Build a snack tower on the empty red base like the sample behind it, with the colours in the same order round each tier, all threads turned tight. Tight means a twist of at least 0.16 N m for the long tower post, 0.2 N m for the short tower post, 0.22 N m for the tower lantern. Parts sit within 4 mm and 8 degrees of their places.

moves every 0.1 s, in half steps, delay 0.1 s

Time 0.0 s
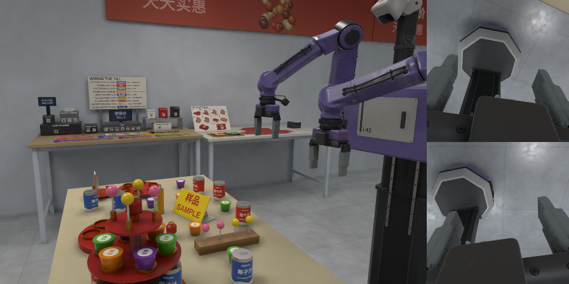C510 R553547561500600500446500584094e623447549 L587560477500600500446500584094e650478428

hold
R500494500 L500494500
R500482500e500482500 L500482500e500482500
R500464500e500464500 L500462500e500464500
R500446500e503450501 L500446500e500448500
R503440501e506448501 L501440502e503446501
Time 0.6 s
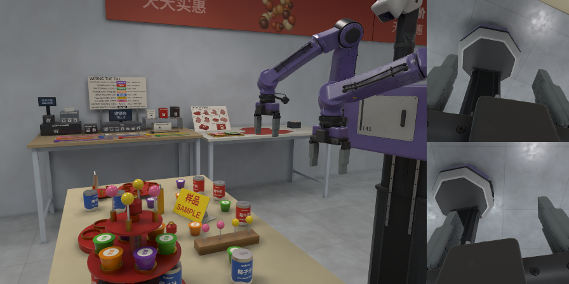C510 R553544561500600500446500584094e624444549 L586557477500600500446500584094e650476428

R500442500e506450501 L501444502e503448501
R500448500e503452501 L500448500e502450499
R500452500e500452500 L500452500e500452500
R500462500e494452499 L499460498e497456499
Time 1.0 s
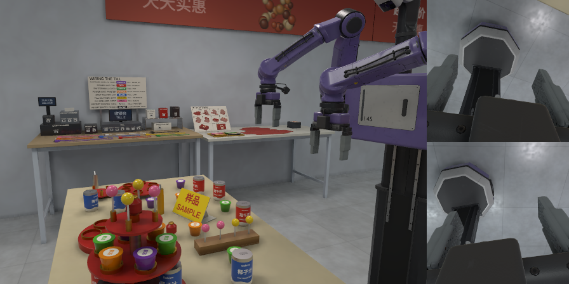C510 R553533561500600500446500584094e624436549 L587547477500600500446500584094e650466429

R500476500e492464498 Le496468498
hold
hold
R500500500
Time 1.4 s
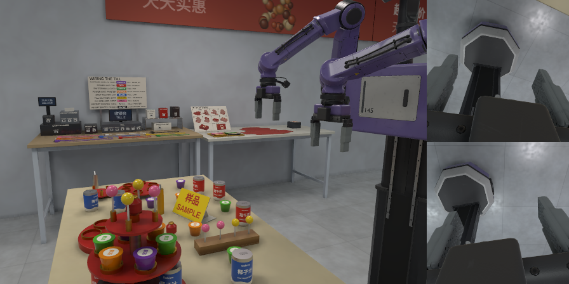C510 R553528561500600500446500584094e623429549 L587542477500600500446500584094e649460428

hold
hold
L500498500
L493498497499498506500
L480498491497496511500
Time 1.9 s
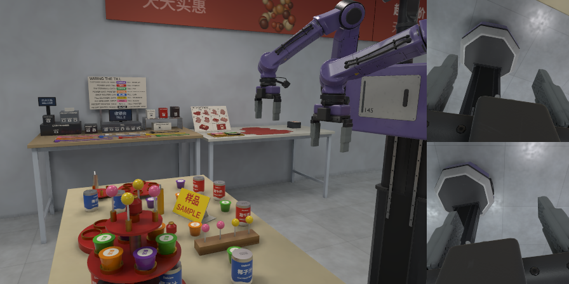C510 R553528561500600500446500584094e623429549 L587542477500600500446500584094e649460428

L463496483496492521500
L444492474496490531500
L428484467496486543500
L414476464498486553500
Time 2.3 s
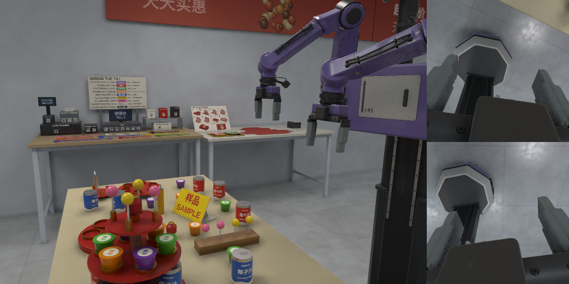C510 R553528561500600500446500584094e623429549 L581542474489599498443496582094e650460428

L402462464500486561500
L396446465507488569500
L395430475512492573500e529496478
L403414487518500576500e533494477
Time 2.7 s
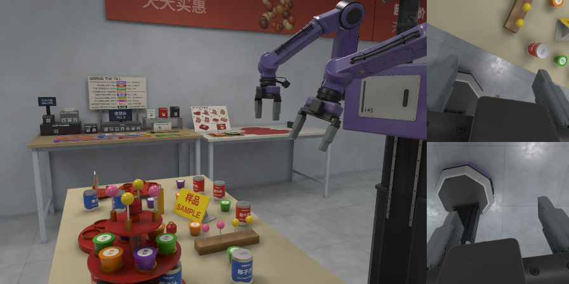C510 R553528561500600500446500584094e623429549 L564536468457590495440475576094e654460425

L415400503526508576500e536494478
L435394521531520570500e538498474
L464396541536532562500e540500473
L494406555536544551500e541500472
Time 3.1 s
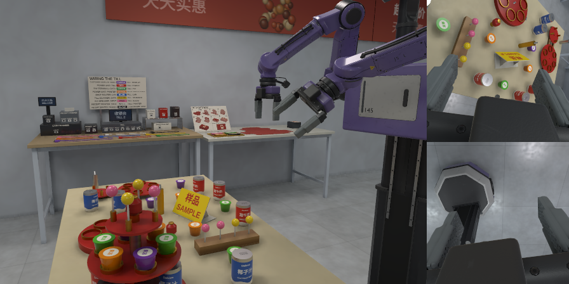C510 R553529561500600500446500584094e623429549 L549520467422562508461442572094e659459421

L529426567535554535500e544504473
L560450571529562517500e544506473
L589482567522566501500e544508473
L611512554511566484500e544508475
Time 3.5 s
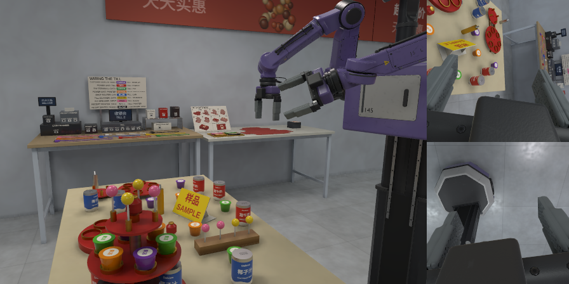C510 R553529561500600500446500584094e623429549 L551506478417537542498423563094e667459417

L629548533499562468500e545510477
L639574504484556456500e543510478
L641592477470546448500e542508481
L635602445460534443500e539508483
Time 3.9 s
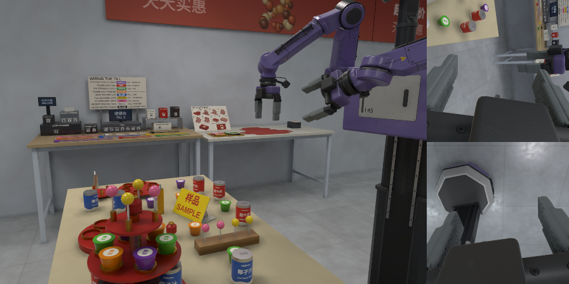C510 R553528561500600500446500584094e623429549 L572511485444545570509420559094e675461412

L627606419450522442500e535510485
L614598395442510444500e533508489
L600588380438502449500e531508490
L585572372436494457500e528506492
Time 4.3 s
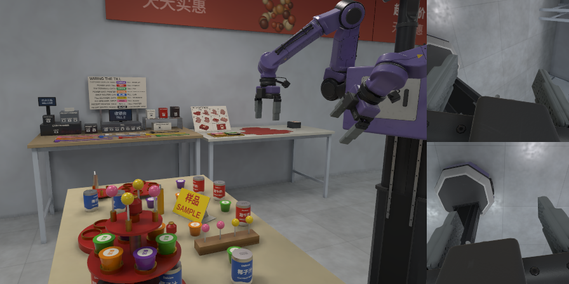C510 R553528561500600500446500584094e623429549 L595529473476576560496438578094e682463409

L571558371438488465500e524506492
L558542377441486473500e520504495
L544528388447484479500e516504495
L533518405453486484500e512504497
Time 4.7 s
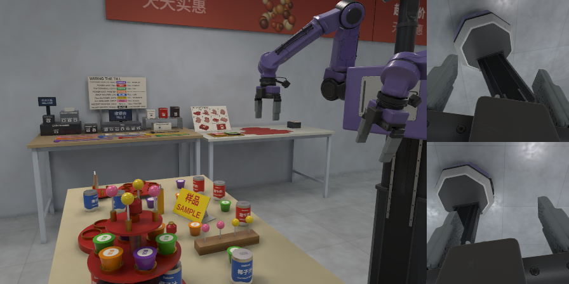C510 R553528561500600500446500584094e623429549 L608540451493596527480472594094e687464408

L524510424463488490500e509502499
R500500500 L519504446472490493500e507500500
L511500468483494496500e504500500
hold
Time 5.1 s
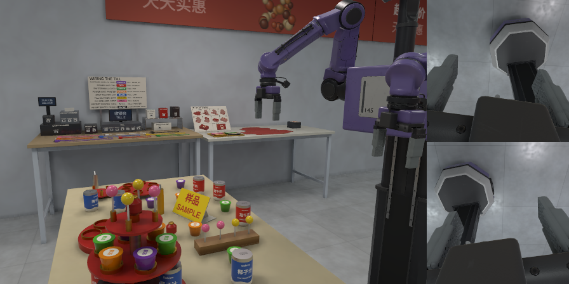C510 R553528561500600500446500584094e623429549 L613542437499600504471496596094e690465407

hold
hold
R508516483500496500500
R517536463500492500500
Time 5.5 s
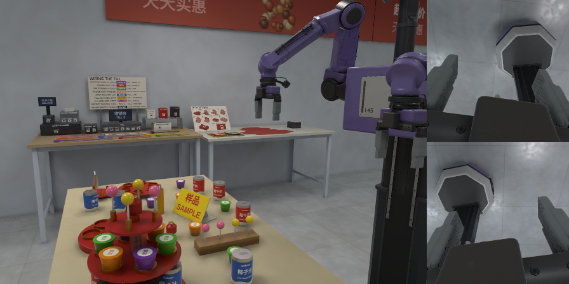C510 R553528561500600500446500584094e623429549 L614542435500600500470500595094e690465407

R529560440500486500500e491498505
R538576425500482500500e478492521
R547584417500480500500e467494523
R549584420500478500500e459498521
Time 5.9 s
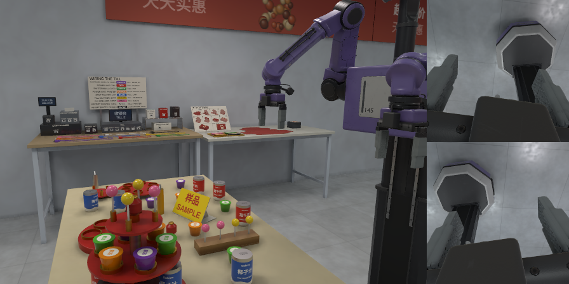C510 R558538552500600500440500580094e622429549 L614542435500600500470500595094e690465407

R536558445e455494537
Re454490559
R504506491e458488573
Re460490576 L501500502
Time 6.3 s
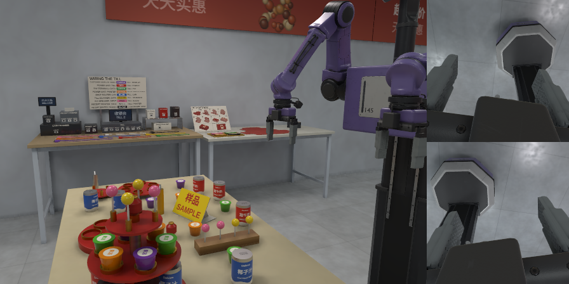C510 R564549541500600501433499574094e614428554 L614543435500600500470500595094e690465407

Re461496574
Re461500574
Re461504574
Re461508574
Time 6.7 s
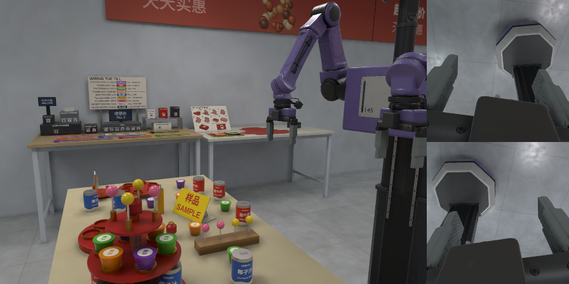C510 R564549541500600500432500574094e607427568 L614543435500600500470500595094e690465407

Re459514575
Re458520577
Re458526580
Re455534584
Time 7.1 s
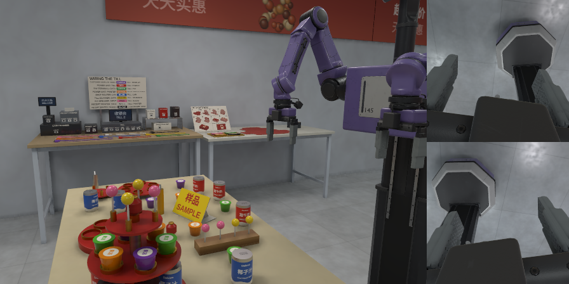C510 R564549541500600500432500574094e600429581 L614543435500600500470500595094e690465407

Re454542585
Re452552586
R502502499500498500478e450560583
R518526480500494500500e441558541
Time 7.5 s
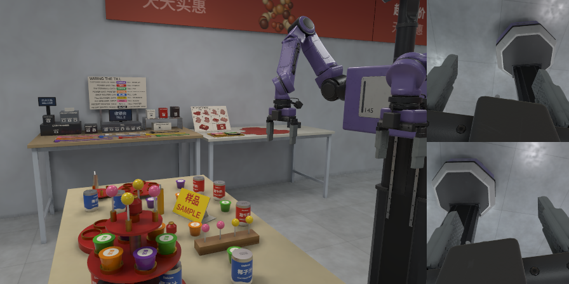C510 R564549541500600500432500574094e591436596 L614543435500600500470500595094e690465407

R537556454500486500500e433540471
R558582434500480500500e434522409
R567590426500478500500e443514373
R575594428498478501500e456516356 L500502496500500500500
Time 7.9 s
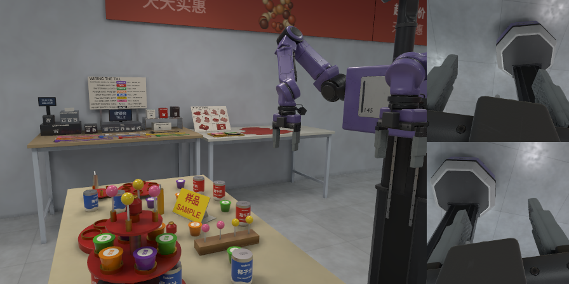C510 R569557535500600501428499569072e580444594 L614542435500600500470500595094e690465407

R581592433497478499500 L502500499
R585592440497476499500
R588592445498476497500e501538337
R590590452499476498500e515546342
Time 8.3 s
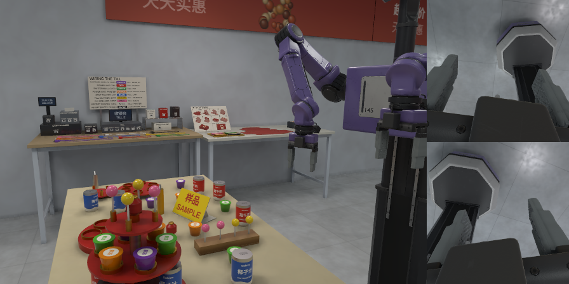C510 R582573523499600501419499559072e574448567 L614543435500600500470500595094e690465407

R589586454499478498500e527552354
R579572465497482499500e530548381
R562556476496486498500e526542413
R539532487e517526452
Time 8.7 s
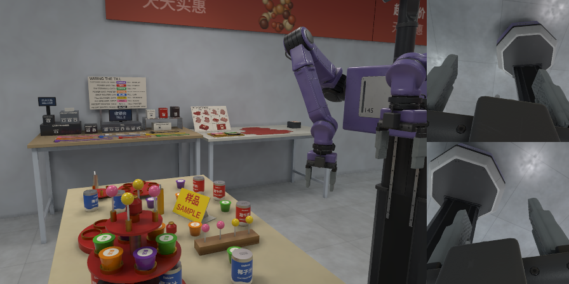C510 R597588515499600501412499548072e578456541 L614543434500600500470500595094e690465407

R518516496499496498500e508512479
hold
R500500500
hold
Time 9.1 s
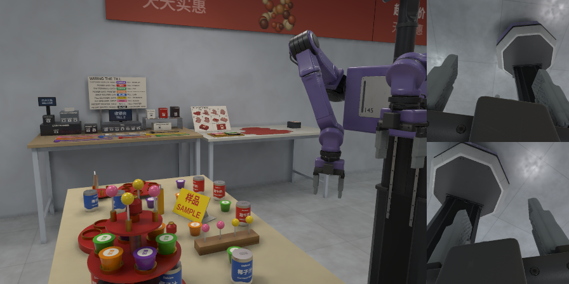C510 R602593513500600500410500544072e580460535 L614543435500600500470500595094e690465407

L500500500
hold
B500500496
B500500486
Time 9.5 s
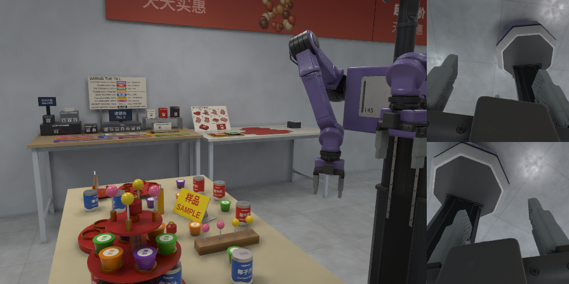C510 R602592513500600500410500544072e580460535 L614543435500600500470500595094e690465407

B500500474
L497500502 B500500463
B500500453
R499500503 B500500443
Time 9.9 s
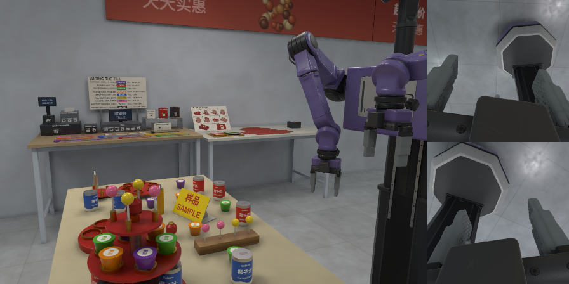C510 R601592519500600500414500552072e580460542 L605543440500600500478500598094e681465406

L499498503 B500500436
B500500430
B500500425
R501500502 L499500503 B500500421
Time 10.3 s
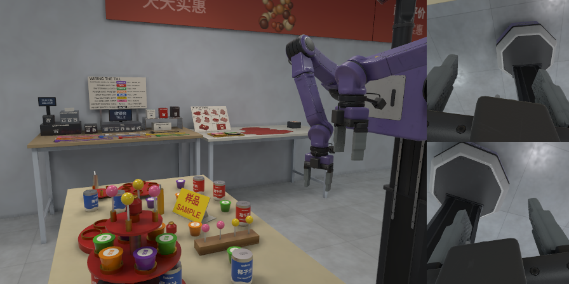C510 R599592535500600500426500568072e583460559 L588543456500600500498500600094e657465408

B500500420
B500500421
B500500423
B500500427
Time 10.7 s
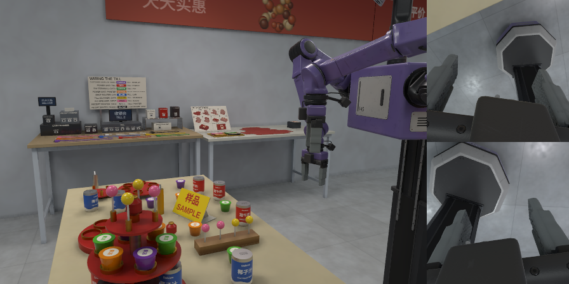C510 R601593551500600500442500581072e592460581 L574543476500600500519500598094e628465416

R500500500 B500500432
B500500440
L501500497 B500500448
B500500458
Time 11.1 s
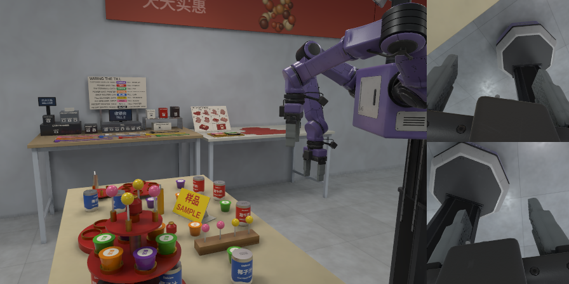C510 R607593567500600500461500592072e603460597 L564543501500600500540500592094e605465428

B500500468
B500500480
R501500497 L501500497 B500500491
B504500499
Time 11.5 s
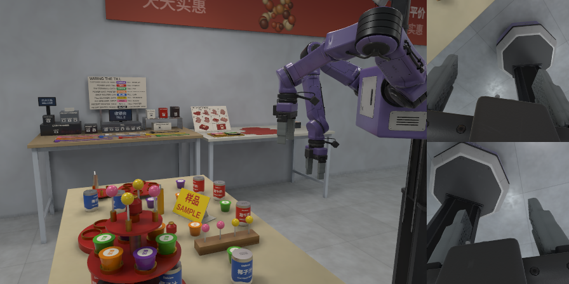C510 R610593573500600500469501595072e610460604 L561543510500600500548500588094e595465436

L501500497 B511500501
R497500499 B520500501
B528500500
B536500500
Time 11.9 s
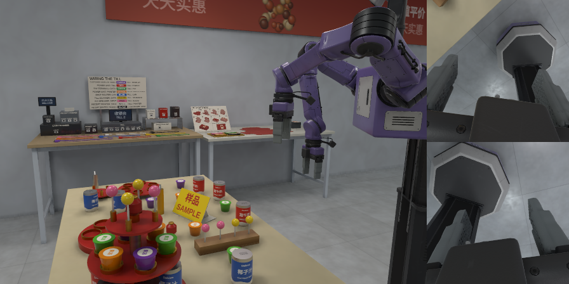C510 R605592574500600500469500595072e606460605 L556542511500600500548500588094e590465437

B543500500
B550500500
B556500500
B561500501
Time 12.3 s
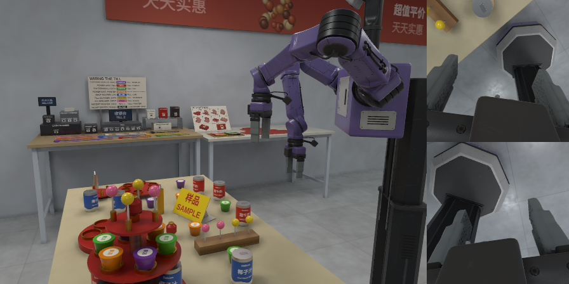C510 R585592578500600500469500595072e588460609 L537542515500600500548500588094e573465441

B565500501
B568500500
B570500500
B571500500
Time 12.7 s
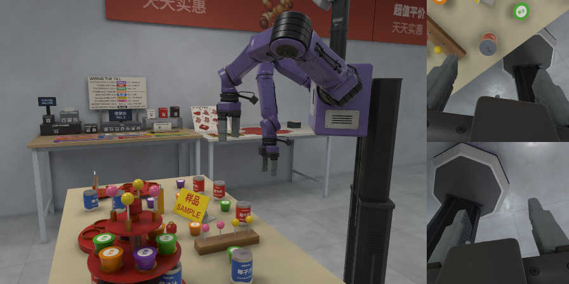C510 R561593584500600500469500595072e562460615 L513543521500600500548500588094e546465447

B571500500
B570500500
B568500500
B565500500
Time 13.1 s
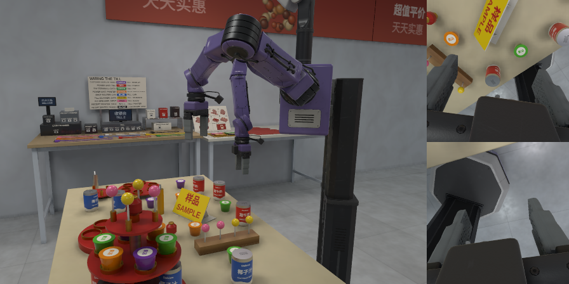C510 R528593591500600500469500595072e532460622 L479543528500600500548500588094e516465454

B561500500
B556500500
B550500500
B543500500
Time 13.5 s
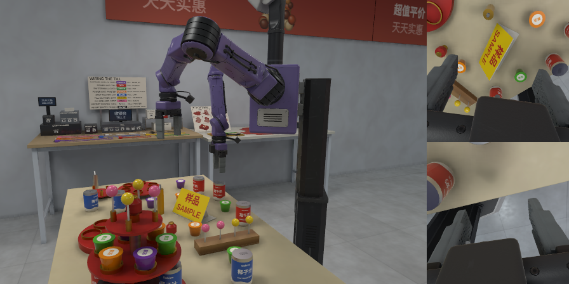C510 R503593597500600500469500595072e506460628 L454543534500600500548500588094e491465460

B535500500
B527500500
B519500500
B511500500
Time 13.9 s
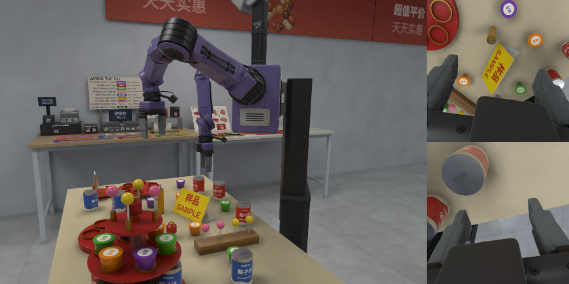C510 R489593600501600500469501595072e491460631 L440543537500600500548500588094e475465463

B503500504
B500500518
L505498497 B499500535
R500498496 B500500546
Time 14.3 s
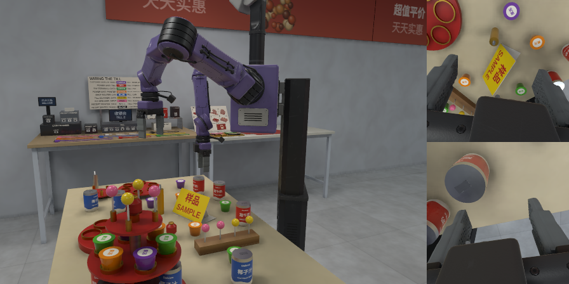C510 R487593599500600499466501594072e487460631 L440543534500600500545500589094e474465462

B500500545
B500500534
hold
R501500506 L501498506
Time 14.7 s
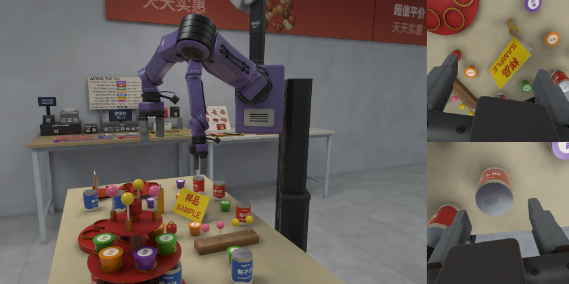C510 R482592589500600500456500590072e479460622 L444543520500600500534500594094e488465453

hold
hold
hold
R501500497
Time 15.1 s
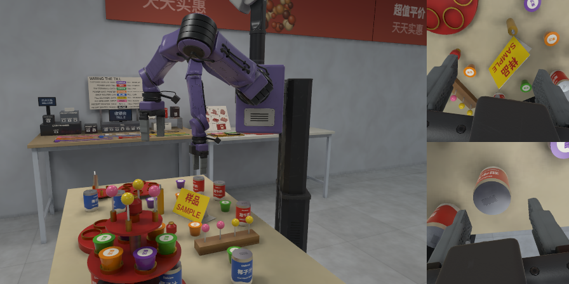C510 R483592591500600500456501590072e479460621 L444543521500600500534500594094e488465453

hold
hold
hold
hold
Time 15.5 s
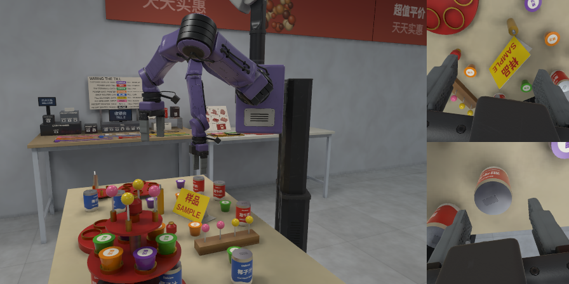C510 R483592590500600500456500590072e479460621 L444543521500600500534500594094e488465453

hold
R499504498 L500504500
R496524490 L501522506500496500500
R493546485 L504546514500490500500
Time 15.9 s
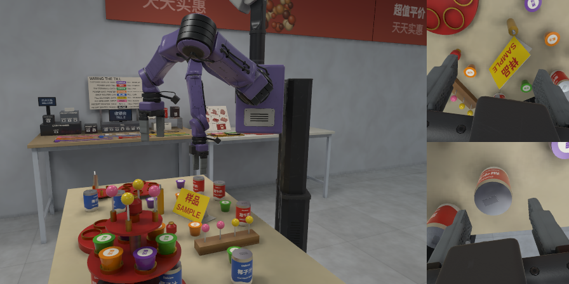C510 R483593590500600500456500590072e479460621 L444543521500600500534500594094e488465453

R493560485 L505578520500484500500
R495560491 L505602527500478500500e455526530
R499540498 L507618531500476500500e448534537
R500518500500500500471 L509622534501474502460e445540544
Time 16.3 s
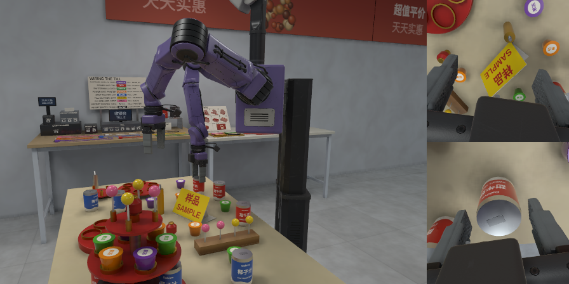C510 R482603588501600500456500590072e475468617 L445557525500600500524500597094e483467457

L511620533501474502460e446542550
L510614531501476502460e451544549
R500500500 L508594524503480501482
R500496500 L504568518503486501500
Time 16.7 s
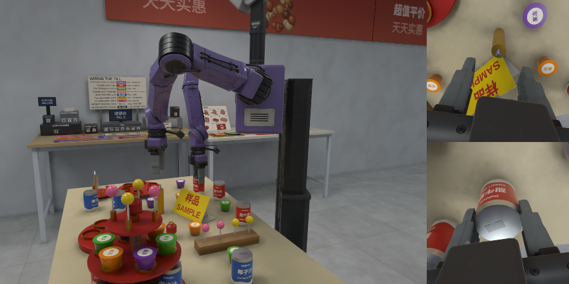C510 R482604588500600500456500590050e474471617 L447578531500600499509501600046e473474466

R496480500 L502538511501492502500
R487458498501500502490
R471432495e523442526
R455414492e525442555
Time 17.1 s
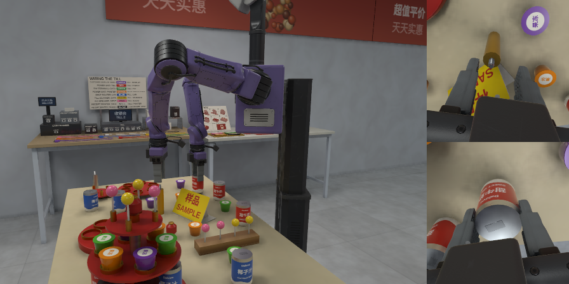C510 R480600588500600500456500590050e475467617 L447585532500600500504500600046e469478470

R438404491500502500500e524452581
R427408489
R412426486499502498500
R399448485
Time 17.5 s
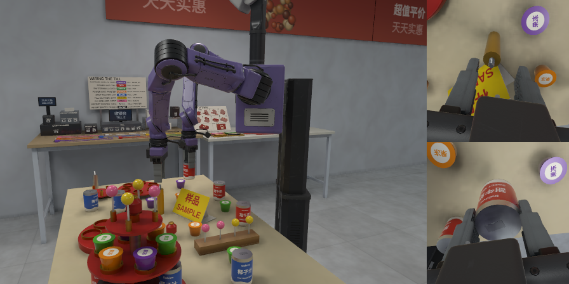C510 R469584586500600500457500590050e479458628 L447585532500600500505500600046e469478470

R386472483500502500500e484536531
R381488482
R379498483500504500500
R379498483
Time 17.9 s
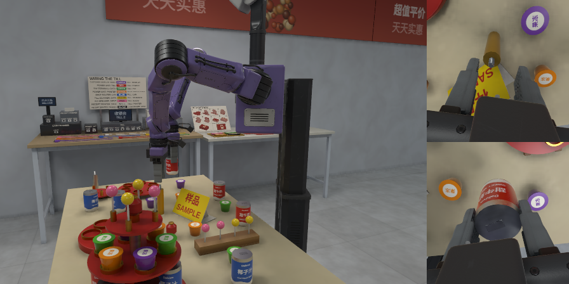C510 R449579583501600500457500590050e478463635 L447585532500600500505500600046e469478470

R383498483e474556481
R392498485499502503500e477556481
R413500488
R436500492499502503500
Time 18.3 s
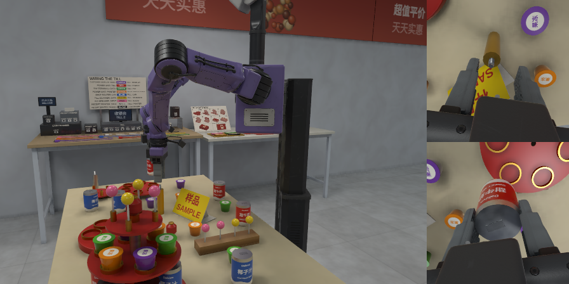C510 R429579580501600500459500591050e473473632 L447585532500600500505500600046e469478470

R464500494
hold
hold
hold
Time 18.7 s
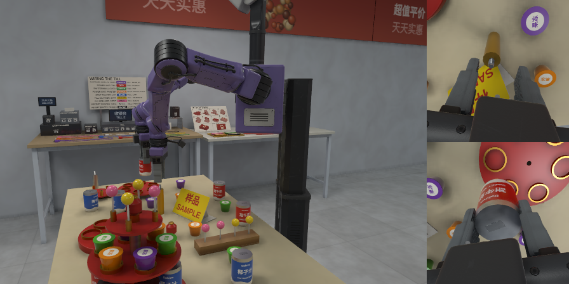C510 R423579579500600500459500591050e471478630 L447585532500600500505500600046e469478470

hold
R509498515500502500500 L504518491
R517498532500506500500 L505538485e497524492
R524498542 L505562485e489542502
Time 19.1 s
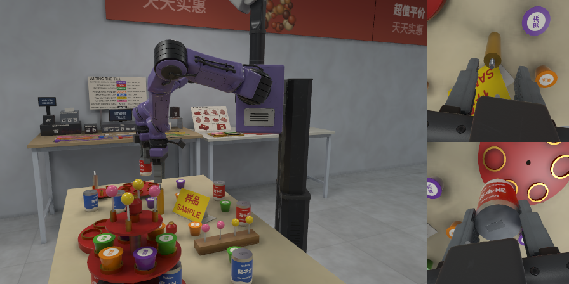C510 R423579581500600500460500592050e471477630 L447587532500600500505500600046e469478470

R521498538500506500500 L503576493
R514498527 L501572497
L502558499
L502534499
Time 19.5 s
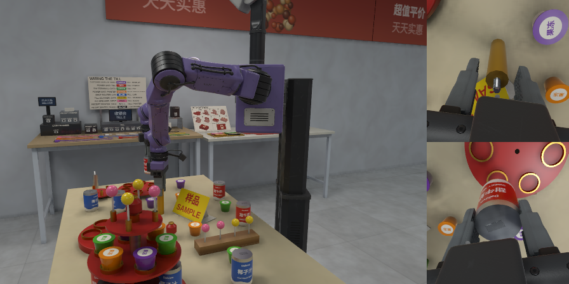C510 R426579587500600500463500593050e473474635 L448599530500600500505500600046e466486472

hold
hold
L500498500
L500498500500500500460
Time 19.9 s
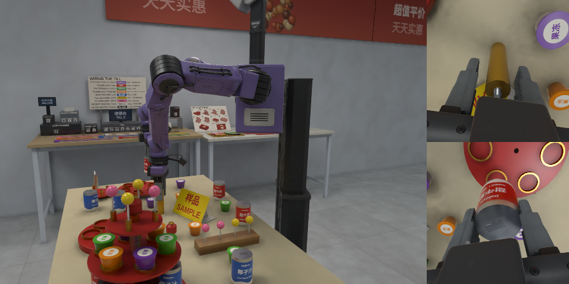C510 R427579587500600500463500593050e473474636 L448602530500600500505500600046e465488473

L500500500500500500460
L500500500500500500469
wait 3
L499496498
L498480497500498500500
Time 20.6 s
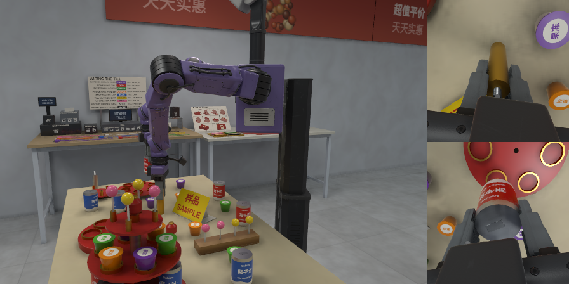C510 R427579587500600500463500593050e473474636 L448602530500600500505500600025e465488473

L497458488500496500500e514478477
L493434474500490500500e528462457
L489416455500484500500e541454441
L485408441500478500500e552450432
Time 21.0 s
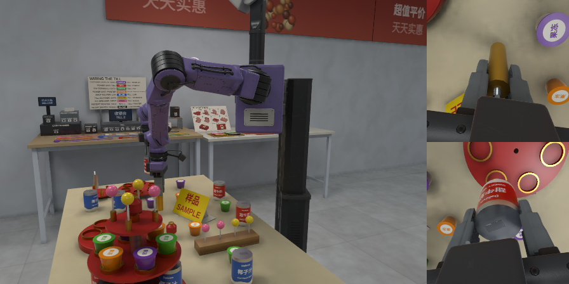C510 R426579587500600500463500593050e473474636 L447596528500600500502500600025e468484469

L483408431500474500500
L480424418499470498500
L477444406499466498500
L475468398499464498500e562502436
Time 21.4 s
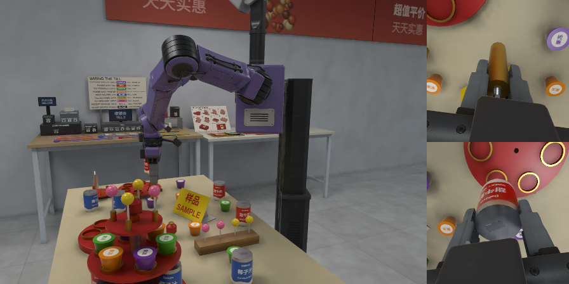C510 R427579587500600500463500593050e473474636 L444580516499600501487499599025e478476457

L474486401499464498500
L477496418500470500500
L484500439500478500500
L491500466
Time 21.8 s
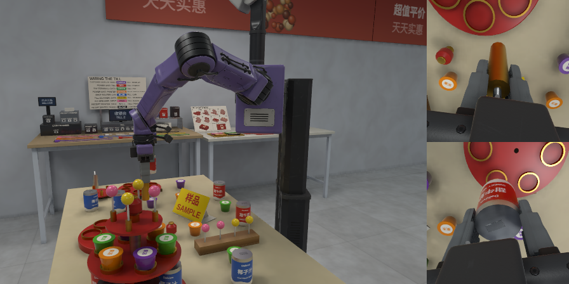C510 R427579587500600500463500593050e473474636 L440576500500600501467499594025e488477447

hold
hold
hold
hold
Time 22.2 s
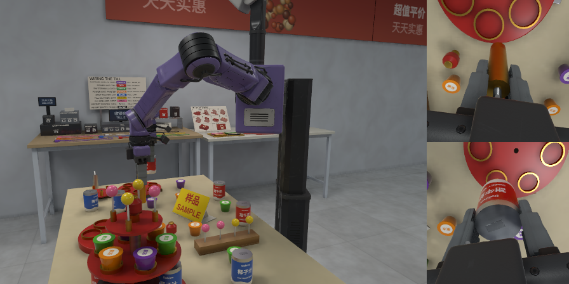C510 R427579587500600500463500593050e473474636 L439577495500600501462499592025e490477445

hold
B500500507
B500500519
L502498499 B500500534
R501498494 L502500496500498500500 B500500547
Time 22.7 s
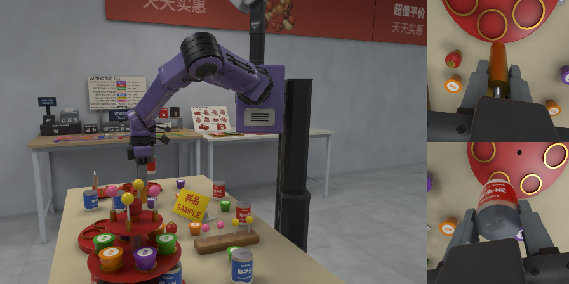C510 R426579584500600500461500592050e471474634 L440577493500600500460500592025e493477444

L503500493 B500500557
B500500565
B500500572
B500500576
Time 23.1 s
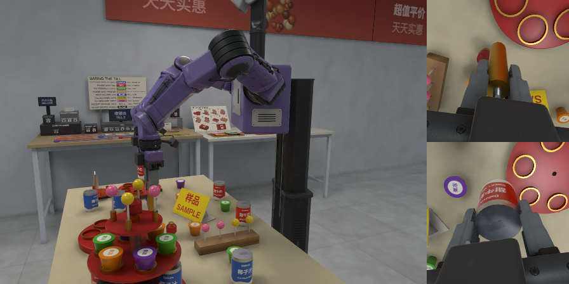C510 R424579562500600500447500585050e461474619 L453577475500600501445500583025e513477435

R502498499 L503498501 B500500576
R502498499 B500500574
B500500569
B500500562
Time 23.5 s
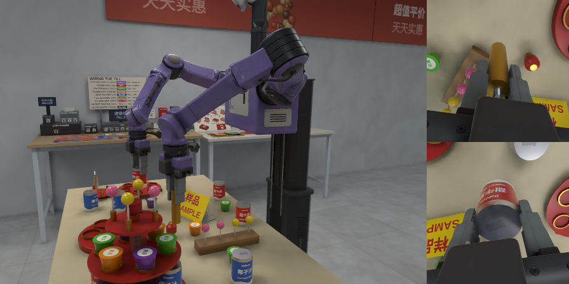C510 R427579533500600500429500570050e450474597 L475577454500600501428500569025e542477429

B500500553
B500500542
R498498504 L498498504 B500500528
B500500514
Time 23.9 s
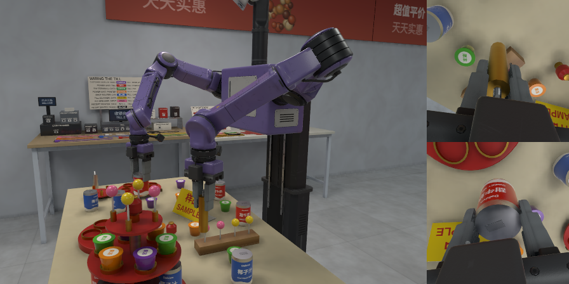C510 R434579513500600500418500558050e446474579 L494577443500600501417499556025e564477429

R497498507 L495498503 B505500504
R499500506 B518500500
B532500499
B538500499
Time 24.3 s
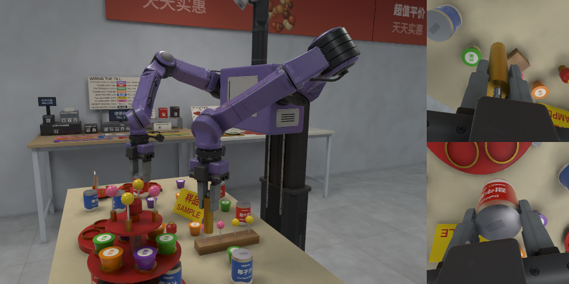C510 R433578509499600500417500556050e443474575 L495576441499600500416499554025e564477428

B532500499
R499500498 B519500500
hold
hold
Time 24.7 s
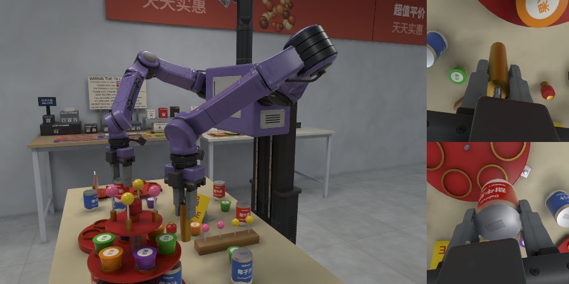C510 R419580501501600501417501556050e432474569 L480578432501600501416500554025e553477422

hold
hold
hold
hold
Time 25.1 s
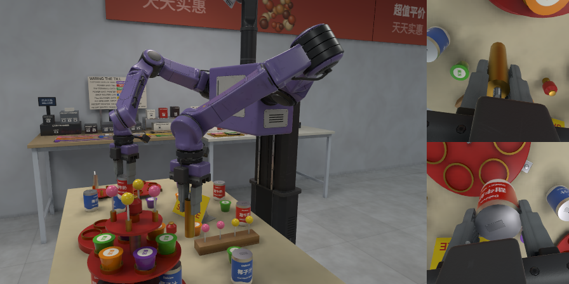C510 R422578503499600500417500556050e432474569 L484576435499600500416499554025e553477422

hold
hold
hold
hold
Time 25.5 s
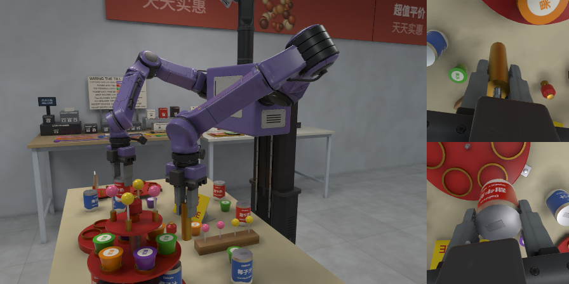C510 R421579502500600500417500556050e432474569 L482577433500600501416500554025e553477422

hold
R499524491
R502546487
R506562487
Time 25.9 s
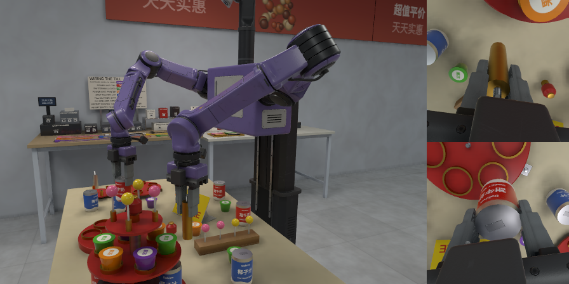C510 R421580502500600500417500556050e432474569 L482577434500600501416500554025e553477422

R504564488
R502560492
R501556497
R500550500e498540489
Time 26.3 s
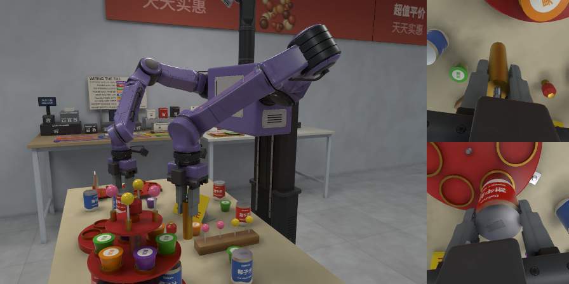C510 R422591500500600500417500556050e432482563 L483577434500600500416500554025e553477422

R501544502
R500526500
R498514501500500500513
R498504501500500500500
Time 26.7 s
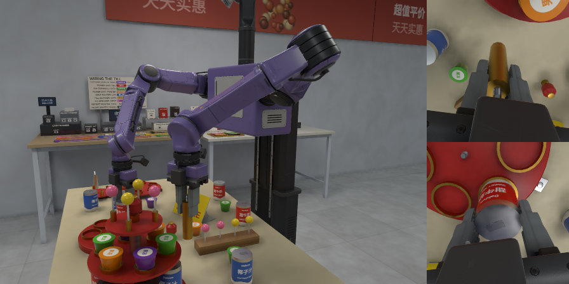C510 R422599500500600500417500556050e432488562 L483577434500600500416500554025e553477422

L497500502
L482498513500496500500
R500494500 L464498529500490500500
R500476500 L439498549500482500500
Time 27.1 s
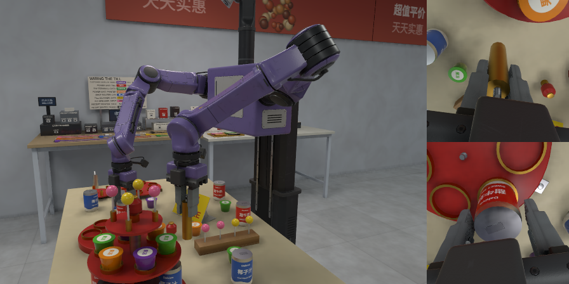C510 R421600500500600500417500556063e432489562 L482577434500600501416500554025e552477422

R497454502 L420498564500478500500e400484524
R486428511500502500500 L406498572500474500500e389488533
R473414524500504500500 L402498577500474500500e389494541
R452424544500508500500 L401498580499472503500e392494550
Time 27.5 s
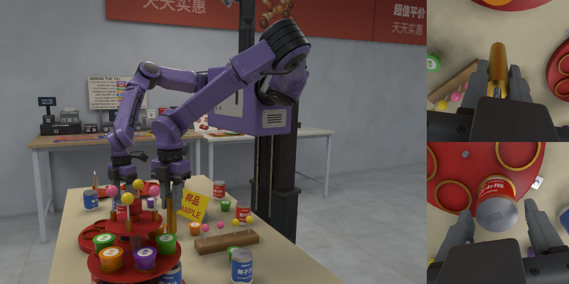C510 R421593500500600500417500556063e432484564 L469577444501600500410501543025e535474426

R432448561500512500500 L401498580499472503500e397502554
R416484573502514499500 L401498580499472503500e403506560
R409510577502514499509 L398498579501472502500e408512564
R407526578502514499500 L399500576501472502500e409520570
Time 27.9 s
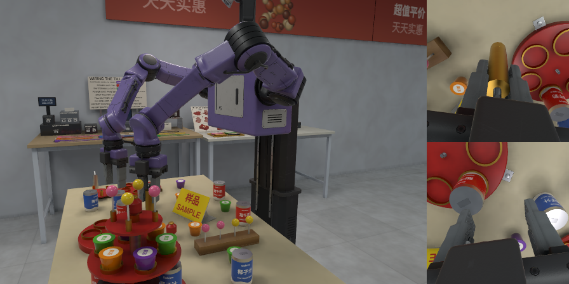C510 R410582509500600500421500561063e429477574 L452577457501600500404501527025e516474435

R407530578500514500500 L399500576501472502500e414526574
R410530579500514500500 L403508574500474500500e421536577
R410532579500514500500 L407520574498474501500e427546580
R414530577500514500500 L420544564499478503500
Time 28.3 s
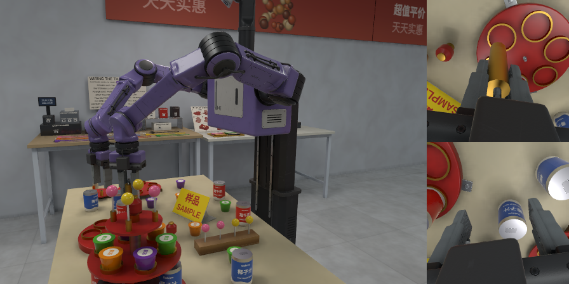C510 R393587523501600500426500568072e425482583 L434577471501600500401501510025e501478448

R418530569501514502500 L434564550499482503500
R438528555501512502500 L454566533501488502500
R458526538 L470554521501492502500
R478516521 L486530508
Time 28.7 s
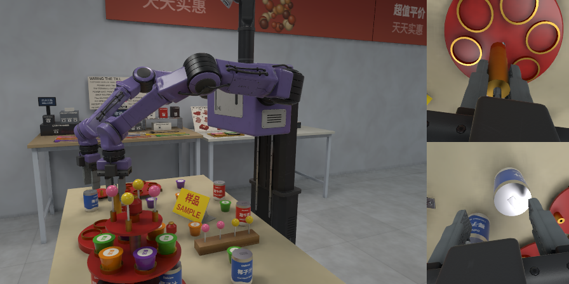C510 R379593536501600500432501573072e423489588 L421587481501600500400501498025e490490460

hold
L499502498
hold
hold
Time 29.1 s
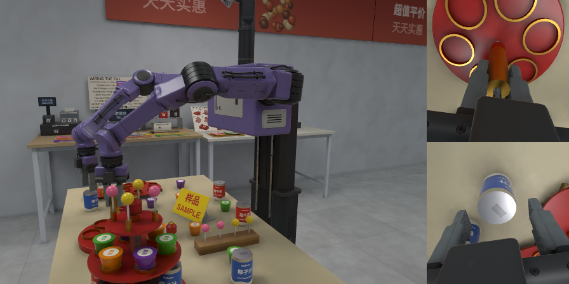C510 R376595538501600500433500574072e422491588 L419591482500600501400500497025e489493463

R502520499500502500500 L502504499
R504538500 L502508499498498501500
R506550499 L502516499
R503546498e501536494 L502520499e498508504
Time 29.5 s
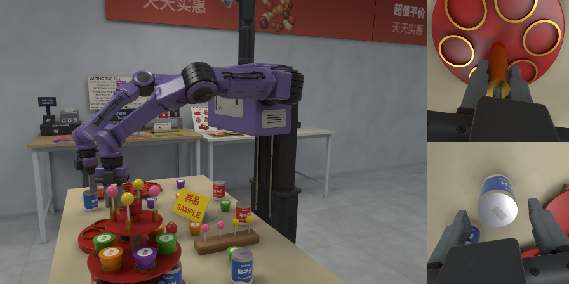C510 R376598538501600500434500575072e423493587 L419592482500600500400500496025e489494463

R500532500 L502522499e497520502
L499520498
L500512500
L499506498500500500500
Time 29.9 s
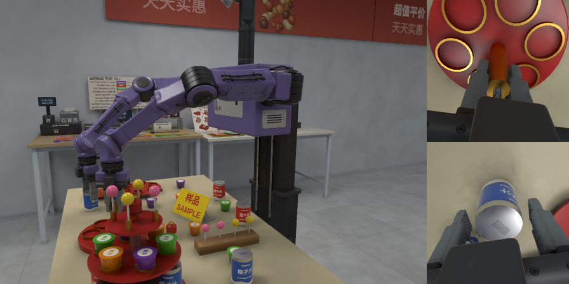C510 R377605538501600501434500575072e423499586 L419596482500600500400500496025e488497464

hold
R499500498500500500471
hold
hold
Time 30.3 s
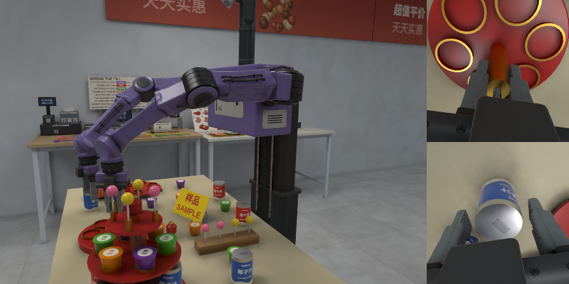C510 R377604538500600500434500575072e423499586 L419596482500600500400500496025e488497464

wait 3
R500498500500500500490
R503482498500498500500
R508460497500496500500
R522432494500492500500
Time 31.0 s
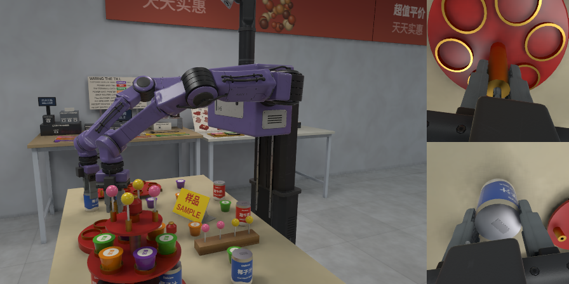C510 R377603538500600500433500575050e423498587 L419596482500600500400500496025e488497464

R536414490500486500500
R547406485500482500500
R548410487502482499500
R540426489502486499500
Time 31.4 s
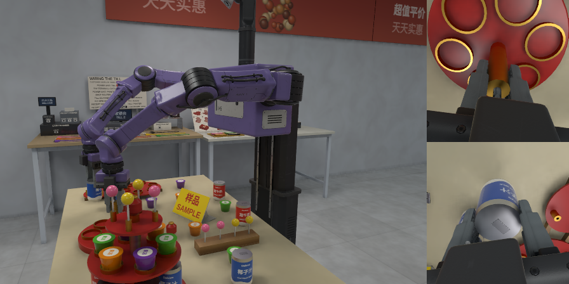C510 R383590537499600500428500570050e423485591 L419596482500600500400500496025e488497464

R528446492501490497500
R516470495501494497500
hold
hold
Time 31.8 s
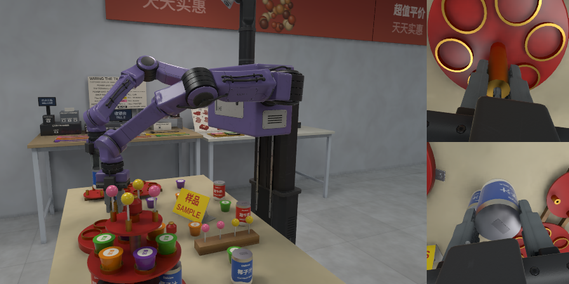C510 R388580535500600500424500565050e425476594 L419596482500600500400500496025e488497464

hold
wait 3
R496500498
hold
hold
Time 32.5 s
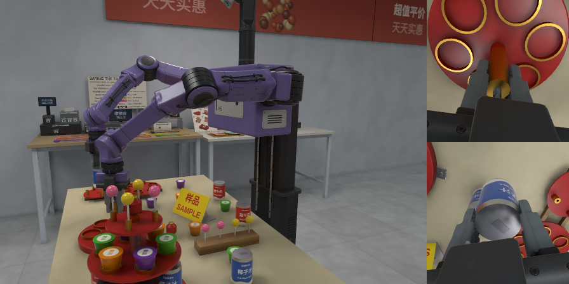C510 R389579535500600500423500564050e425476594 L419596482500600500400500496025e488497464

hold
L499506498500546500500
L499506498500592500500
L499506498500624500500e507526484
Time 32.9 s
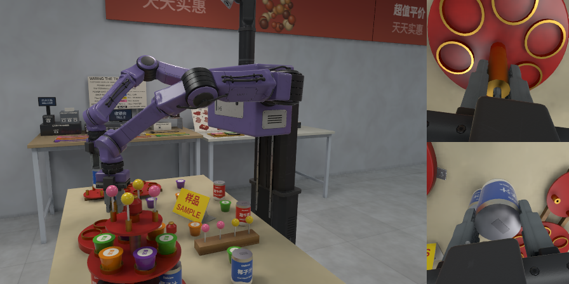C510 R389579535500600500423500564050e425476593 L419596482500600500400500510025e488497464

Re497504507 L499506498500630500500
L497506499500632500500
L497506499500634500500
L497506499500634500500
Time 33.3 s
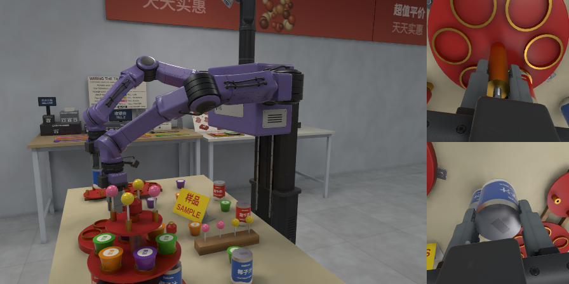C510 R389579535500600500423500564050e424477594 L420596482500600500437500578025e490501461

L497506499500634500500e505524492
L497506499500634500500
L497506499500634500500e506528491
L497506502500634500500
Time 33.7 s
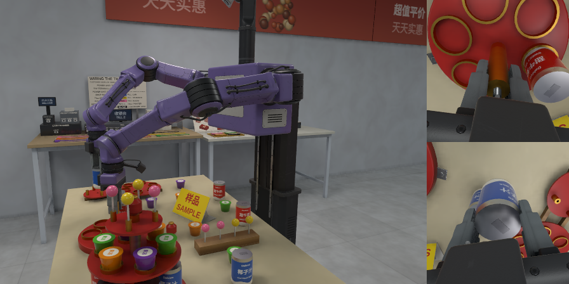C510 R389579535500600500423500564050e424477594 L420596482500600500513500599025e491504459

L497504502500634500500
L497504502500634500500e505524497
L497504502500634500500
L497504502500634500500
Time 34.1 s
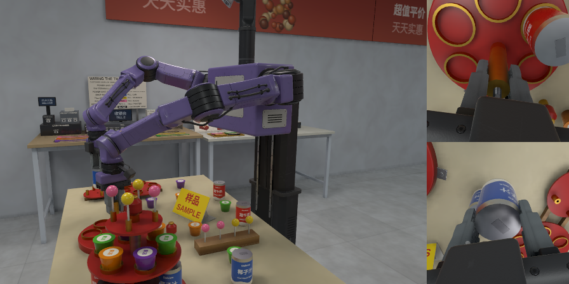C510 R389579535500600500423500564050e424477594 L420596482500600500581500558025e492507458

L498504504500634500500e504520500
L498504504500634500500
L499504503500632500500
L499504503500634500500e504520500
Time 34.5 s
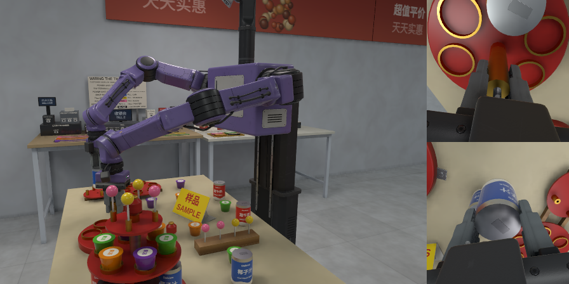C510 R389579535500600500423500564050e424477594 L419596482500600500598500481025e493510457

L499504503500634500500
R500500500 L499504503500634500500
L499504503500634500500e503516501
L499504503500634500500
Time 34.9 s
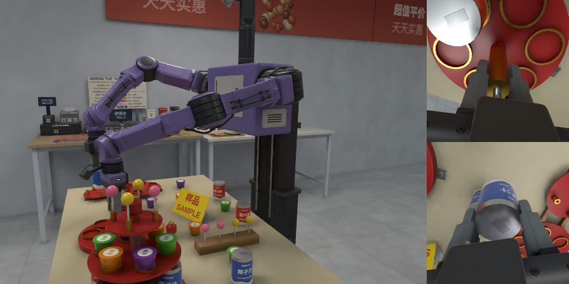C510 R389579535500600500423500564050e424477594 L419596482500600500553500415025e494512457

L501504502500634500500e504520500
L501504502500634500500
L501504502500626500500
L501504502500588500500
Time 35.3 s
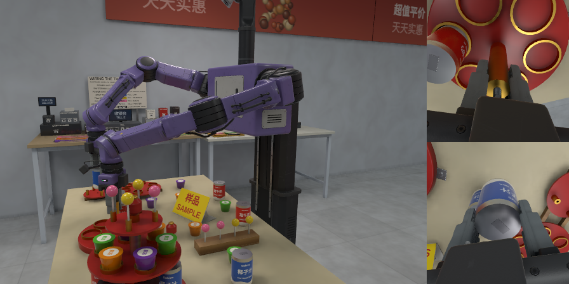C510 R388579535500600500423500564050e424477594 L419596482500600500475500403025e495515457

L500504500500546500500
hold
hold
hold
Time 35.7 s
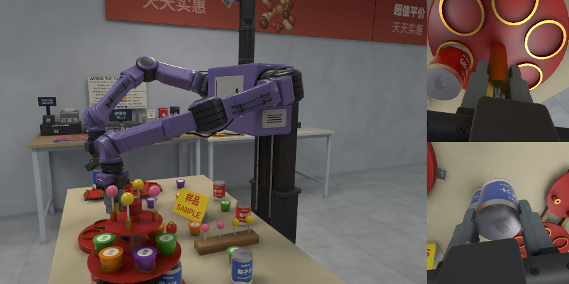C510 R389579535500600500423500564050e424477594 L419596482500600500448500414025e495515457

L500504500500454500510e501506502
L500504500500406500509
L500504500500374500500
L500500500500366500500e496490500
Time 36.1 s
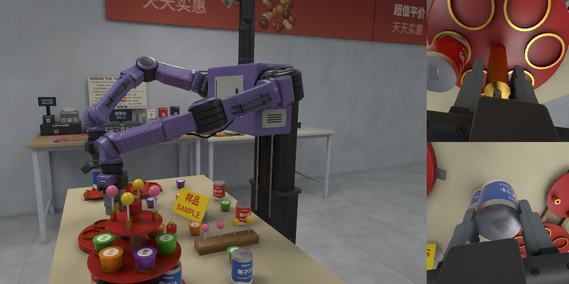C510 R388579535500600500423500564050e424477594 L419597482500600500480500402034e495516457

L503498501500366500500
L501498502500364500500e496490500
L500498500498364501500
L500500500499364498500e496488505
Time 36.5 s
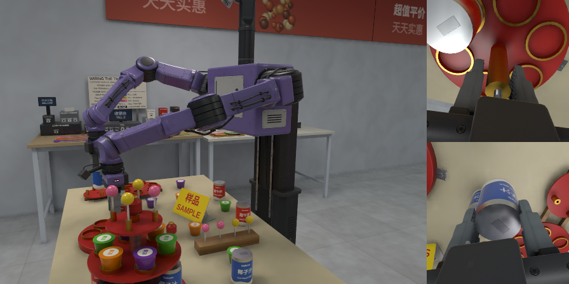C510 R388579535500600500423500564050e424477594 L419596482500600500559500419034e494513457

L500500500500364500500
L502500499500364500500e495488503
L502500499500364500500
L502500499500364500500e495486503
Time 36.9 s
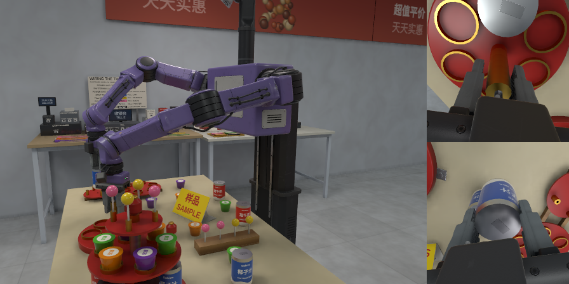C510 R388579535501600500423500564050e424477594 L419597482500600500598500479034e493511457

L500498500500364500500
L501498502500364500500e493488504
L500498500500366500500
L501500502500364500500
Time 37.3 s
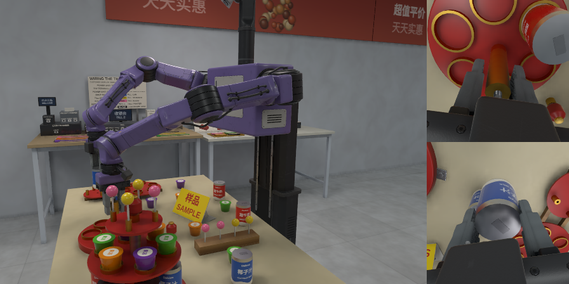C510 R388579535500600500423500564050e424477594 L419597482500600500574500567034e492508458

L500500500500364500500e492484510
L500498500500364500500
L502500499500364500500
L500500500500364500500e495486508
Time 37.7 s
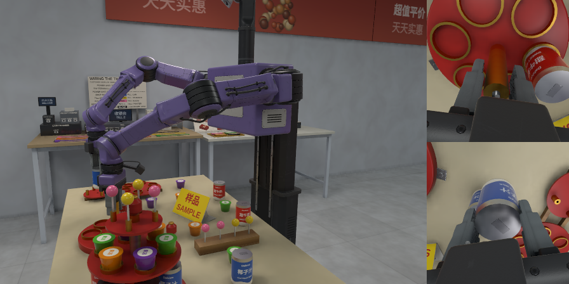C510 R388579535500600500423500564050e424477594 L419597482500600500501500600034e491505459

L502500499500366500500
L500498500500366500500
L500498500500364500500
L501500502500364500500e493478516
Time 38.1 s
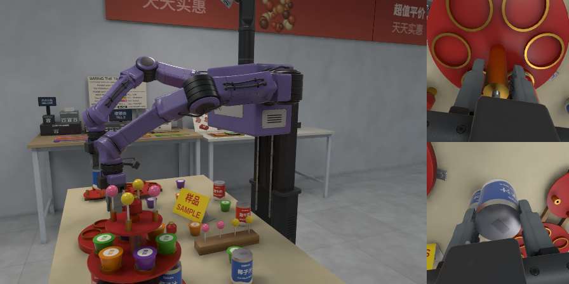C510 R388579535500600500423500564050e424477594 L419597482500600500427500568034e490502461

L502498499500364500500
L500498500500364500500e496484512
L500498500500364500500
L500500500500372500500
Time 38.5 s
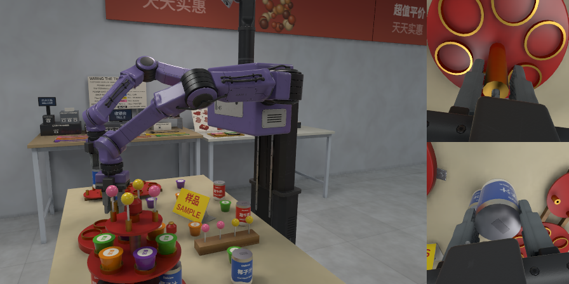C510 R388579535500600500423500564050e424477594 L419597482500600500400500490034e488498464

L500500500498412501500
L502500499500456500500
hold
L502498499500498500500
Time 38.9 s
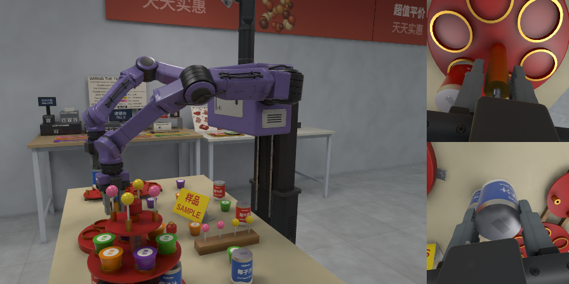C510 R388579535500600500423500564050e424477594 L419597482500600500417500444034e487495467

hold
L500500500
L500500500500500500487
hold
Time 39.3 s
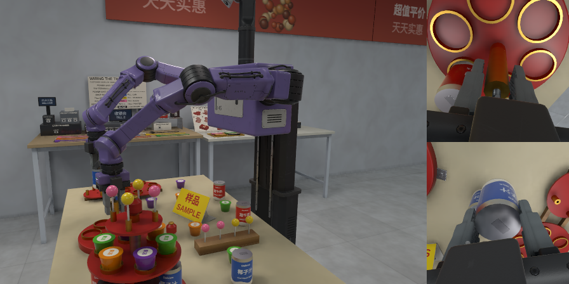C510 R388579535500600500423500564050e424477594 L419597482500600500417500444033e487495467

hold
L500500500500500500493
L500500500500508500500
L500500500500546500504e503510489
L500500500500590500500
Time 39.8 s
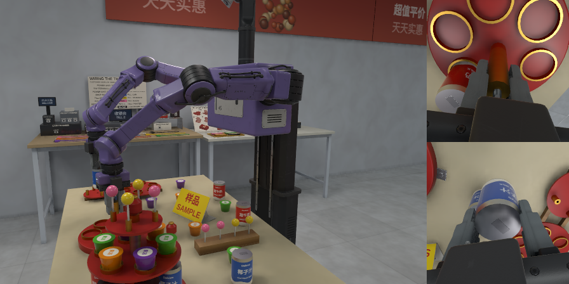C510 R388579535500600500423500564050e424477594 L419597482500600500416500446025e487495467

L500500500500622500500
L499500498500634500500e511522479
L499500498500636500500
L499500498502636499500
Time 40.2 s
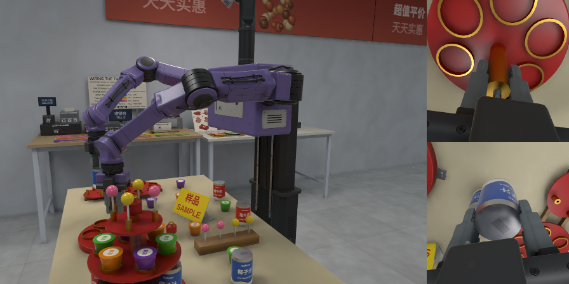C510 R388579535500600500423500564050e424477594 L419597482500600499401500516025e488498464

L499500498502636499500e508522486
L497500499502636499500
L497500499502636499500e509522488
L497500499502636499500
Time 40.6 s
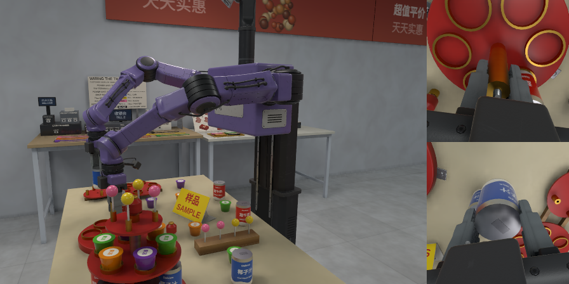C510 R389579535500600500423500564050e424477594 L420597482500600500445500584025e490501461

L497500499500636500500e507526489
L497498499500636500500
L497498502500636500500
L497498502500636500500e505518497
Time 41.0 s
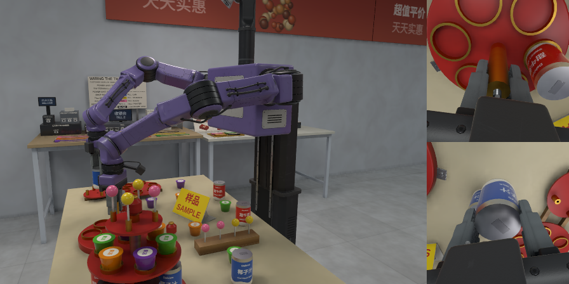C510 R389579535500600500423500564050e424477594 L420597482500600500525500597025e492505459

L497498502500636500500
L497498502500636500500e505522497
L497498502500636500500
L498498504500636500500
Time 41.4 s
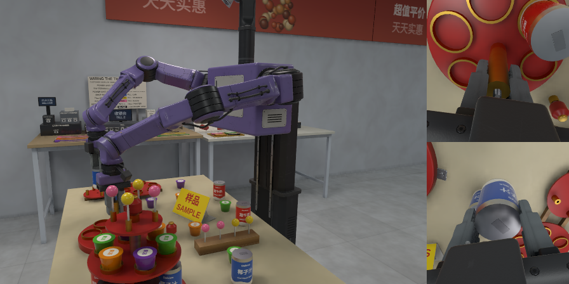C510 R389579535500600500423500564050e424477594 L420597482500600500589500546025e493508458

L498498504500636500500e504518500
L499498503500636500500
L499498503500636500500
L499498503500636500500e504516500
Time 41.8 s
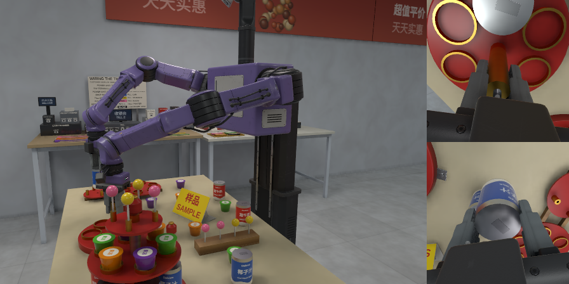C510 R388579535500600500423500564050e424477594 L419597482500600500594500465025e494511457

L499498503500636500500
L499498503500636500500e504518500
L499498503500636500500
L501498502500636500500e506518499
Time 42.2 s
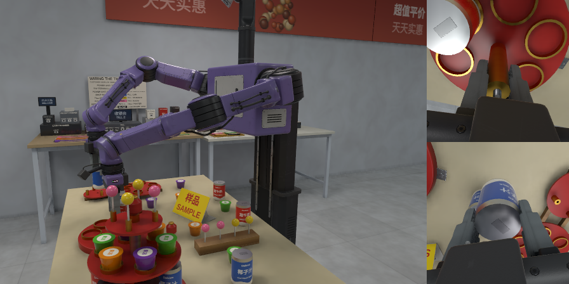C510 R388579535500600500423500564050e424477594 L419597482500600500537500407025e494514457

L501498502500636500500
L501498502500628500500
L501498502500590500500
L500498500500546500500
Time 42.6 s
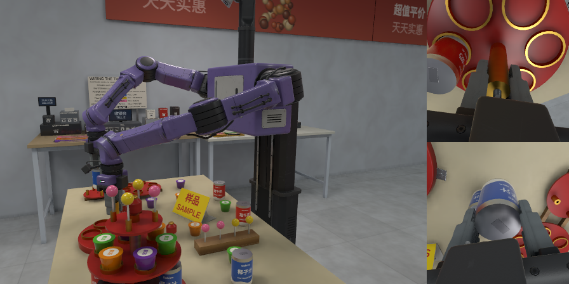C510 R388579535500600500423500564050e424477594 L419597482500600500459500409025e495516457

hold
hold
hold
L500498500500454500510e500500500
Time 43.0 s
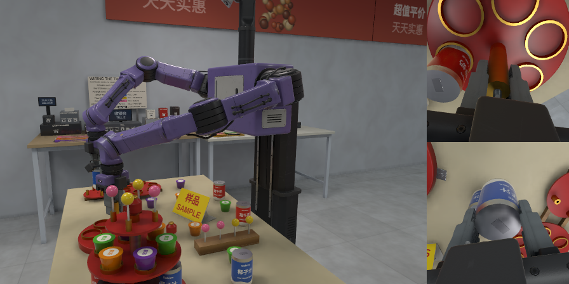C510 R388579535500600500423500564050e424477594 L419597482500600500448500415025e495516457

L500498500500406500509
L502498499500374500500e497494499
L503500501500366500500
L503500501500364500500
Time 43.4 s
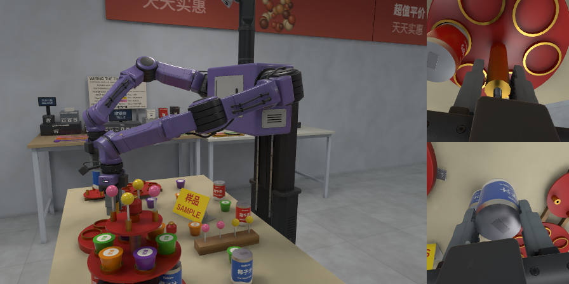C510 R388579535500600500423500564050e424477594 L419597482500600500500500400034e495515457

L502500499499364498500e495488503
L500498500499364498500
L500498500500364500500
L500500500498364501500e497488502
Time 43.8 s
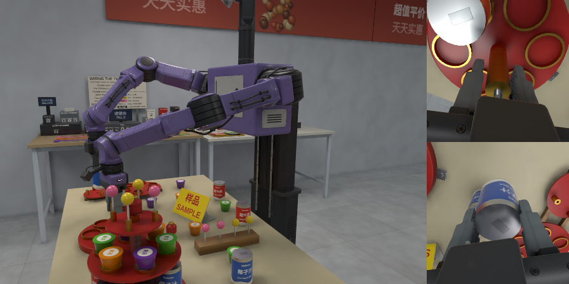C510 R388579535500600500423500564050e424477594 L419597482501600500574500433034e494513457

L500500500500364500500
L503500501500364500500
L502498499500364500500e494486501
L500498500500366500500
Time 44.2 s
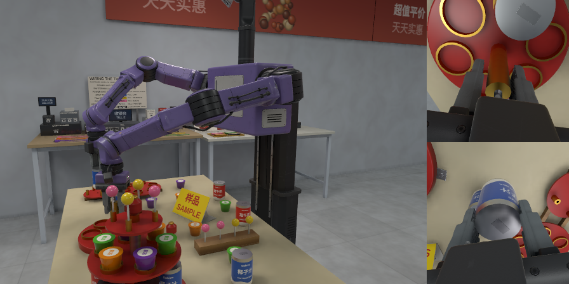C510 R388579535500600500423500564050e424477594 L419597482500600500599500510034e493510458

L500500500500364500500
L500500500500364500500e493484507
L501498502500364500500
L503498501500364500500e493484507
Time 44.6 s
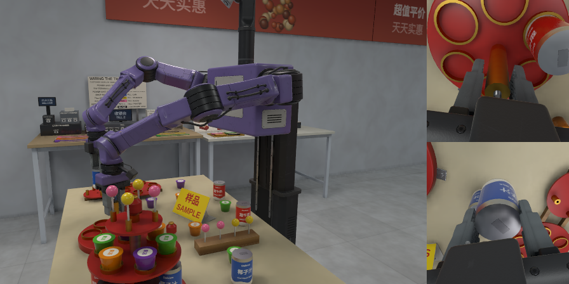C510 R388579535500600500423500564050e424477594 L419597482500600500559500581034e492507458

L500498500500364500500
L502500499500364500500e492484510
L500500500500366500500
L500500500500366500500e492488510
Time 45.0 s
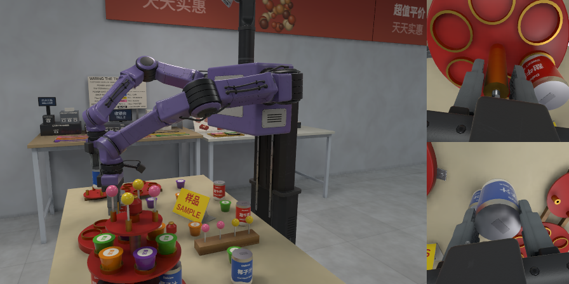C510 R388579535500600500423500564050e424477594 L419597482500600500480500598034e491504460

L500500500500364500500
L502498499500364500500
L501498502500364500500e494478513
L502498499500364500500
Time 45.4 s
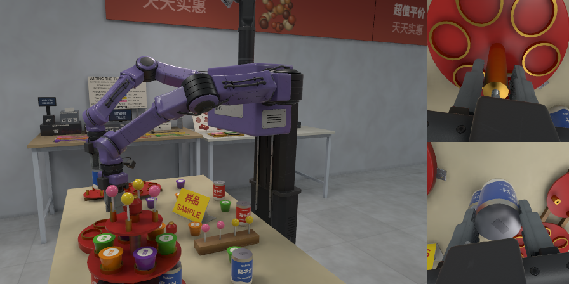C510 R388579535500600500423500564050e424477594 L419597482500600500414500551034e489501462

L500500500500364500500e494486513
L500498500500366500500
L500500500500372500500
L500498500498412501500
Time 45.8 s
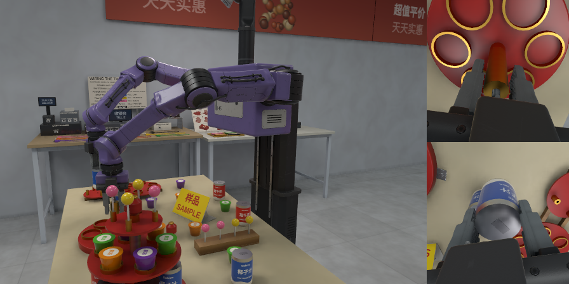C510 R388579535500600500423500564050e424477594 L419597482501600500404501470034e488498464

L502500499498454501500
hold
L500500500500498500500
hold
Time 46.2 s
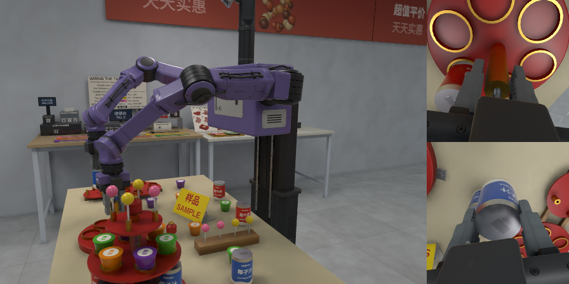C510 R388579535500600500423500564050e424477594 L419597482500600500418500443034e487495466

hold
L500498500500500500487
hold
hold
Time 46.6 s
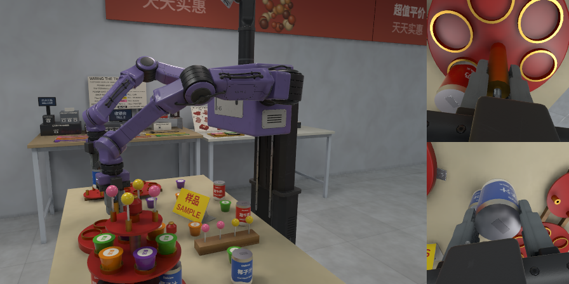C510 R388579535500600500423500564050e424477594 L419597482500600500417500444025e487495467

L500498500500500500493
L500498500500508500500
L500498500500548500504e503510486
L500498500500592500500
L500498500500622500500
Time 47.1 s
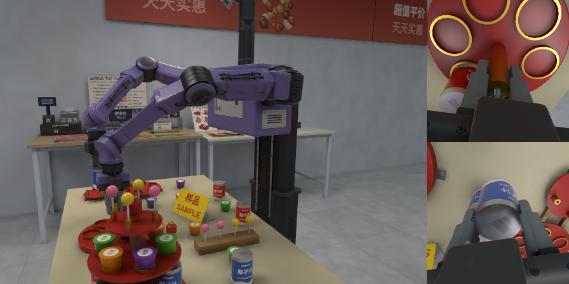C510 R388579535500600500423500564050e424477594 L419597482500600500409500458025e488496466

L499498498502632499500e510520482
L499498498502636499500
L499498498502636499500e508524483
L499498498502636499500
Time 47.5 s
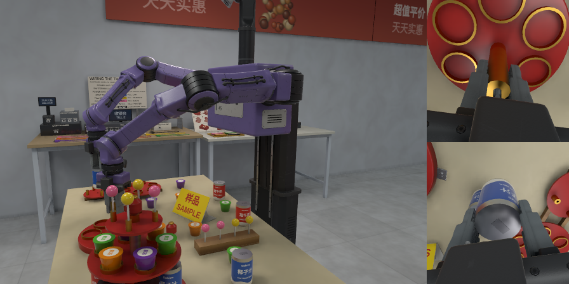C510 R389579535500600500423500564050e424477594 L420597482500600500407500536025e489499463

L497498499502636499500e511526484
L497498499500636500500
L497498499500636500500
L497498499500636500500e505520492
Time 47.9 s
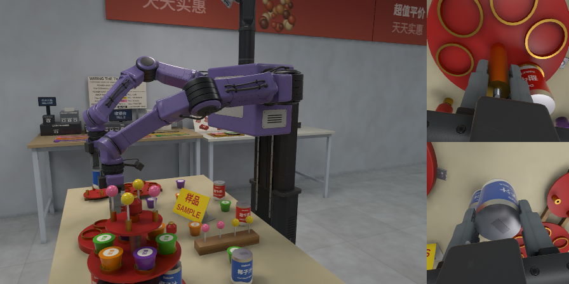C510 R389579535500600500423500564050e424477594 L420597482500600500464500593025e491503460

L496498500500636500500
L496498500500636500500
L497498502500636500500e504522495
L497498502500636500500
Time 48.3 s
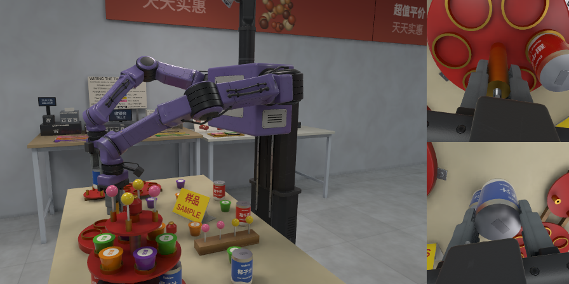C510 R389579535500600500423500564050e424477594 L420597482500600500544500590025e492506458

L497498502500638500500
L497498502500638500500e504518500
L498498504500636500500
L498496504500636500500e504520500
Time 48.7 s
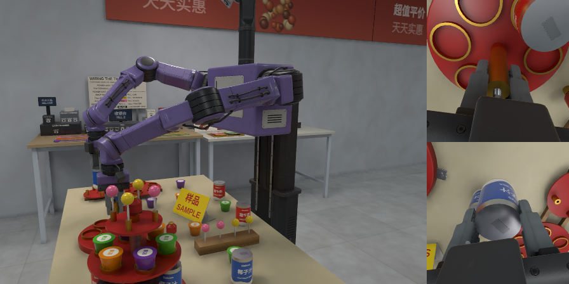C510 R389579535500600500423500564050e424477594 L420597481500600500593500537025e493509457

L498496504500636500500
L499496503500638500500
L499496503500638500500e502514499
L499496503500636500500
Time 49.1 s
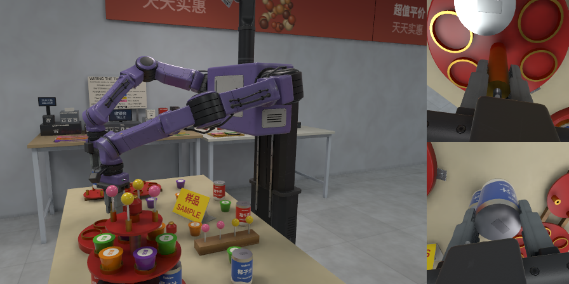C510 R388579535500600500423500564050e424477594 L419597482500600500584500446025e494512457

L499496503500636500500e504518500
L501496502500636500500
L501496502500636500500
L501496502500636500500e503512501
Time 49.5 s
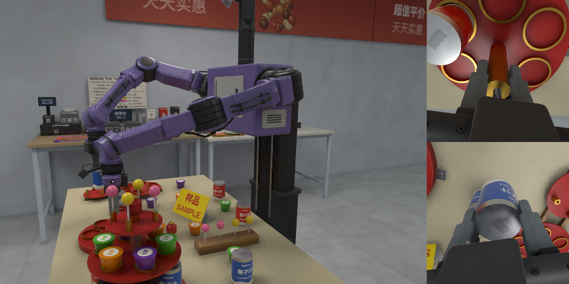C510 R388579535501600500423500564050e424477594 L419597482500600500517500401025e495515457

L501496502500628500500
L501496502500590500500
hold
hold
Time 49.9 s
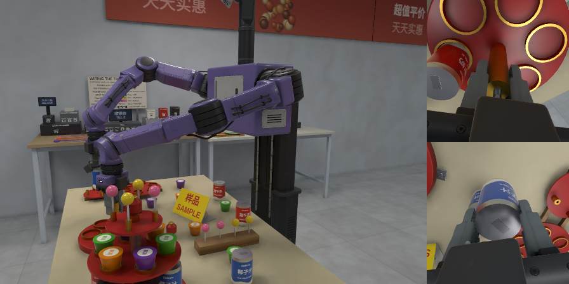C510 R388579535500600500423500564050e424477594 L419597482500600500451500413025e495516457

hold
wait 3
L503492501
hold
hold
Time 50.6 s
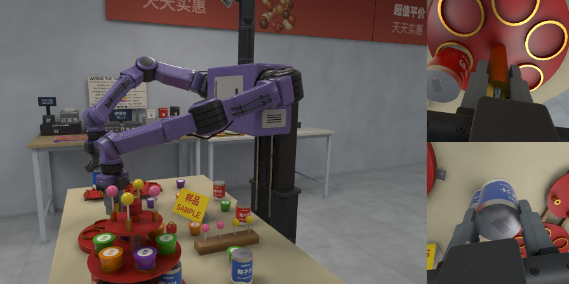C510 R388579535501600500423500564050e424477594 L419597482500600500449500414025e495516457

hold
L503492501500454500510e500500500
L503492501500408500509e497494499
L503496501499374498500e497490502
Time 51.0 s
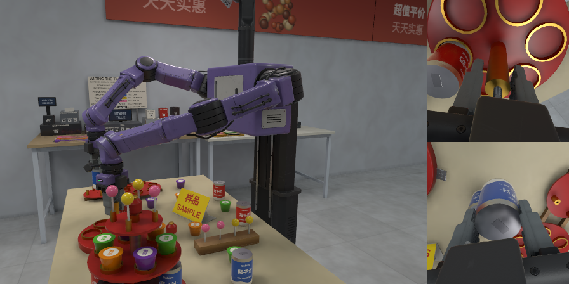C510 R388579535501600500423500564050e424477594 L419596482500600500461500408035e495516457

L502502499499366498500
L499502498500364500500e496488500
L500500500500364500500
L500498500500364500500e497490502
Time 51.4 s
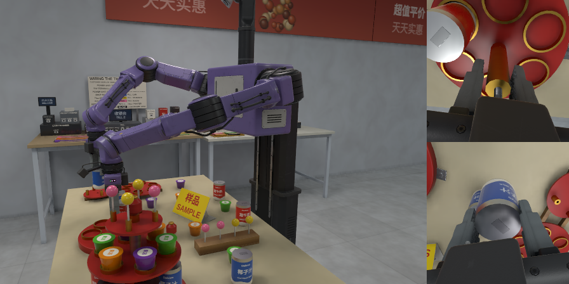C510 R388579535501600500423500564050e424477594 L419596482500600500541500409034e494514457

L501498502500364500500
L503500501500366500500
L502500499498366501500e494486501
L502500499499364498500
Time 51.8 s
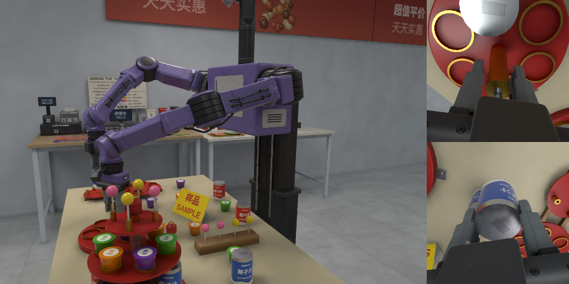C510 R388579535500600500423500564050e424477594 L419596482500600500595500469034e494511457

L500500500500364500500
L500498500500364500500e493486504
L500498500500364500500
L503498501500364500500
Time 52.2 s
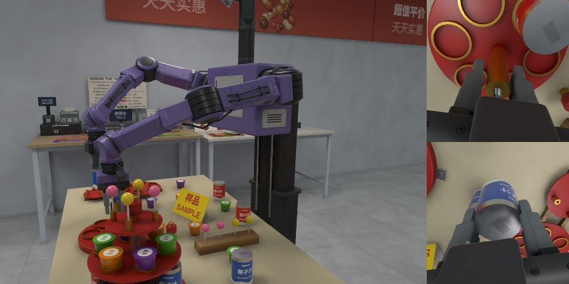C510 R388579535500600500423500564050e424477594 L419596482500600500587500550034e493508458

L500498500500364500500e494484506
L500500500500364500500
L500500500500364500500
L502500499500364500500e492480510
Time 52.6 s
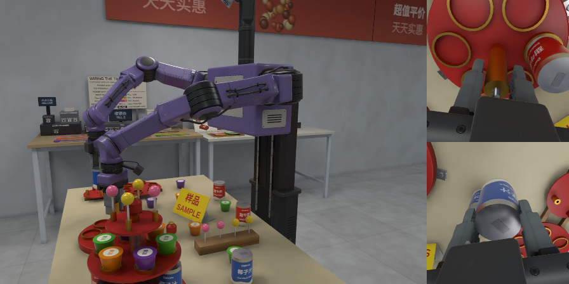C510 R388579535500600500423500564050e424477594 L419596482500600500521500598034e492506459

L502498499500366500500
L503498501500366500500e494488506
L500498500500364500500
L500500500500364500500
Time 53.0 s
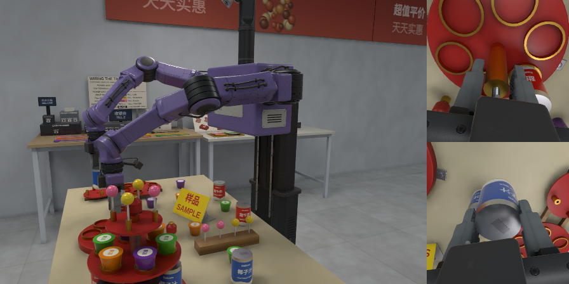C510 R388579535500600500423500564050e424477594 L419596482500600500442500581034e490502460

L500500500500364500500
L500498500500364500500e491482515
L500498500500364500500
L500498500500366500500
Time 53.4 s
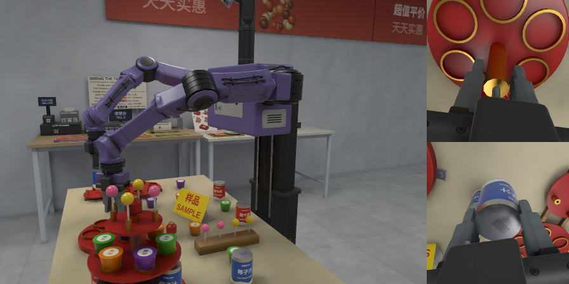C510 R388579535500600500423500564050e424477594 L419596482501600500401501511034e489499463

L500500500498372501500e493482516
L502498499498412501500
L502500499500454500500
hold
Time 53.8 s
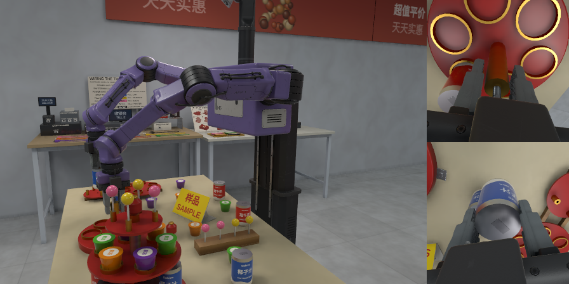C510 R388579535500600500423500564050e424477594 L419596482500600500416500446034e488496465

L500500500500498500500
hold
L501498502500502500487
hold
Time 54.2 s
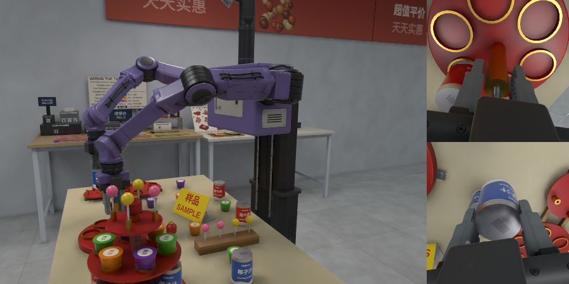C510 R388579535500600500423500564050e424477594 L419596482500600500417500444032e488496466

L500498500500500500493
hold
L500498500500508500500
L500498500500546500504
L500500500500590500500
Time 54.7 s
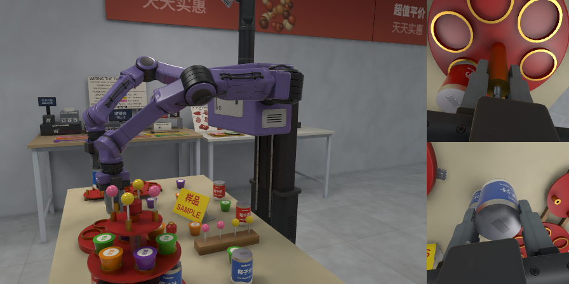C510 R388579535500600500423500564050e424477594 L419596482500600500415500447025e488496466

L500498500500622500500e509520480
L500498500500634500500
L500498500502636499500
L500498500502636499500
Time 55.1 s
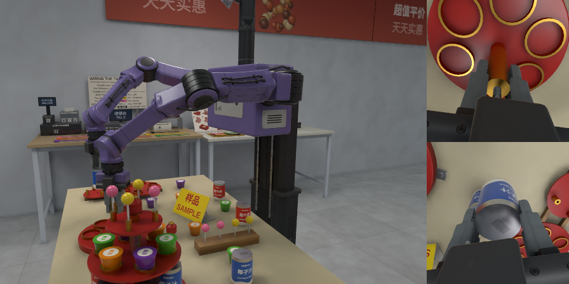C510 R388579535500600500423500564050e424477594 L419596482500600499401500516025e489498463

L500498500502636499500e508522486
L500498500502634499500
L498498501502634499500e509526488
L498498501500636500500
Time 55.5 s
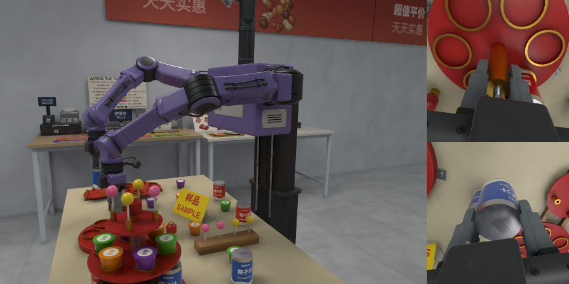C510 R388579535500600500423500564050e424477594 L420596482500600500437500578025e490501460

L498498501500636500500
L498498501500636500500e506522491
L498498501500636500500
L498498501500636500500
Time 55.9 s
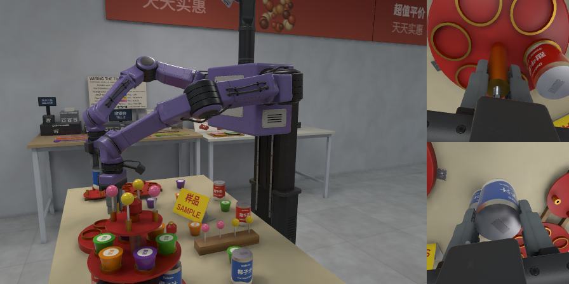C510 R388579535500600500423500564050e424477594 L420596482500600500526500597025e492505459

L499498503500636500500e504522495
L499498503500636500500
L499498503500636500500
L499498503500636500500e503518498
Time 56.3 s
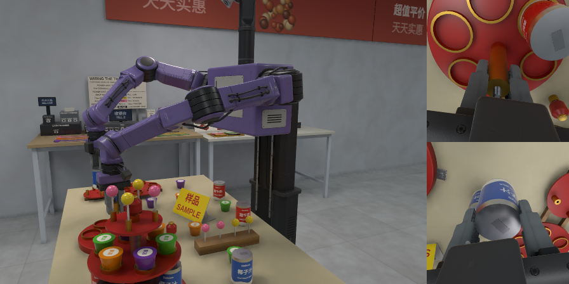C510 R388579535500600500423500564050e424477594 L419596482500600500589500546025e493508457

L499498503500636500500
L499498503500636500500
L499498503500636500500e503516501
L500498504500636500500
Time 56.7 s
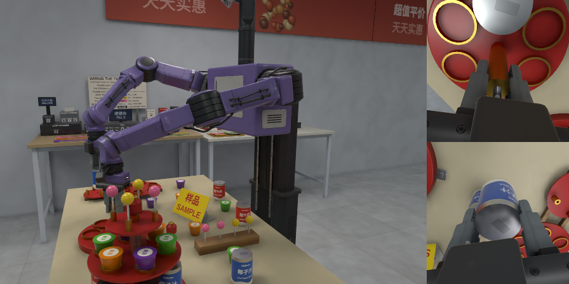C510 R388579535500600500423500564050e424477594 L419596482500600500594500465025e494511457

L500498504500636500500e504518500
L502498503499636498500
L501498502500636500500e504516500
L501498502500636500500
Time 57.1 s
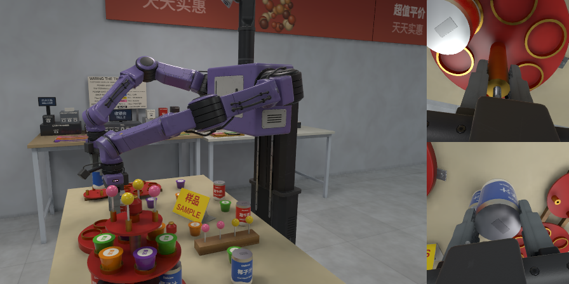C510 R388579535500600500423500564050e424477594 L419596482500600500537500407025e495514456

L501498502500636500500e503514501
L501498502500628500500
L501496502500590500500
hold
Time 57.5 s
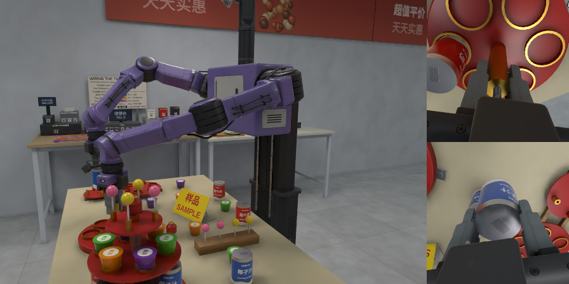C510 R388579535500600500423500564050e424477594 L419596482500600500458500409025e495516456

hold
hold
hold
L501496502500454500510e498500501
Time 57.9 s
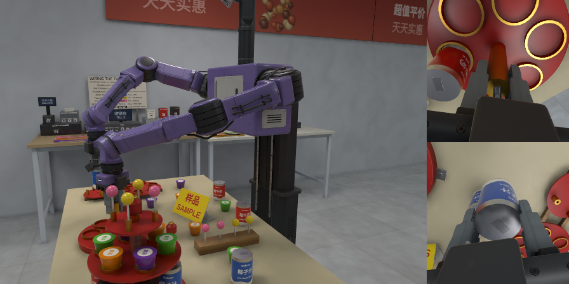C510 R388579535501600500423500564050e424477594 L419596482500600500448500414025e495516456

L501496502500408500509
L503496501500374500500e496494500
L502500499499366498500
L502502499500364500500
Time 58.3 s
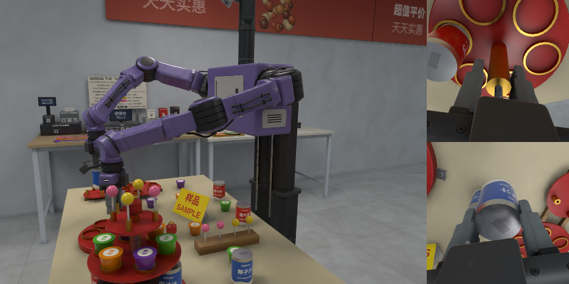C510 R388579535500600500423500564050e424477594 L419596482500600500490500401034e495515456

L500500500500364500500e494488501
L500500500500364500500
L500498500500364500500e497492502
L502500499500364500500
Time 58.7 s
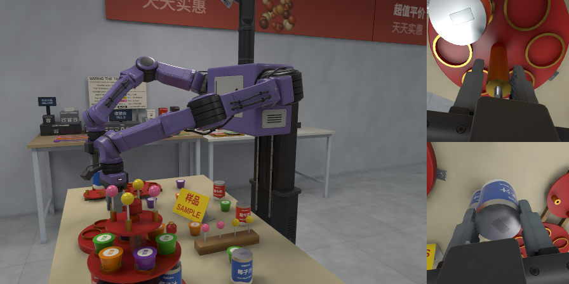C510 R388579535500600500423500564050e424477594 L419596482500600500574500433034e494513457

L502500499500364500500
L500500500500364500500e493484504
L501498502499364498500
L501498502499364498500e494490506
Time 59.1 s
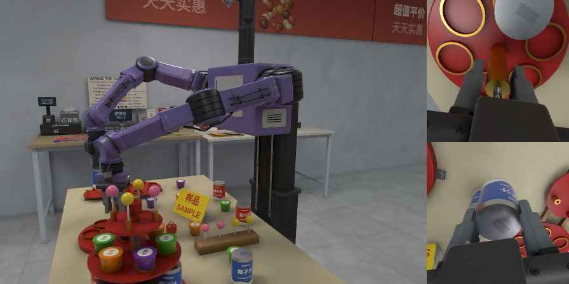C510 R388579535500600500423500564050e424477594 L419596482500600500600500500034e493510457

L502498499500366500500
L502500499500366500500
L500498500500364500500e494482506
L500500500500364500500
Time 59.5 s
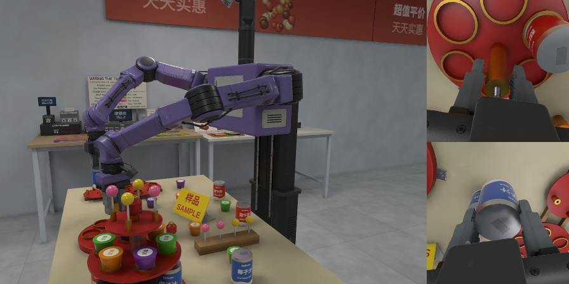C510 R388579535500600500423500564050e424477594 L419596482500600500559500580034e492508458

L500500500500364500500
L500498500500364500500e494484506
L500498500500364500500
L501498502500364500500
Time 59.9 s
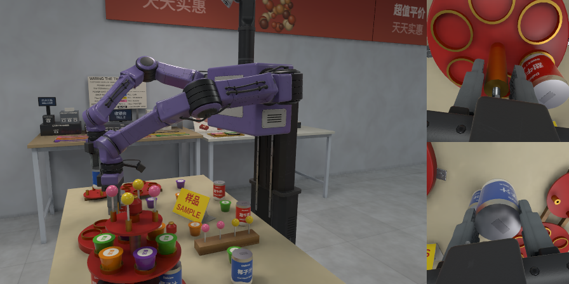C510 R388579535500600500423500564050e424477594 L419596482500600500480500598034e491504459

L502500499500366500500e491478512
L502500499500364500500
L502500499500364500500e495482510
L500498500500364500500
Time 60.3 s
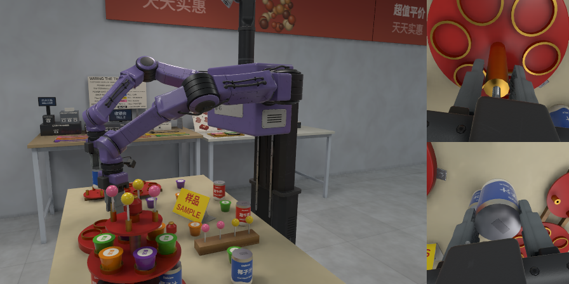C510 R388579535500600500423500564050e424477594 L419596482500600500414500551034e490501461

L500498500500364500500e496482512
L500498500500366500500
L501500502500372500500
L500500500500412500500
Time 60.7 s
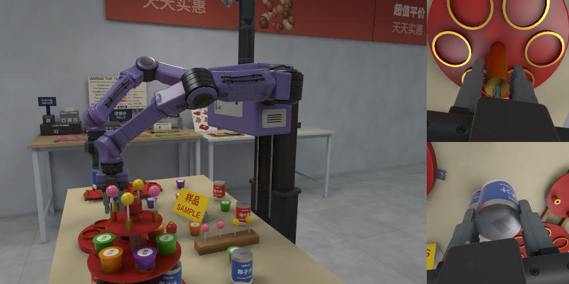C510 R388579535500600500423500564050e424477594 L419596482500600500404500470034e489497464

L500498500500454500500
hold
hold
hold
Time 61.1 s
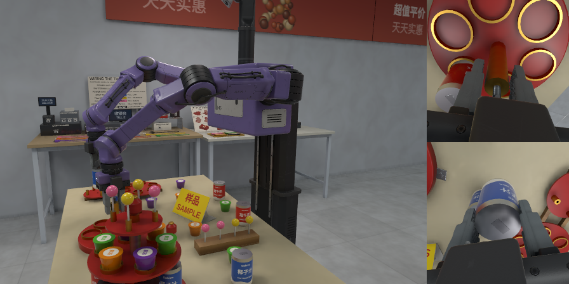C510 R388579535500600500423500564050e424477594 L419596482500600500418500443034e488495466

hold
hold
L501502502
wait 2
L500502500
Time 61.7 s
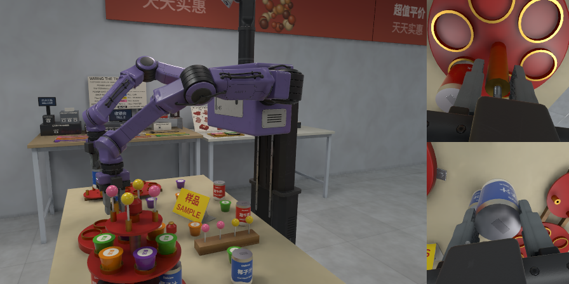C510 R388579535500600500423500564050e424477594 L419596482500600500417501444034e488495466

hold
hold
hold
L500498500500500500487
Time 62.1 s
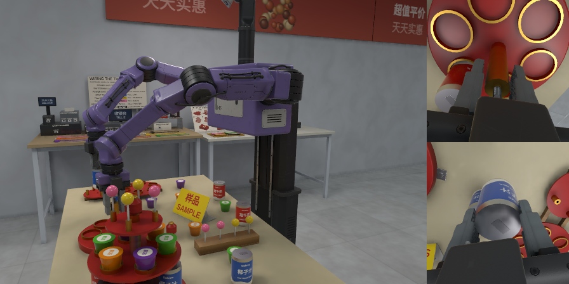C510 R388579535500600500423500564050e424477594 L419597482500600500417500444034e488496466

Le501504494
L500498500500500500493
hold
L500498500500524500500
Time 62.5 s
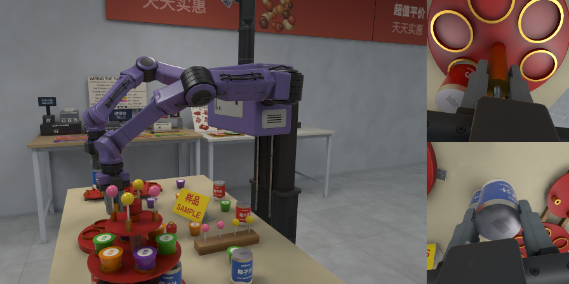C510 R388579535500600500423500564050e424477594 L419597482500600500417500444025e488496466

L500498500500566500504
L500498500500604500500e508514486
L500498500500622500500
L500498500500626500500
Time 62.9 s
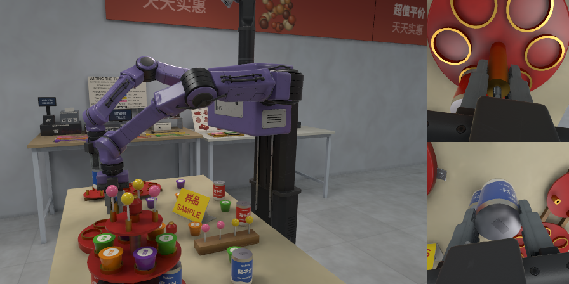C510 R388579535500600500423500564050e424477594 L419597482500600500402500483025e488497464

L500498500500628500500e507522484
L500498500500628500500
L499498498500628500500
L497498499500628500500e505522490
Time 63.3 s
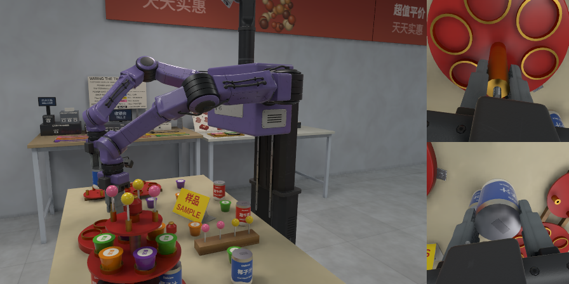C510 R388579535500600500423500564050e424477594 L420597482500600500418500557025e490501461

L498498501500628500500
L498498501502628499500
L498498501502628499500e508522490
L498498501502628499500
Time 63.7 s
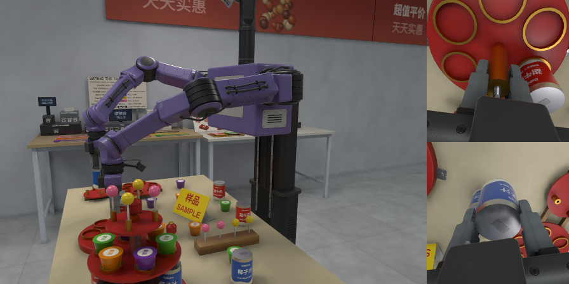C510 R389579535500600500423500564050e424477594 L420597482500600500483500598025e491504459

L497498502500628500500
L497498502500630500500
L501498502500630500500e506518494
L501498502500630500500
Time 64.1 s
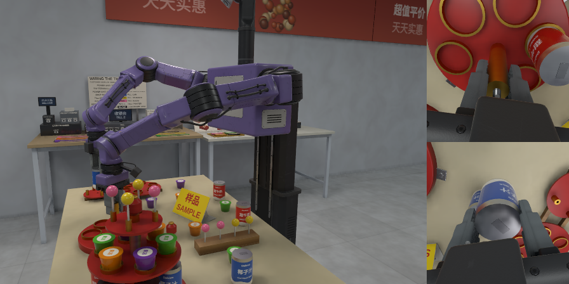C510 R388579535501600500423500564050e424477594 L419597482500600500549500587026e492507458

L502498499500630500500
L502498499500630500500e506518494
L502500499500630500500
L501500497502630499500
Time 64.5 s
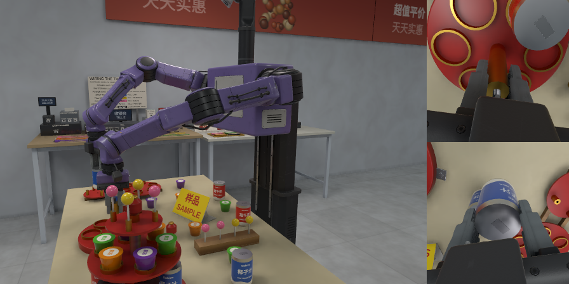C510 R388579535500600500423500564050e424477594 L419597482500600500596500527025e493510458

L499500498502630499500e506516499
L500500500502606499500
L500500500500566500500
L498500501500528500500
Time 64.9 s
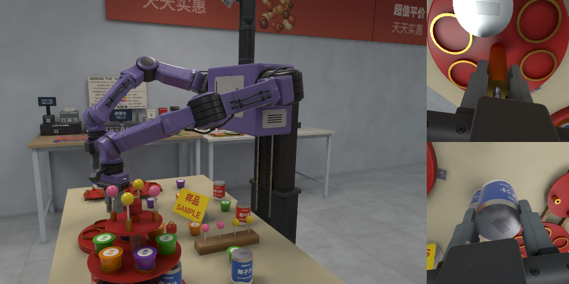C510 R389579535500600500423500564050e424477594 L419596482500600500586500450026e494512457

hold
hold
hold
L499500503500502500510
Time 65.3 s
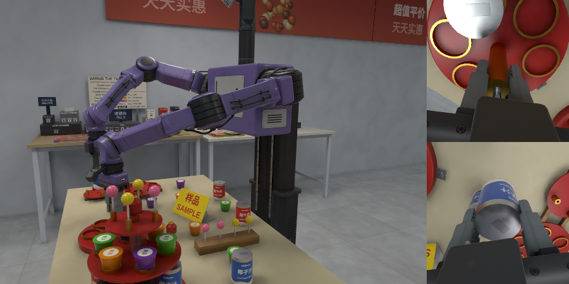C510 R389579535500600500423500564050e424477594 L419596482500600500583500444025e494513457

L501500502500502500509
hold
L502500499
hold
hold
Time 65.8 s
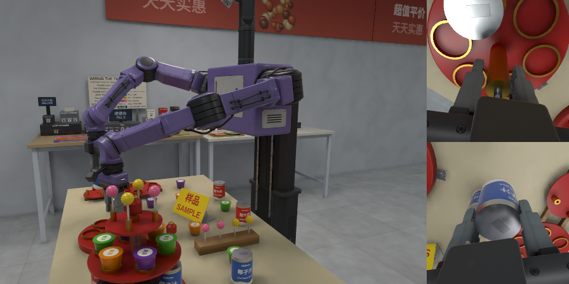C510 R388579535500600500423500564050e424477594 L419597482500600500582500443034e494513457

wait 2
L500486500
L500462500
R509496492500504500500 L505428497500498500500e508464474
R523494481498512501500 L515400493500494500500e515446460
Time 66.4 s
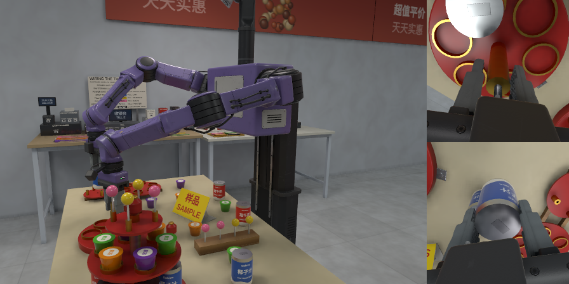C510 R388579535500600500423500564050e424477594 L419594482500600500582500443034e494511456

R544492461498520501500 L536396478500484500500e530440439
R562488441500530500500 L566414462500470500500
R574486426500536500500 L590448447501460497500
R581482417500542500500 L603480439501456497500
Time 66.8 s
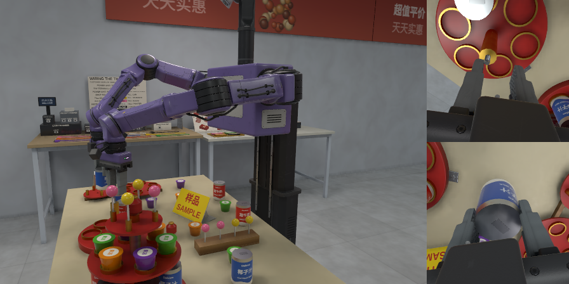C510 R395578529500600500430500572050e426474590 L424578479499600500587500450034e499501446

R583484418500542500500 L607506437501454497538e586480423
R583484421500542500500 L608520438501452497500e591492430
R583486421500542500500e533476428 L608524438501452497500e593496438
R583486418500544500500e537482427 L608524438501452497500e597496445
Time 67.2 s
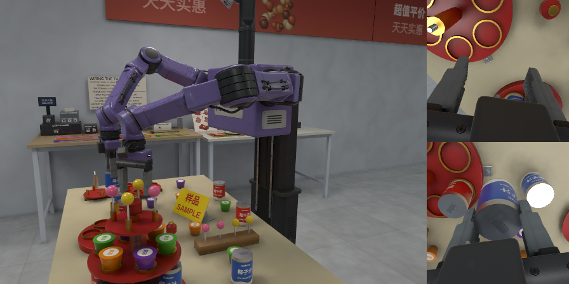C510 R409576515500600500451500587050e431468577 L442576468499600500597500476072e514496432

R583486418500544500500 L609524437499452498500e602496451
R585488417499542498500 L608524435499452498500e606500458
R581504422499540498500 L608524435500452500500
R577532427500538500500 L608524438502452499500
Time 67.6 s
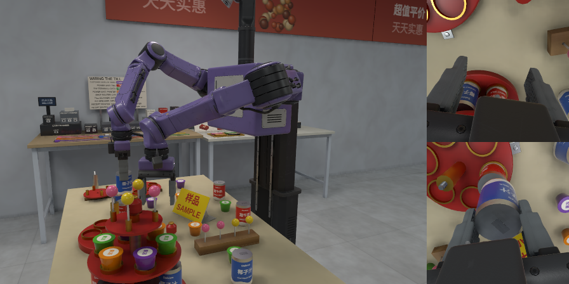C510 R424573500500600500476500597050e438465564 L461580457500600500600500505072e532495423

R561564443500532500500 L606524439501452497500
R540588461498520501500 L606524439501452497500
R519590481498510501500 L605522438499452498500
R506574494 L606522439499452498500
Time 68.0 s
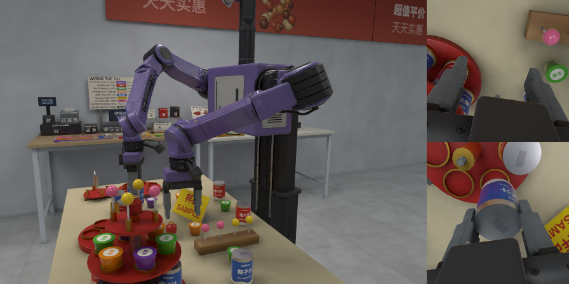C510 R435583489500600501496499600050e445472551 L480584446500600500594500534072e552496419

R502548499 L606522439499452498500
R499524503 L608522438499454498500
L606522439499454498500
L602524441500456500500
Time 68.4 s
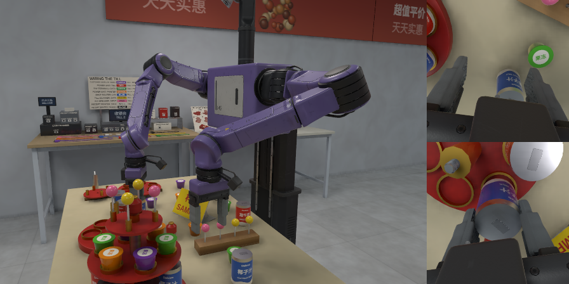C510 R436593488500600500498500600050e446479547 L498588435500600500580500560072e574498421

L589524450500460500500
L569526460499470498500
L544522475499480498500
L520514487
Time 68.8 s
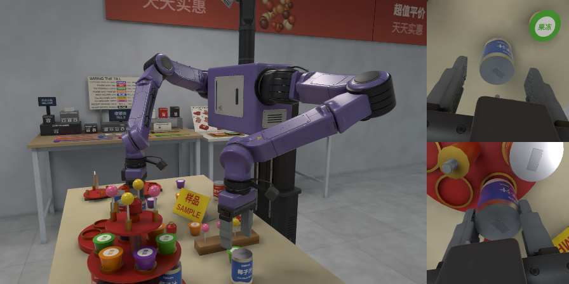C510 R436593488500600500497500600050e446479547 L515592426500600500563500578072e590500428

L507506496
hold
hold
hold
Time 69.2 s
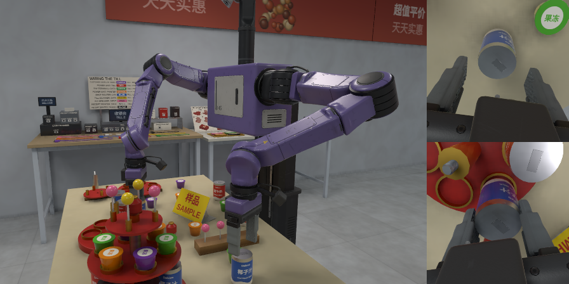C510 R436593489500600500497500600050e446479547 L517594424500600500560500580072e592501429

hold
hold
R501498502
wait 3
R500510500e492514503 L498520501
R500522500e493522500 L497542499
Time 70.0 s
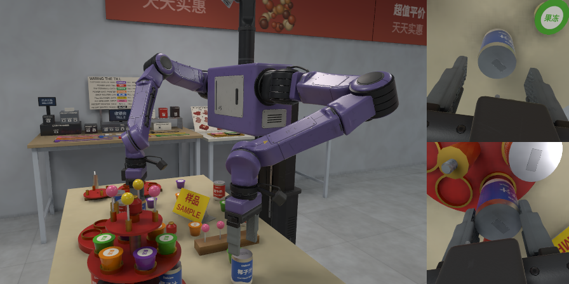C510 R436593489500600500497500600050e446479547 L517594424500600500560500580072e592501429

R500532500 L497554499
R500530500 L497550499
R503520501 L500532500
hold
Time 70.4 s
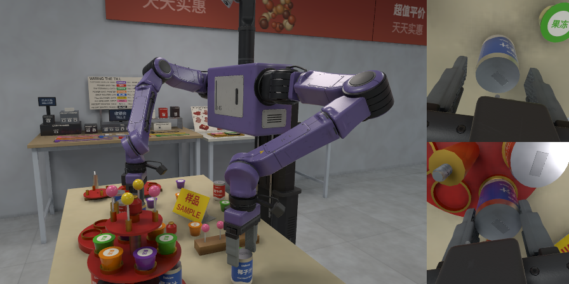C510 R436598489500600500497500600050e445483546 L517602424500600500560500580072e586500426

hold
hold
hold
R500500500500500500513 L500500500500500500470
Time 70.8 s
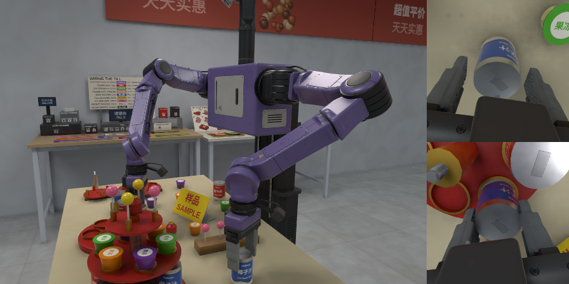C510 R436599489500600500498500600050e446484546 L517604424500600500560500580072e585501426

hold
L500498500
R498500501
hold
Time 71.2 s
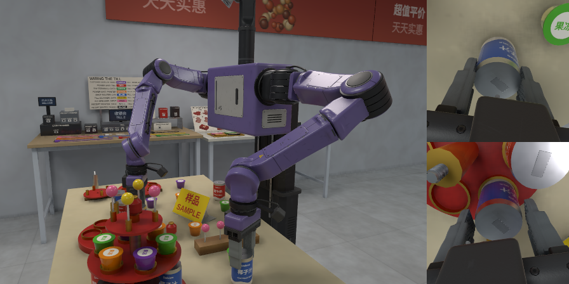C510 R436599489500600500498500600063e446484546 L517604424500600500560500580050e585501426

hold
R500486500 L497486502
R500462500 L490466504500498500500
R491434512500496500500 L476438510500494500500
R480414536499486498500 L459412518500490500500
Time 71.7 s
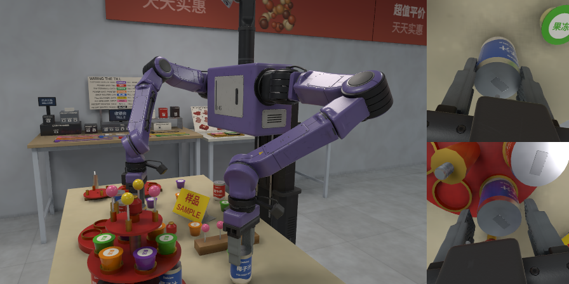C510 R436595489500600500497500600063e446482546 L516601424500600500559500580050e586500426

R462420564499474498500 L440398525500486500500
R442450590500464500500e454450585 L426396532500482500500
R431486606502458499509 L410416537500480500500
R427514613502454499500e462496556 L394444542500476500500e402480467
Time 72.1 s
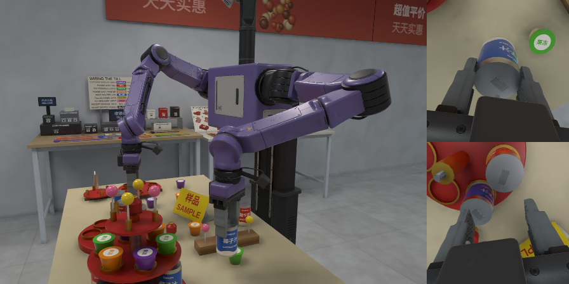C510 R429583500499600499481501598064e441470557 L506584429500600500552500586050e585499425

R427528613502452499500e447510589 L383470546500472500500e377480468
R427532613500452500500e445522597 L378488550500470500500
R428532612500454500500e445532605 L376496551501470502500
R430532611500456500500e461528592 L374498552501472502500
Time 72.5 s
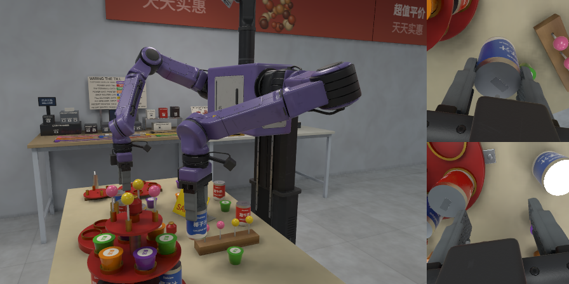C510 R416588520500600500454501589072e432470573 L485579436501600500537500593050e565495420

R441532598501462502500e471528579 L374498552501472502500
R456530574501470502500e481526557 L376500551500470500500
R473524545501480502500 L378500550499470503500
R487514520 L377498548499470503500
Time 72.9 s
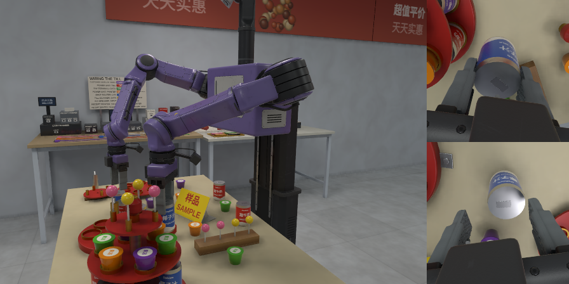C510 R406593536500600500435500576072e426475587 L463579446502600500519500598050e540494421

L377498548499470503500
L375498549499470503500e387508560
L375504549499470503500e390518570
L377512548499472503500e394528580
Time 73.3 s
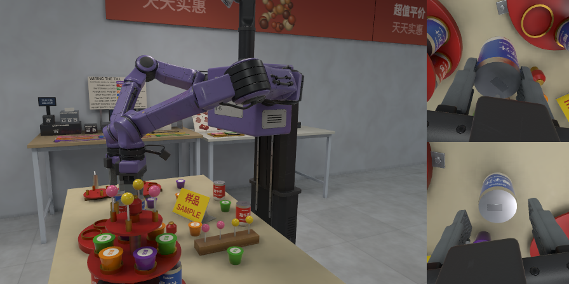C510 R405595537500600500433500574072e425477589 L444578453501600500503500600050e518493429

L386532544499474503500e405540587
L404558538499478503500
L428570528499482503500
L451566516499488503500
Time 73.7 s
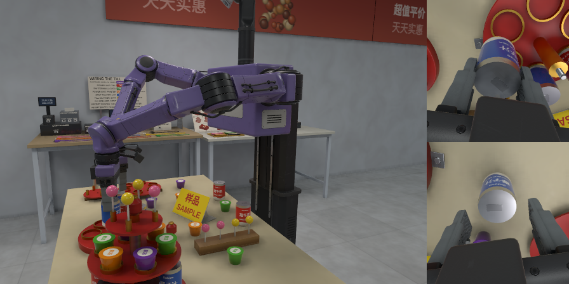C510 R405595537500600500433500574072e425476589 L422585462501600501486500599050e500500444

L472546508498492501500
L487524501
hold
hold
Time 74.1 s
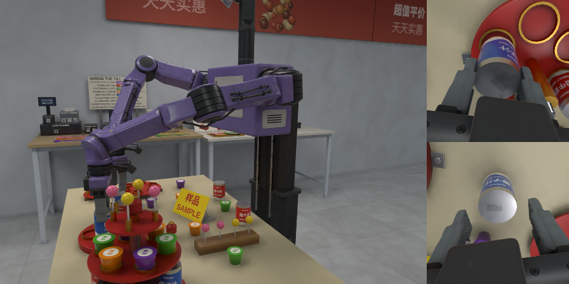C510 R405595537500600500433500574072e425476589 L417593464501600500481500598050e494507454

hold
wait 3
L501500497
hold
hold
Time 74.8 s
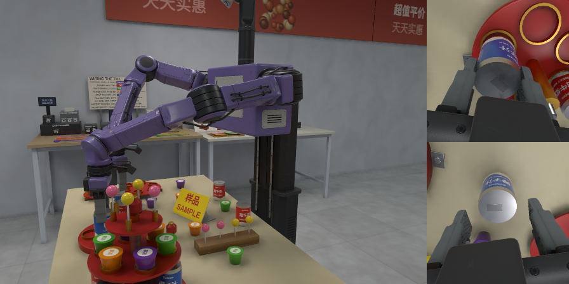C510 R405595537500600500433500574072e425477589 L417593463501600500481500598050e494508455

L500498500
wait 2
R503520501 L501510502
R503540501 L501524502
R503552501 L501534502
R502548499 L500530500
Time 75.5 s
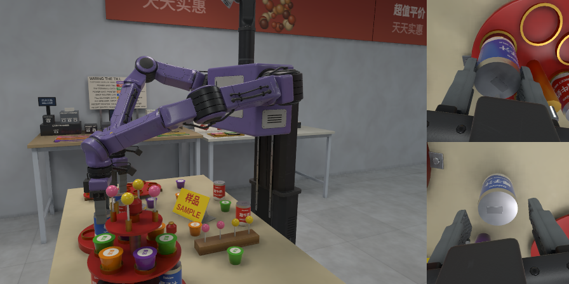C510 R405598537500600500433500574072e425478588 L417595463501600500481500598050e494509455

R500532500 L500520500
hold
R500502500500500500500
hold
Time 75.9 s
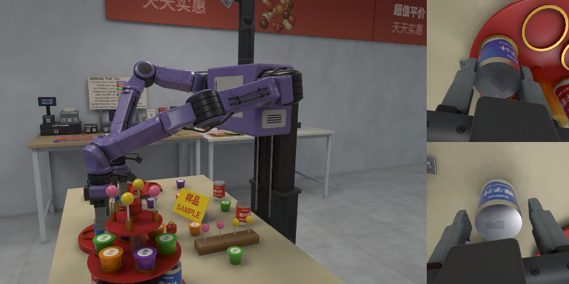C510 R405604537500600500433500574072e424483585 L417599463501600500481500598050e493511457

L500500500
R500500500500500500471 L500502500500500500512
hold
hold
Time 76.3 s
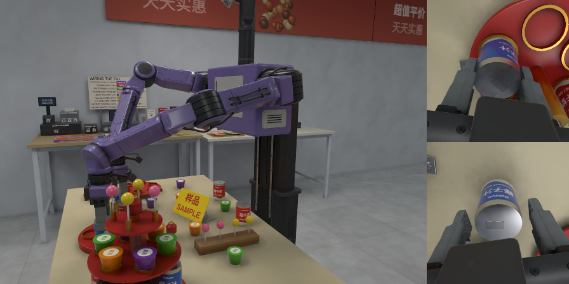C510 R405604537500600500433500574060e424483585 L417599463501600500481500598061e493511457

hold
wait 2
R502496499500500500490 L500494500
R500476493 L500476500
R499450484500502500500 L503452498e512474474
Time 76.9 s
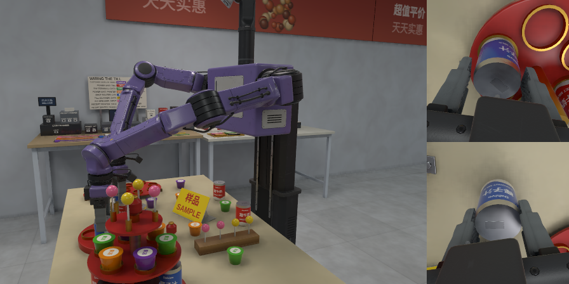C510 R405604537500600500433500574050e424483585 L417599463500600500481500598062e493511457

R498420463500504500500e509458506 L520426495
R501402445500504500500 L542414488500502500500
R500396425500506500500 L571428477500504500500
R501402410500506500500 L596456469502506499509
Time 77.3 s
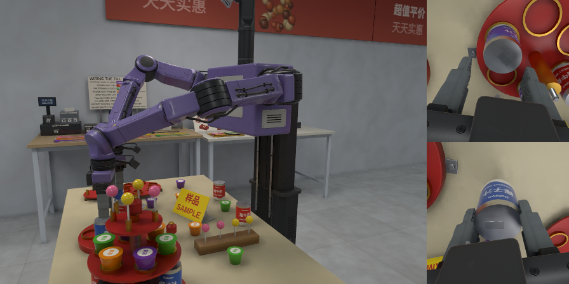C510 R405590530500600500435500576050e425477586 L421587462500600499482501598062e497504449

R499420392500508500500 L612496464502506499500e586470414
R499442381500510500500 L614524465502506499500e588492425
R499476373500510500500 L611542467
R499508376500510500500 L603546469501504497500
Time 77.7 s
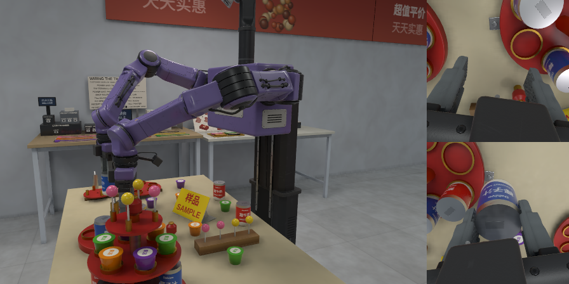C510 R405578514500600501438500579050e429472576 L437585457499600500485500599071e511497434

R498550398498508501500 L586538475501504497500
R499578426498506501500e517596433 L562526483
R499584461 L534514491
R499570484
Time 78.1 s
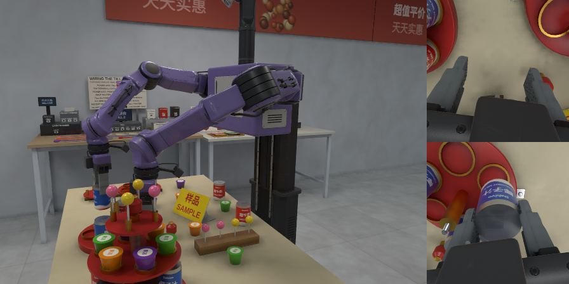C510 R405586494501600501443500582050e433485561 L454592452500600500487500599071e523497427

R497542499
R499518503498500501500 L501500502
R499504503
hold
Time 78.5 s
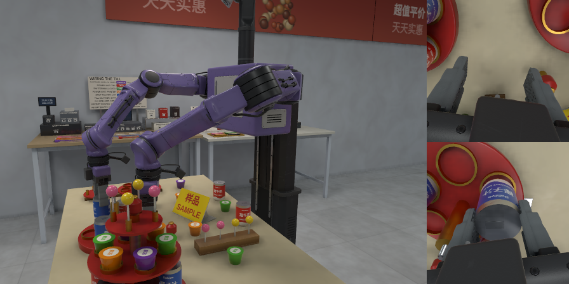C510 R405593493500600500443500582050e434493558 L454592452500600500487500599071e524497426

hold
R500512500 L514498519500502500500
R500524500 L531498542e513498494
R501532502 L552498569
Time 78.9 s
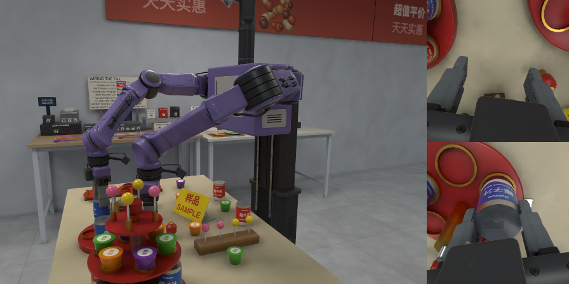C510 R404594493500600500443500582050e434494558 L456592453500600500488500599071e524497426

R501530502 L566496588
R501520502 L573496599e505490497
R501510502500500500513 L572496597e500492500
R500502500 L561496580e495498503
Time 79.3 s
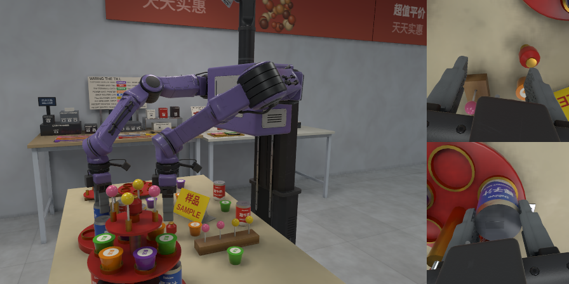C510 R405599493500600500443500582050e435498556 L467592469500600500488500599071e526496425

L545498557
L524498532
R500496500
R500476500 L503500505
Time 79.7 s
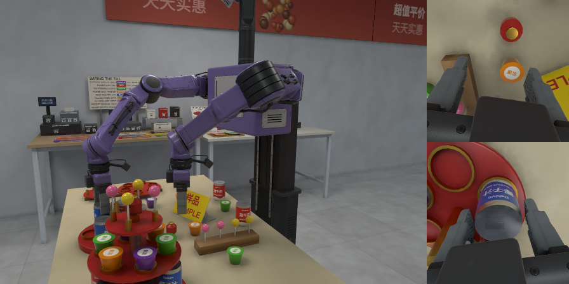C510 R405599493500600500443500582063e435499556 L474591478500600500488500599071e525495426

R502450503 L501500502
R517424516500496500500
R535412535500492500500
R560430559500486500500e486392558
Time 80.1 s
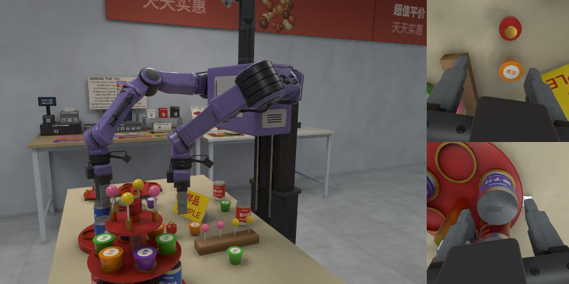C510 R406590494500600500442500581063e434491558 L474592478500600500488500599071e525495426

R581460577500482500509e491404562
R592492589501480497500e496424554
R596510591501480497500e501438544
R597520593502480499500e507448531
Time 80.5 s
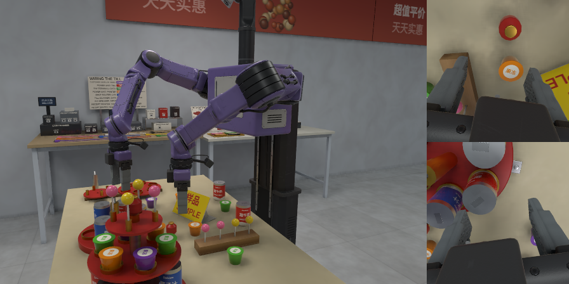C510 R419584508500600499434500575072e432474568 L474591478500600500488500599071e525495426

R599522592502480499500e511454521
R597522593502480499500e518456510
R596522594501480497500e524458497
R593522590502482499500e533460482
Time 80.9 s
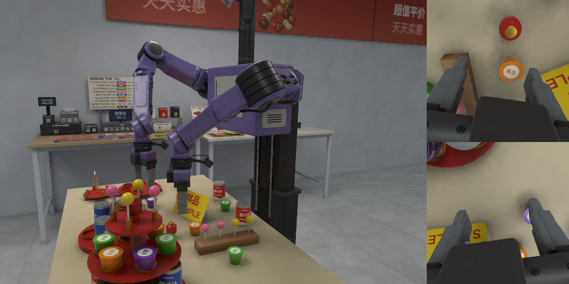C510 R436587524499600500425500566072e434464572 L474591478500600500488500599071e525495426

R588520585502482499500
R573516568502486499500
R554512549502488499500
R531506528
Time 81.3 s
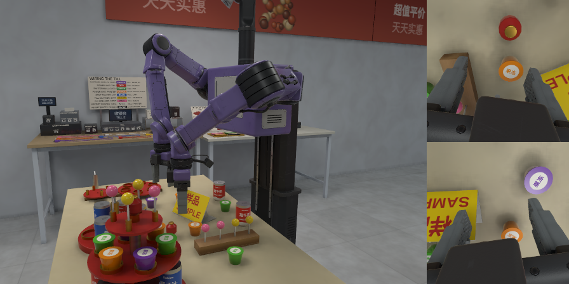C510 R451591538500600500418500558072e442458567 L474591478500600500488500599071e525495426

R514504515
hold
hold
hold
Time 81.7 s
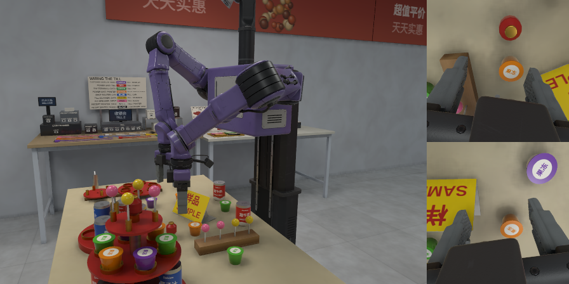C510 R453591541500600500417500556072e446456563 L474591478500600500488500599071e525495426

hold
hold
B497500500
B488500500
B474500500
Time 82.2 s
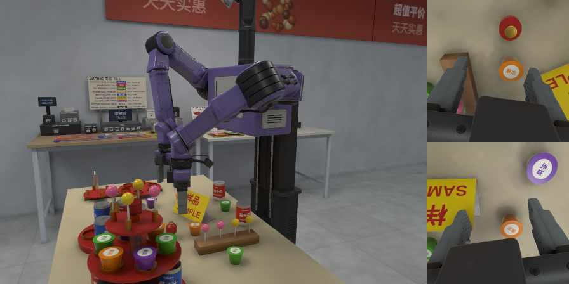C510 R454592541500600501417500556072e446456563 L474592478500600500488500599071e525495426

B461500500
R509496504498500501500 B451500500
R507496503 B443500499
B438500499
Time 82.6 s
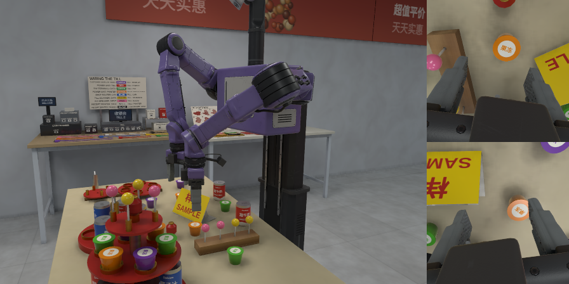C510 R467592548500600500417500556072e459456571 L487592486500600500488500599071e538495433

B437500499
B439500500
B444500500
B451500500
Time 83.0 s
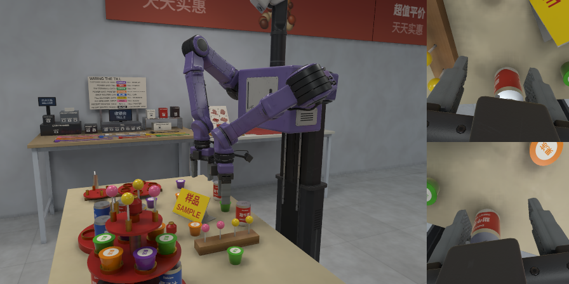C510 R490591562500600500417500556072e482456584 L511591500500600500488500599071e561495447

B461500499
B474500499
B488500500
hold
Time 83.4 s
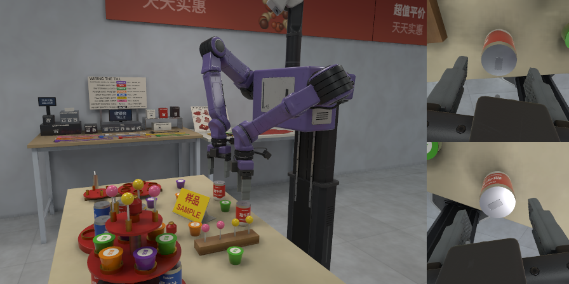C510 R505591571500600500417500557072e497456593 L526591508500600500488500599071e576495455

hold
hold
hold
hold
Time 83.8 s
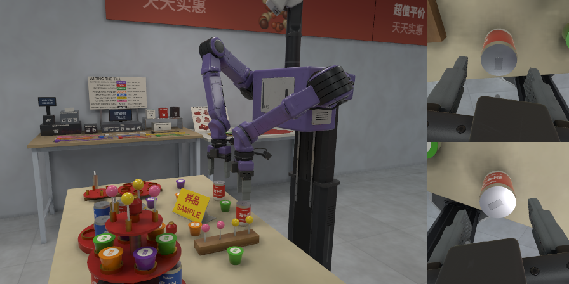C510 R505592570500600500417500556072e497456593 L526592508500600500488500599071e577495456

hold
hold
hold
hold
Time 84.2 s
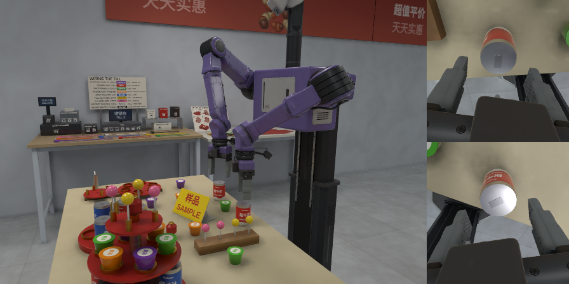C510 R505591570500600500417500556072e497456593 L526591508500600500488500599071e577495456

hold
R501526502 L501526502
R500554500e506542452 L499554503
R500570500e490560457 L499572503
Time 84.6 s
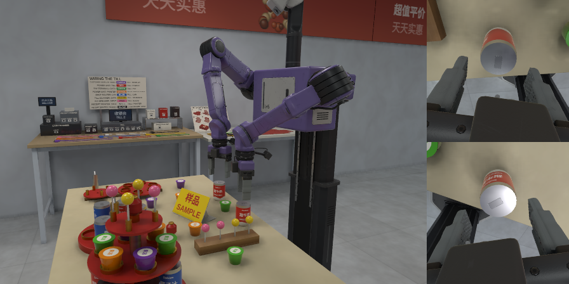C510 R505592570500600500417500556072e498457592 L526591508500600500488500599071e576496456

R501564497 L499566498
R500542500 L500542500
hold
L501504502
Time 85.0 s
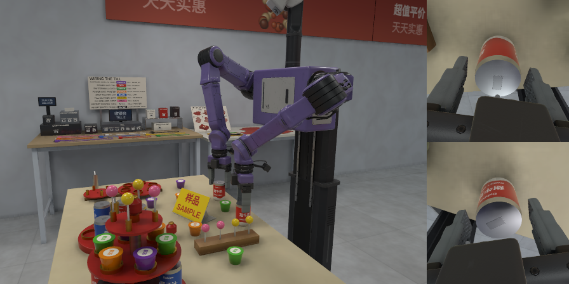C510 R505604570500600500417500556072e495467586 L526604508501600500488500599071e573502457

R500498500
hold
R499500498500500500471 L500500500500500500471
R500500500
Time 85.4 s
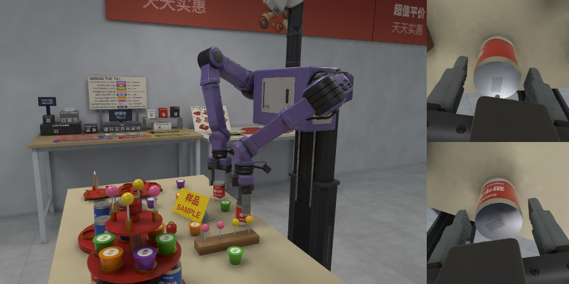C510 R505604570500600500417500556072e495467586 L526604509500600500488500599071e573502458

hold
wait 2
R500500500500500500490
R500496500 L500496500500500500490
R496478498e504480510 L494478499500498500500
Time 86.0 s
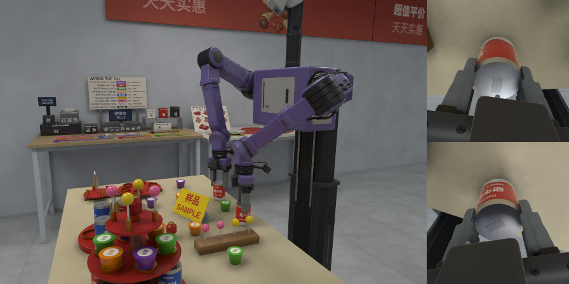C510 R505604570500600500417500556050e495467586 L526604509500600500488500599050e573502458

R489456493500496500500e506460522 L487454494500494500500e509478495
R474430481500492500500e491448557 L467428485500488500500e509464495
R462412472500488500500e468454597 L449410478500480500500e503454498
R449404463500484500500e456466619 L431402472500476500500e495450503
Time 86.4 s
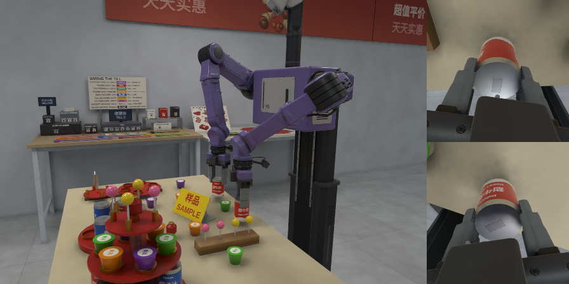C510 R503598569500600500416500555050e495462590 L524598508500600500485500599050e574499457

R437406459499480498500 L423404470500472500500e487452510
R424424449499476498500 L413422466500468500500e480466513
R413446439500474500500 L410444461500466500500e468480520
R405468430500472500500 L420466465500470500500e466490521
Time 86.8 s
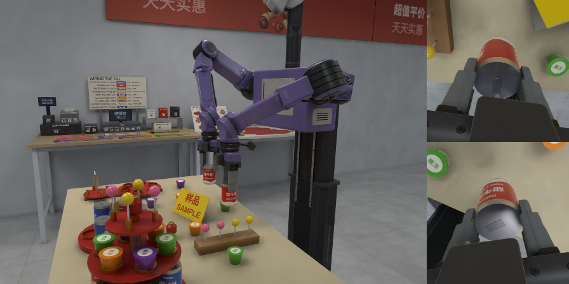C510 R493582562500600500411500545050e488458610 L511582502500600500469500595050e573491458

R401482427500470500500 L438484472498476501500
R398488427498470501500 L463490483
R399492428499468503500 L484494493
R401496427499470503500e484566467
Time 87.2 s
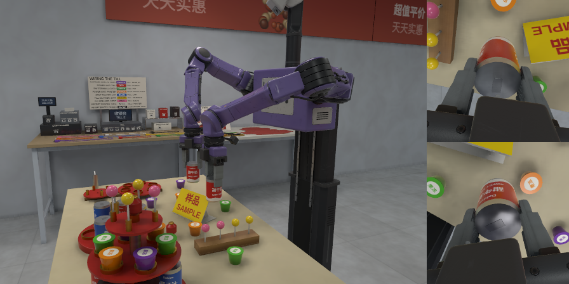C510 R475577549501600500404501528050e483466611 L499577497501600500454500589050e567489461

R403496426499470503500e487572461
R404498428498470501500
R408498435498472501500
R425498447498478501500
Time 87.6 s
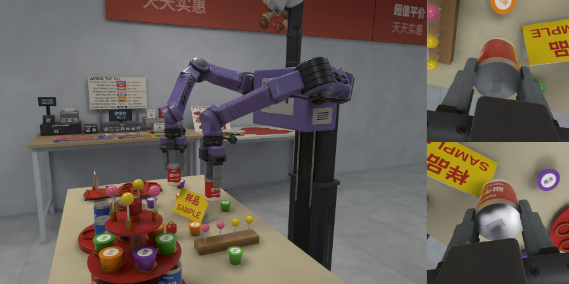C510 R458576536501600501400501509050e480479604 L498577497500600500454500589050e567489461

R448498462499484503500
R472496477499490503500
hold
R498498497
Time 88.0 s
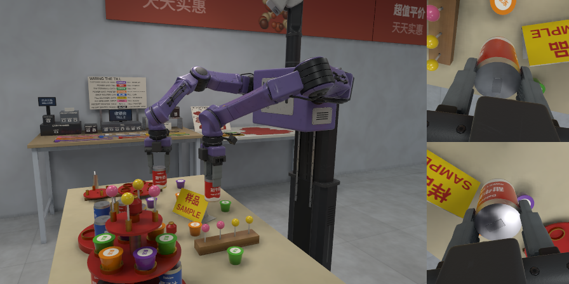C510 R447577529501600501400501499050e482487597 L498577497500600500454500589050e567489461

R500500500498500501500
R500500500
hold
hold
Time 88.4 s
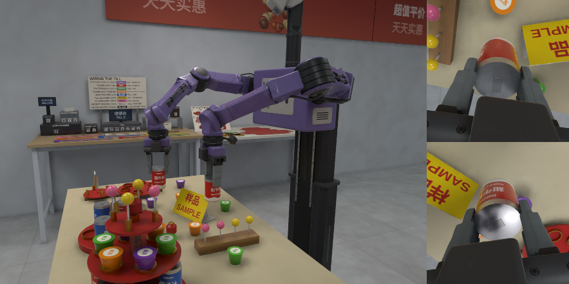C510 R447576528500600500400500497050e482488597 L498577497500600500454500589050e567489461

B506500500
B518500500
B531500500
B541500500
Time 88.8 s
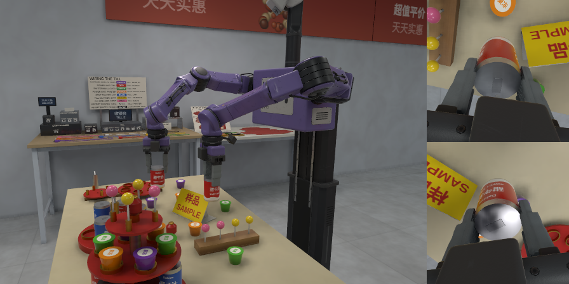C510 R446576527500600500400500497050e479488595 L498577496500600500454500589050e564489460

B550500500
B557500500
B562500500
B563500500
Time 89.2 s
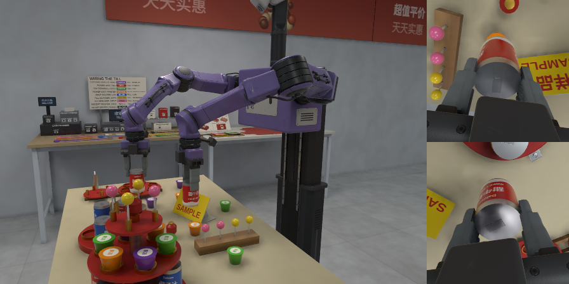C510 R426576516500600500400500498050e461488585 L478577485500600500454500589050e546489450

B561500499
B557500499
B550500500
B541500500
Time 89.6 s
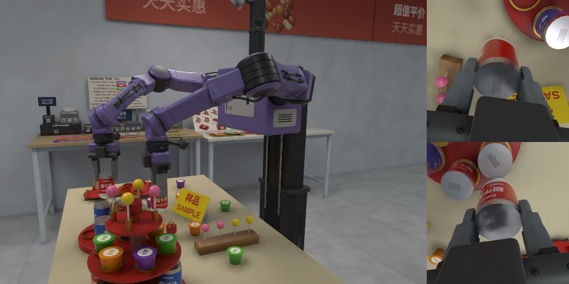C510 R403577503500600500400500498050e438488572 L454577472500600500454500589050e523489437

B530500500
B517500500
B506500503
B500500516
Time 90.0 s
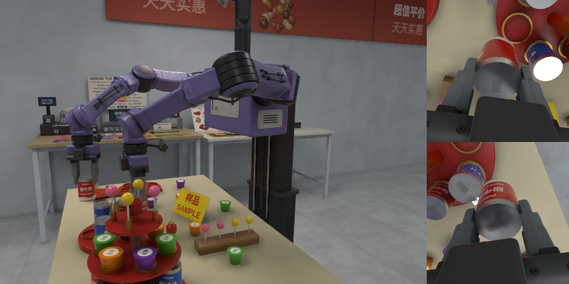C510 R391577496501600500400501498050e427488565 L442578465501600500454500589050e512489430

B499500533
R505496497 L505498497501498502500 B500500546
B500500547
B500500537
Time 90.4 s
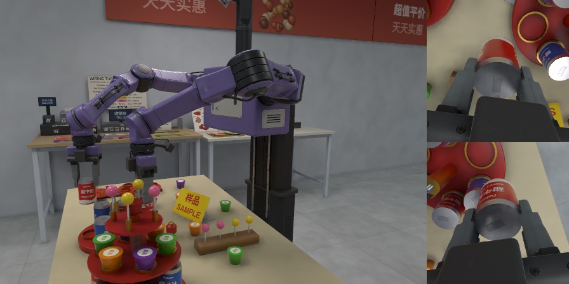C510 R397576485500600499401500489050e426488556 L451577458500600499447500585050e522489428

B500500518
R498496508 L498496508
L496496509499502498500
hold
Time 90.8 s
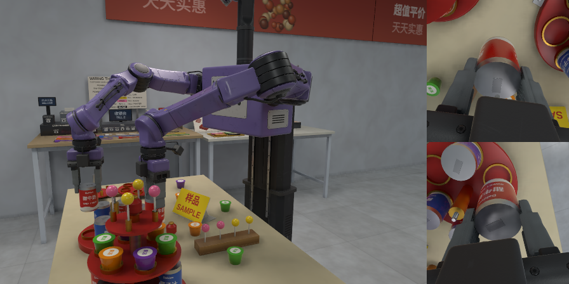C510 R402576475500600500402500482050e426488548 L458577452499600500441499580050e531489427

hold
hold
hold
hold
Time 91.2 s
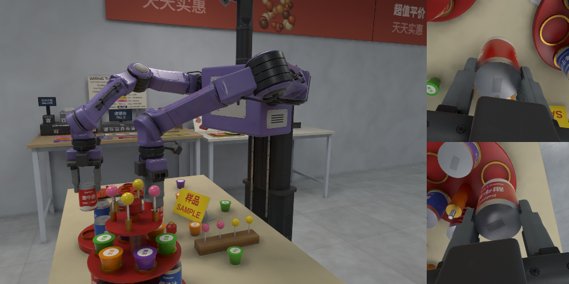C510 R401576475500600500402500483050e426487549 L457577452500600500442500581050e530489427

hold
hold
hold
hold
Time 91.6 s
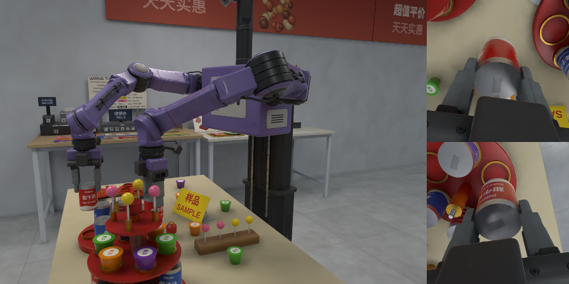C510 R401576476500600500402500483050e426488549 L457577452500600500441500581050e530489427

R503524498
R503550498
R505572497
R504574495
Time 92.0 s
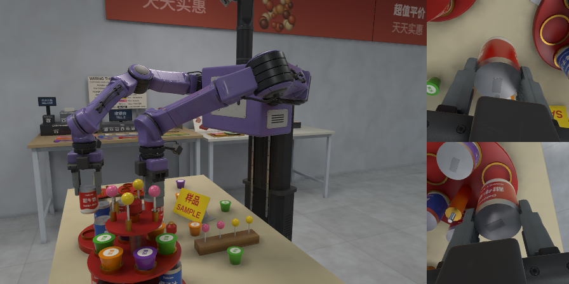C510 R402580475500600500402500483050e426490547 L457577452500600500441500581050e530489427

R503568498
R503560501
R501552502
R501546502
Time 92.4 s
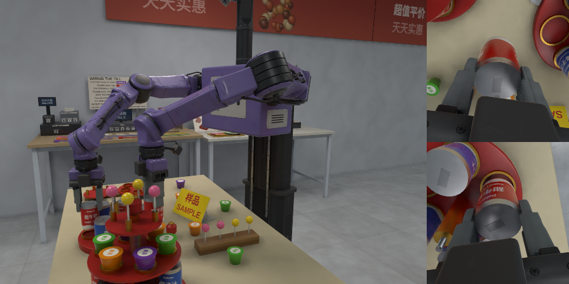C510 R402593475501600500401501483050e428499544 L457577452500600500441500581050e530489427

R500530500
R500514500500500500513
hold
hold
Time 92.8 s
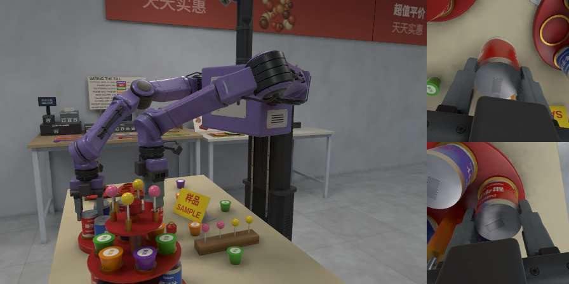C510 R402599475500600500402500483062e430503543 L457577452500600500441500581050e530489427

hold
hold
hold
R500496500
R500474500
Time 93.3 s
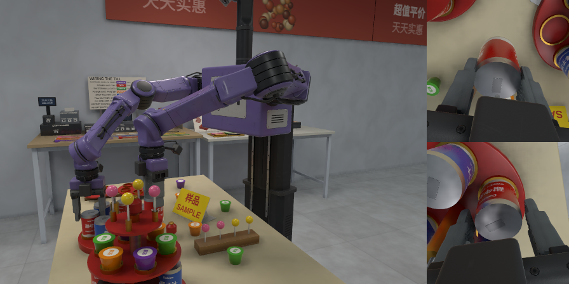C510 R402599475501600500402501483063e430504543 L457577452500600500441500581050e530489427

R500448504
R498422527501504502500e469426541
R497412556500508500500 L498498504
R496430589500512500500 L480502517500498500500
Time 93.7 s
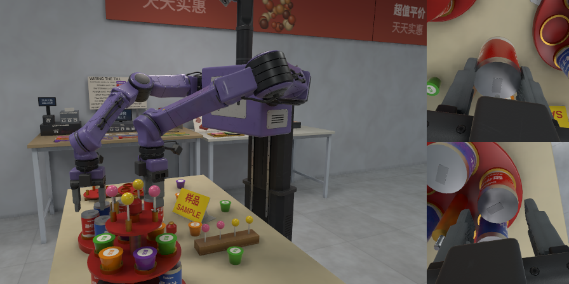C510 R402590477500600500401500484063e427497545 L457577452500600500441500581050e530489427

R496460615500514500496 L457506536500496500500
R495490632502516499500 L430514558500494500500
R494506638501518497500e470454603 L412524571498492501500e410526556
R494512638501518497500e474466603 L409546570498492501500
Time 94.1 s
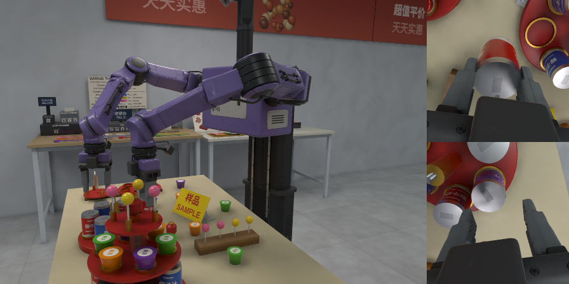C510 R401583497499600500400499492059e420481561 L449579459501600500439500580050e523490431

R495514637501520497500e481472603 L421568563499492503500
R495514637502518499500e488478602 L442570547
R497514636502518499500 L463560532
R497514636502518499500 L482534516501498502500
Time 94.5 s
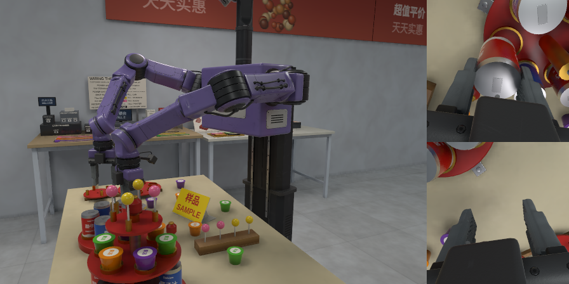C510 R399585521500600499400500504059e416475580 L435590469501600500436500577050e509499443

R496514639502518499500 L494516506
R496514639502518499500
R496514639502518499500e518500609
R496516639503518501500e524506612
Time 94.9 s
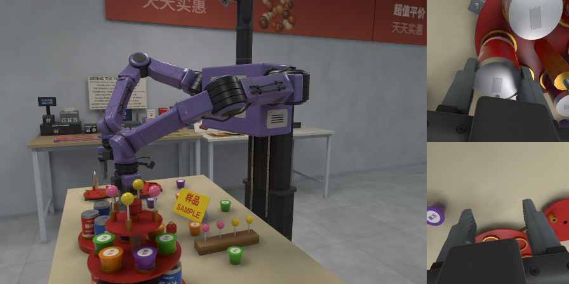C510 R399588545500600499401500515059e417472598 L434593470500600500435500576050e506502446

R495516637503518501500e531512610
R495516637502518499500e539514610
R495514637502518499500e547514607 L500498500
R497516636502518499500e550508592
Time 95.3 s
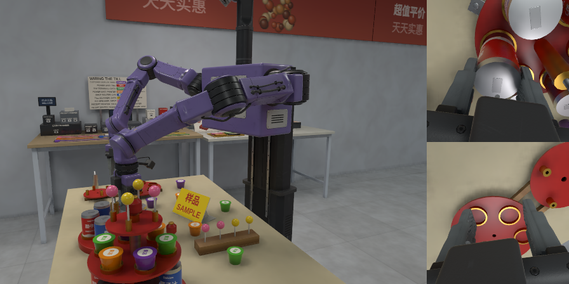C510 R397590569500600499403500525059e422474618 L434593470500600500436500576050e506502446

R498520633502518499500e541484555
R497538624503516501500e517478513
R495554609503514501500e500492496
R496560578503510501500
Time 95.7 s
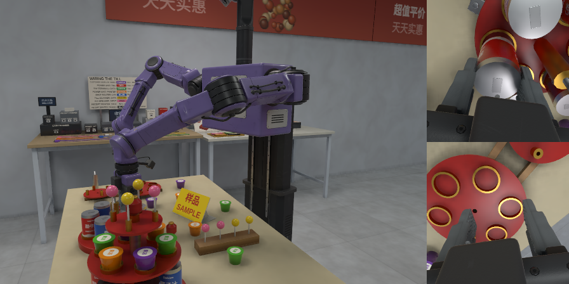C510 R397595591500600499406500535059e429473630 L434593470500600500436500576050e506502446

R499556548
R500536523501504502500
hold
hold
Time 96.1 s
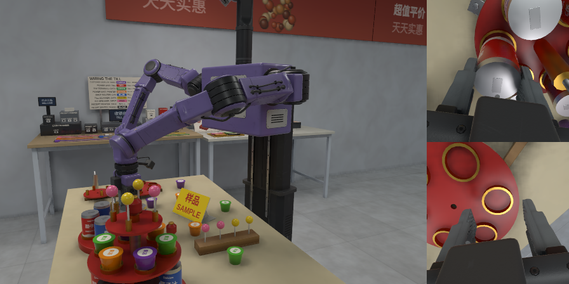C510 R396604600500600500408500539059e428477630 L434593470500600500436500576050e506502446

R500498500500500500500
hold
R500500500
hold
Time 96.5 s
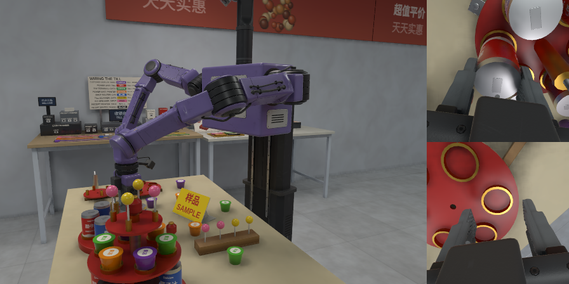C510 R396604600500600500408500539059e428477630 L434593470500600500436500576050e506502446

hold
L500498500
hold
hold
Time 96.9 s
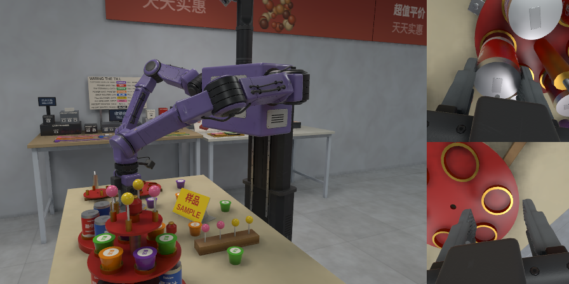C510 R396604600500600500408500539059e428477630 L434593470500600500436500576050e506502446

R502520499 L501512502
R501538497 L501524502
R502550499e496552512 L501532502
R500546500e498550513 L500530500
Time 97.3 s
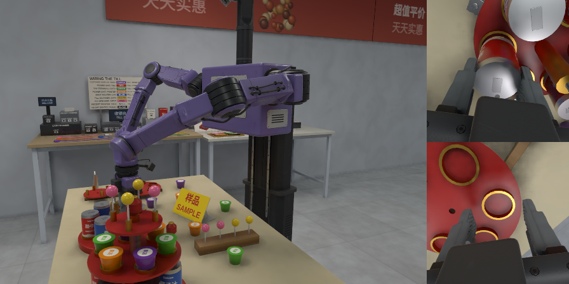C510 R396608599500600500408500539059e427480630 L434596471500600500436500577050e506503447

R501530502e502532511 L500520500498500501500
hold
R500502500
hold
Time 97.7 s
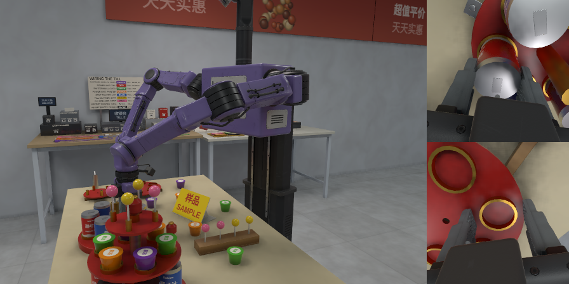C510 R396613600500600500408500539059e427487632 L434599471500600500436500577050e505506448

R499500498500500500460 L500500500500500500513
R500500500500500500460
R500500500500500500460
R501500502500500500490
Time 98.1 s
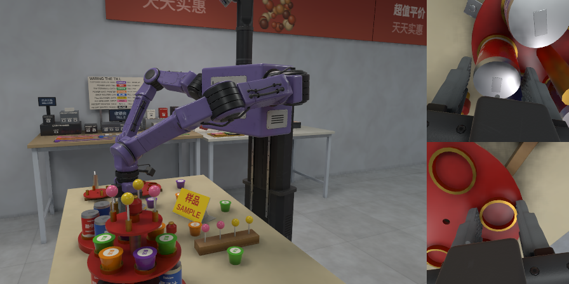C510 R396613599500600500408500539044e427487632 L434599471500600500436500577063e505506448

R500500500500500500490
R500500500500500500490
L500496500
L500476500
R502496499 L504450500
R501478494500498500500 L524424492e525452464
R502452485 L547414485502502499500
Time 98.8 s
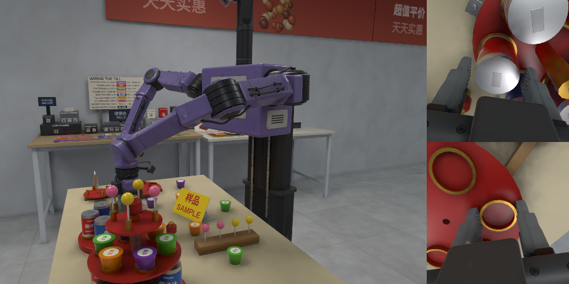C510 R396613599500600500408500539044e427487632 L434597471500600500436500577063e505503447

R502422466500494500500e503434482 L581430476502506499500
R505402447502490499500e505426478 L607458467502506499503
R507406423502486499500 L622492462499508498500e590470433
R508420406501484497500 L627512462499508498500e596488438
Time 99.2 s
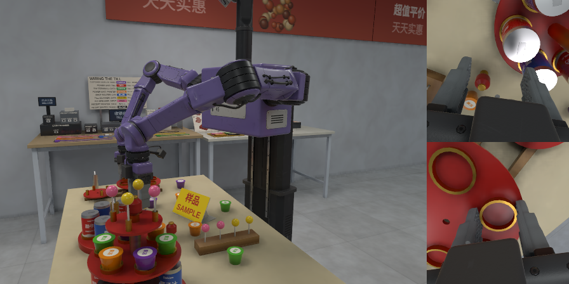C510 R396602595499600500407499536044e427476629 L446583467499600500438500578066e516493436

R506444388499480498500 L627522462501508497500e602494444
R505462379499478498500 L625524463501506497500e602500451
R507472374499476498500 L628524463501506497500
R509474370499476498500 L628524463502508499500
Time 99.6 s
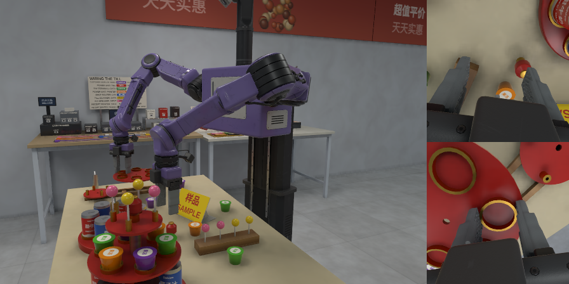C510 R397590576500600501403500525044e425470622 L468586460499600500441500581066e533491426

R510476367497476499500e471498412 L630526462502508499500e620510473
R510476367497476499500e479500412 L628524463500508500500e626514479
R508476368497476499500e481504413 L628526463499508498500e632518493
R508476368497476499500e485504408 L623528464499508498500e633520502
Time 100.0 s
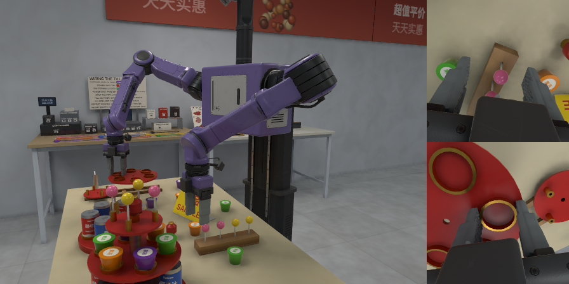C510 R399586553500600501401500511044e419469605 L490590454499600500445499584066e555492421

R508476368497476499500e488506409 L611544467
R509476370500476500500e493510408 L594560473499504498500
R506476369500476500500 L564566482
R506478369499476498500 L536558490
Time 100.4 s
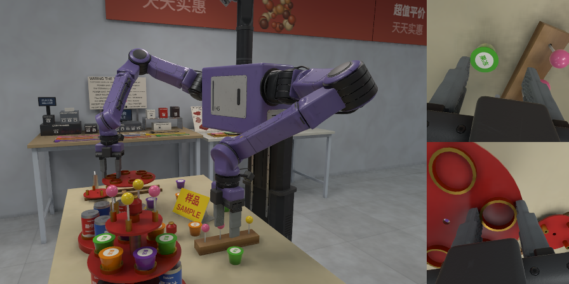C510 R400582530500600501400500496044e417470589 L510597448499600500448500585066e575496422

R506480369497476499500 L514536496500502500500
R506484369497476499500
R506490369497476499500
R509494370497476499500
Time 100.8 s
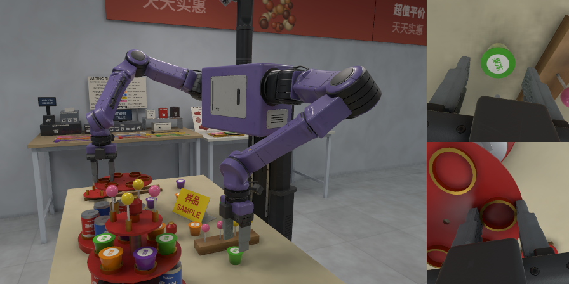C510 R402579507500600501402500481044e419473572 L515605447500600500449500586066e577499422

R508500373498476501500e525556407
R506504381498478501500e529564409
R504506404498482501500
R502504431498488501500
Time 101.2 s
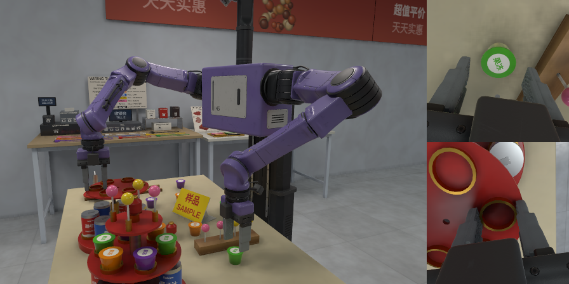C510 R403579484500600501406500467044e423482555 L515605447500600500449500586066e577499422

R499500461498492501500
hold
hold
hold
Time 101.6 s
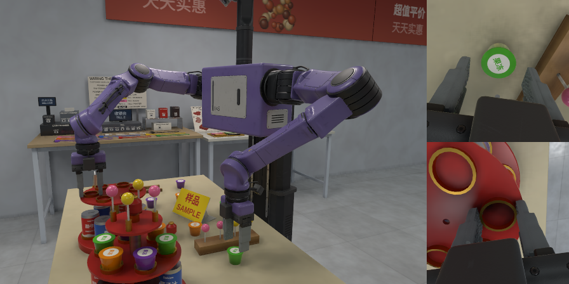C510 R404579475500600500408500461044e427488547 L515605447500600500449500586066e577499422

hold
hold
hold
R501504502501500497500 L500518500
R501510502 L497534499
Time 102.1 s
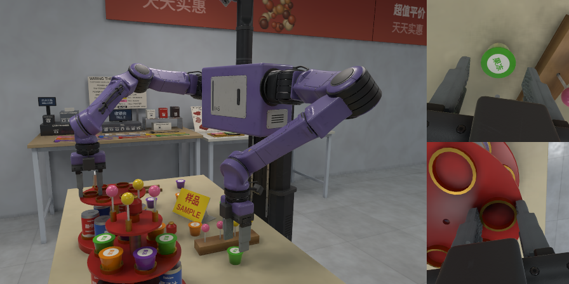C510 R404579475500600500408500461044e427488547 L515605447500600500449500586066e577499422

R500520500 L497544499
R500526500 L497540499
R501522502 L500528500
L501514502500500500500
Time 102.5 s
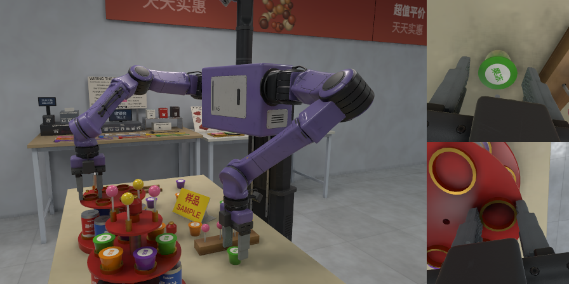C510 R403582475501600500408501461044e427490547 L514611447500600500449500586066e572501421

L501502502
hold
L500498500500500500474
hold
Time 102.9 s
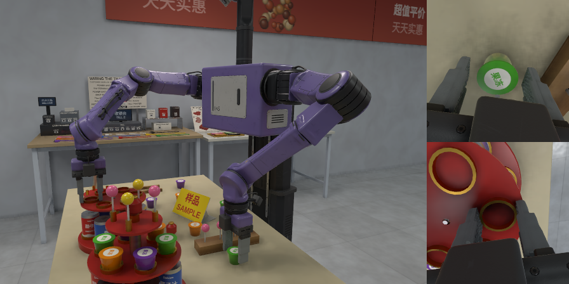C510 R404584475500600500408500461044e427491546 L514613447500600500449500586066e571501421

hold
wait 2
L501500502500500500492
L501496502
L500472500
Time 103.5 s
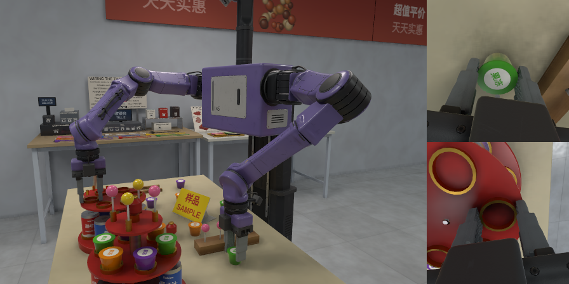C510 R404584475500600500408500461044e427491546 L514613447500600500449500586045e571501421

L500440500e541482505
L500402500e563474511
L501382502e573476516
L501390502e564480517
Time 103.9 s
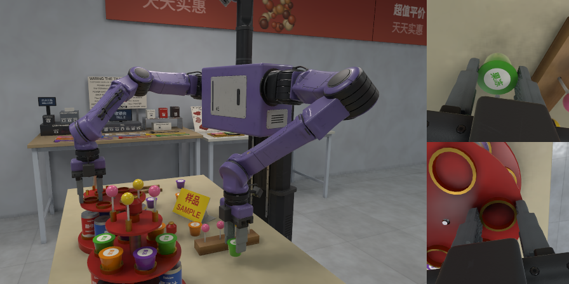C510 R403584475501600500408501461044e427491546 L514604447500600500449500586045e577499422

L501414502e546488514
R500500500 L500452500e523494507
L499478498e508496502
hold
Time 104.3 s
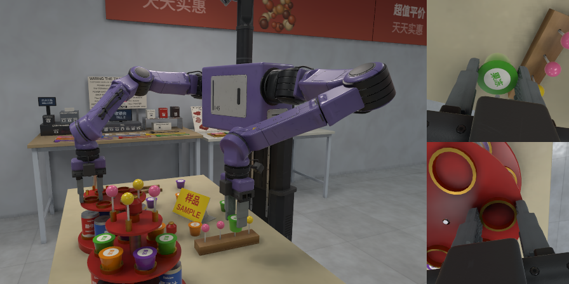C510 R404584475500600500408500461044e427491546 L514588447500600500449500586045e587496425

hold
hold
R501508502
R501516502
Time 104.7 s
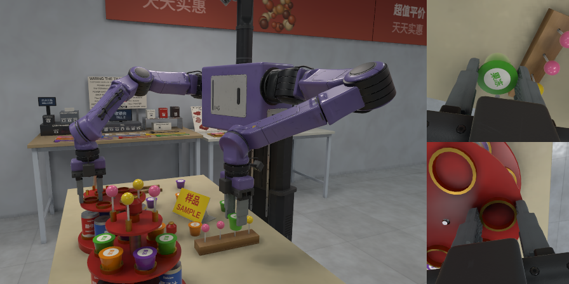C510 R403584475500600500408500461044e427491546 L514587447500600500449500586045e587496425

R503516501
R500508500500500500513
hold
hold
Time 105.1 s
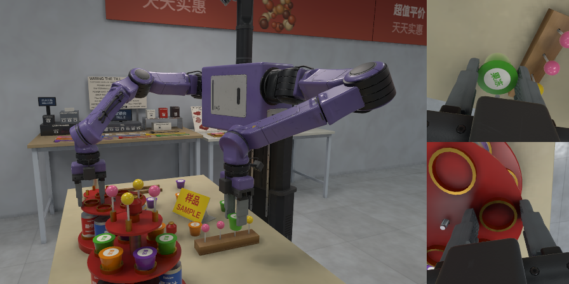C510 R404586475500600500408500461057e427493546 L514587447500600500449500586045e587496425

hold
R500496500
R500476500
R498452504
R490432525500498500500e481450538
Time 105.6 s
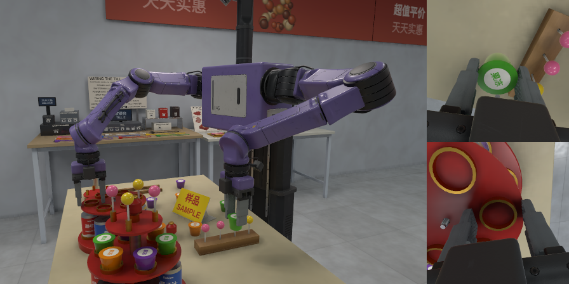C510 R404585475501600500408501461057e427492546 L514587447500600500449500586045e587496425

R481428554500492500500e470442561
R469452587500488500500e462446582
R460484610500484500489e461460592
R455510622502484499500e462480599
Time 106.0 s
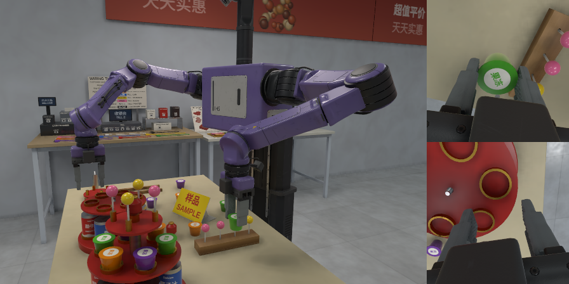C510 R401574482500600500409500458057e423482555 L514588446500600500449500586045e587496425

R455520624502482499500
R455520624502482499500
R455520624502482499500
R455518624500484500500e484502599
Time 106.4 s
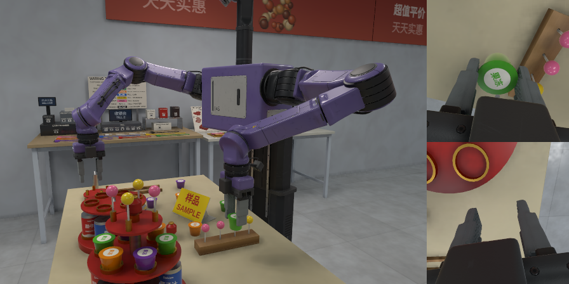C510 R393577504500600500415500448046e416479573 L514587447500600500449500586045e587496425

R456520623500484500500e489508601
R456520623500482500500e494514600
R456520623502482499500e499518594
R455520622502482499500e506520593
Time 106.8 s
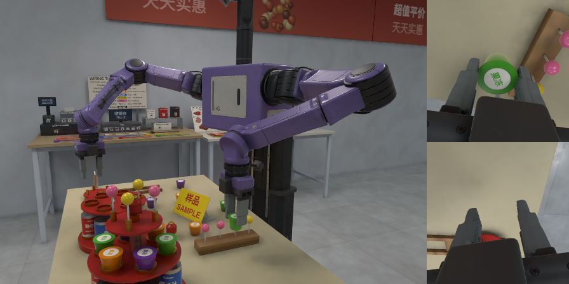C510 R384580526500600499421500439046e414480591 L514587447500600500449500586045e587496425

R455520622502484499500e511522590
R454520623501484502500
R455520624501484502500
R455518622500482500500
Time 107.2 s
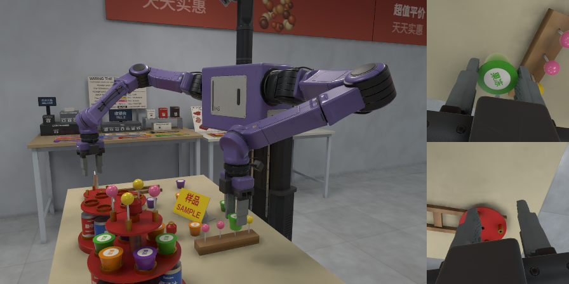C510 R377583545501600500427500432046e415484607 L514587447500600500449500586045e587496425

R456520623502482499500
R455520622502482499500
R455520622501484502500e523530556
R455520622501484502500 Le497494502
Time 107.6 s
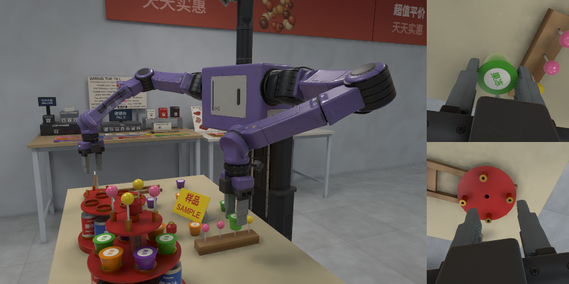C510 R368587569501600500436500423046e419488619 L514587447500600500449500586045e587496425

R456520623501482502500
R456518619500482500500
R459518612500484500500
R466512589500488500500
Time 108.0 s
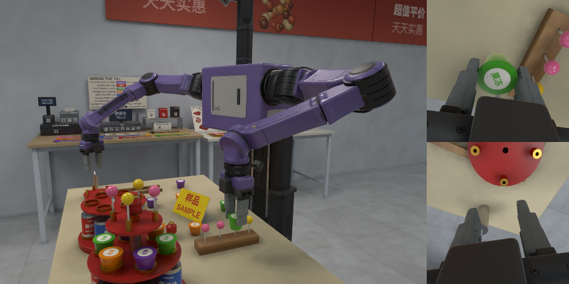C510 R361590588500600500443500418046e422493627 L514587447500600500449500586045e586495425

R475510567501492502500
R487504536
R493502516501498502500
hold
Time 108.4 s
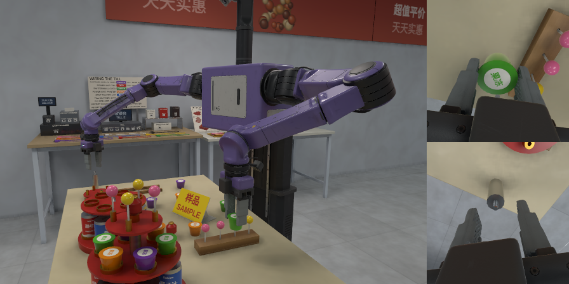C510 R355593604500600500449500414046e423495628 L514587447500600500449500586045e586495425

R500500500
hold
R502502499
R503520501
R504540500
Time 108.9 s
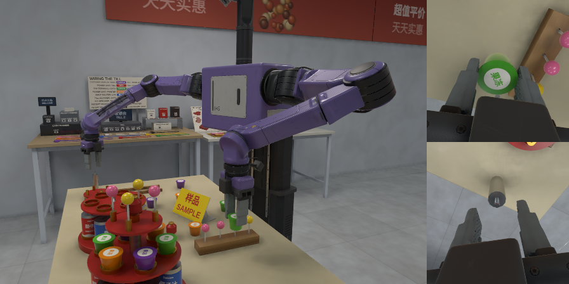C510 R355593605500600500450500414046e423495628 L514587447500600500449500586045e586495425

R504564500
R503576501
R502572499
R500556500
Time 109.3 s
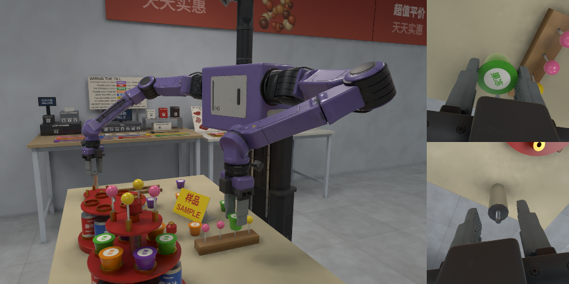C510 R356602605500600500449500414046e421498623 L514587447500600500449500586045e587495425

R500530500
hold
R500502500
R500500500500500500460
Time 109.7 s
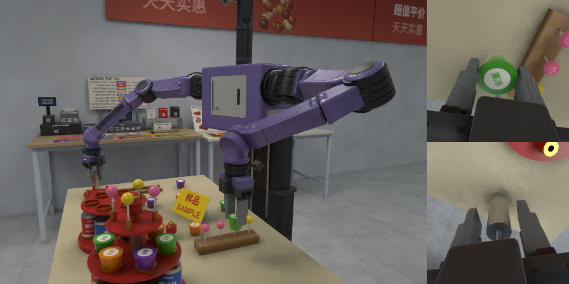C510 R356609605500600500450500414046e419501619 L514587447500600500449500586045e586495425

R500500500500500500460
R500500500500500500472
hold
R502496499
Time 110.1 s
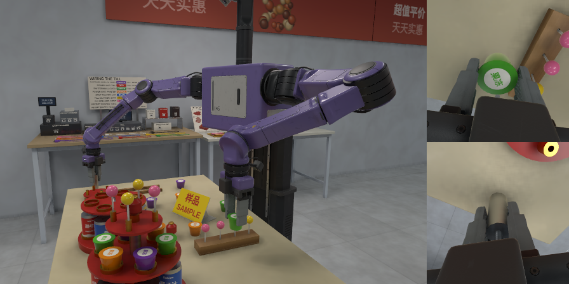C510 R356610605500600500450500414025e419501619 L514587447500600500449500586045e586495425

R503478493500498500500
R508452486500494500500e512476530
R516422469500490500500e522466547
R524402452500484500500
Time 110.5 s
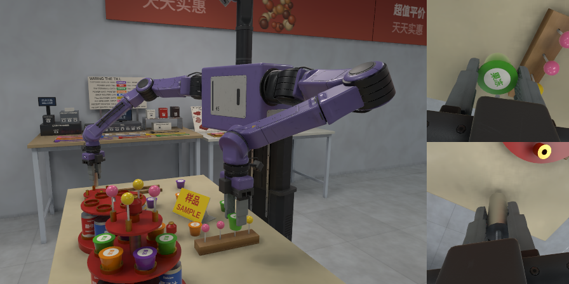C510 R356605603500600500451500413025e420499621 L514587447500600500449500586045e586495425

R533396435500478500500
R540404421501474497500
R548428407501468497500
R554452394501464497500 L500500500
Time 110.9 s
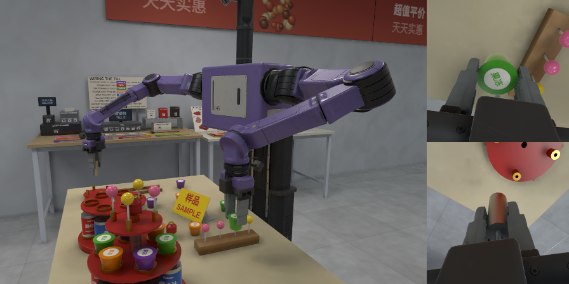C510 R362587591500600500463500407025e425493630 L514587447500600500449500586045e586495425

R559470386499462498500
R561478382499460498500
R562480379500460500500
R563482381500460500500e475482452
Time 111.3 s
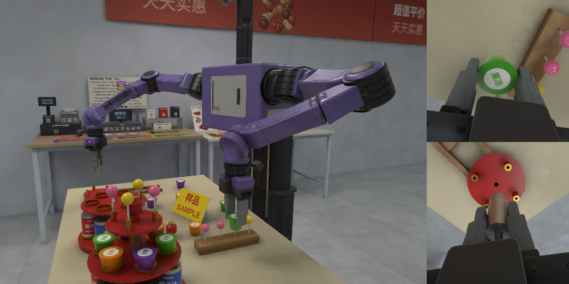C510 R372582572500600500486500401025e423490628 L514587447500600500449500586045e586495425

R563480381500462500500
R563482381499460498500
R561480382499460498500
R561482382499460498500
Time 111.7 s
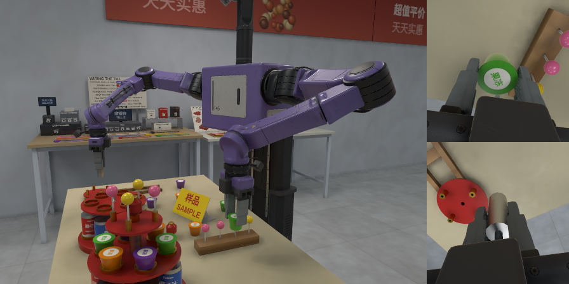C510 R384579550500600501510501401025e419486618 L514587447500600500449500586045e586495425

R561482382497462499500
R561482382497462499500e484484413
R561482382498460501500e488490411
R561482382500460500500e492494406
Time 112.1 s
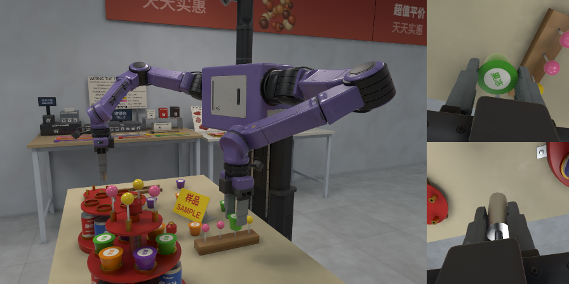C510 R394576530500600500534500406025e415482603 L514587447500600500449500586045e586495425

R561482382500460500500e497496403
R563484381499462498500e502500400
R563488381497460499500e508504399
R561492382497460499500e512512398
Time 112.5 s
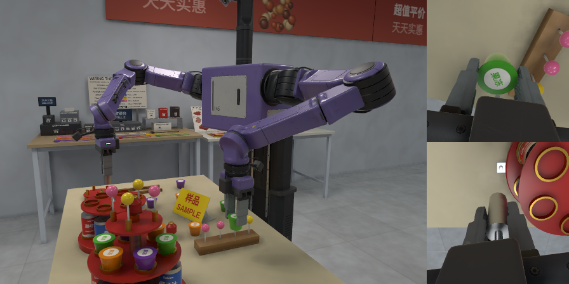C510 R405573509500600501556501417025e414481585 L514587447500600500449500586045e586496425

R559496386498462501500
R555496391498464501500
R546498411498470501500
R534500434497478499500
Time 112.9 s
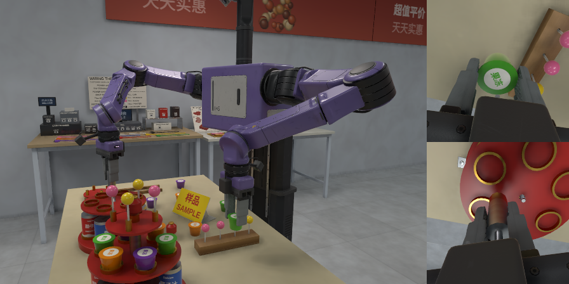C510 R416572488500600501574500432025e417483567 L514587447500600500449500586045e586495425

R517500463
hold
R501498497500498500500
hold
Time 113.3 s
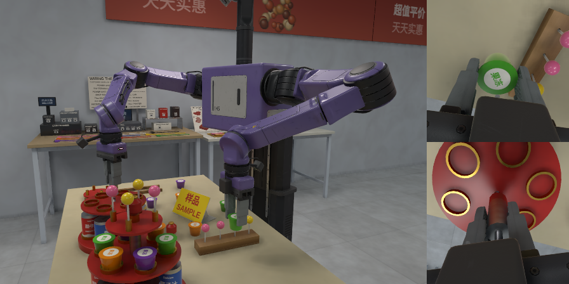C510 R419572482500600500578500438025e420485559 L514587447500600500449500586045e586495425

hold
R500504500
R498510501
R499516503
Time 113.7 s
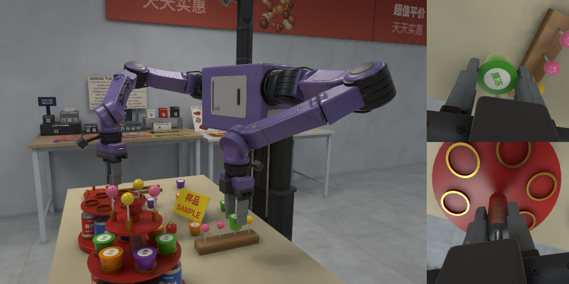C510 R419573482500600500579500438025e420485559 L514587447500600500449500586045e586495425

R499520503
R498520501
R500520500
R500514500
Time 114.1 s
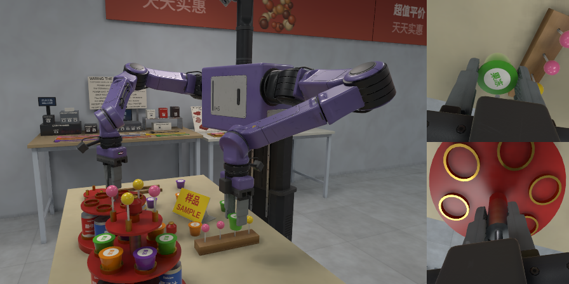C510 R419576482500600500579500438025e420486558 L514587447500600500449500586045e587495425

hold
hold
hold
R500504500500544500500e502496499
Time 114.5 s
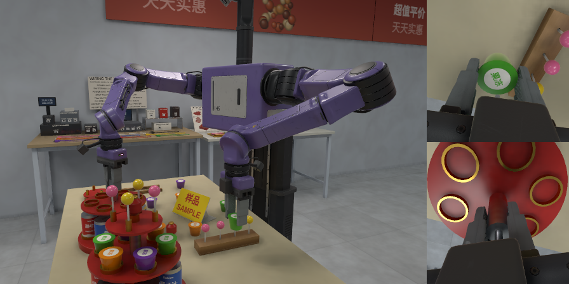C510 R419577482500600500579500438025e420487558 L514587447500600500449500586045e586495425

R500504500500588500500
R500504500500618500500
R500504500500626500500e512474485
R500504500500626500500
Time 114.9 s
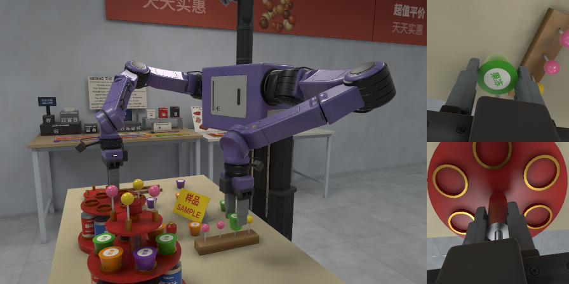C510 R419577482500600500548500412025e421484557 L514587447500600500449500586045e586495425

R498504501500628500500
R498504501500628500500
R500504500500628500500e521470480
R500504500502628499500
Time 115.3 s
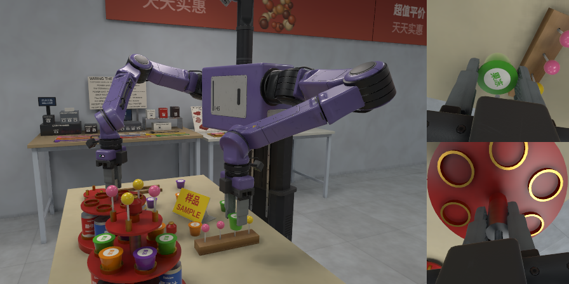C510 R419577482500600500463500407025e424479554 L515587447500600500449500586045e586495425

R500504500502628499500
R499504503502628499500
R501504502500626500500e527474476
R501504502502626499500
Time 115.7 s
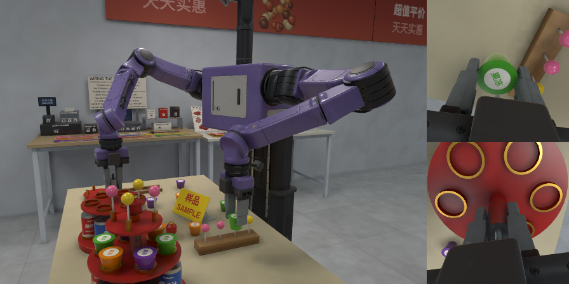C510 R419577482500600500409500460025e429474550 L514587447500600500449500586045e586495425

R501504502502628499500
R501504502502628499500
R501502502502628499500e533482473
R501502502502628499500
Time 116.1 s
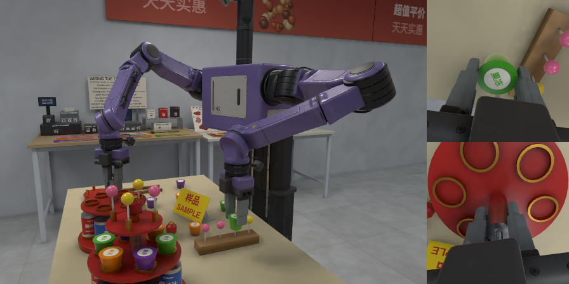C510 R419577482500600500406500535025e435469545 L514587447500600500449500586045e587496425

R501502502502628499500
R501502502502626499500
R501502502502626499500
R501502502502626499500
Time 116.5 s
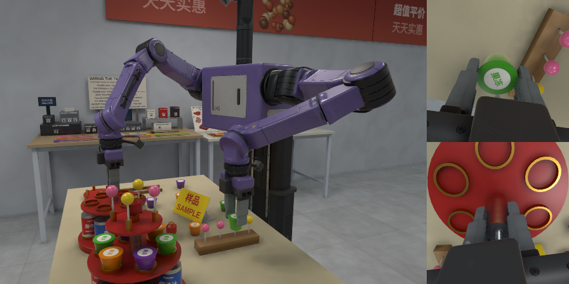C510 R419577482500600500458500591025e441466540 L514587447500600500449500586045e586495425

R501502502502626499500e531496478
R500502500500626500500e519500486
R500502500500626500500e509502492
R501502502500626500500e501502497
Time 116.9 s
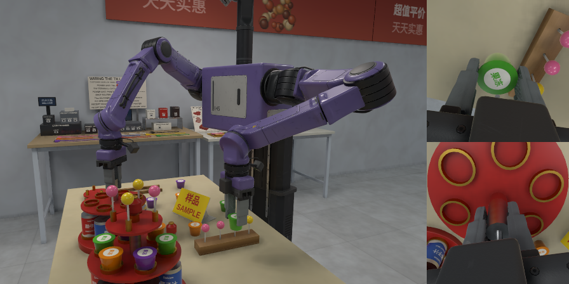C510 R419577482500600500534500594025e447465536 L514587447500600500449500586045e586495425

R500502500500618500500e496502500
R500502500500584500500
hold
hold
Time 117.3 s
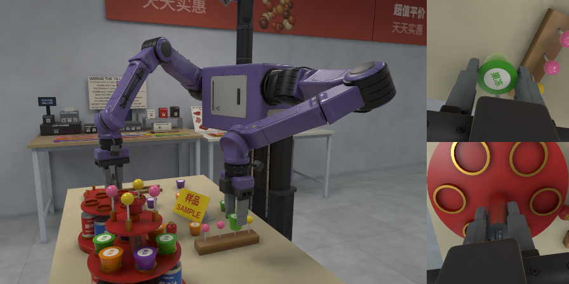C510 R419577482500600500583500555025e447465536 L514587447500600500449500586045e586495425

hold
hold
R501502502502452499510
R501502502500406500509e466508521
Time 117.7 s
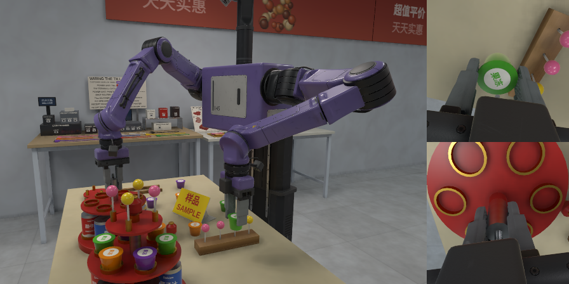C510 R419577482500600500584500554025e447465536 L514587447500600500449500586045e586495425

R499502503499374498500
R497500499499366498500
R498500501500364500500
R500500500500364500500
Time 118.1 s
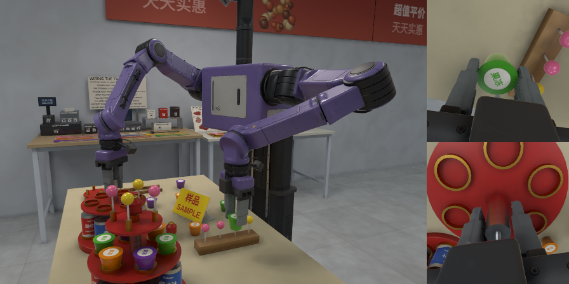C510 R419578482501600500525500597034e441466540 L514587447500600500449500586045e587495425

R500500500500364500500e458522531
R500500500500366500500
R498500501500366500500
R498500501500366500500
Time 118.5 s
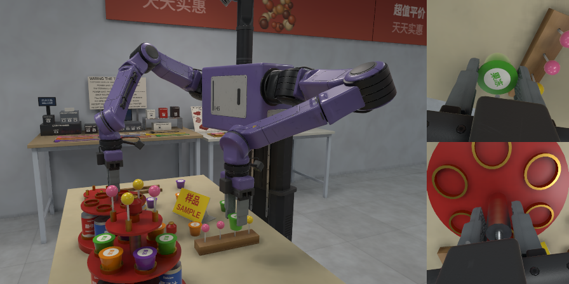C510 R419578482500600500445500584034e434470545 L514587447500600500449500586045e587495425

R500500500499364498500e465530531
R500498500499364498500
R500500500500364500500e467538530
R498500501498366501500
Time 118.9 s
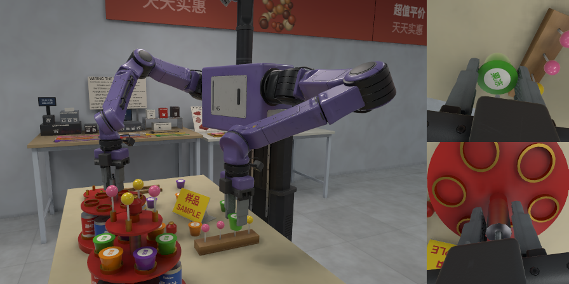C510 R419577482501600500401501515034e428475550 L514587447500600500449500586045e586495425

R498500501498366501500
R500500500500366500500
R503500501500364500500e481534519
R500500500500364500500
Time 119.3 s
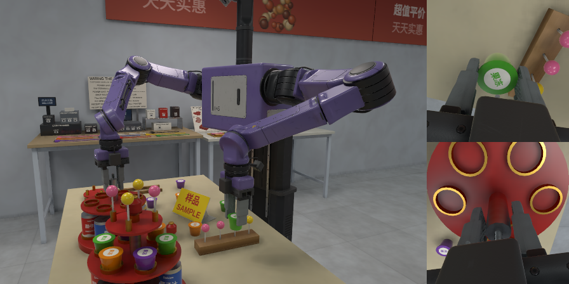C510 R419577482500600500422500437034e424480554 L514587447500600500449500586045e587495425

R500500500500364500500
R498500501500364500500e485536518
R500500500499366498500
R500500500499366498500
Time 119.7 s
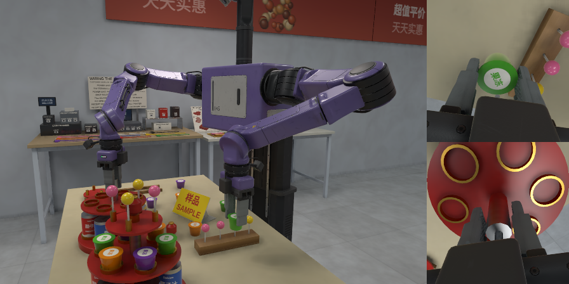C510 R419577482500600501495501400034e421486557 L514587447500600500449500586045e586495425

R500500500497366499500e490534514
R500500500498364501500
R500500500498364501500
R500500500500364500500e493530511
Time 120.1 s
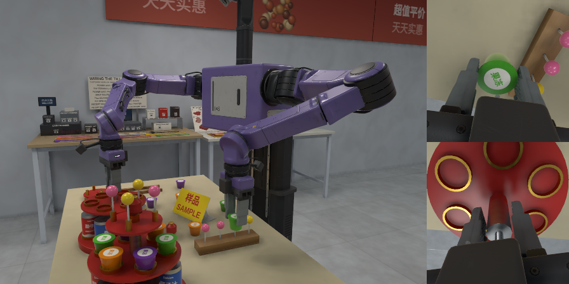C510 R419578482500600500562500422034e419492560 L514587447500600500449500586045e587496425

R501500502500364500500
R500500500500372500500
R500500500499412498500
R500500500500456500500
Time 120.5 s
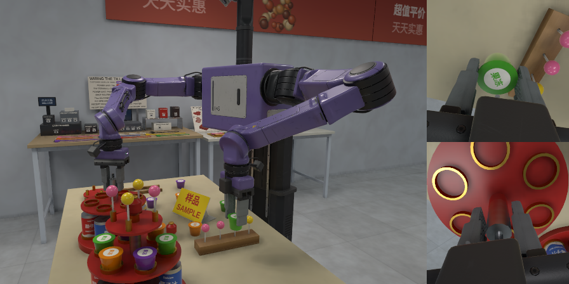C510 R419577482500600500600500493034e418497562 L514587447500600500449500586045e587495425

R500500500500486500500
hold
hold
R500500500500502500487
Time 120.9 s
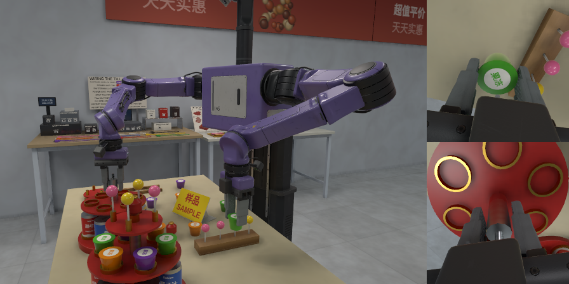C510 R419577482500600500599500513034e418498562 L514587447500600500449500586045e587495425

hold
R498500501500500500500
hold
R498500501500508500493
R500500500500546500504e500500500
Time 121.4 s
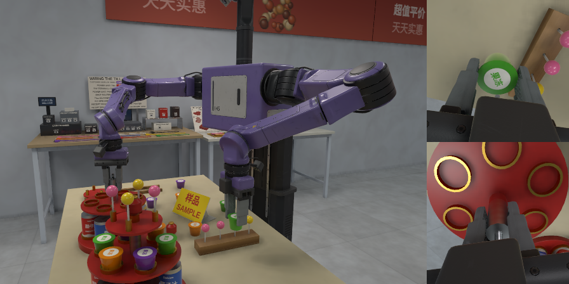C510 R419577482500600500599500513025e418498562 L514587447500600500449500586045e587495425

R500500500500590500500
R500500500500622500500
R500500500500632500500e504474491
R500500500500636500500
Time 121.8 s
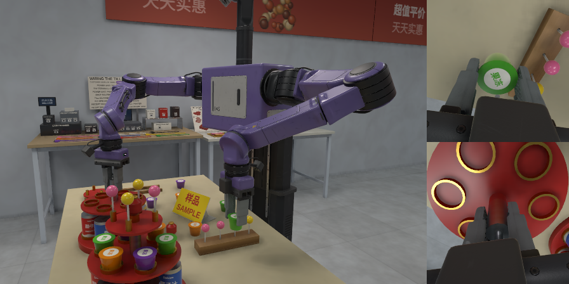C510 R419578482500600500592500460025e418496561 L514587447500600500449500586045e587496425

R500500500500636500500
R498500501500636500500e507470489
R500500500500636500500
R500500500502636499500e510472489
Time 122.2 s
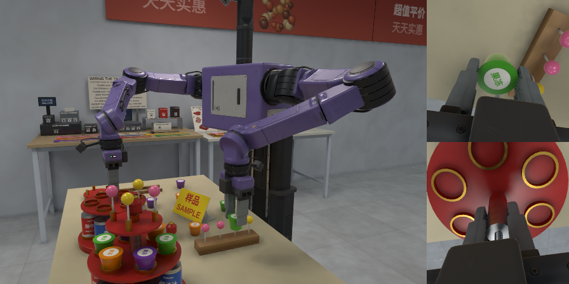C510 R419578482500600500541500409025e419490559 L514587447500600500449500586045e586495425

R500500500502636499500
R499500503502636499500e512470485
R501500502503636501500
R501500502503636501500e518468480
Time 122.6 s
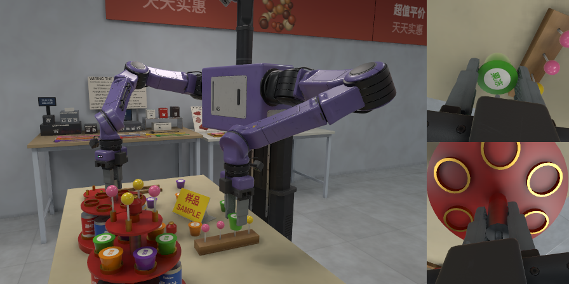C510 R419578482500600500450500413025e421485557 L514587447500600500449500586045e587496425

R500500500502636499500
R499500503502636499500
R501500502502634499500e522468479
R501500502502634499500
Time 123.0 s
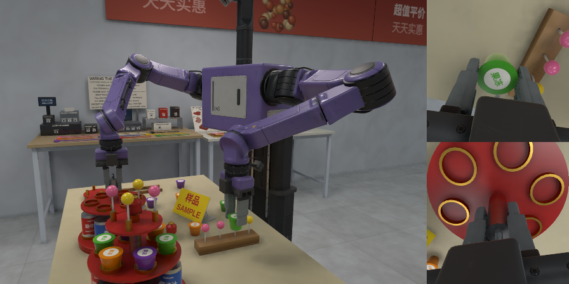C510 R419578482500600500402500479025e425479553 L514587447500600500449500586045e587496425

R500500500502636499500e526472477
R501498502502636499500
R501498502502636499500
R501498502502634499500e533474473
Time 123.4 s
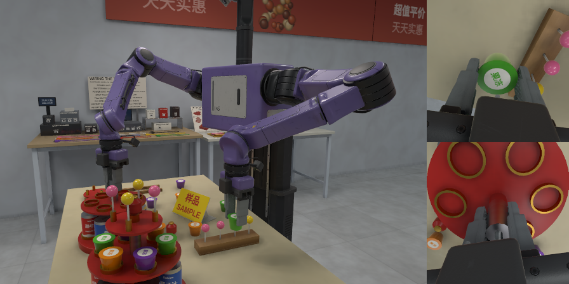C510 R419578482500600500418500558025e429473549 L514587447500600500449500586045e586495425

R500498500502636499500
R501498502502636499500
R501498502501636502500e537480472
R501498502501634502500
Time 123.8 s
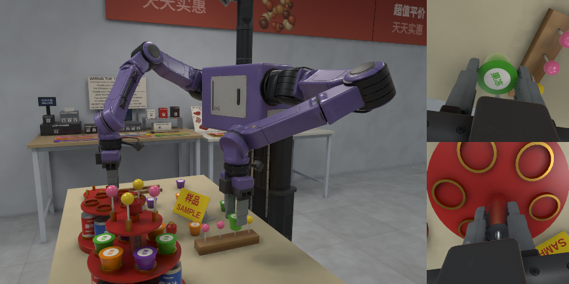C510 R419578482501600500489500599025e436469544 L514587447500600500449500586045e586495425

R498498501503634501500
R499498503503636501500
R501498502503628501500
R501498502501588502500
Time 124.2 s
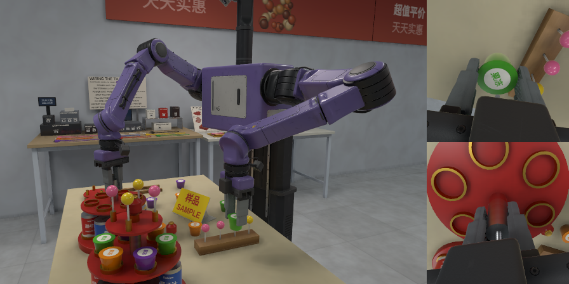C510 R419578482501600500566500575025e443466539 L514587447500600500449500586045e586495425

R500498500501544502500
hold
hold
hold
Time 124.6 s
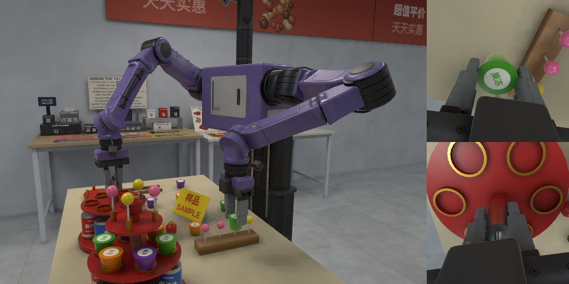C510 R419578482500600500585500553025e447465536 L514587447500600500449500586045e586495425

hold
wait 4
R499496503500454500510
R499496503500408500509e467506523
R500496500500374500500
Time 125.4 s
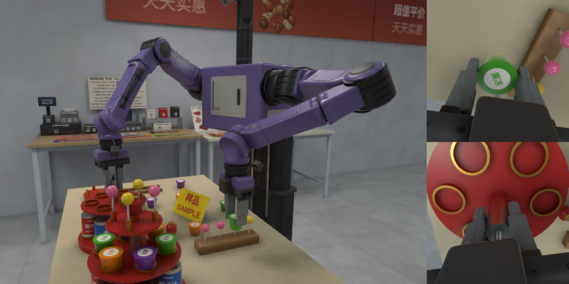C510 R419577482500600500576500565035e446465537 L514587447500600500449500586045e586495425

R500500500500366500500
R500500500500364500500
R500500500500364500500e456520532
R500500500500364500500
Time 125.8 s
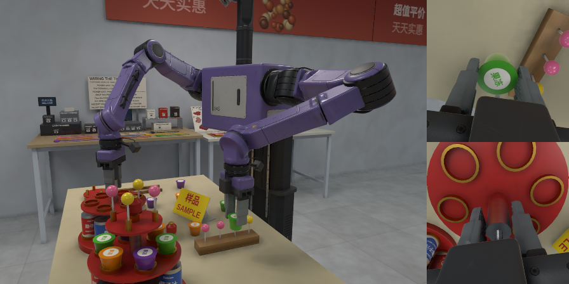C510 R419577482500600500504500600034e439467542 L514587447500600500449500586045e587496425

R498500501500366500500
R498500501500366500500
R501500502500366500500e464528529
R503502501499364498500
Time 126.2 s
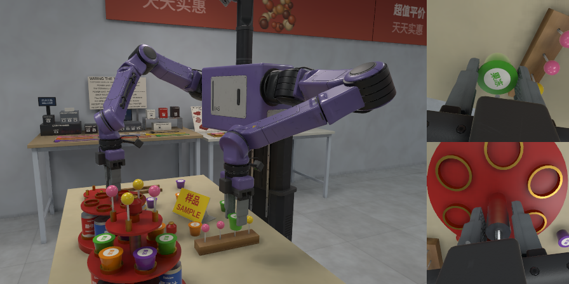C510 R419577482500600500429500570034e432471547 L514587447500600500449500586045e587496425

R500500500499364498500
R498500501500366500500
R500500500500366500500e475532525
R500500500500366500500
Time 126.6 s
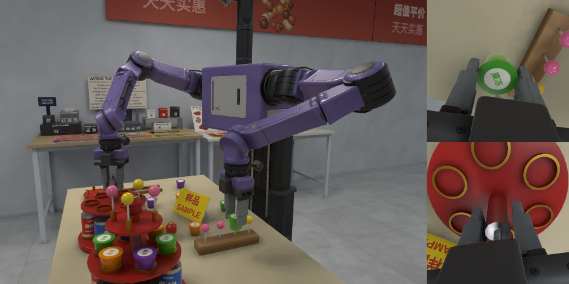C510 R419577482500600500400500495034e426476552 L514587447500600500449500586045e586495425

R500500500500364500500
R500500500497364499500e480534522
R500500500499364498500
R498500501500366500500e484536519
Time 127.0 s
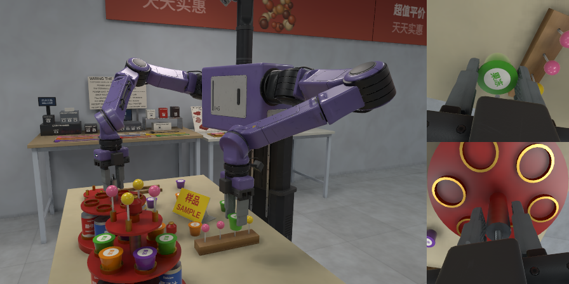C510 R419577482500600500437501422034e423482555 L514588447500600500449500586045e586495425

R500500500498366501500
R501502502498364501500
R501500502500364500500e489534516
R500500500500364500500
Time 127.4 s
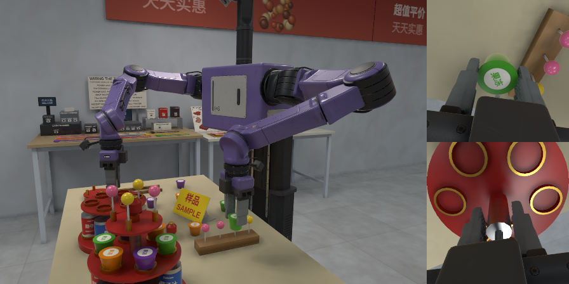C510 R419577482500600500505500400034e420488558 L514587447500600500449500586045e587495425

R500500500499366498500
R500500500499366498500e493532511
R500500500500364500500
R500500500498364501500
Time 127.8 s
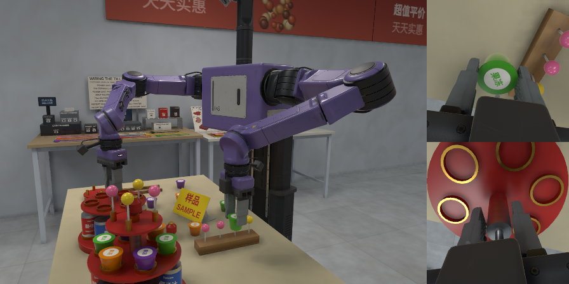C510 R419577482500600501583500445034e418494561 L514587447500600500449500586045e587495425

R500500500498372501500e496526509
R500500500499412498500
R500500500500454500500
hold
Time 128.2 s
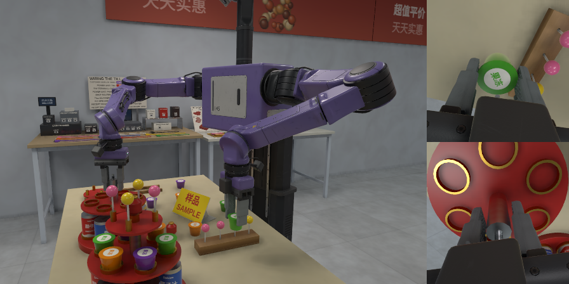C510 R419577482500600500599500510034e418498562 L514587447500600500449500586045e587496425

R500500500500498500500
hold
R501500502500502500487
R501500502500500500500
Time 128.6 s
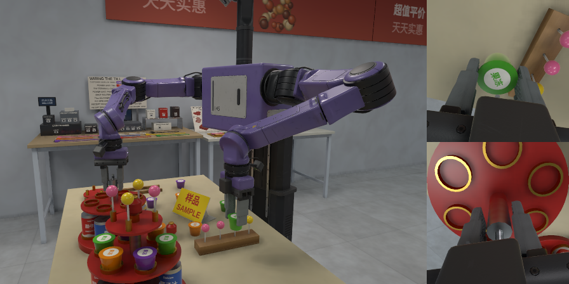C510 R419577482500600500599500513034e418499562 L514587447500600500449500586045e587496425

hold
R500500500500500500493
R500500500500508500500
R500500500500546500504
R500500500500590500500e501484494
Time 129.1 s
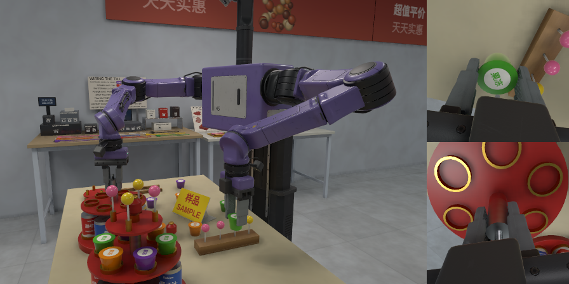C510 R419577482500600500599500513025e418498562 L514587447500600500449500586045e587496425

R500500500500622500500
R500500500500634500500
R500500500500636500500e505470490
R500500500500636500500
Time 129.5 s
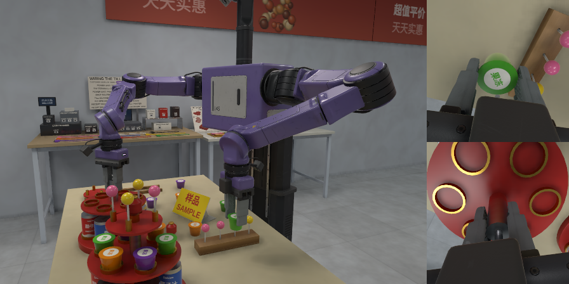C510 R419577482500600500587500450025e418494561 L514587447500600500449500586045e587496425

R500500500500636500500e505478490
R498500501502636499500
R498500501502636499500
R500500500502636499500e512468485
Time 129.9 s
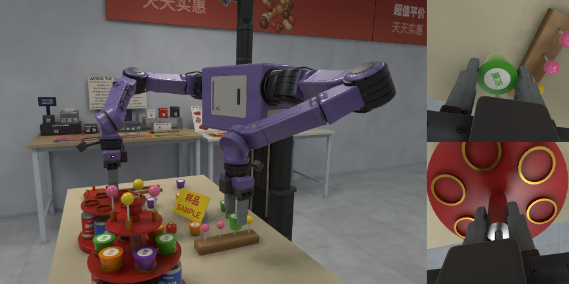C510 R419577482500600500521500402025e419490559 L514587447500600500449500586045e586495425

R500498500502636499500
R500498500502634499500e514470484
R500498500503634501500
R499498503503636501500
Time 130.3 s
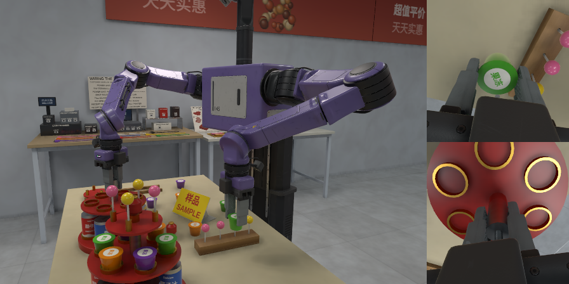C510 R419577482501600500442500419025e422484556 L514587447500600500449500586045e587496425

R499498503503636501500e520468478
R501498502502636499500
R501498502502636499500
R501498502502636499500e527468476
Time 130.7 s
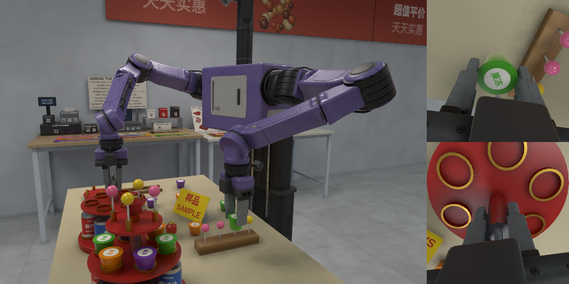C510 R419577482500600500402500478025e425478553 L514587447500600500449500586045e586495425

R500498500502636499500
R500498500502634499500
R500498500502636499500e532474476
R501498502500636500500
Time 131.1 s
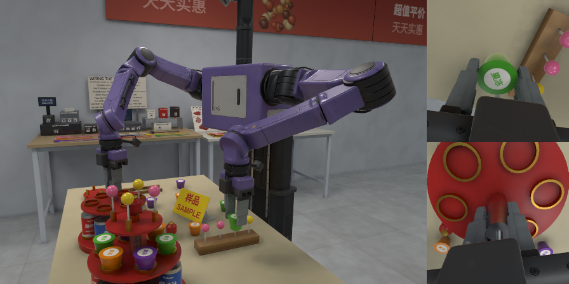C510 R419578482500600500425500566025e431472548 L514587447500600500449500586045e586495425

R500498500500636500500
R500498500501634502500
R500498500503634501500e539482471
R498498501501636502500
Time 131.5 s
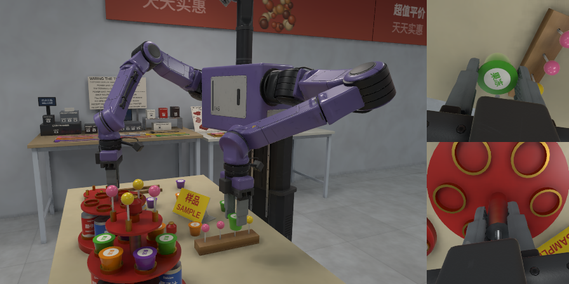C510 R419578482501600500499500600025e437468543 L514587447500600500449500586045e586496425

R499498503501636502500
R498498501503628501500
R500498500503588501500
R500498500503544501500
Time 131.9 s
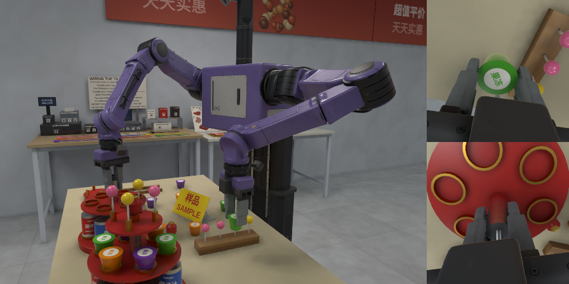C510 R419578482501600500573500569025e444465538 L514587447500600500449500586045e586495425

hold
hold
hold
R501498502500454500510e481502514
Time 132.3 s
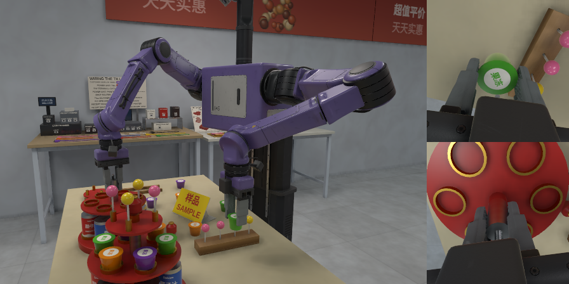C510 R419578482501600500585500553025e446465537 L514587447500600500449500586045e586495425

R501498502500406500509
R499500503500374500500
R498500501500366500500
R498500501500366500500e458518531
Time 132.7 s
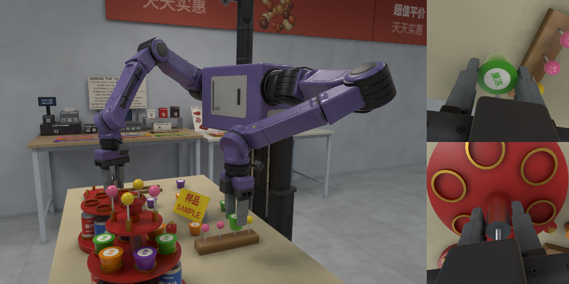C510 R419577482500600500562500578034e442466540 L514587447500600500449500586045e587495425

R500500500500364500500
R500500500500364500500
R500500500500364500500e461526529
R500500500500366500500
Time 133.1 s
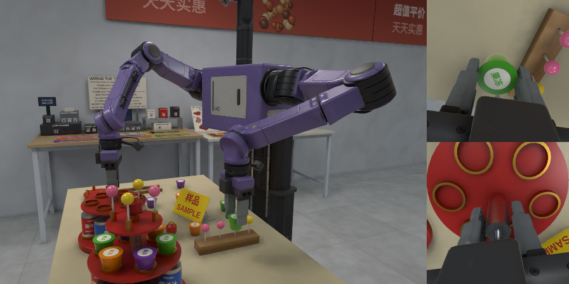C510 R419577482500600500473500596034e435469545 L514587447500600500449500586045e587496425

R501500502500366500500
R501500502500366500500e467530527
R500500500499364498500
R500500500499364498500
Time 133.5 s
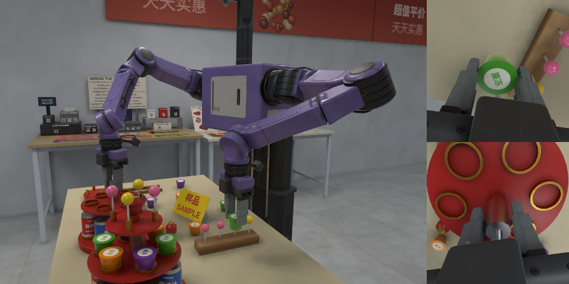C510 R419577482500600500411500545034e429474550 L514587447500600500449500586045e587496425

R500500500500364500500e474536526
R500500500500366500500
R500500500498366501500
R500500500498366501500
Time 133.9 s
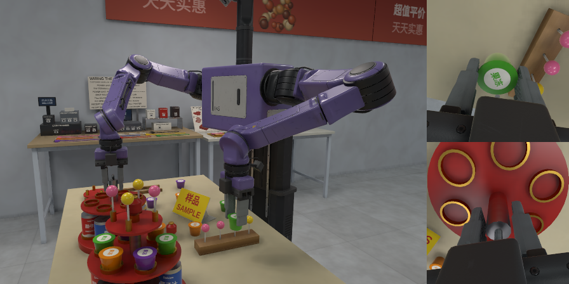C510 R419577482500600501407501464034e424480554 L514587447500600500449500586045e587496425

R501500502500364500500e484532519
R500500500500364500500
R500500500499364498500
R500500500499366498500e487536517
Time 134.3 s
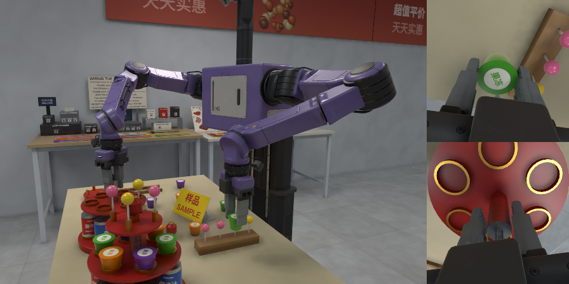C510 R419577482500600501455501411034e421486557 L514587447500600500449500586045e587496425

R500500500500366500500
R498500501498364501500
R500500500498364501500e492528514
R501500502499364498500
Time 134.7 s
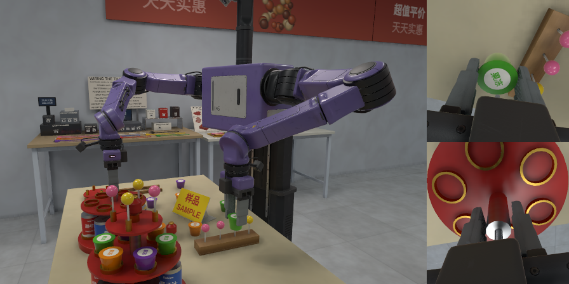C510 R419577482500600500545500411034e419491560 L514587447500600500449500586045e586495425

R500500500500364500500e494530509
R500500500500364500500
R500500500500372500500e497530507
R500500500499412498500
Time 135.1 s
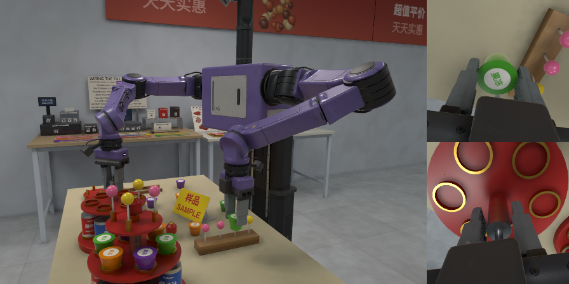C510 R419577482500600500593500464034e418496561 L514587447500600500449500586045e586495425

R498500501500456500500
hold
R501500502500498500500
hold
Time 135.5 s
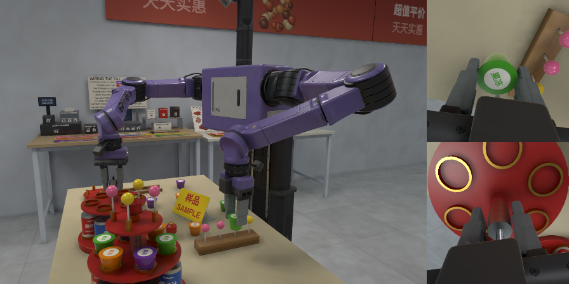C510 R419577482500600501599500513034e418499562 L514587447500600500449500586045e587496425

R500500500500500500487
R500500500
hold
R500500500500500500493
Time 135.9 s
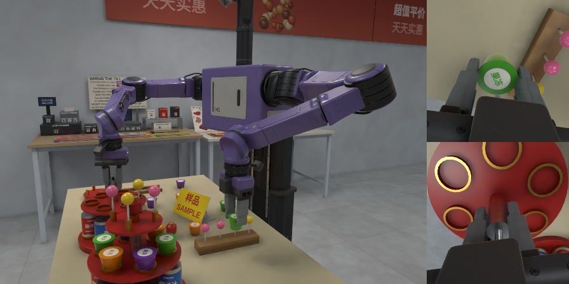C510 R419577482500600501599500513025e418499562 L514587447500600500449500586045e587496425

R500500500500508500500
R500500500500546500500
R500500500500592500504e503486498
R500500500500622500500
R500500500500632500500
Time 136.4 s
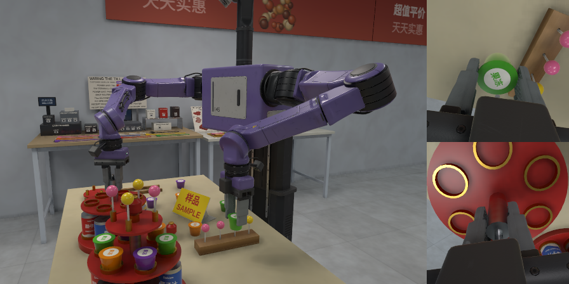C510 R419577482500600500599500489025e418497562 L514587447500600500449500586045e587496425

R500500500500634500500e504474488
R500500500500636500500
R498500501501636502500
R498500501501636502500e509468488
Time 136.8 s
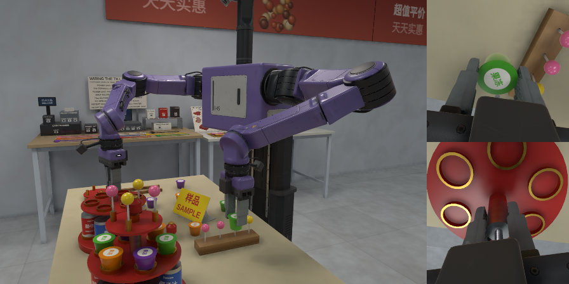C510 R419577482500600500560500420025e419493560 L514587447500600500449500586045e586495425

R498500501502636499500
R498500501502636499500
R498500501503636501500e513472483
R498500501503636501500
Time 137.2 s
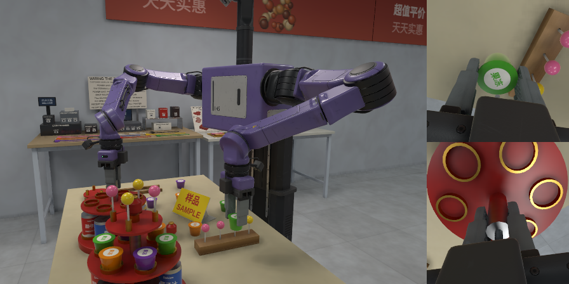C510 R419577482501600500480500402025e420487558 L515587447500600500449500586045e587496425

R498500501503636501500
R498500501503636501500e520466478
R499500503502636499500
R499500503502636499500
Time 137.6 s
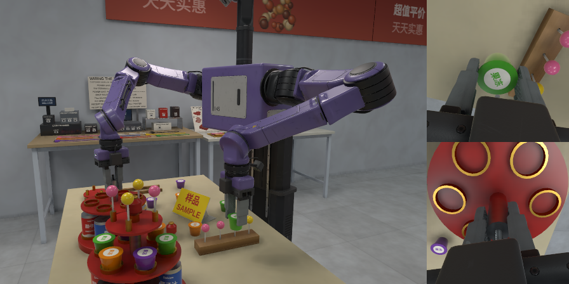C510 R419577482500600500414500449025e423481555 L514587447500600500449500586045e587496425

R499500503502636499500e523470476
R501500502502636499500
R501500502502636499500
R501500502502634499500e531472474
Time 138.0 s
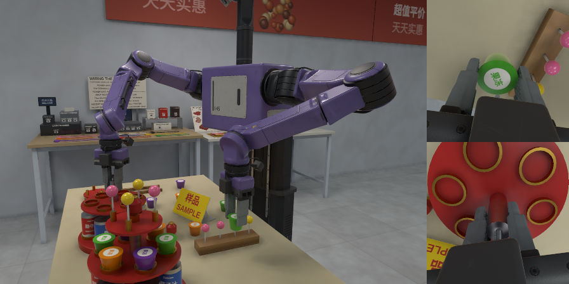C510 R419577482500600500405500530025e427475551 L514588447500600500449500586045e587496425

R501500502502634499500
R501500502502636499500
R501498502502636499500e536476471
R501498502503636501500
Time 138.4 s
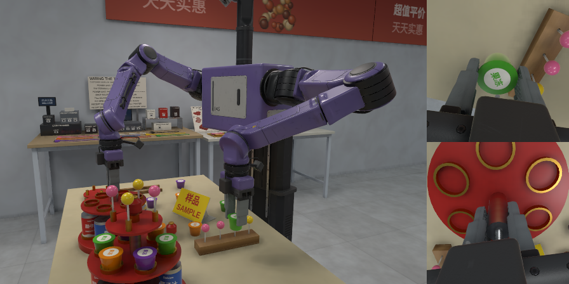C510 R419577482500600500449500586025e433470546 L514587447500600500449500586045e587496425

R501498502503634501500
R501498502501634502500e539484471
R501498502501634502500
R500498500503628501500
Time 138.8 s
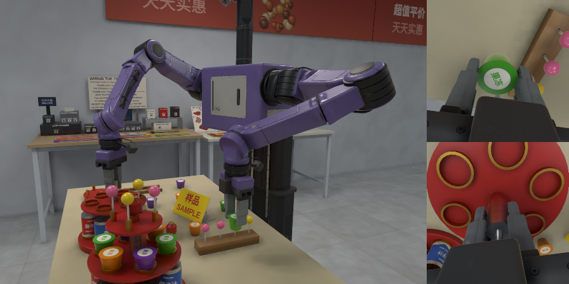C510 R419577482501600500539500592025e440467541 L514587447500600500449500586045e586496425

R500498500503590501500
hold
hold
hold
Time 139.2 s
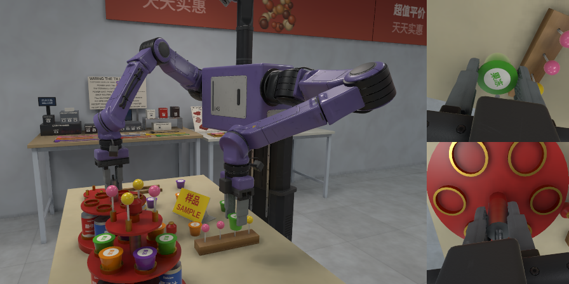C510 R419578482501600500584500554025e445465537 L514587447500600500449500586045e587496425

hold
R500498500500454500510
R500498500500408500509
R501498502500376500500e460510527
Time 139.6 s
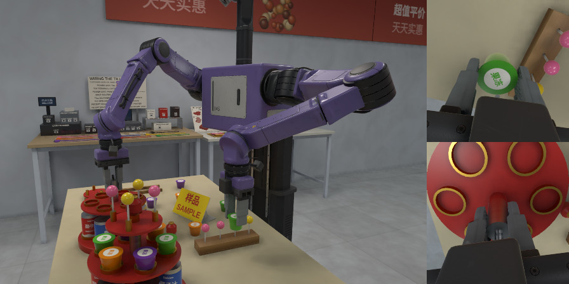C510 R419577482500600500581500559031e445465538 L514587447500600500449500586045e587496425

R499500503500368500500
R499502503500366500500
R500500500500366500500e458522531
R500500500500366500500
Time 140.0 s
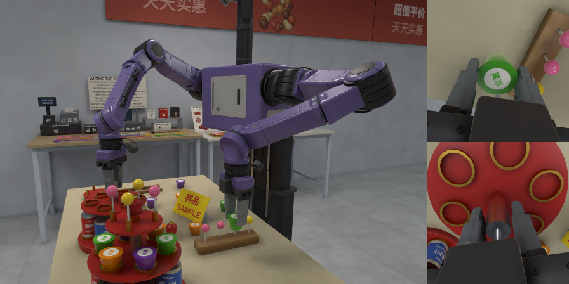C510 R419577482500600500516500599034e438467542 L514587447500600500449500586045e587496425

R500500500500368500500
R500500500500368500500
R500500500500368500500e466530528
R500500500500366500500
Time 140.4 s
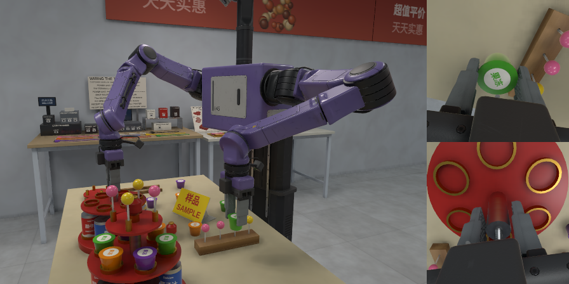C510 R419577482500600500438500579034e431471547 L514587447500600500449500586045e587496425

R498500501499366498500
R498500501499366498500
R500500500500366500500e475534525
R501500502500366500500
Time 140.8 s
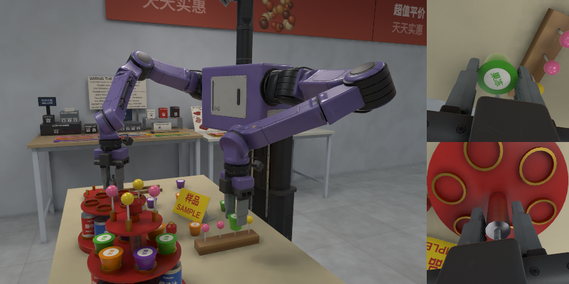C510 R419577482501600500400501508034e426477552 L514587447500600500449500586045e587495425

R500500500498368501500
R500500500497368499500e480534522
R502500499500366500500
R500500500500366500500
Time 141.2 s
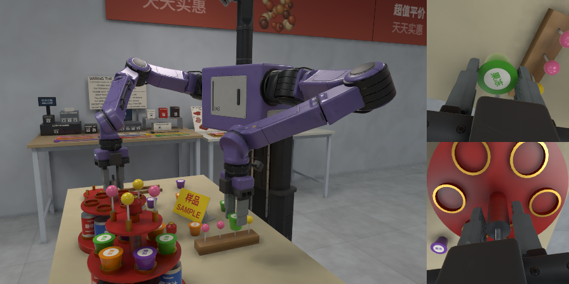C510 R419577482500600500426500432034e422483556 L514587447500600500449500586045e587496425

R498500501500366500500e488532515
R500500500499366498500
R501500502500366500500e489534516
R500500500498366501500
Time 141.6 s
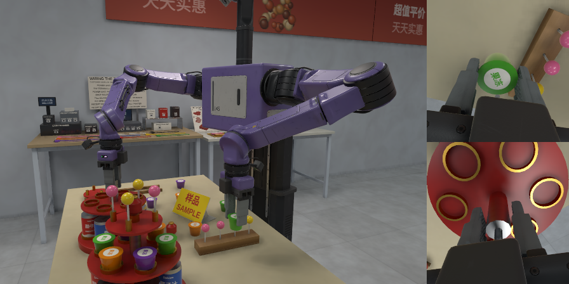C510 R419577482501600501500501400034e420489558 L514587447500600500449500586045e587496425

R501500502498374501500
R500500500499412498500
hold
R500500500500488500500
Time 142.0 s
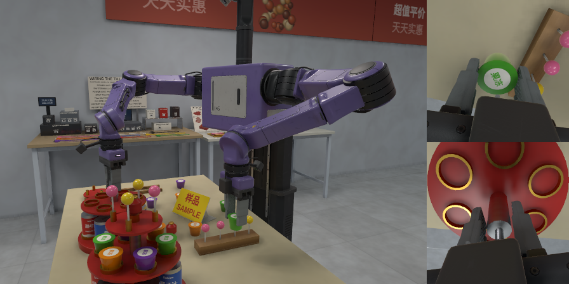C510 R419577482500600500568500427034e419493560 L514587447500600500449500586045e586495425

hold
hold
R500500500500500500487
hold
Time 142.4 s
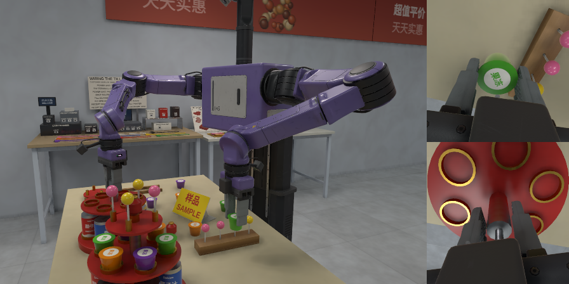C510 R419577482500600500572500431034e419493561 L514587447500600500449500586045e586495425

hold
R500500500500500500493
R498500501500508500500e498508501
R500500500500546500504
R498500501500590500500
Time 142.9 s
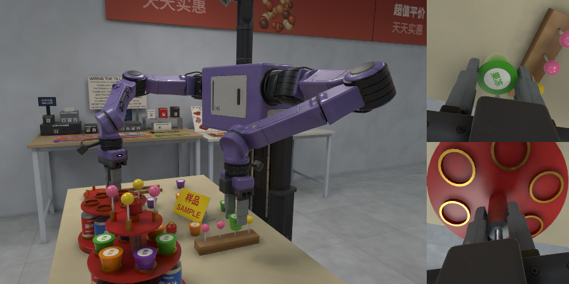C510 R419577482500600500571500430025e419493560 L514587447500600500449500586045e586495425

R500500500500622500500e506472491
R500500500500634500500
R500500500500636500500e509472488
R498500501500634500500
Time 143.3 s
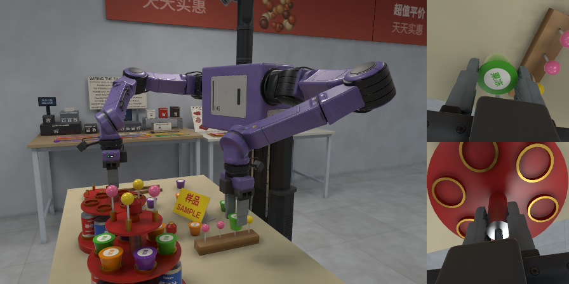C510 R419577482500600500515500401025e419490559 L515588447500600500449500586045e586496425

R498500501500634500500
R498500501502636499500e515468482
R498500501503636501500
R498500501503636501500e517470482
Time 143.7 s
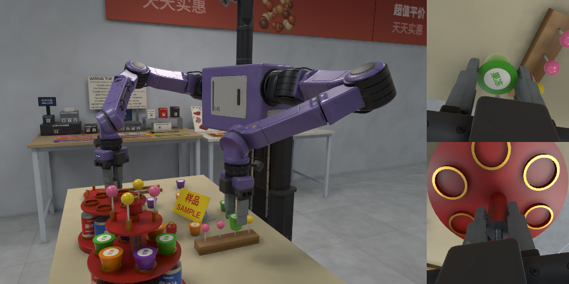C510 R419577482501600500437500422025e422484556 L514587447500600500449500586045e587496425

R499500503503634501500
R499500503502634499500
R501500502502634499500e525468475
R501500502502636499500
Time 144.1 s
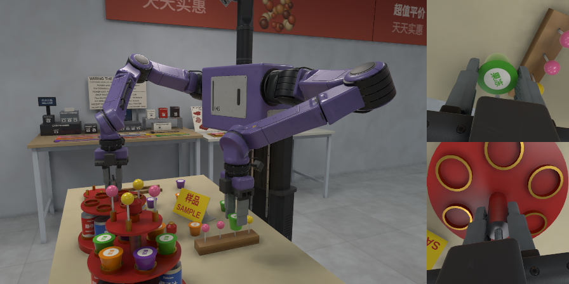C510 R419577482500600500400500494025e425478553 L514587447500600500449500586045e587496425

R501500502502636499500e527472476
R501500502502636499500
R500498500502636499500
R499498498500636500500e533476473
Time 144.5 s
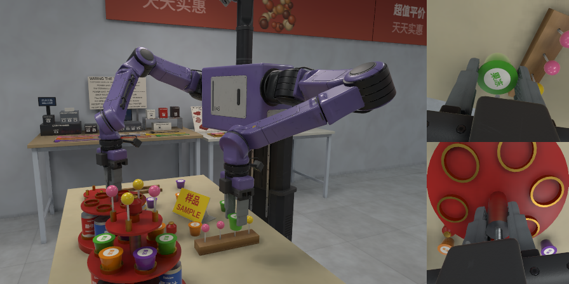C510 R419577482500600500428500569025e430472548 L514587447500600500449500586045e587496425

R497498499501636502500
R498498501501638502500
R500498500501638502500
R501498502501630502500e537484472
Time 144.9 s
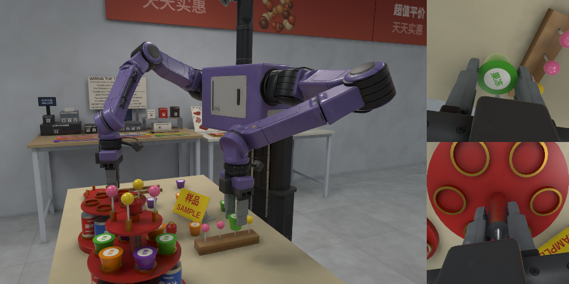C510 R419577482501600500502500600025e436468544 L514587447500600500449500586045e586496425

R500498500501590502500
R498500501500546500500
R498500501
hold
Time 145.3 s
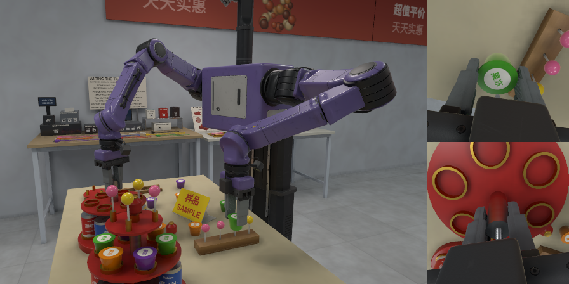C510 R419577482500600500558500581026e441466540 L514587447500600500449500586045e587496425

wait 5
R498502501
hold
hold
R498502501500500500510 L482482494
R498502501500500500509 L464464487500502500500
L441438477
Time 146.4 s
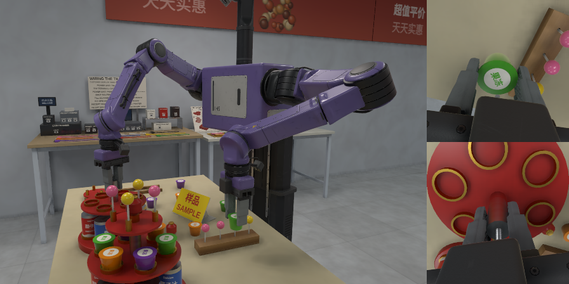C510 R419577482500600500559500581031e441466540 L514587446500600500449500586045e586495425

R500500500 L427422472500504500500
L417412469500504500500
R503494501 L415408468500506500500
R500474500 L413406466500506500500e436456495
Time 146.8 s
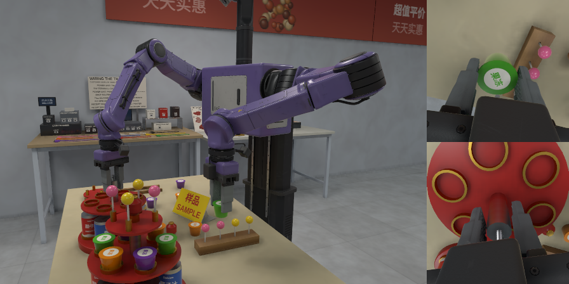C510 R419578482500600500559500581034e441466540 L502574442500600500451500587045e578489423

R501450502 L412406468500506500500e438456498
R506418506500496500500 L412406468500506500500e431458503
R518398517500490500500 L412406468e431456507
R538402535500478500500 L412404468500504500500e431458510
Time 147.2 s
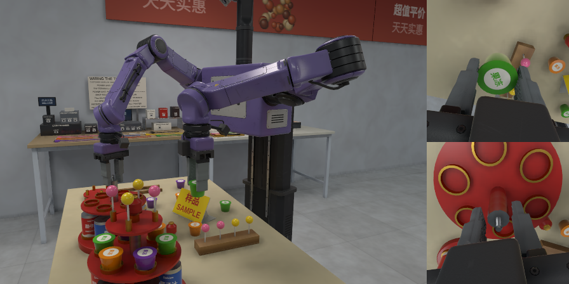C510 R419570482500600500559500581034e442461542 L487558436501600500454500589045e566481422

R558426556502468499500 L410408469498506501500
R572470566502458499500 L402426464498506501500
R573504568502458499500e509462541 L399450462499506503500
R551518548502470499500e484488536 L424474472
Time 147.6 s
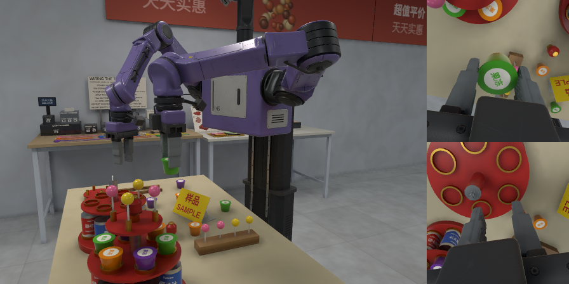C510 R428556490500600500544501590034e446448552 L471542429501600500457500590045e553474424

R525512525e458510535
R509504506e442526536
Re438536536 L502502499500500500500
R514512510500492500532e446536531 L484500493500502500500
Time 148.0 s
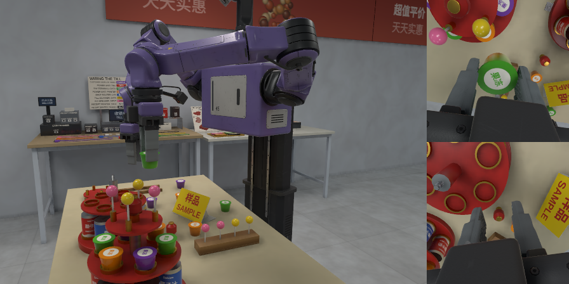C510 R434559496500600500532500595034e441447558 L461539426500600500459500591045e544473426

R534540533500478500500e465526519 L447502479500504500500
R557568554500466500500 L420502469500504500500
R570582567499458498500 L421506471500504500500
R575584571499456498500e504510476 L442504479498504501500
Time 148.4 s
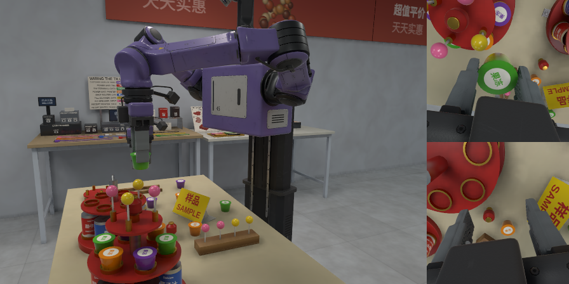C510 R439565501500600500522500598066e434452562 L454539423500600501460499592045e537474428

R577584572500456500500e510514466
R579582571500456500500e521516450 L491498496
R575580569500458500500
R566570561501462497500
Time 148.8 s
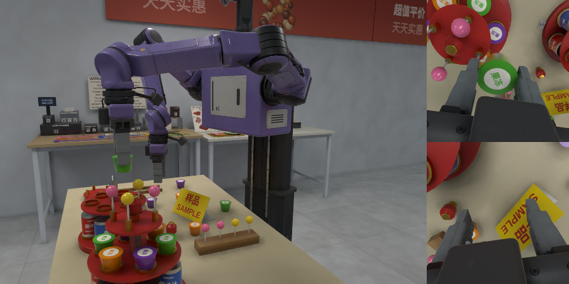C510 R452580514500600500495500600066e436454556 L446539420500600500462500592045e529476431

R551556548502470499500
R534538533500480500500
R518518517500490500500
hold
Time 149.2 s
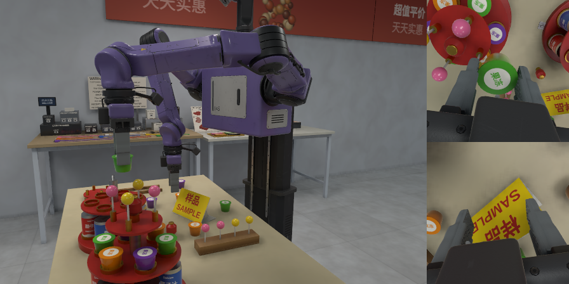C510 R462591523500600500475500597066e445456544 L446539420500600500462500592045e529476431

hold
hold
L500500500
R500500500 B500500497
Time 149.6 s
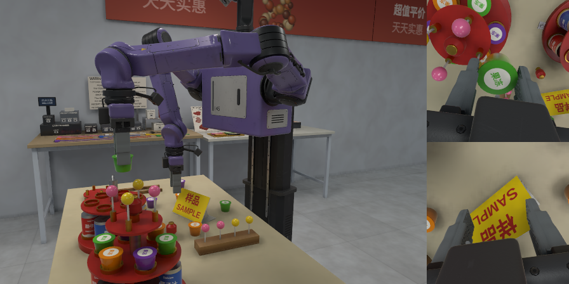C510 R463591523500600500473500596066e446456543 L446539420500600500462500592045e529476431

B499500487
B497500471
Re495502503 L498498504 B495500455
R499500506 L495498508 B494500443
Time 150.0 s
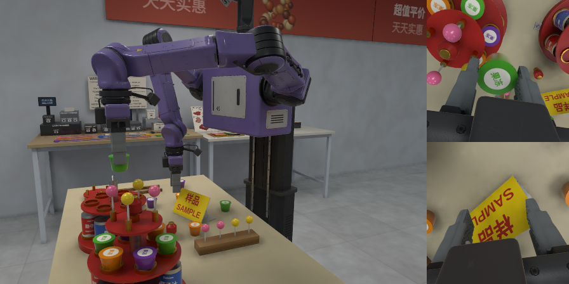C510 R463591526500600501477499597066e446457547 L442540423500600500465499594045e525476431

R499500506 B494500435
B493500430
L500500500 B493500429
B493500432
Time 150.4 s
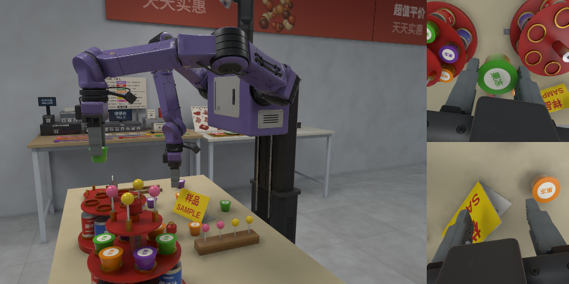C510 R461592543500600500496500600066e449457566 L421539446500600500484500599045e505476438

B494500438
B495500449
B496500462
L502500496 B498500478
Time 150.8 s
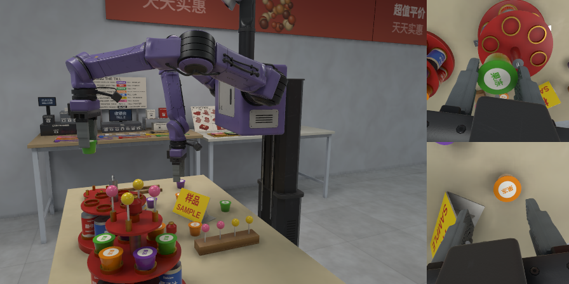C510 R463591558500600500514500599066e455457583 L406539471500600500502500600045e486476447

L503500493
R500500496
hold
hold
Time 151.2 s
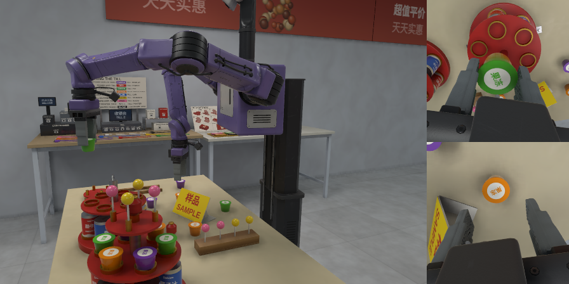C510 R463591562500600500518500598066e457457587 L403539476500600500506500600045e483476449

L501498502
hold
hold
hold
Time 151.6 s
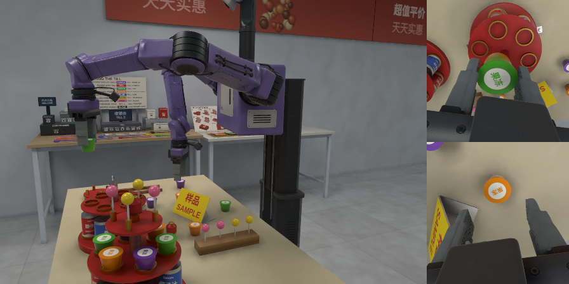C510 R463591561500600500518500598066e456457586 L404539475500600500506500600045e483476449

R502524499e492522484 L500526500
R502552499e477550481 L500556500
R502584499e461584482 L500596500
R499596498e446606508 L499620498
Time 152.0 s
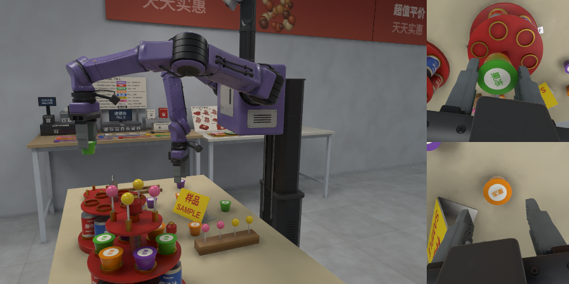C510 R464595561500600500518500598066e455460585 L404543475500600500506500600045e483477449

R500590500e452602513 L499634498
R498570501 L500632500
R501540502 L501608502
L503580501
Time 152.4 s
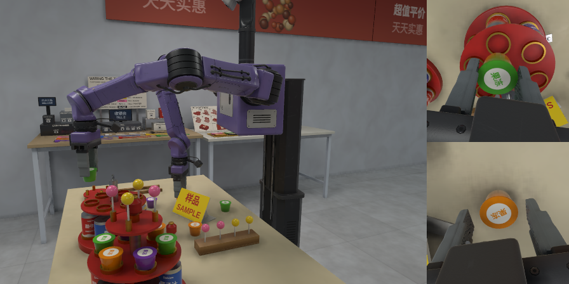C510 R463611561501600500518499598066e447477585 L403566475501600500506500600045e480487449

R502502499 L502544499
hold
R500500500 L500504500500498500500
R500500500500500500474
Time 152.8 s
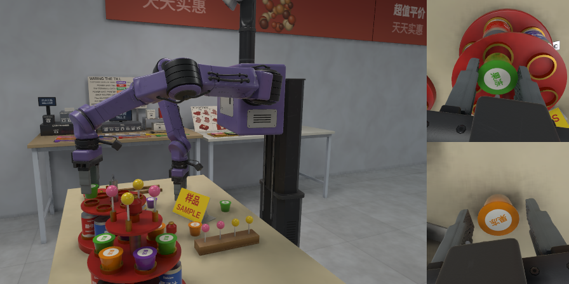C510 R464613561500600500518500598066e446480585 L404576475500600500506500600045e478492450

hold
R500500500
L500498500
hold
R500500500500500500492
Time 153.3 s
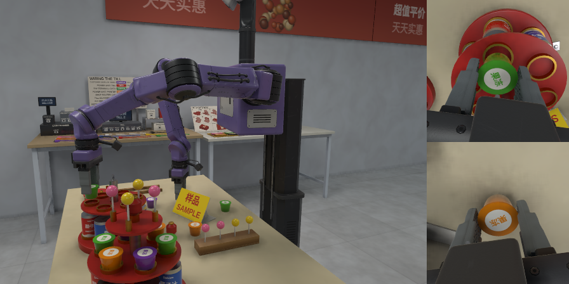C510 R464613561500600500518500598046e446480585 L404576475500600500505500600045e478492451

R500496500
R500476500
R500450500
R498418497500498500500
R495398489500496500500
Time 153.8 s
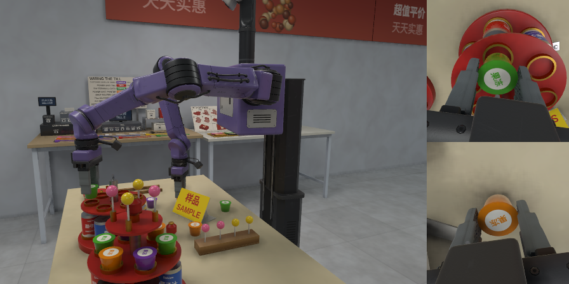C510 R463609561500600500518500598045e447476586 L404576475500600500505500600045e478492451

R485392465500488500500e532412532
R477398444500478500500e515440552
R473404430500472500500e501468558
R470412429502472499500
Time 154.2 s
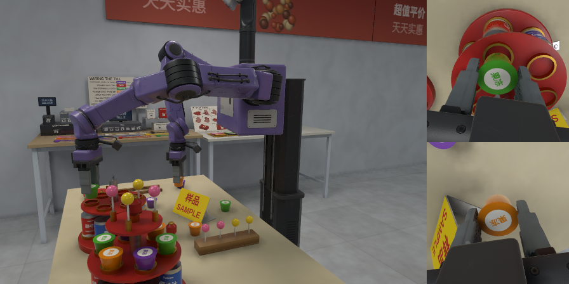C510 R461591556500600500512500599045e452460590 L404576475500600500505500600045e478492451

R475428440502478499500
R482446455499484498500
R491470475499490498500
R495486489
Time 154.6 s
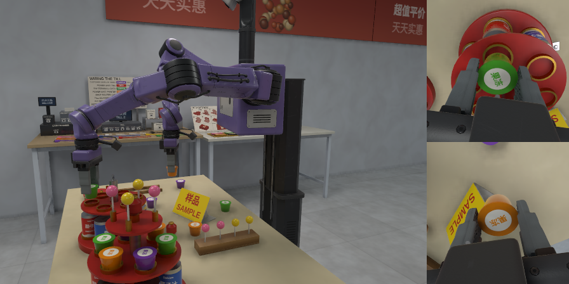C510 R457578545500600500497500600045e452458597 L404576475500600500505500600045e478492451

hold
hold
hold
R482500490501492502500 L500512500
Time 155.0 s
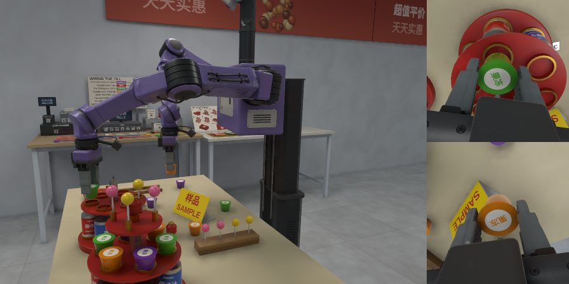C510 R456576543501600500495500600045e452458598 L404576475500600500505500600045e478492451

R463500478501484502500 L501522502e500518500
R438500461500472500500 L501530502
R419500449498464501500e470556505 L500530500
R406500443498458501500e469564500 L499520498
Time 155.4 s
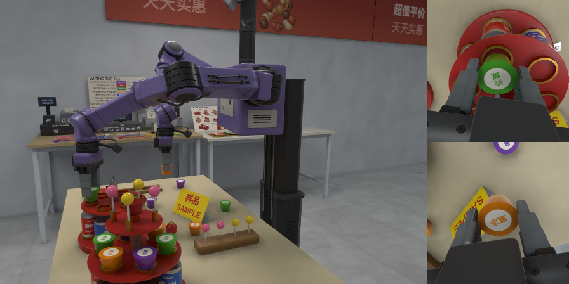C510 R451576540500600501487499599045e450461598 L404579475500600500505500600045e478494451

R403500442498456501500e473566491 L500510500500500500512
R402500441500454500500e478566480
R404500439498454501500e484566470
R407500440499456503500e488568465
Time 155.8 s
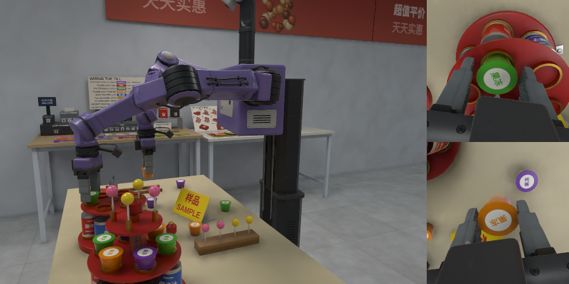C510 R434576530501600500461500592045e445473597 L404582475500600500505500600057e478496451

R410500442499460503500 L500496500
R427500454499466503500 L500476500
R447500467498474501500 L502450499
R470498481 L512418497500502500500
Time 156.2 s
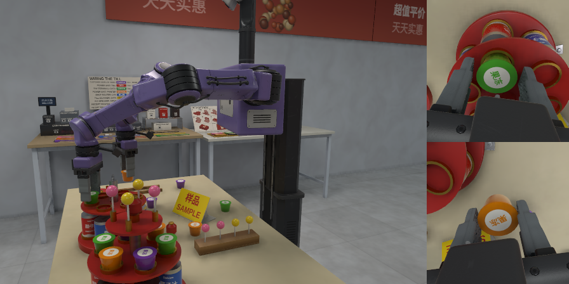C510 R418577520501600501439500579045e444484590 L404581475500600500505500600057e478495451

L529398494500506500500e533444463
L561406488500514500500e556444442
L591430479500522500500e574456426
L614466475500526500500e589472419
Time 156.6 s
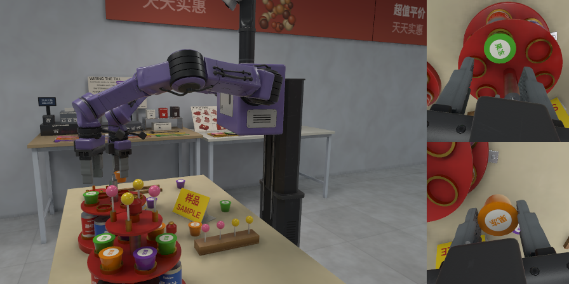C510 R414576517500600500434500575045e444487588 L408565474500600500508500600057e483486445

L624494473502528499509e594488423
L618532474501526497500e586514433
L607562479501524497500
L592588481499522498500
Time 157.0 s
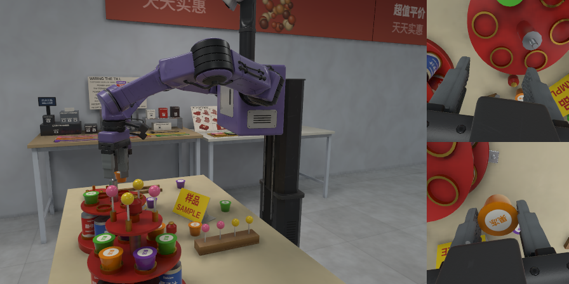C510 R415576517500600500434500575045e444487588 L428563470499600500524500597066e499483431

L579604484499520498500
R500500500 L572606486499518498500
L565602488501514497500e527542483
L550584490502510499500
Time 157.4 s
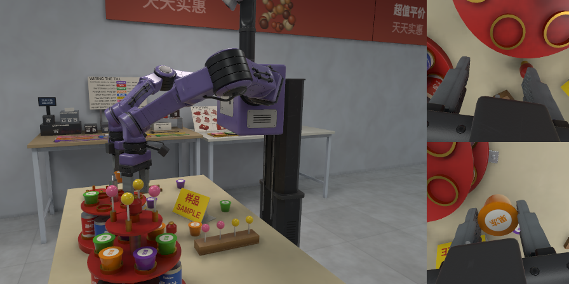C510 R415576517500600500434500575045e444487588 L443580467500600500536500593066e508489426

L535564492500506500500
L517536497
L507516500500502500500
hold
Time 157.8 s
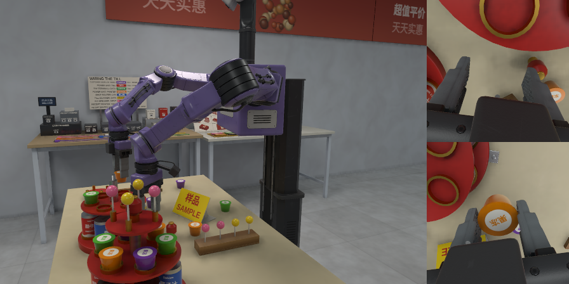C510 R415576517500600500434500575045e444487588 L450592465500600500541500591066e510495424

L500500500
hold
hold
hold
B500500505
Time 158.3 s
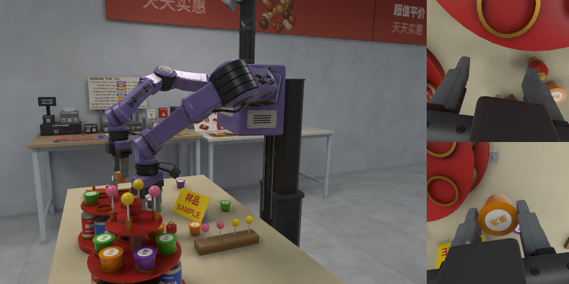C510 R415576517500600500434500575045e444487588 L451593465500600500541500591066e510495424

B500500519
L502500499 B500500537
R502500496 B500500547
R503498493 L504500495 B500500545
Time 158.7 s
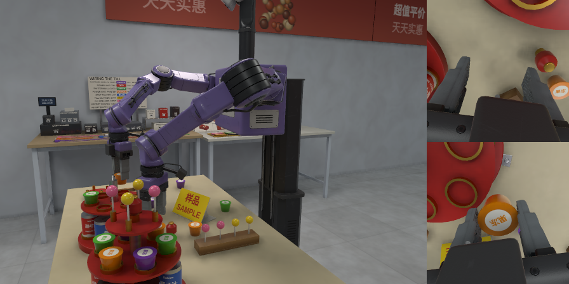C510 R417576509500600500429500571045e442487583 L457593459500600500535500594066e517495423

B500500530
R499500503
R495500508 L495498508
hold
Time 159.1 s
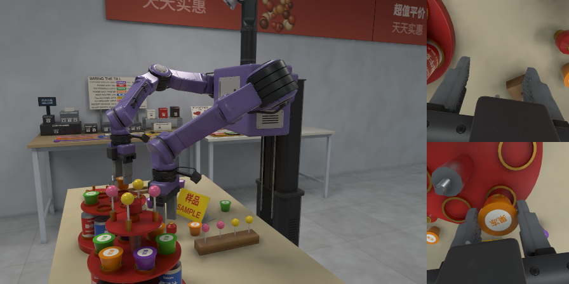C510 R422576498500600500424500565045e440487573 L465593452500600501528499596066e530495421

hold
hold
hold
hold
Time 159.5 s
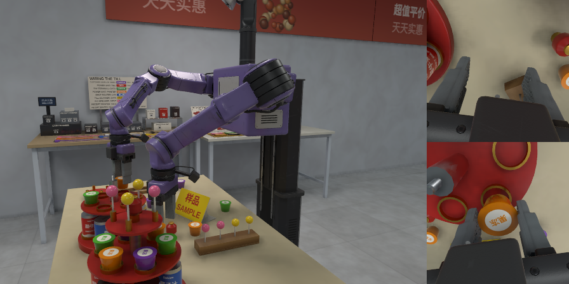C510 R421576499500600500424500565045e440487574 L464593453500600500528500596066e529495421

R499500503
hold
hold
hold
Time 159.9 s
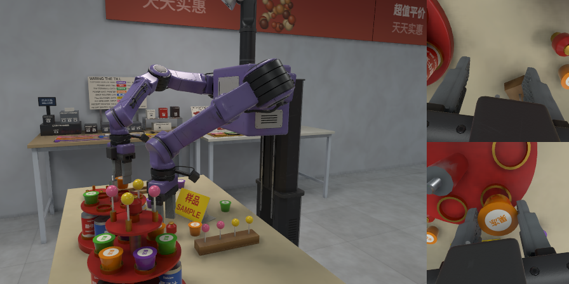C510 R421576500500600500424500565045e440487574 L464593453500600500528500596066e529495421

R502510496 L506498525
R502522496 L509498553
R503530498 L515496589500502500500
R500528500 L519496611e454500517
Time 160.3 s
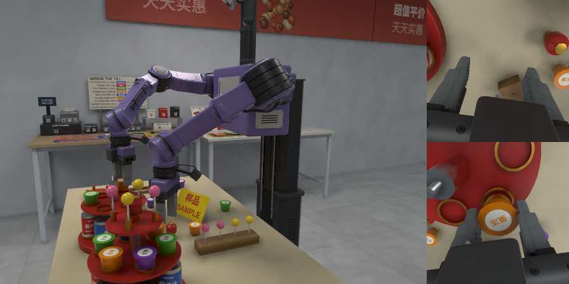C510 R422579499500600500424500565045e441488573 L465592458500600500528500596066e528494421

R500518500 L524496626500504500500e441498522
R500508500500500500511 L525496632e431498529
L524494633500504500500e418500542
L525496635e413502549
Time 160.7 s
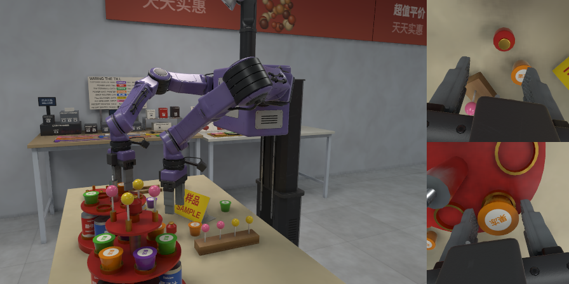C510 R422582499500600500424500565056e441490572 L469592481500600500530500595066e518494425

L525496632e413502556
R500494500 L525496635503504501500e412504566
R500476500 L525498635e412510578
R500452504 L524498633e415512588
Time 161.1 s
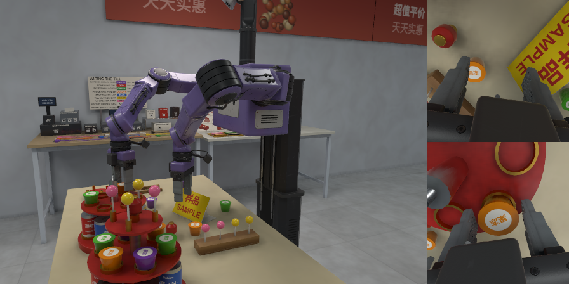C510 R422581499500600500424500565056e441490572 L473591504500600500531500595066e502494435

R503430528500504500500 L524500631500502500500e420518594
R508426559500508500500 L524500622500504500500
R513452593500514500500 L521502602
R517486614500516500509e481446599 L514502576
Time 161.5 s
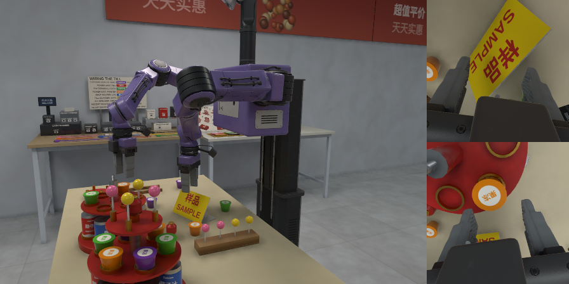C510 R422570505500600500426500567056e439482577 L477591527500600500533500594066e487496451

R519514627502518499500e483464602 L507500542
R519526629502518499500e488474602 L502500518
R521530628502520499500e494478597
R521532628501520497500
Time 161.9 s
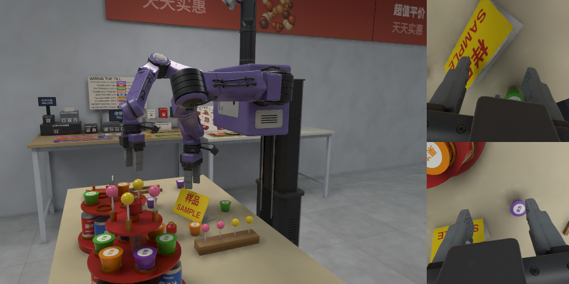C510 R425572527499600500434500575065e437473595 L479591534500600500533500594066e482497460

R521532628501518497500
R520532631502518499500e509490595
R519532629502518499500e513494598
R519532629502520499500e519500599
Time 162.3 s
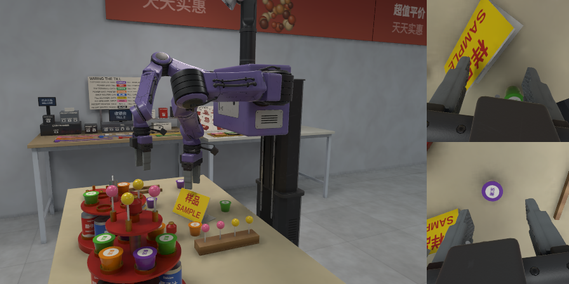C510 R428577549500600500443500582065e437470612 L478591534500600500534500594066e482498460

R519532629502520499500e524502600
R519530629502518499500e533508602
R519530629502518499500e539512605
R519532629502518499500e548518609
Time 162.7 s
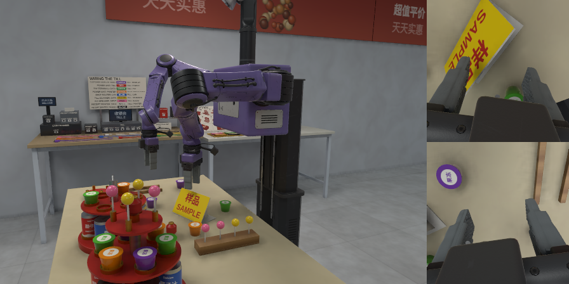C510 R431583572500600500453500588065e441470631 L478591534500600500534500594066e482498460

R521532628502520499500e558524610
R521532628503518501500e570530610
R519530627503518501500
R519530618503516501500
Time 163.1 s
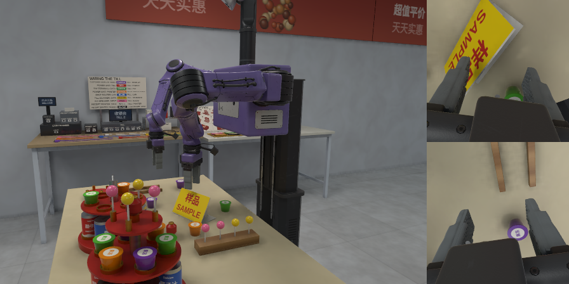C510 R434587592500600499462501593065e451475651 L478591534500600500534500594066e482498460

R517524595502514499500
R513518570502510499500
R506510541
R501504521
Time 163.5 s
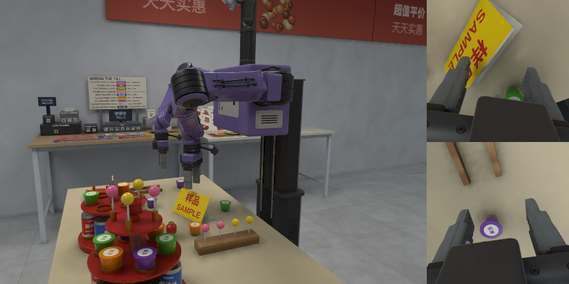C510 R437592610500600499471501596065e463477663 L479591535500600500534500594066e482498460

hold
hold
hold
B499500501
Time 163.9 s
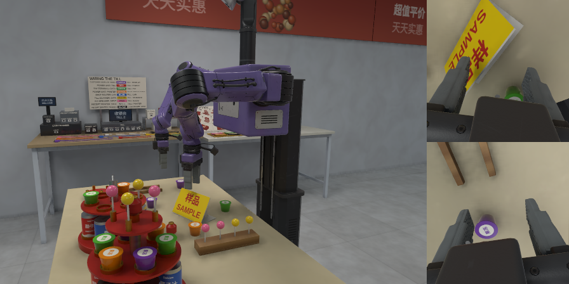C510 R437592612500600500471500596065e464476663 L478591534500600500534500594066e482498460

B491500506
B476500516
R506498501 B461499527
R510496501 L513496502 B451498535
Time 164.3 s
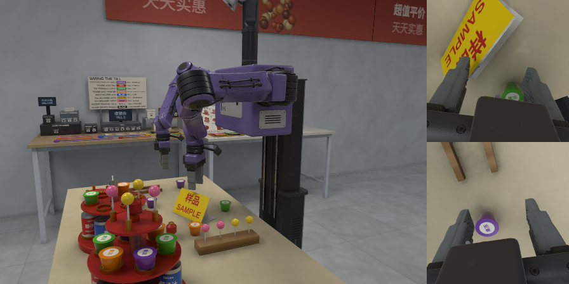C510 R440593611501600500468500595065e466476663 L484592535501600500531500595066e488498460

B448498536
B451499532
B461499526
R493504500 B476500518
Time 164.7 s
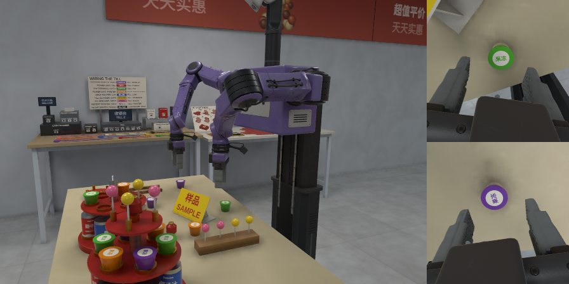C510 R455592609500600500460500591065e474477663 L506591537500600500522500598066e518498464

R494502499
L493502497
hold
hold
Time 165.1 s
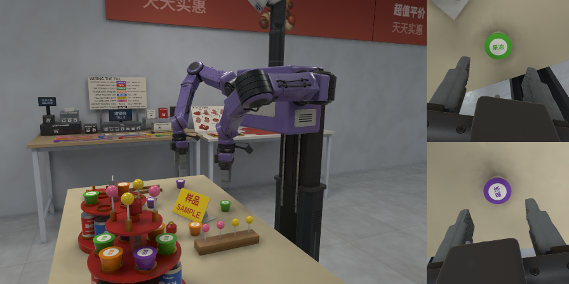C510 R458592608500600500457500590065e477476663 L511591538500600500519500598066e526498465

hold
hold
hold
hold
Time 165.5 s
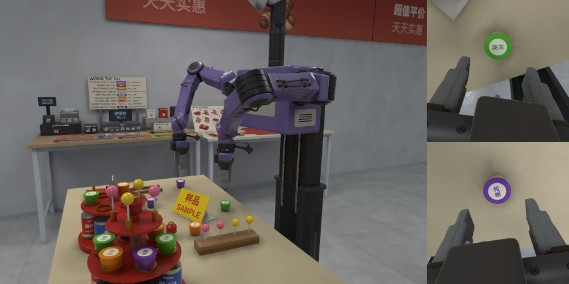C510 R458592609500600500457500590065e477476663 L511591538500600500519500598066e526498465

hold
hold
hold
R503524501 L500526500
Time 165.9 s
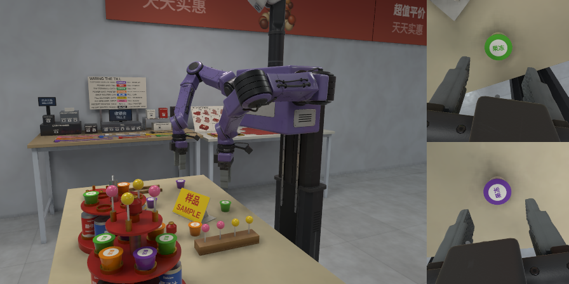C510 R458592608500600500457500590065e477476663 L511591538500600500519500598066e526498465

R503550498 L498554501
R502580499 L498584501e495558515
R501592502e468566482 L498596501e498566515
R502586503e460544466 L500590500e501564513
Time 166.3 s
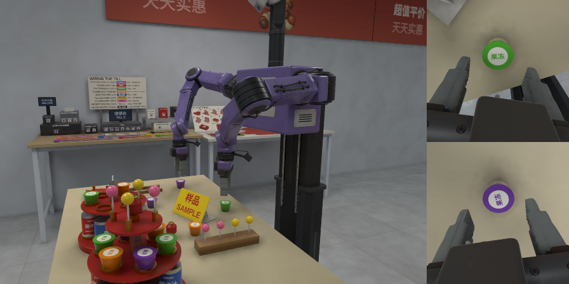C510 R458602608501600500457500590065e475484664 L511601538500600500519500598066e525503467

R502566499 L502570499e503550512
R502538496 L502542499
R501516497
hold
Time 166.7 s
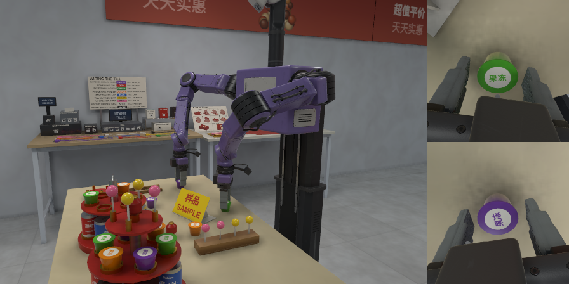C510 R459613608500600501457500590065e468490658 L511613538500600500519500598066e525512469

hold
hold
R501500497500500500475 L500500500500500500474
hold
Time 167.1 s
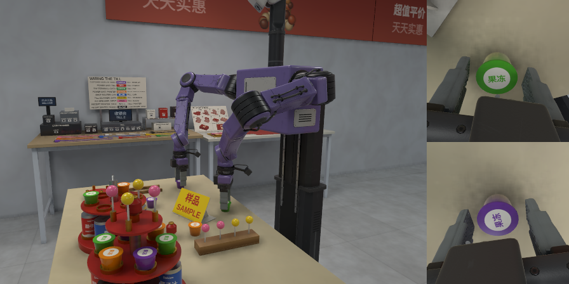C510 R459613609500600500457500590065e468491657 L511613538500600500519500598066e525513469

R500500500
hold
hold
R500500500500500500492 L500500500500500500492
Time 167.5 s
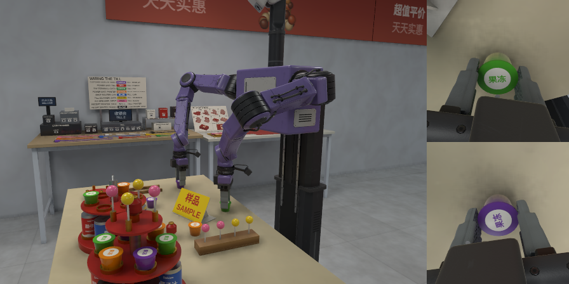C510 R459613608500600500457500590046e468491657 L511613538500600500519500598046e525513469

R501488497 L500488500
R501468490 L499470498
R501440476 L499444498
R503416458e514464510 L502420499e500450481
R504404439e505454497 L503406501
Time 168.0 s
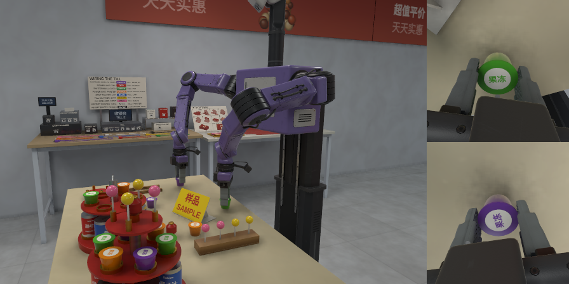C510 R458610607500600500457500590045e470488659 L511610538500600500519500598046e525509468

R503402425e491448475 L503402501
R504414411e474444446 L500412500
R501434396e457448416 L500432500
R505454382500500500500e450458392 L499456498
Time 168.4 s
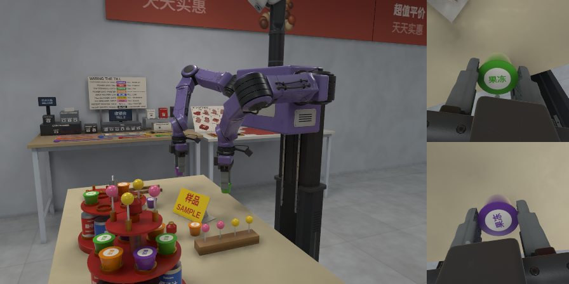C510 R459591595500600500457500590045e469480655 L511592538500600500519500598046e526498465

R505466375e453466381
R506472372e461474380 L500492500
R505472370e471482384
R505472370e479490386
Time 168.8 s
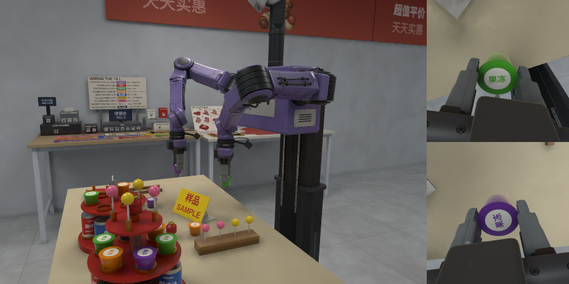C510 R459584574500600501457499590045e461473635 L511587538500600500519500598046e526495464

R505472370e487492391
R505472370497502499500e493496394
R505472370e500500397
R505472370e505504401
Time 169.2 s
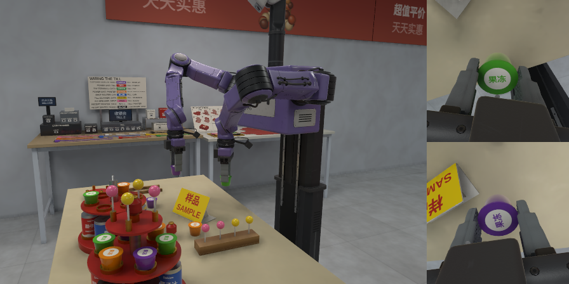C510 R460580554500600501457499590045e458471615 L511586538500600500519500598046e526495465

R505472370e510510402
R505472370e514514404
R503472371e519516406
R504472373e522524406
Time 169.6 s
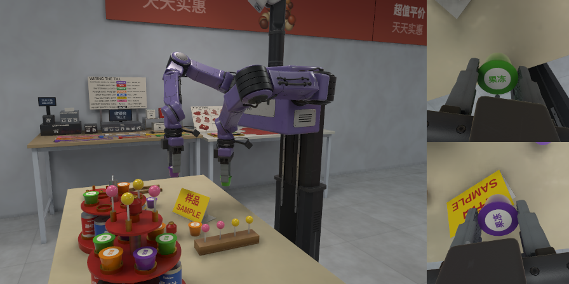C510 R461575528500600501458499591045e459472597 L511587538500600500519500598046e526495465

R504472373
R502472374
R503474379
R502476393
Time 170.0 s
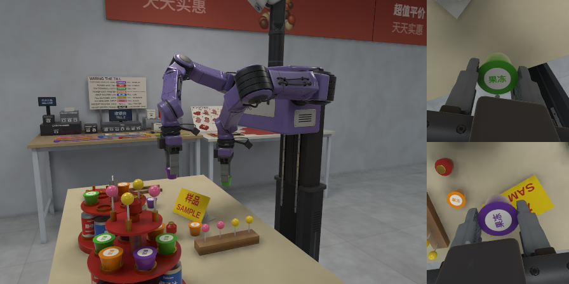C510 R462570506500600501458499591045e464476580 L511586538500600500519500598046e526495465

R501482417
R500488446e522526463 L500500500
hold
hold
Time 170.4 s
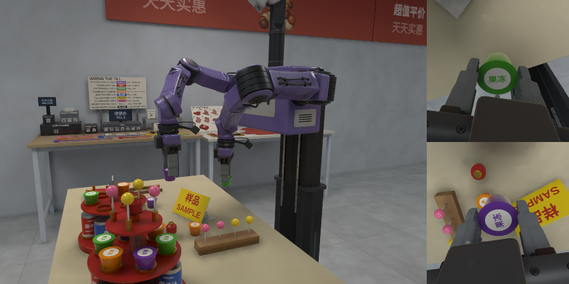C510 R463566490500600501458500591045e471481568 L511587538500600500519500598046e526495465

hold
hold
hold
B504500500
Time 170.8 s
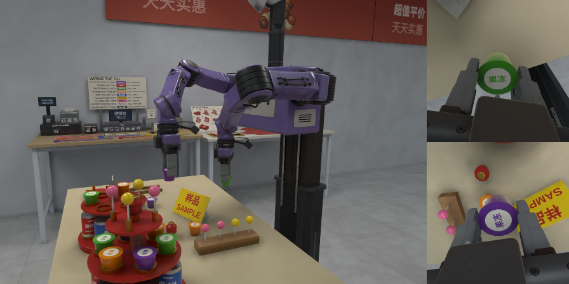C510 R463566489500600500458500591045e471482567 L511587538500600500519500598046e526495464

B516500500
B531500499
B545500495
B553499494
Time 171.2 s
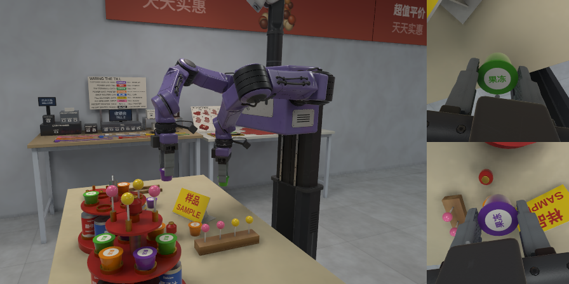C510 R459565485499600500457500590045e466482563 L507586535499600500518501598046e522495461

B554499495
B548499497
B537499498
B522499499
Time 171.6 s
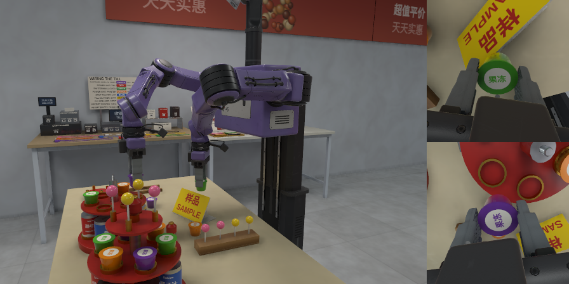C510 R437567474500600500458500591045e446482553 L485587524501600500519500598046e502495450

hold
hold
hold
hold
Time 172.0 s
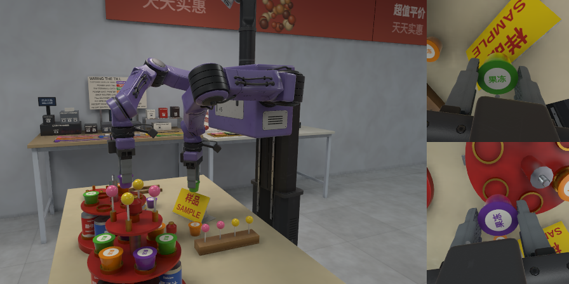C510 R432566473500600500458500591045e442482551 L481587522500600500519500598046e496495448

hold
hold
hold
hold
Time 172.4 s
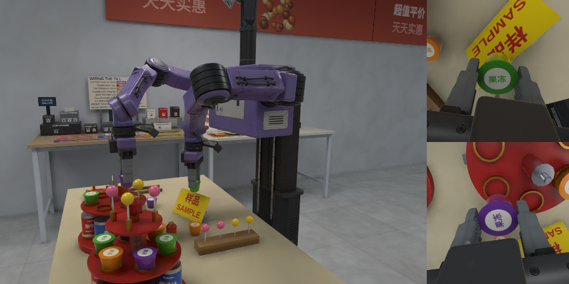C510 R433566472500600500458500591045e442482551 L481587521500600500519500598046e497495448

R503520501 B500500500
R502544496
R500560496
R499560498
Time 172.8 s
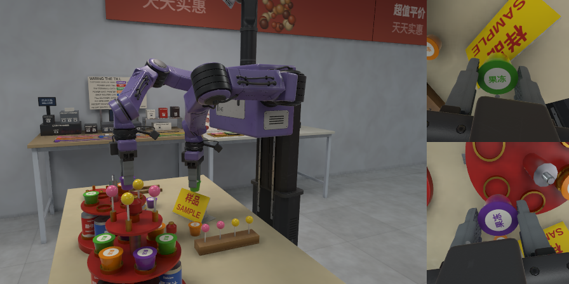C510 R433568472500600500458500591045e442484550 L481586522500600500519500598046e497495448

R500556500
R503548501
R501532502
R500516500500500500512
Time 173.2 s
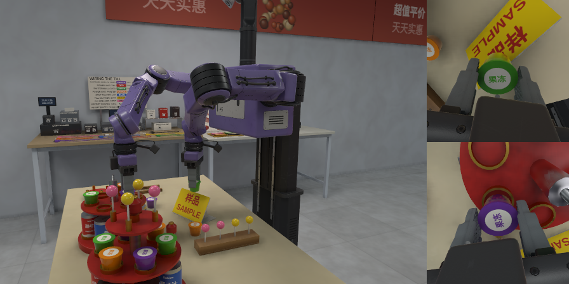C510 R433580472500600500458500591045e443490547 L481587521500600500519500598046e497495448

hold
hold
hold
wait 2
R500494500
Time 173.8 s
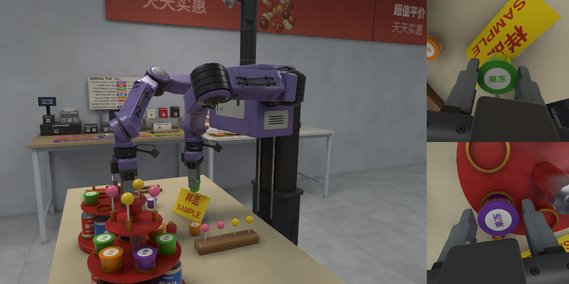C510 R433582472500600500458500591057e443491547 L481587522500600500519500598046e497495448

R500474500e495488508
R499446503e491472515
R497414514500498500500e484448531
R489398532500496500500
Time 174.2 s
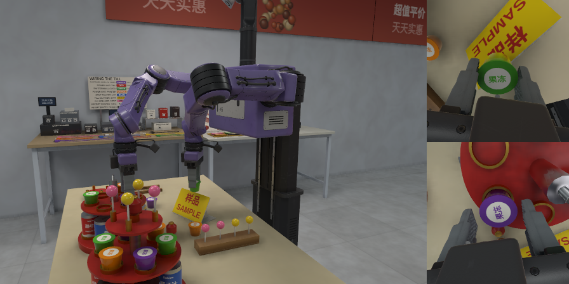C510 R433578472500600500458500591057e442489548 L481587521500600500519500598046e497495448

R482410565500490500500
R474438596500486500500
R474482617502484499500e455456606
R477520627502482499509e455482606
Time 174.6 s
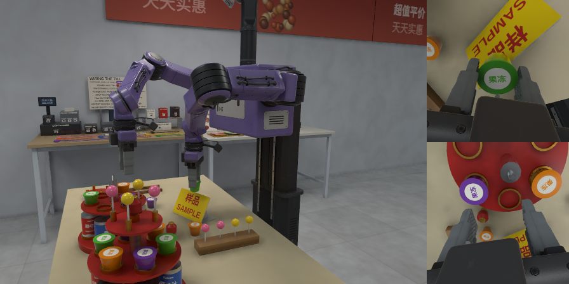C510 R430562484499600499452500588057e437476559 L481587521500600500519500598046e497495448

R484546630502482499500e459498605
R490556628502482499500e466504601 L498498497500502500500
R501558627502482499500e474506598 L488494477500508500500
R510560626502482499500e479512595 L474488455500516500500
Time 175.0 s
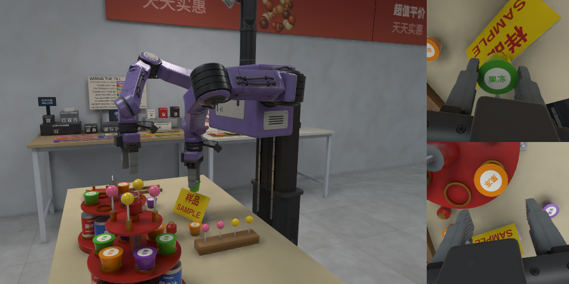C510 R427568504499600499444500583066e430474578 L481587521500600500519500598046e497495447

R514570618502482499500 L452480426500526500500
R517582607502484499500 L434472409500536500500e550492443
R520594598502484499500 L417468403500542500500e547492450
R525598593500486500500 L406468408500544500500e536498464
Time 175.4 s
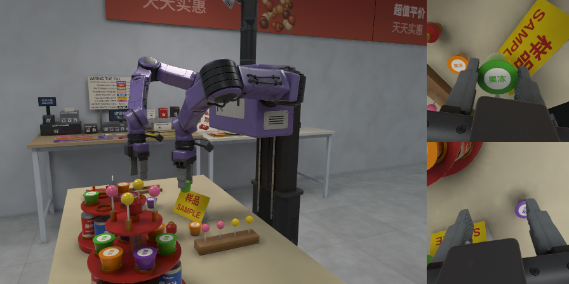C510 R429582527500600500434500576066e426477594 L472583508500600500536500593046e503493440

R530598590500488500500 L393466418498546501500e515498486
R531592584500488500500 L386468429498546501500e498508501
R525576567500490500500 L381476444498546501500e482518516
R519558547 L382488458498542501500e470526528
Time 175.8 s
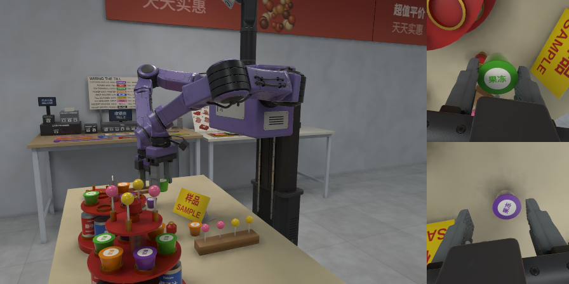C510 R434599542500600500428500570066e425485601 L453577494500600500561500580046e507493436

R510534524 L399496470498534501500
L426500482499526503500
R501502502 L457500491
hold
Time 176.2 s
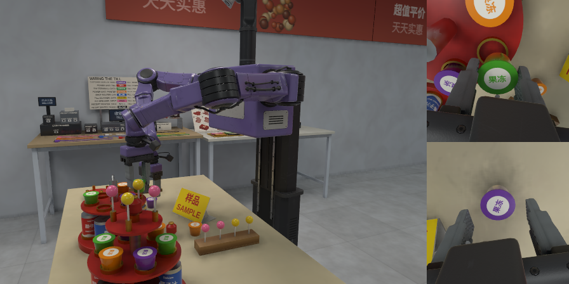C510 R435605547500600500427500569066e424489603 L437576489501600500575499566046e502497441

hold
L501500502500500500500
R500500500
hold
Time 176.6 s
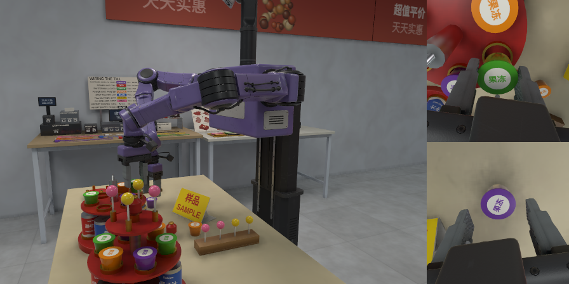C510 R436605547500600500427500569066e424489603 L435576489500600500576500565046e501498442

R500504500500498500500 L500502500
R500518500 L500512500
R497534499 L500524500
R497544499 L500532500
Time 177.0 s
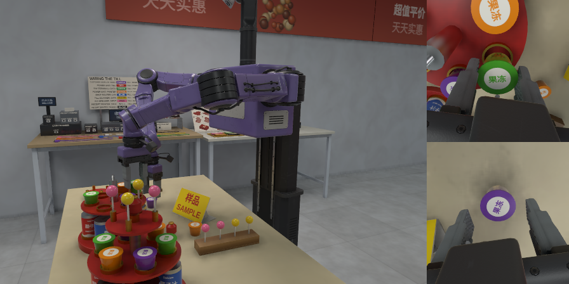C510 R435607547500600500427500568066e424489603 L435577489500600500576500565046e501498442

R497540499 L498530501
R500526500 L498520501
R502512499500500500500
hold
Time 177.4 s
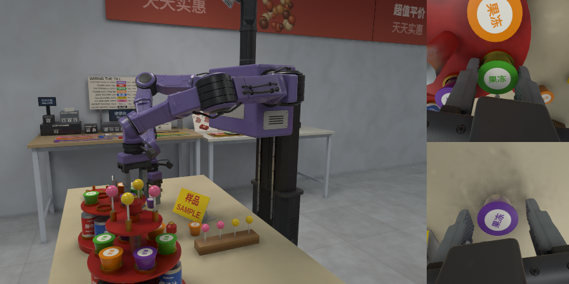C510 R435613547500600500427500568066e424494600 L435582489500600500576500565046e500500443

hold
hold
R500500500500500500474 L502500499500500500511
hold
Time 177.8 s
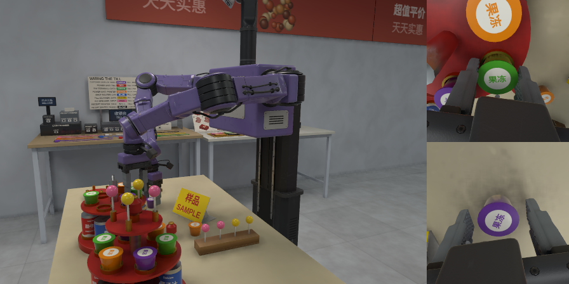C510 R435613547500600500427500568066e423494599 L435582489500600500576500565048e500500443

hold
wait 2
R500498500500500500492
R498488497 L500486500
R496468493 L500464500e502486496
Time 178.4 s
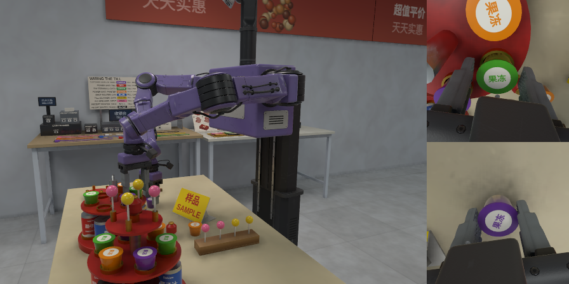C510 R435613547500600500427500568045e423494599 L435582489500600500576500565057e500500443

R487444480500502500500e503468505 L512440500500496500500e512470485
R478424460500506500500e505460504 L537426498500486500500e523454472
R470412443500508500500e505456492 L566436500500474500500e539450464
R466404434500506500500e507452484 L586462499500464500500e546456457
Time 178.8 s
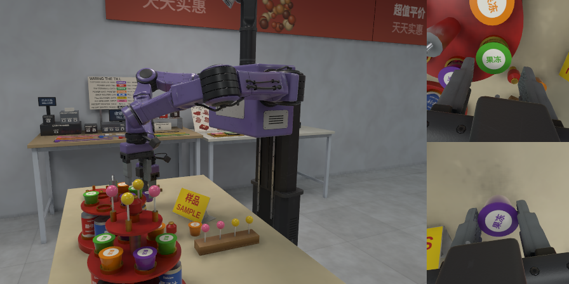C510 R432603542500600500428500570045e424489600 L439572489500600500573500569057e502496440

R464402430502506499500e508454479 L598504498502458499509e546476457
R464402430502508499500e509456476 L599542497501456497500e542498462
R464402430500508500500e509460473 L598570498501458497500e537516468
R461402430500508500500e511462472 L593588499501460497500e531528474
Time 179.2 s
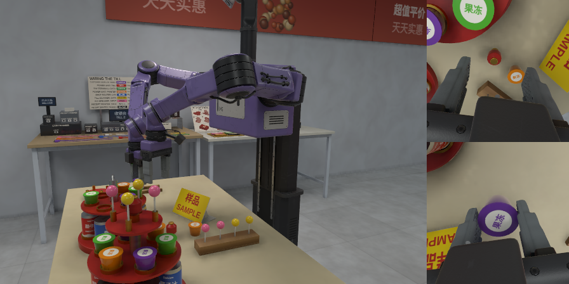C510 R426586530500600500432500573045e425481597 L455573488499600500553500585066e511490433

R458412425500508500500e509474461 L591594498502462499500e529536478
R454430413500510500500 L588596497500462500500e525540480
R449452402500510500500 L586594499500464500500e524546485
R445476395500512500500 L582592499500466500500e524546485
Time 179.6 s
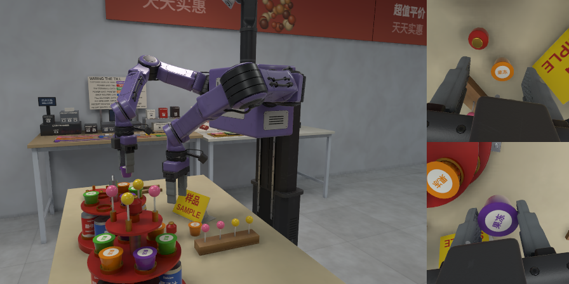C510 R419571516500600501436500576045e427476590 L471590488500600500532500595066e516496429

R443498396498512501500 L570580499502470499500e520542490
R447522403498510501500 L554564500502478499500e518536491
R455536420498508501500 L533542501500486500500e511526495
R468542444499506503500
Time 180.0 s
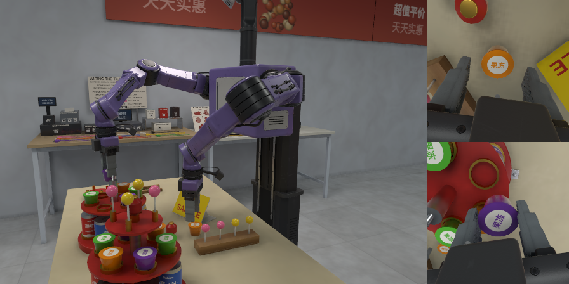C510 R409571498501600501441500581045e429481574 L483603488500600500515500599066e520504427

R481534469
R492520486
hold
R498502501498500501500
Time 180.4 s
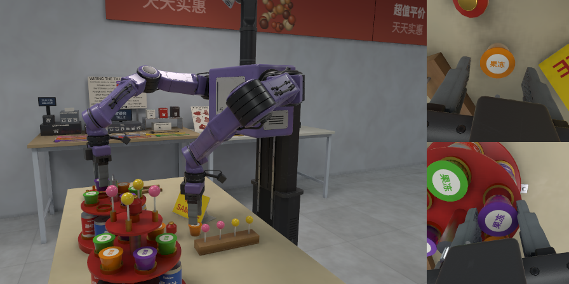C510 R406576492500600501442499582045e431489565 L484605488500600500513500599066e520506427

hold
L500500500
hold
R500506500 L500510500
R500516500 L500526500
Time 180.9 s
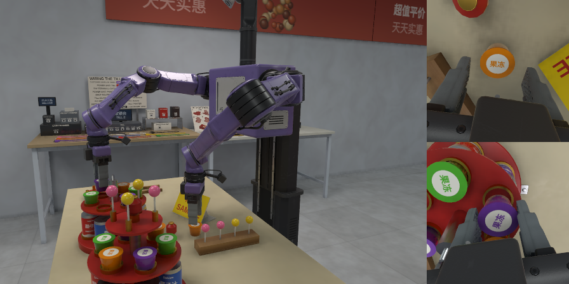C510 R406576492500600500442500582045e431489565 L484605488500600500513500599066e520506427

R500526500 L499540498
R500530500 L499544498
R501526502 L500534500
L500518500
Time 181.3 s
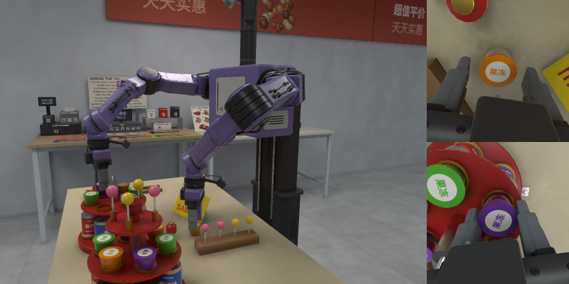C510 R406580492500600500442500582045e431491564 L484611488500600500513500599066e519509428

hold
hold
L500500500
R500500500500500500512 L500500500500500500475
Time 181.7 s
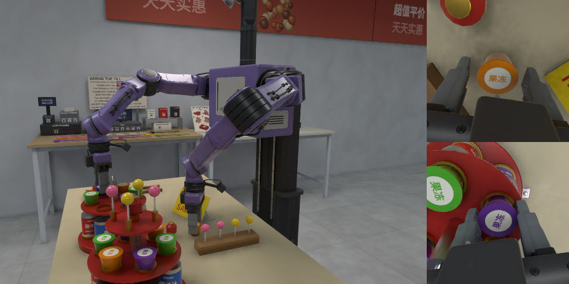C510 R406582492500600500442500582045e431492564 L484613488500600500513500599066e518510428

hold
R500500500
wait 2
L500500500500500500492
R500486500 L500486500e507498496
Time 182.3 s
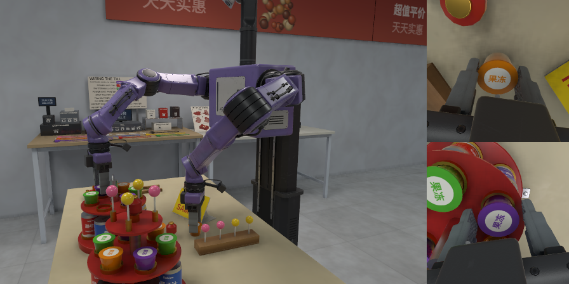C510 R406582492500600500442500582057e431492564 L484613488500600500513500599045e518510428

R500462500 L498462501
R492436514 L489432493500498500500
R480424543e484454554 L472408477500494500500
R463440577500498500500 L451398459500492500500
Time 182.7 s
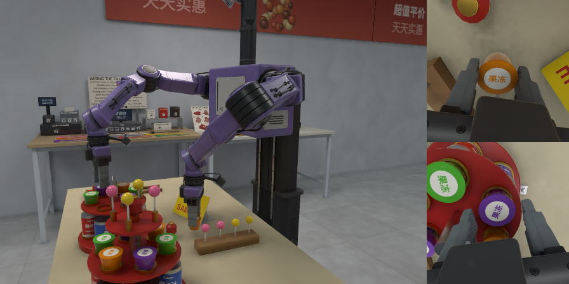C510 R405575493500600500442500582057e431488565 L483606487500600500513500599045e520507427

R451476603500496500500 L431400449499488498500e518442487
R443510617502496499473 L417404445499486498500
R442532623501496497500e480508593 L411408447501486497500
R443540620502496499500e485518589 L407408449500486500500
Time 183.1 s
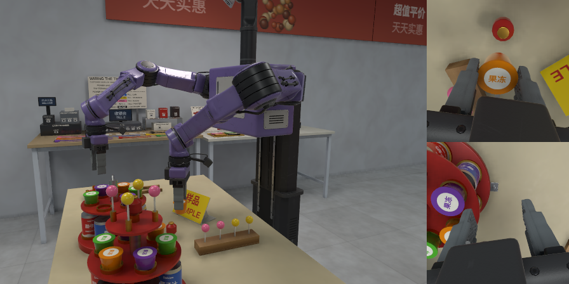C510 R396571511500600500441500581042e427482580 L471588478500600500505500600045e523496425

R444542622500494500500e488522587 L408408454500486500500
R444540622e494520581 L399418459500484500500
R444540622500496500500e497522575 L390438462500484500500
R443542620502496499500e501528570 L377462468500482500500
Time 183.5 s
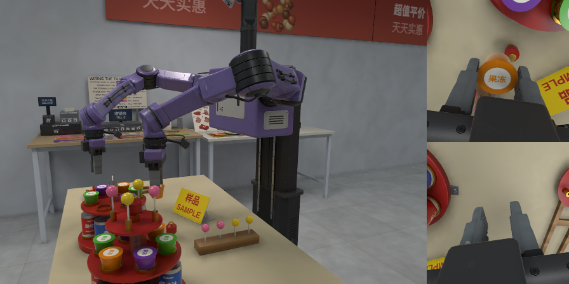C510 R386578532500600500438500579030e424486596 L454573470501600500496500600045e520489426

R441542618502496499500e503532566 L368480473498482501500
R441542618500496500500 L366500481499482503500
R444542619500494500500 L372518490499482503500
R445540621 L393532498499484503500e425550577
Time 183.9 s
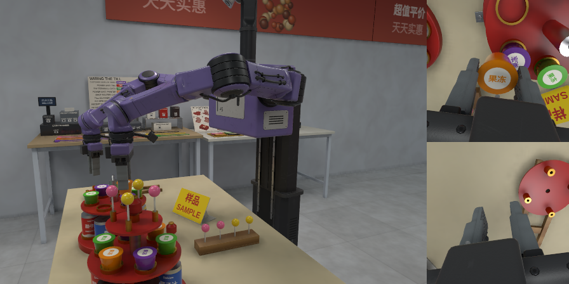C510 R376586553500600500436501577030e425491608 L431570465502600501485500599045e508490436

R445540621501496502500 L424540502
R447546615501496502500 L456538501498494504500
R450554606501496502500 L481524500
R460560584
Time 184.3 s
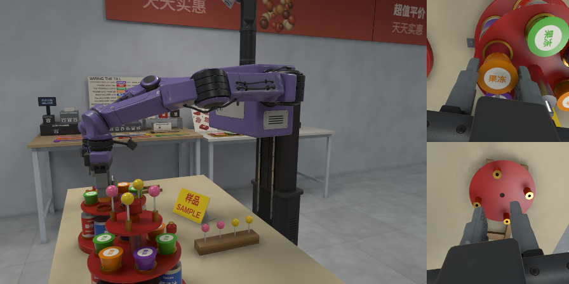C510 R366594574500600500434501575030e426496615 L417576465501600500479500598045e497497448

R474558556501498502500e500546493
R487546529e499538491
R495526510
hold
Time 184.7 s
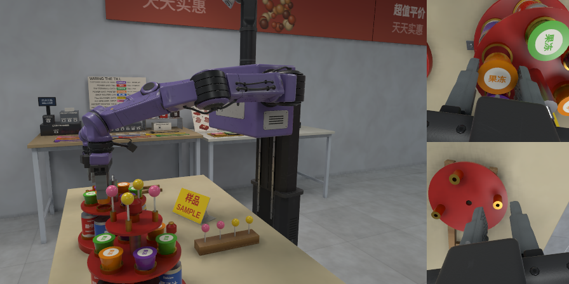C510 R361603584500600500433500574030e426504615 L417576465500600500479500598045e496498448

L500500500
R502500499500500500500
hold
hold
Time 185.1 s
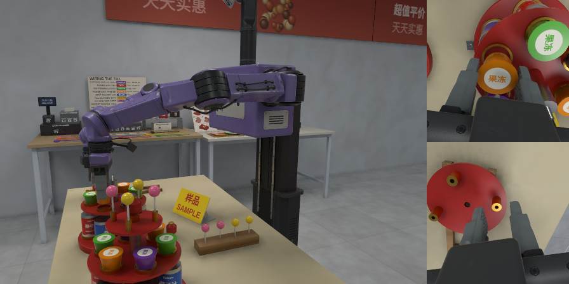C510 R361604584500600500433500574030e426505614 L417576465500600500479500598045e496498448

R501518497 L500512500
R503536498 L502522499
R503548498 L502530499
R502546499 L502528499
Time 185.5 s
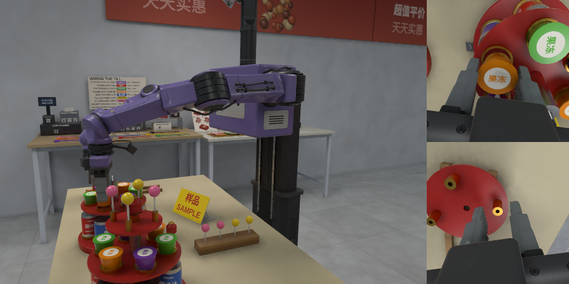C510 R362608584500600500433500574030e426507613 L417579465500600500479500598045e496499449

R500530500 L500520500
hold
hold
hold
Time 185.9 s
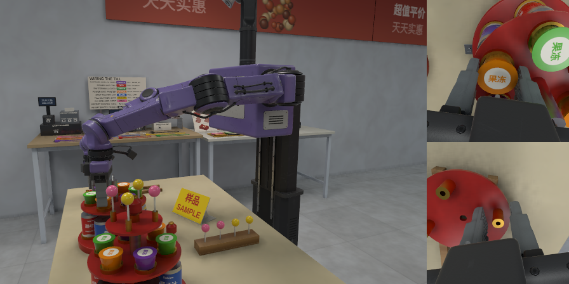C510 R361613584500600500433500574030e426511610 L417582465500600500479500598045e496501449

R502500499500500500470 L501500502500500500512
hold
L500500500
hold
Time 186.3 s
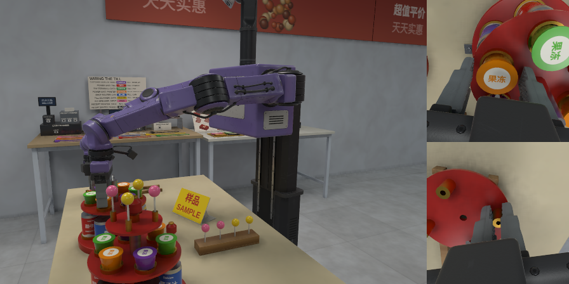C510 R362613584500600500433500574012e426511610 L417582465500600500479500598057e496501449

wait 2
L500496500
L500476500
R500496500 L506452499
R503474493500498500500 L530430495
R507448484500496500500 L560428491e548448437
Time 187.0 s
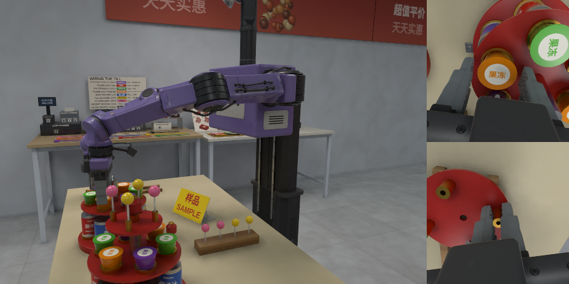C510 R362613584500600500433500574012e426511610 L417578465500600500479500598057e496499449

R514416466500490500500 L593452487
R526398447500482500500e499438529 L616486482502498499480
R535400424500474500500e502440522 L627518481
R543414405499468498500e498454501 L628534482
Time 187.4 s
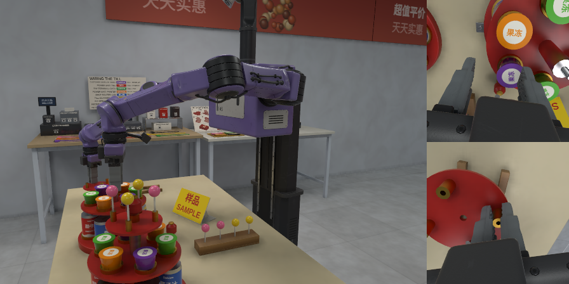C510 R364601579500600500429500570012e426502614 L431569463499600500479500598039e507490436

R548430391499464498500e496460482 L626542483501498497500
R551440384501462497500e493466466 L626546483
R553444380500460500500e491474459 L628548482
R553444380500460500500 L628548482501498497500
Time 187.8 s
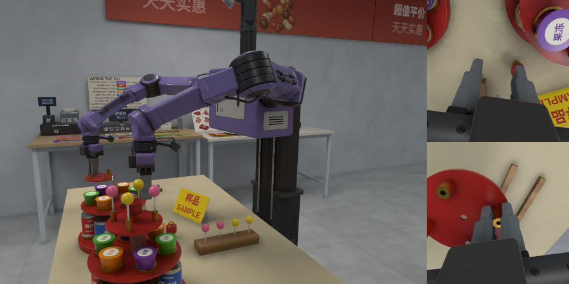C510 R372587561500600500416500554012e425494613 L453576460499600500477500597037e523490425

R554446382500460500500 L626550483
R551444381499460498500 L622550484500498500500
R552446383499460498500e497478434 L620548485500498500500e602526475
R552446383500460500500e498484433 L614546486e601528485
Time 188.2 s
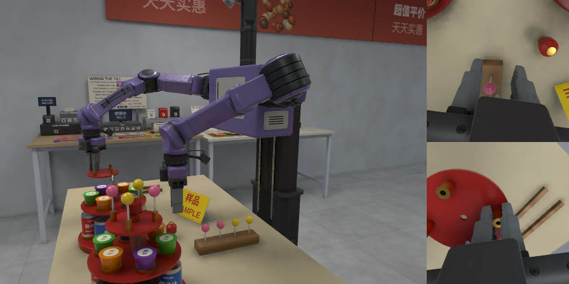C510 R381577540500600500405500532012e424489604 L475585457500600500477500597037e540492418

R554446382500460500500e503486428 L594536489e583524489
R554446382500462500500e506486421 L567528491501498497500e561516495
R551446381499462498500e510490417 L537516496
R550448382499460498500
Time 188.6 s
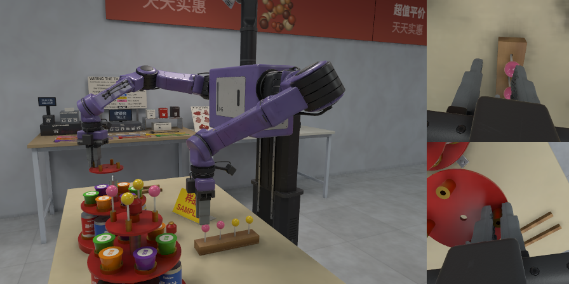C510 R391568519500600501400500507012e424486591 L492592455500600500476500597037e555496416

R550460380500460500500 L504502500500500500500
R554472378498458501500
R556486378498460501500e533520397
R554496382498460501500e539532396
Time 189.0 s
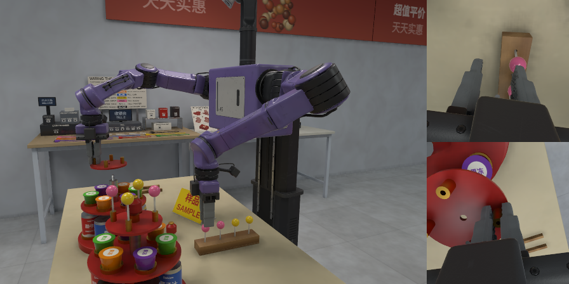C510 R399560498500600501402500483012e428485574 L494593455500600500475500597037e557497416

R543504403498468501500
R531506429498476501500
R516504462
R507502484
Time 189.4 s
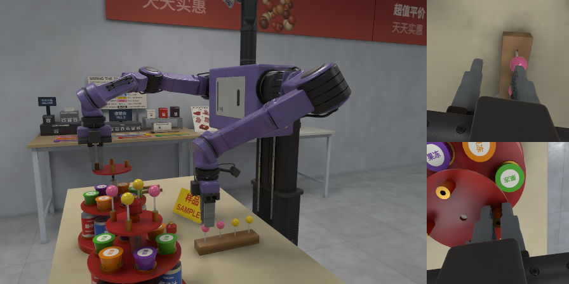C510 R408560479500600501407500462012e435490557 L495593454500600500475500597037e557497416

R501500497500498500500
hold
hold
hold
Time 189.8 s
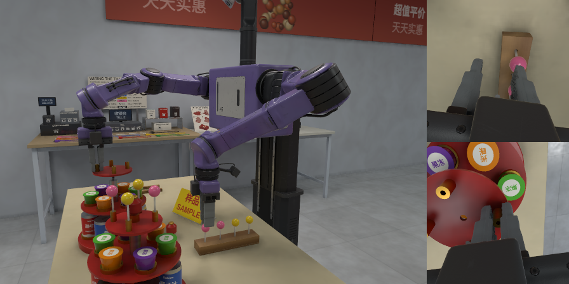C510 R409560477500600500408500460012e437491555 L494593455500600500475500597037e557497416

R500506500
R501512502
R501522502
R500528500
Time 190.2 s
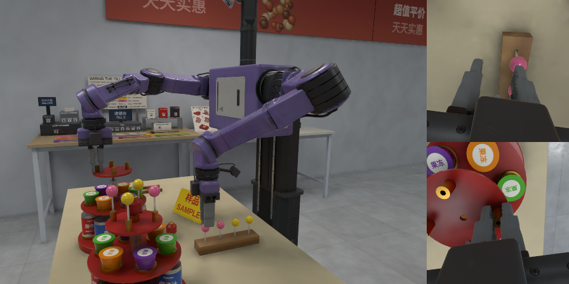C510 R409561477500600500408500460012e437491555 L494593455500600500475500597037e557497416

R500522500
hold
hold
hold
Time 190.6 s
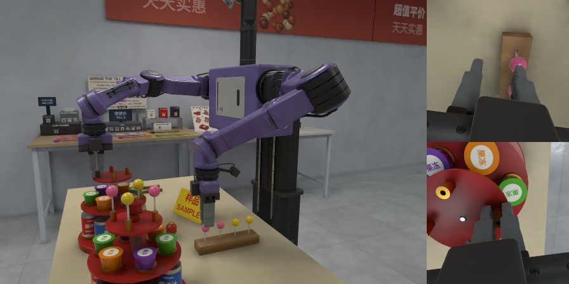C510 R409565477500600500408500460012e437493555 L494593455500600500475500597037e557497416

hold
hold
R500510500 L508500486
R500518500 L516500473
R502518499 L521500466
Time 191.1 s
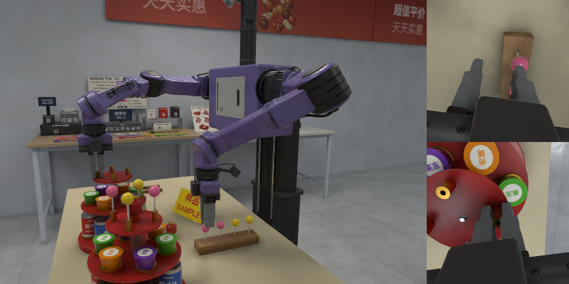C510 R409566477500600500408500460012e437493555 L495593453500600500475500597037e558497416

R502508499500500500512 L519500467
L512498478
hold
hold
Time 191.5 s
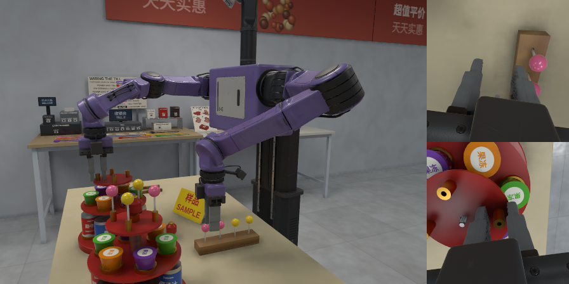C510 R409568477500600501408500460024e437494554 L498593448500600501475499597037e565497417

hold
L500500500
R500496500
R500476500
R503452501
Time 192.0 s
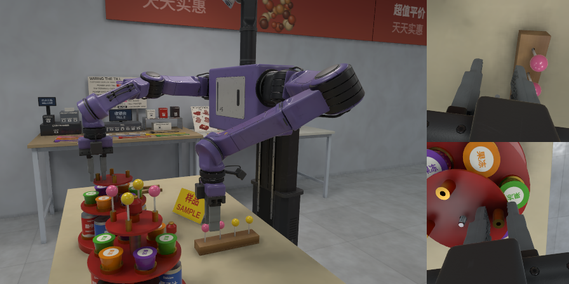C510 R409568477500600500408500460024e437494554 L498592448500600500475500597037e565497417

R518424503e491460520
R540414504500498500500e491448527
R573428504500494500500
R599460505500492500500
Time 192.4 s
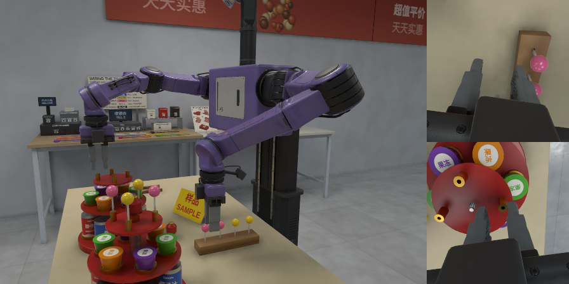C510 R412557477500600500408500460024e436488557 L498593448500600500475500597037e565497417

R617498507500492500500
R622524507501492497530e499482510
R625536508501492497500e502494499
R622542507501492497500e505500492
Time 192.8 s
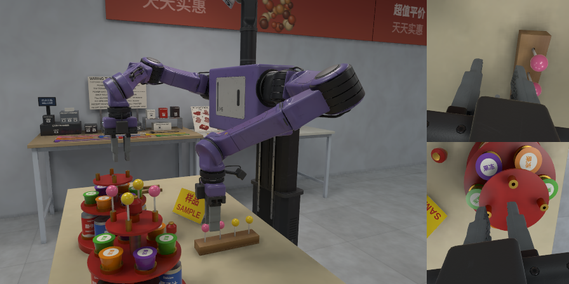C510 R430553479499600500410499455030e435480560 L498593448500600500475500597037e565497417

R617550507500492500500e508504483
R607562507500492500500
R588584505
R565602502501494497500
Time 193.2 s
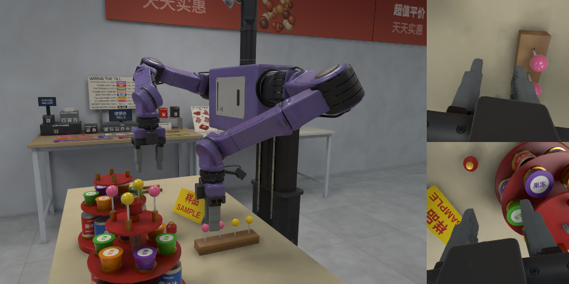C510 R449561480499600500412499452054e436481558 L498592448500600500475500597037e565497417

R547616504e511562468
R540620504e511568472
R534618502500498500500e515568472
R529612501498498501500e516568476 Le500500500
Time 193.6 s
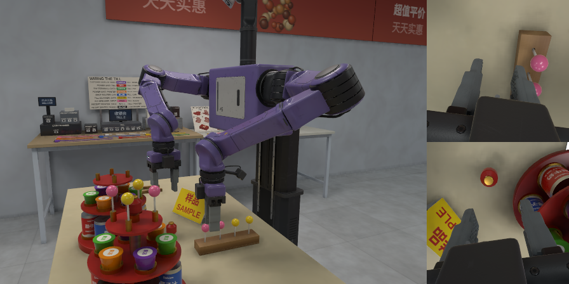C510 R461581480500600501414501449054e439490552 L498593448500600500475500597037e565498417

R519590500
R508568502
R498538501
hold
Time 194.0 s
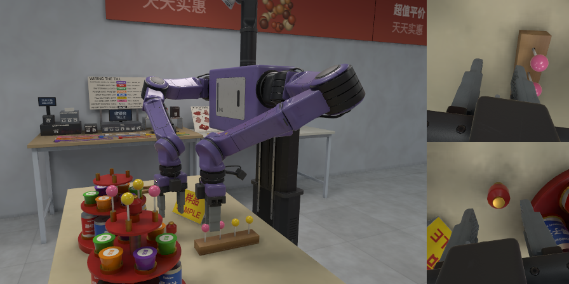C510 R465599480500600500414500448054e442500548 L498593448500600500475500597037e565498417

hold
hold
R500526500 Le489488497
R500552500
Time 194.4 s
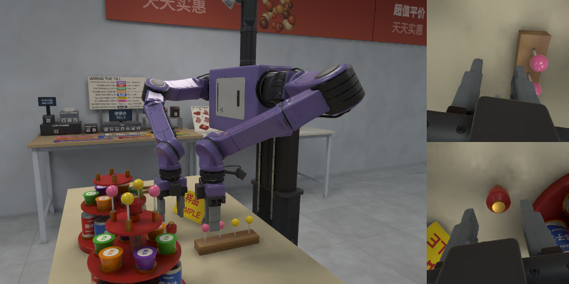C510 R465601480500600500414500448054e442502548 L498593448500600500475500597037e565498417

R500568500
R498564501
R500542500 L500500500
hold
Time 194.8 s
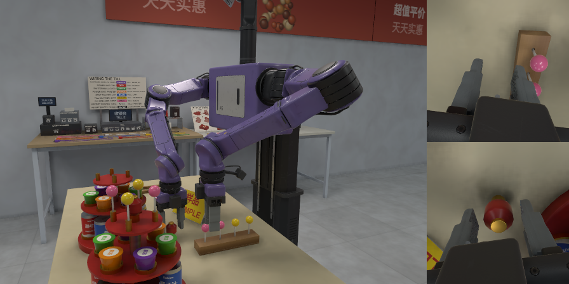C510 R465612480500600500414500448054e445508546 L498593448500600500475500597037e564496417

hold
R500500500500500500460
R500498500500500500460
R500500500500500500460
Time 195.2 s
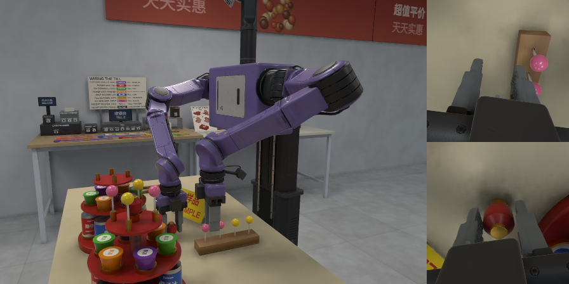C510 R465613481500600500415500448034e446509546 L498593448500600500475500597037e564496417

R500500500500500500490
R500496500500500500490
R500474500500500500490e491486505
R500444500e483464511
R500410500e476444515
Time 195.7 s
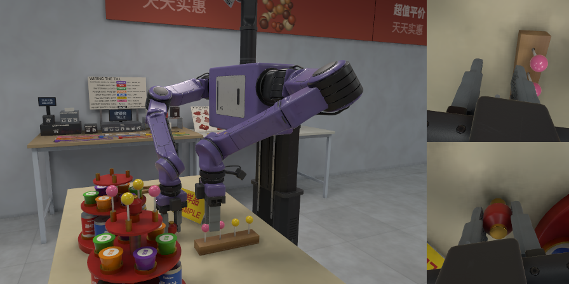C510 R465613480500600500415500448033e445509546 L498593448500600500475500597037e564496417

R494386499500498500500
R480374491502490499500
R463372483502484499500e482436520
R449376475502476499500e487446520
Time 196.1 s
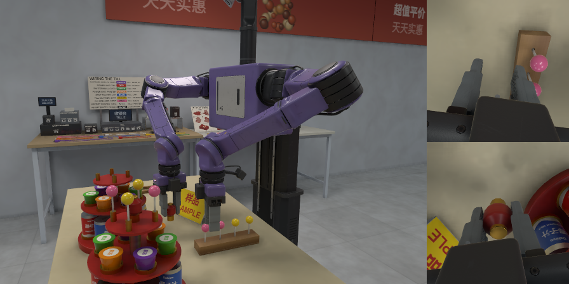C510 R464594480500600500415500447033e441497549 L498593448500600500475500597037e564496417

R439378474500472500500e487458520
R434380477500470500500
R430382482500468500500
R423392489500464500500
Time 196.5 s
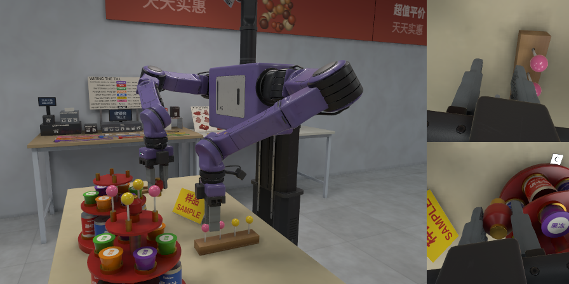C510 R455575476500600500423500436033e438488553 L498593448500600500475500597037e564496417

R414406494500460500500e490482518
R407436506500456500500e485500521
R403468515500454500500e481516523
R402496528500454500500e478522530
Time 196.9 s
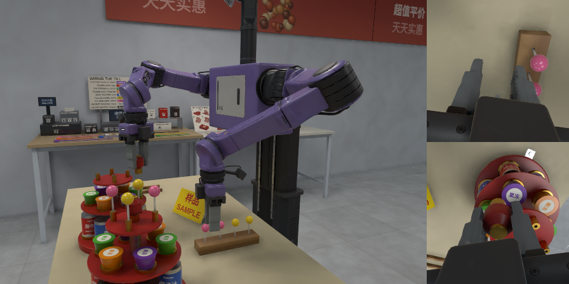C510 R442556474500600500440500420033e436484557 L498593448500600500475500597037e564496417

R407512536500458500500e477528531
R424518537500464500500
R444518532501474502500
R469512519499484503500
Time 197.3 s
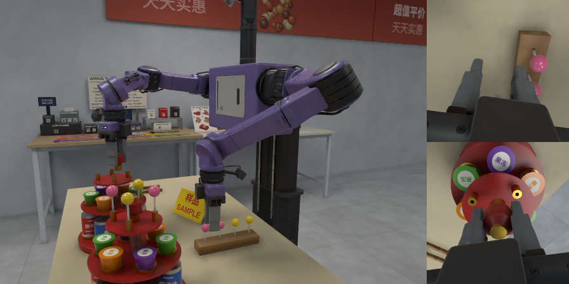C510 R425555479501600500464500407033e433488562 L498593448500600500475500597037e564496417

hold
hold
hold
hold
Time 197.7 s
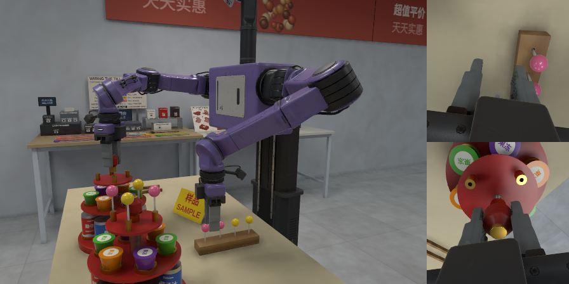C510 R419557482500600500473500404033e431490564 L498593448500600500475500597037e564496417

R499504503
R499510503
R499518503
R500520500
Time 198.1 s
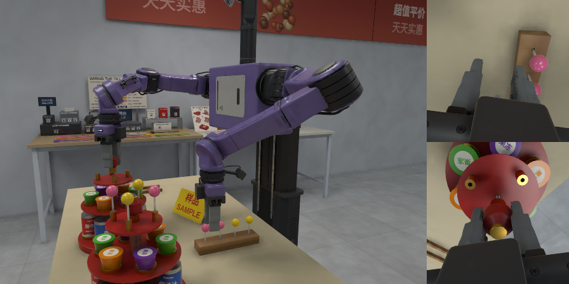C510 R419558482500600500473500404033e431490564 L498593448500600500475500597037e564496417

R502522499
R500520500
R500514500
hold
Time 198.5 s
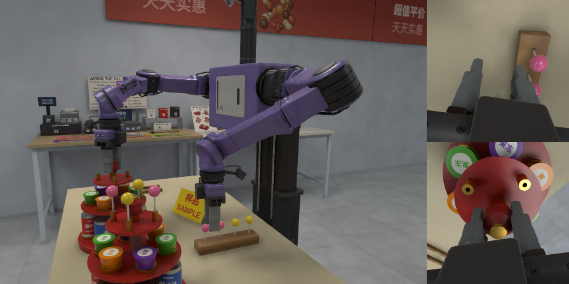C510 R419562482500600500473500404033e431491564 L498593448500600500475500597037e564496417

hold
hold
R500504500500544500500e501498497
R500504500500586500500
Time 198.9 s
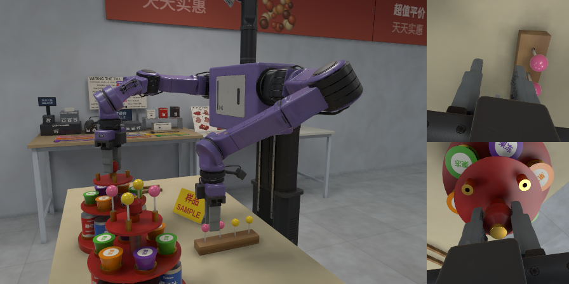C510 R419562482500600500472500404033e431492563 L498593448500600500475500597037e564496417

R500504500500616500500
R500504500500624500500e506476494
R500504500500626500500
R500504500500626500500
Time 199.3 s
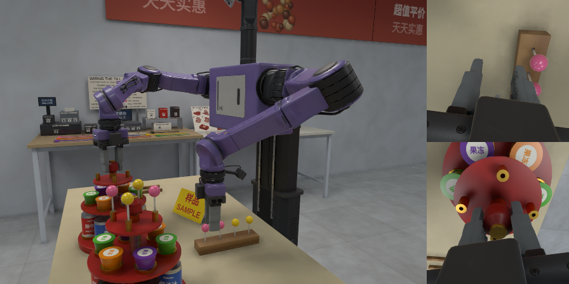C510 R419562482500600500418500443033e432488563 L498592448500600500475500597037e564496417

R500504500500626500500e509474492
R500504500500626500500
R500504500500626500500
R500504500500626500500e513474487
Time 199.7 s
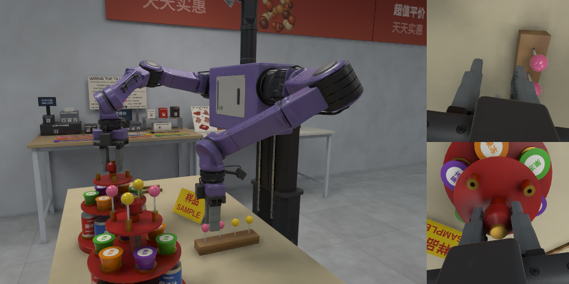C510 R419562482500600500401500516033e434483561 L498593448500600500475500597037e564496417

R500504500500626500500
R500504500500624500500
R500504500500624500500e517474485
R500504500500626500500
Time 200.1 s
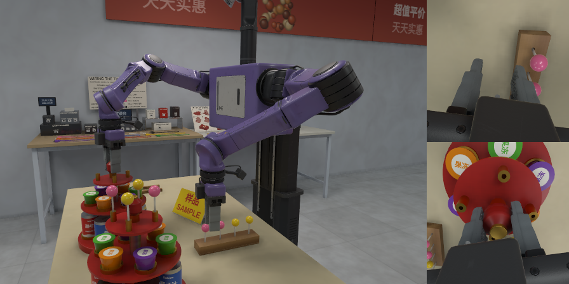C510 R419562482500600500433500574033e437478559 L498593448500600500475500597037e564496417

R498504501500626500500
R498504501500626500500e520478483
R500502500502624499500
R500502500502626499500
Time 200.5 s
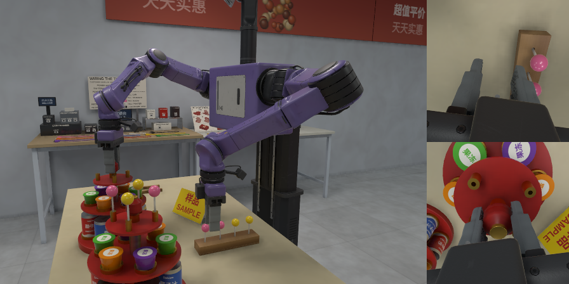C510 R419562482500600500513500599033e440473556 L498593448500600500475500597037e564496417

R498502501500626500500
R498502501500618500500e523482481
R498502501500582500500
hold
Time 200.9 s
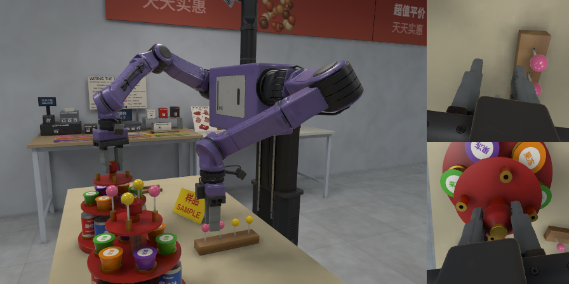C510 R419562482500600500576500564033e445470552 L498593448500600500475500597037e564496417

hold
hold
hold
R500502500500454500510
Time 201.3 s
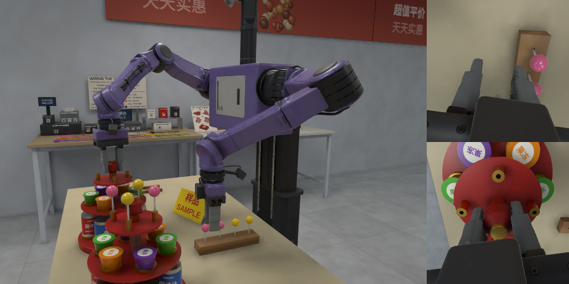C510 R419562482500600500583500556033e445469552 L498593448500600500475500597037e564496417

R501502502500408500500
R500502500500374500500e472524520
R498500501500366500500
R498500501500364500500
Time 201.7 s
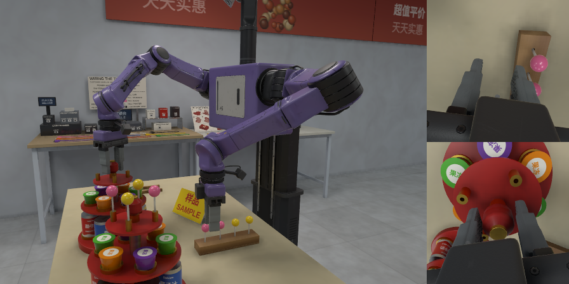C510 R419563482500600500542500591043e443471554 L498593448500600500475500597037e564496417

R500500500500364500500e473532521
R500500500500364500500
R500500500500366500500
R498500501500366500500
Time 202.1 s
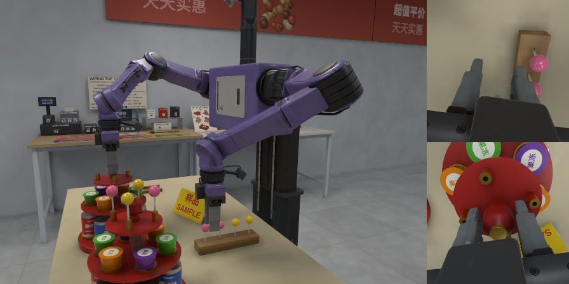C510 R419563482500600500460500592043e438476557 L498593448500600500475500597037e564496417

R500500500499364498500e481532519
R503500501499364498500
R500500500500364500500
R500500500498366501500e485534514
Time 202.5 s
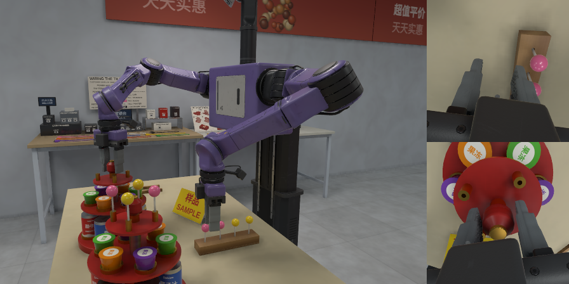C510 R419562482501600500405501532043e435481560 L498593448500600500475500597037e564496417

R500500500498366501500
R500500500500366500500
R500500500500364500500e493530507
R500500500500364500500
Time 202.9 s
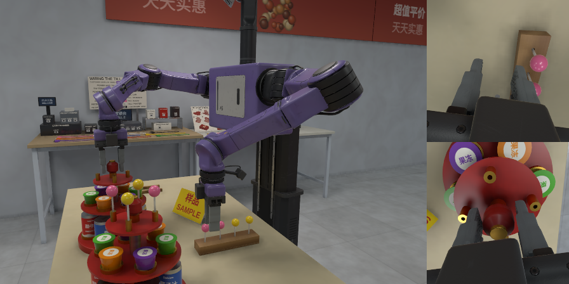C510 R419562482500600500412500452043e433487562 L498593448500600500475500597037e564496417

R501502502500364500500e492534510
R500500500498364501500
R500500500498364501500e494534509
R498500501498364501500
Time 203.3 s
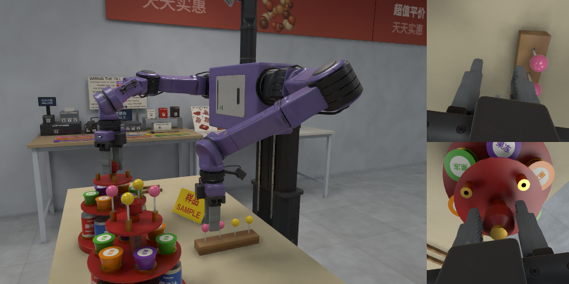C510 R419562482500600500478500403043e431492563 L498593448500600500475500597037e564496417

R501500502500366500500
R500500500500366500500e499526503
R500500500500364500500
R500502500499364498500e500532500
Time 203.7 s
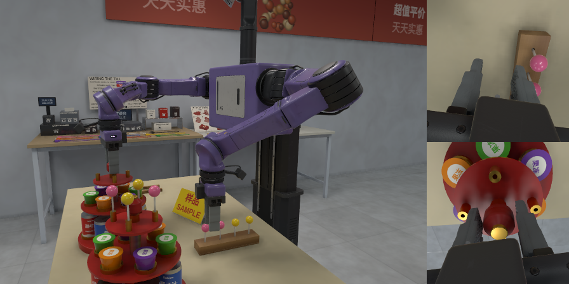C510 R419562482500600500557500418043e431497564 L498592448500600500475500597037e564496417

R500500500500364500500
R500500500500364500500e502530503
R500500500498372501500
R500500500499412498500
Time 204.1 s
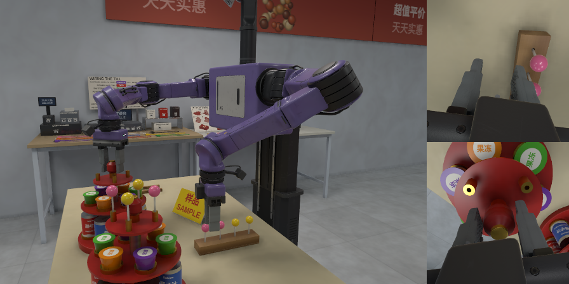C510 R419562482500600500599500487043e431502565 L498593448500600500475500597037e564496417

R501500502500456500500
hold
hold
R500500500
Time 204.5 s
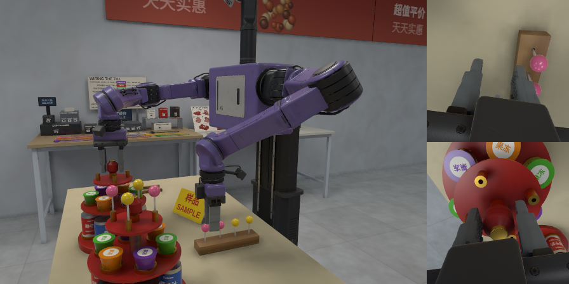C510 R419562482500600500599500516043e431504565 L498593448500600500475500597037e564496417

R500500500500500500487
hold
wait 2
R500500500500508500495
R500500500500546500500e500498500
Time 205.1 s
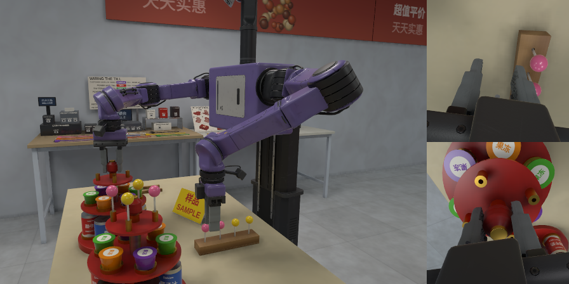C510 R419563482500600500599500516033e431504565 L498593448500600500475500597037e564496417

R500500500500590500500
R500500500500622500500
R500500500500634500500e498476501
R500500500500636500500
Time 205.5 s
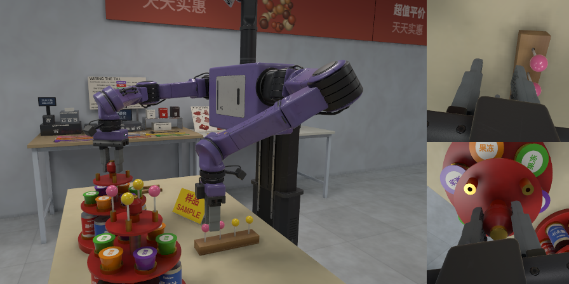C510 R419563482500600500596500473033e431501565 L498593448500600500475500597037e564496417

R500500500500636500500
R500500500500636500500e499472498
R498500501500636500500
R498500501500636500500e501480494
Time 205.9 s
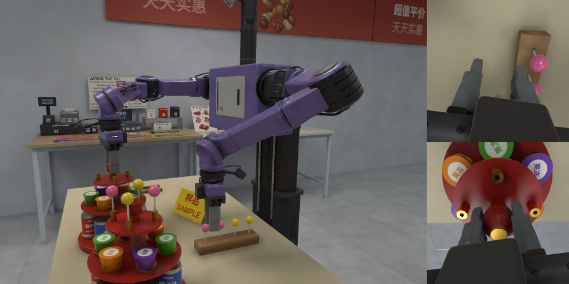C510 R419563482500600500544500410033e431497564 L498592448500600500475500597037e564496417

R498500501500636500500
R498500501500636500500
R498498501502634499500e506470491
R498498501502636499500
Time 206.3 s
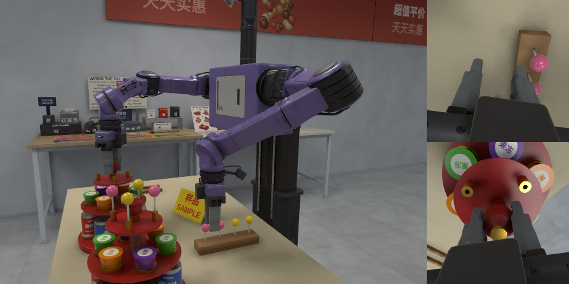C510 R419563482500600500463500407033e431492564 L498593448500600500475500597037e564496417

R498498501502636499500e508472490
R499498503502636499500
R499498503502636499500e510472489
R499498503502636499500
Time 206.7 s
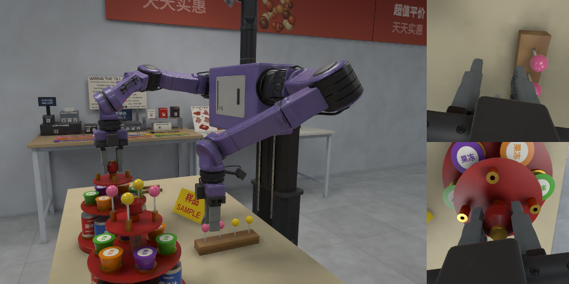C510 R419563482500600500406500465033e433486562 L498593448500600500475500597037e564496417

R501498502502636499500e512474488
R501498502502634499500
R501498502500636500500
R501498502500636500500e517470485
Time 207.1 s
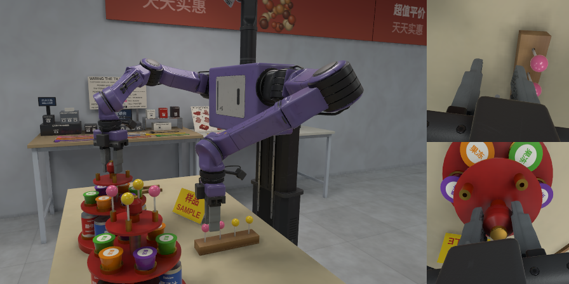C510 R419563482500600500407500537033e435481560 L498593448500600500475500597037e564496417

R501498502500636500500
R501498502502634499500
R501498502500636500500e522472482
R501498502500636500500
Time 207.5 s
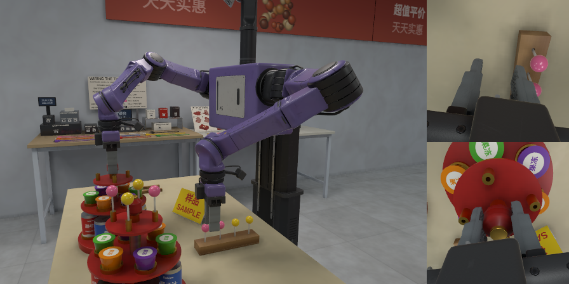C510 R419563482500600500474500597033e438476557 L498593448500600500475500597037e564496417

R501498502500636500500
R500498500502634499500e527476479
R500498500502628499500
R500498500502590499500
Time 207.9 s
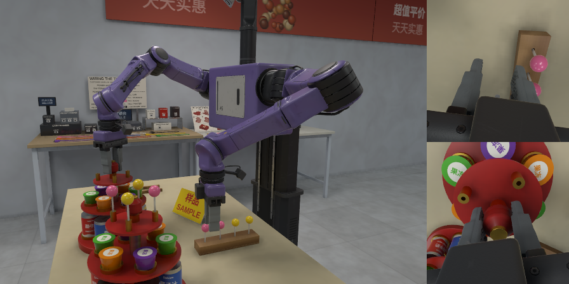C510 R419563482500600500555500584033e443471554 L498593448500600500475500597037e564496417

hold
hold
R500498500500502500500
hold
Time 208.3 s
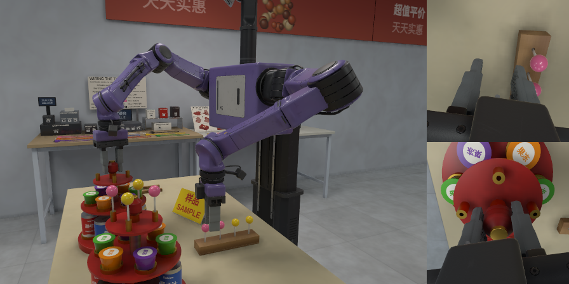C510 R419563482500600500583500556033e445469552 L498593448500600500475500597037e564496417

hold
R500498500500454500510e487510510
R500498500500408500509
R501498502500374500500
R499500503500366500500e471526522
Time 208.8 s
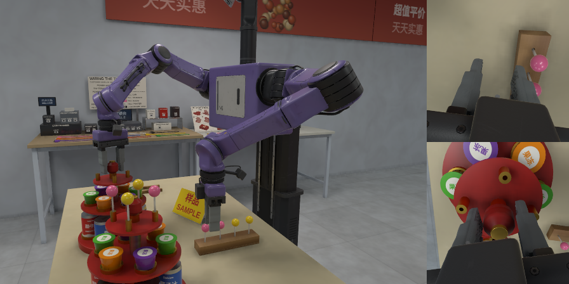C510 R419562482500600500567500574042e444470553 L498593448500600500475500597037e564496417

R501500502500364500500
R500500500500364500500
R500500500500364500500e477530519
R500502500500364500500
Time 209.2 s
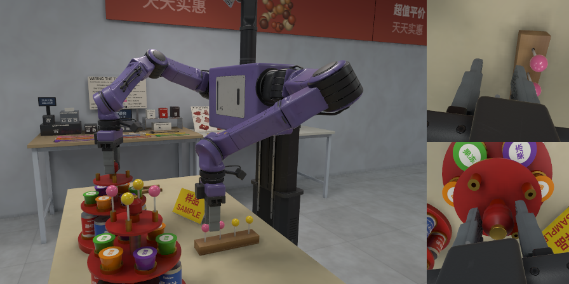C510 R419562482500600500491500600042e439475556 L498593448500600500475500597037e564496417

R500500500500366500500
R500500500500366500500e482534516
R500500500500364500500
R498500501500364500500
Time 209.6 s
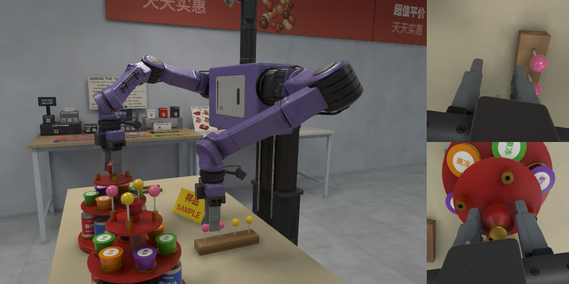C510 R419562482500600500420500560042e436480559 L498593448500600500475500597037e564496417

R500500500499364498500e486534516
R500500500499366498500
R501500502498366501500
R498500501498364501500e490532511
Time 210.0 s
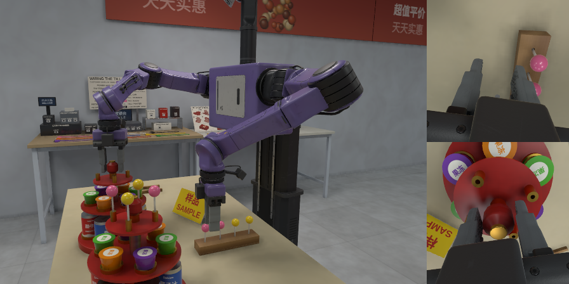C510 R419562482501600500402501481042e433486562 L498593448500600500475500597037e564496417

R500500500498364501500
R500500500500364500500
R500500500500364500500e496530505
R500500500500366500500
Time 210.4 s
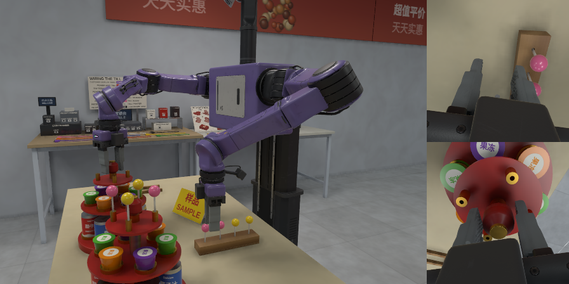C510 R419562482500600500449500414042e432491563 L498593448500600500475500597037e564496417

R500500500498366501500
R500500500498366501500e497530507 Le499500498
R501500502498364501500
R501502502500364500500
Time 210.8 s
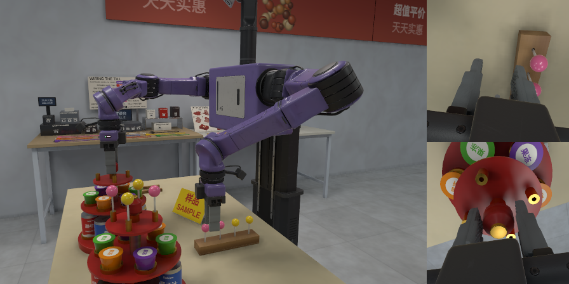C510 R419562482500600500529500404042e431496564 L498593448500600500475500597037e564496417

R500500500500364500500e501530502
R500500500500364500500
R500500500500364500500
R500500500500372500500e503526501
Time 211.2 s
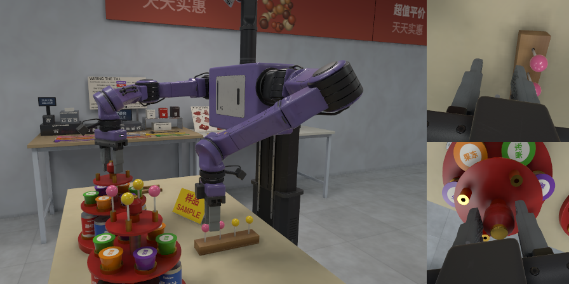C510 R419562482500600500590500457042e431501565 L498593448500600500475500597037e564496417

R500500500499412498500
R501502502499456498500
R498500501500486500500
R500500500
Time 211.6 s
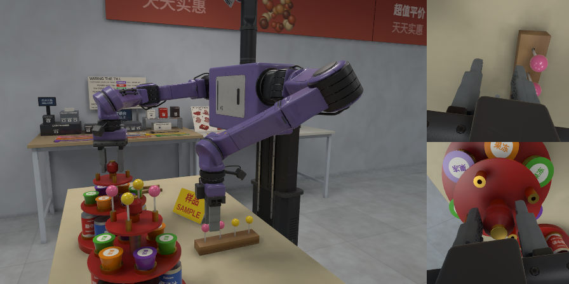C510 R419562482501600500599499515042e431505565 L498593448500600500475500597037e564496417

hold
R500500500500502500488
hold
R500500500500500500494
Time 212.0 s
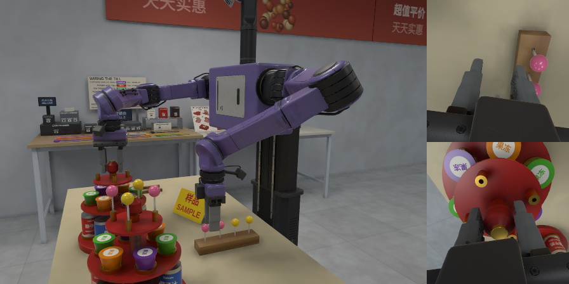C510 R419563482500600500599500517034e431505565 L498593448500600500475500597037e564496417

hold
R500500500500508500500
R500500500500546500500
R500500500500590500500e498482504
R500500500500622500500
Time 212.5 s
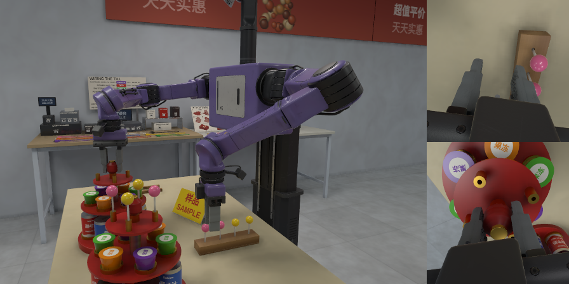C510 R419563482500600500599500513033e431504565 L498593448500600500475500597037e564496417

R500500500500634500500e498478497
R500500500500636500500
R500500500500636500500e499476498
R498500501500636500500
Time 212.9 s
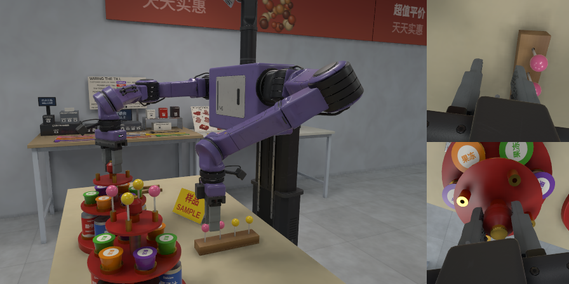C510 R419563482500600500583500444033e431500565 L498593448500600500475500597037e564496417

R498500501502636499500e502474492
R498498501502636499500
R498498501503636501500e505474492
R498498501503636501500
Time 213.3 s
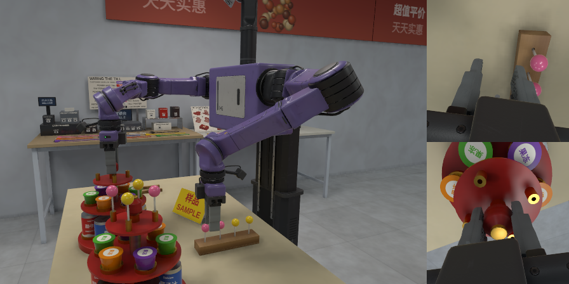C510 R419563482501600500504500400033e431495564 L498592448500600500475500597037e564496417

R498498501503634501500e506474491
R498498501502636499500
R499498503502636499500e506472491
R499498503502636499500
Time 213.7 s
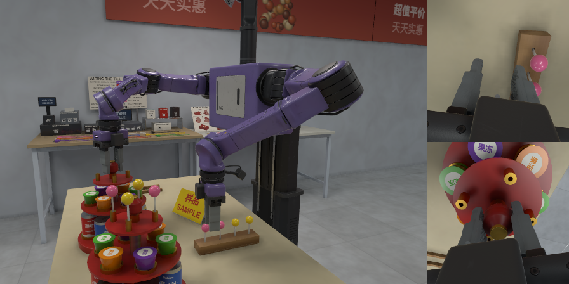C510 R419563482500600499429500430033e432490563 L498593448500600500475500597037e564496417

R501498502502636499500
R501498502502636499500e513468487
R501498502502636499500
R501498502502634499500e513476487
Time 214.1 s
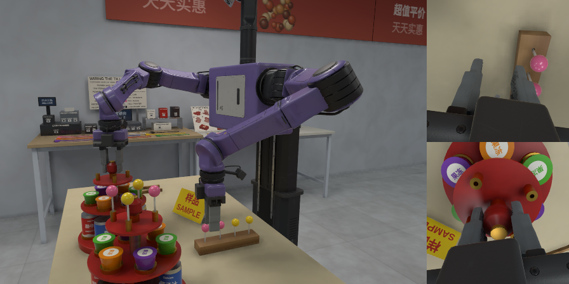C510 R419563482500600500400500506033e434484561 L498593448500600500475500597037e564496417

R501498502501636497500
R501498502499636498500
R501498502500636500500e517472485
R501498502500636500500
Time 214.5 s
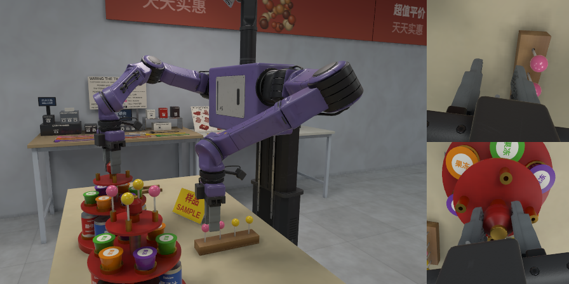C510 R419563482500600500430500571033e436479559 L498593448500600500475500597037e564496417

R500498500500636500500
R500498500500634500500e523472481
R500498500500634500500
R500498500500636500500
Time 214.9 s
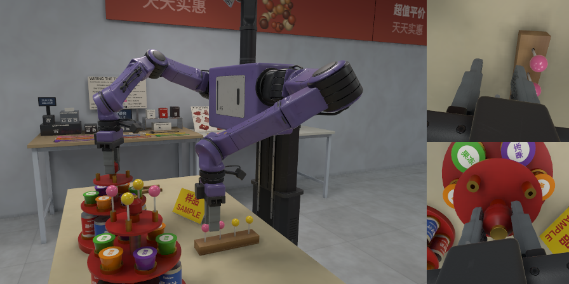C510 R419563482500600500516500599033e440474555 L498593448500600500475500597037e564496417

R500498500500628500500e526476481
R500498500501590502500
hold
hold
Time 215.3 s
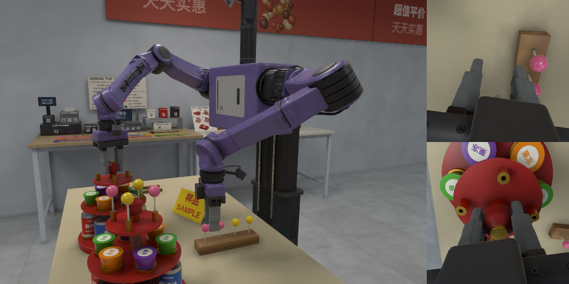C510 R419563482500600500579500561033e445470552 L498593448500600500475500597037e564496417

R500498500500502500500
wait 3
R500496500
hold
R502496499
hold
hold
R502496499500454500510
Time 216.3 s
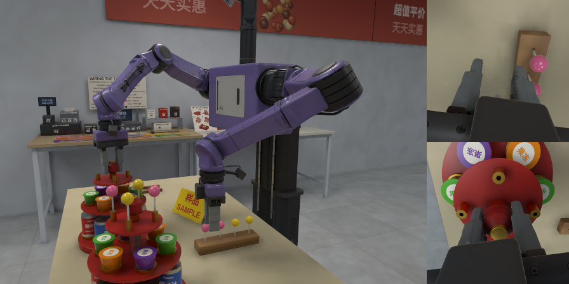C510 R419563482500600500583500556033e445469552 L498593448500600500475500597037e564496417

R502496499500408500509e478516518
R501496502500374500500
R499500503499366498500
R499500503499364498500e473528521
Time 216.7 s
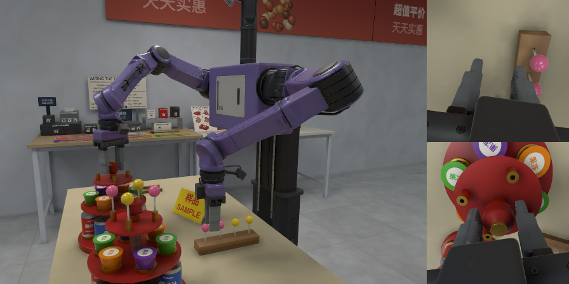C510 R420562482500600500551500586042e442471554 L498593448500600500475500597037e564496417

R500502500500364500500
R500500500500364500500e477532519
R500500500500366500500
R500500500500366500500
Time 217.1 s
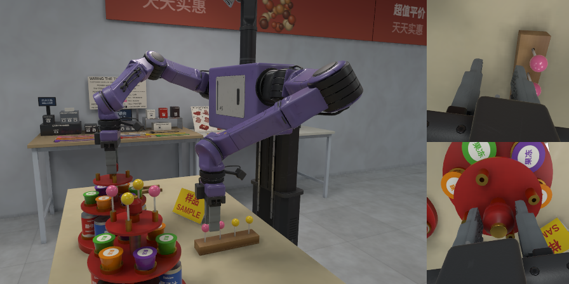C510 R419562482500600500470500595042e438476557 L498593448500600500475500597037e564496417

R498502501500366500500e483532515
R500500500500364500500
R501500502500364500500e483536515
R500500500498364501500
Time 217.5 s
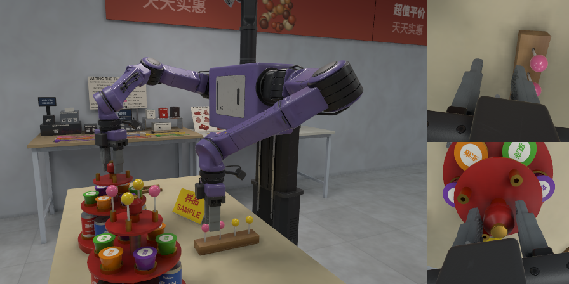C510 R419562482500600500409500542042e435482560 L498593448500600500475500597037e564496417

R500500500498364501500
R500500500500364500500e490534511
R501500502500366500500
R498500501500366500500
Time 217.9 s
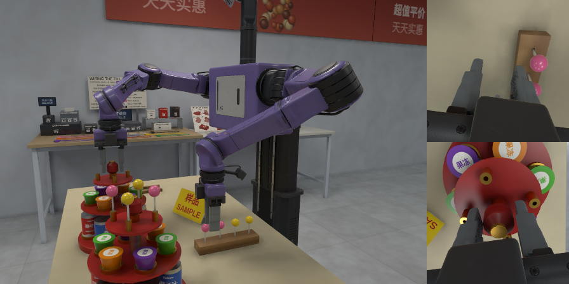C510 R419562482500600500408500460042e433487562 L498593448500600500475500597037e564496417

R500500500500366500500e494530506
R500500500500364500500
R500500500500364500500
R498500501500364500500e494530506
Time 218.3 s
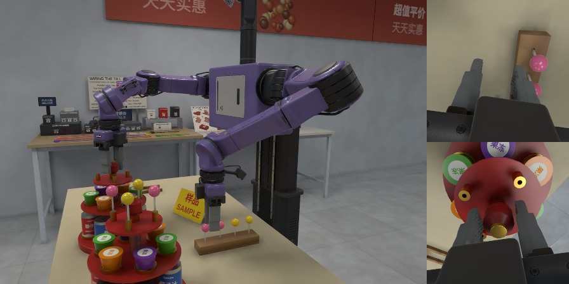C510 R419562482500600500467500406042e431493563 L498593448500600500475500597037e564496417

R500500500499364498500
R500500500499364498500
R500500500498364501500e499528506
R501502502498366501500
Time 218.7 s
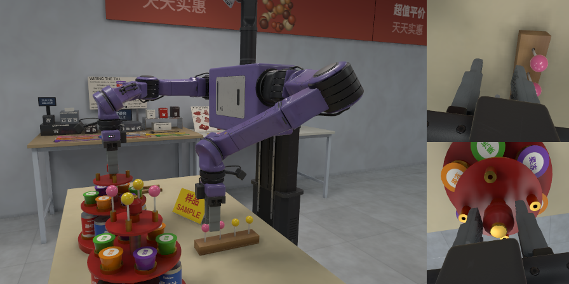C510 R419562482501600500548500413042e431497564 L498593448500600500475500597037e564496417

R500500500498366501500e500532504
R500500500500364500500
R500500500500372500500
R500500500500410500500
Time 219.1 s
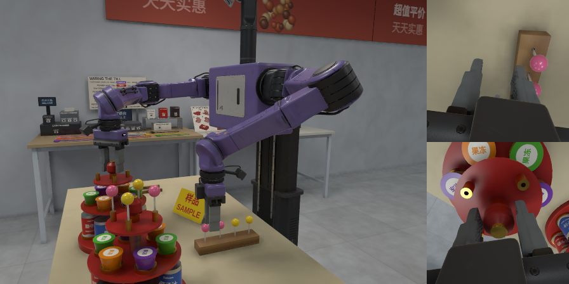C510 R419562482500600500597500477042e431503565 L498593448500600500475500597037e564496417

Re501512502
hold
R501500502500498500500
hold
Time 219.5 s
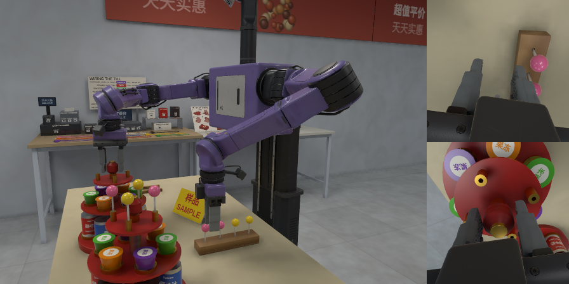C510 R419562482500600500599500516042e431505565 L498593448500600500475500597037e564496417

R500500500500500500488
R500500500
hold
R500500500500500500494
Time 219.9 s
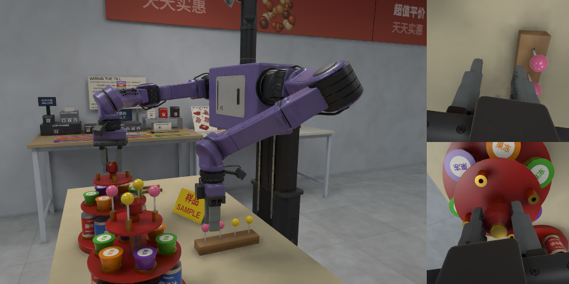C510 R419562482500600500599500516033e431505565 L498593448500600500475500597037e564496417

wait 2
R500500500500508500500
R500500500500546500500
R500500500500590500500e498484501
R500500500500622500500
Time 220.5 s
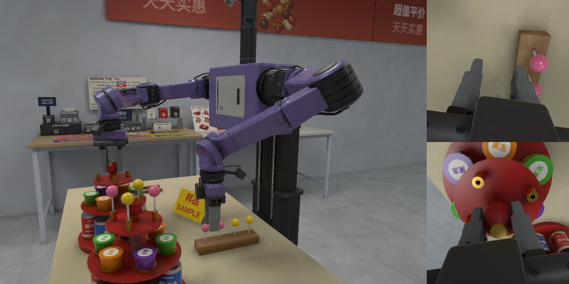C510 R419562482500600500600500501033e431504565 L498593448500600500475500597037e564496417

R500500500500634500500e498478501
R500500500500636500500
R500500500500636500500e499476498
R500500500500636500500
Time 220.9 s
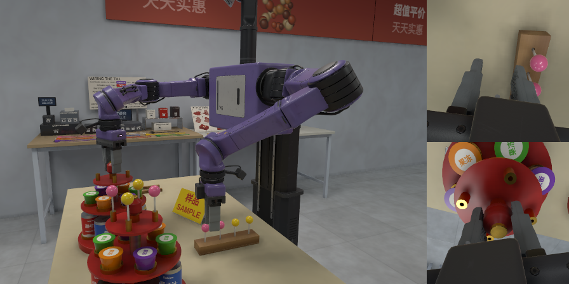C510 R419562482500600500570500428033e431500565 L498593448500600500475500597037e564496417

R500500500500636500500e501474497
R500500500500636500500
R500500500502636499500e504474495
R500500500502636499500
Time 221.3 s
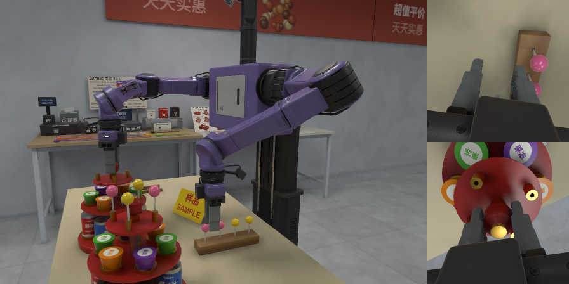C510 R419562482500600500494500400033e431495564 L498592448500600500475500597037e564496417

R500500500502634499500e506474494
R500500500502636499500
R500498500502636499500e507472493
R501498502502636499500
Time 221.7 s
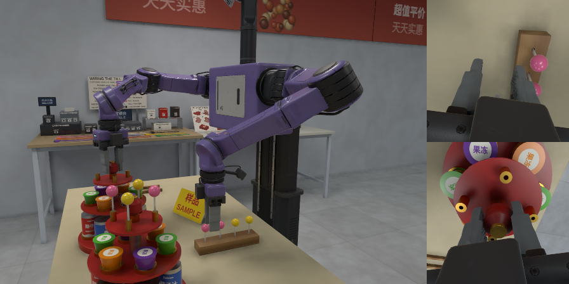C510 R419562482500600500422500438033e432490563 L498593448500600500475500597037e564496417

R501498502502636499500e510470489
R501498502502636499500
R501498502502636499500e512474488
R501498502502634499500
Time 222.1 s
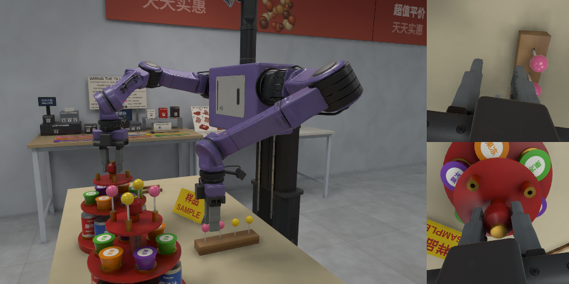C510 R419562482500600500401500516033e434484561 L498593448500600500475500597037e564496417

R501498502500634500500
R500498500500636500500e517470485
R500498500500636500500
R500498500500636500500
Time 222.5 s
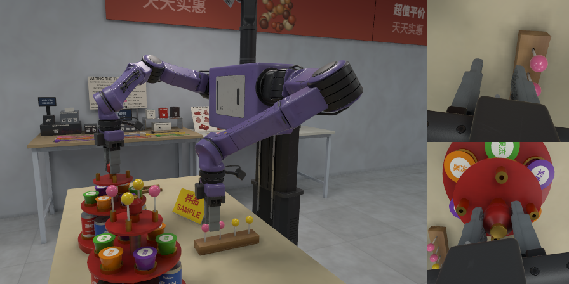C510 R419562482500600500446500584033e436479559 L498593448500600500475500597037e564496417

R501498502500636500500e521470485
R501498502500636500500
R500498500500636500500
R502498499500636500500e525476480
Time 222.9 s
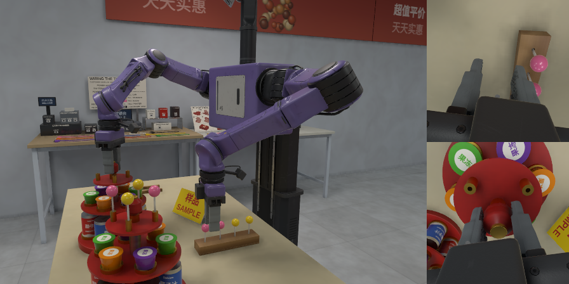C510 R419562482500600500516500599033e440474556 L498593448500600500475500597037e564496417

R502498499501628502500
R500498500501588502500
R500498500502544499500
hold
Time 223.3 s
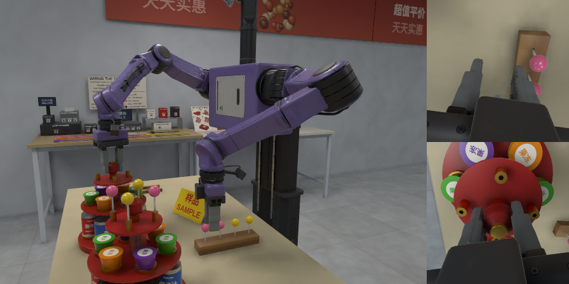C510 R419563482500600500581500558033e444470553 L498593448500600500475500597037e564496417

hold
R502498499500500500500
hold
hold
R502498499500454500510
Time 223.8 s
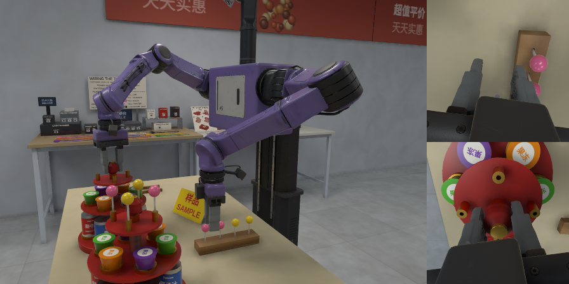C510 R419563482500600500583500556033e445469552 L498593448500600500475500597037e564496417

R502498499500408500509e477518516
R501500502500374500500
R498500504500366500500
R498500504500364500500e473528521
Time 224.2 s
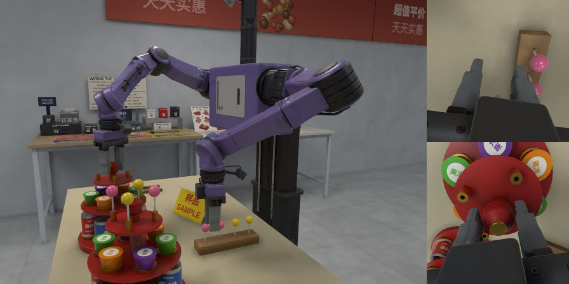C510 R420562482500600500542500591042e442472554 L498593448500600500475500597037e564496417

R500500500500364500500
R500500500499364498500
R500500500500366500500e479532515
R500502500500366500500
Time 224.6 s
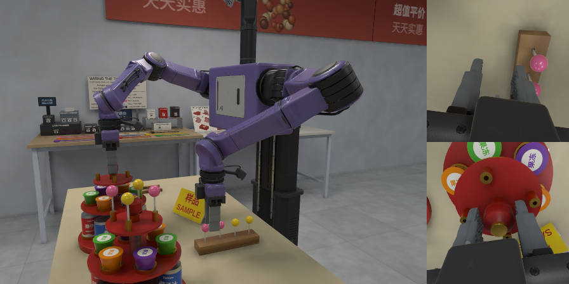C510 R419562482500600500460500592042e438476558 L498593448500600500475500597037e564496417

R500500500500364500500
R498500501500364500500e485532514
R500500500500364500500
R500500500500366500500e486536516
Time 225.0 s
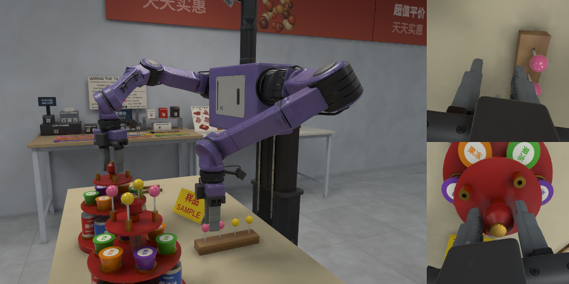C510 R419562482500600500405500532042e435482560 L498593448500600500475500597037e564496417

R500500500500366500500
R500500500500364500500
R500500500500364500500e493530507
R501500502499364498500
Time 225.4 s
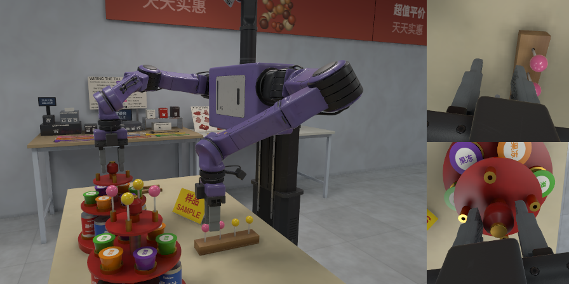C510 R419562482500600500408500461042e433487562 L498593448500600500475500597037e564496417

R500500500497366499500e492532510
R500500500498364501500
R500500500498364501500e494532506
R498500501500364500500
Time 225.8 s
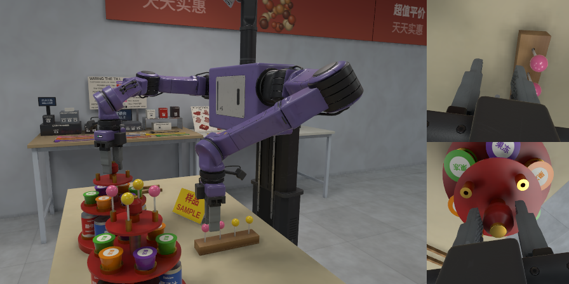C510 R419562482501600500467500406042e431493564 L498593448500600500475500597037e564496417

R501502502500366500500e498532504
R500502500500366500500
R500500500498364501500e499528506
R500498500498364501500
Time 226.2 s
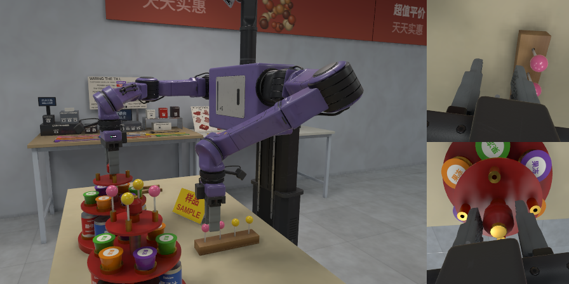C510 R419562482500600501557500418042e431498564 L498593448500600500475500597037e564496417

R501500502499364498500e500526504
R501500502500364500500
R500500500500372500500e503528501
R500500500500412500500
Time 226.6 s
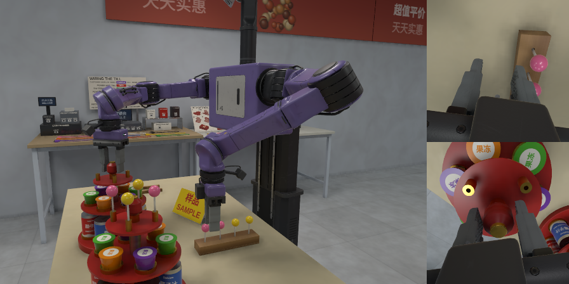C510 R419562482500600500599500487042e431502565 L498593448500600500475500597037e564496417

R500502500499456498500
R500500500
hold
hold
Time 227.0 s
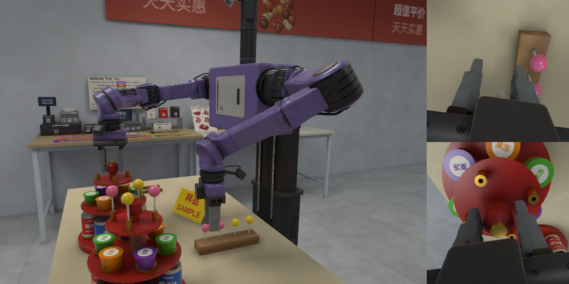C510 R419562482501600500599499516042e431505565 L498593448500600500475500597037e564496417

R500500500500500500488
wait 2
R500500500501500502494
R500500500501508502500
R500500500500546500500
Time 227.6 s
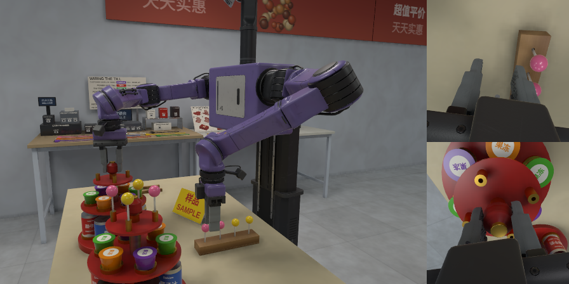C510 R419562482501600500599499516033e431505565 L498593448500600500475500597037e564496417

R500500500500590500500e498488501
R500500500501620502500
R500500500501632502500
R500500500501634502500e499474498
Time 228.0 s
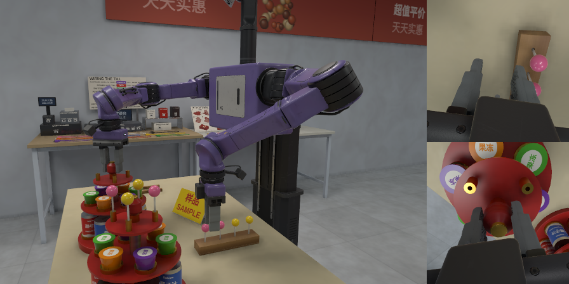C510 R419562482501600500596499473033e431503565 L498593448500600500475500597037e564496417

R500500500501634502500
R500500500503634501500e502478499
R500500500503634501500
R500500500503634501500
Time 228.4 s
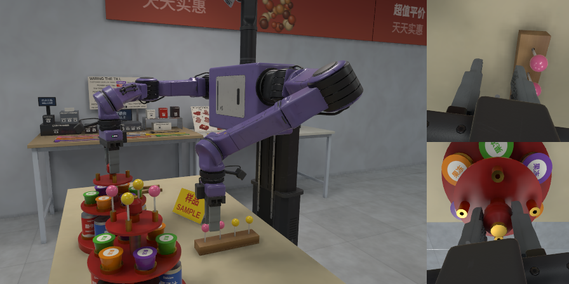C510 R419562482501600500546499411033e431498565 L498593448500600500475500597037e564496417

R501500502503634501500e504472491
R501500502503634501500
R500500500502636499500e505476492
R500500500502636499500
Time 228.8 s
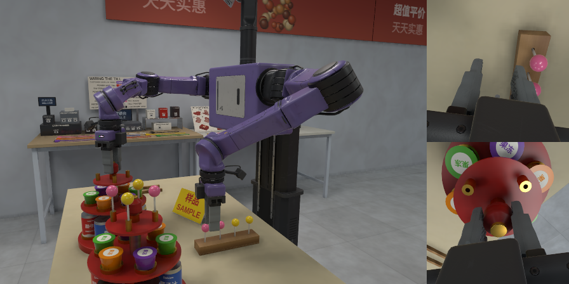C510 R419562482500600499466499406033e431493564 L498592448500600500475500597037e564496417

R501500502502634499500
R501500502502634499500e508472490
R500498500502634499500
R500498500501634497500
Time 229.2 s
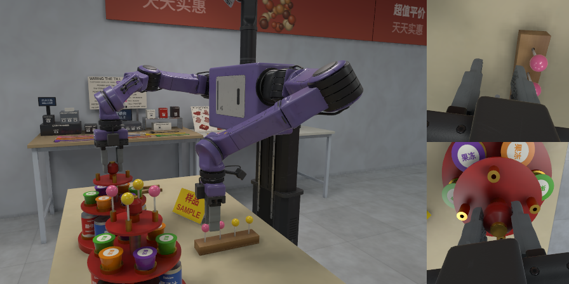C510 R419562482499600499408499462033e432487563 L498593448500600500475500597037e564496417

R500498500501634497500e512474488
R500498500501634497500
R502498499501636497500
R500498500499636498500e514470489
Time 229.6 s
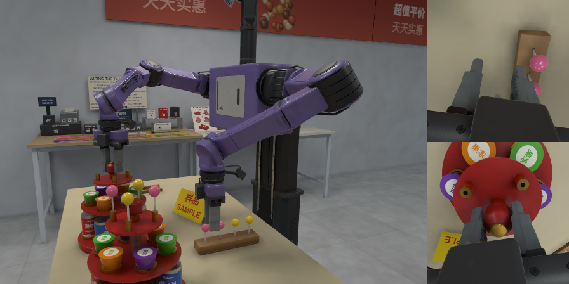C510 R419562482500600500409500542033e435482560 L498593448500600500475500597037e564496417

R500498500500634500500
R500498500500634500500e516474488
R500498500500636500500
R500498500500638500500
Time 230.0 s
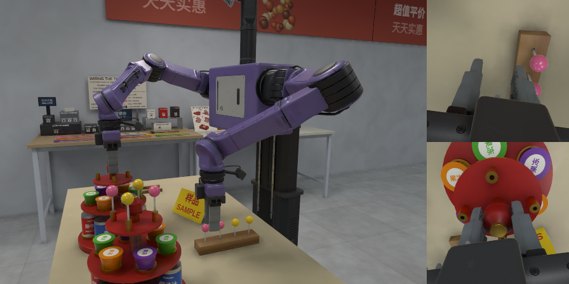C510 R419562482500600500468500595034e438477558 L498593448500600500475500597037e564496417

R500498500500638500500e523472484
R500500500501638502500
R500500500500630500500
R500500500500592500500
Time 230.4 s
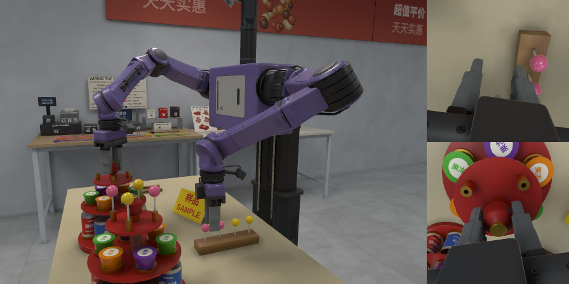C510 R419562482500600500549500587034e442472555 L498593448500600500475500597037e564496417

R500500500500548500500
hold
hold
hold
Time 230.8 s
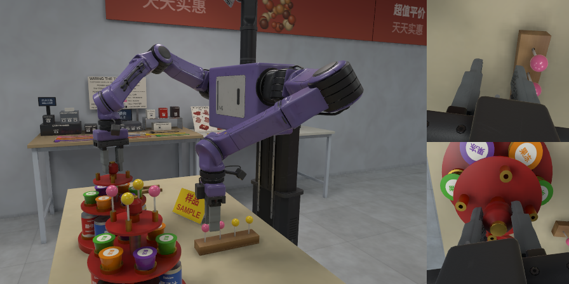C510 R419562482500600500579500562033e444470552 L498593448500600500475500597037e564496417

hold
hold
R499500503
hold
R499502503
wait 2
R499502503500502500510
R499502503500502500509
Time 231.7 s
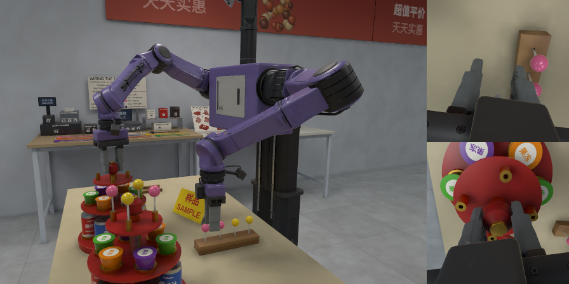C510 R419562482500600500579500561034e444470553 L498593448500600500475500597037e564496417

R498500501
hold
hold
hold
hold
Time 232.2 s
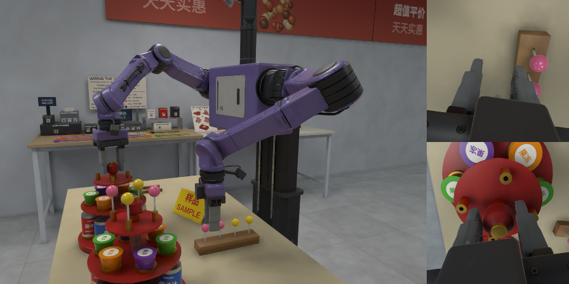C510 R419562482500600500579500561042e444470553 L498593448500600500475500597037e564496417

hold
R500488500
R500466500e499486510
R506438506500496500500e501466521
R516414518500490500500e505446535
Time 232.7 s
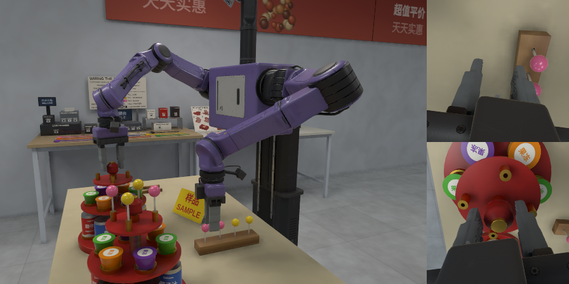C510 R419559482500600500579500561042e444469553 L498593448500600500475500597037e564496417

R530412538500480500500e507430550
R547428558500470500500e505426565
R561464573502462499500e502436572 L492498510
R567504578502458499500e498456565 L475500525500504500500
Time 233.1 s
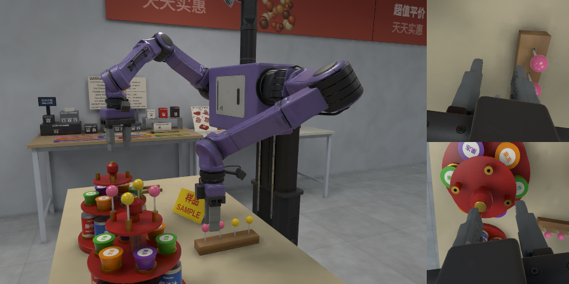C510 R425545489500600499571501571042e445457561 L498593448500600500475500597037e564496417

R566542577502458499495e492476552 L452500544500506500500
R561570573502460499500e487492536 L430500562500510500500
R558586570502462499500e484504524 L415500576500512500500
R558590570502462499500 L409500585500512500500
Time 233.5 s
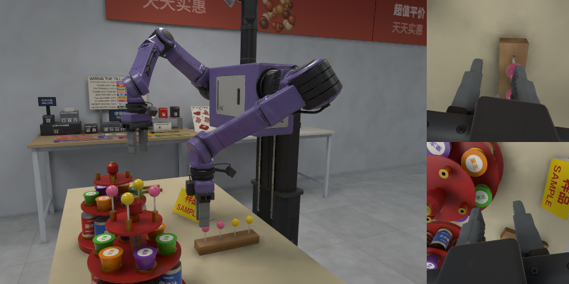C510 R436553502500600500551500586037e444451571 L489593456500600500479500598037e553495416

R559590569501462497500e491506508 L409500585500512500500e373504534
R559590569499462498500e488516500 L411498583500512500500e384508541
R558590568500464500500e489520490 L423498573501512502500
R558590568500464500500 L440500556501510502500
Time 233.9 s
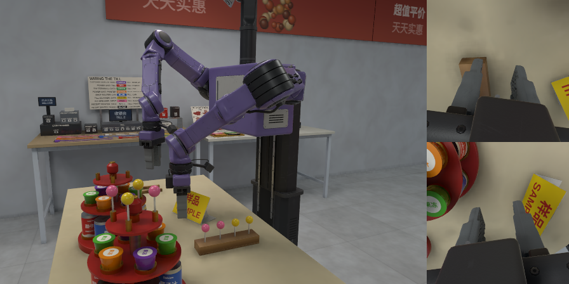C510 R446569514500600500530500596037e442453573 L473593471501600500487500599037e529495422

R557588566500464500500 L461500536
R556584564500464500500
R551572556500470500500e513520452
R541556543500476500500e511518458
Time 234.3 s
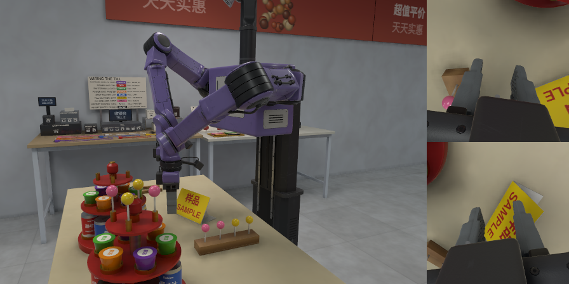C510 R456585526500600500508500600037e443457567 L466593477500600500490500600037e519496427

R525536529500486500500e508514471 L500500500
Re507506484
R503506505
hold
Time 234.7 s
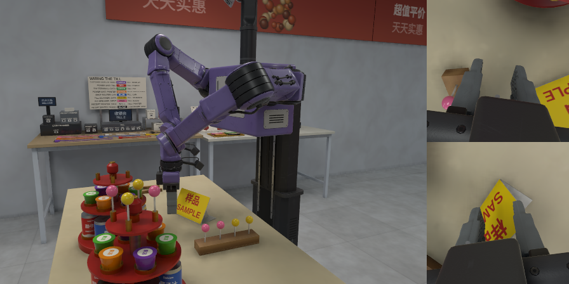C510 R460591531500600500500500600037e444459561 L466593477500600500490500599037e519496427

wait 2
R500500500500498500500
B496500500
B484500500
B468500500
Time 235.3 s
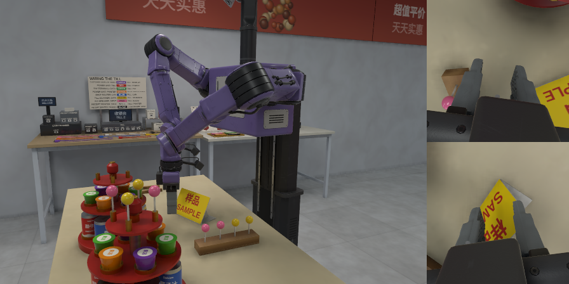C510 R461591531500600500499500600037e445459561 L467593477500600500490500600037e520496427

R508496505500500500500 B455500500
B450500500
B452500500
B461500500
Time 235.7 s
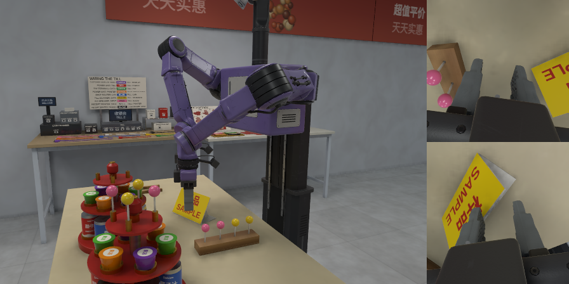C510 R476591540500600500499500600037e459460570 L482593486500600500490500600037e534496435

B477500500
B492500504
B500500516
B501500533
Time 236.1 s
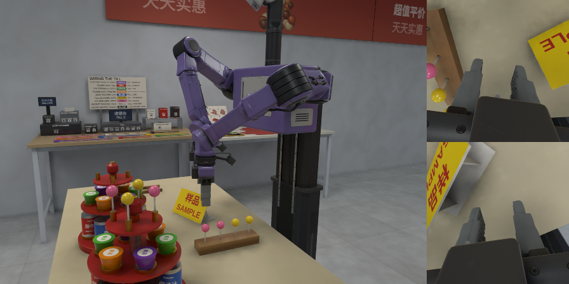C510 R486591545500600500498500600037e469459575 L492592491500600500490500599037e545496441

L503500498 B501500550
R506496499 B500500560
B500500564
R501500497 B500500561
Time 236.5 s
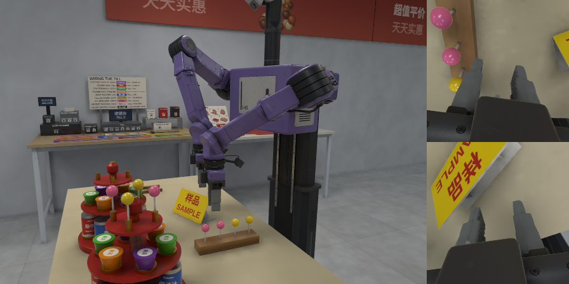C510 R489591534501600500485500599037e468460562 L502593481500600500477500597037e561496439

B500500552
B500500537
L499498503 B500500519
L499498503
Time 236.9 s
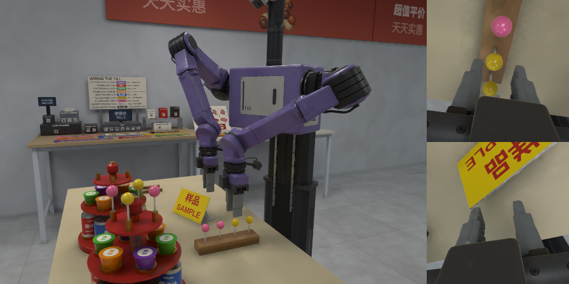C510 R495591522500600501470500595037e470460547 L516593472500600500462500592037e581496439

R498500504
hold
hold
L500500500
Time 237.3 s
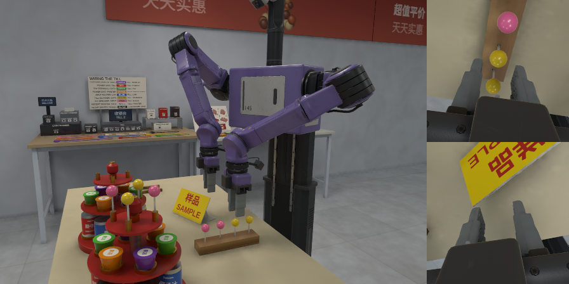C510 R495591522500600500469500595037e470460546 L517593472500600500461500592037e582496439

hold
hold
hold
L498522501
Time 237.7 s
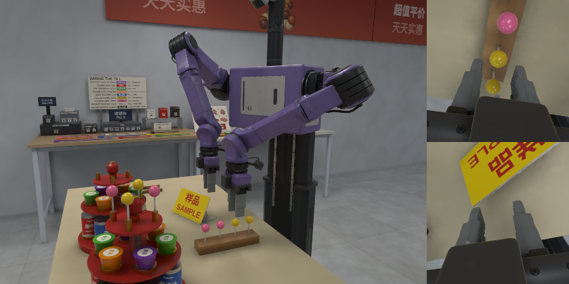C510 R495591522500600500469500595037e470460546 L517593472500600500461500592037e582496439

L497542499
L497556499
L497552499
L500534500e495526503
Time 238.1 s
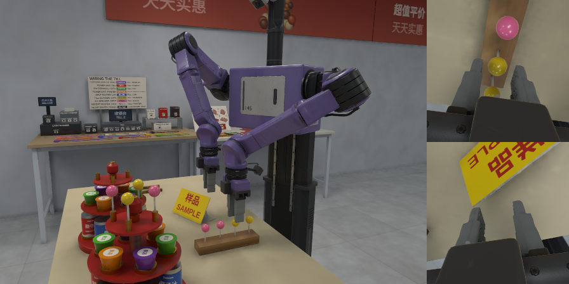C510 R495591522500600500469500595037e470460546 L516598472500600500461500592037e579499440

L501516502e503516501
Le504508500
hold
hold
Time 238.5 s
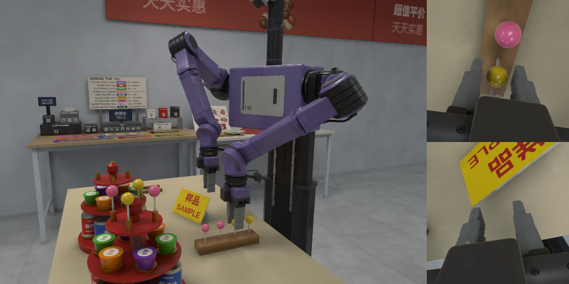C510 R495591522500600500469500595037e470459546 L516603472500600500461500592037e579502440

L500500500500500500482
hold
L500500500
L500500500500500500493
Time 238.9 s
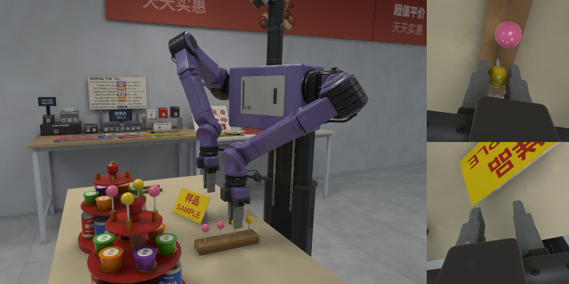C510 R495591522500600500469500595037e470459546 L516603472500600500461500592024e579502440

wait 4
L500496500
L500474500
L498448497
L494418483500504500500
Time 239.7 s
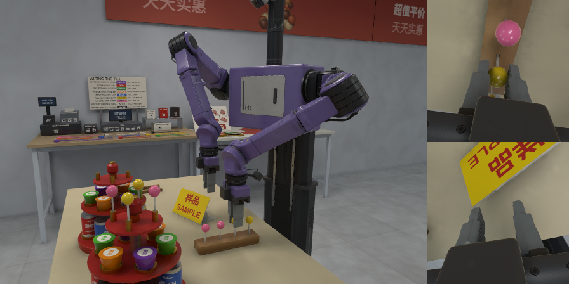C510 R495591522500600500469500595037e470459546 L516601472500600500461500592023e579501440

L487400463500510500500e526446493
L480394442500516500500e532450494
R501500497 L476398423499522498500e535460495
R505500478500492500500 L472400414499524498500e525464499
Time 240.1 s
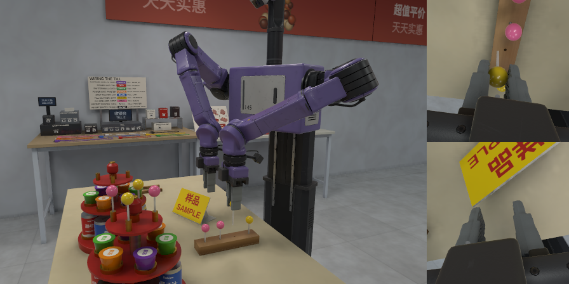C510 R495591522500600500469500595037e470459546 L514586467500600500466500594023e584492439

R508498453500484500500 L470400410500524500500e519468500
R513500419500474500500 L469402411500524500500e513468502
R519502397500466500500 L470402410500524500500e504476502
R522502380500460500500 L469402411499524498500
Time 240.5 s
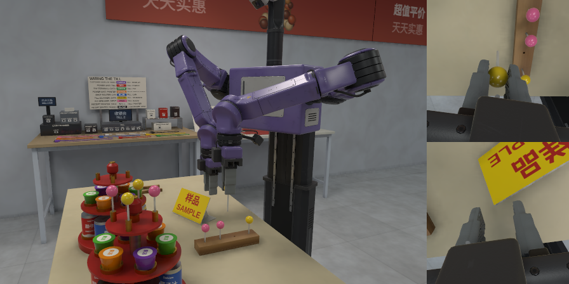C510 R497591512500600500459500591037e468463545 L508566449500600500482500598023e588486439

R524502375500458500500 L470402410499524498500
R523502373497458499500e507574463 L469402411500524500500
R521504374497458499500 L470402413500524500500
R520506377497458499500 L471404415500522500500
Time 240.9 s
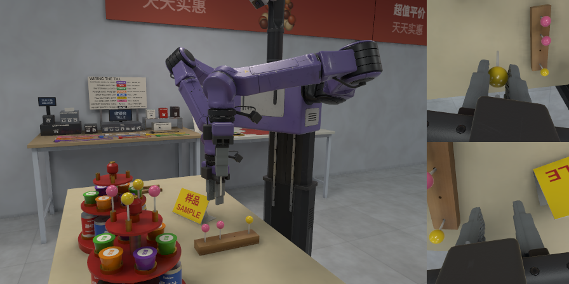C510 R501591490500600501437499578037e468474539 L503548433500600501497499600023e586482440

R521506386498462501500 L474410420498522501500e460486511
R518506407498468501500 L478426434498518501500
R513506433498478501500 L484446451498512501500
R507504463497488499500 L490468473498506501500
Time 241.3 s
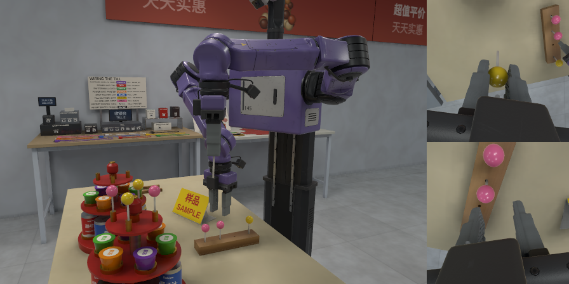C510 R504593471500600501422499562037e474487532 L499533420500600501510499600023e580479442

R504502483
hold
hold
hold
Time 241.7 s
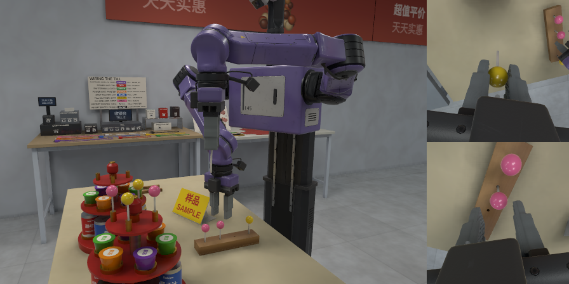C510 R505593468501600500419500559037e476491531 L498531417500600500511500599023e578478443

hold
hold
R496520500
R494540499501498502500
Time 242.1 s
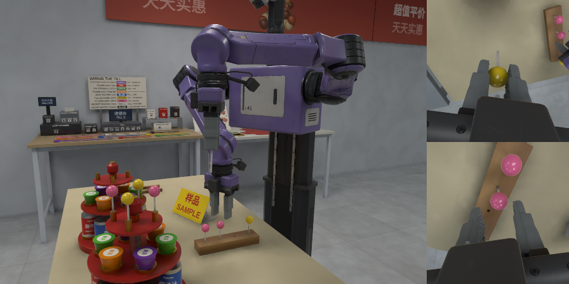C510 R505593468500600500420500559037e476490531 L498531417500600500511500599023e578478443

R494554499e507544493
R497550499e507544496
R500534500
hold
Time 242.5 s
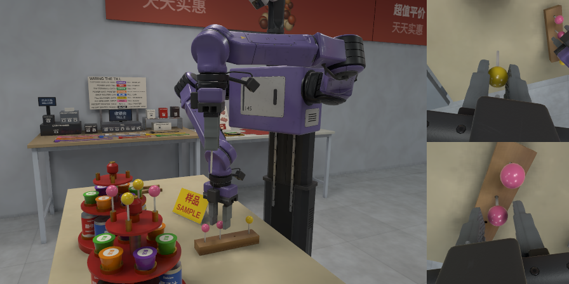C510 R504601468500600501419499559037e477497530 L498531417500600500511500599023e578478443

hold
hold
R500500500500500500482
hold
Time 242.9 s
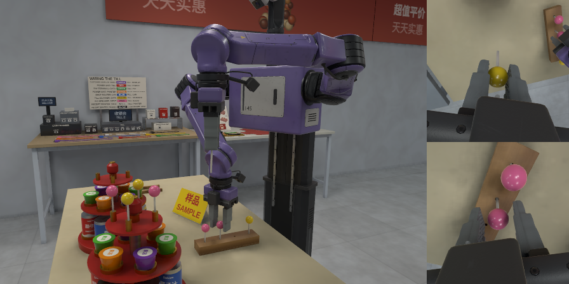C510 R504603468500600501419499559037e477499530 L498531417500600500511500599023e578478443

hold
R500500500499500498493
hold
hold
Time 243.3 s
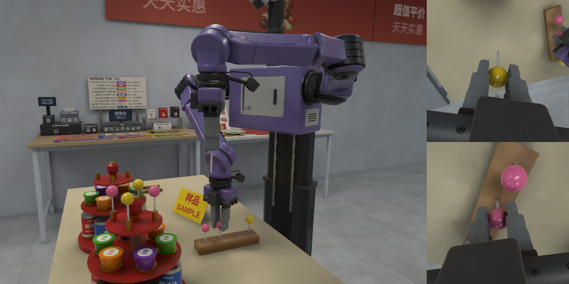C510 R504603468500600500419500559023e477499530 L498531417500600500511500599023e578478443

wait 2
R500496500
R500476500
R500450500
R495418503
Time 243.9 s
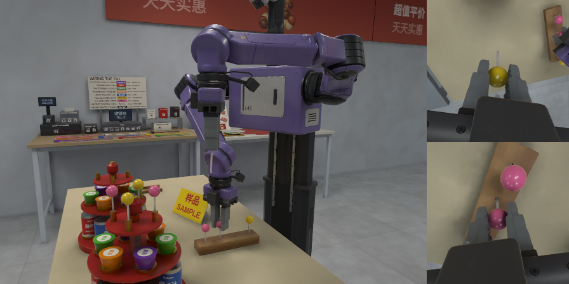C510 R504603468500600500419500559023e477498530 L498531417500600500511500599023e578478443

R485396507501502502500e475426520
R460394515501504502500
R431404526500506500500
R408420533502508499500
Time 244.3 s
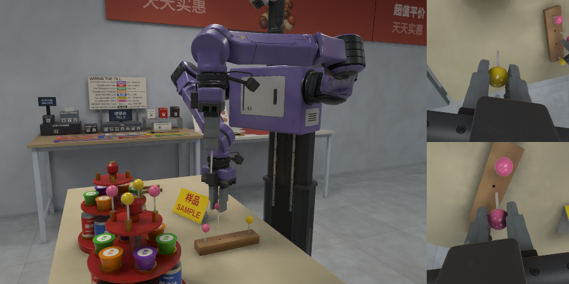C510 R501586468500600500420500559023e473485533 L498531417500600500511500599023e578478443

R396430536502508499500e439454561 L497500502499502498500
R392436538502508499500e440462567 L489502516501508497500
R390436539502508499500e444466570 L478504533501516497500
R389436541501508502500e450468571 L459506556500528500500
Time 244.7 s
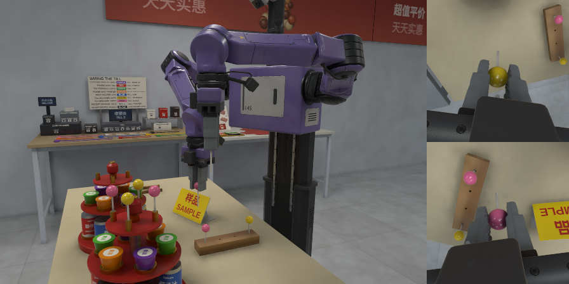C510 R484572474500600499422500563023e462476544 L497531418500600500513500599023e577478443

R389436541501508502500 L444506572500536500500
R389438541503508501500 L435508585500540500500
R389438541502510499500 L431510590500542500500e442508524
R390436539502510499500 L431512590500544500500e441514527
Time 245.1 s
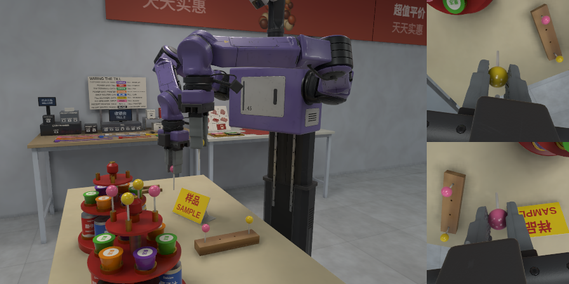C510 R465561481500600500425500567023e454470556 L489532429501600500532500595023e570478446

R390436539500508500500 L431512590500544500500e437516532
R389438538501508502500 L433510589500544500500e434512538
R388444539501508502500 L432510591500542500500e433512544
R384460541501510502500 L431510590500542500500e430514550
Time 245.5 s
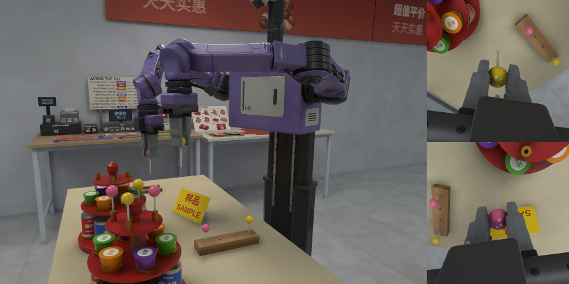C510 R448551487500600500429501570023e449467567 L478534443501600500553500585023e559480451

R383476542500510500500 L431510590500542500500e431516556
R383488542500510500500 L433510586500542500500e436518561
R389494541500508500500 L439510580500540500500
R408496533501506502500 L450508564500532500500
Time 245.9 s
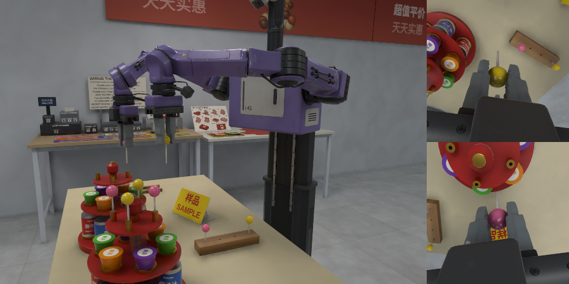C510 R428544494500600500433500574023e446469574 L465536459502600499574499568023e547483461

R433496525501504502500 L464506548498524501500
R463496513 L481502526
hold
hold
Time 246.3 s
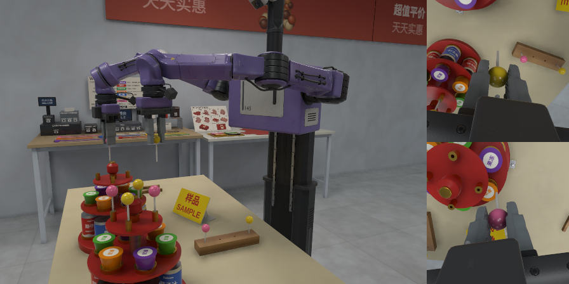C510 R411544500500600500436500577023e444471575 L456537471502600498585499552023e539485470

hold
hold
hold
R502500499
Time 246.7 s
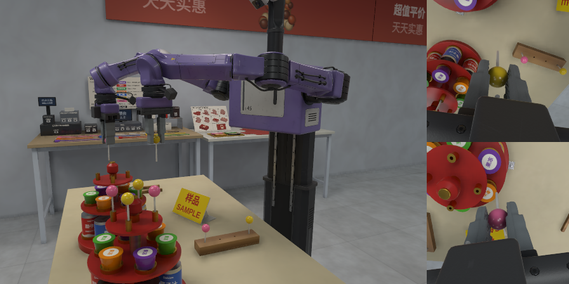C510 R411543500500600500436500577023e444471575 L456537471502600498586499552023e539485470

hold
hold
B502500496
B509500483
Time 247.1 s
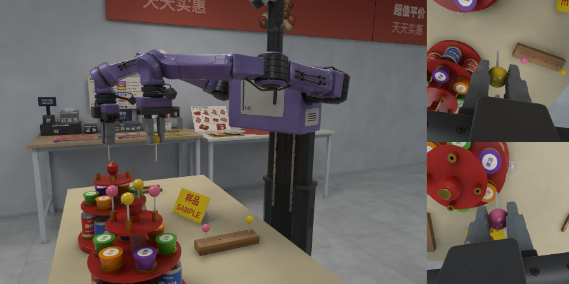C510 R411543500500600500436500577023e444471575 L456537471502600498585499552023e539485470

R498500501500502500500 L498500501500502500500 B519499464
R492504503 B528499448
L489504502 B533498440
B534498437
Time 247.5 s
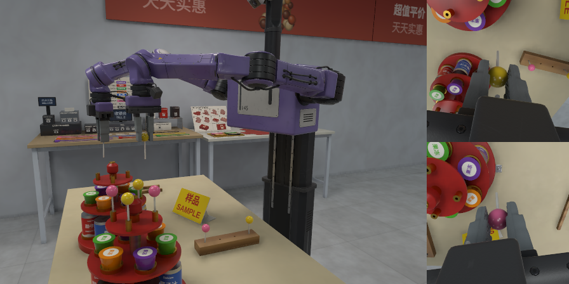C510 R401543510499600500444499583023e441471581 L444537476501600498590500543023e525485468

L498500504 B532498440
L505496504500500500500 B527499450
B519499465
L506498499 B509500483
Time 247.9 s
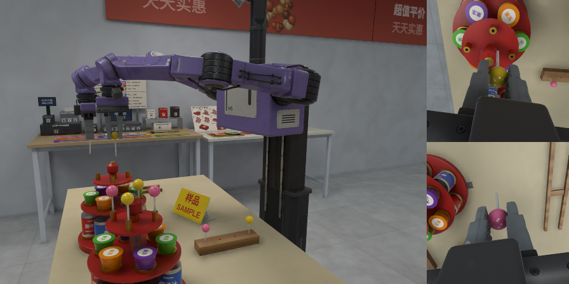C510 R382544531500600500459500591023e435471594 L418537491502600498596499526023e499485468

R505496497 L507498496
R507494496
hold
hold
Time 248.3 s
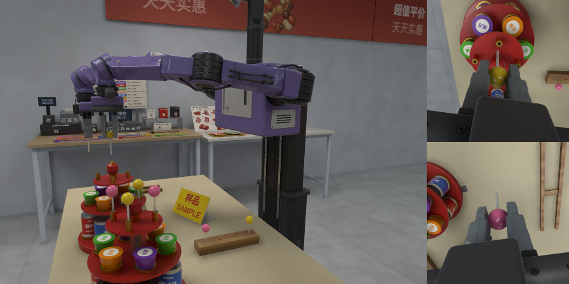C510 R380543534500600500462500592023e435471596 L415537493502600498597499523023e494485468

hold
hold
R502500499
Re496510505
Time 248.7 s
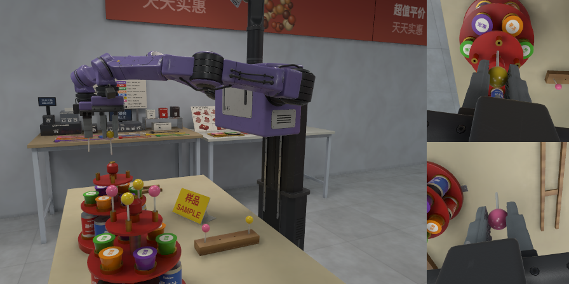C510 R380544534500600500462500592023e435471596 L415537493502600498597499524023e494485468

hold
hold
hold
L502520496
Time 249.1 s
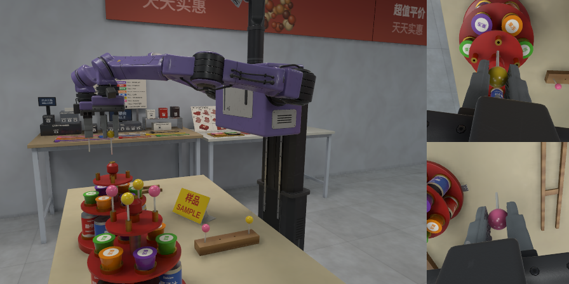C510 R381543534500600500462500592023e434472597 L416537493501600498597499524023e494485468

L506538494
L506550494
L502548496
L500532500
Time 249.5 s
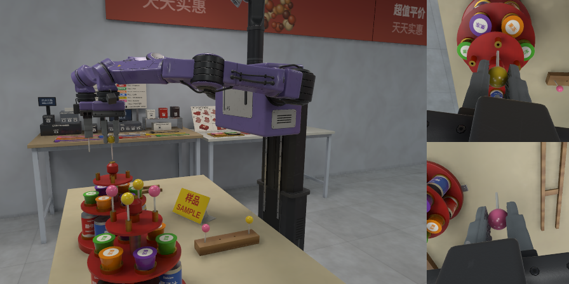C510 R381543534500600500462500592023e434472597 L416541493502600498597499524023e495487466

hold
L501504502
L502500499501500502500
hold
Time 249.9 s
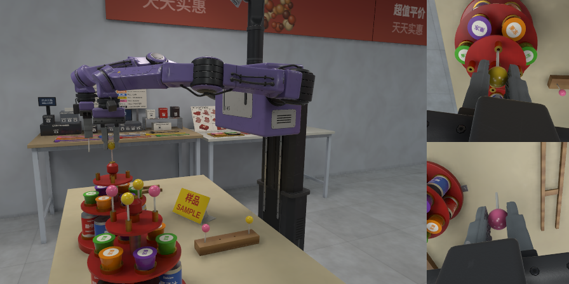C510 R381543534500600500462500592023e434472597 L416547493502600498597499524023e494488466

hold
L500498500
hold
L501500502
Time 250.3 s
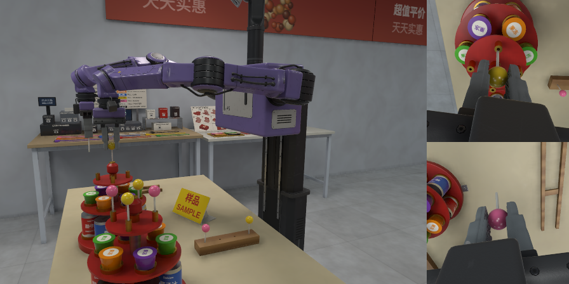C510 R381543534500600500462500592023e434472597 L416547492501600499597499524023e495488465

L503506501
L502516499
L502524499
L500520500
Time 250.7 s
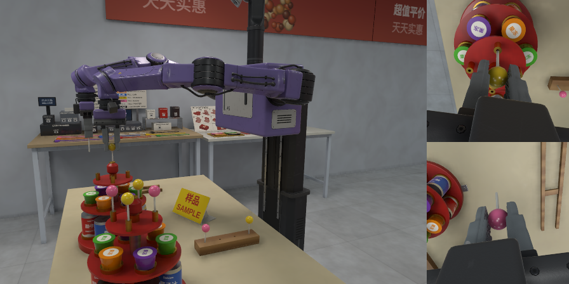C510 R381543534500600500462500592023e434472597 L416548492501600499597499524023e495489465

hold
L500502500
hold
hold
L500514500
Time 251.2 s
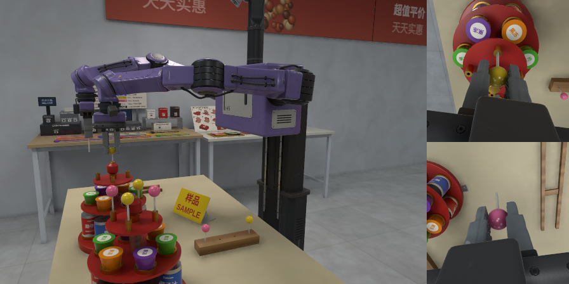C510 R381543534500600500462500592023e434472597 L416550492501600499597499524023e495490465

L500528500
L500528500
L500514500500500500511e497512502
Le499512498
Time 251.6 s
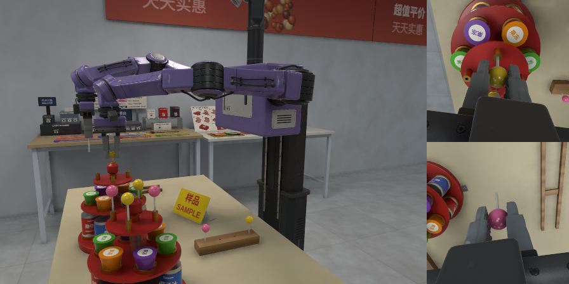C510 R381543534500600500462500592023e434472597 L416554492501600499597499524026e494491465

hold
hold
L502498499
L500476500
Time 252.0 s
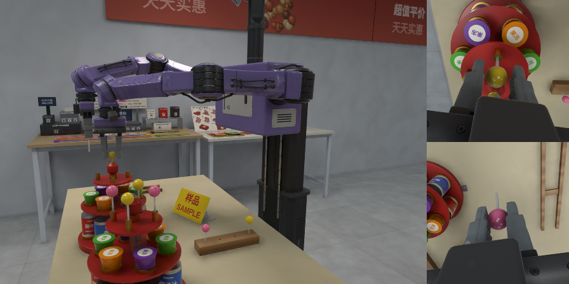C510 R381543534500600500462500592023e434472597 L416554492501600499597499524034e494493465

L502450499
L516422492500494500500
L537408484500488500500
L568420472500478500500
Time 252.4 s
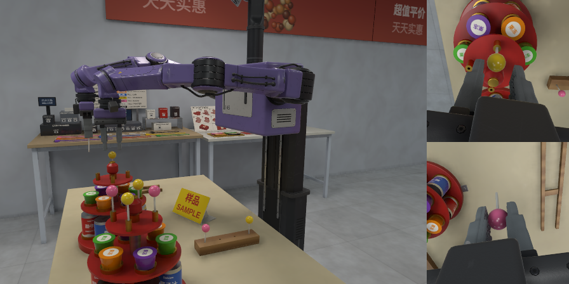C510 R380544534500600500462500592023e434472597 L417545492501600498597500525034e495489464

L593450461502470499500e562450403
L608498457502464499500e572470397
L609538456501464497503e574494403
L604564459501464497500
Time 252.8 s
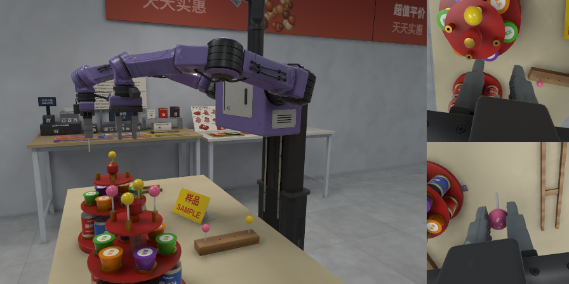C510 R381543534500600500462500592023e434472597 L433538485500600499591501542034e505479448

L602576460501466497500
L601578461501466497500
L601578461502468499500e572522437
L600578460502468499500e574530440
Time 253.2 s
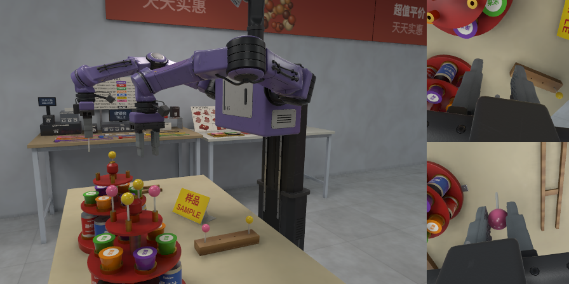C510 R381543534500600500462500592023e434472597 L451551478500600499580500560037e518480434

L600580460502468499500
L598578461502466499500
L599578462502466499500
L599576462500468500500e581532464
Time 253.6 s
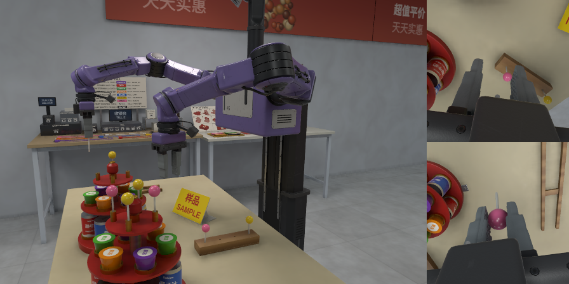C510 R381543534500600500462500592023e434472597 L468565471500600500566500575037e531485424

L599576462499468498500e583538467
L598578461499468498500e582536473
L598576461500468500500e588538479
L595576463500468500500
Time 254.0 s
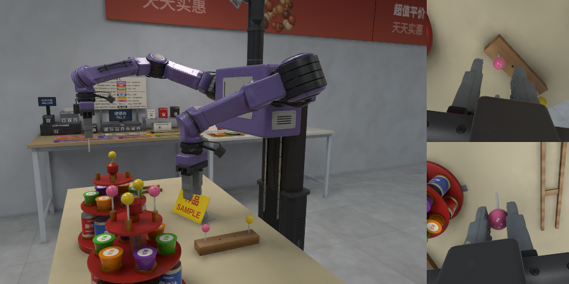C510 R381543534500600500462500592023e434473597 L486578464500600500549500587037e546491418

L589570466500470500500
L572556472500476500500
L553542479500482500500
L530524488
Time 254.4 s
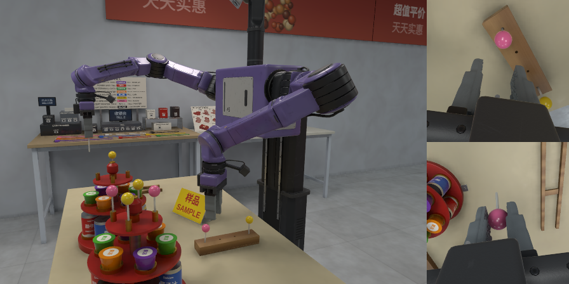C510 R381543534500600500462500592023e434473597 L500590459500600500534500594037e561497416

hold
hold
hold
B499500500
B491500500
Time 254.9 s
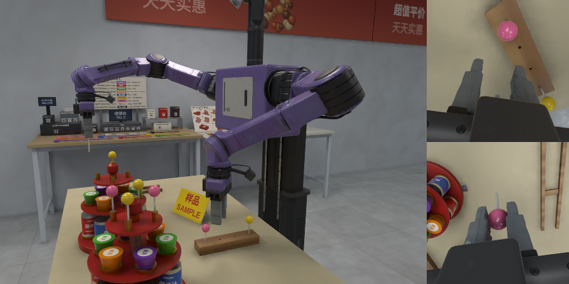C510 R381543534500600500462500592023e434473597 L503592458500600500531500595037e565498416

B476500500
B460500501
B451500502
B450500502
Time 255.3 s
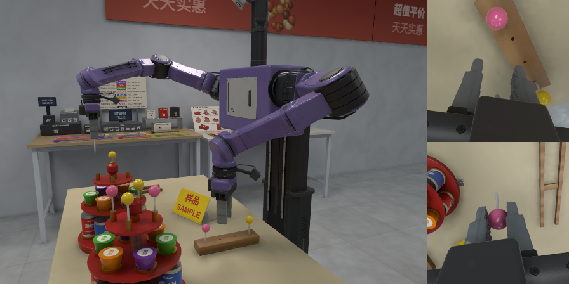C510 R387545538501600501462500593023e443473602 L509593462501600501531499595037e572498421

B457500502
B470500501
B487500501
hold
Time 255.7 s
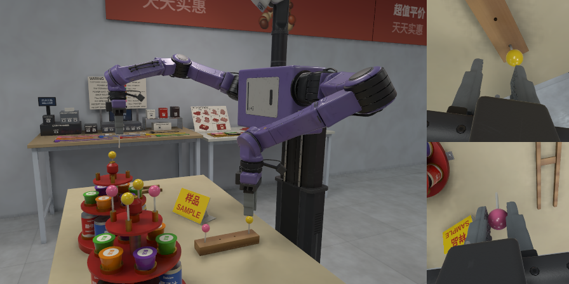C510 R406542548499600500462500592023e458473610 L528592472499600500531500595037e589498430

hold
hold
hold
hold
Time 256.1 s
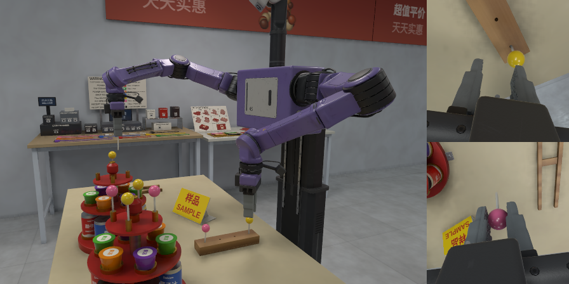C510 R404544547500600500462500592023e458473610 L527593471500600500531500595037e590498430

hold
hold
hold
hold
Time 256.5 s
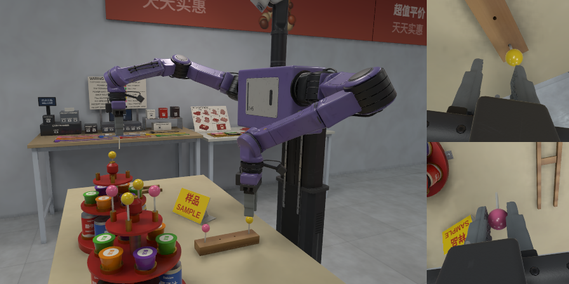C510 R405543548500600500462500592023e459473610 L527592471500600500531500595037e589498430

hold
L502500515
L502500527
L502504534500498500500
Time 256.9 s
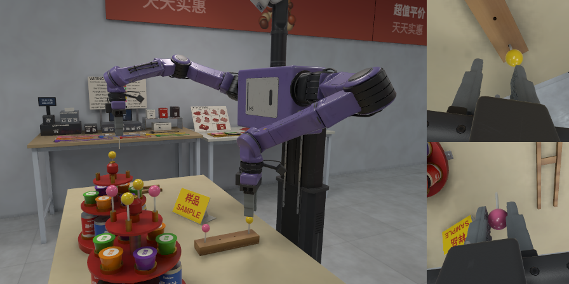C510 R405543548500600500462500592023e459473610 L527592471500600500531500595037e589498430

L502504529
L501504521
hold
hold
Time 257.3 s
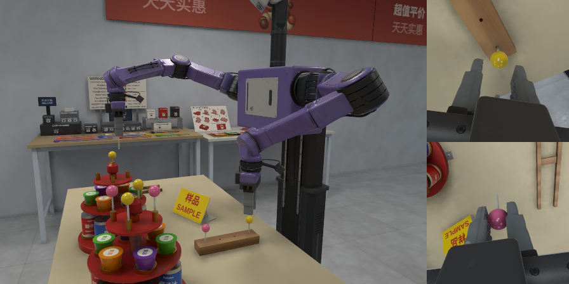C510 R405543548500600500462500592023e459473610 L528593477500600500530500595037e585499430

hold
L500520500
L500542500
L500554500
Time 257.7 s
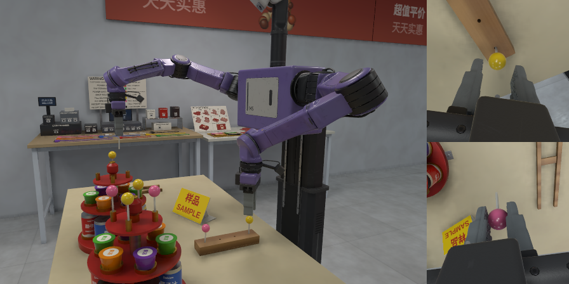C510 R405543548500600500462500592023e459473610 L528594477500600500530500595037e584499430

L500550500
L500532500
hold
hold
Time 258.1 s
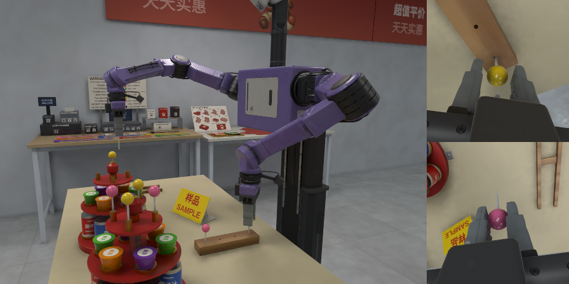C510 R405543547500600500462500592023e459473610 L528603477500600500530500595037e580502430

hold
L500500500500500500482
hold
hold
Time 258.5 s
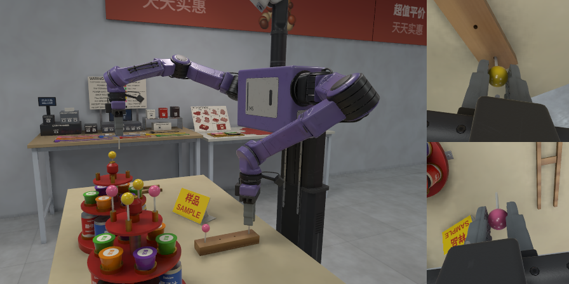C510 R405543548500600500462500592023e459473610 L528603477500600500530500595023e580502430

hold
L500496500500500500493
L500476500500500500504e515494498
L498452501500502500500e524488497
L483422503500508500500
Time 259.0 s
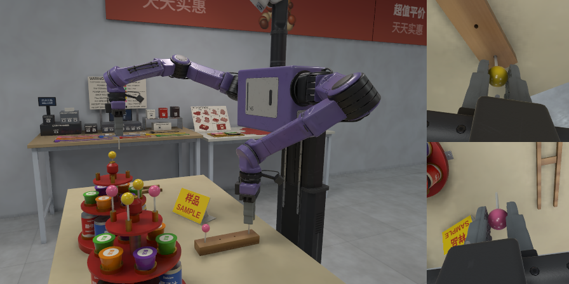C510 R405543547500600500462500592023e459473610 L527600477500600500530500595023e581502430

L464406506500514500500
L434404510500526500500
L411414515499536498500
L394422519499542498500e413460516
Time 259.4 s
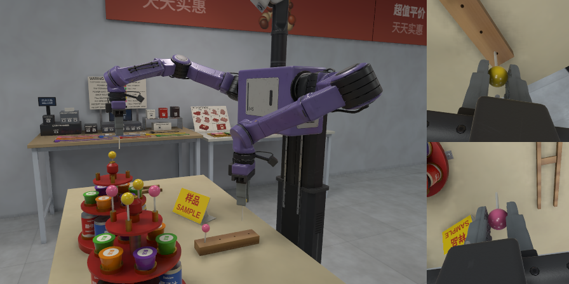C510 R405543548500600500462500592023e459473610 L520585478500600500540500592023e581496430

L389426519500544500500e415466522
L390426521501544502500e420472526
L392428520501544502500e423472531
L392426520501544502500e425474535
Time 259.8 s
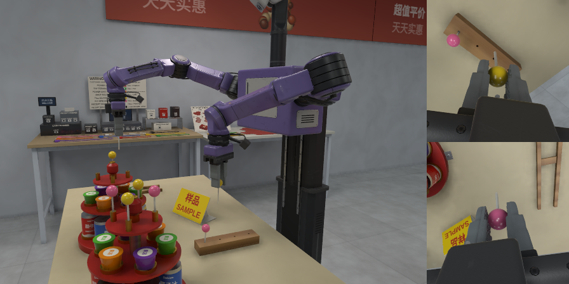C510 R405544548500600500462500592023e459473610 L501572481500600500563500577023e566489434

L392426520500544500500e426482536
L389426519500544500500
L389426519500542500500
L391428518501542502500
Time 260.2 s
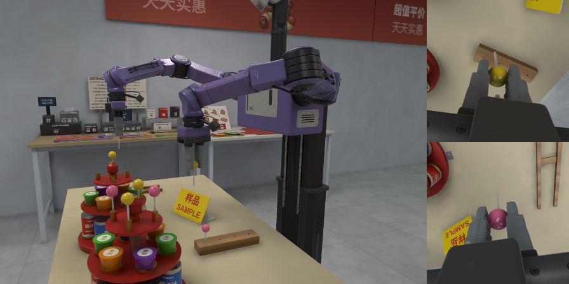C510 R405543548500600500462500592023e459473610 L484560484501600500580499560023e552485440

L394426519499542503500
L396428517499542503500e432498561
L403434518499540503500e434502564
L420446514499532503500
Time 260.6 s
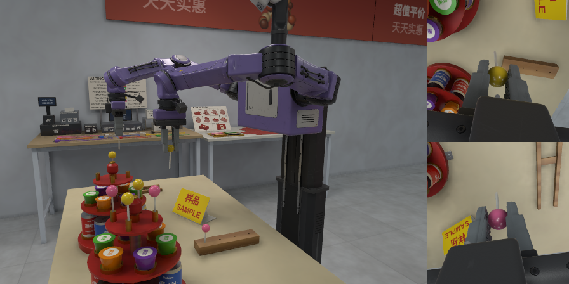C510 R405543548500600500462500592023e459473610 L464547487501600500593499537023e539482450

L441462511499524503500
L467478504498514501500
hold
hold
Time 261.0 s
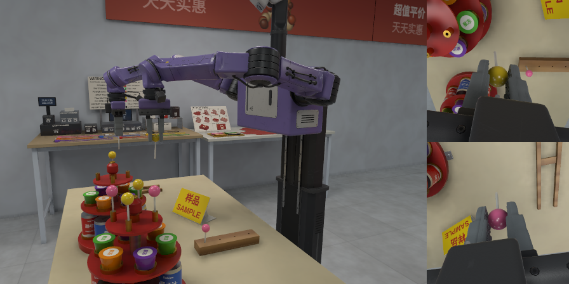C510 R405543548500600500462500592023e459473610 L452539490501600500598499520023e531483459

hold
hold
hold
hold
B504500500
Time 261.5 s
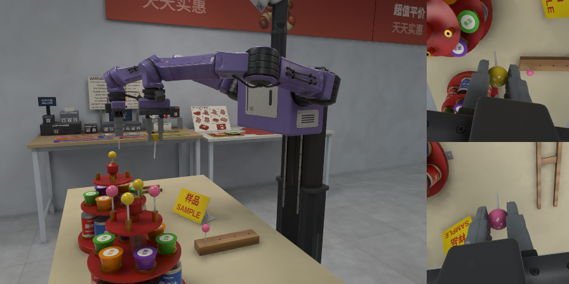C510 R405543548500600500462500592023e459473610 L452539489500600500598500520023e531483460

B515500500
B529500500
L490506495502500499500 B542500499
L487508494 B551500499
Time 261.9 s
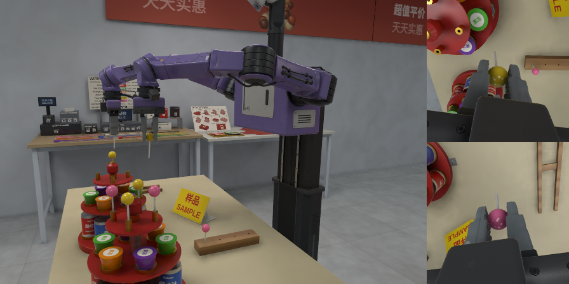C510 R399542544499600500462500592023e453473607 L446538486499600499598501520023e525482456

B553500499
B548500500
B539500500
B526500500
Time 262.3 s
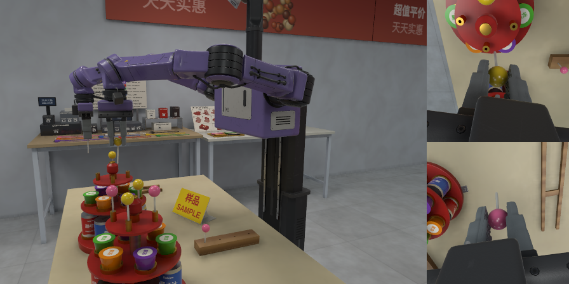C510 R378544532501600501462500592023e435473597 L425540474501600500598499520023e506483446

hold
hold
hold
hold
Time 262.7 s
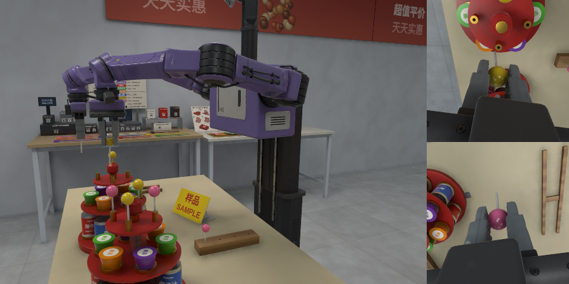C510 R375543531500600500462500592023e429473594 L422539473500600500598500520023e501483443

hold
hold
hold
L503498501
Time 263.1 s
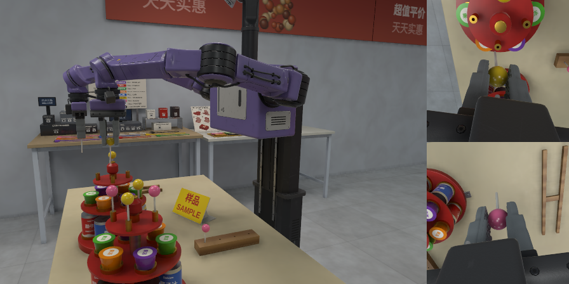C510 R375544531500600500462500592023e429473594 L422539473500600500598500520023e501483443

hold
hold
hold
L499502498
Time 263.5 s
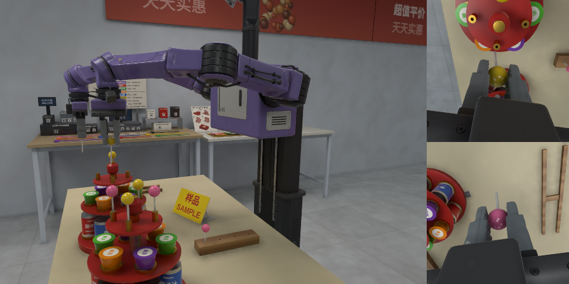C510 R376543531500600500462500592023e429473594 L423539473500600500598500520023e501483443

L500512493503500493500
L503524489507500489500
L504538491507500489500
L503542493
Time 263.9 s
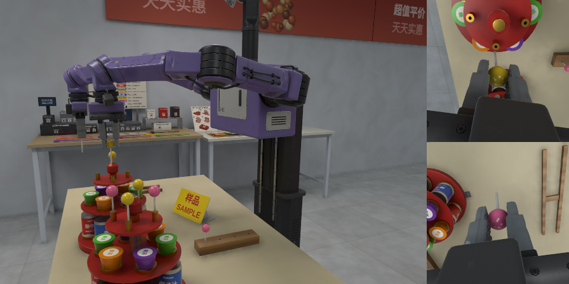C510 R375543531500600500462500592023e429473594 L423542471504600503598495520023e500484444

L501532497501500497500
hold
hold
hold
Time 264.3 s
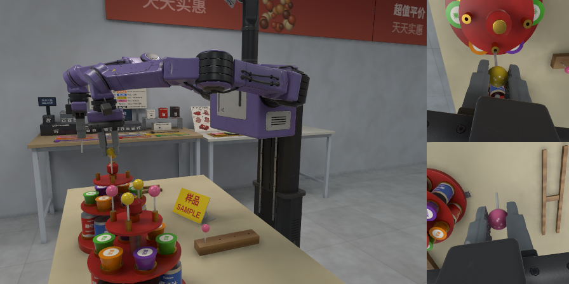C510 R375543531500600500462500592023e429473594 L423547471507600504598493520023e499487444

hold
L502502499
L502506499
L503516501
L501522502
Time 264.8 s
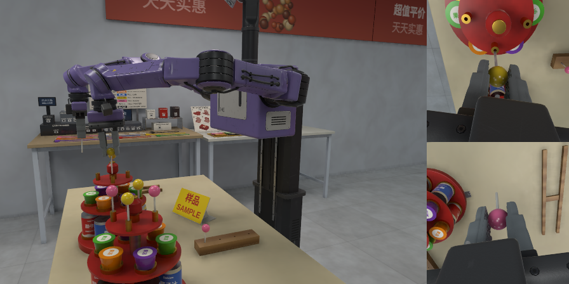C510 R375543531500600500462500592023e429473594 L423547471506600503598493520023e499487444

L501520502
hold
hold
hold
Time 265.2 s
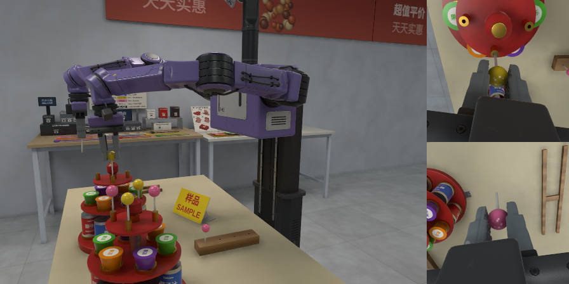C510 R375543531500600500462500592023e429473594 L423550471507600503598493520023e499488444

L500514500
L500528500e499520498
L500528500
L500514500500500500511
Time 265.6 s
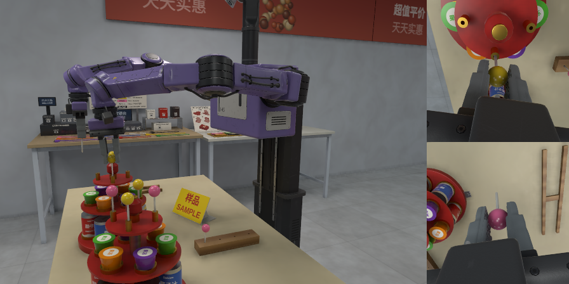C510 R375543531500600500462500592023e429473594 L423553471507600503598493520023e499489444

hold
hold
hold
hold
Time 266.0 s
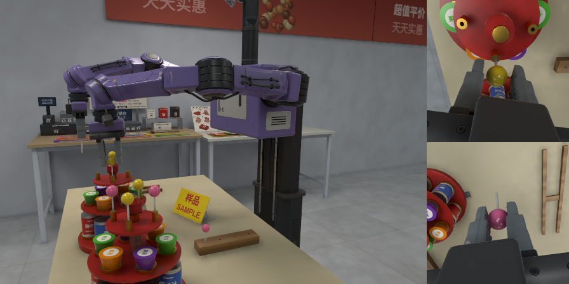C510 R375543531500600500462500592023e429473594 L423554471507600503598493520034e499491444

hold
R502500496 L500496500
R512500481500504500500 L500474500
R524500462500508500500 L504448500500498500500
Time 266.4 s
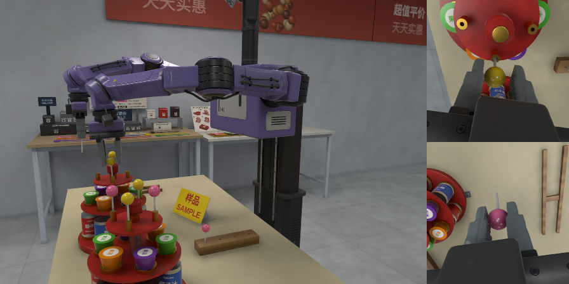C510 R375543531500600500462500592023e429473594 L423554471507600503598493520034e499491444

R538498436502512499500 L526420496501488502500
R550498417502514499500 L553410491501478502500e546444457
R561498404502518499500 L581430487499466503500e568446439
R564500397502518499500 L601464485498458501503e580460432
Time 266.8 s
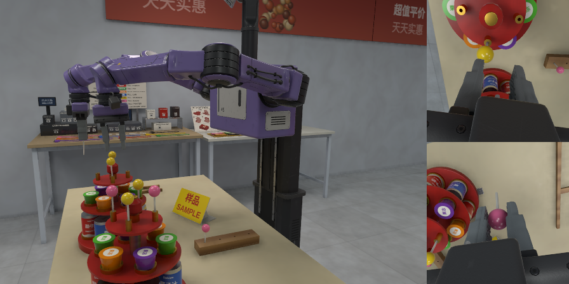C510 R382544519501600501469499595023e430471587 L428540470505600504596494528034e503483440

R564500395501520497500 L608516485498454501500e583478432
R562500396501520497500 L607556486499456498500e579502437
R561500397501520497500 L601584489499456498500e571520444
R562500398501518497500 L599596488499458498500
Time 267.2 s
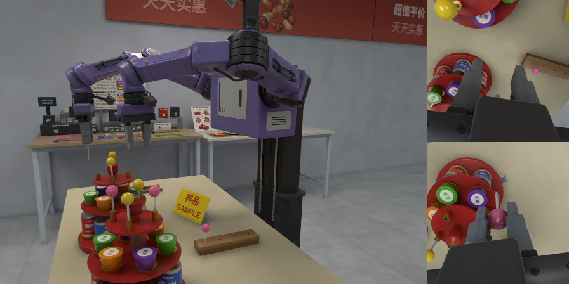C510 R394543501502600502481498598023e433471573 L446544468503600503585496553037e517479428

R559502402501518497500e531520420 L599600488498458501500
R556500409500518500500e531524424 L599602488498460501500
R546500427500514500500 L597600489498460501500
R533498447500510500500 L594600489497460499500
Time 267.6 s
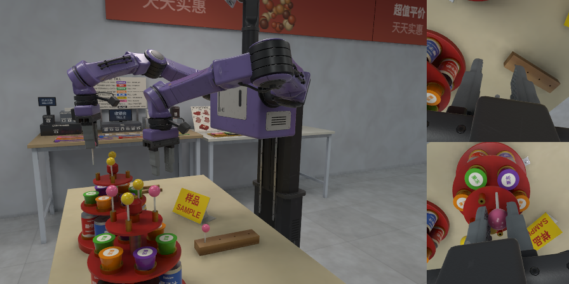C510 R404544484504600503492497600023e438474558 L464561466501600503569498573037e529484420

R517500471 L594600489497460499500e558538476
L594600489497460499500e559546478
R501500497 L592596490497462499500
L588590490498464501500
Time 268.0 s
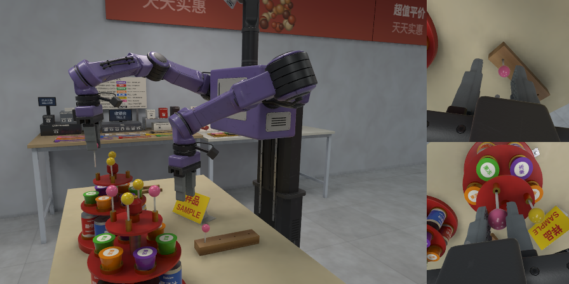C510 R407544478504600503495497600023e442477552 L480579464500600501548499588037e540491416

L575576491500470500500
L555556494500476500500
L530532495
L513514499
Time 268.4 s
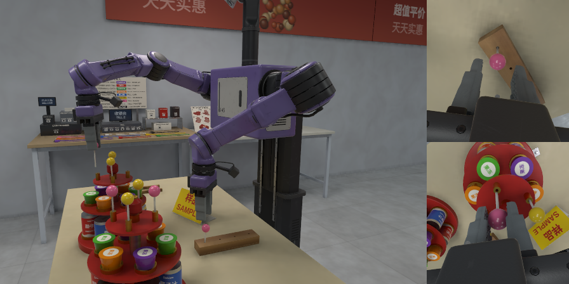C510 R407543478504600503495497600023e442477551 L493592462500600501532499595037e548497414

hold
hold
hold
R507512500 L499520498
R510520501 L499540498
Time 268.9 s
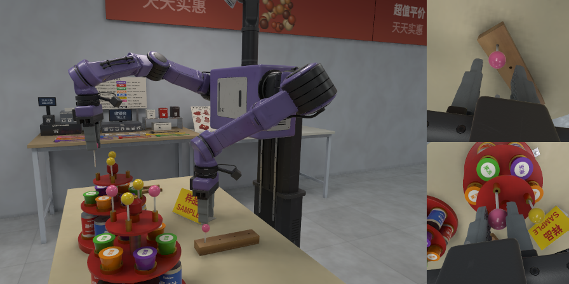C510 R407544478504600503495497600023e442477551 L494593462500600501531499595037e549497414

R510520501 L499554498
L499550498
L500534500
hold
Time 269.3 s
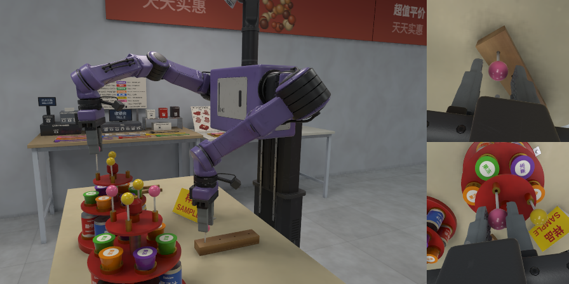C510 R409547479504600503495497600023e441477552 L493601462500600501531499595037e546500414

hold
R500500500
L500498500498500501482
hold
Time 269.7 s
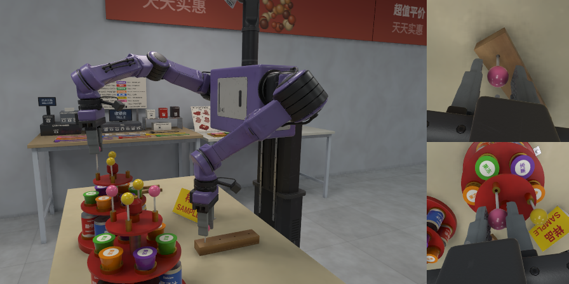C510 R409546479504600503495497600023e441477552 L494603462500600501531499595037e545501414

L500500500
L500500500500500500493
hold
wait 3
L500496500
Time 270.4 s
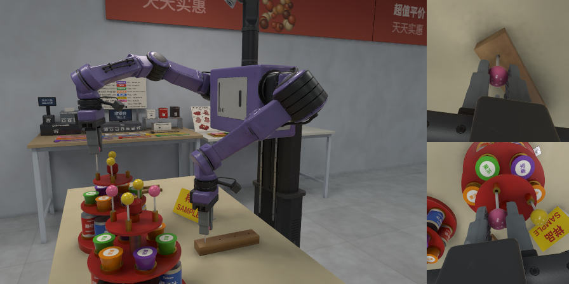C510 R409547478504600503495497600023e441477552 L493603462500600500531500595023e545501414

L500472500
L500442500
L500408500
L501390502
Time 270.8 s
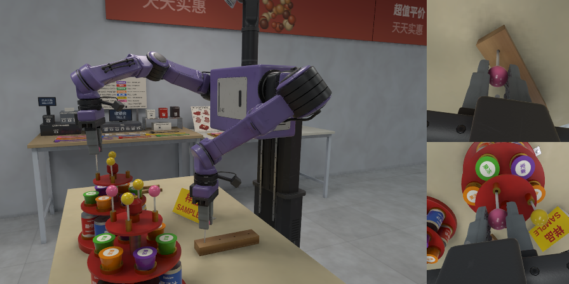C510 R408547478504600503495497600023e441477552 L493597462500600500531500595023e546499414

L501398502
L501420502e525472499
L500454500
L500480500
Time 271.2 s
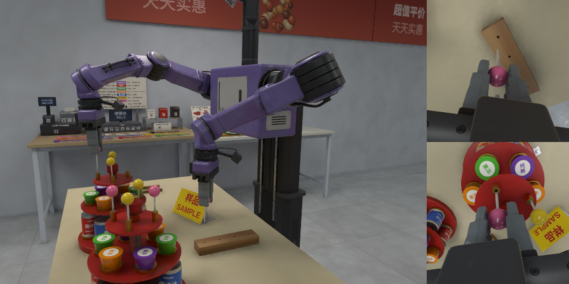C510 R409546479504600503495497600023e441476552 L493580462500600500531500595023e553491413

hold
hold
hold
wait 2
R500502500499500498500
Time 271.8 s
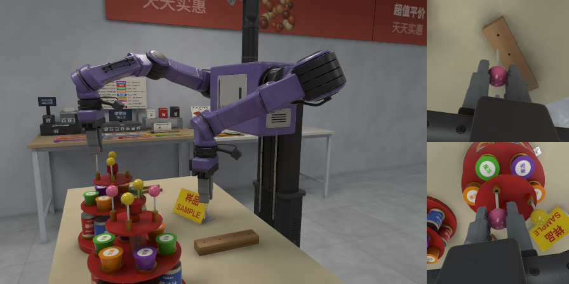C510 R409547478504600503495497600023e441475552 L493578462500600500531500595023e554491413

R500506500
R501516502
R501522502
R501518502
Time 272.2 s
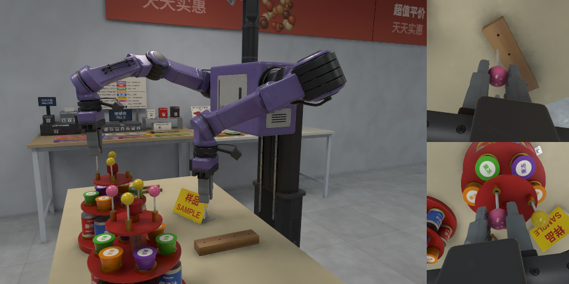C510 R409548479505600502495498600023e441476552 L493579462500600500531500595023e554491413

R500510500
hold
hold
hold
R500514500
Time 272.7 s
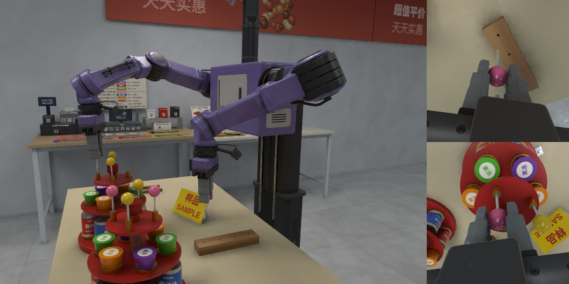C510 R409550479505600502495498600023e441477551 L493579462500600500531500595023e554491413

R500528500
R500528500
R500514500500502500511
hold
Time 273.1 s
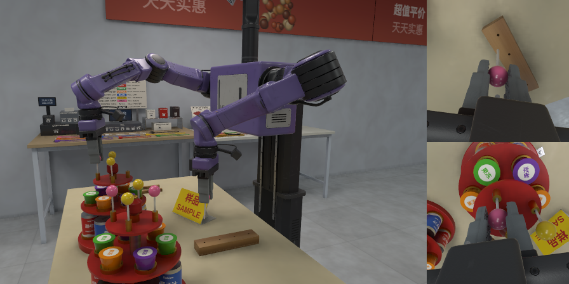C510 R409554478505600503495498600026e441479551 L493579462500600500531500595023e554491413

hold
hold
L497498502
L481488507500496500500
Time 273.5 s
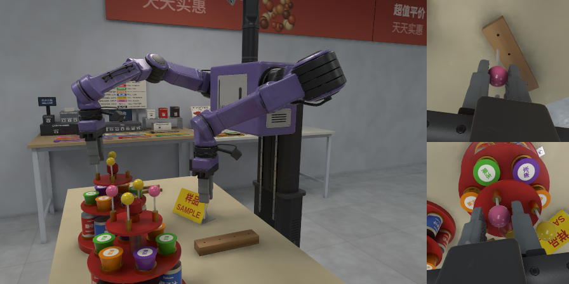C510 R409554479505600503496498600034e441479551 L493578462500600500531500595023e554491413

R500496500 L462474514499494498500
R498476501 L435456524501490497500
R498454504500498500500e501484509 L414444532501488497500
R487426517498494501500e496468524 L403436537502484499500
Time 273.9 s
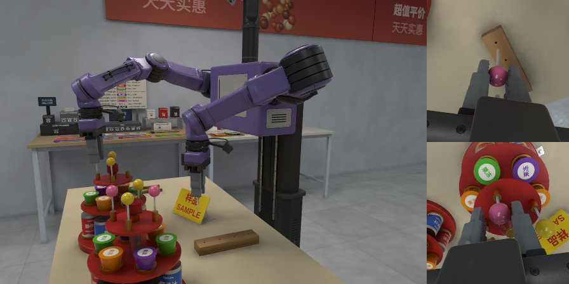C510 R409552478505600503496498600034e441478551 L486573464501600500527500596023e547488414

R476414538498488501500e489458542 L399432539500484500500
R460426565498478501500 L398430540500484500500
R448454586498470501540 L398430540501484497500
R435488601501466502540 L396432541501484497500
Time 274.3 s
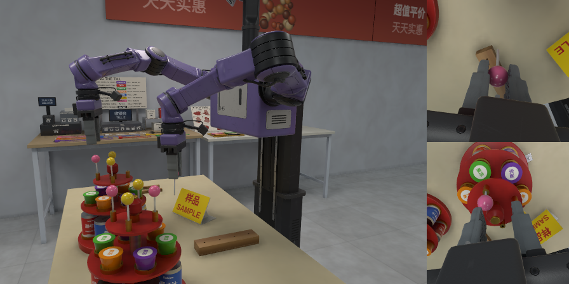C510 R404539486503600502487499599035e439471558 L468562471502600500517500599023e531480420

R431510606501464502540e465498585 L396434541502484499500e424470556
R431522606498464501520e466508587 L397434538500484500500e428476559
R434526606498464501500e469514587 L398436537500484500500e431482564
R434526606498464501500e476518583 L397448538500484500500e428490570
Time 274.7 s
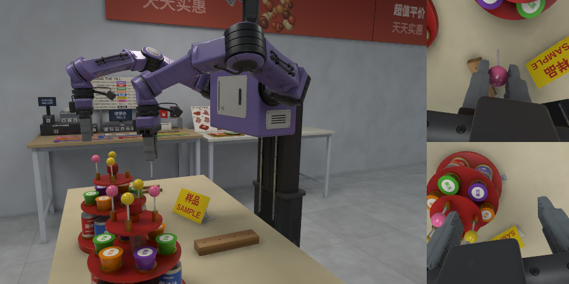C510 R393539502502600502468499595094e433469573 L452551477504600501508499600023e516474430

R436524605499464503500e480522578 L399466539500484500500e428498573
R436524603498466501500 L415482534500488500500e439508566
R438522594498468501500 L435490524500490500500
R451518577498474501500 L463496513
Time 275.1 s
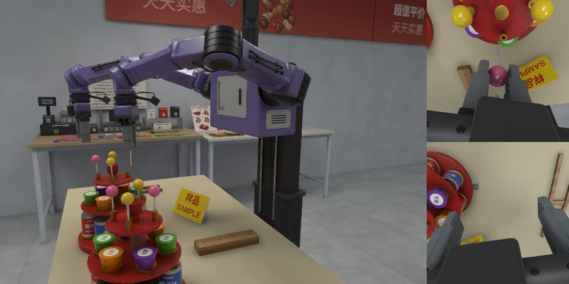C510 R380544523501600500446500584094e429473587 L432544484505600501498499600023e504473443

R466512556499482503500
R483506529501490502500
R494502513
hold
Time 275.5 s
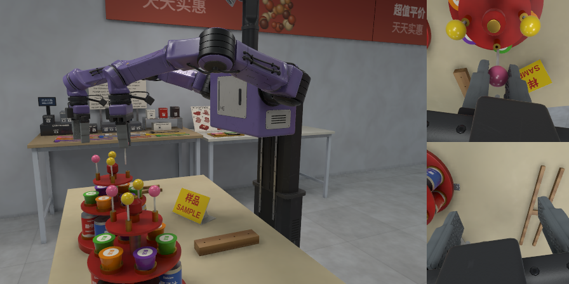C510 R374547532500600500437501578094e428476595 L429543485505600501497499600023e500474447

hold
hold
L504514500
L509524499
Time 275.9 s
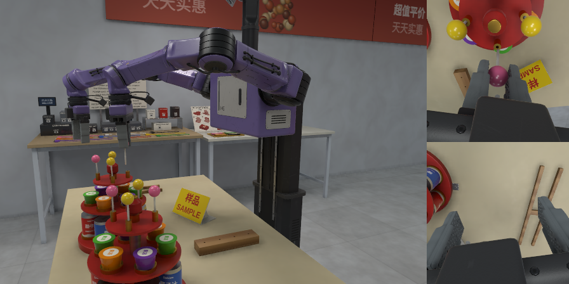C510 R374547532500600500437500577094e428476595 L429543485505600501497499600023e500474447

L509522499
L504512500
hold
hold
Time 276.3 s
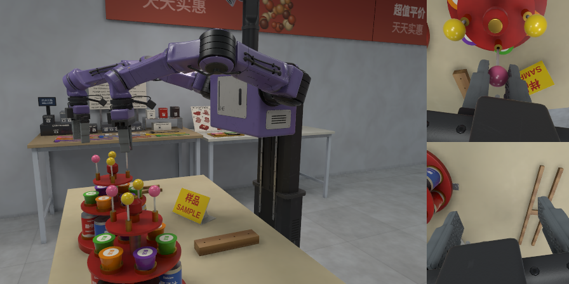C510 R374547532500600500437500577094e428476595 L430547485505600501497499600023e501475446

hold
L500502500
L500504500
L500514500
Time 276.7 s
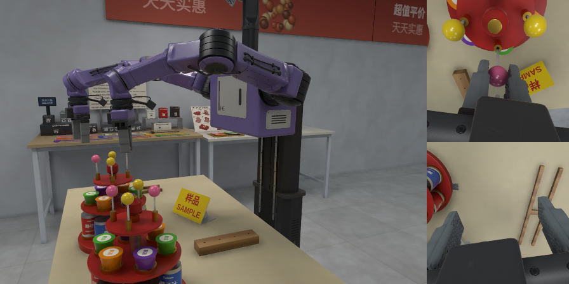C510 R374547532500600500437500577094e428476595 L430547485505600501497499600023e501475446

L501522502
L501520502
hold
hold
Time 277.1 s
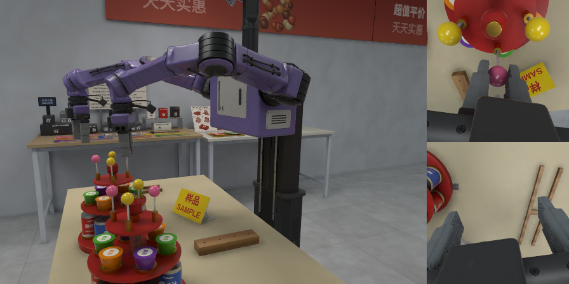C510 R374547532500600500437500577094e428476595 L430550485505600501497499600023e500476446

hold
L500514500
L500528500
L500528500e494518499
L502514499500500500511e496512498
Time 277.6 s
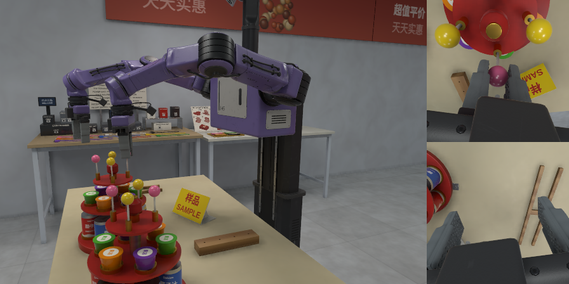C510 R374547532500600500437500577094e428476595 L430552485505600501497499600023e500478446

hold
R500500500
L500500500
L500496500
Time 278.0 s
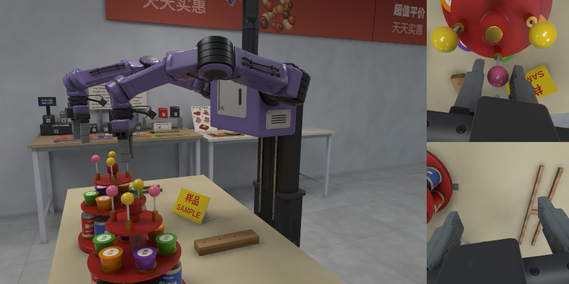C510 R374547532500600500437500577094e428476595 L431554485505600501497499600034e500479446

L500474500
L504446500
L526418500e527456486
L555408501e547446469
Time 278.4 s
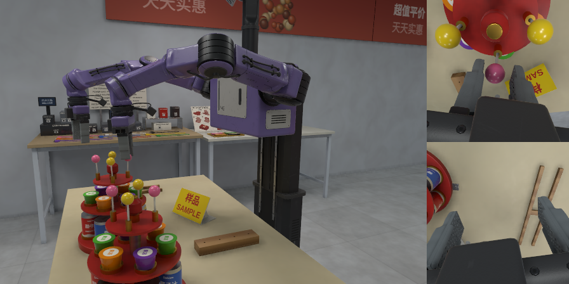C510 R374547532500600500437500577094e428476595 L431550485505600501497499600034e500477446

L591432503499500503500e563446454
L616466501499500503540e576456444
L631504503499500503540e578472440
L633526502499500503540e576486444
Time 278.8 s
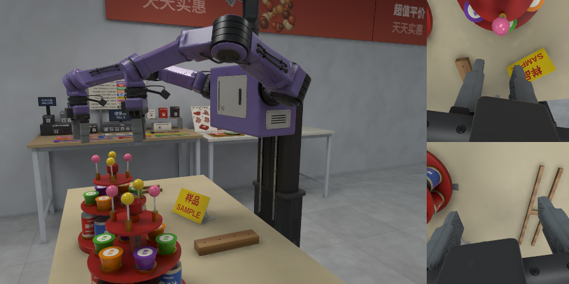C510 R374547532500600500437500577094e428476594 L441538485503600501497499600034e510468439

L631538503498500501540e572496449
L624540503500500500540e566502455
L604534504500500500540e553504465
L579524503500500500530
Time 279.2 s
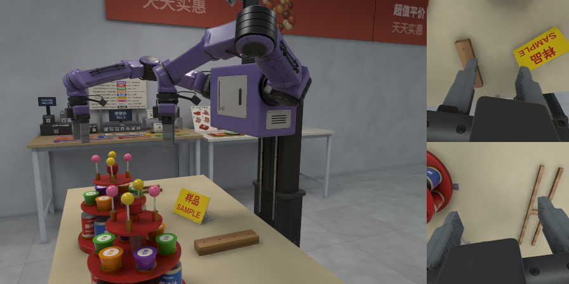C510 R374547532500600500437500577094e428476594 L466543486500600500497500600064e524466429

L546516502
hold
hold
L500500500
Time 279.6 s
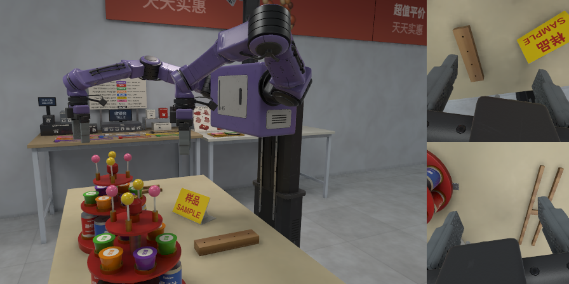C510 R374547532500600500437500577094e428476594 L477547486500600500497500600094e529466426

hold
hold
hold
hold
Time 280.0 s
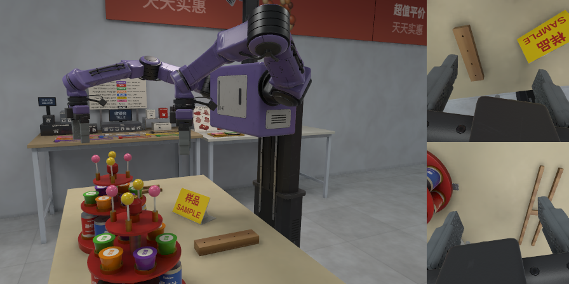C510 R374547532500600500437500577094e428476595 L477547486500600500497500600094e529466426

hold
hold
hold
hold
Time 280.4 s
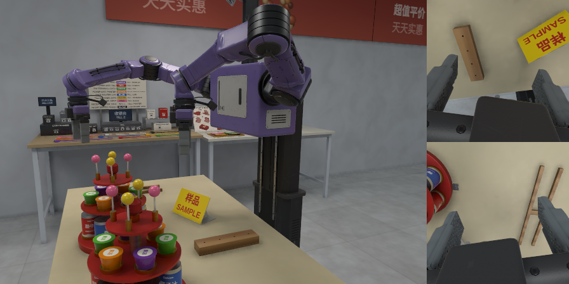C510 R374547532500600500437500577094e428476595 L477547486500600500497500600094e529466426

hold
hold
hold
hold
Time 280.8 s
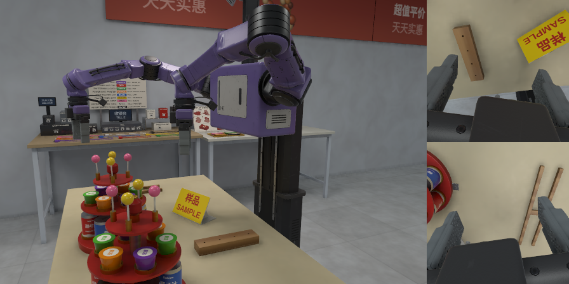C510 R374547532500600500437500577094e428476595 L477547486500600500497500600094e529466426

done
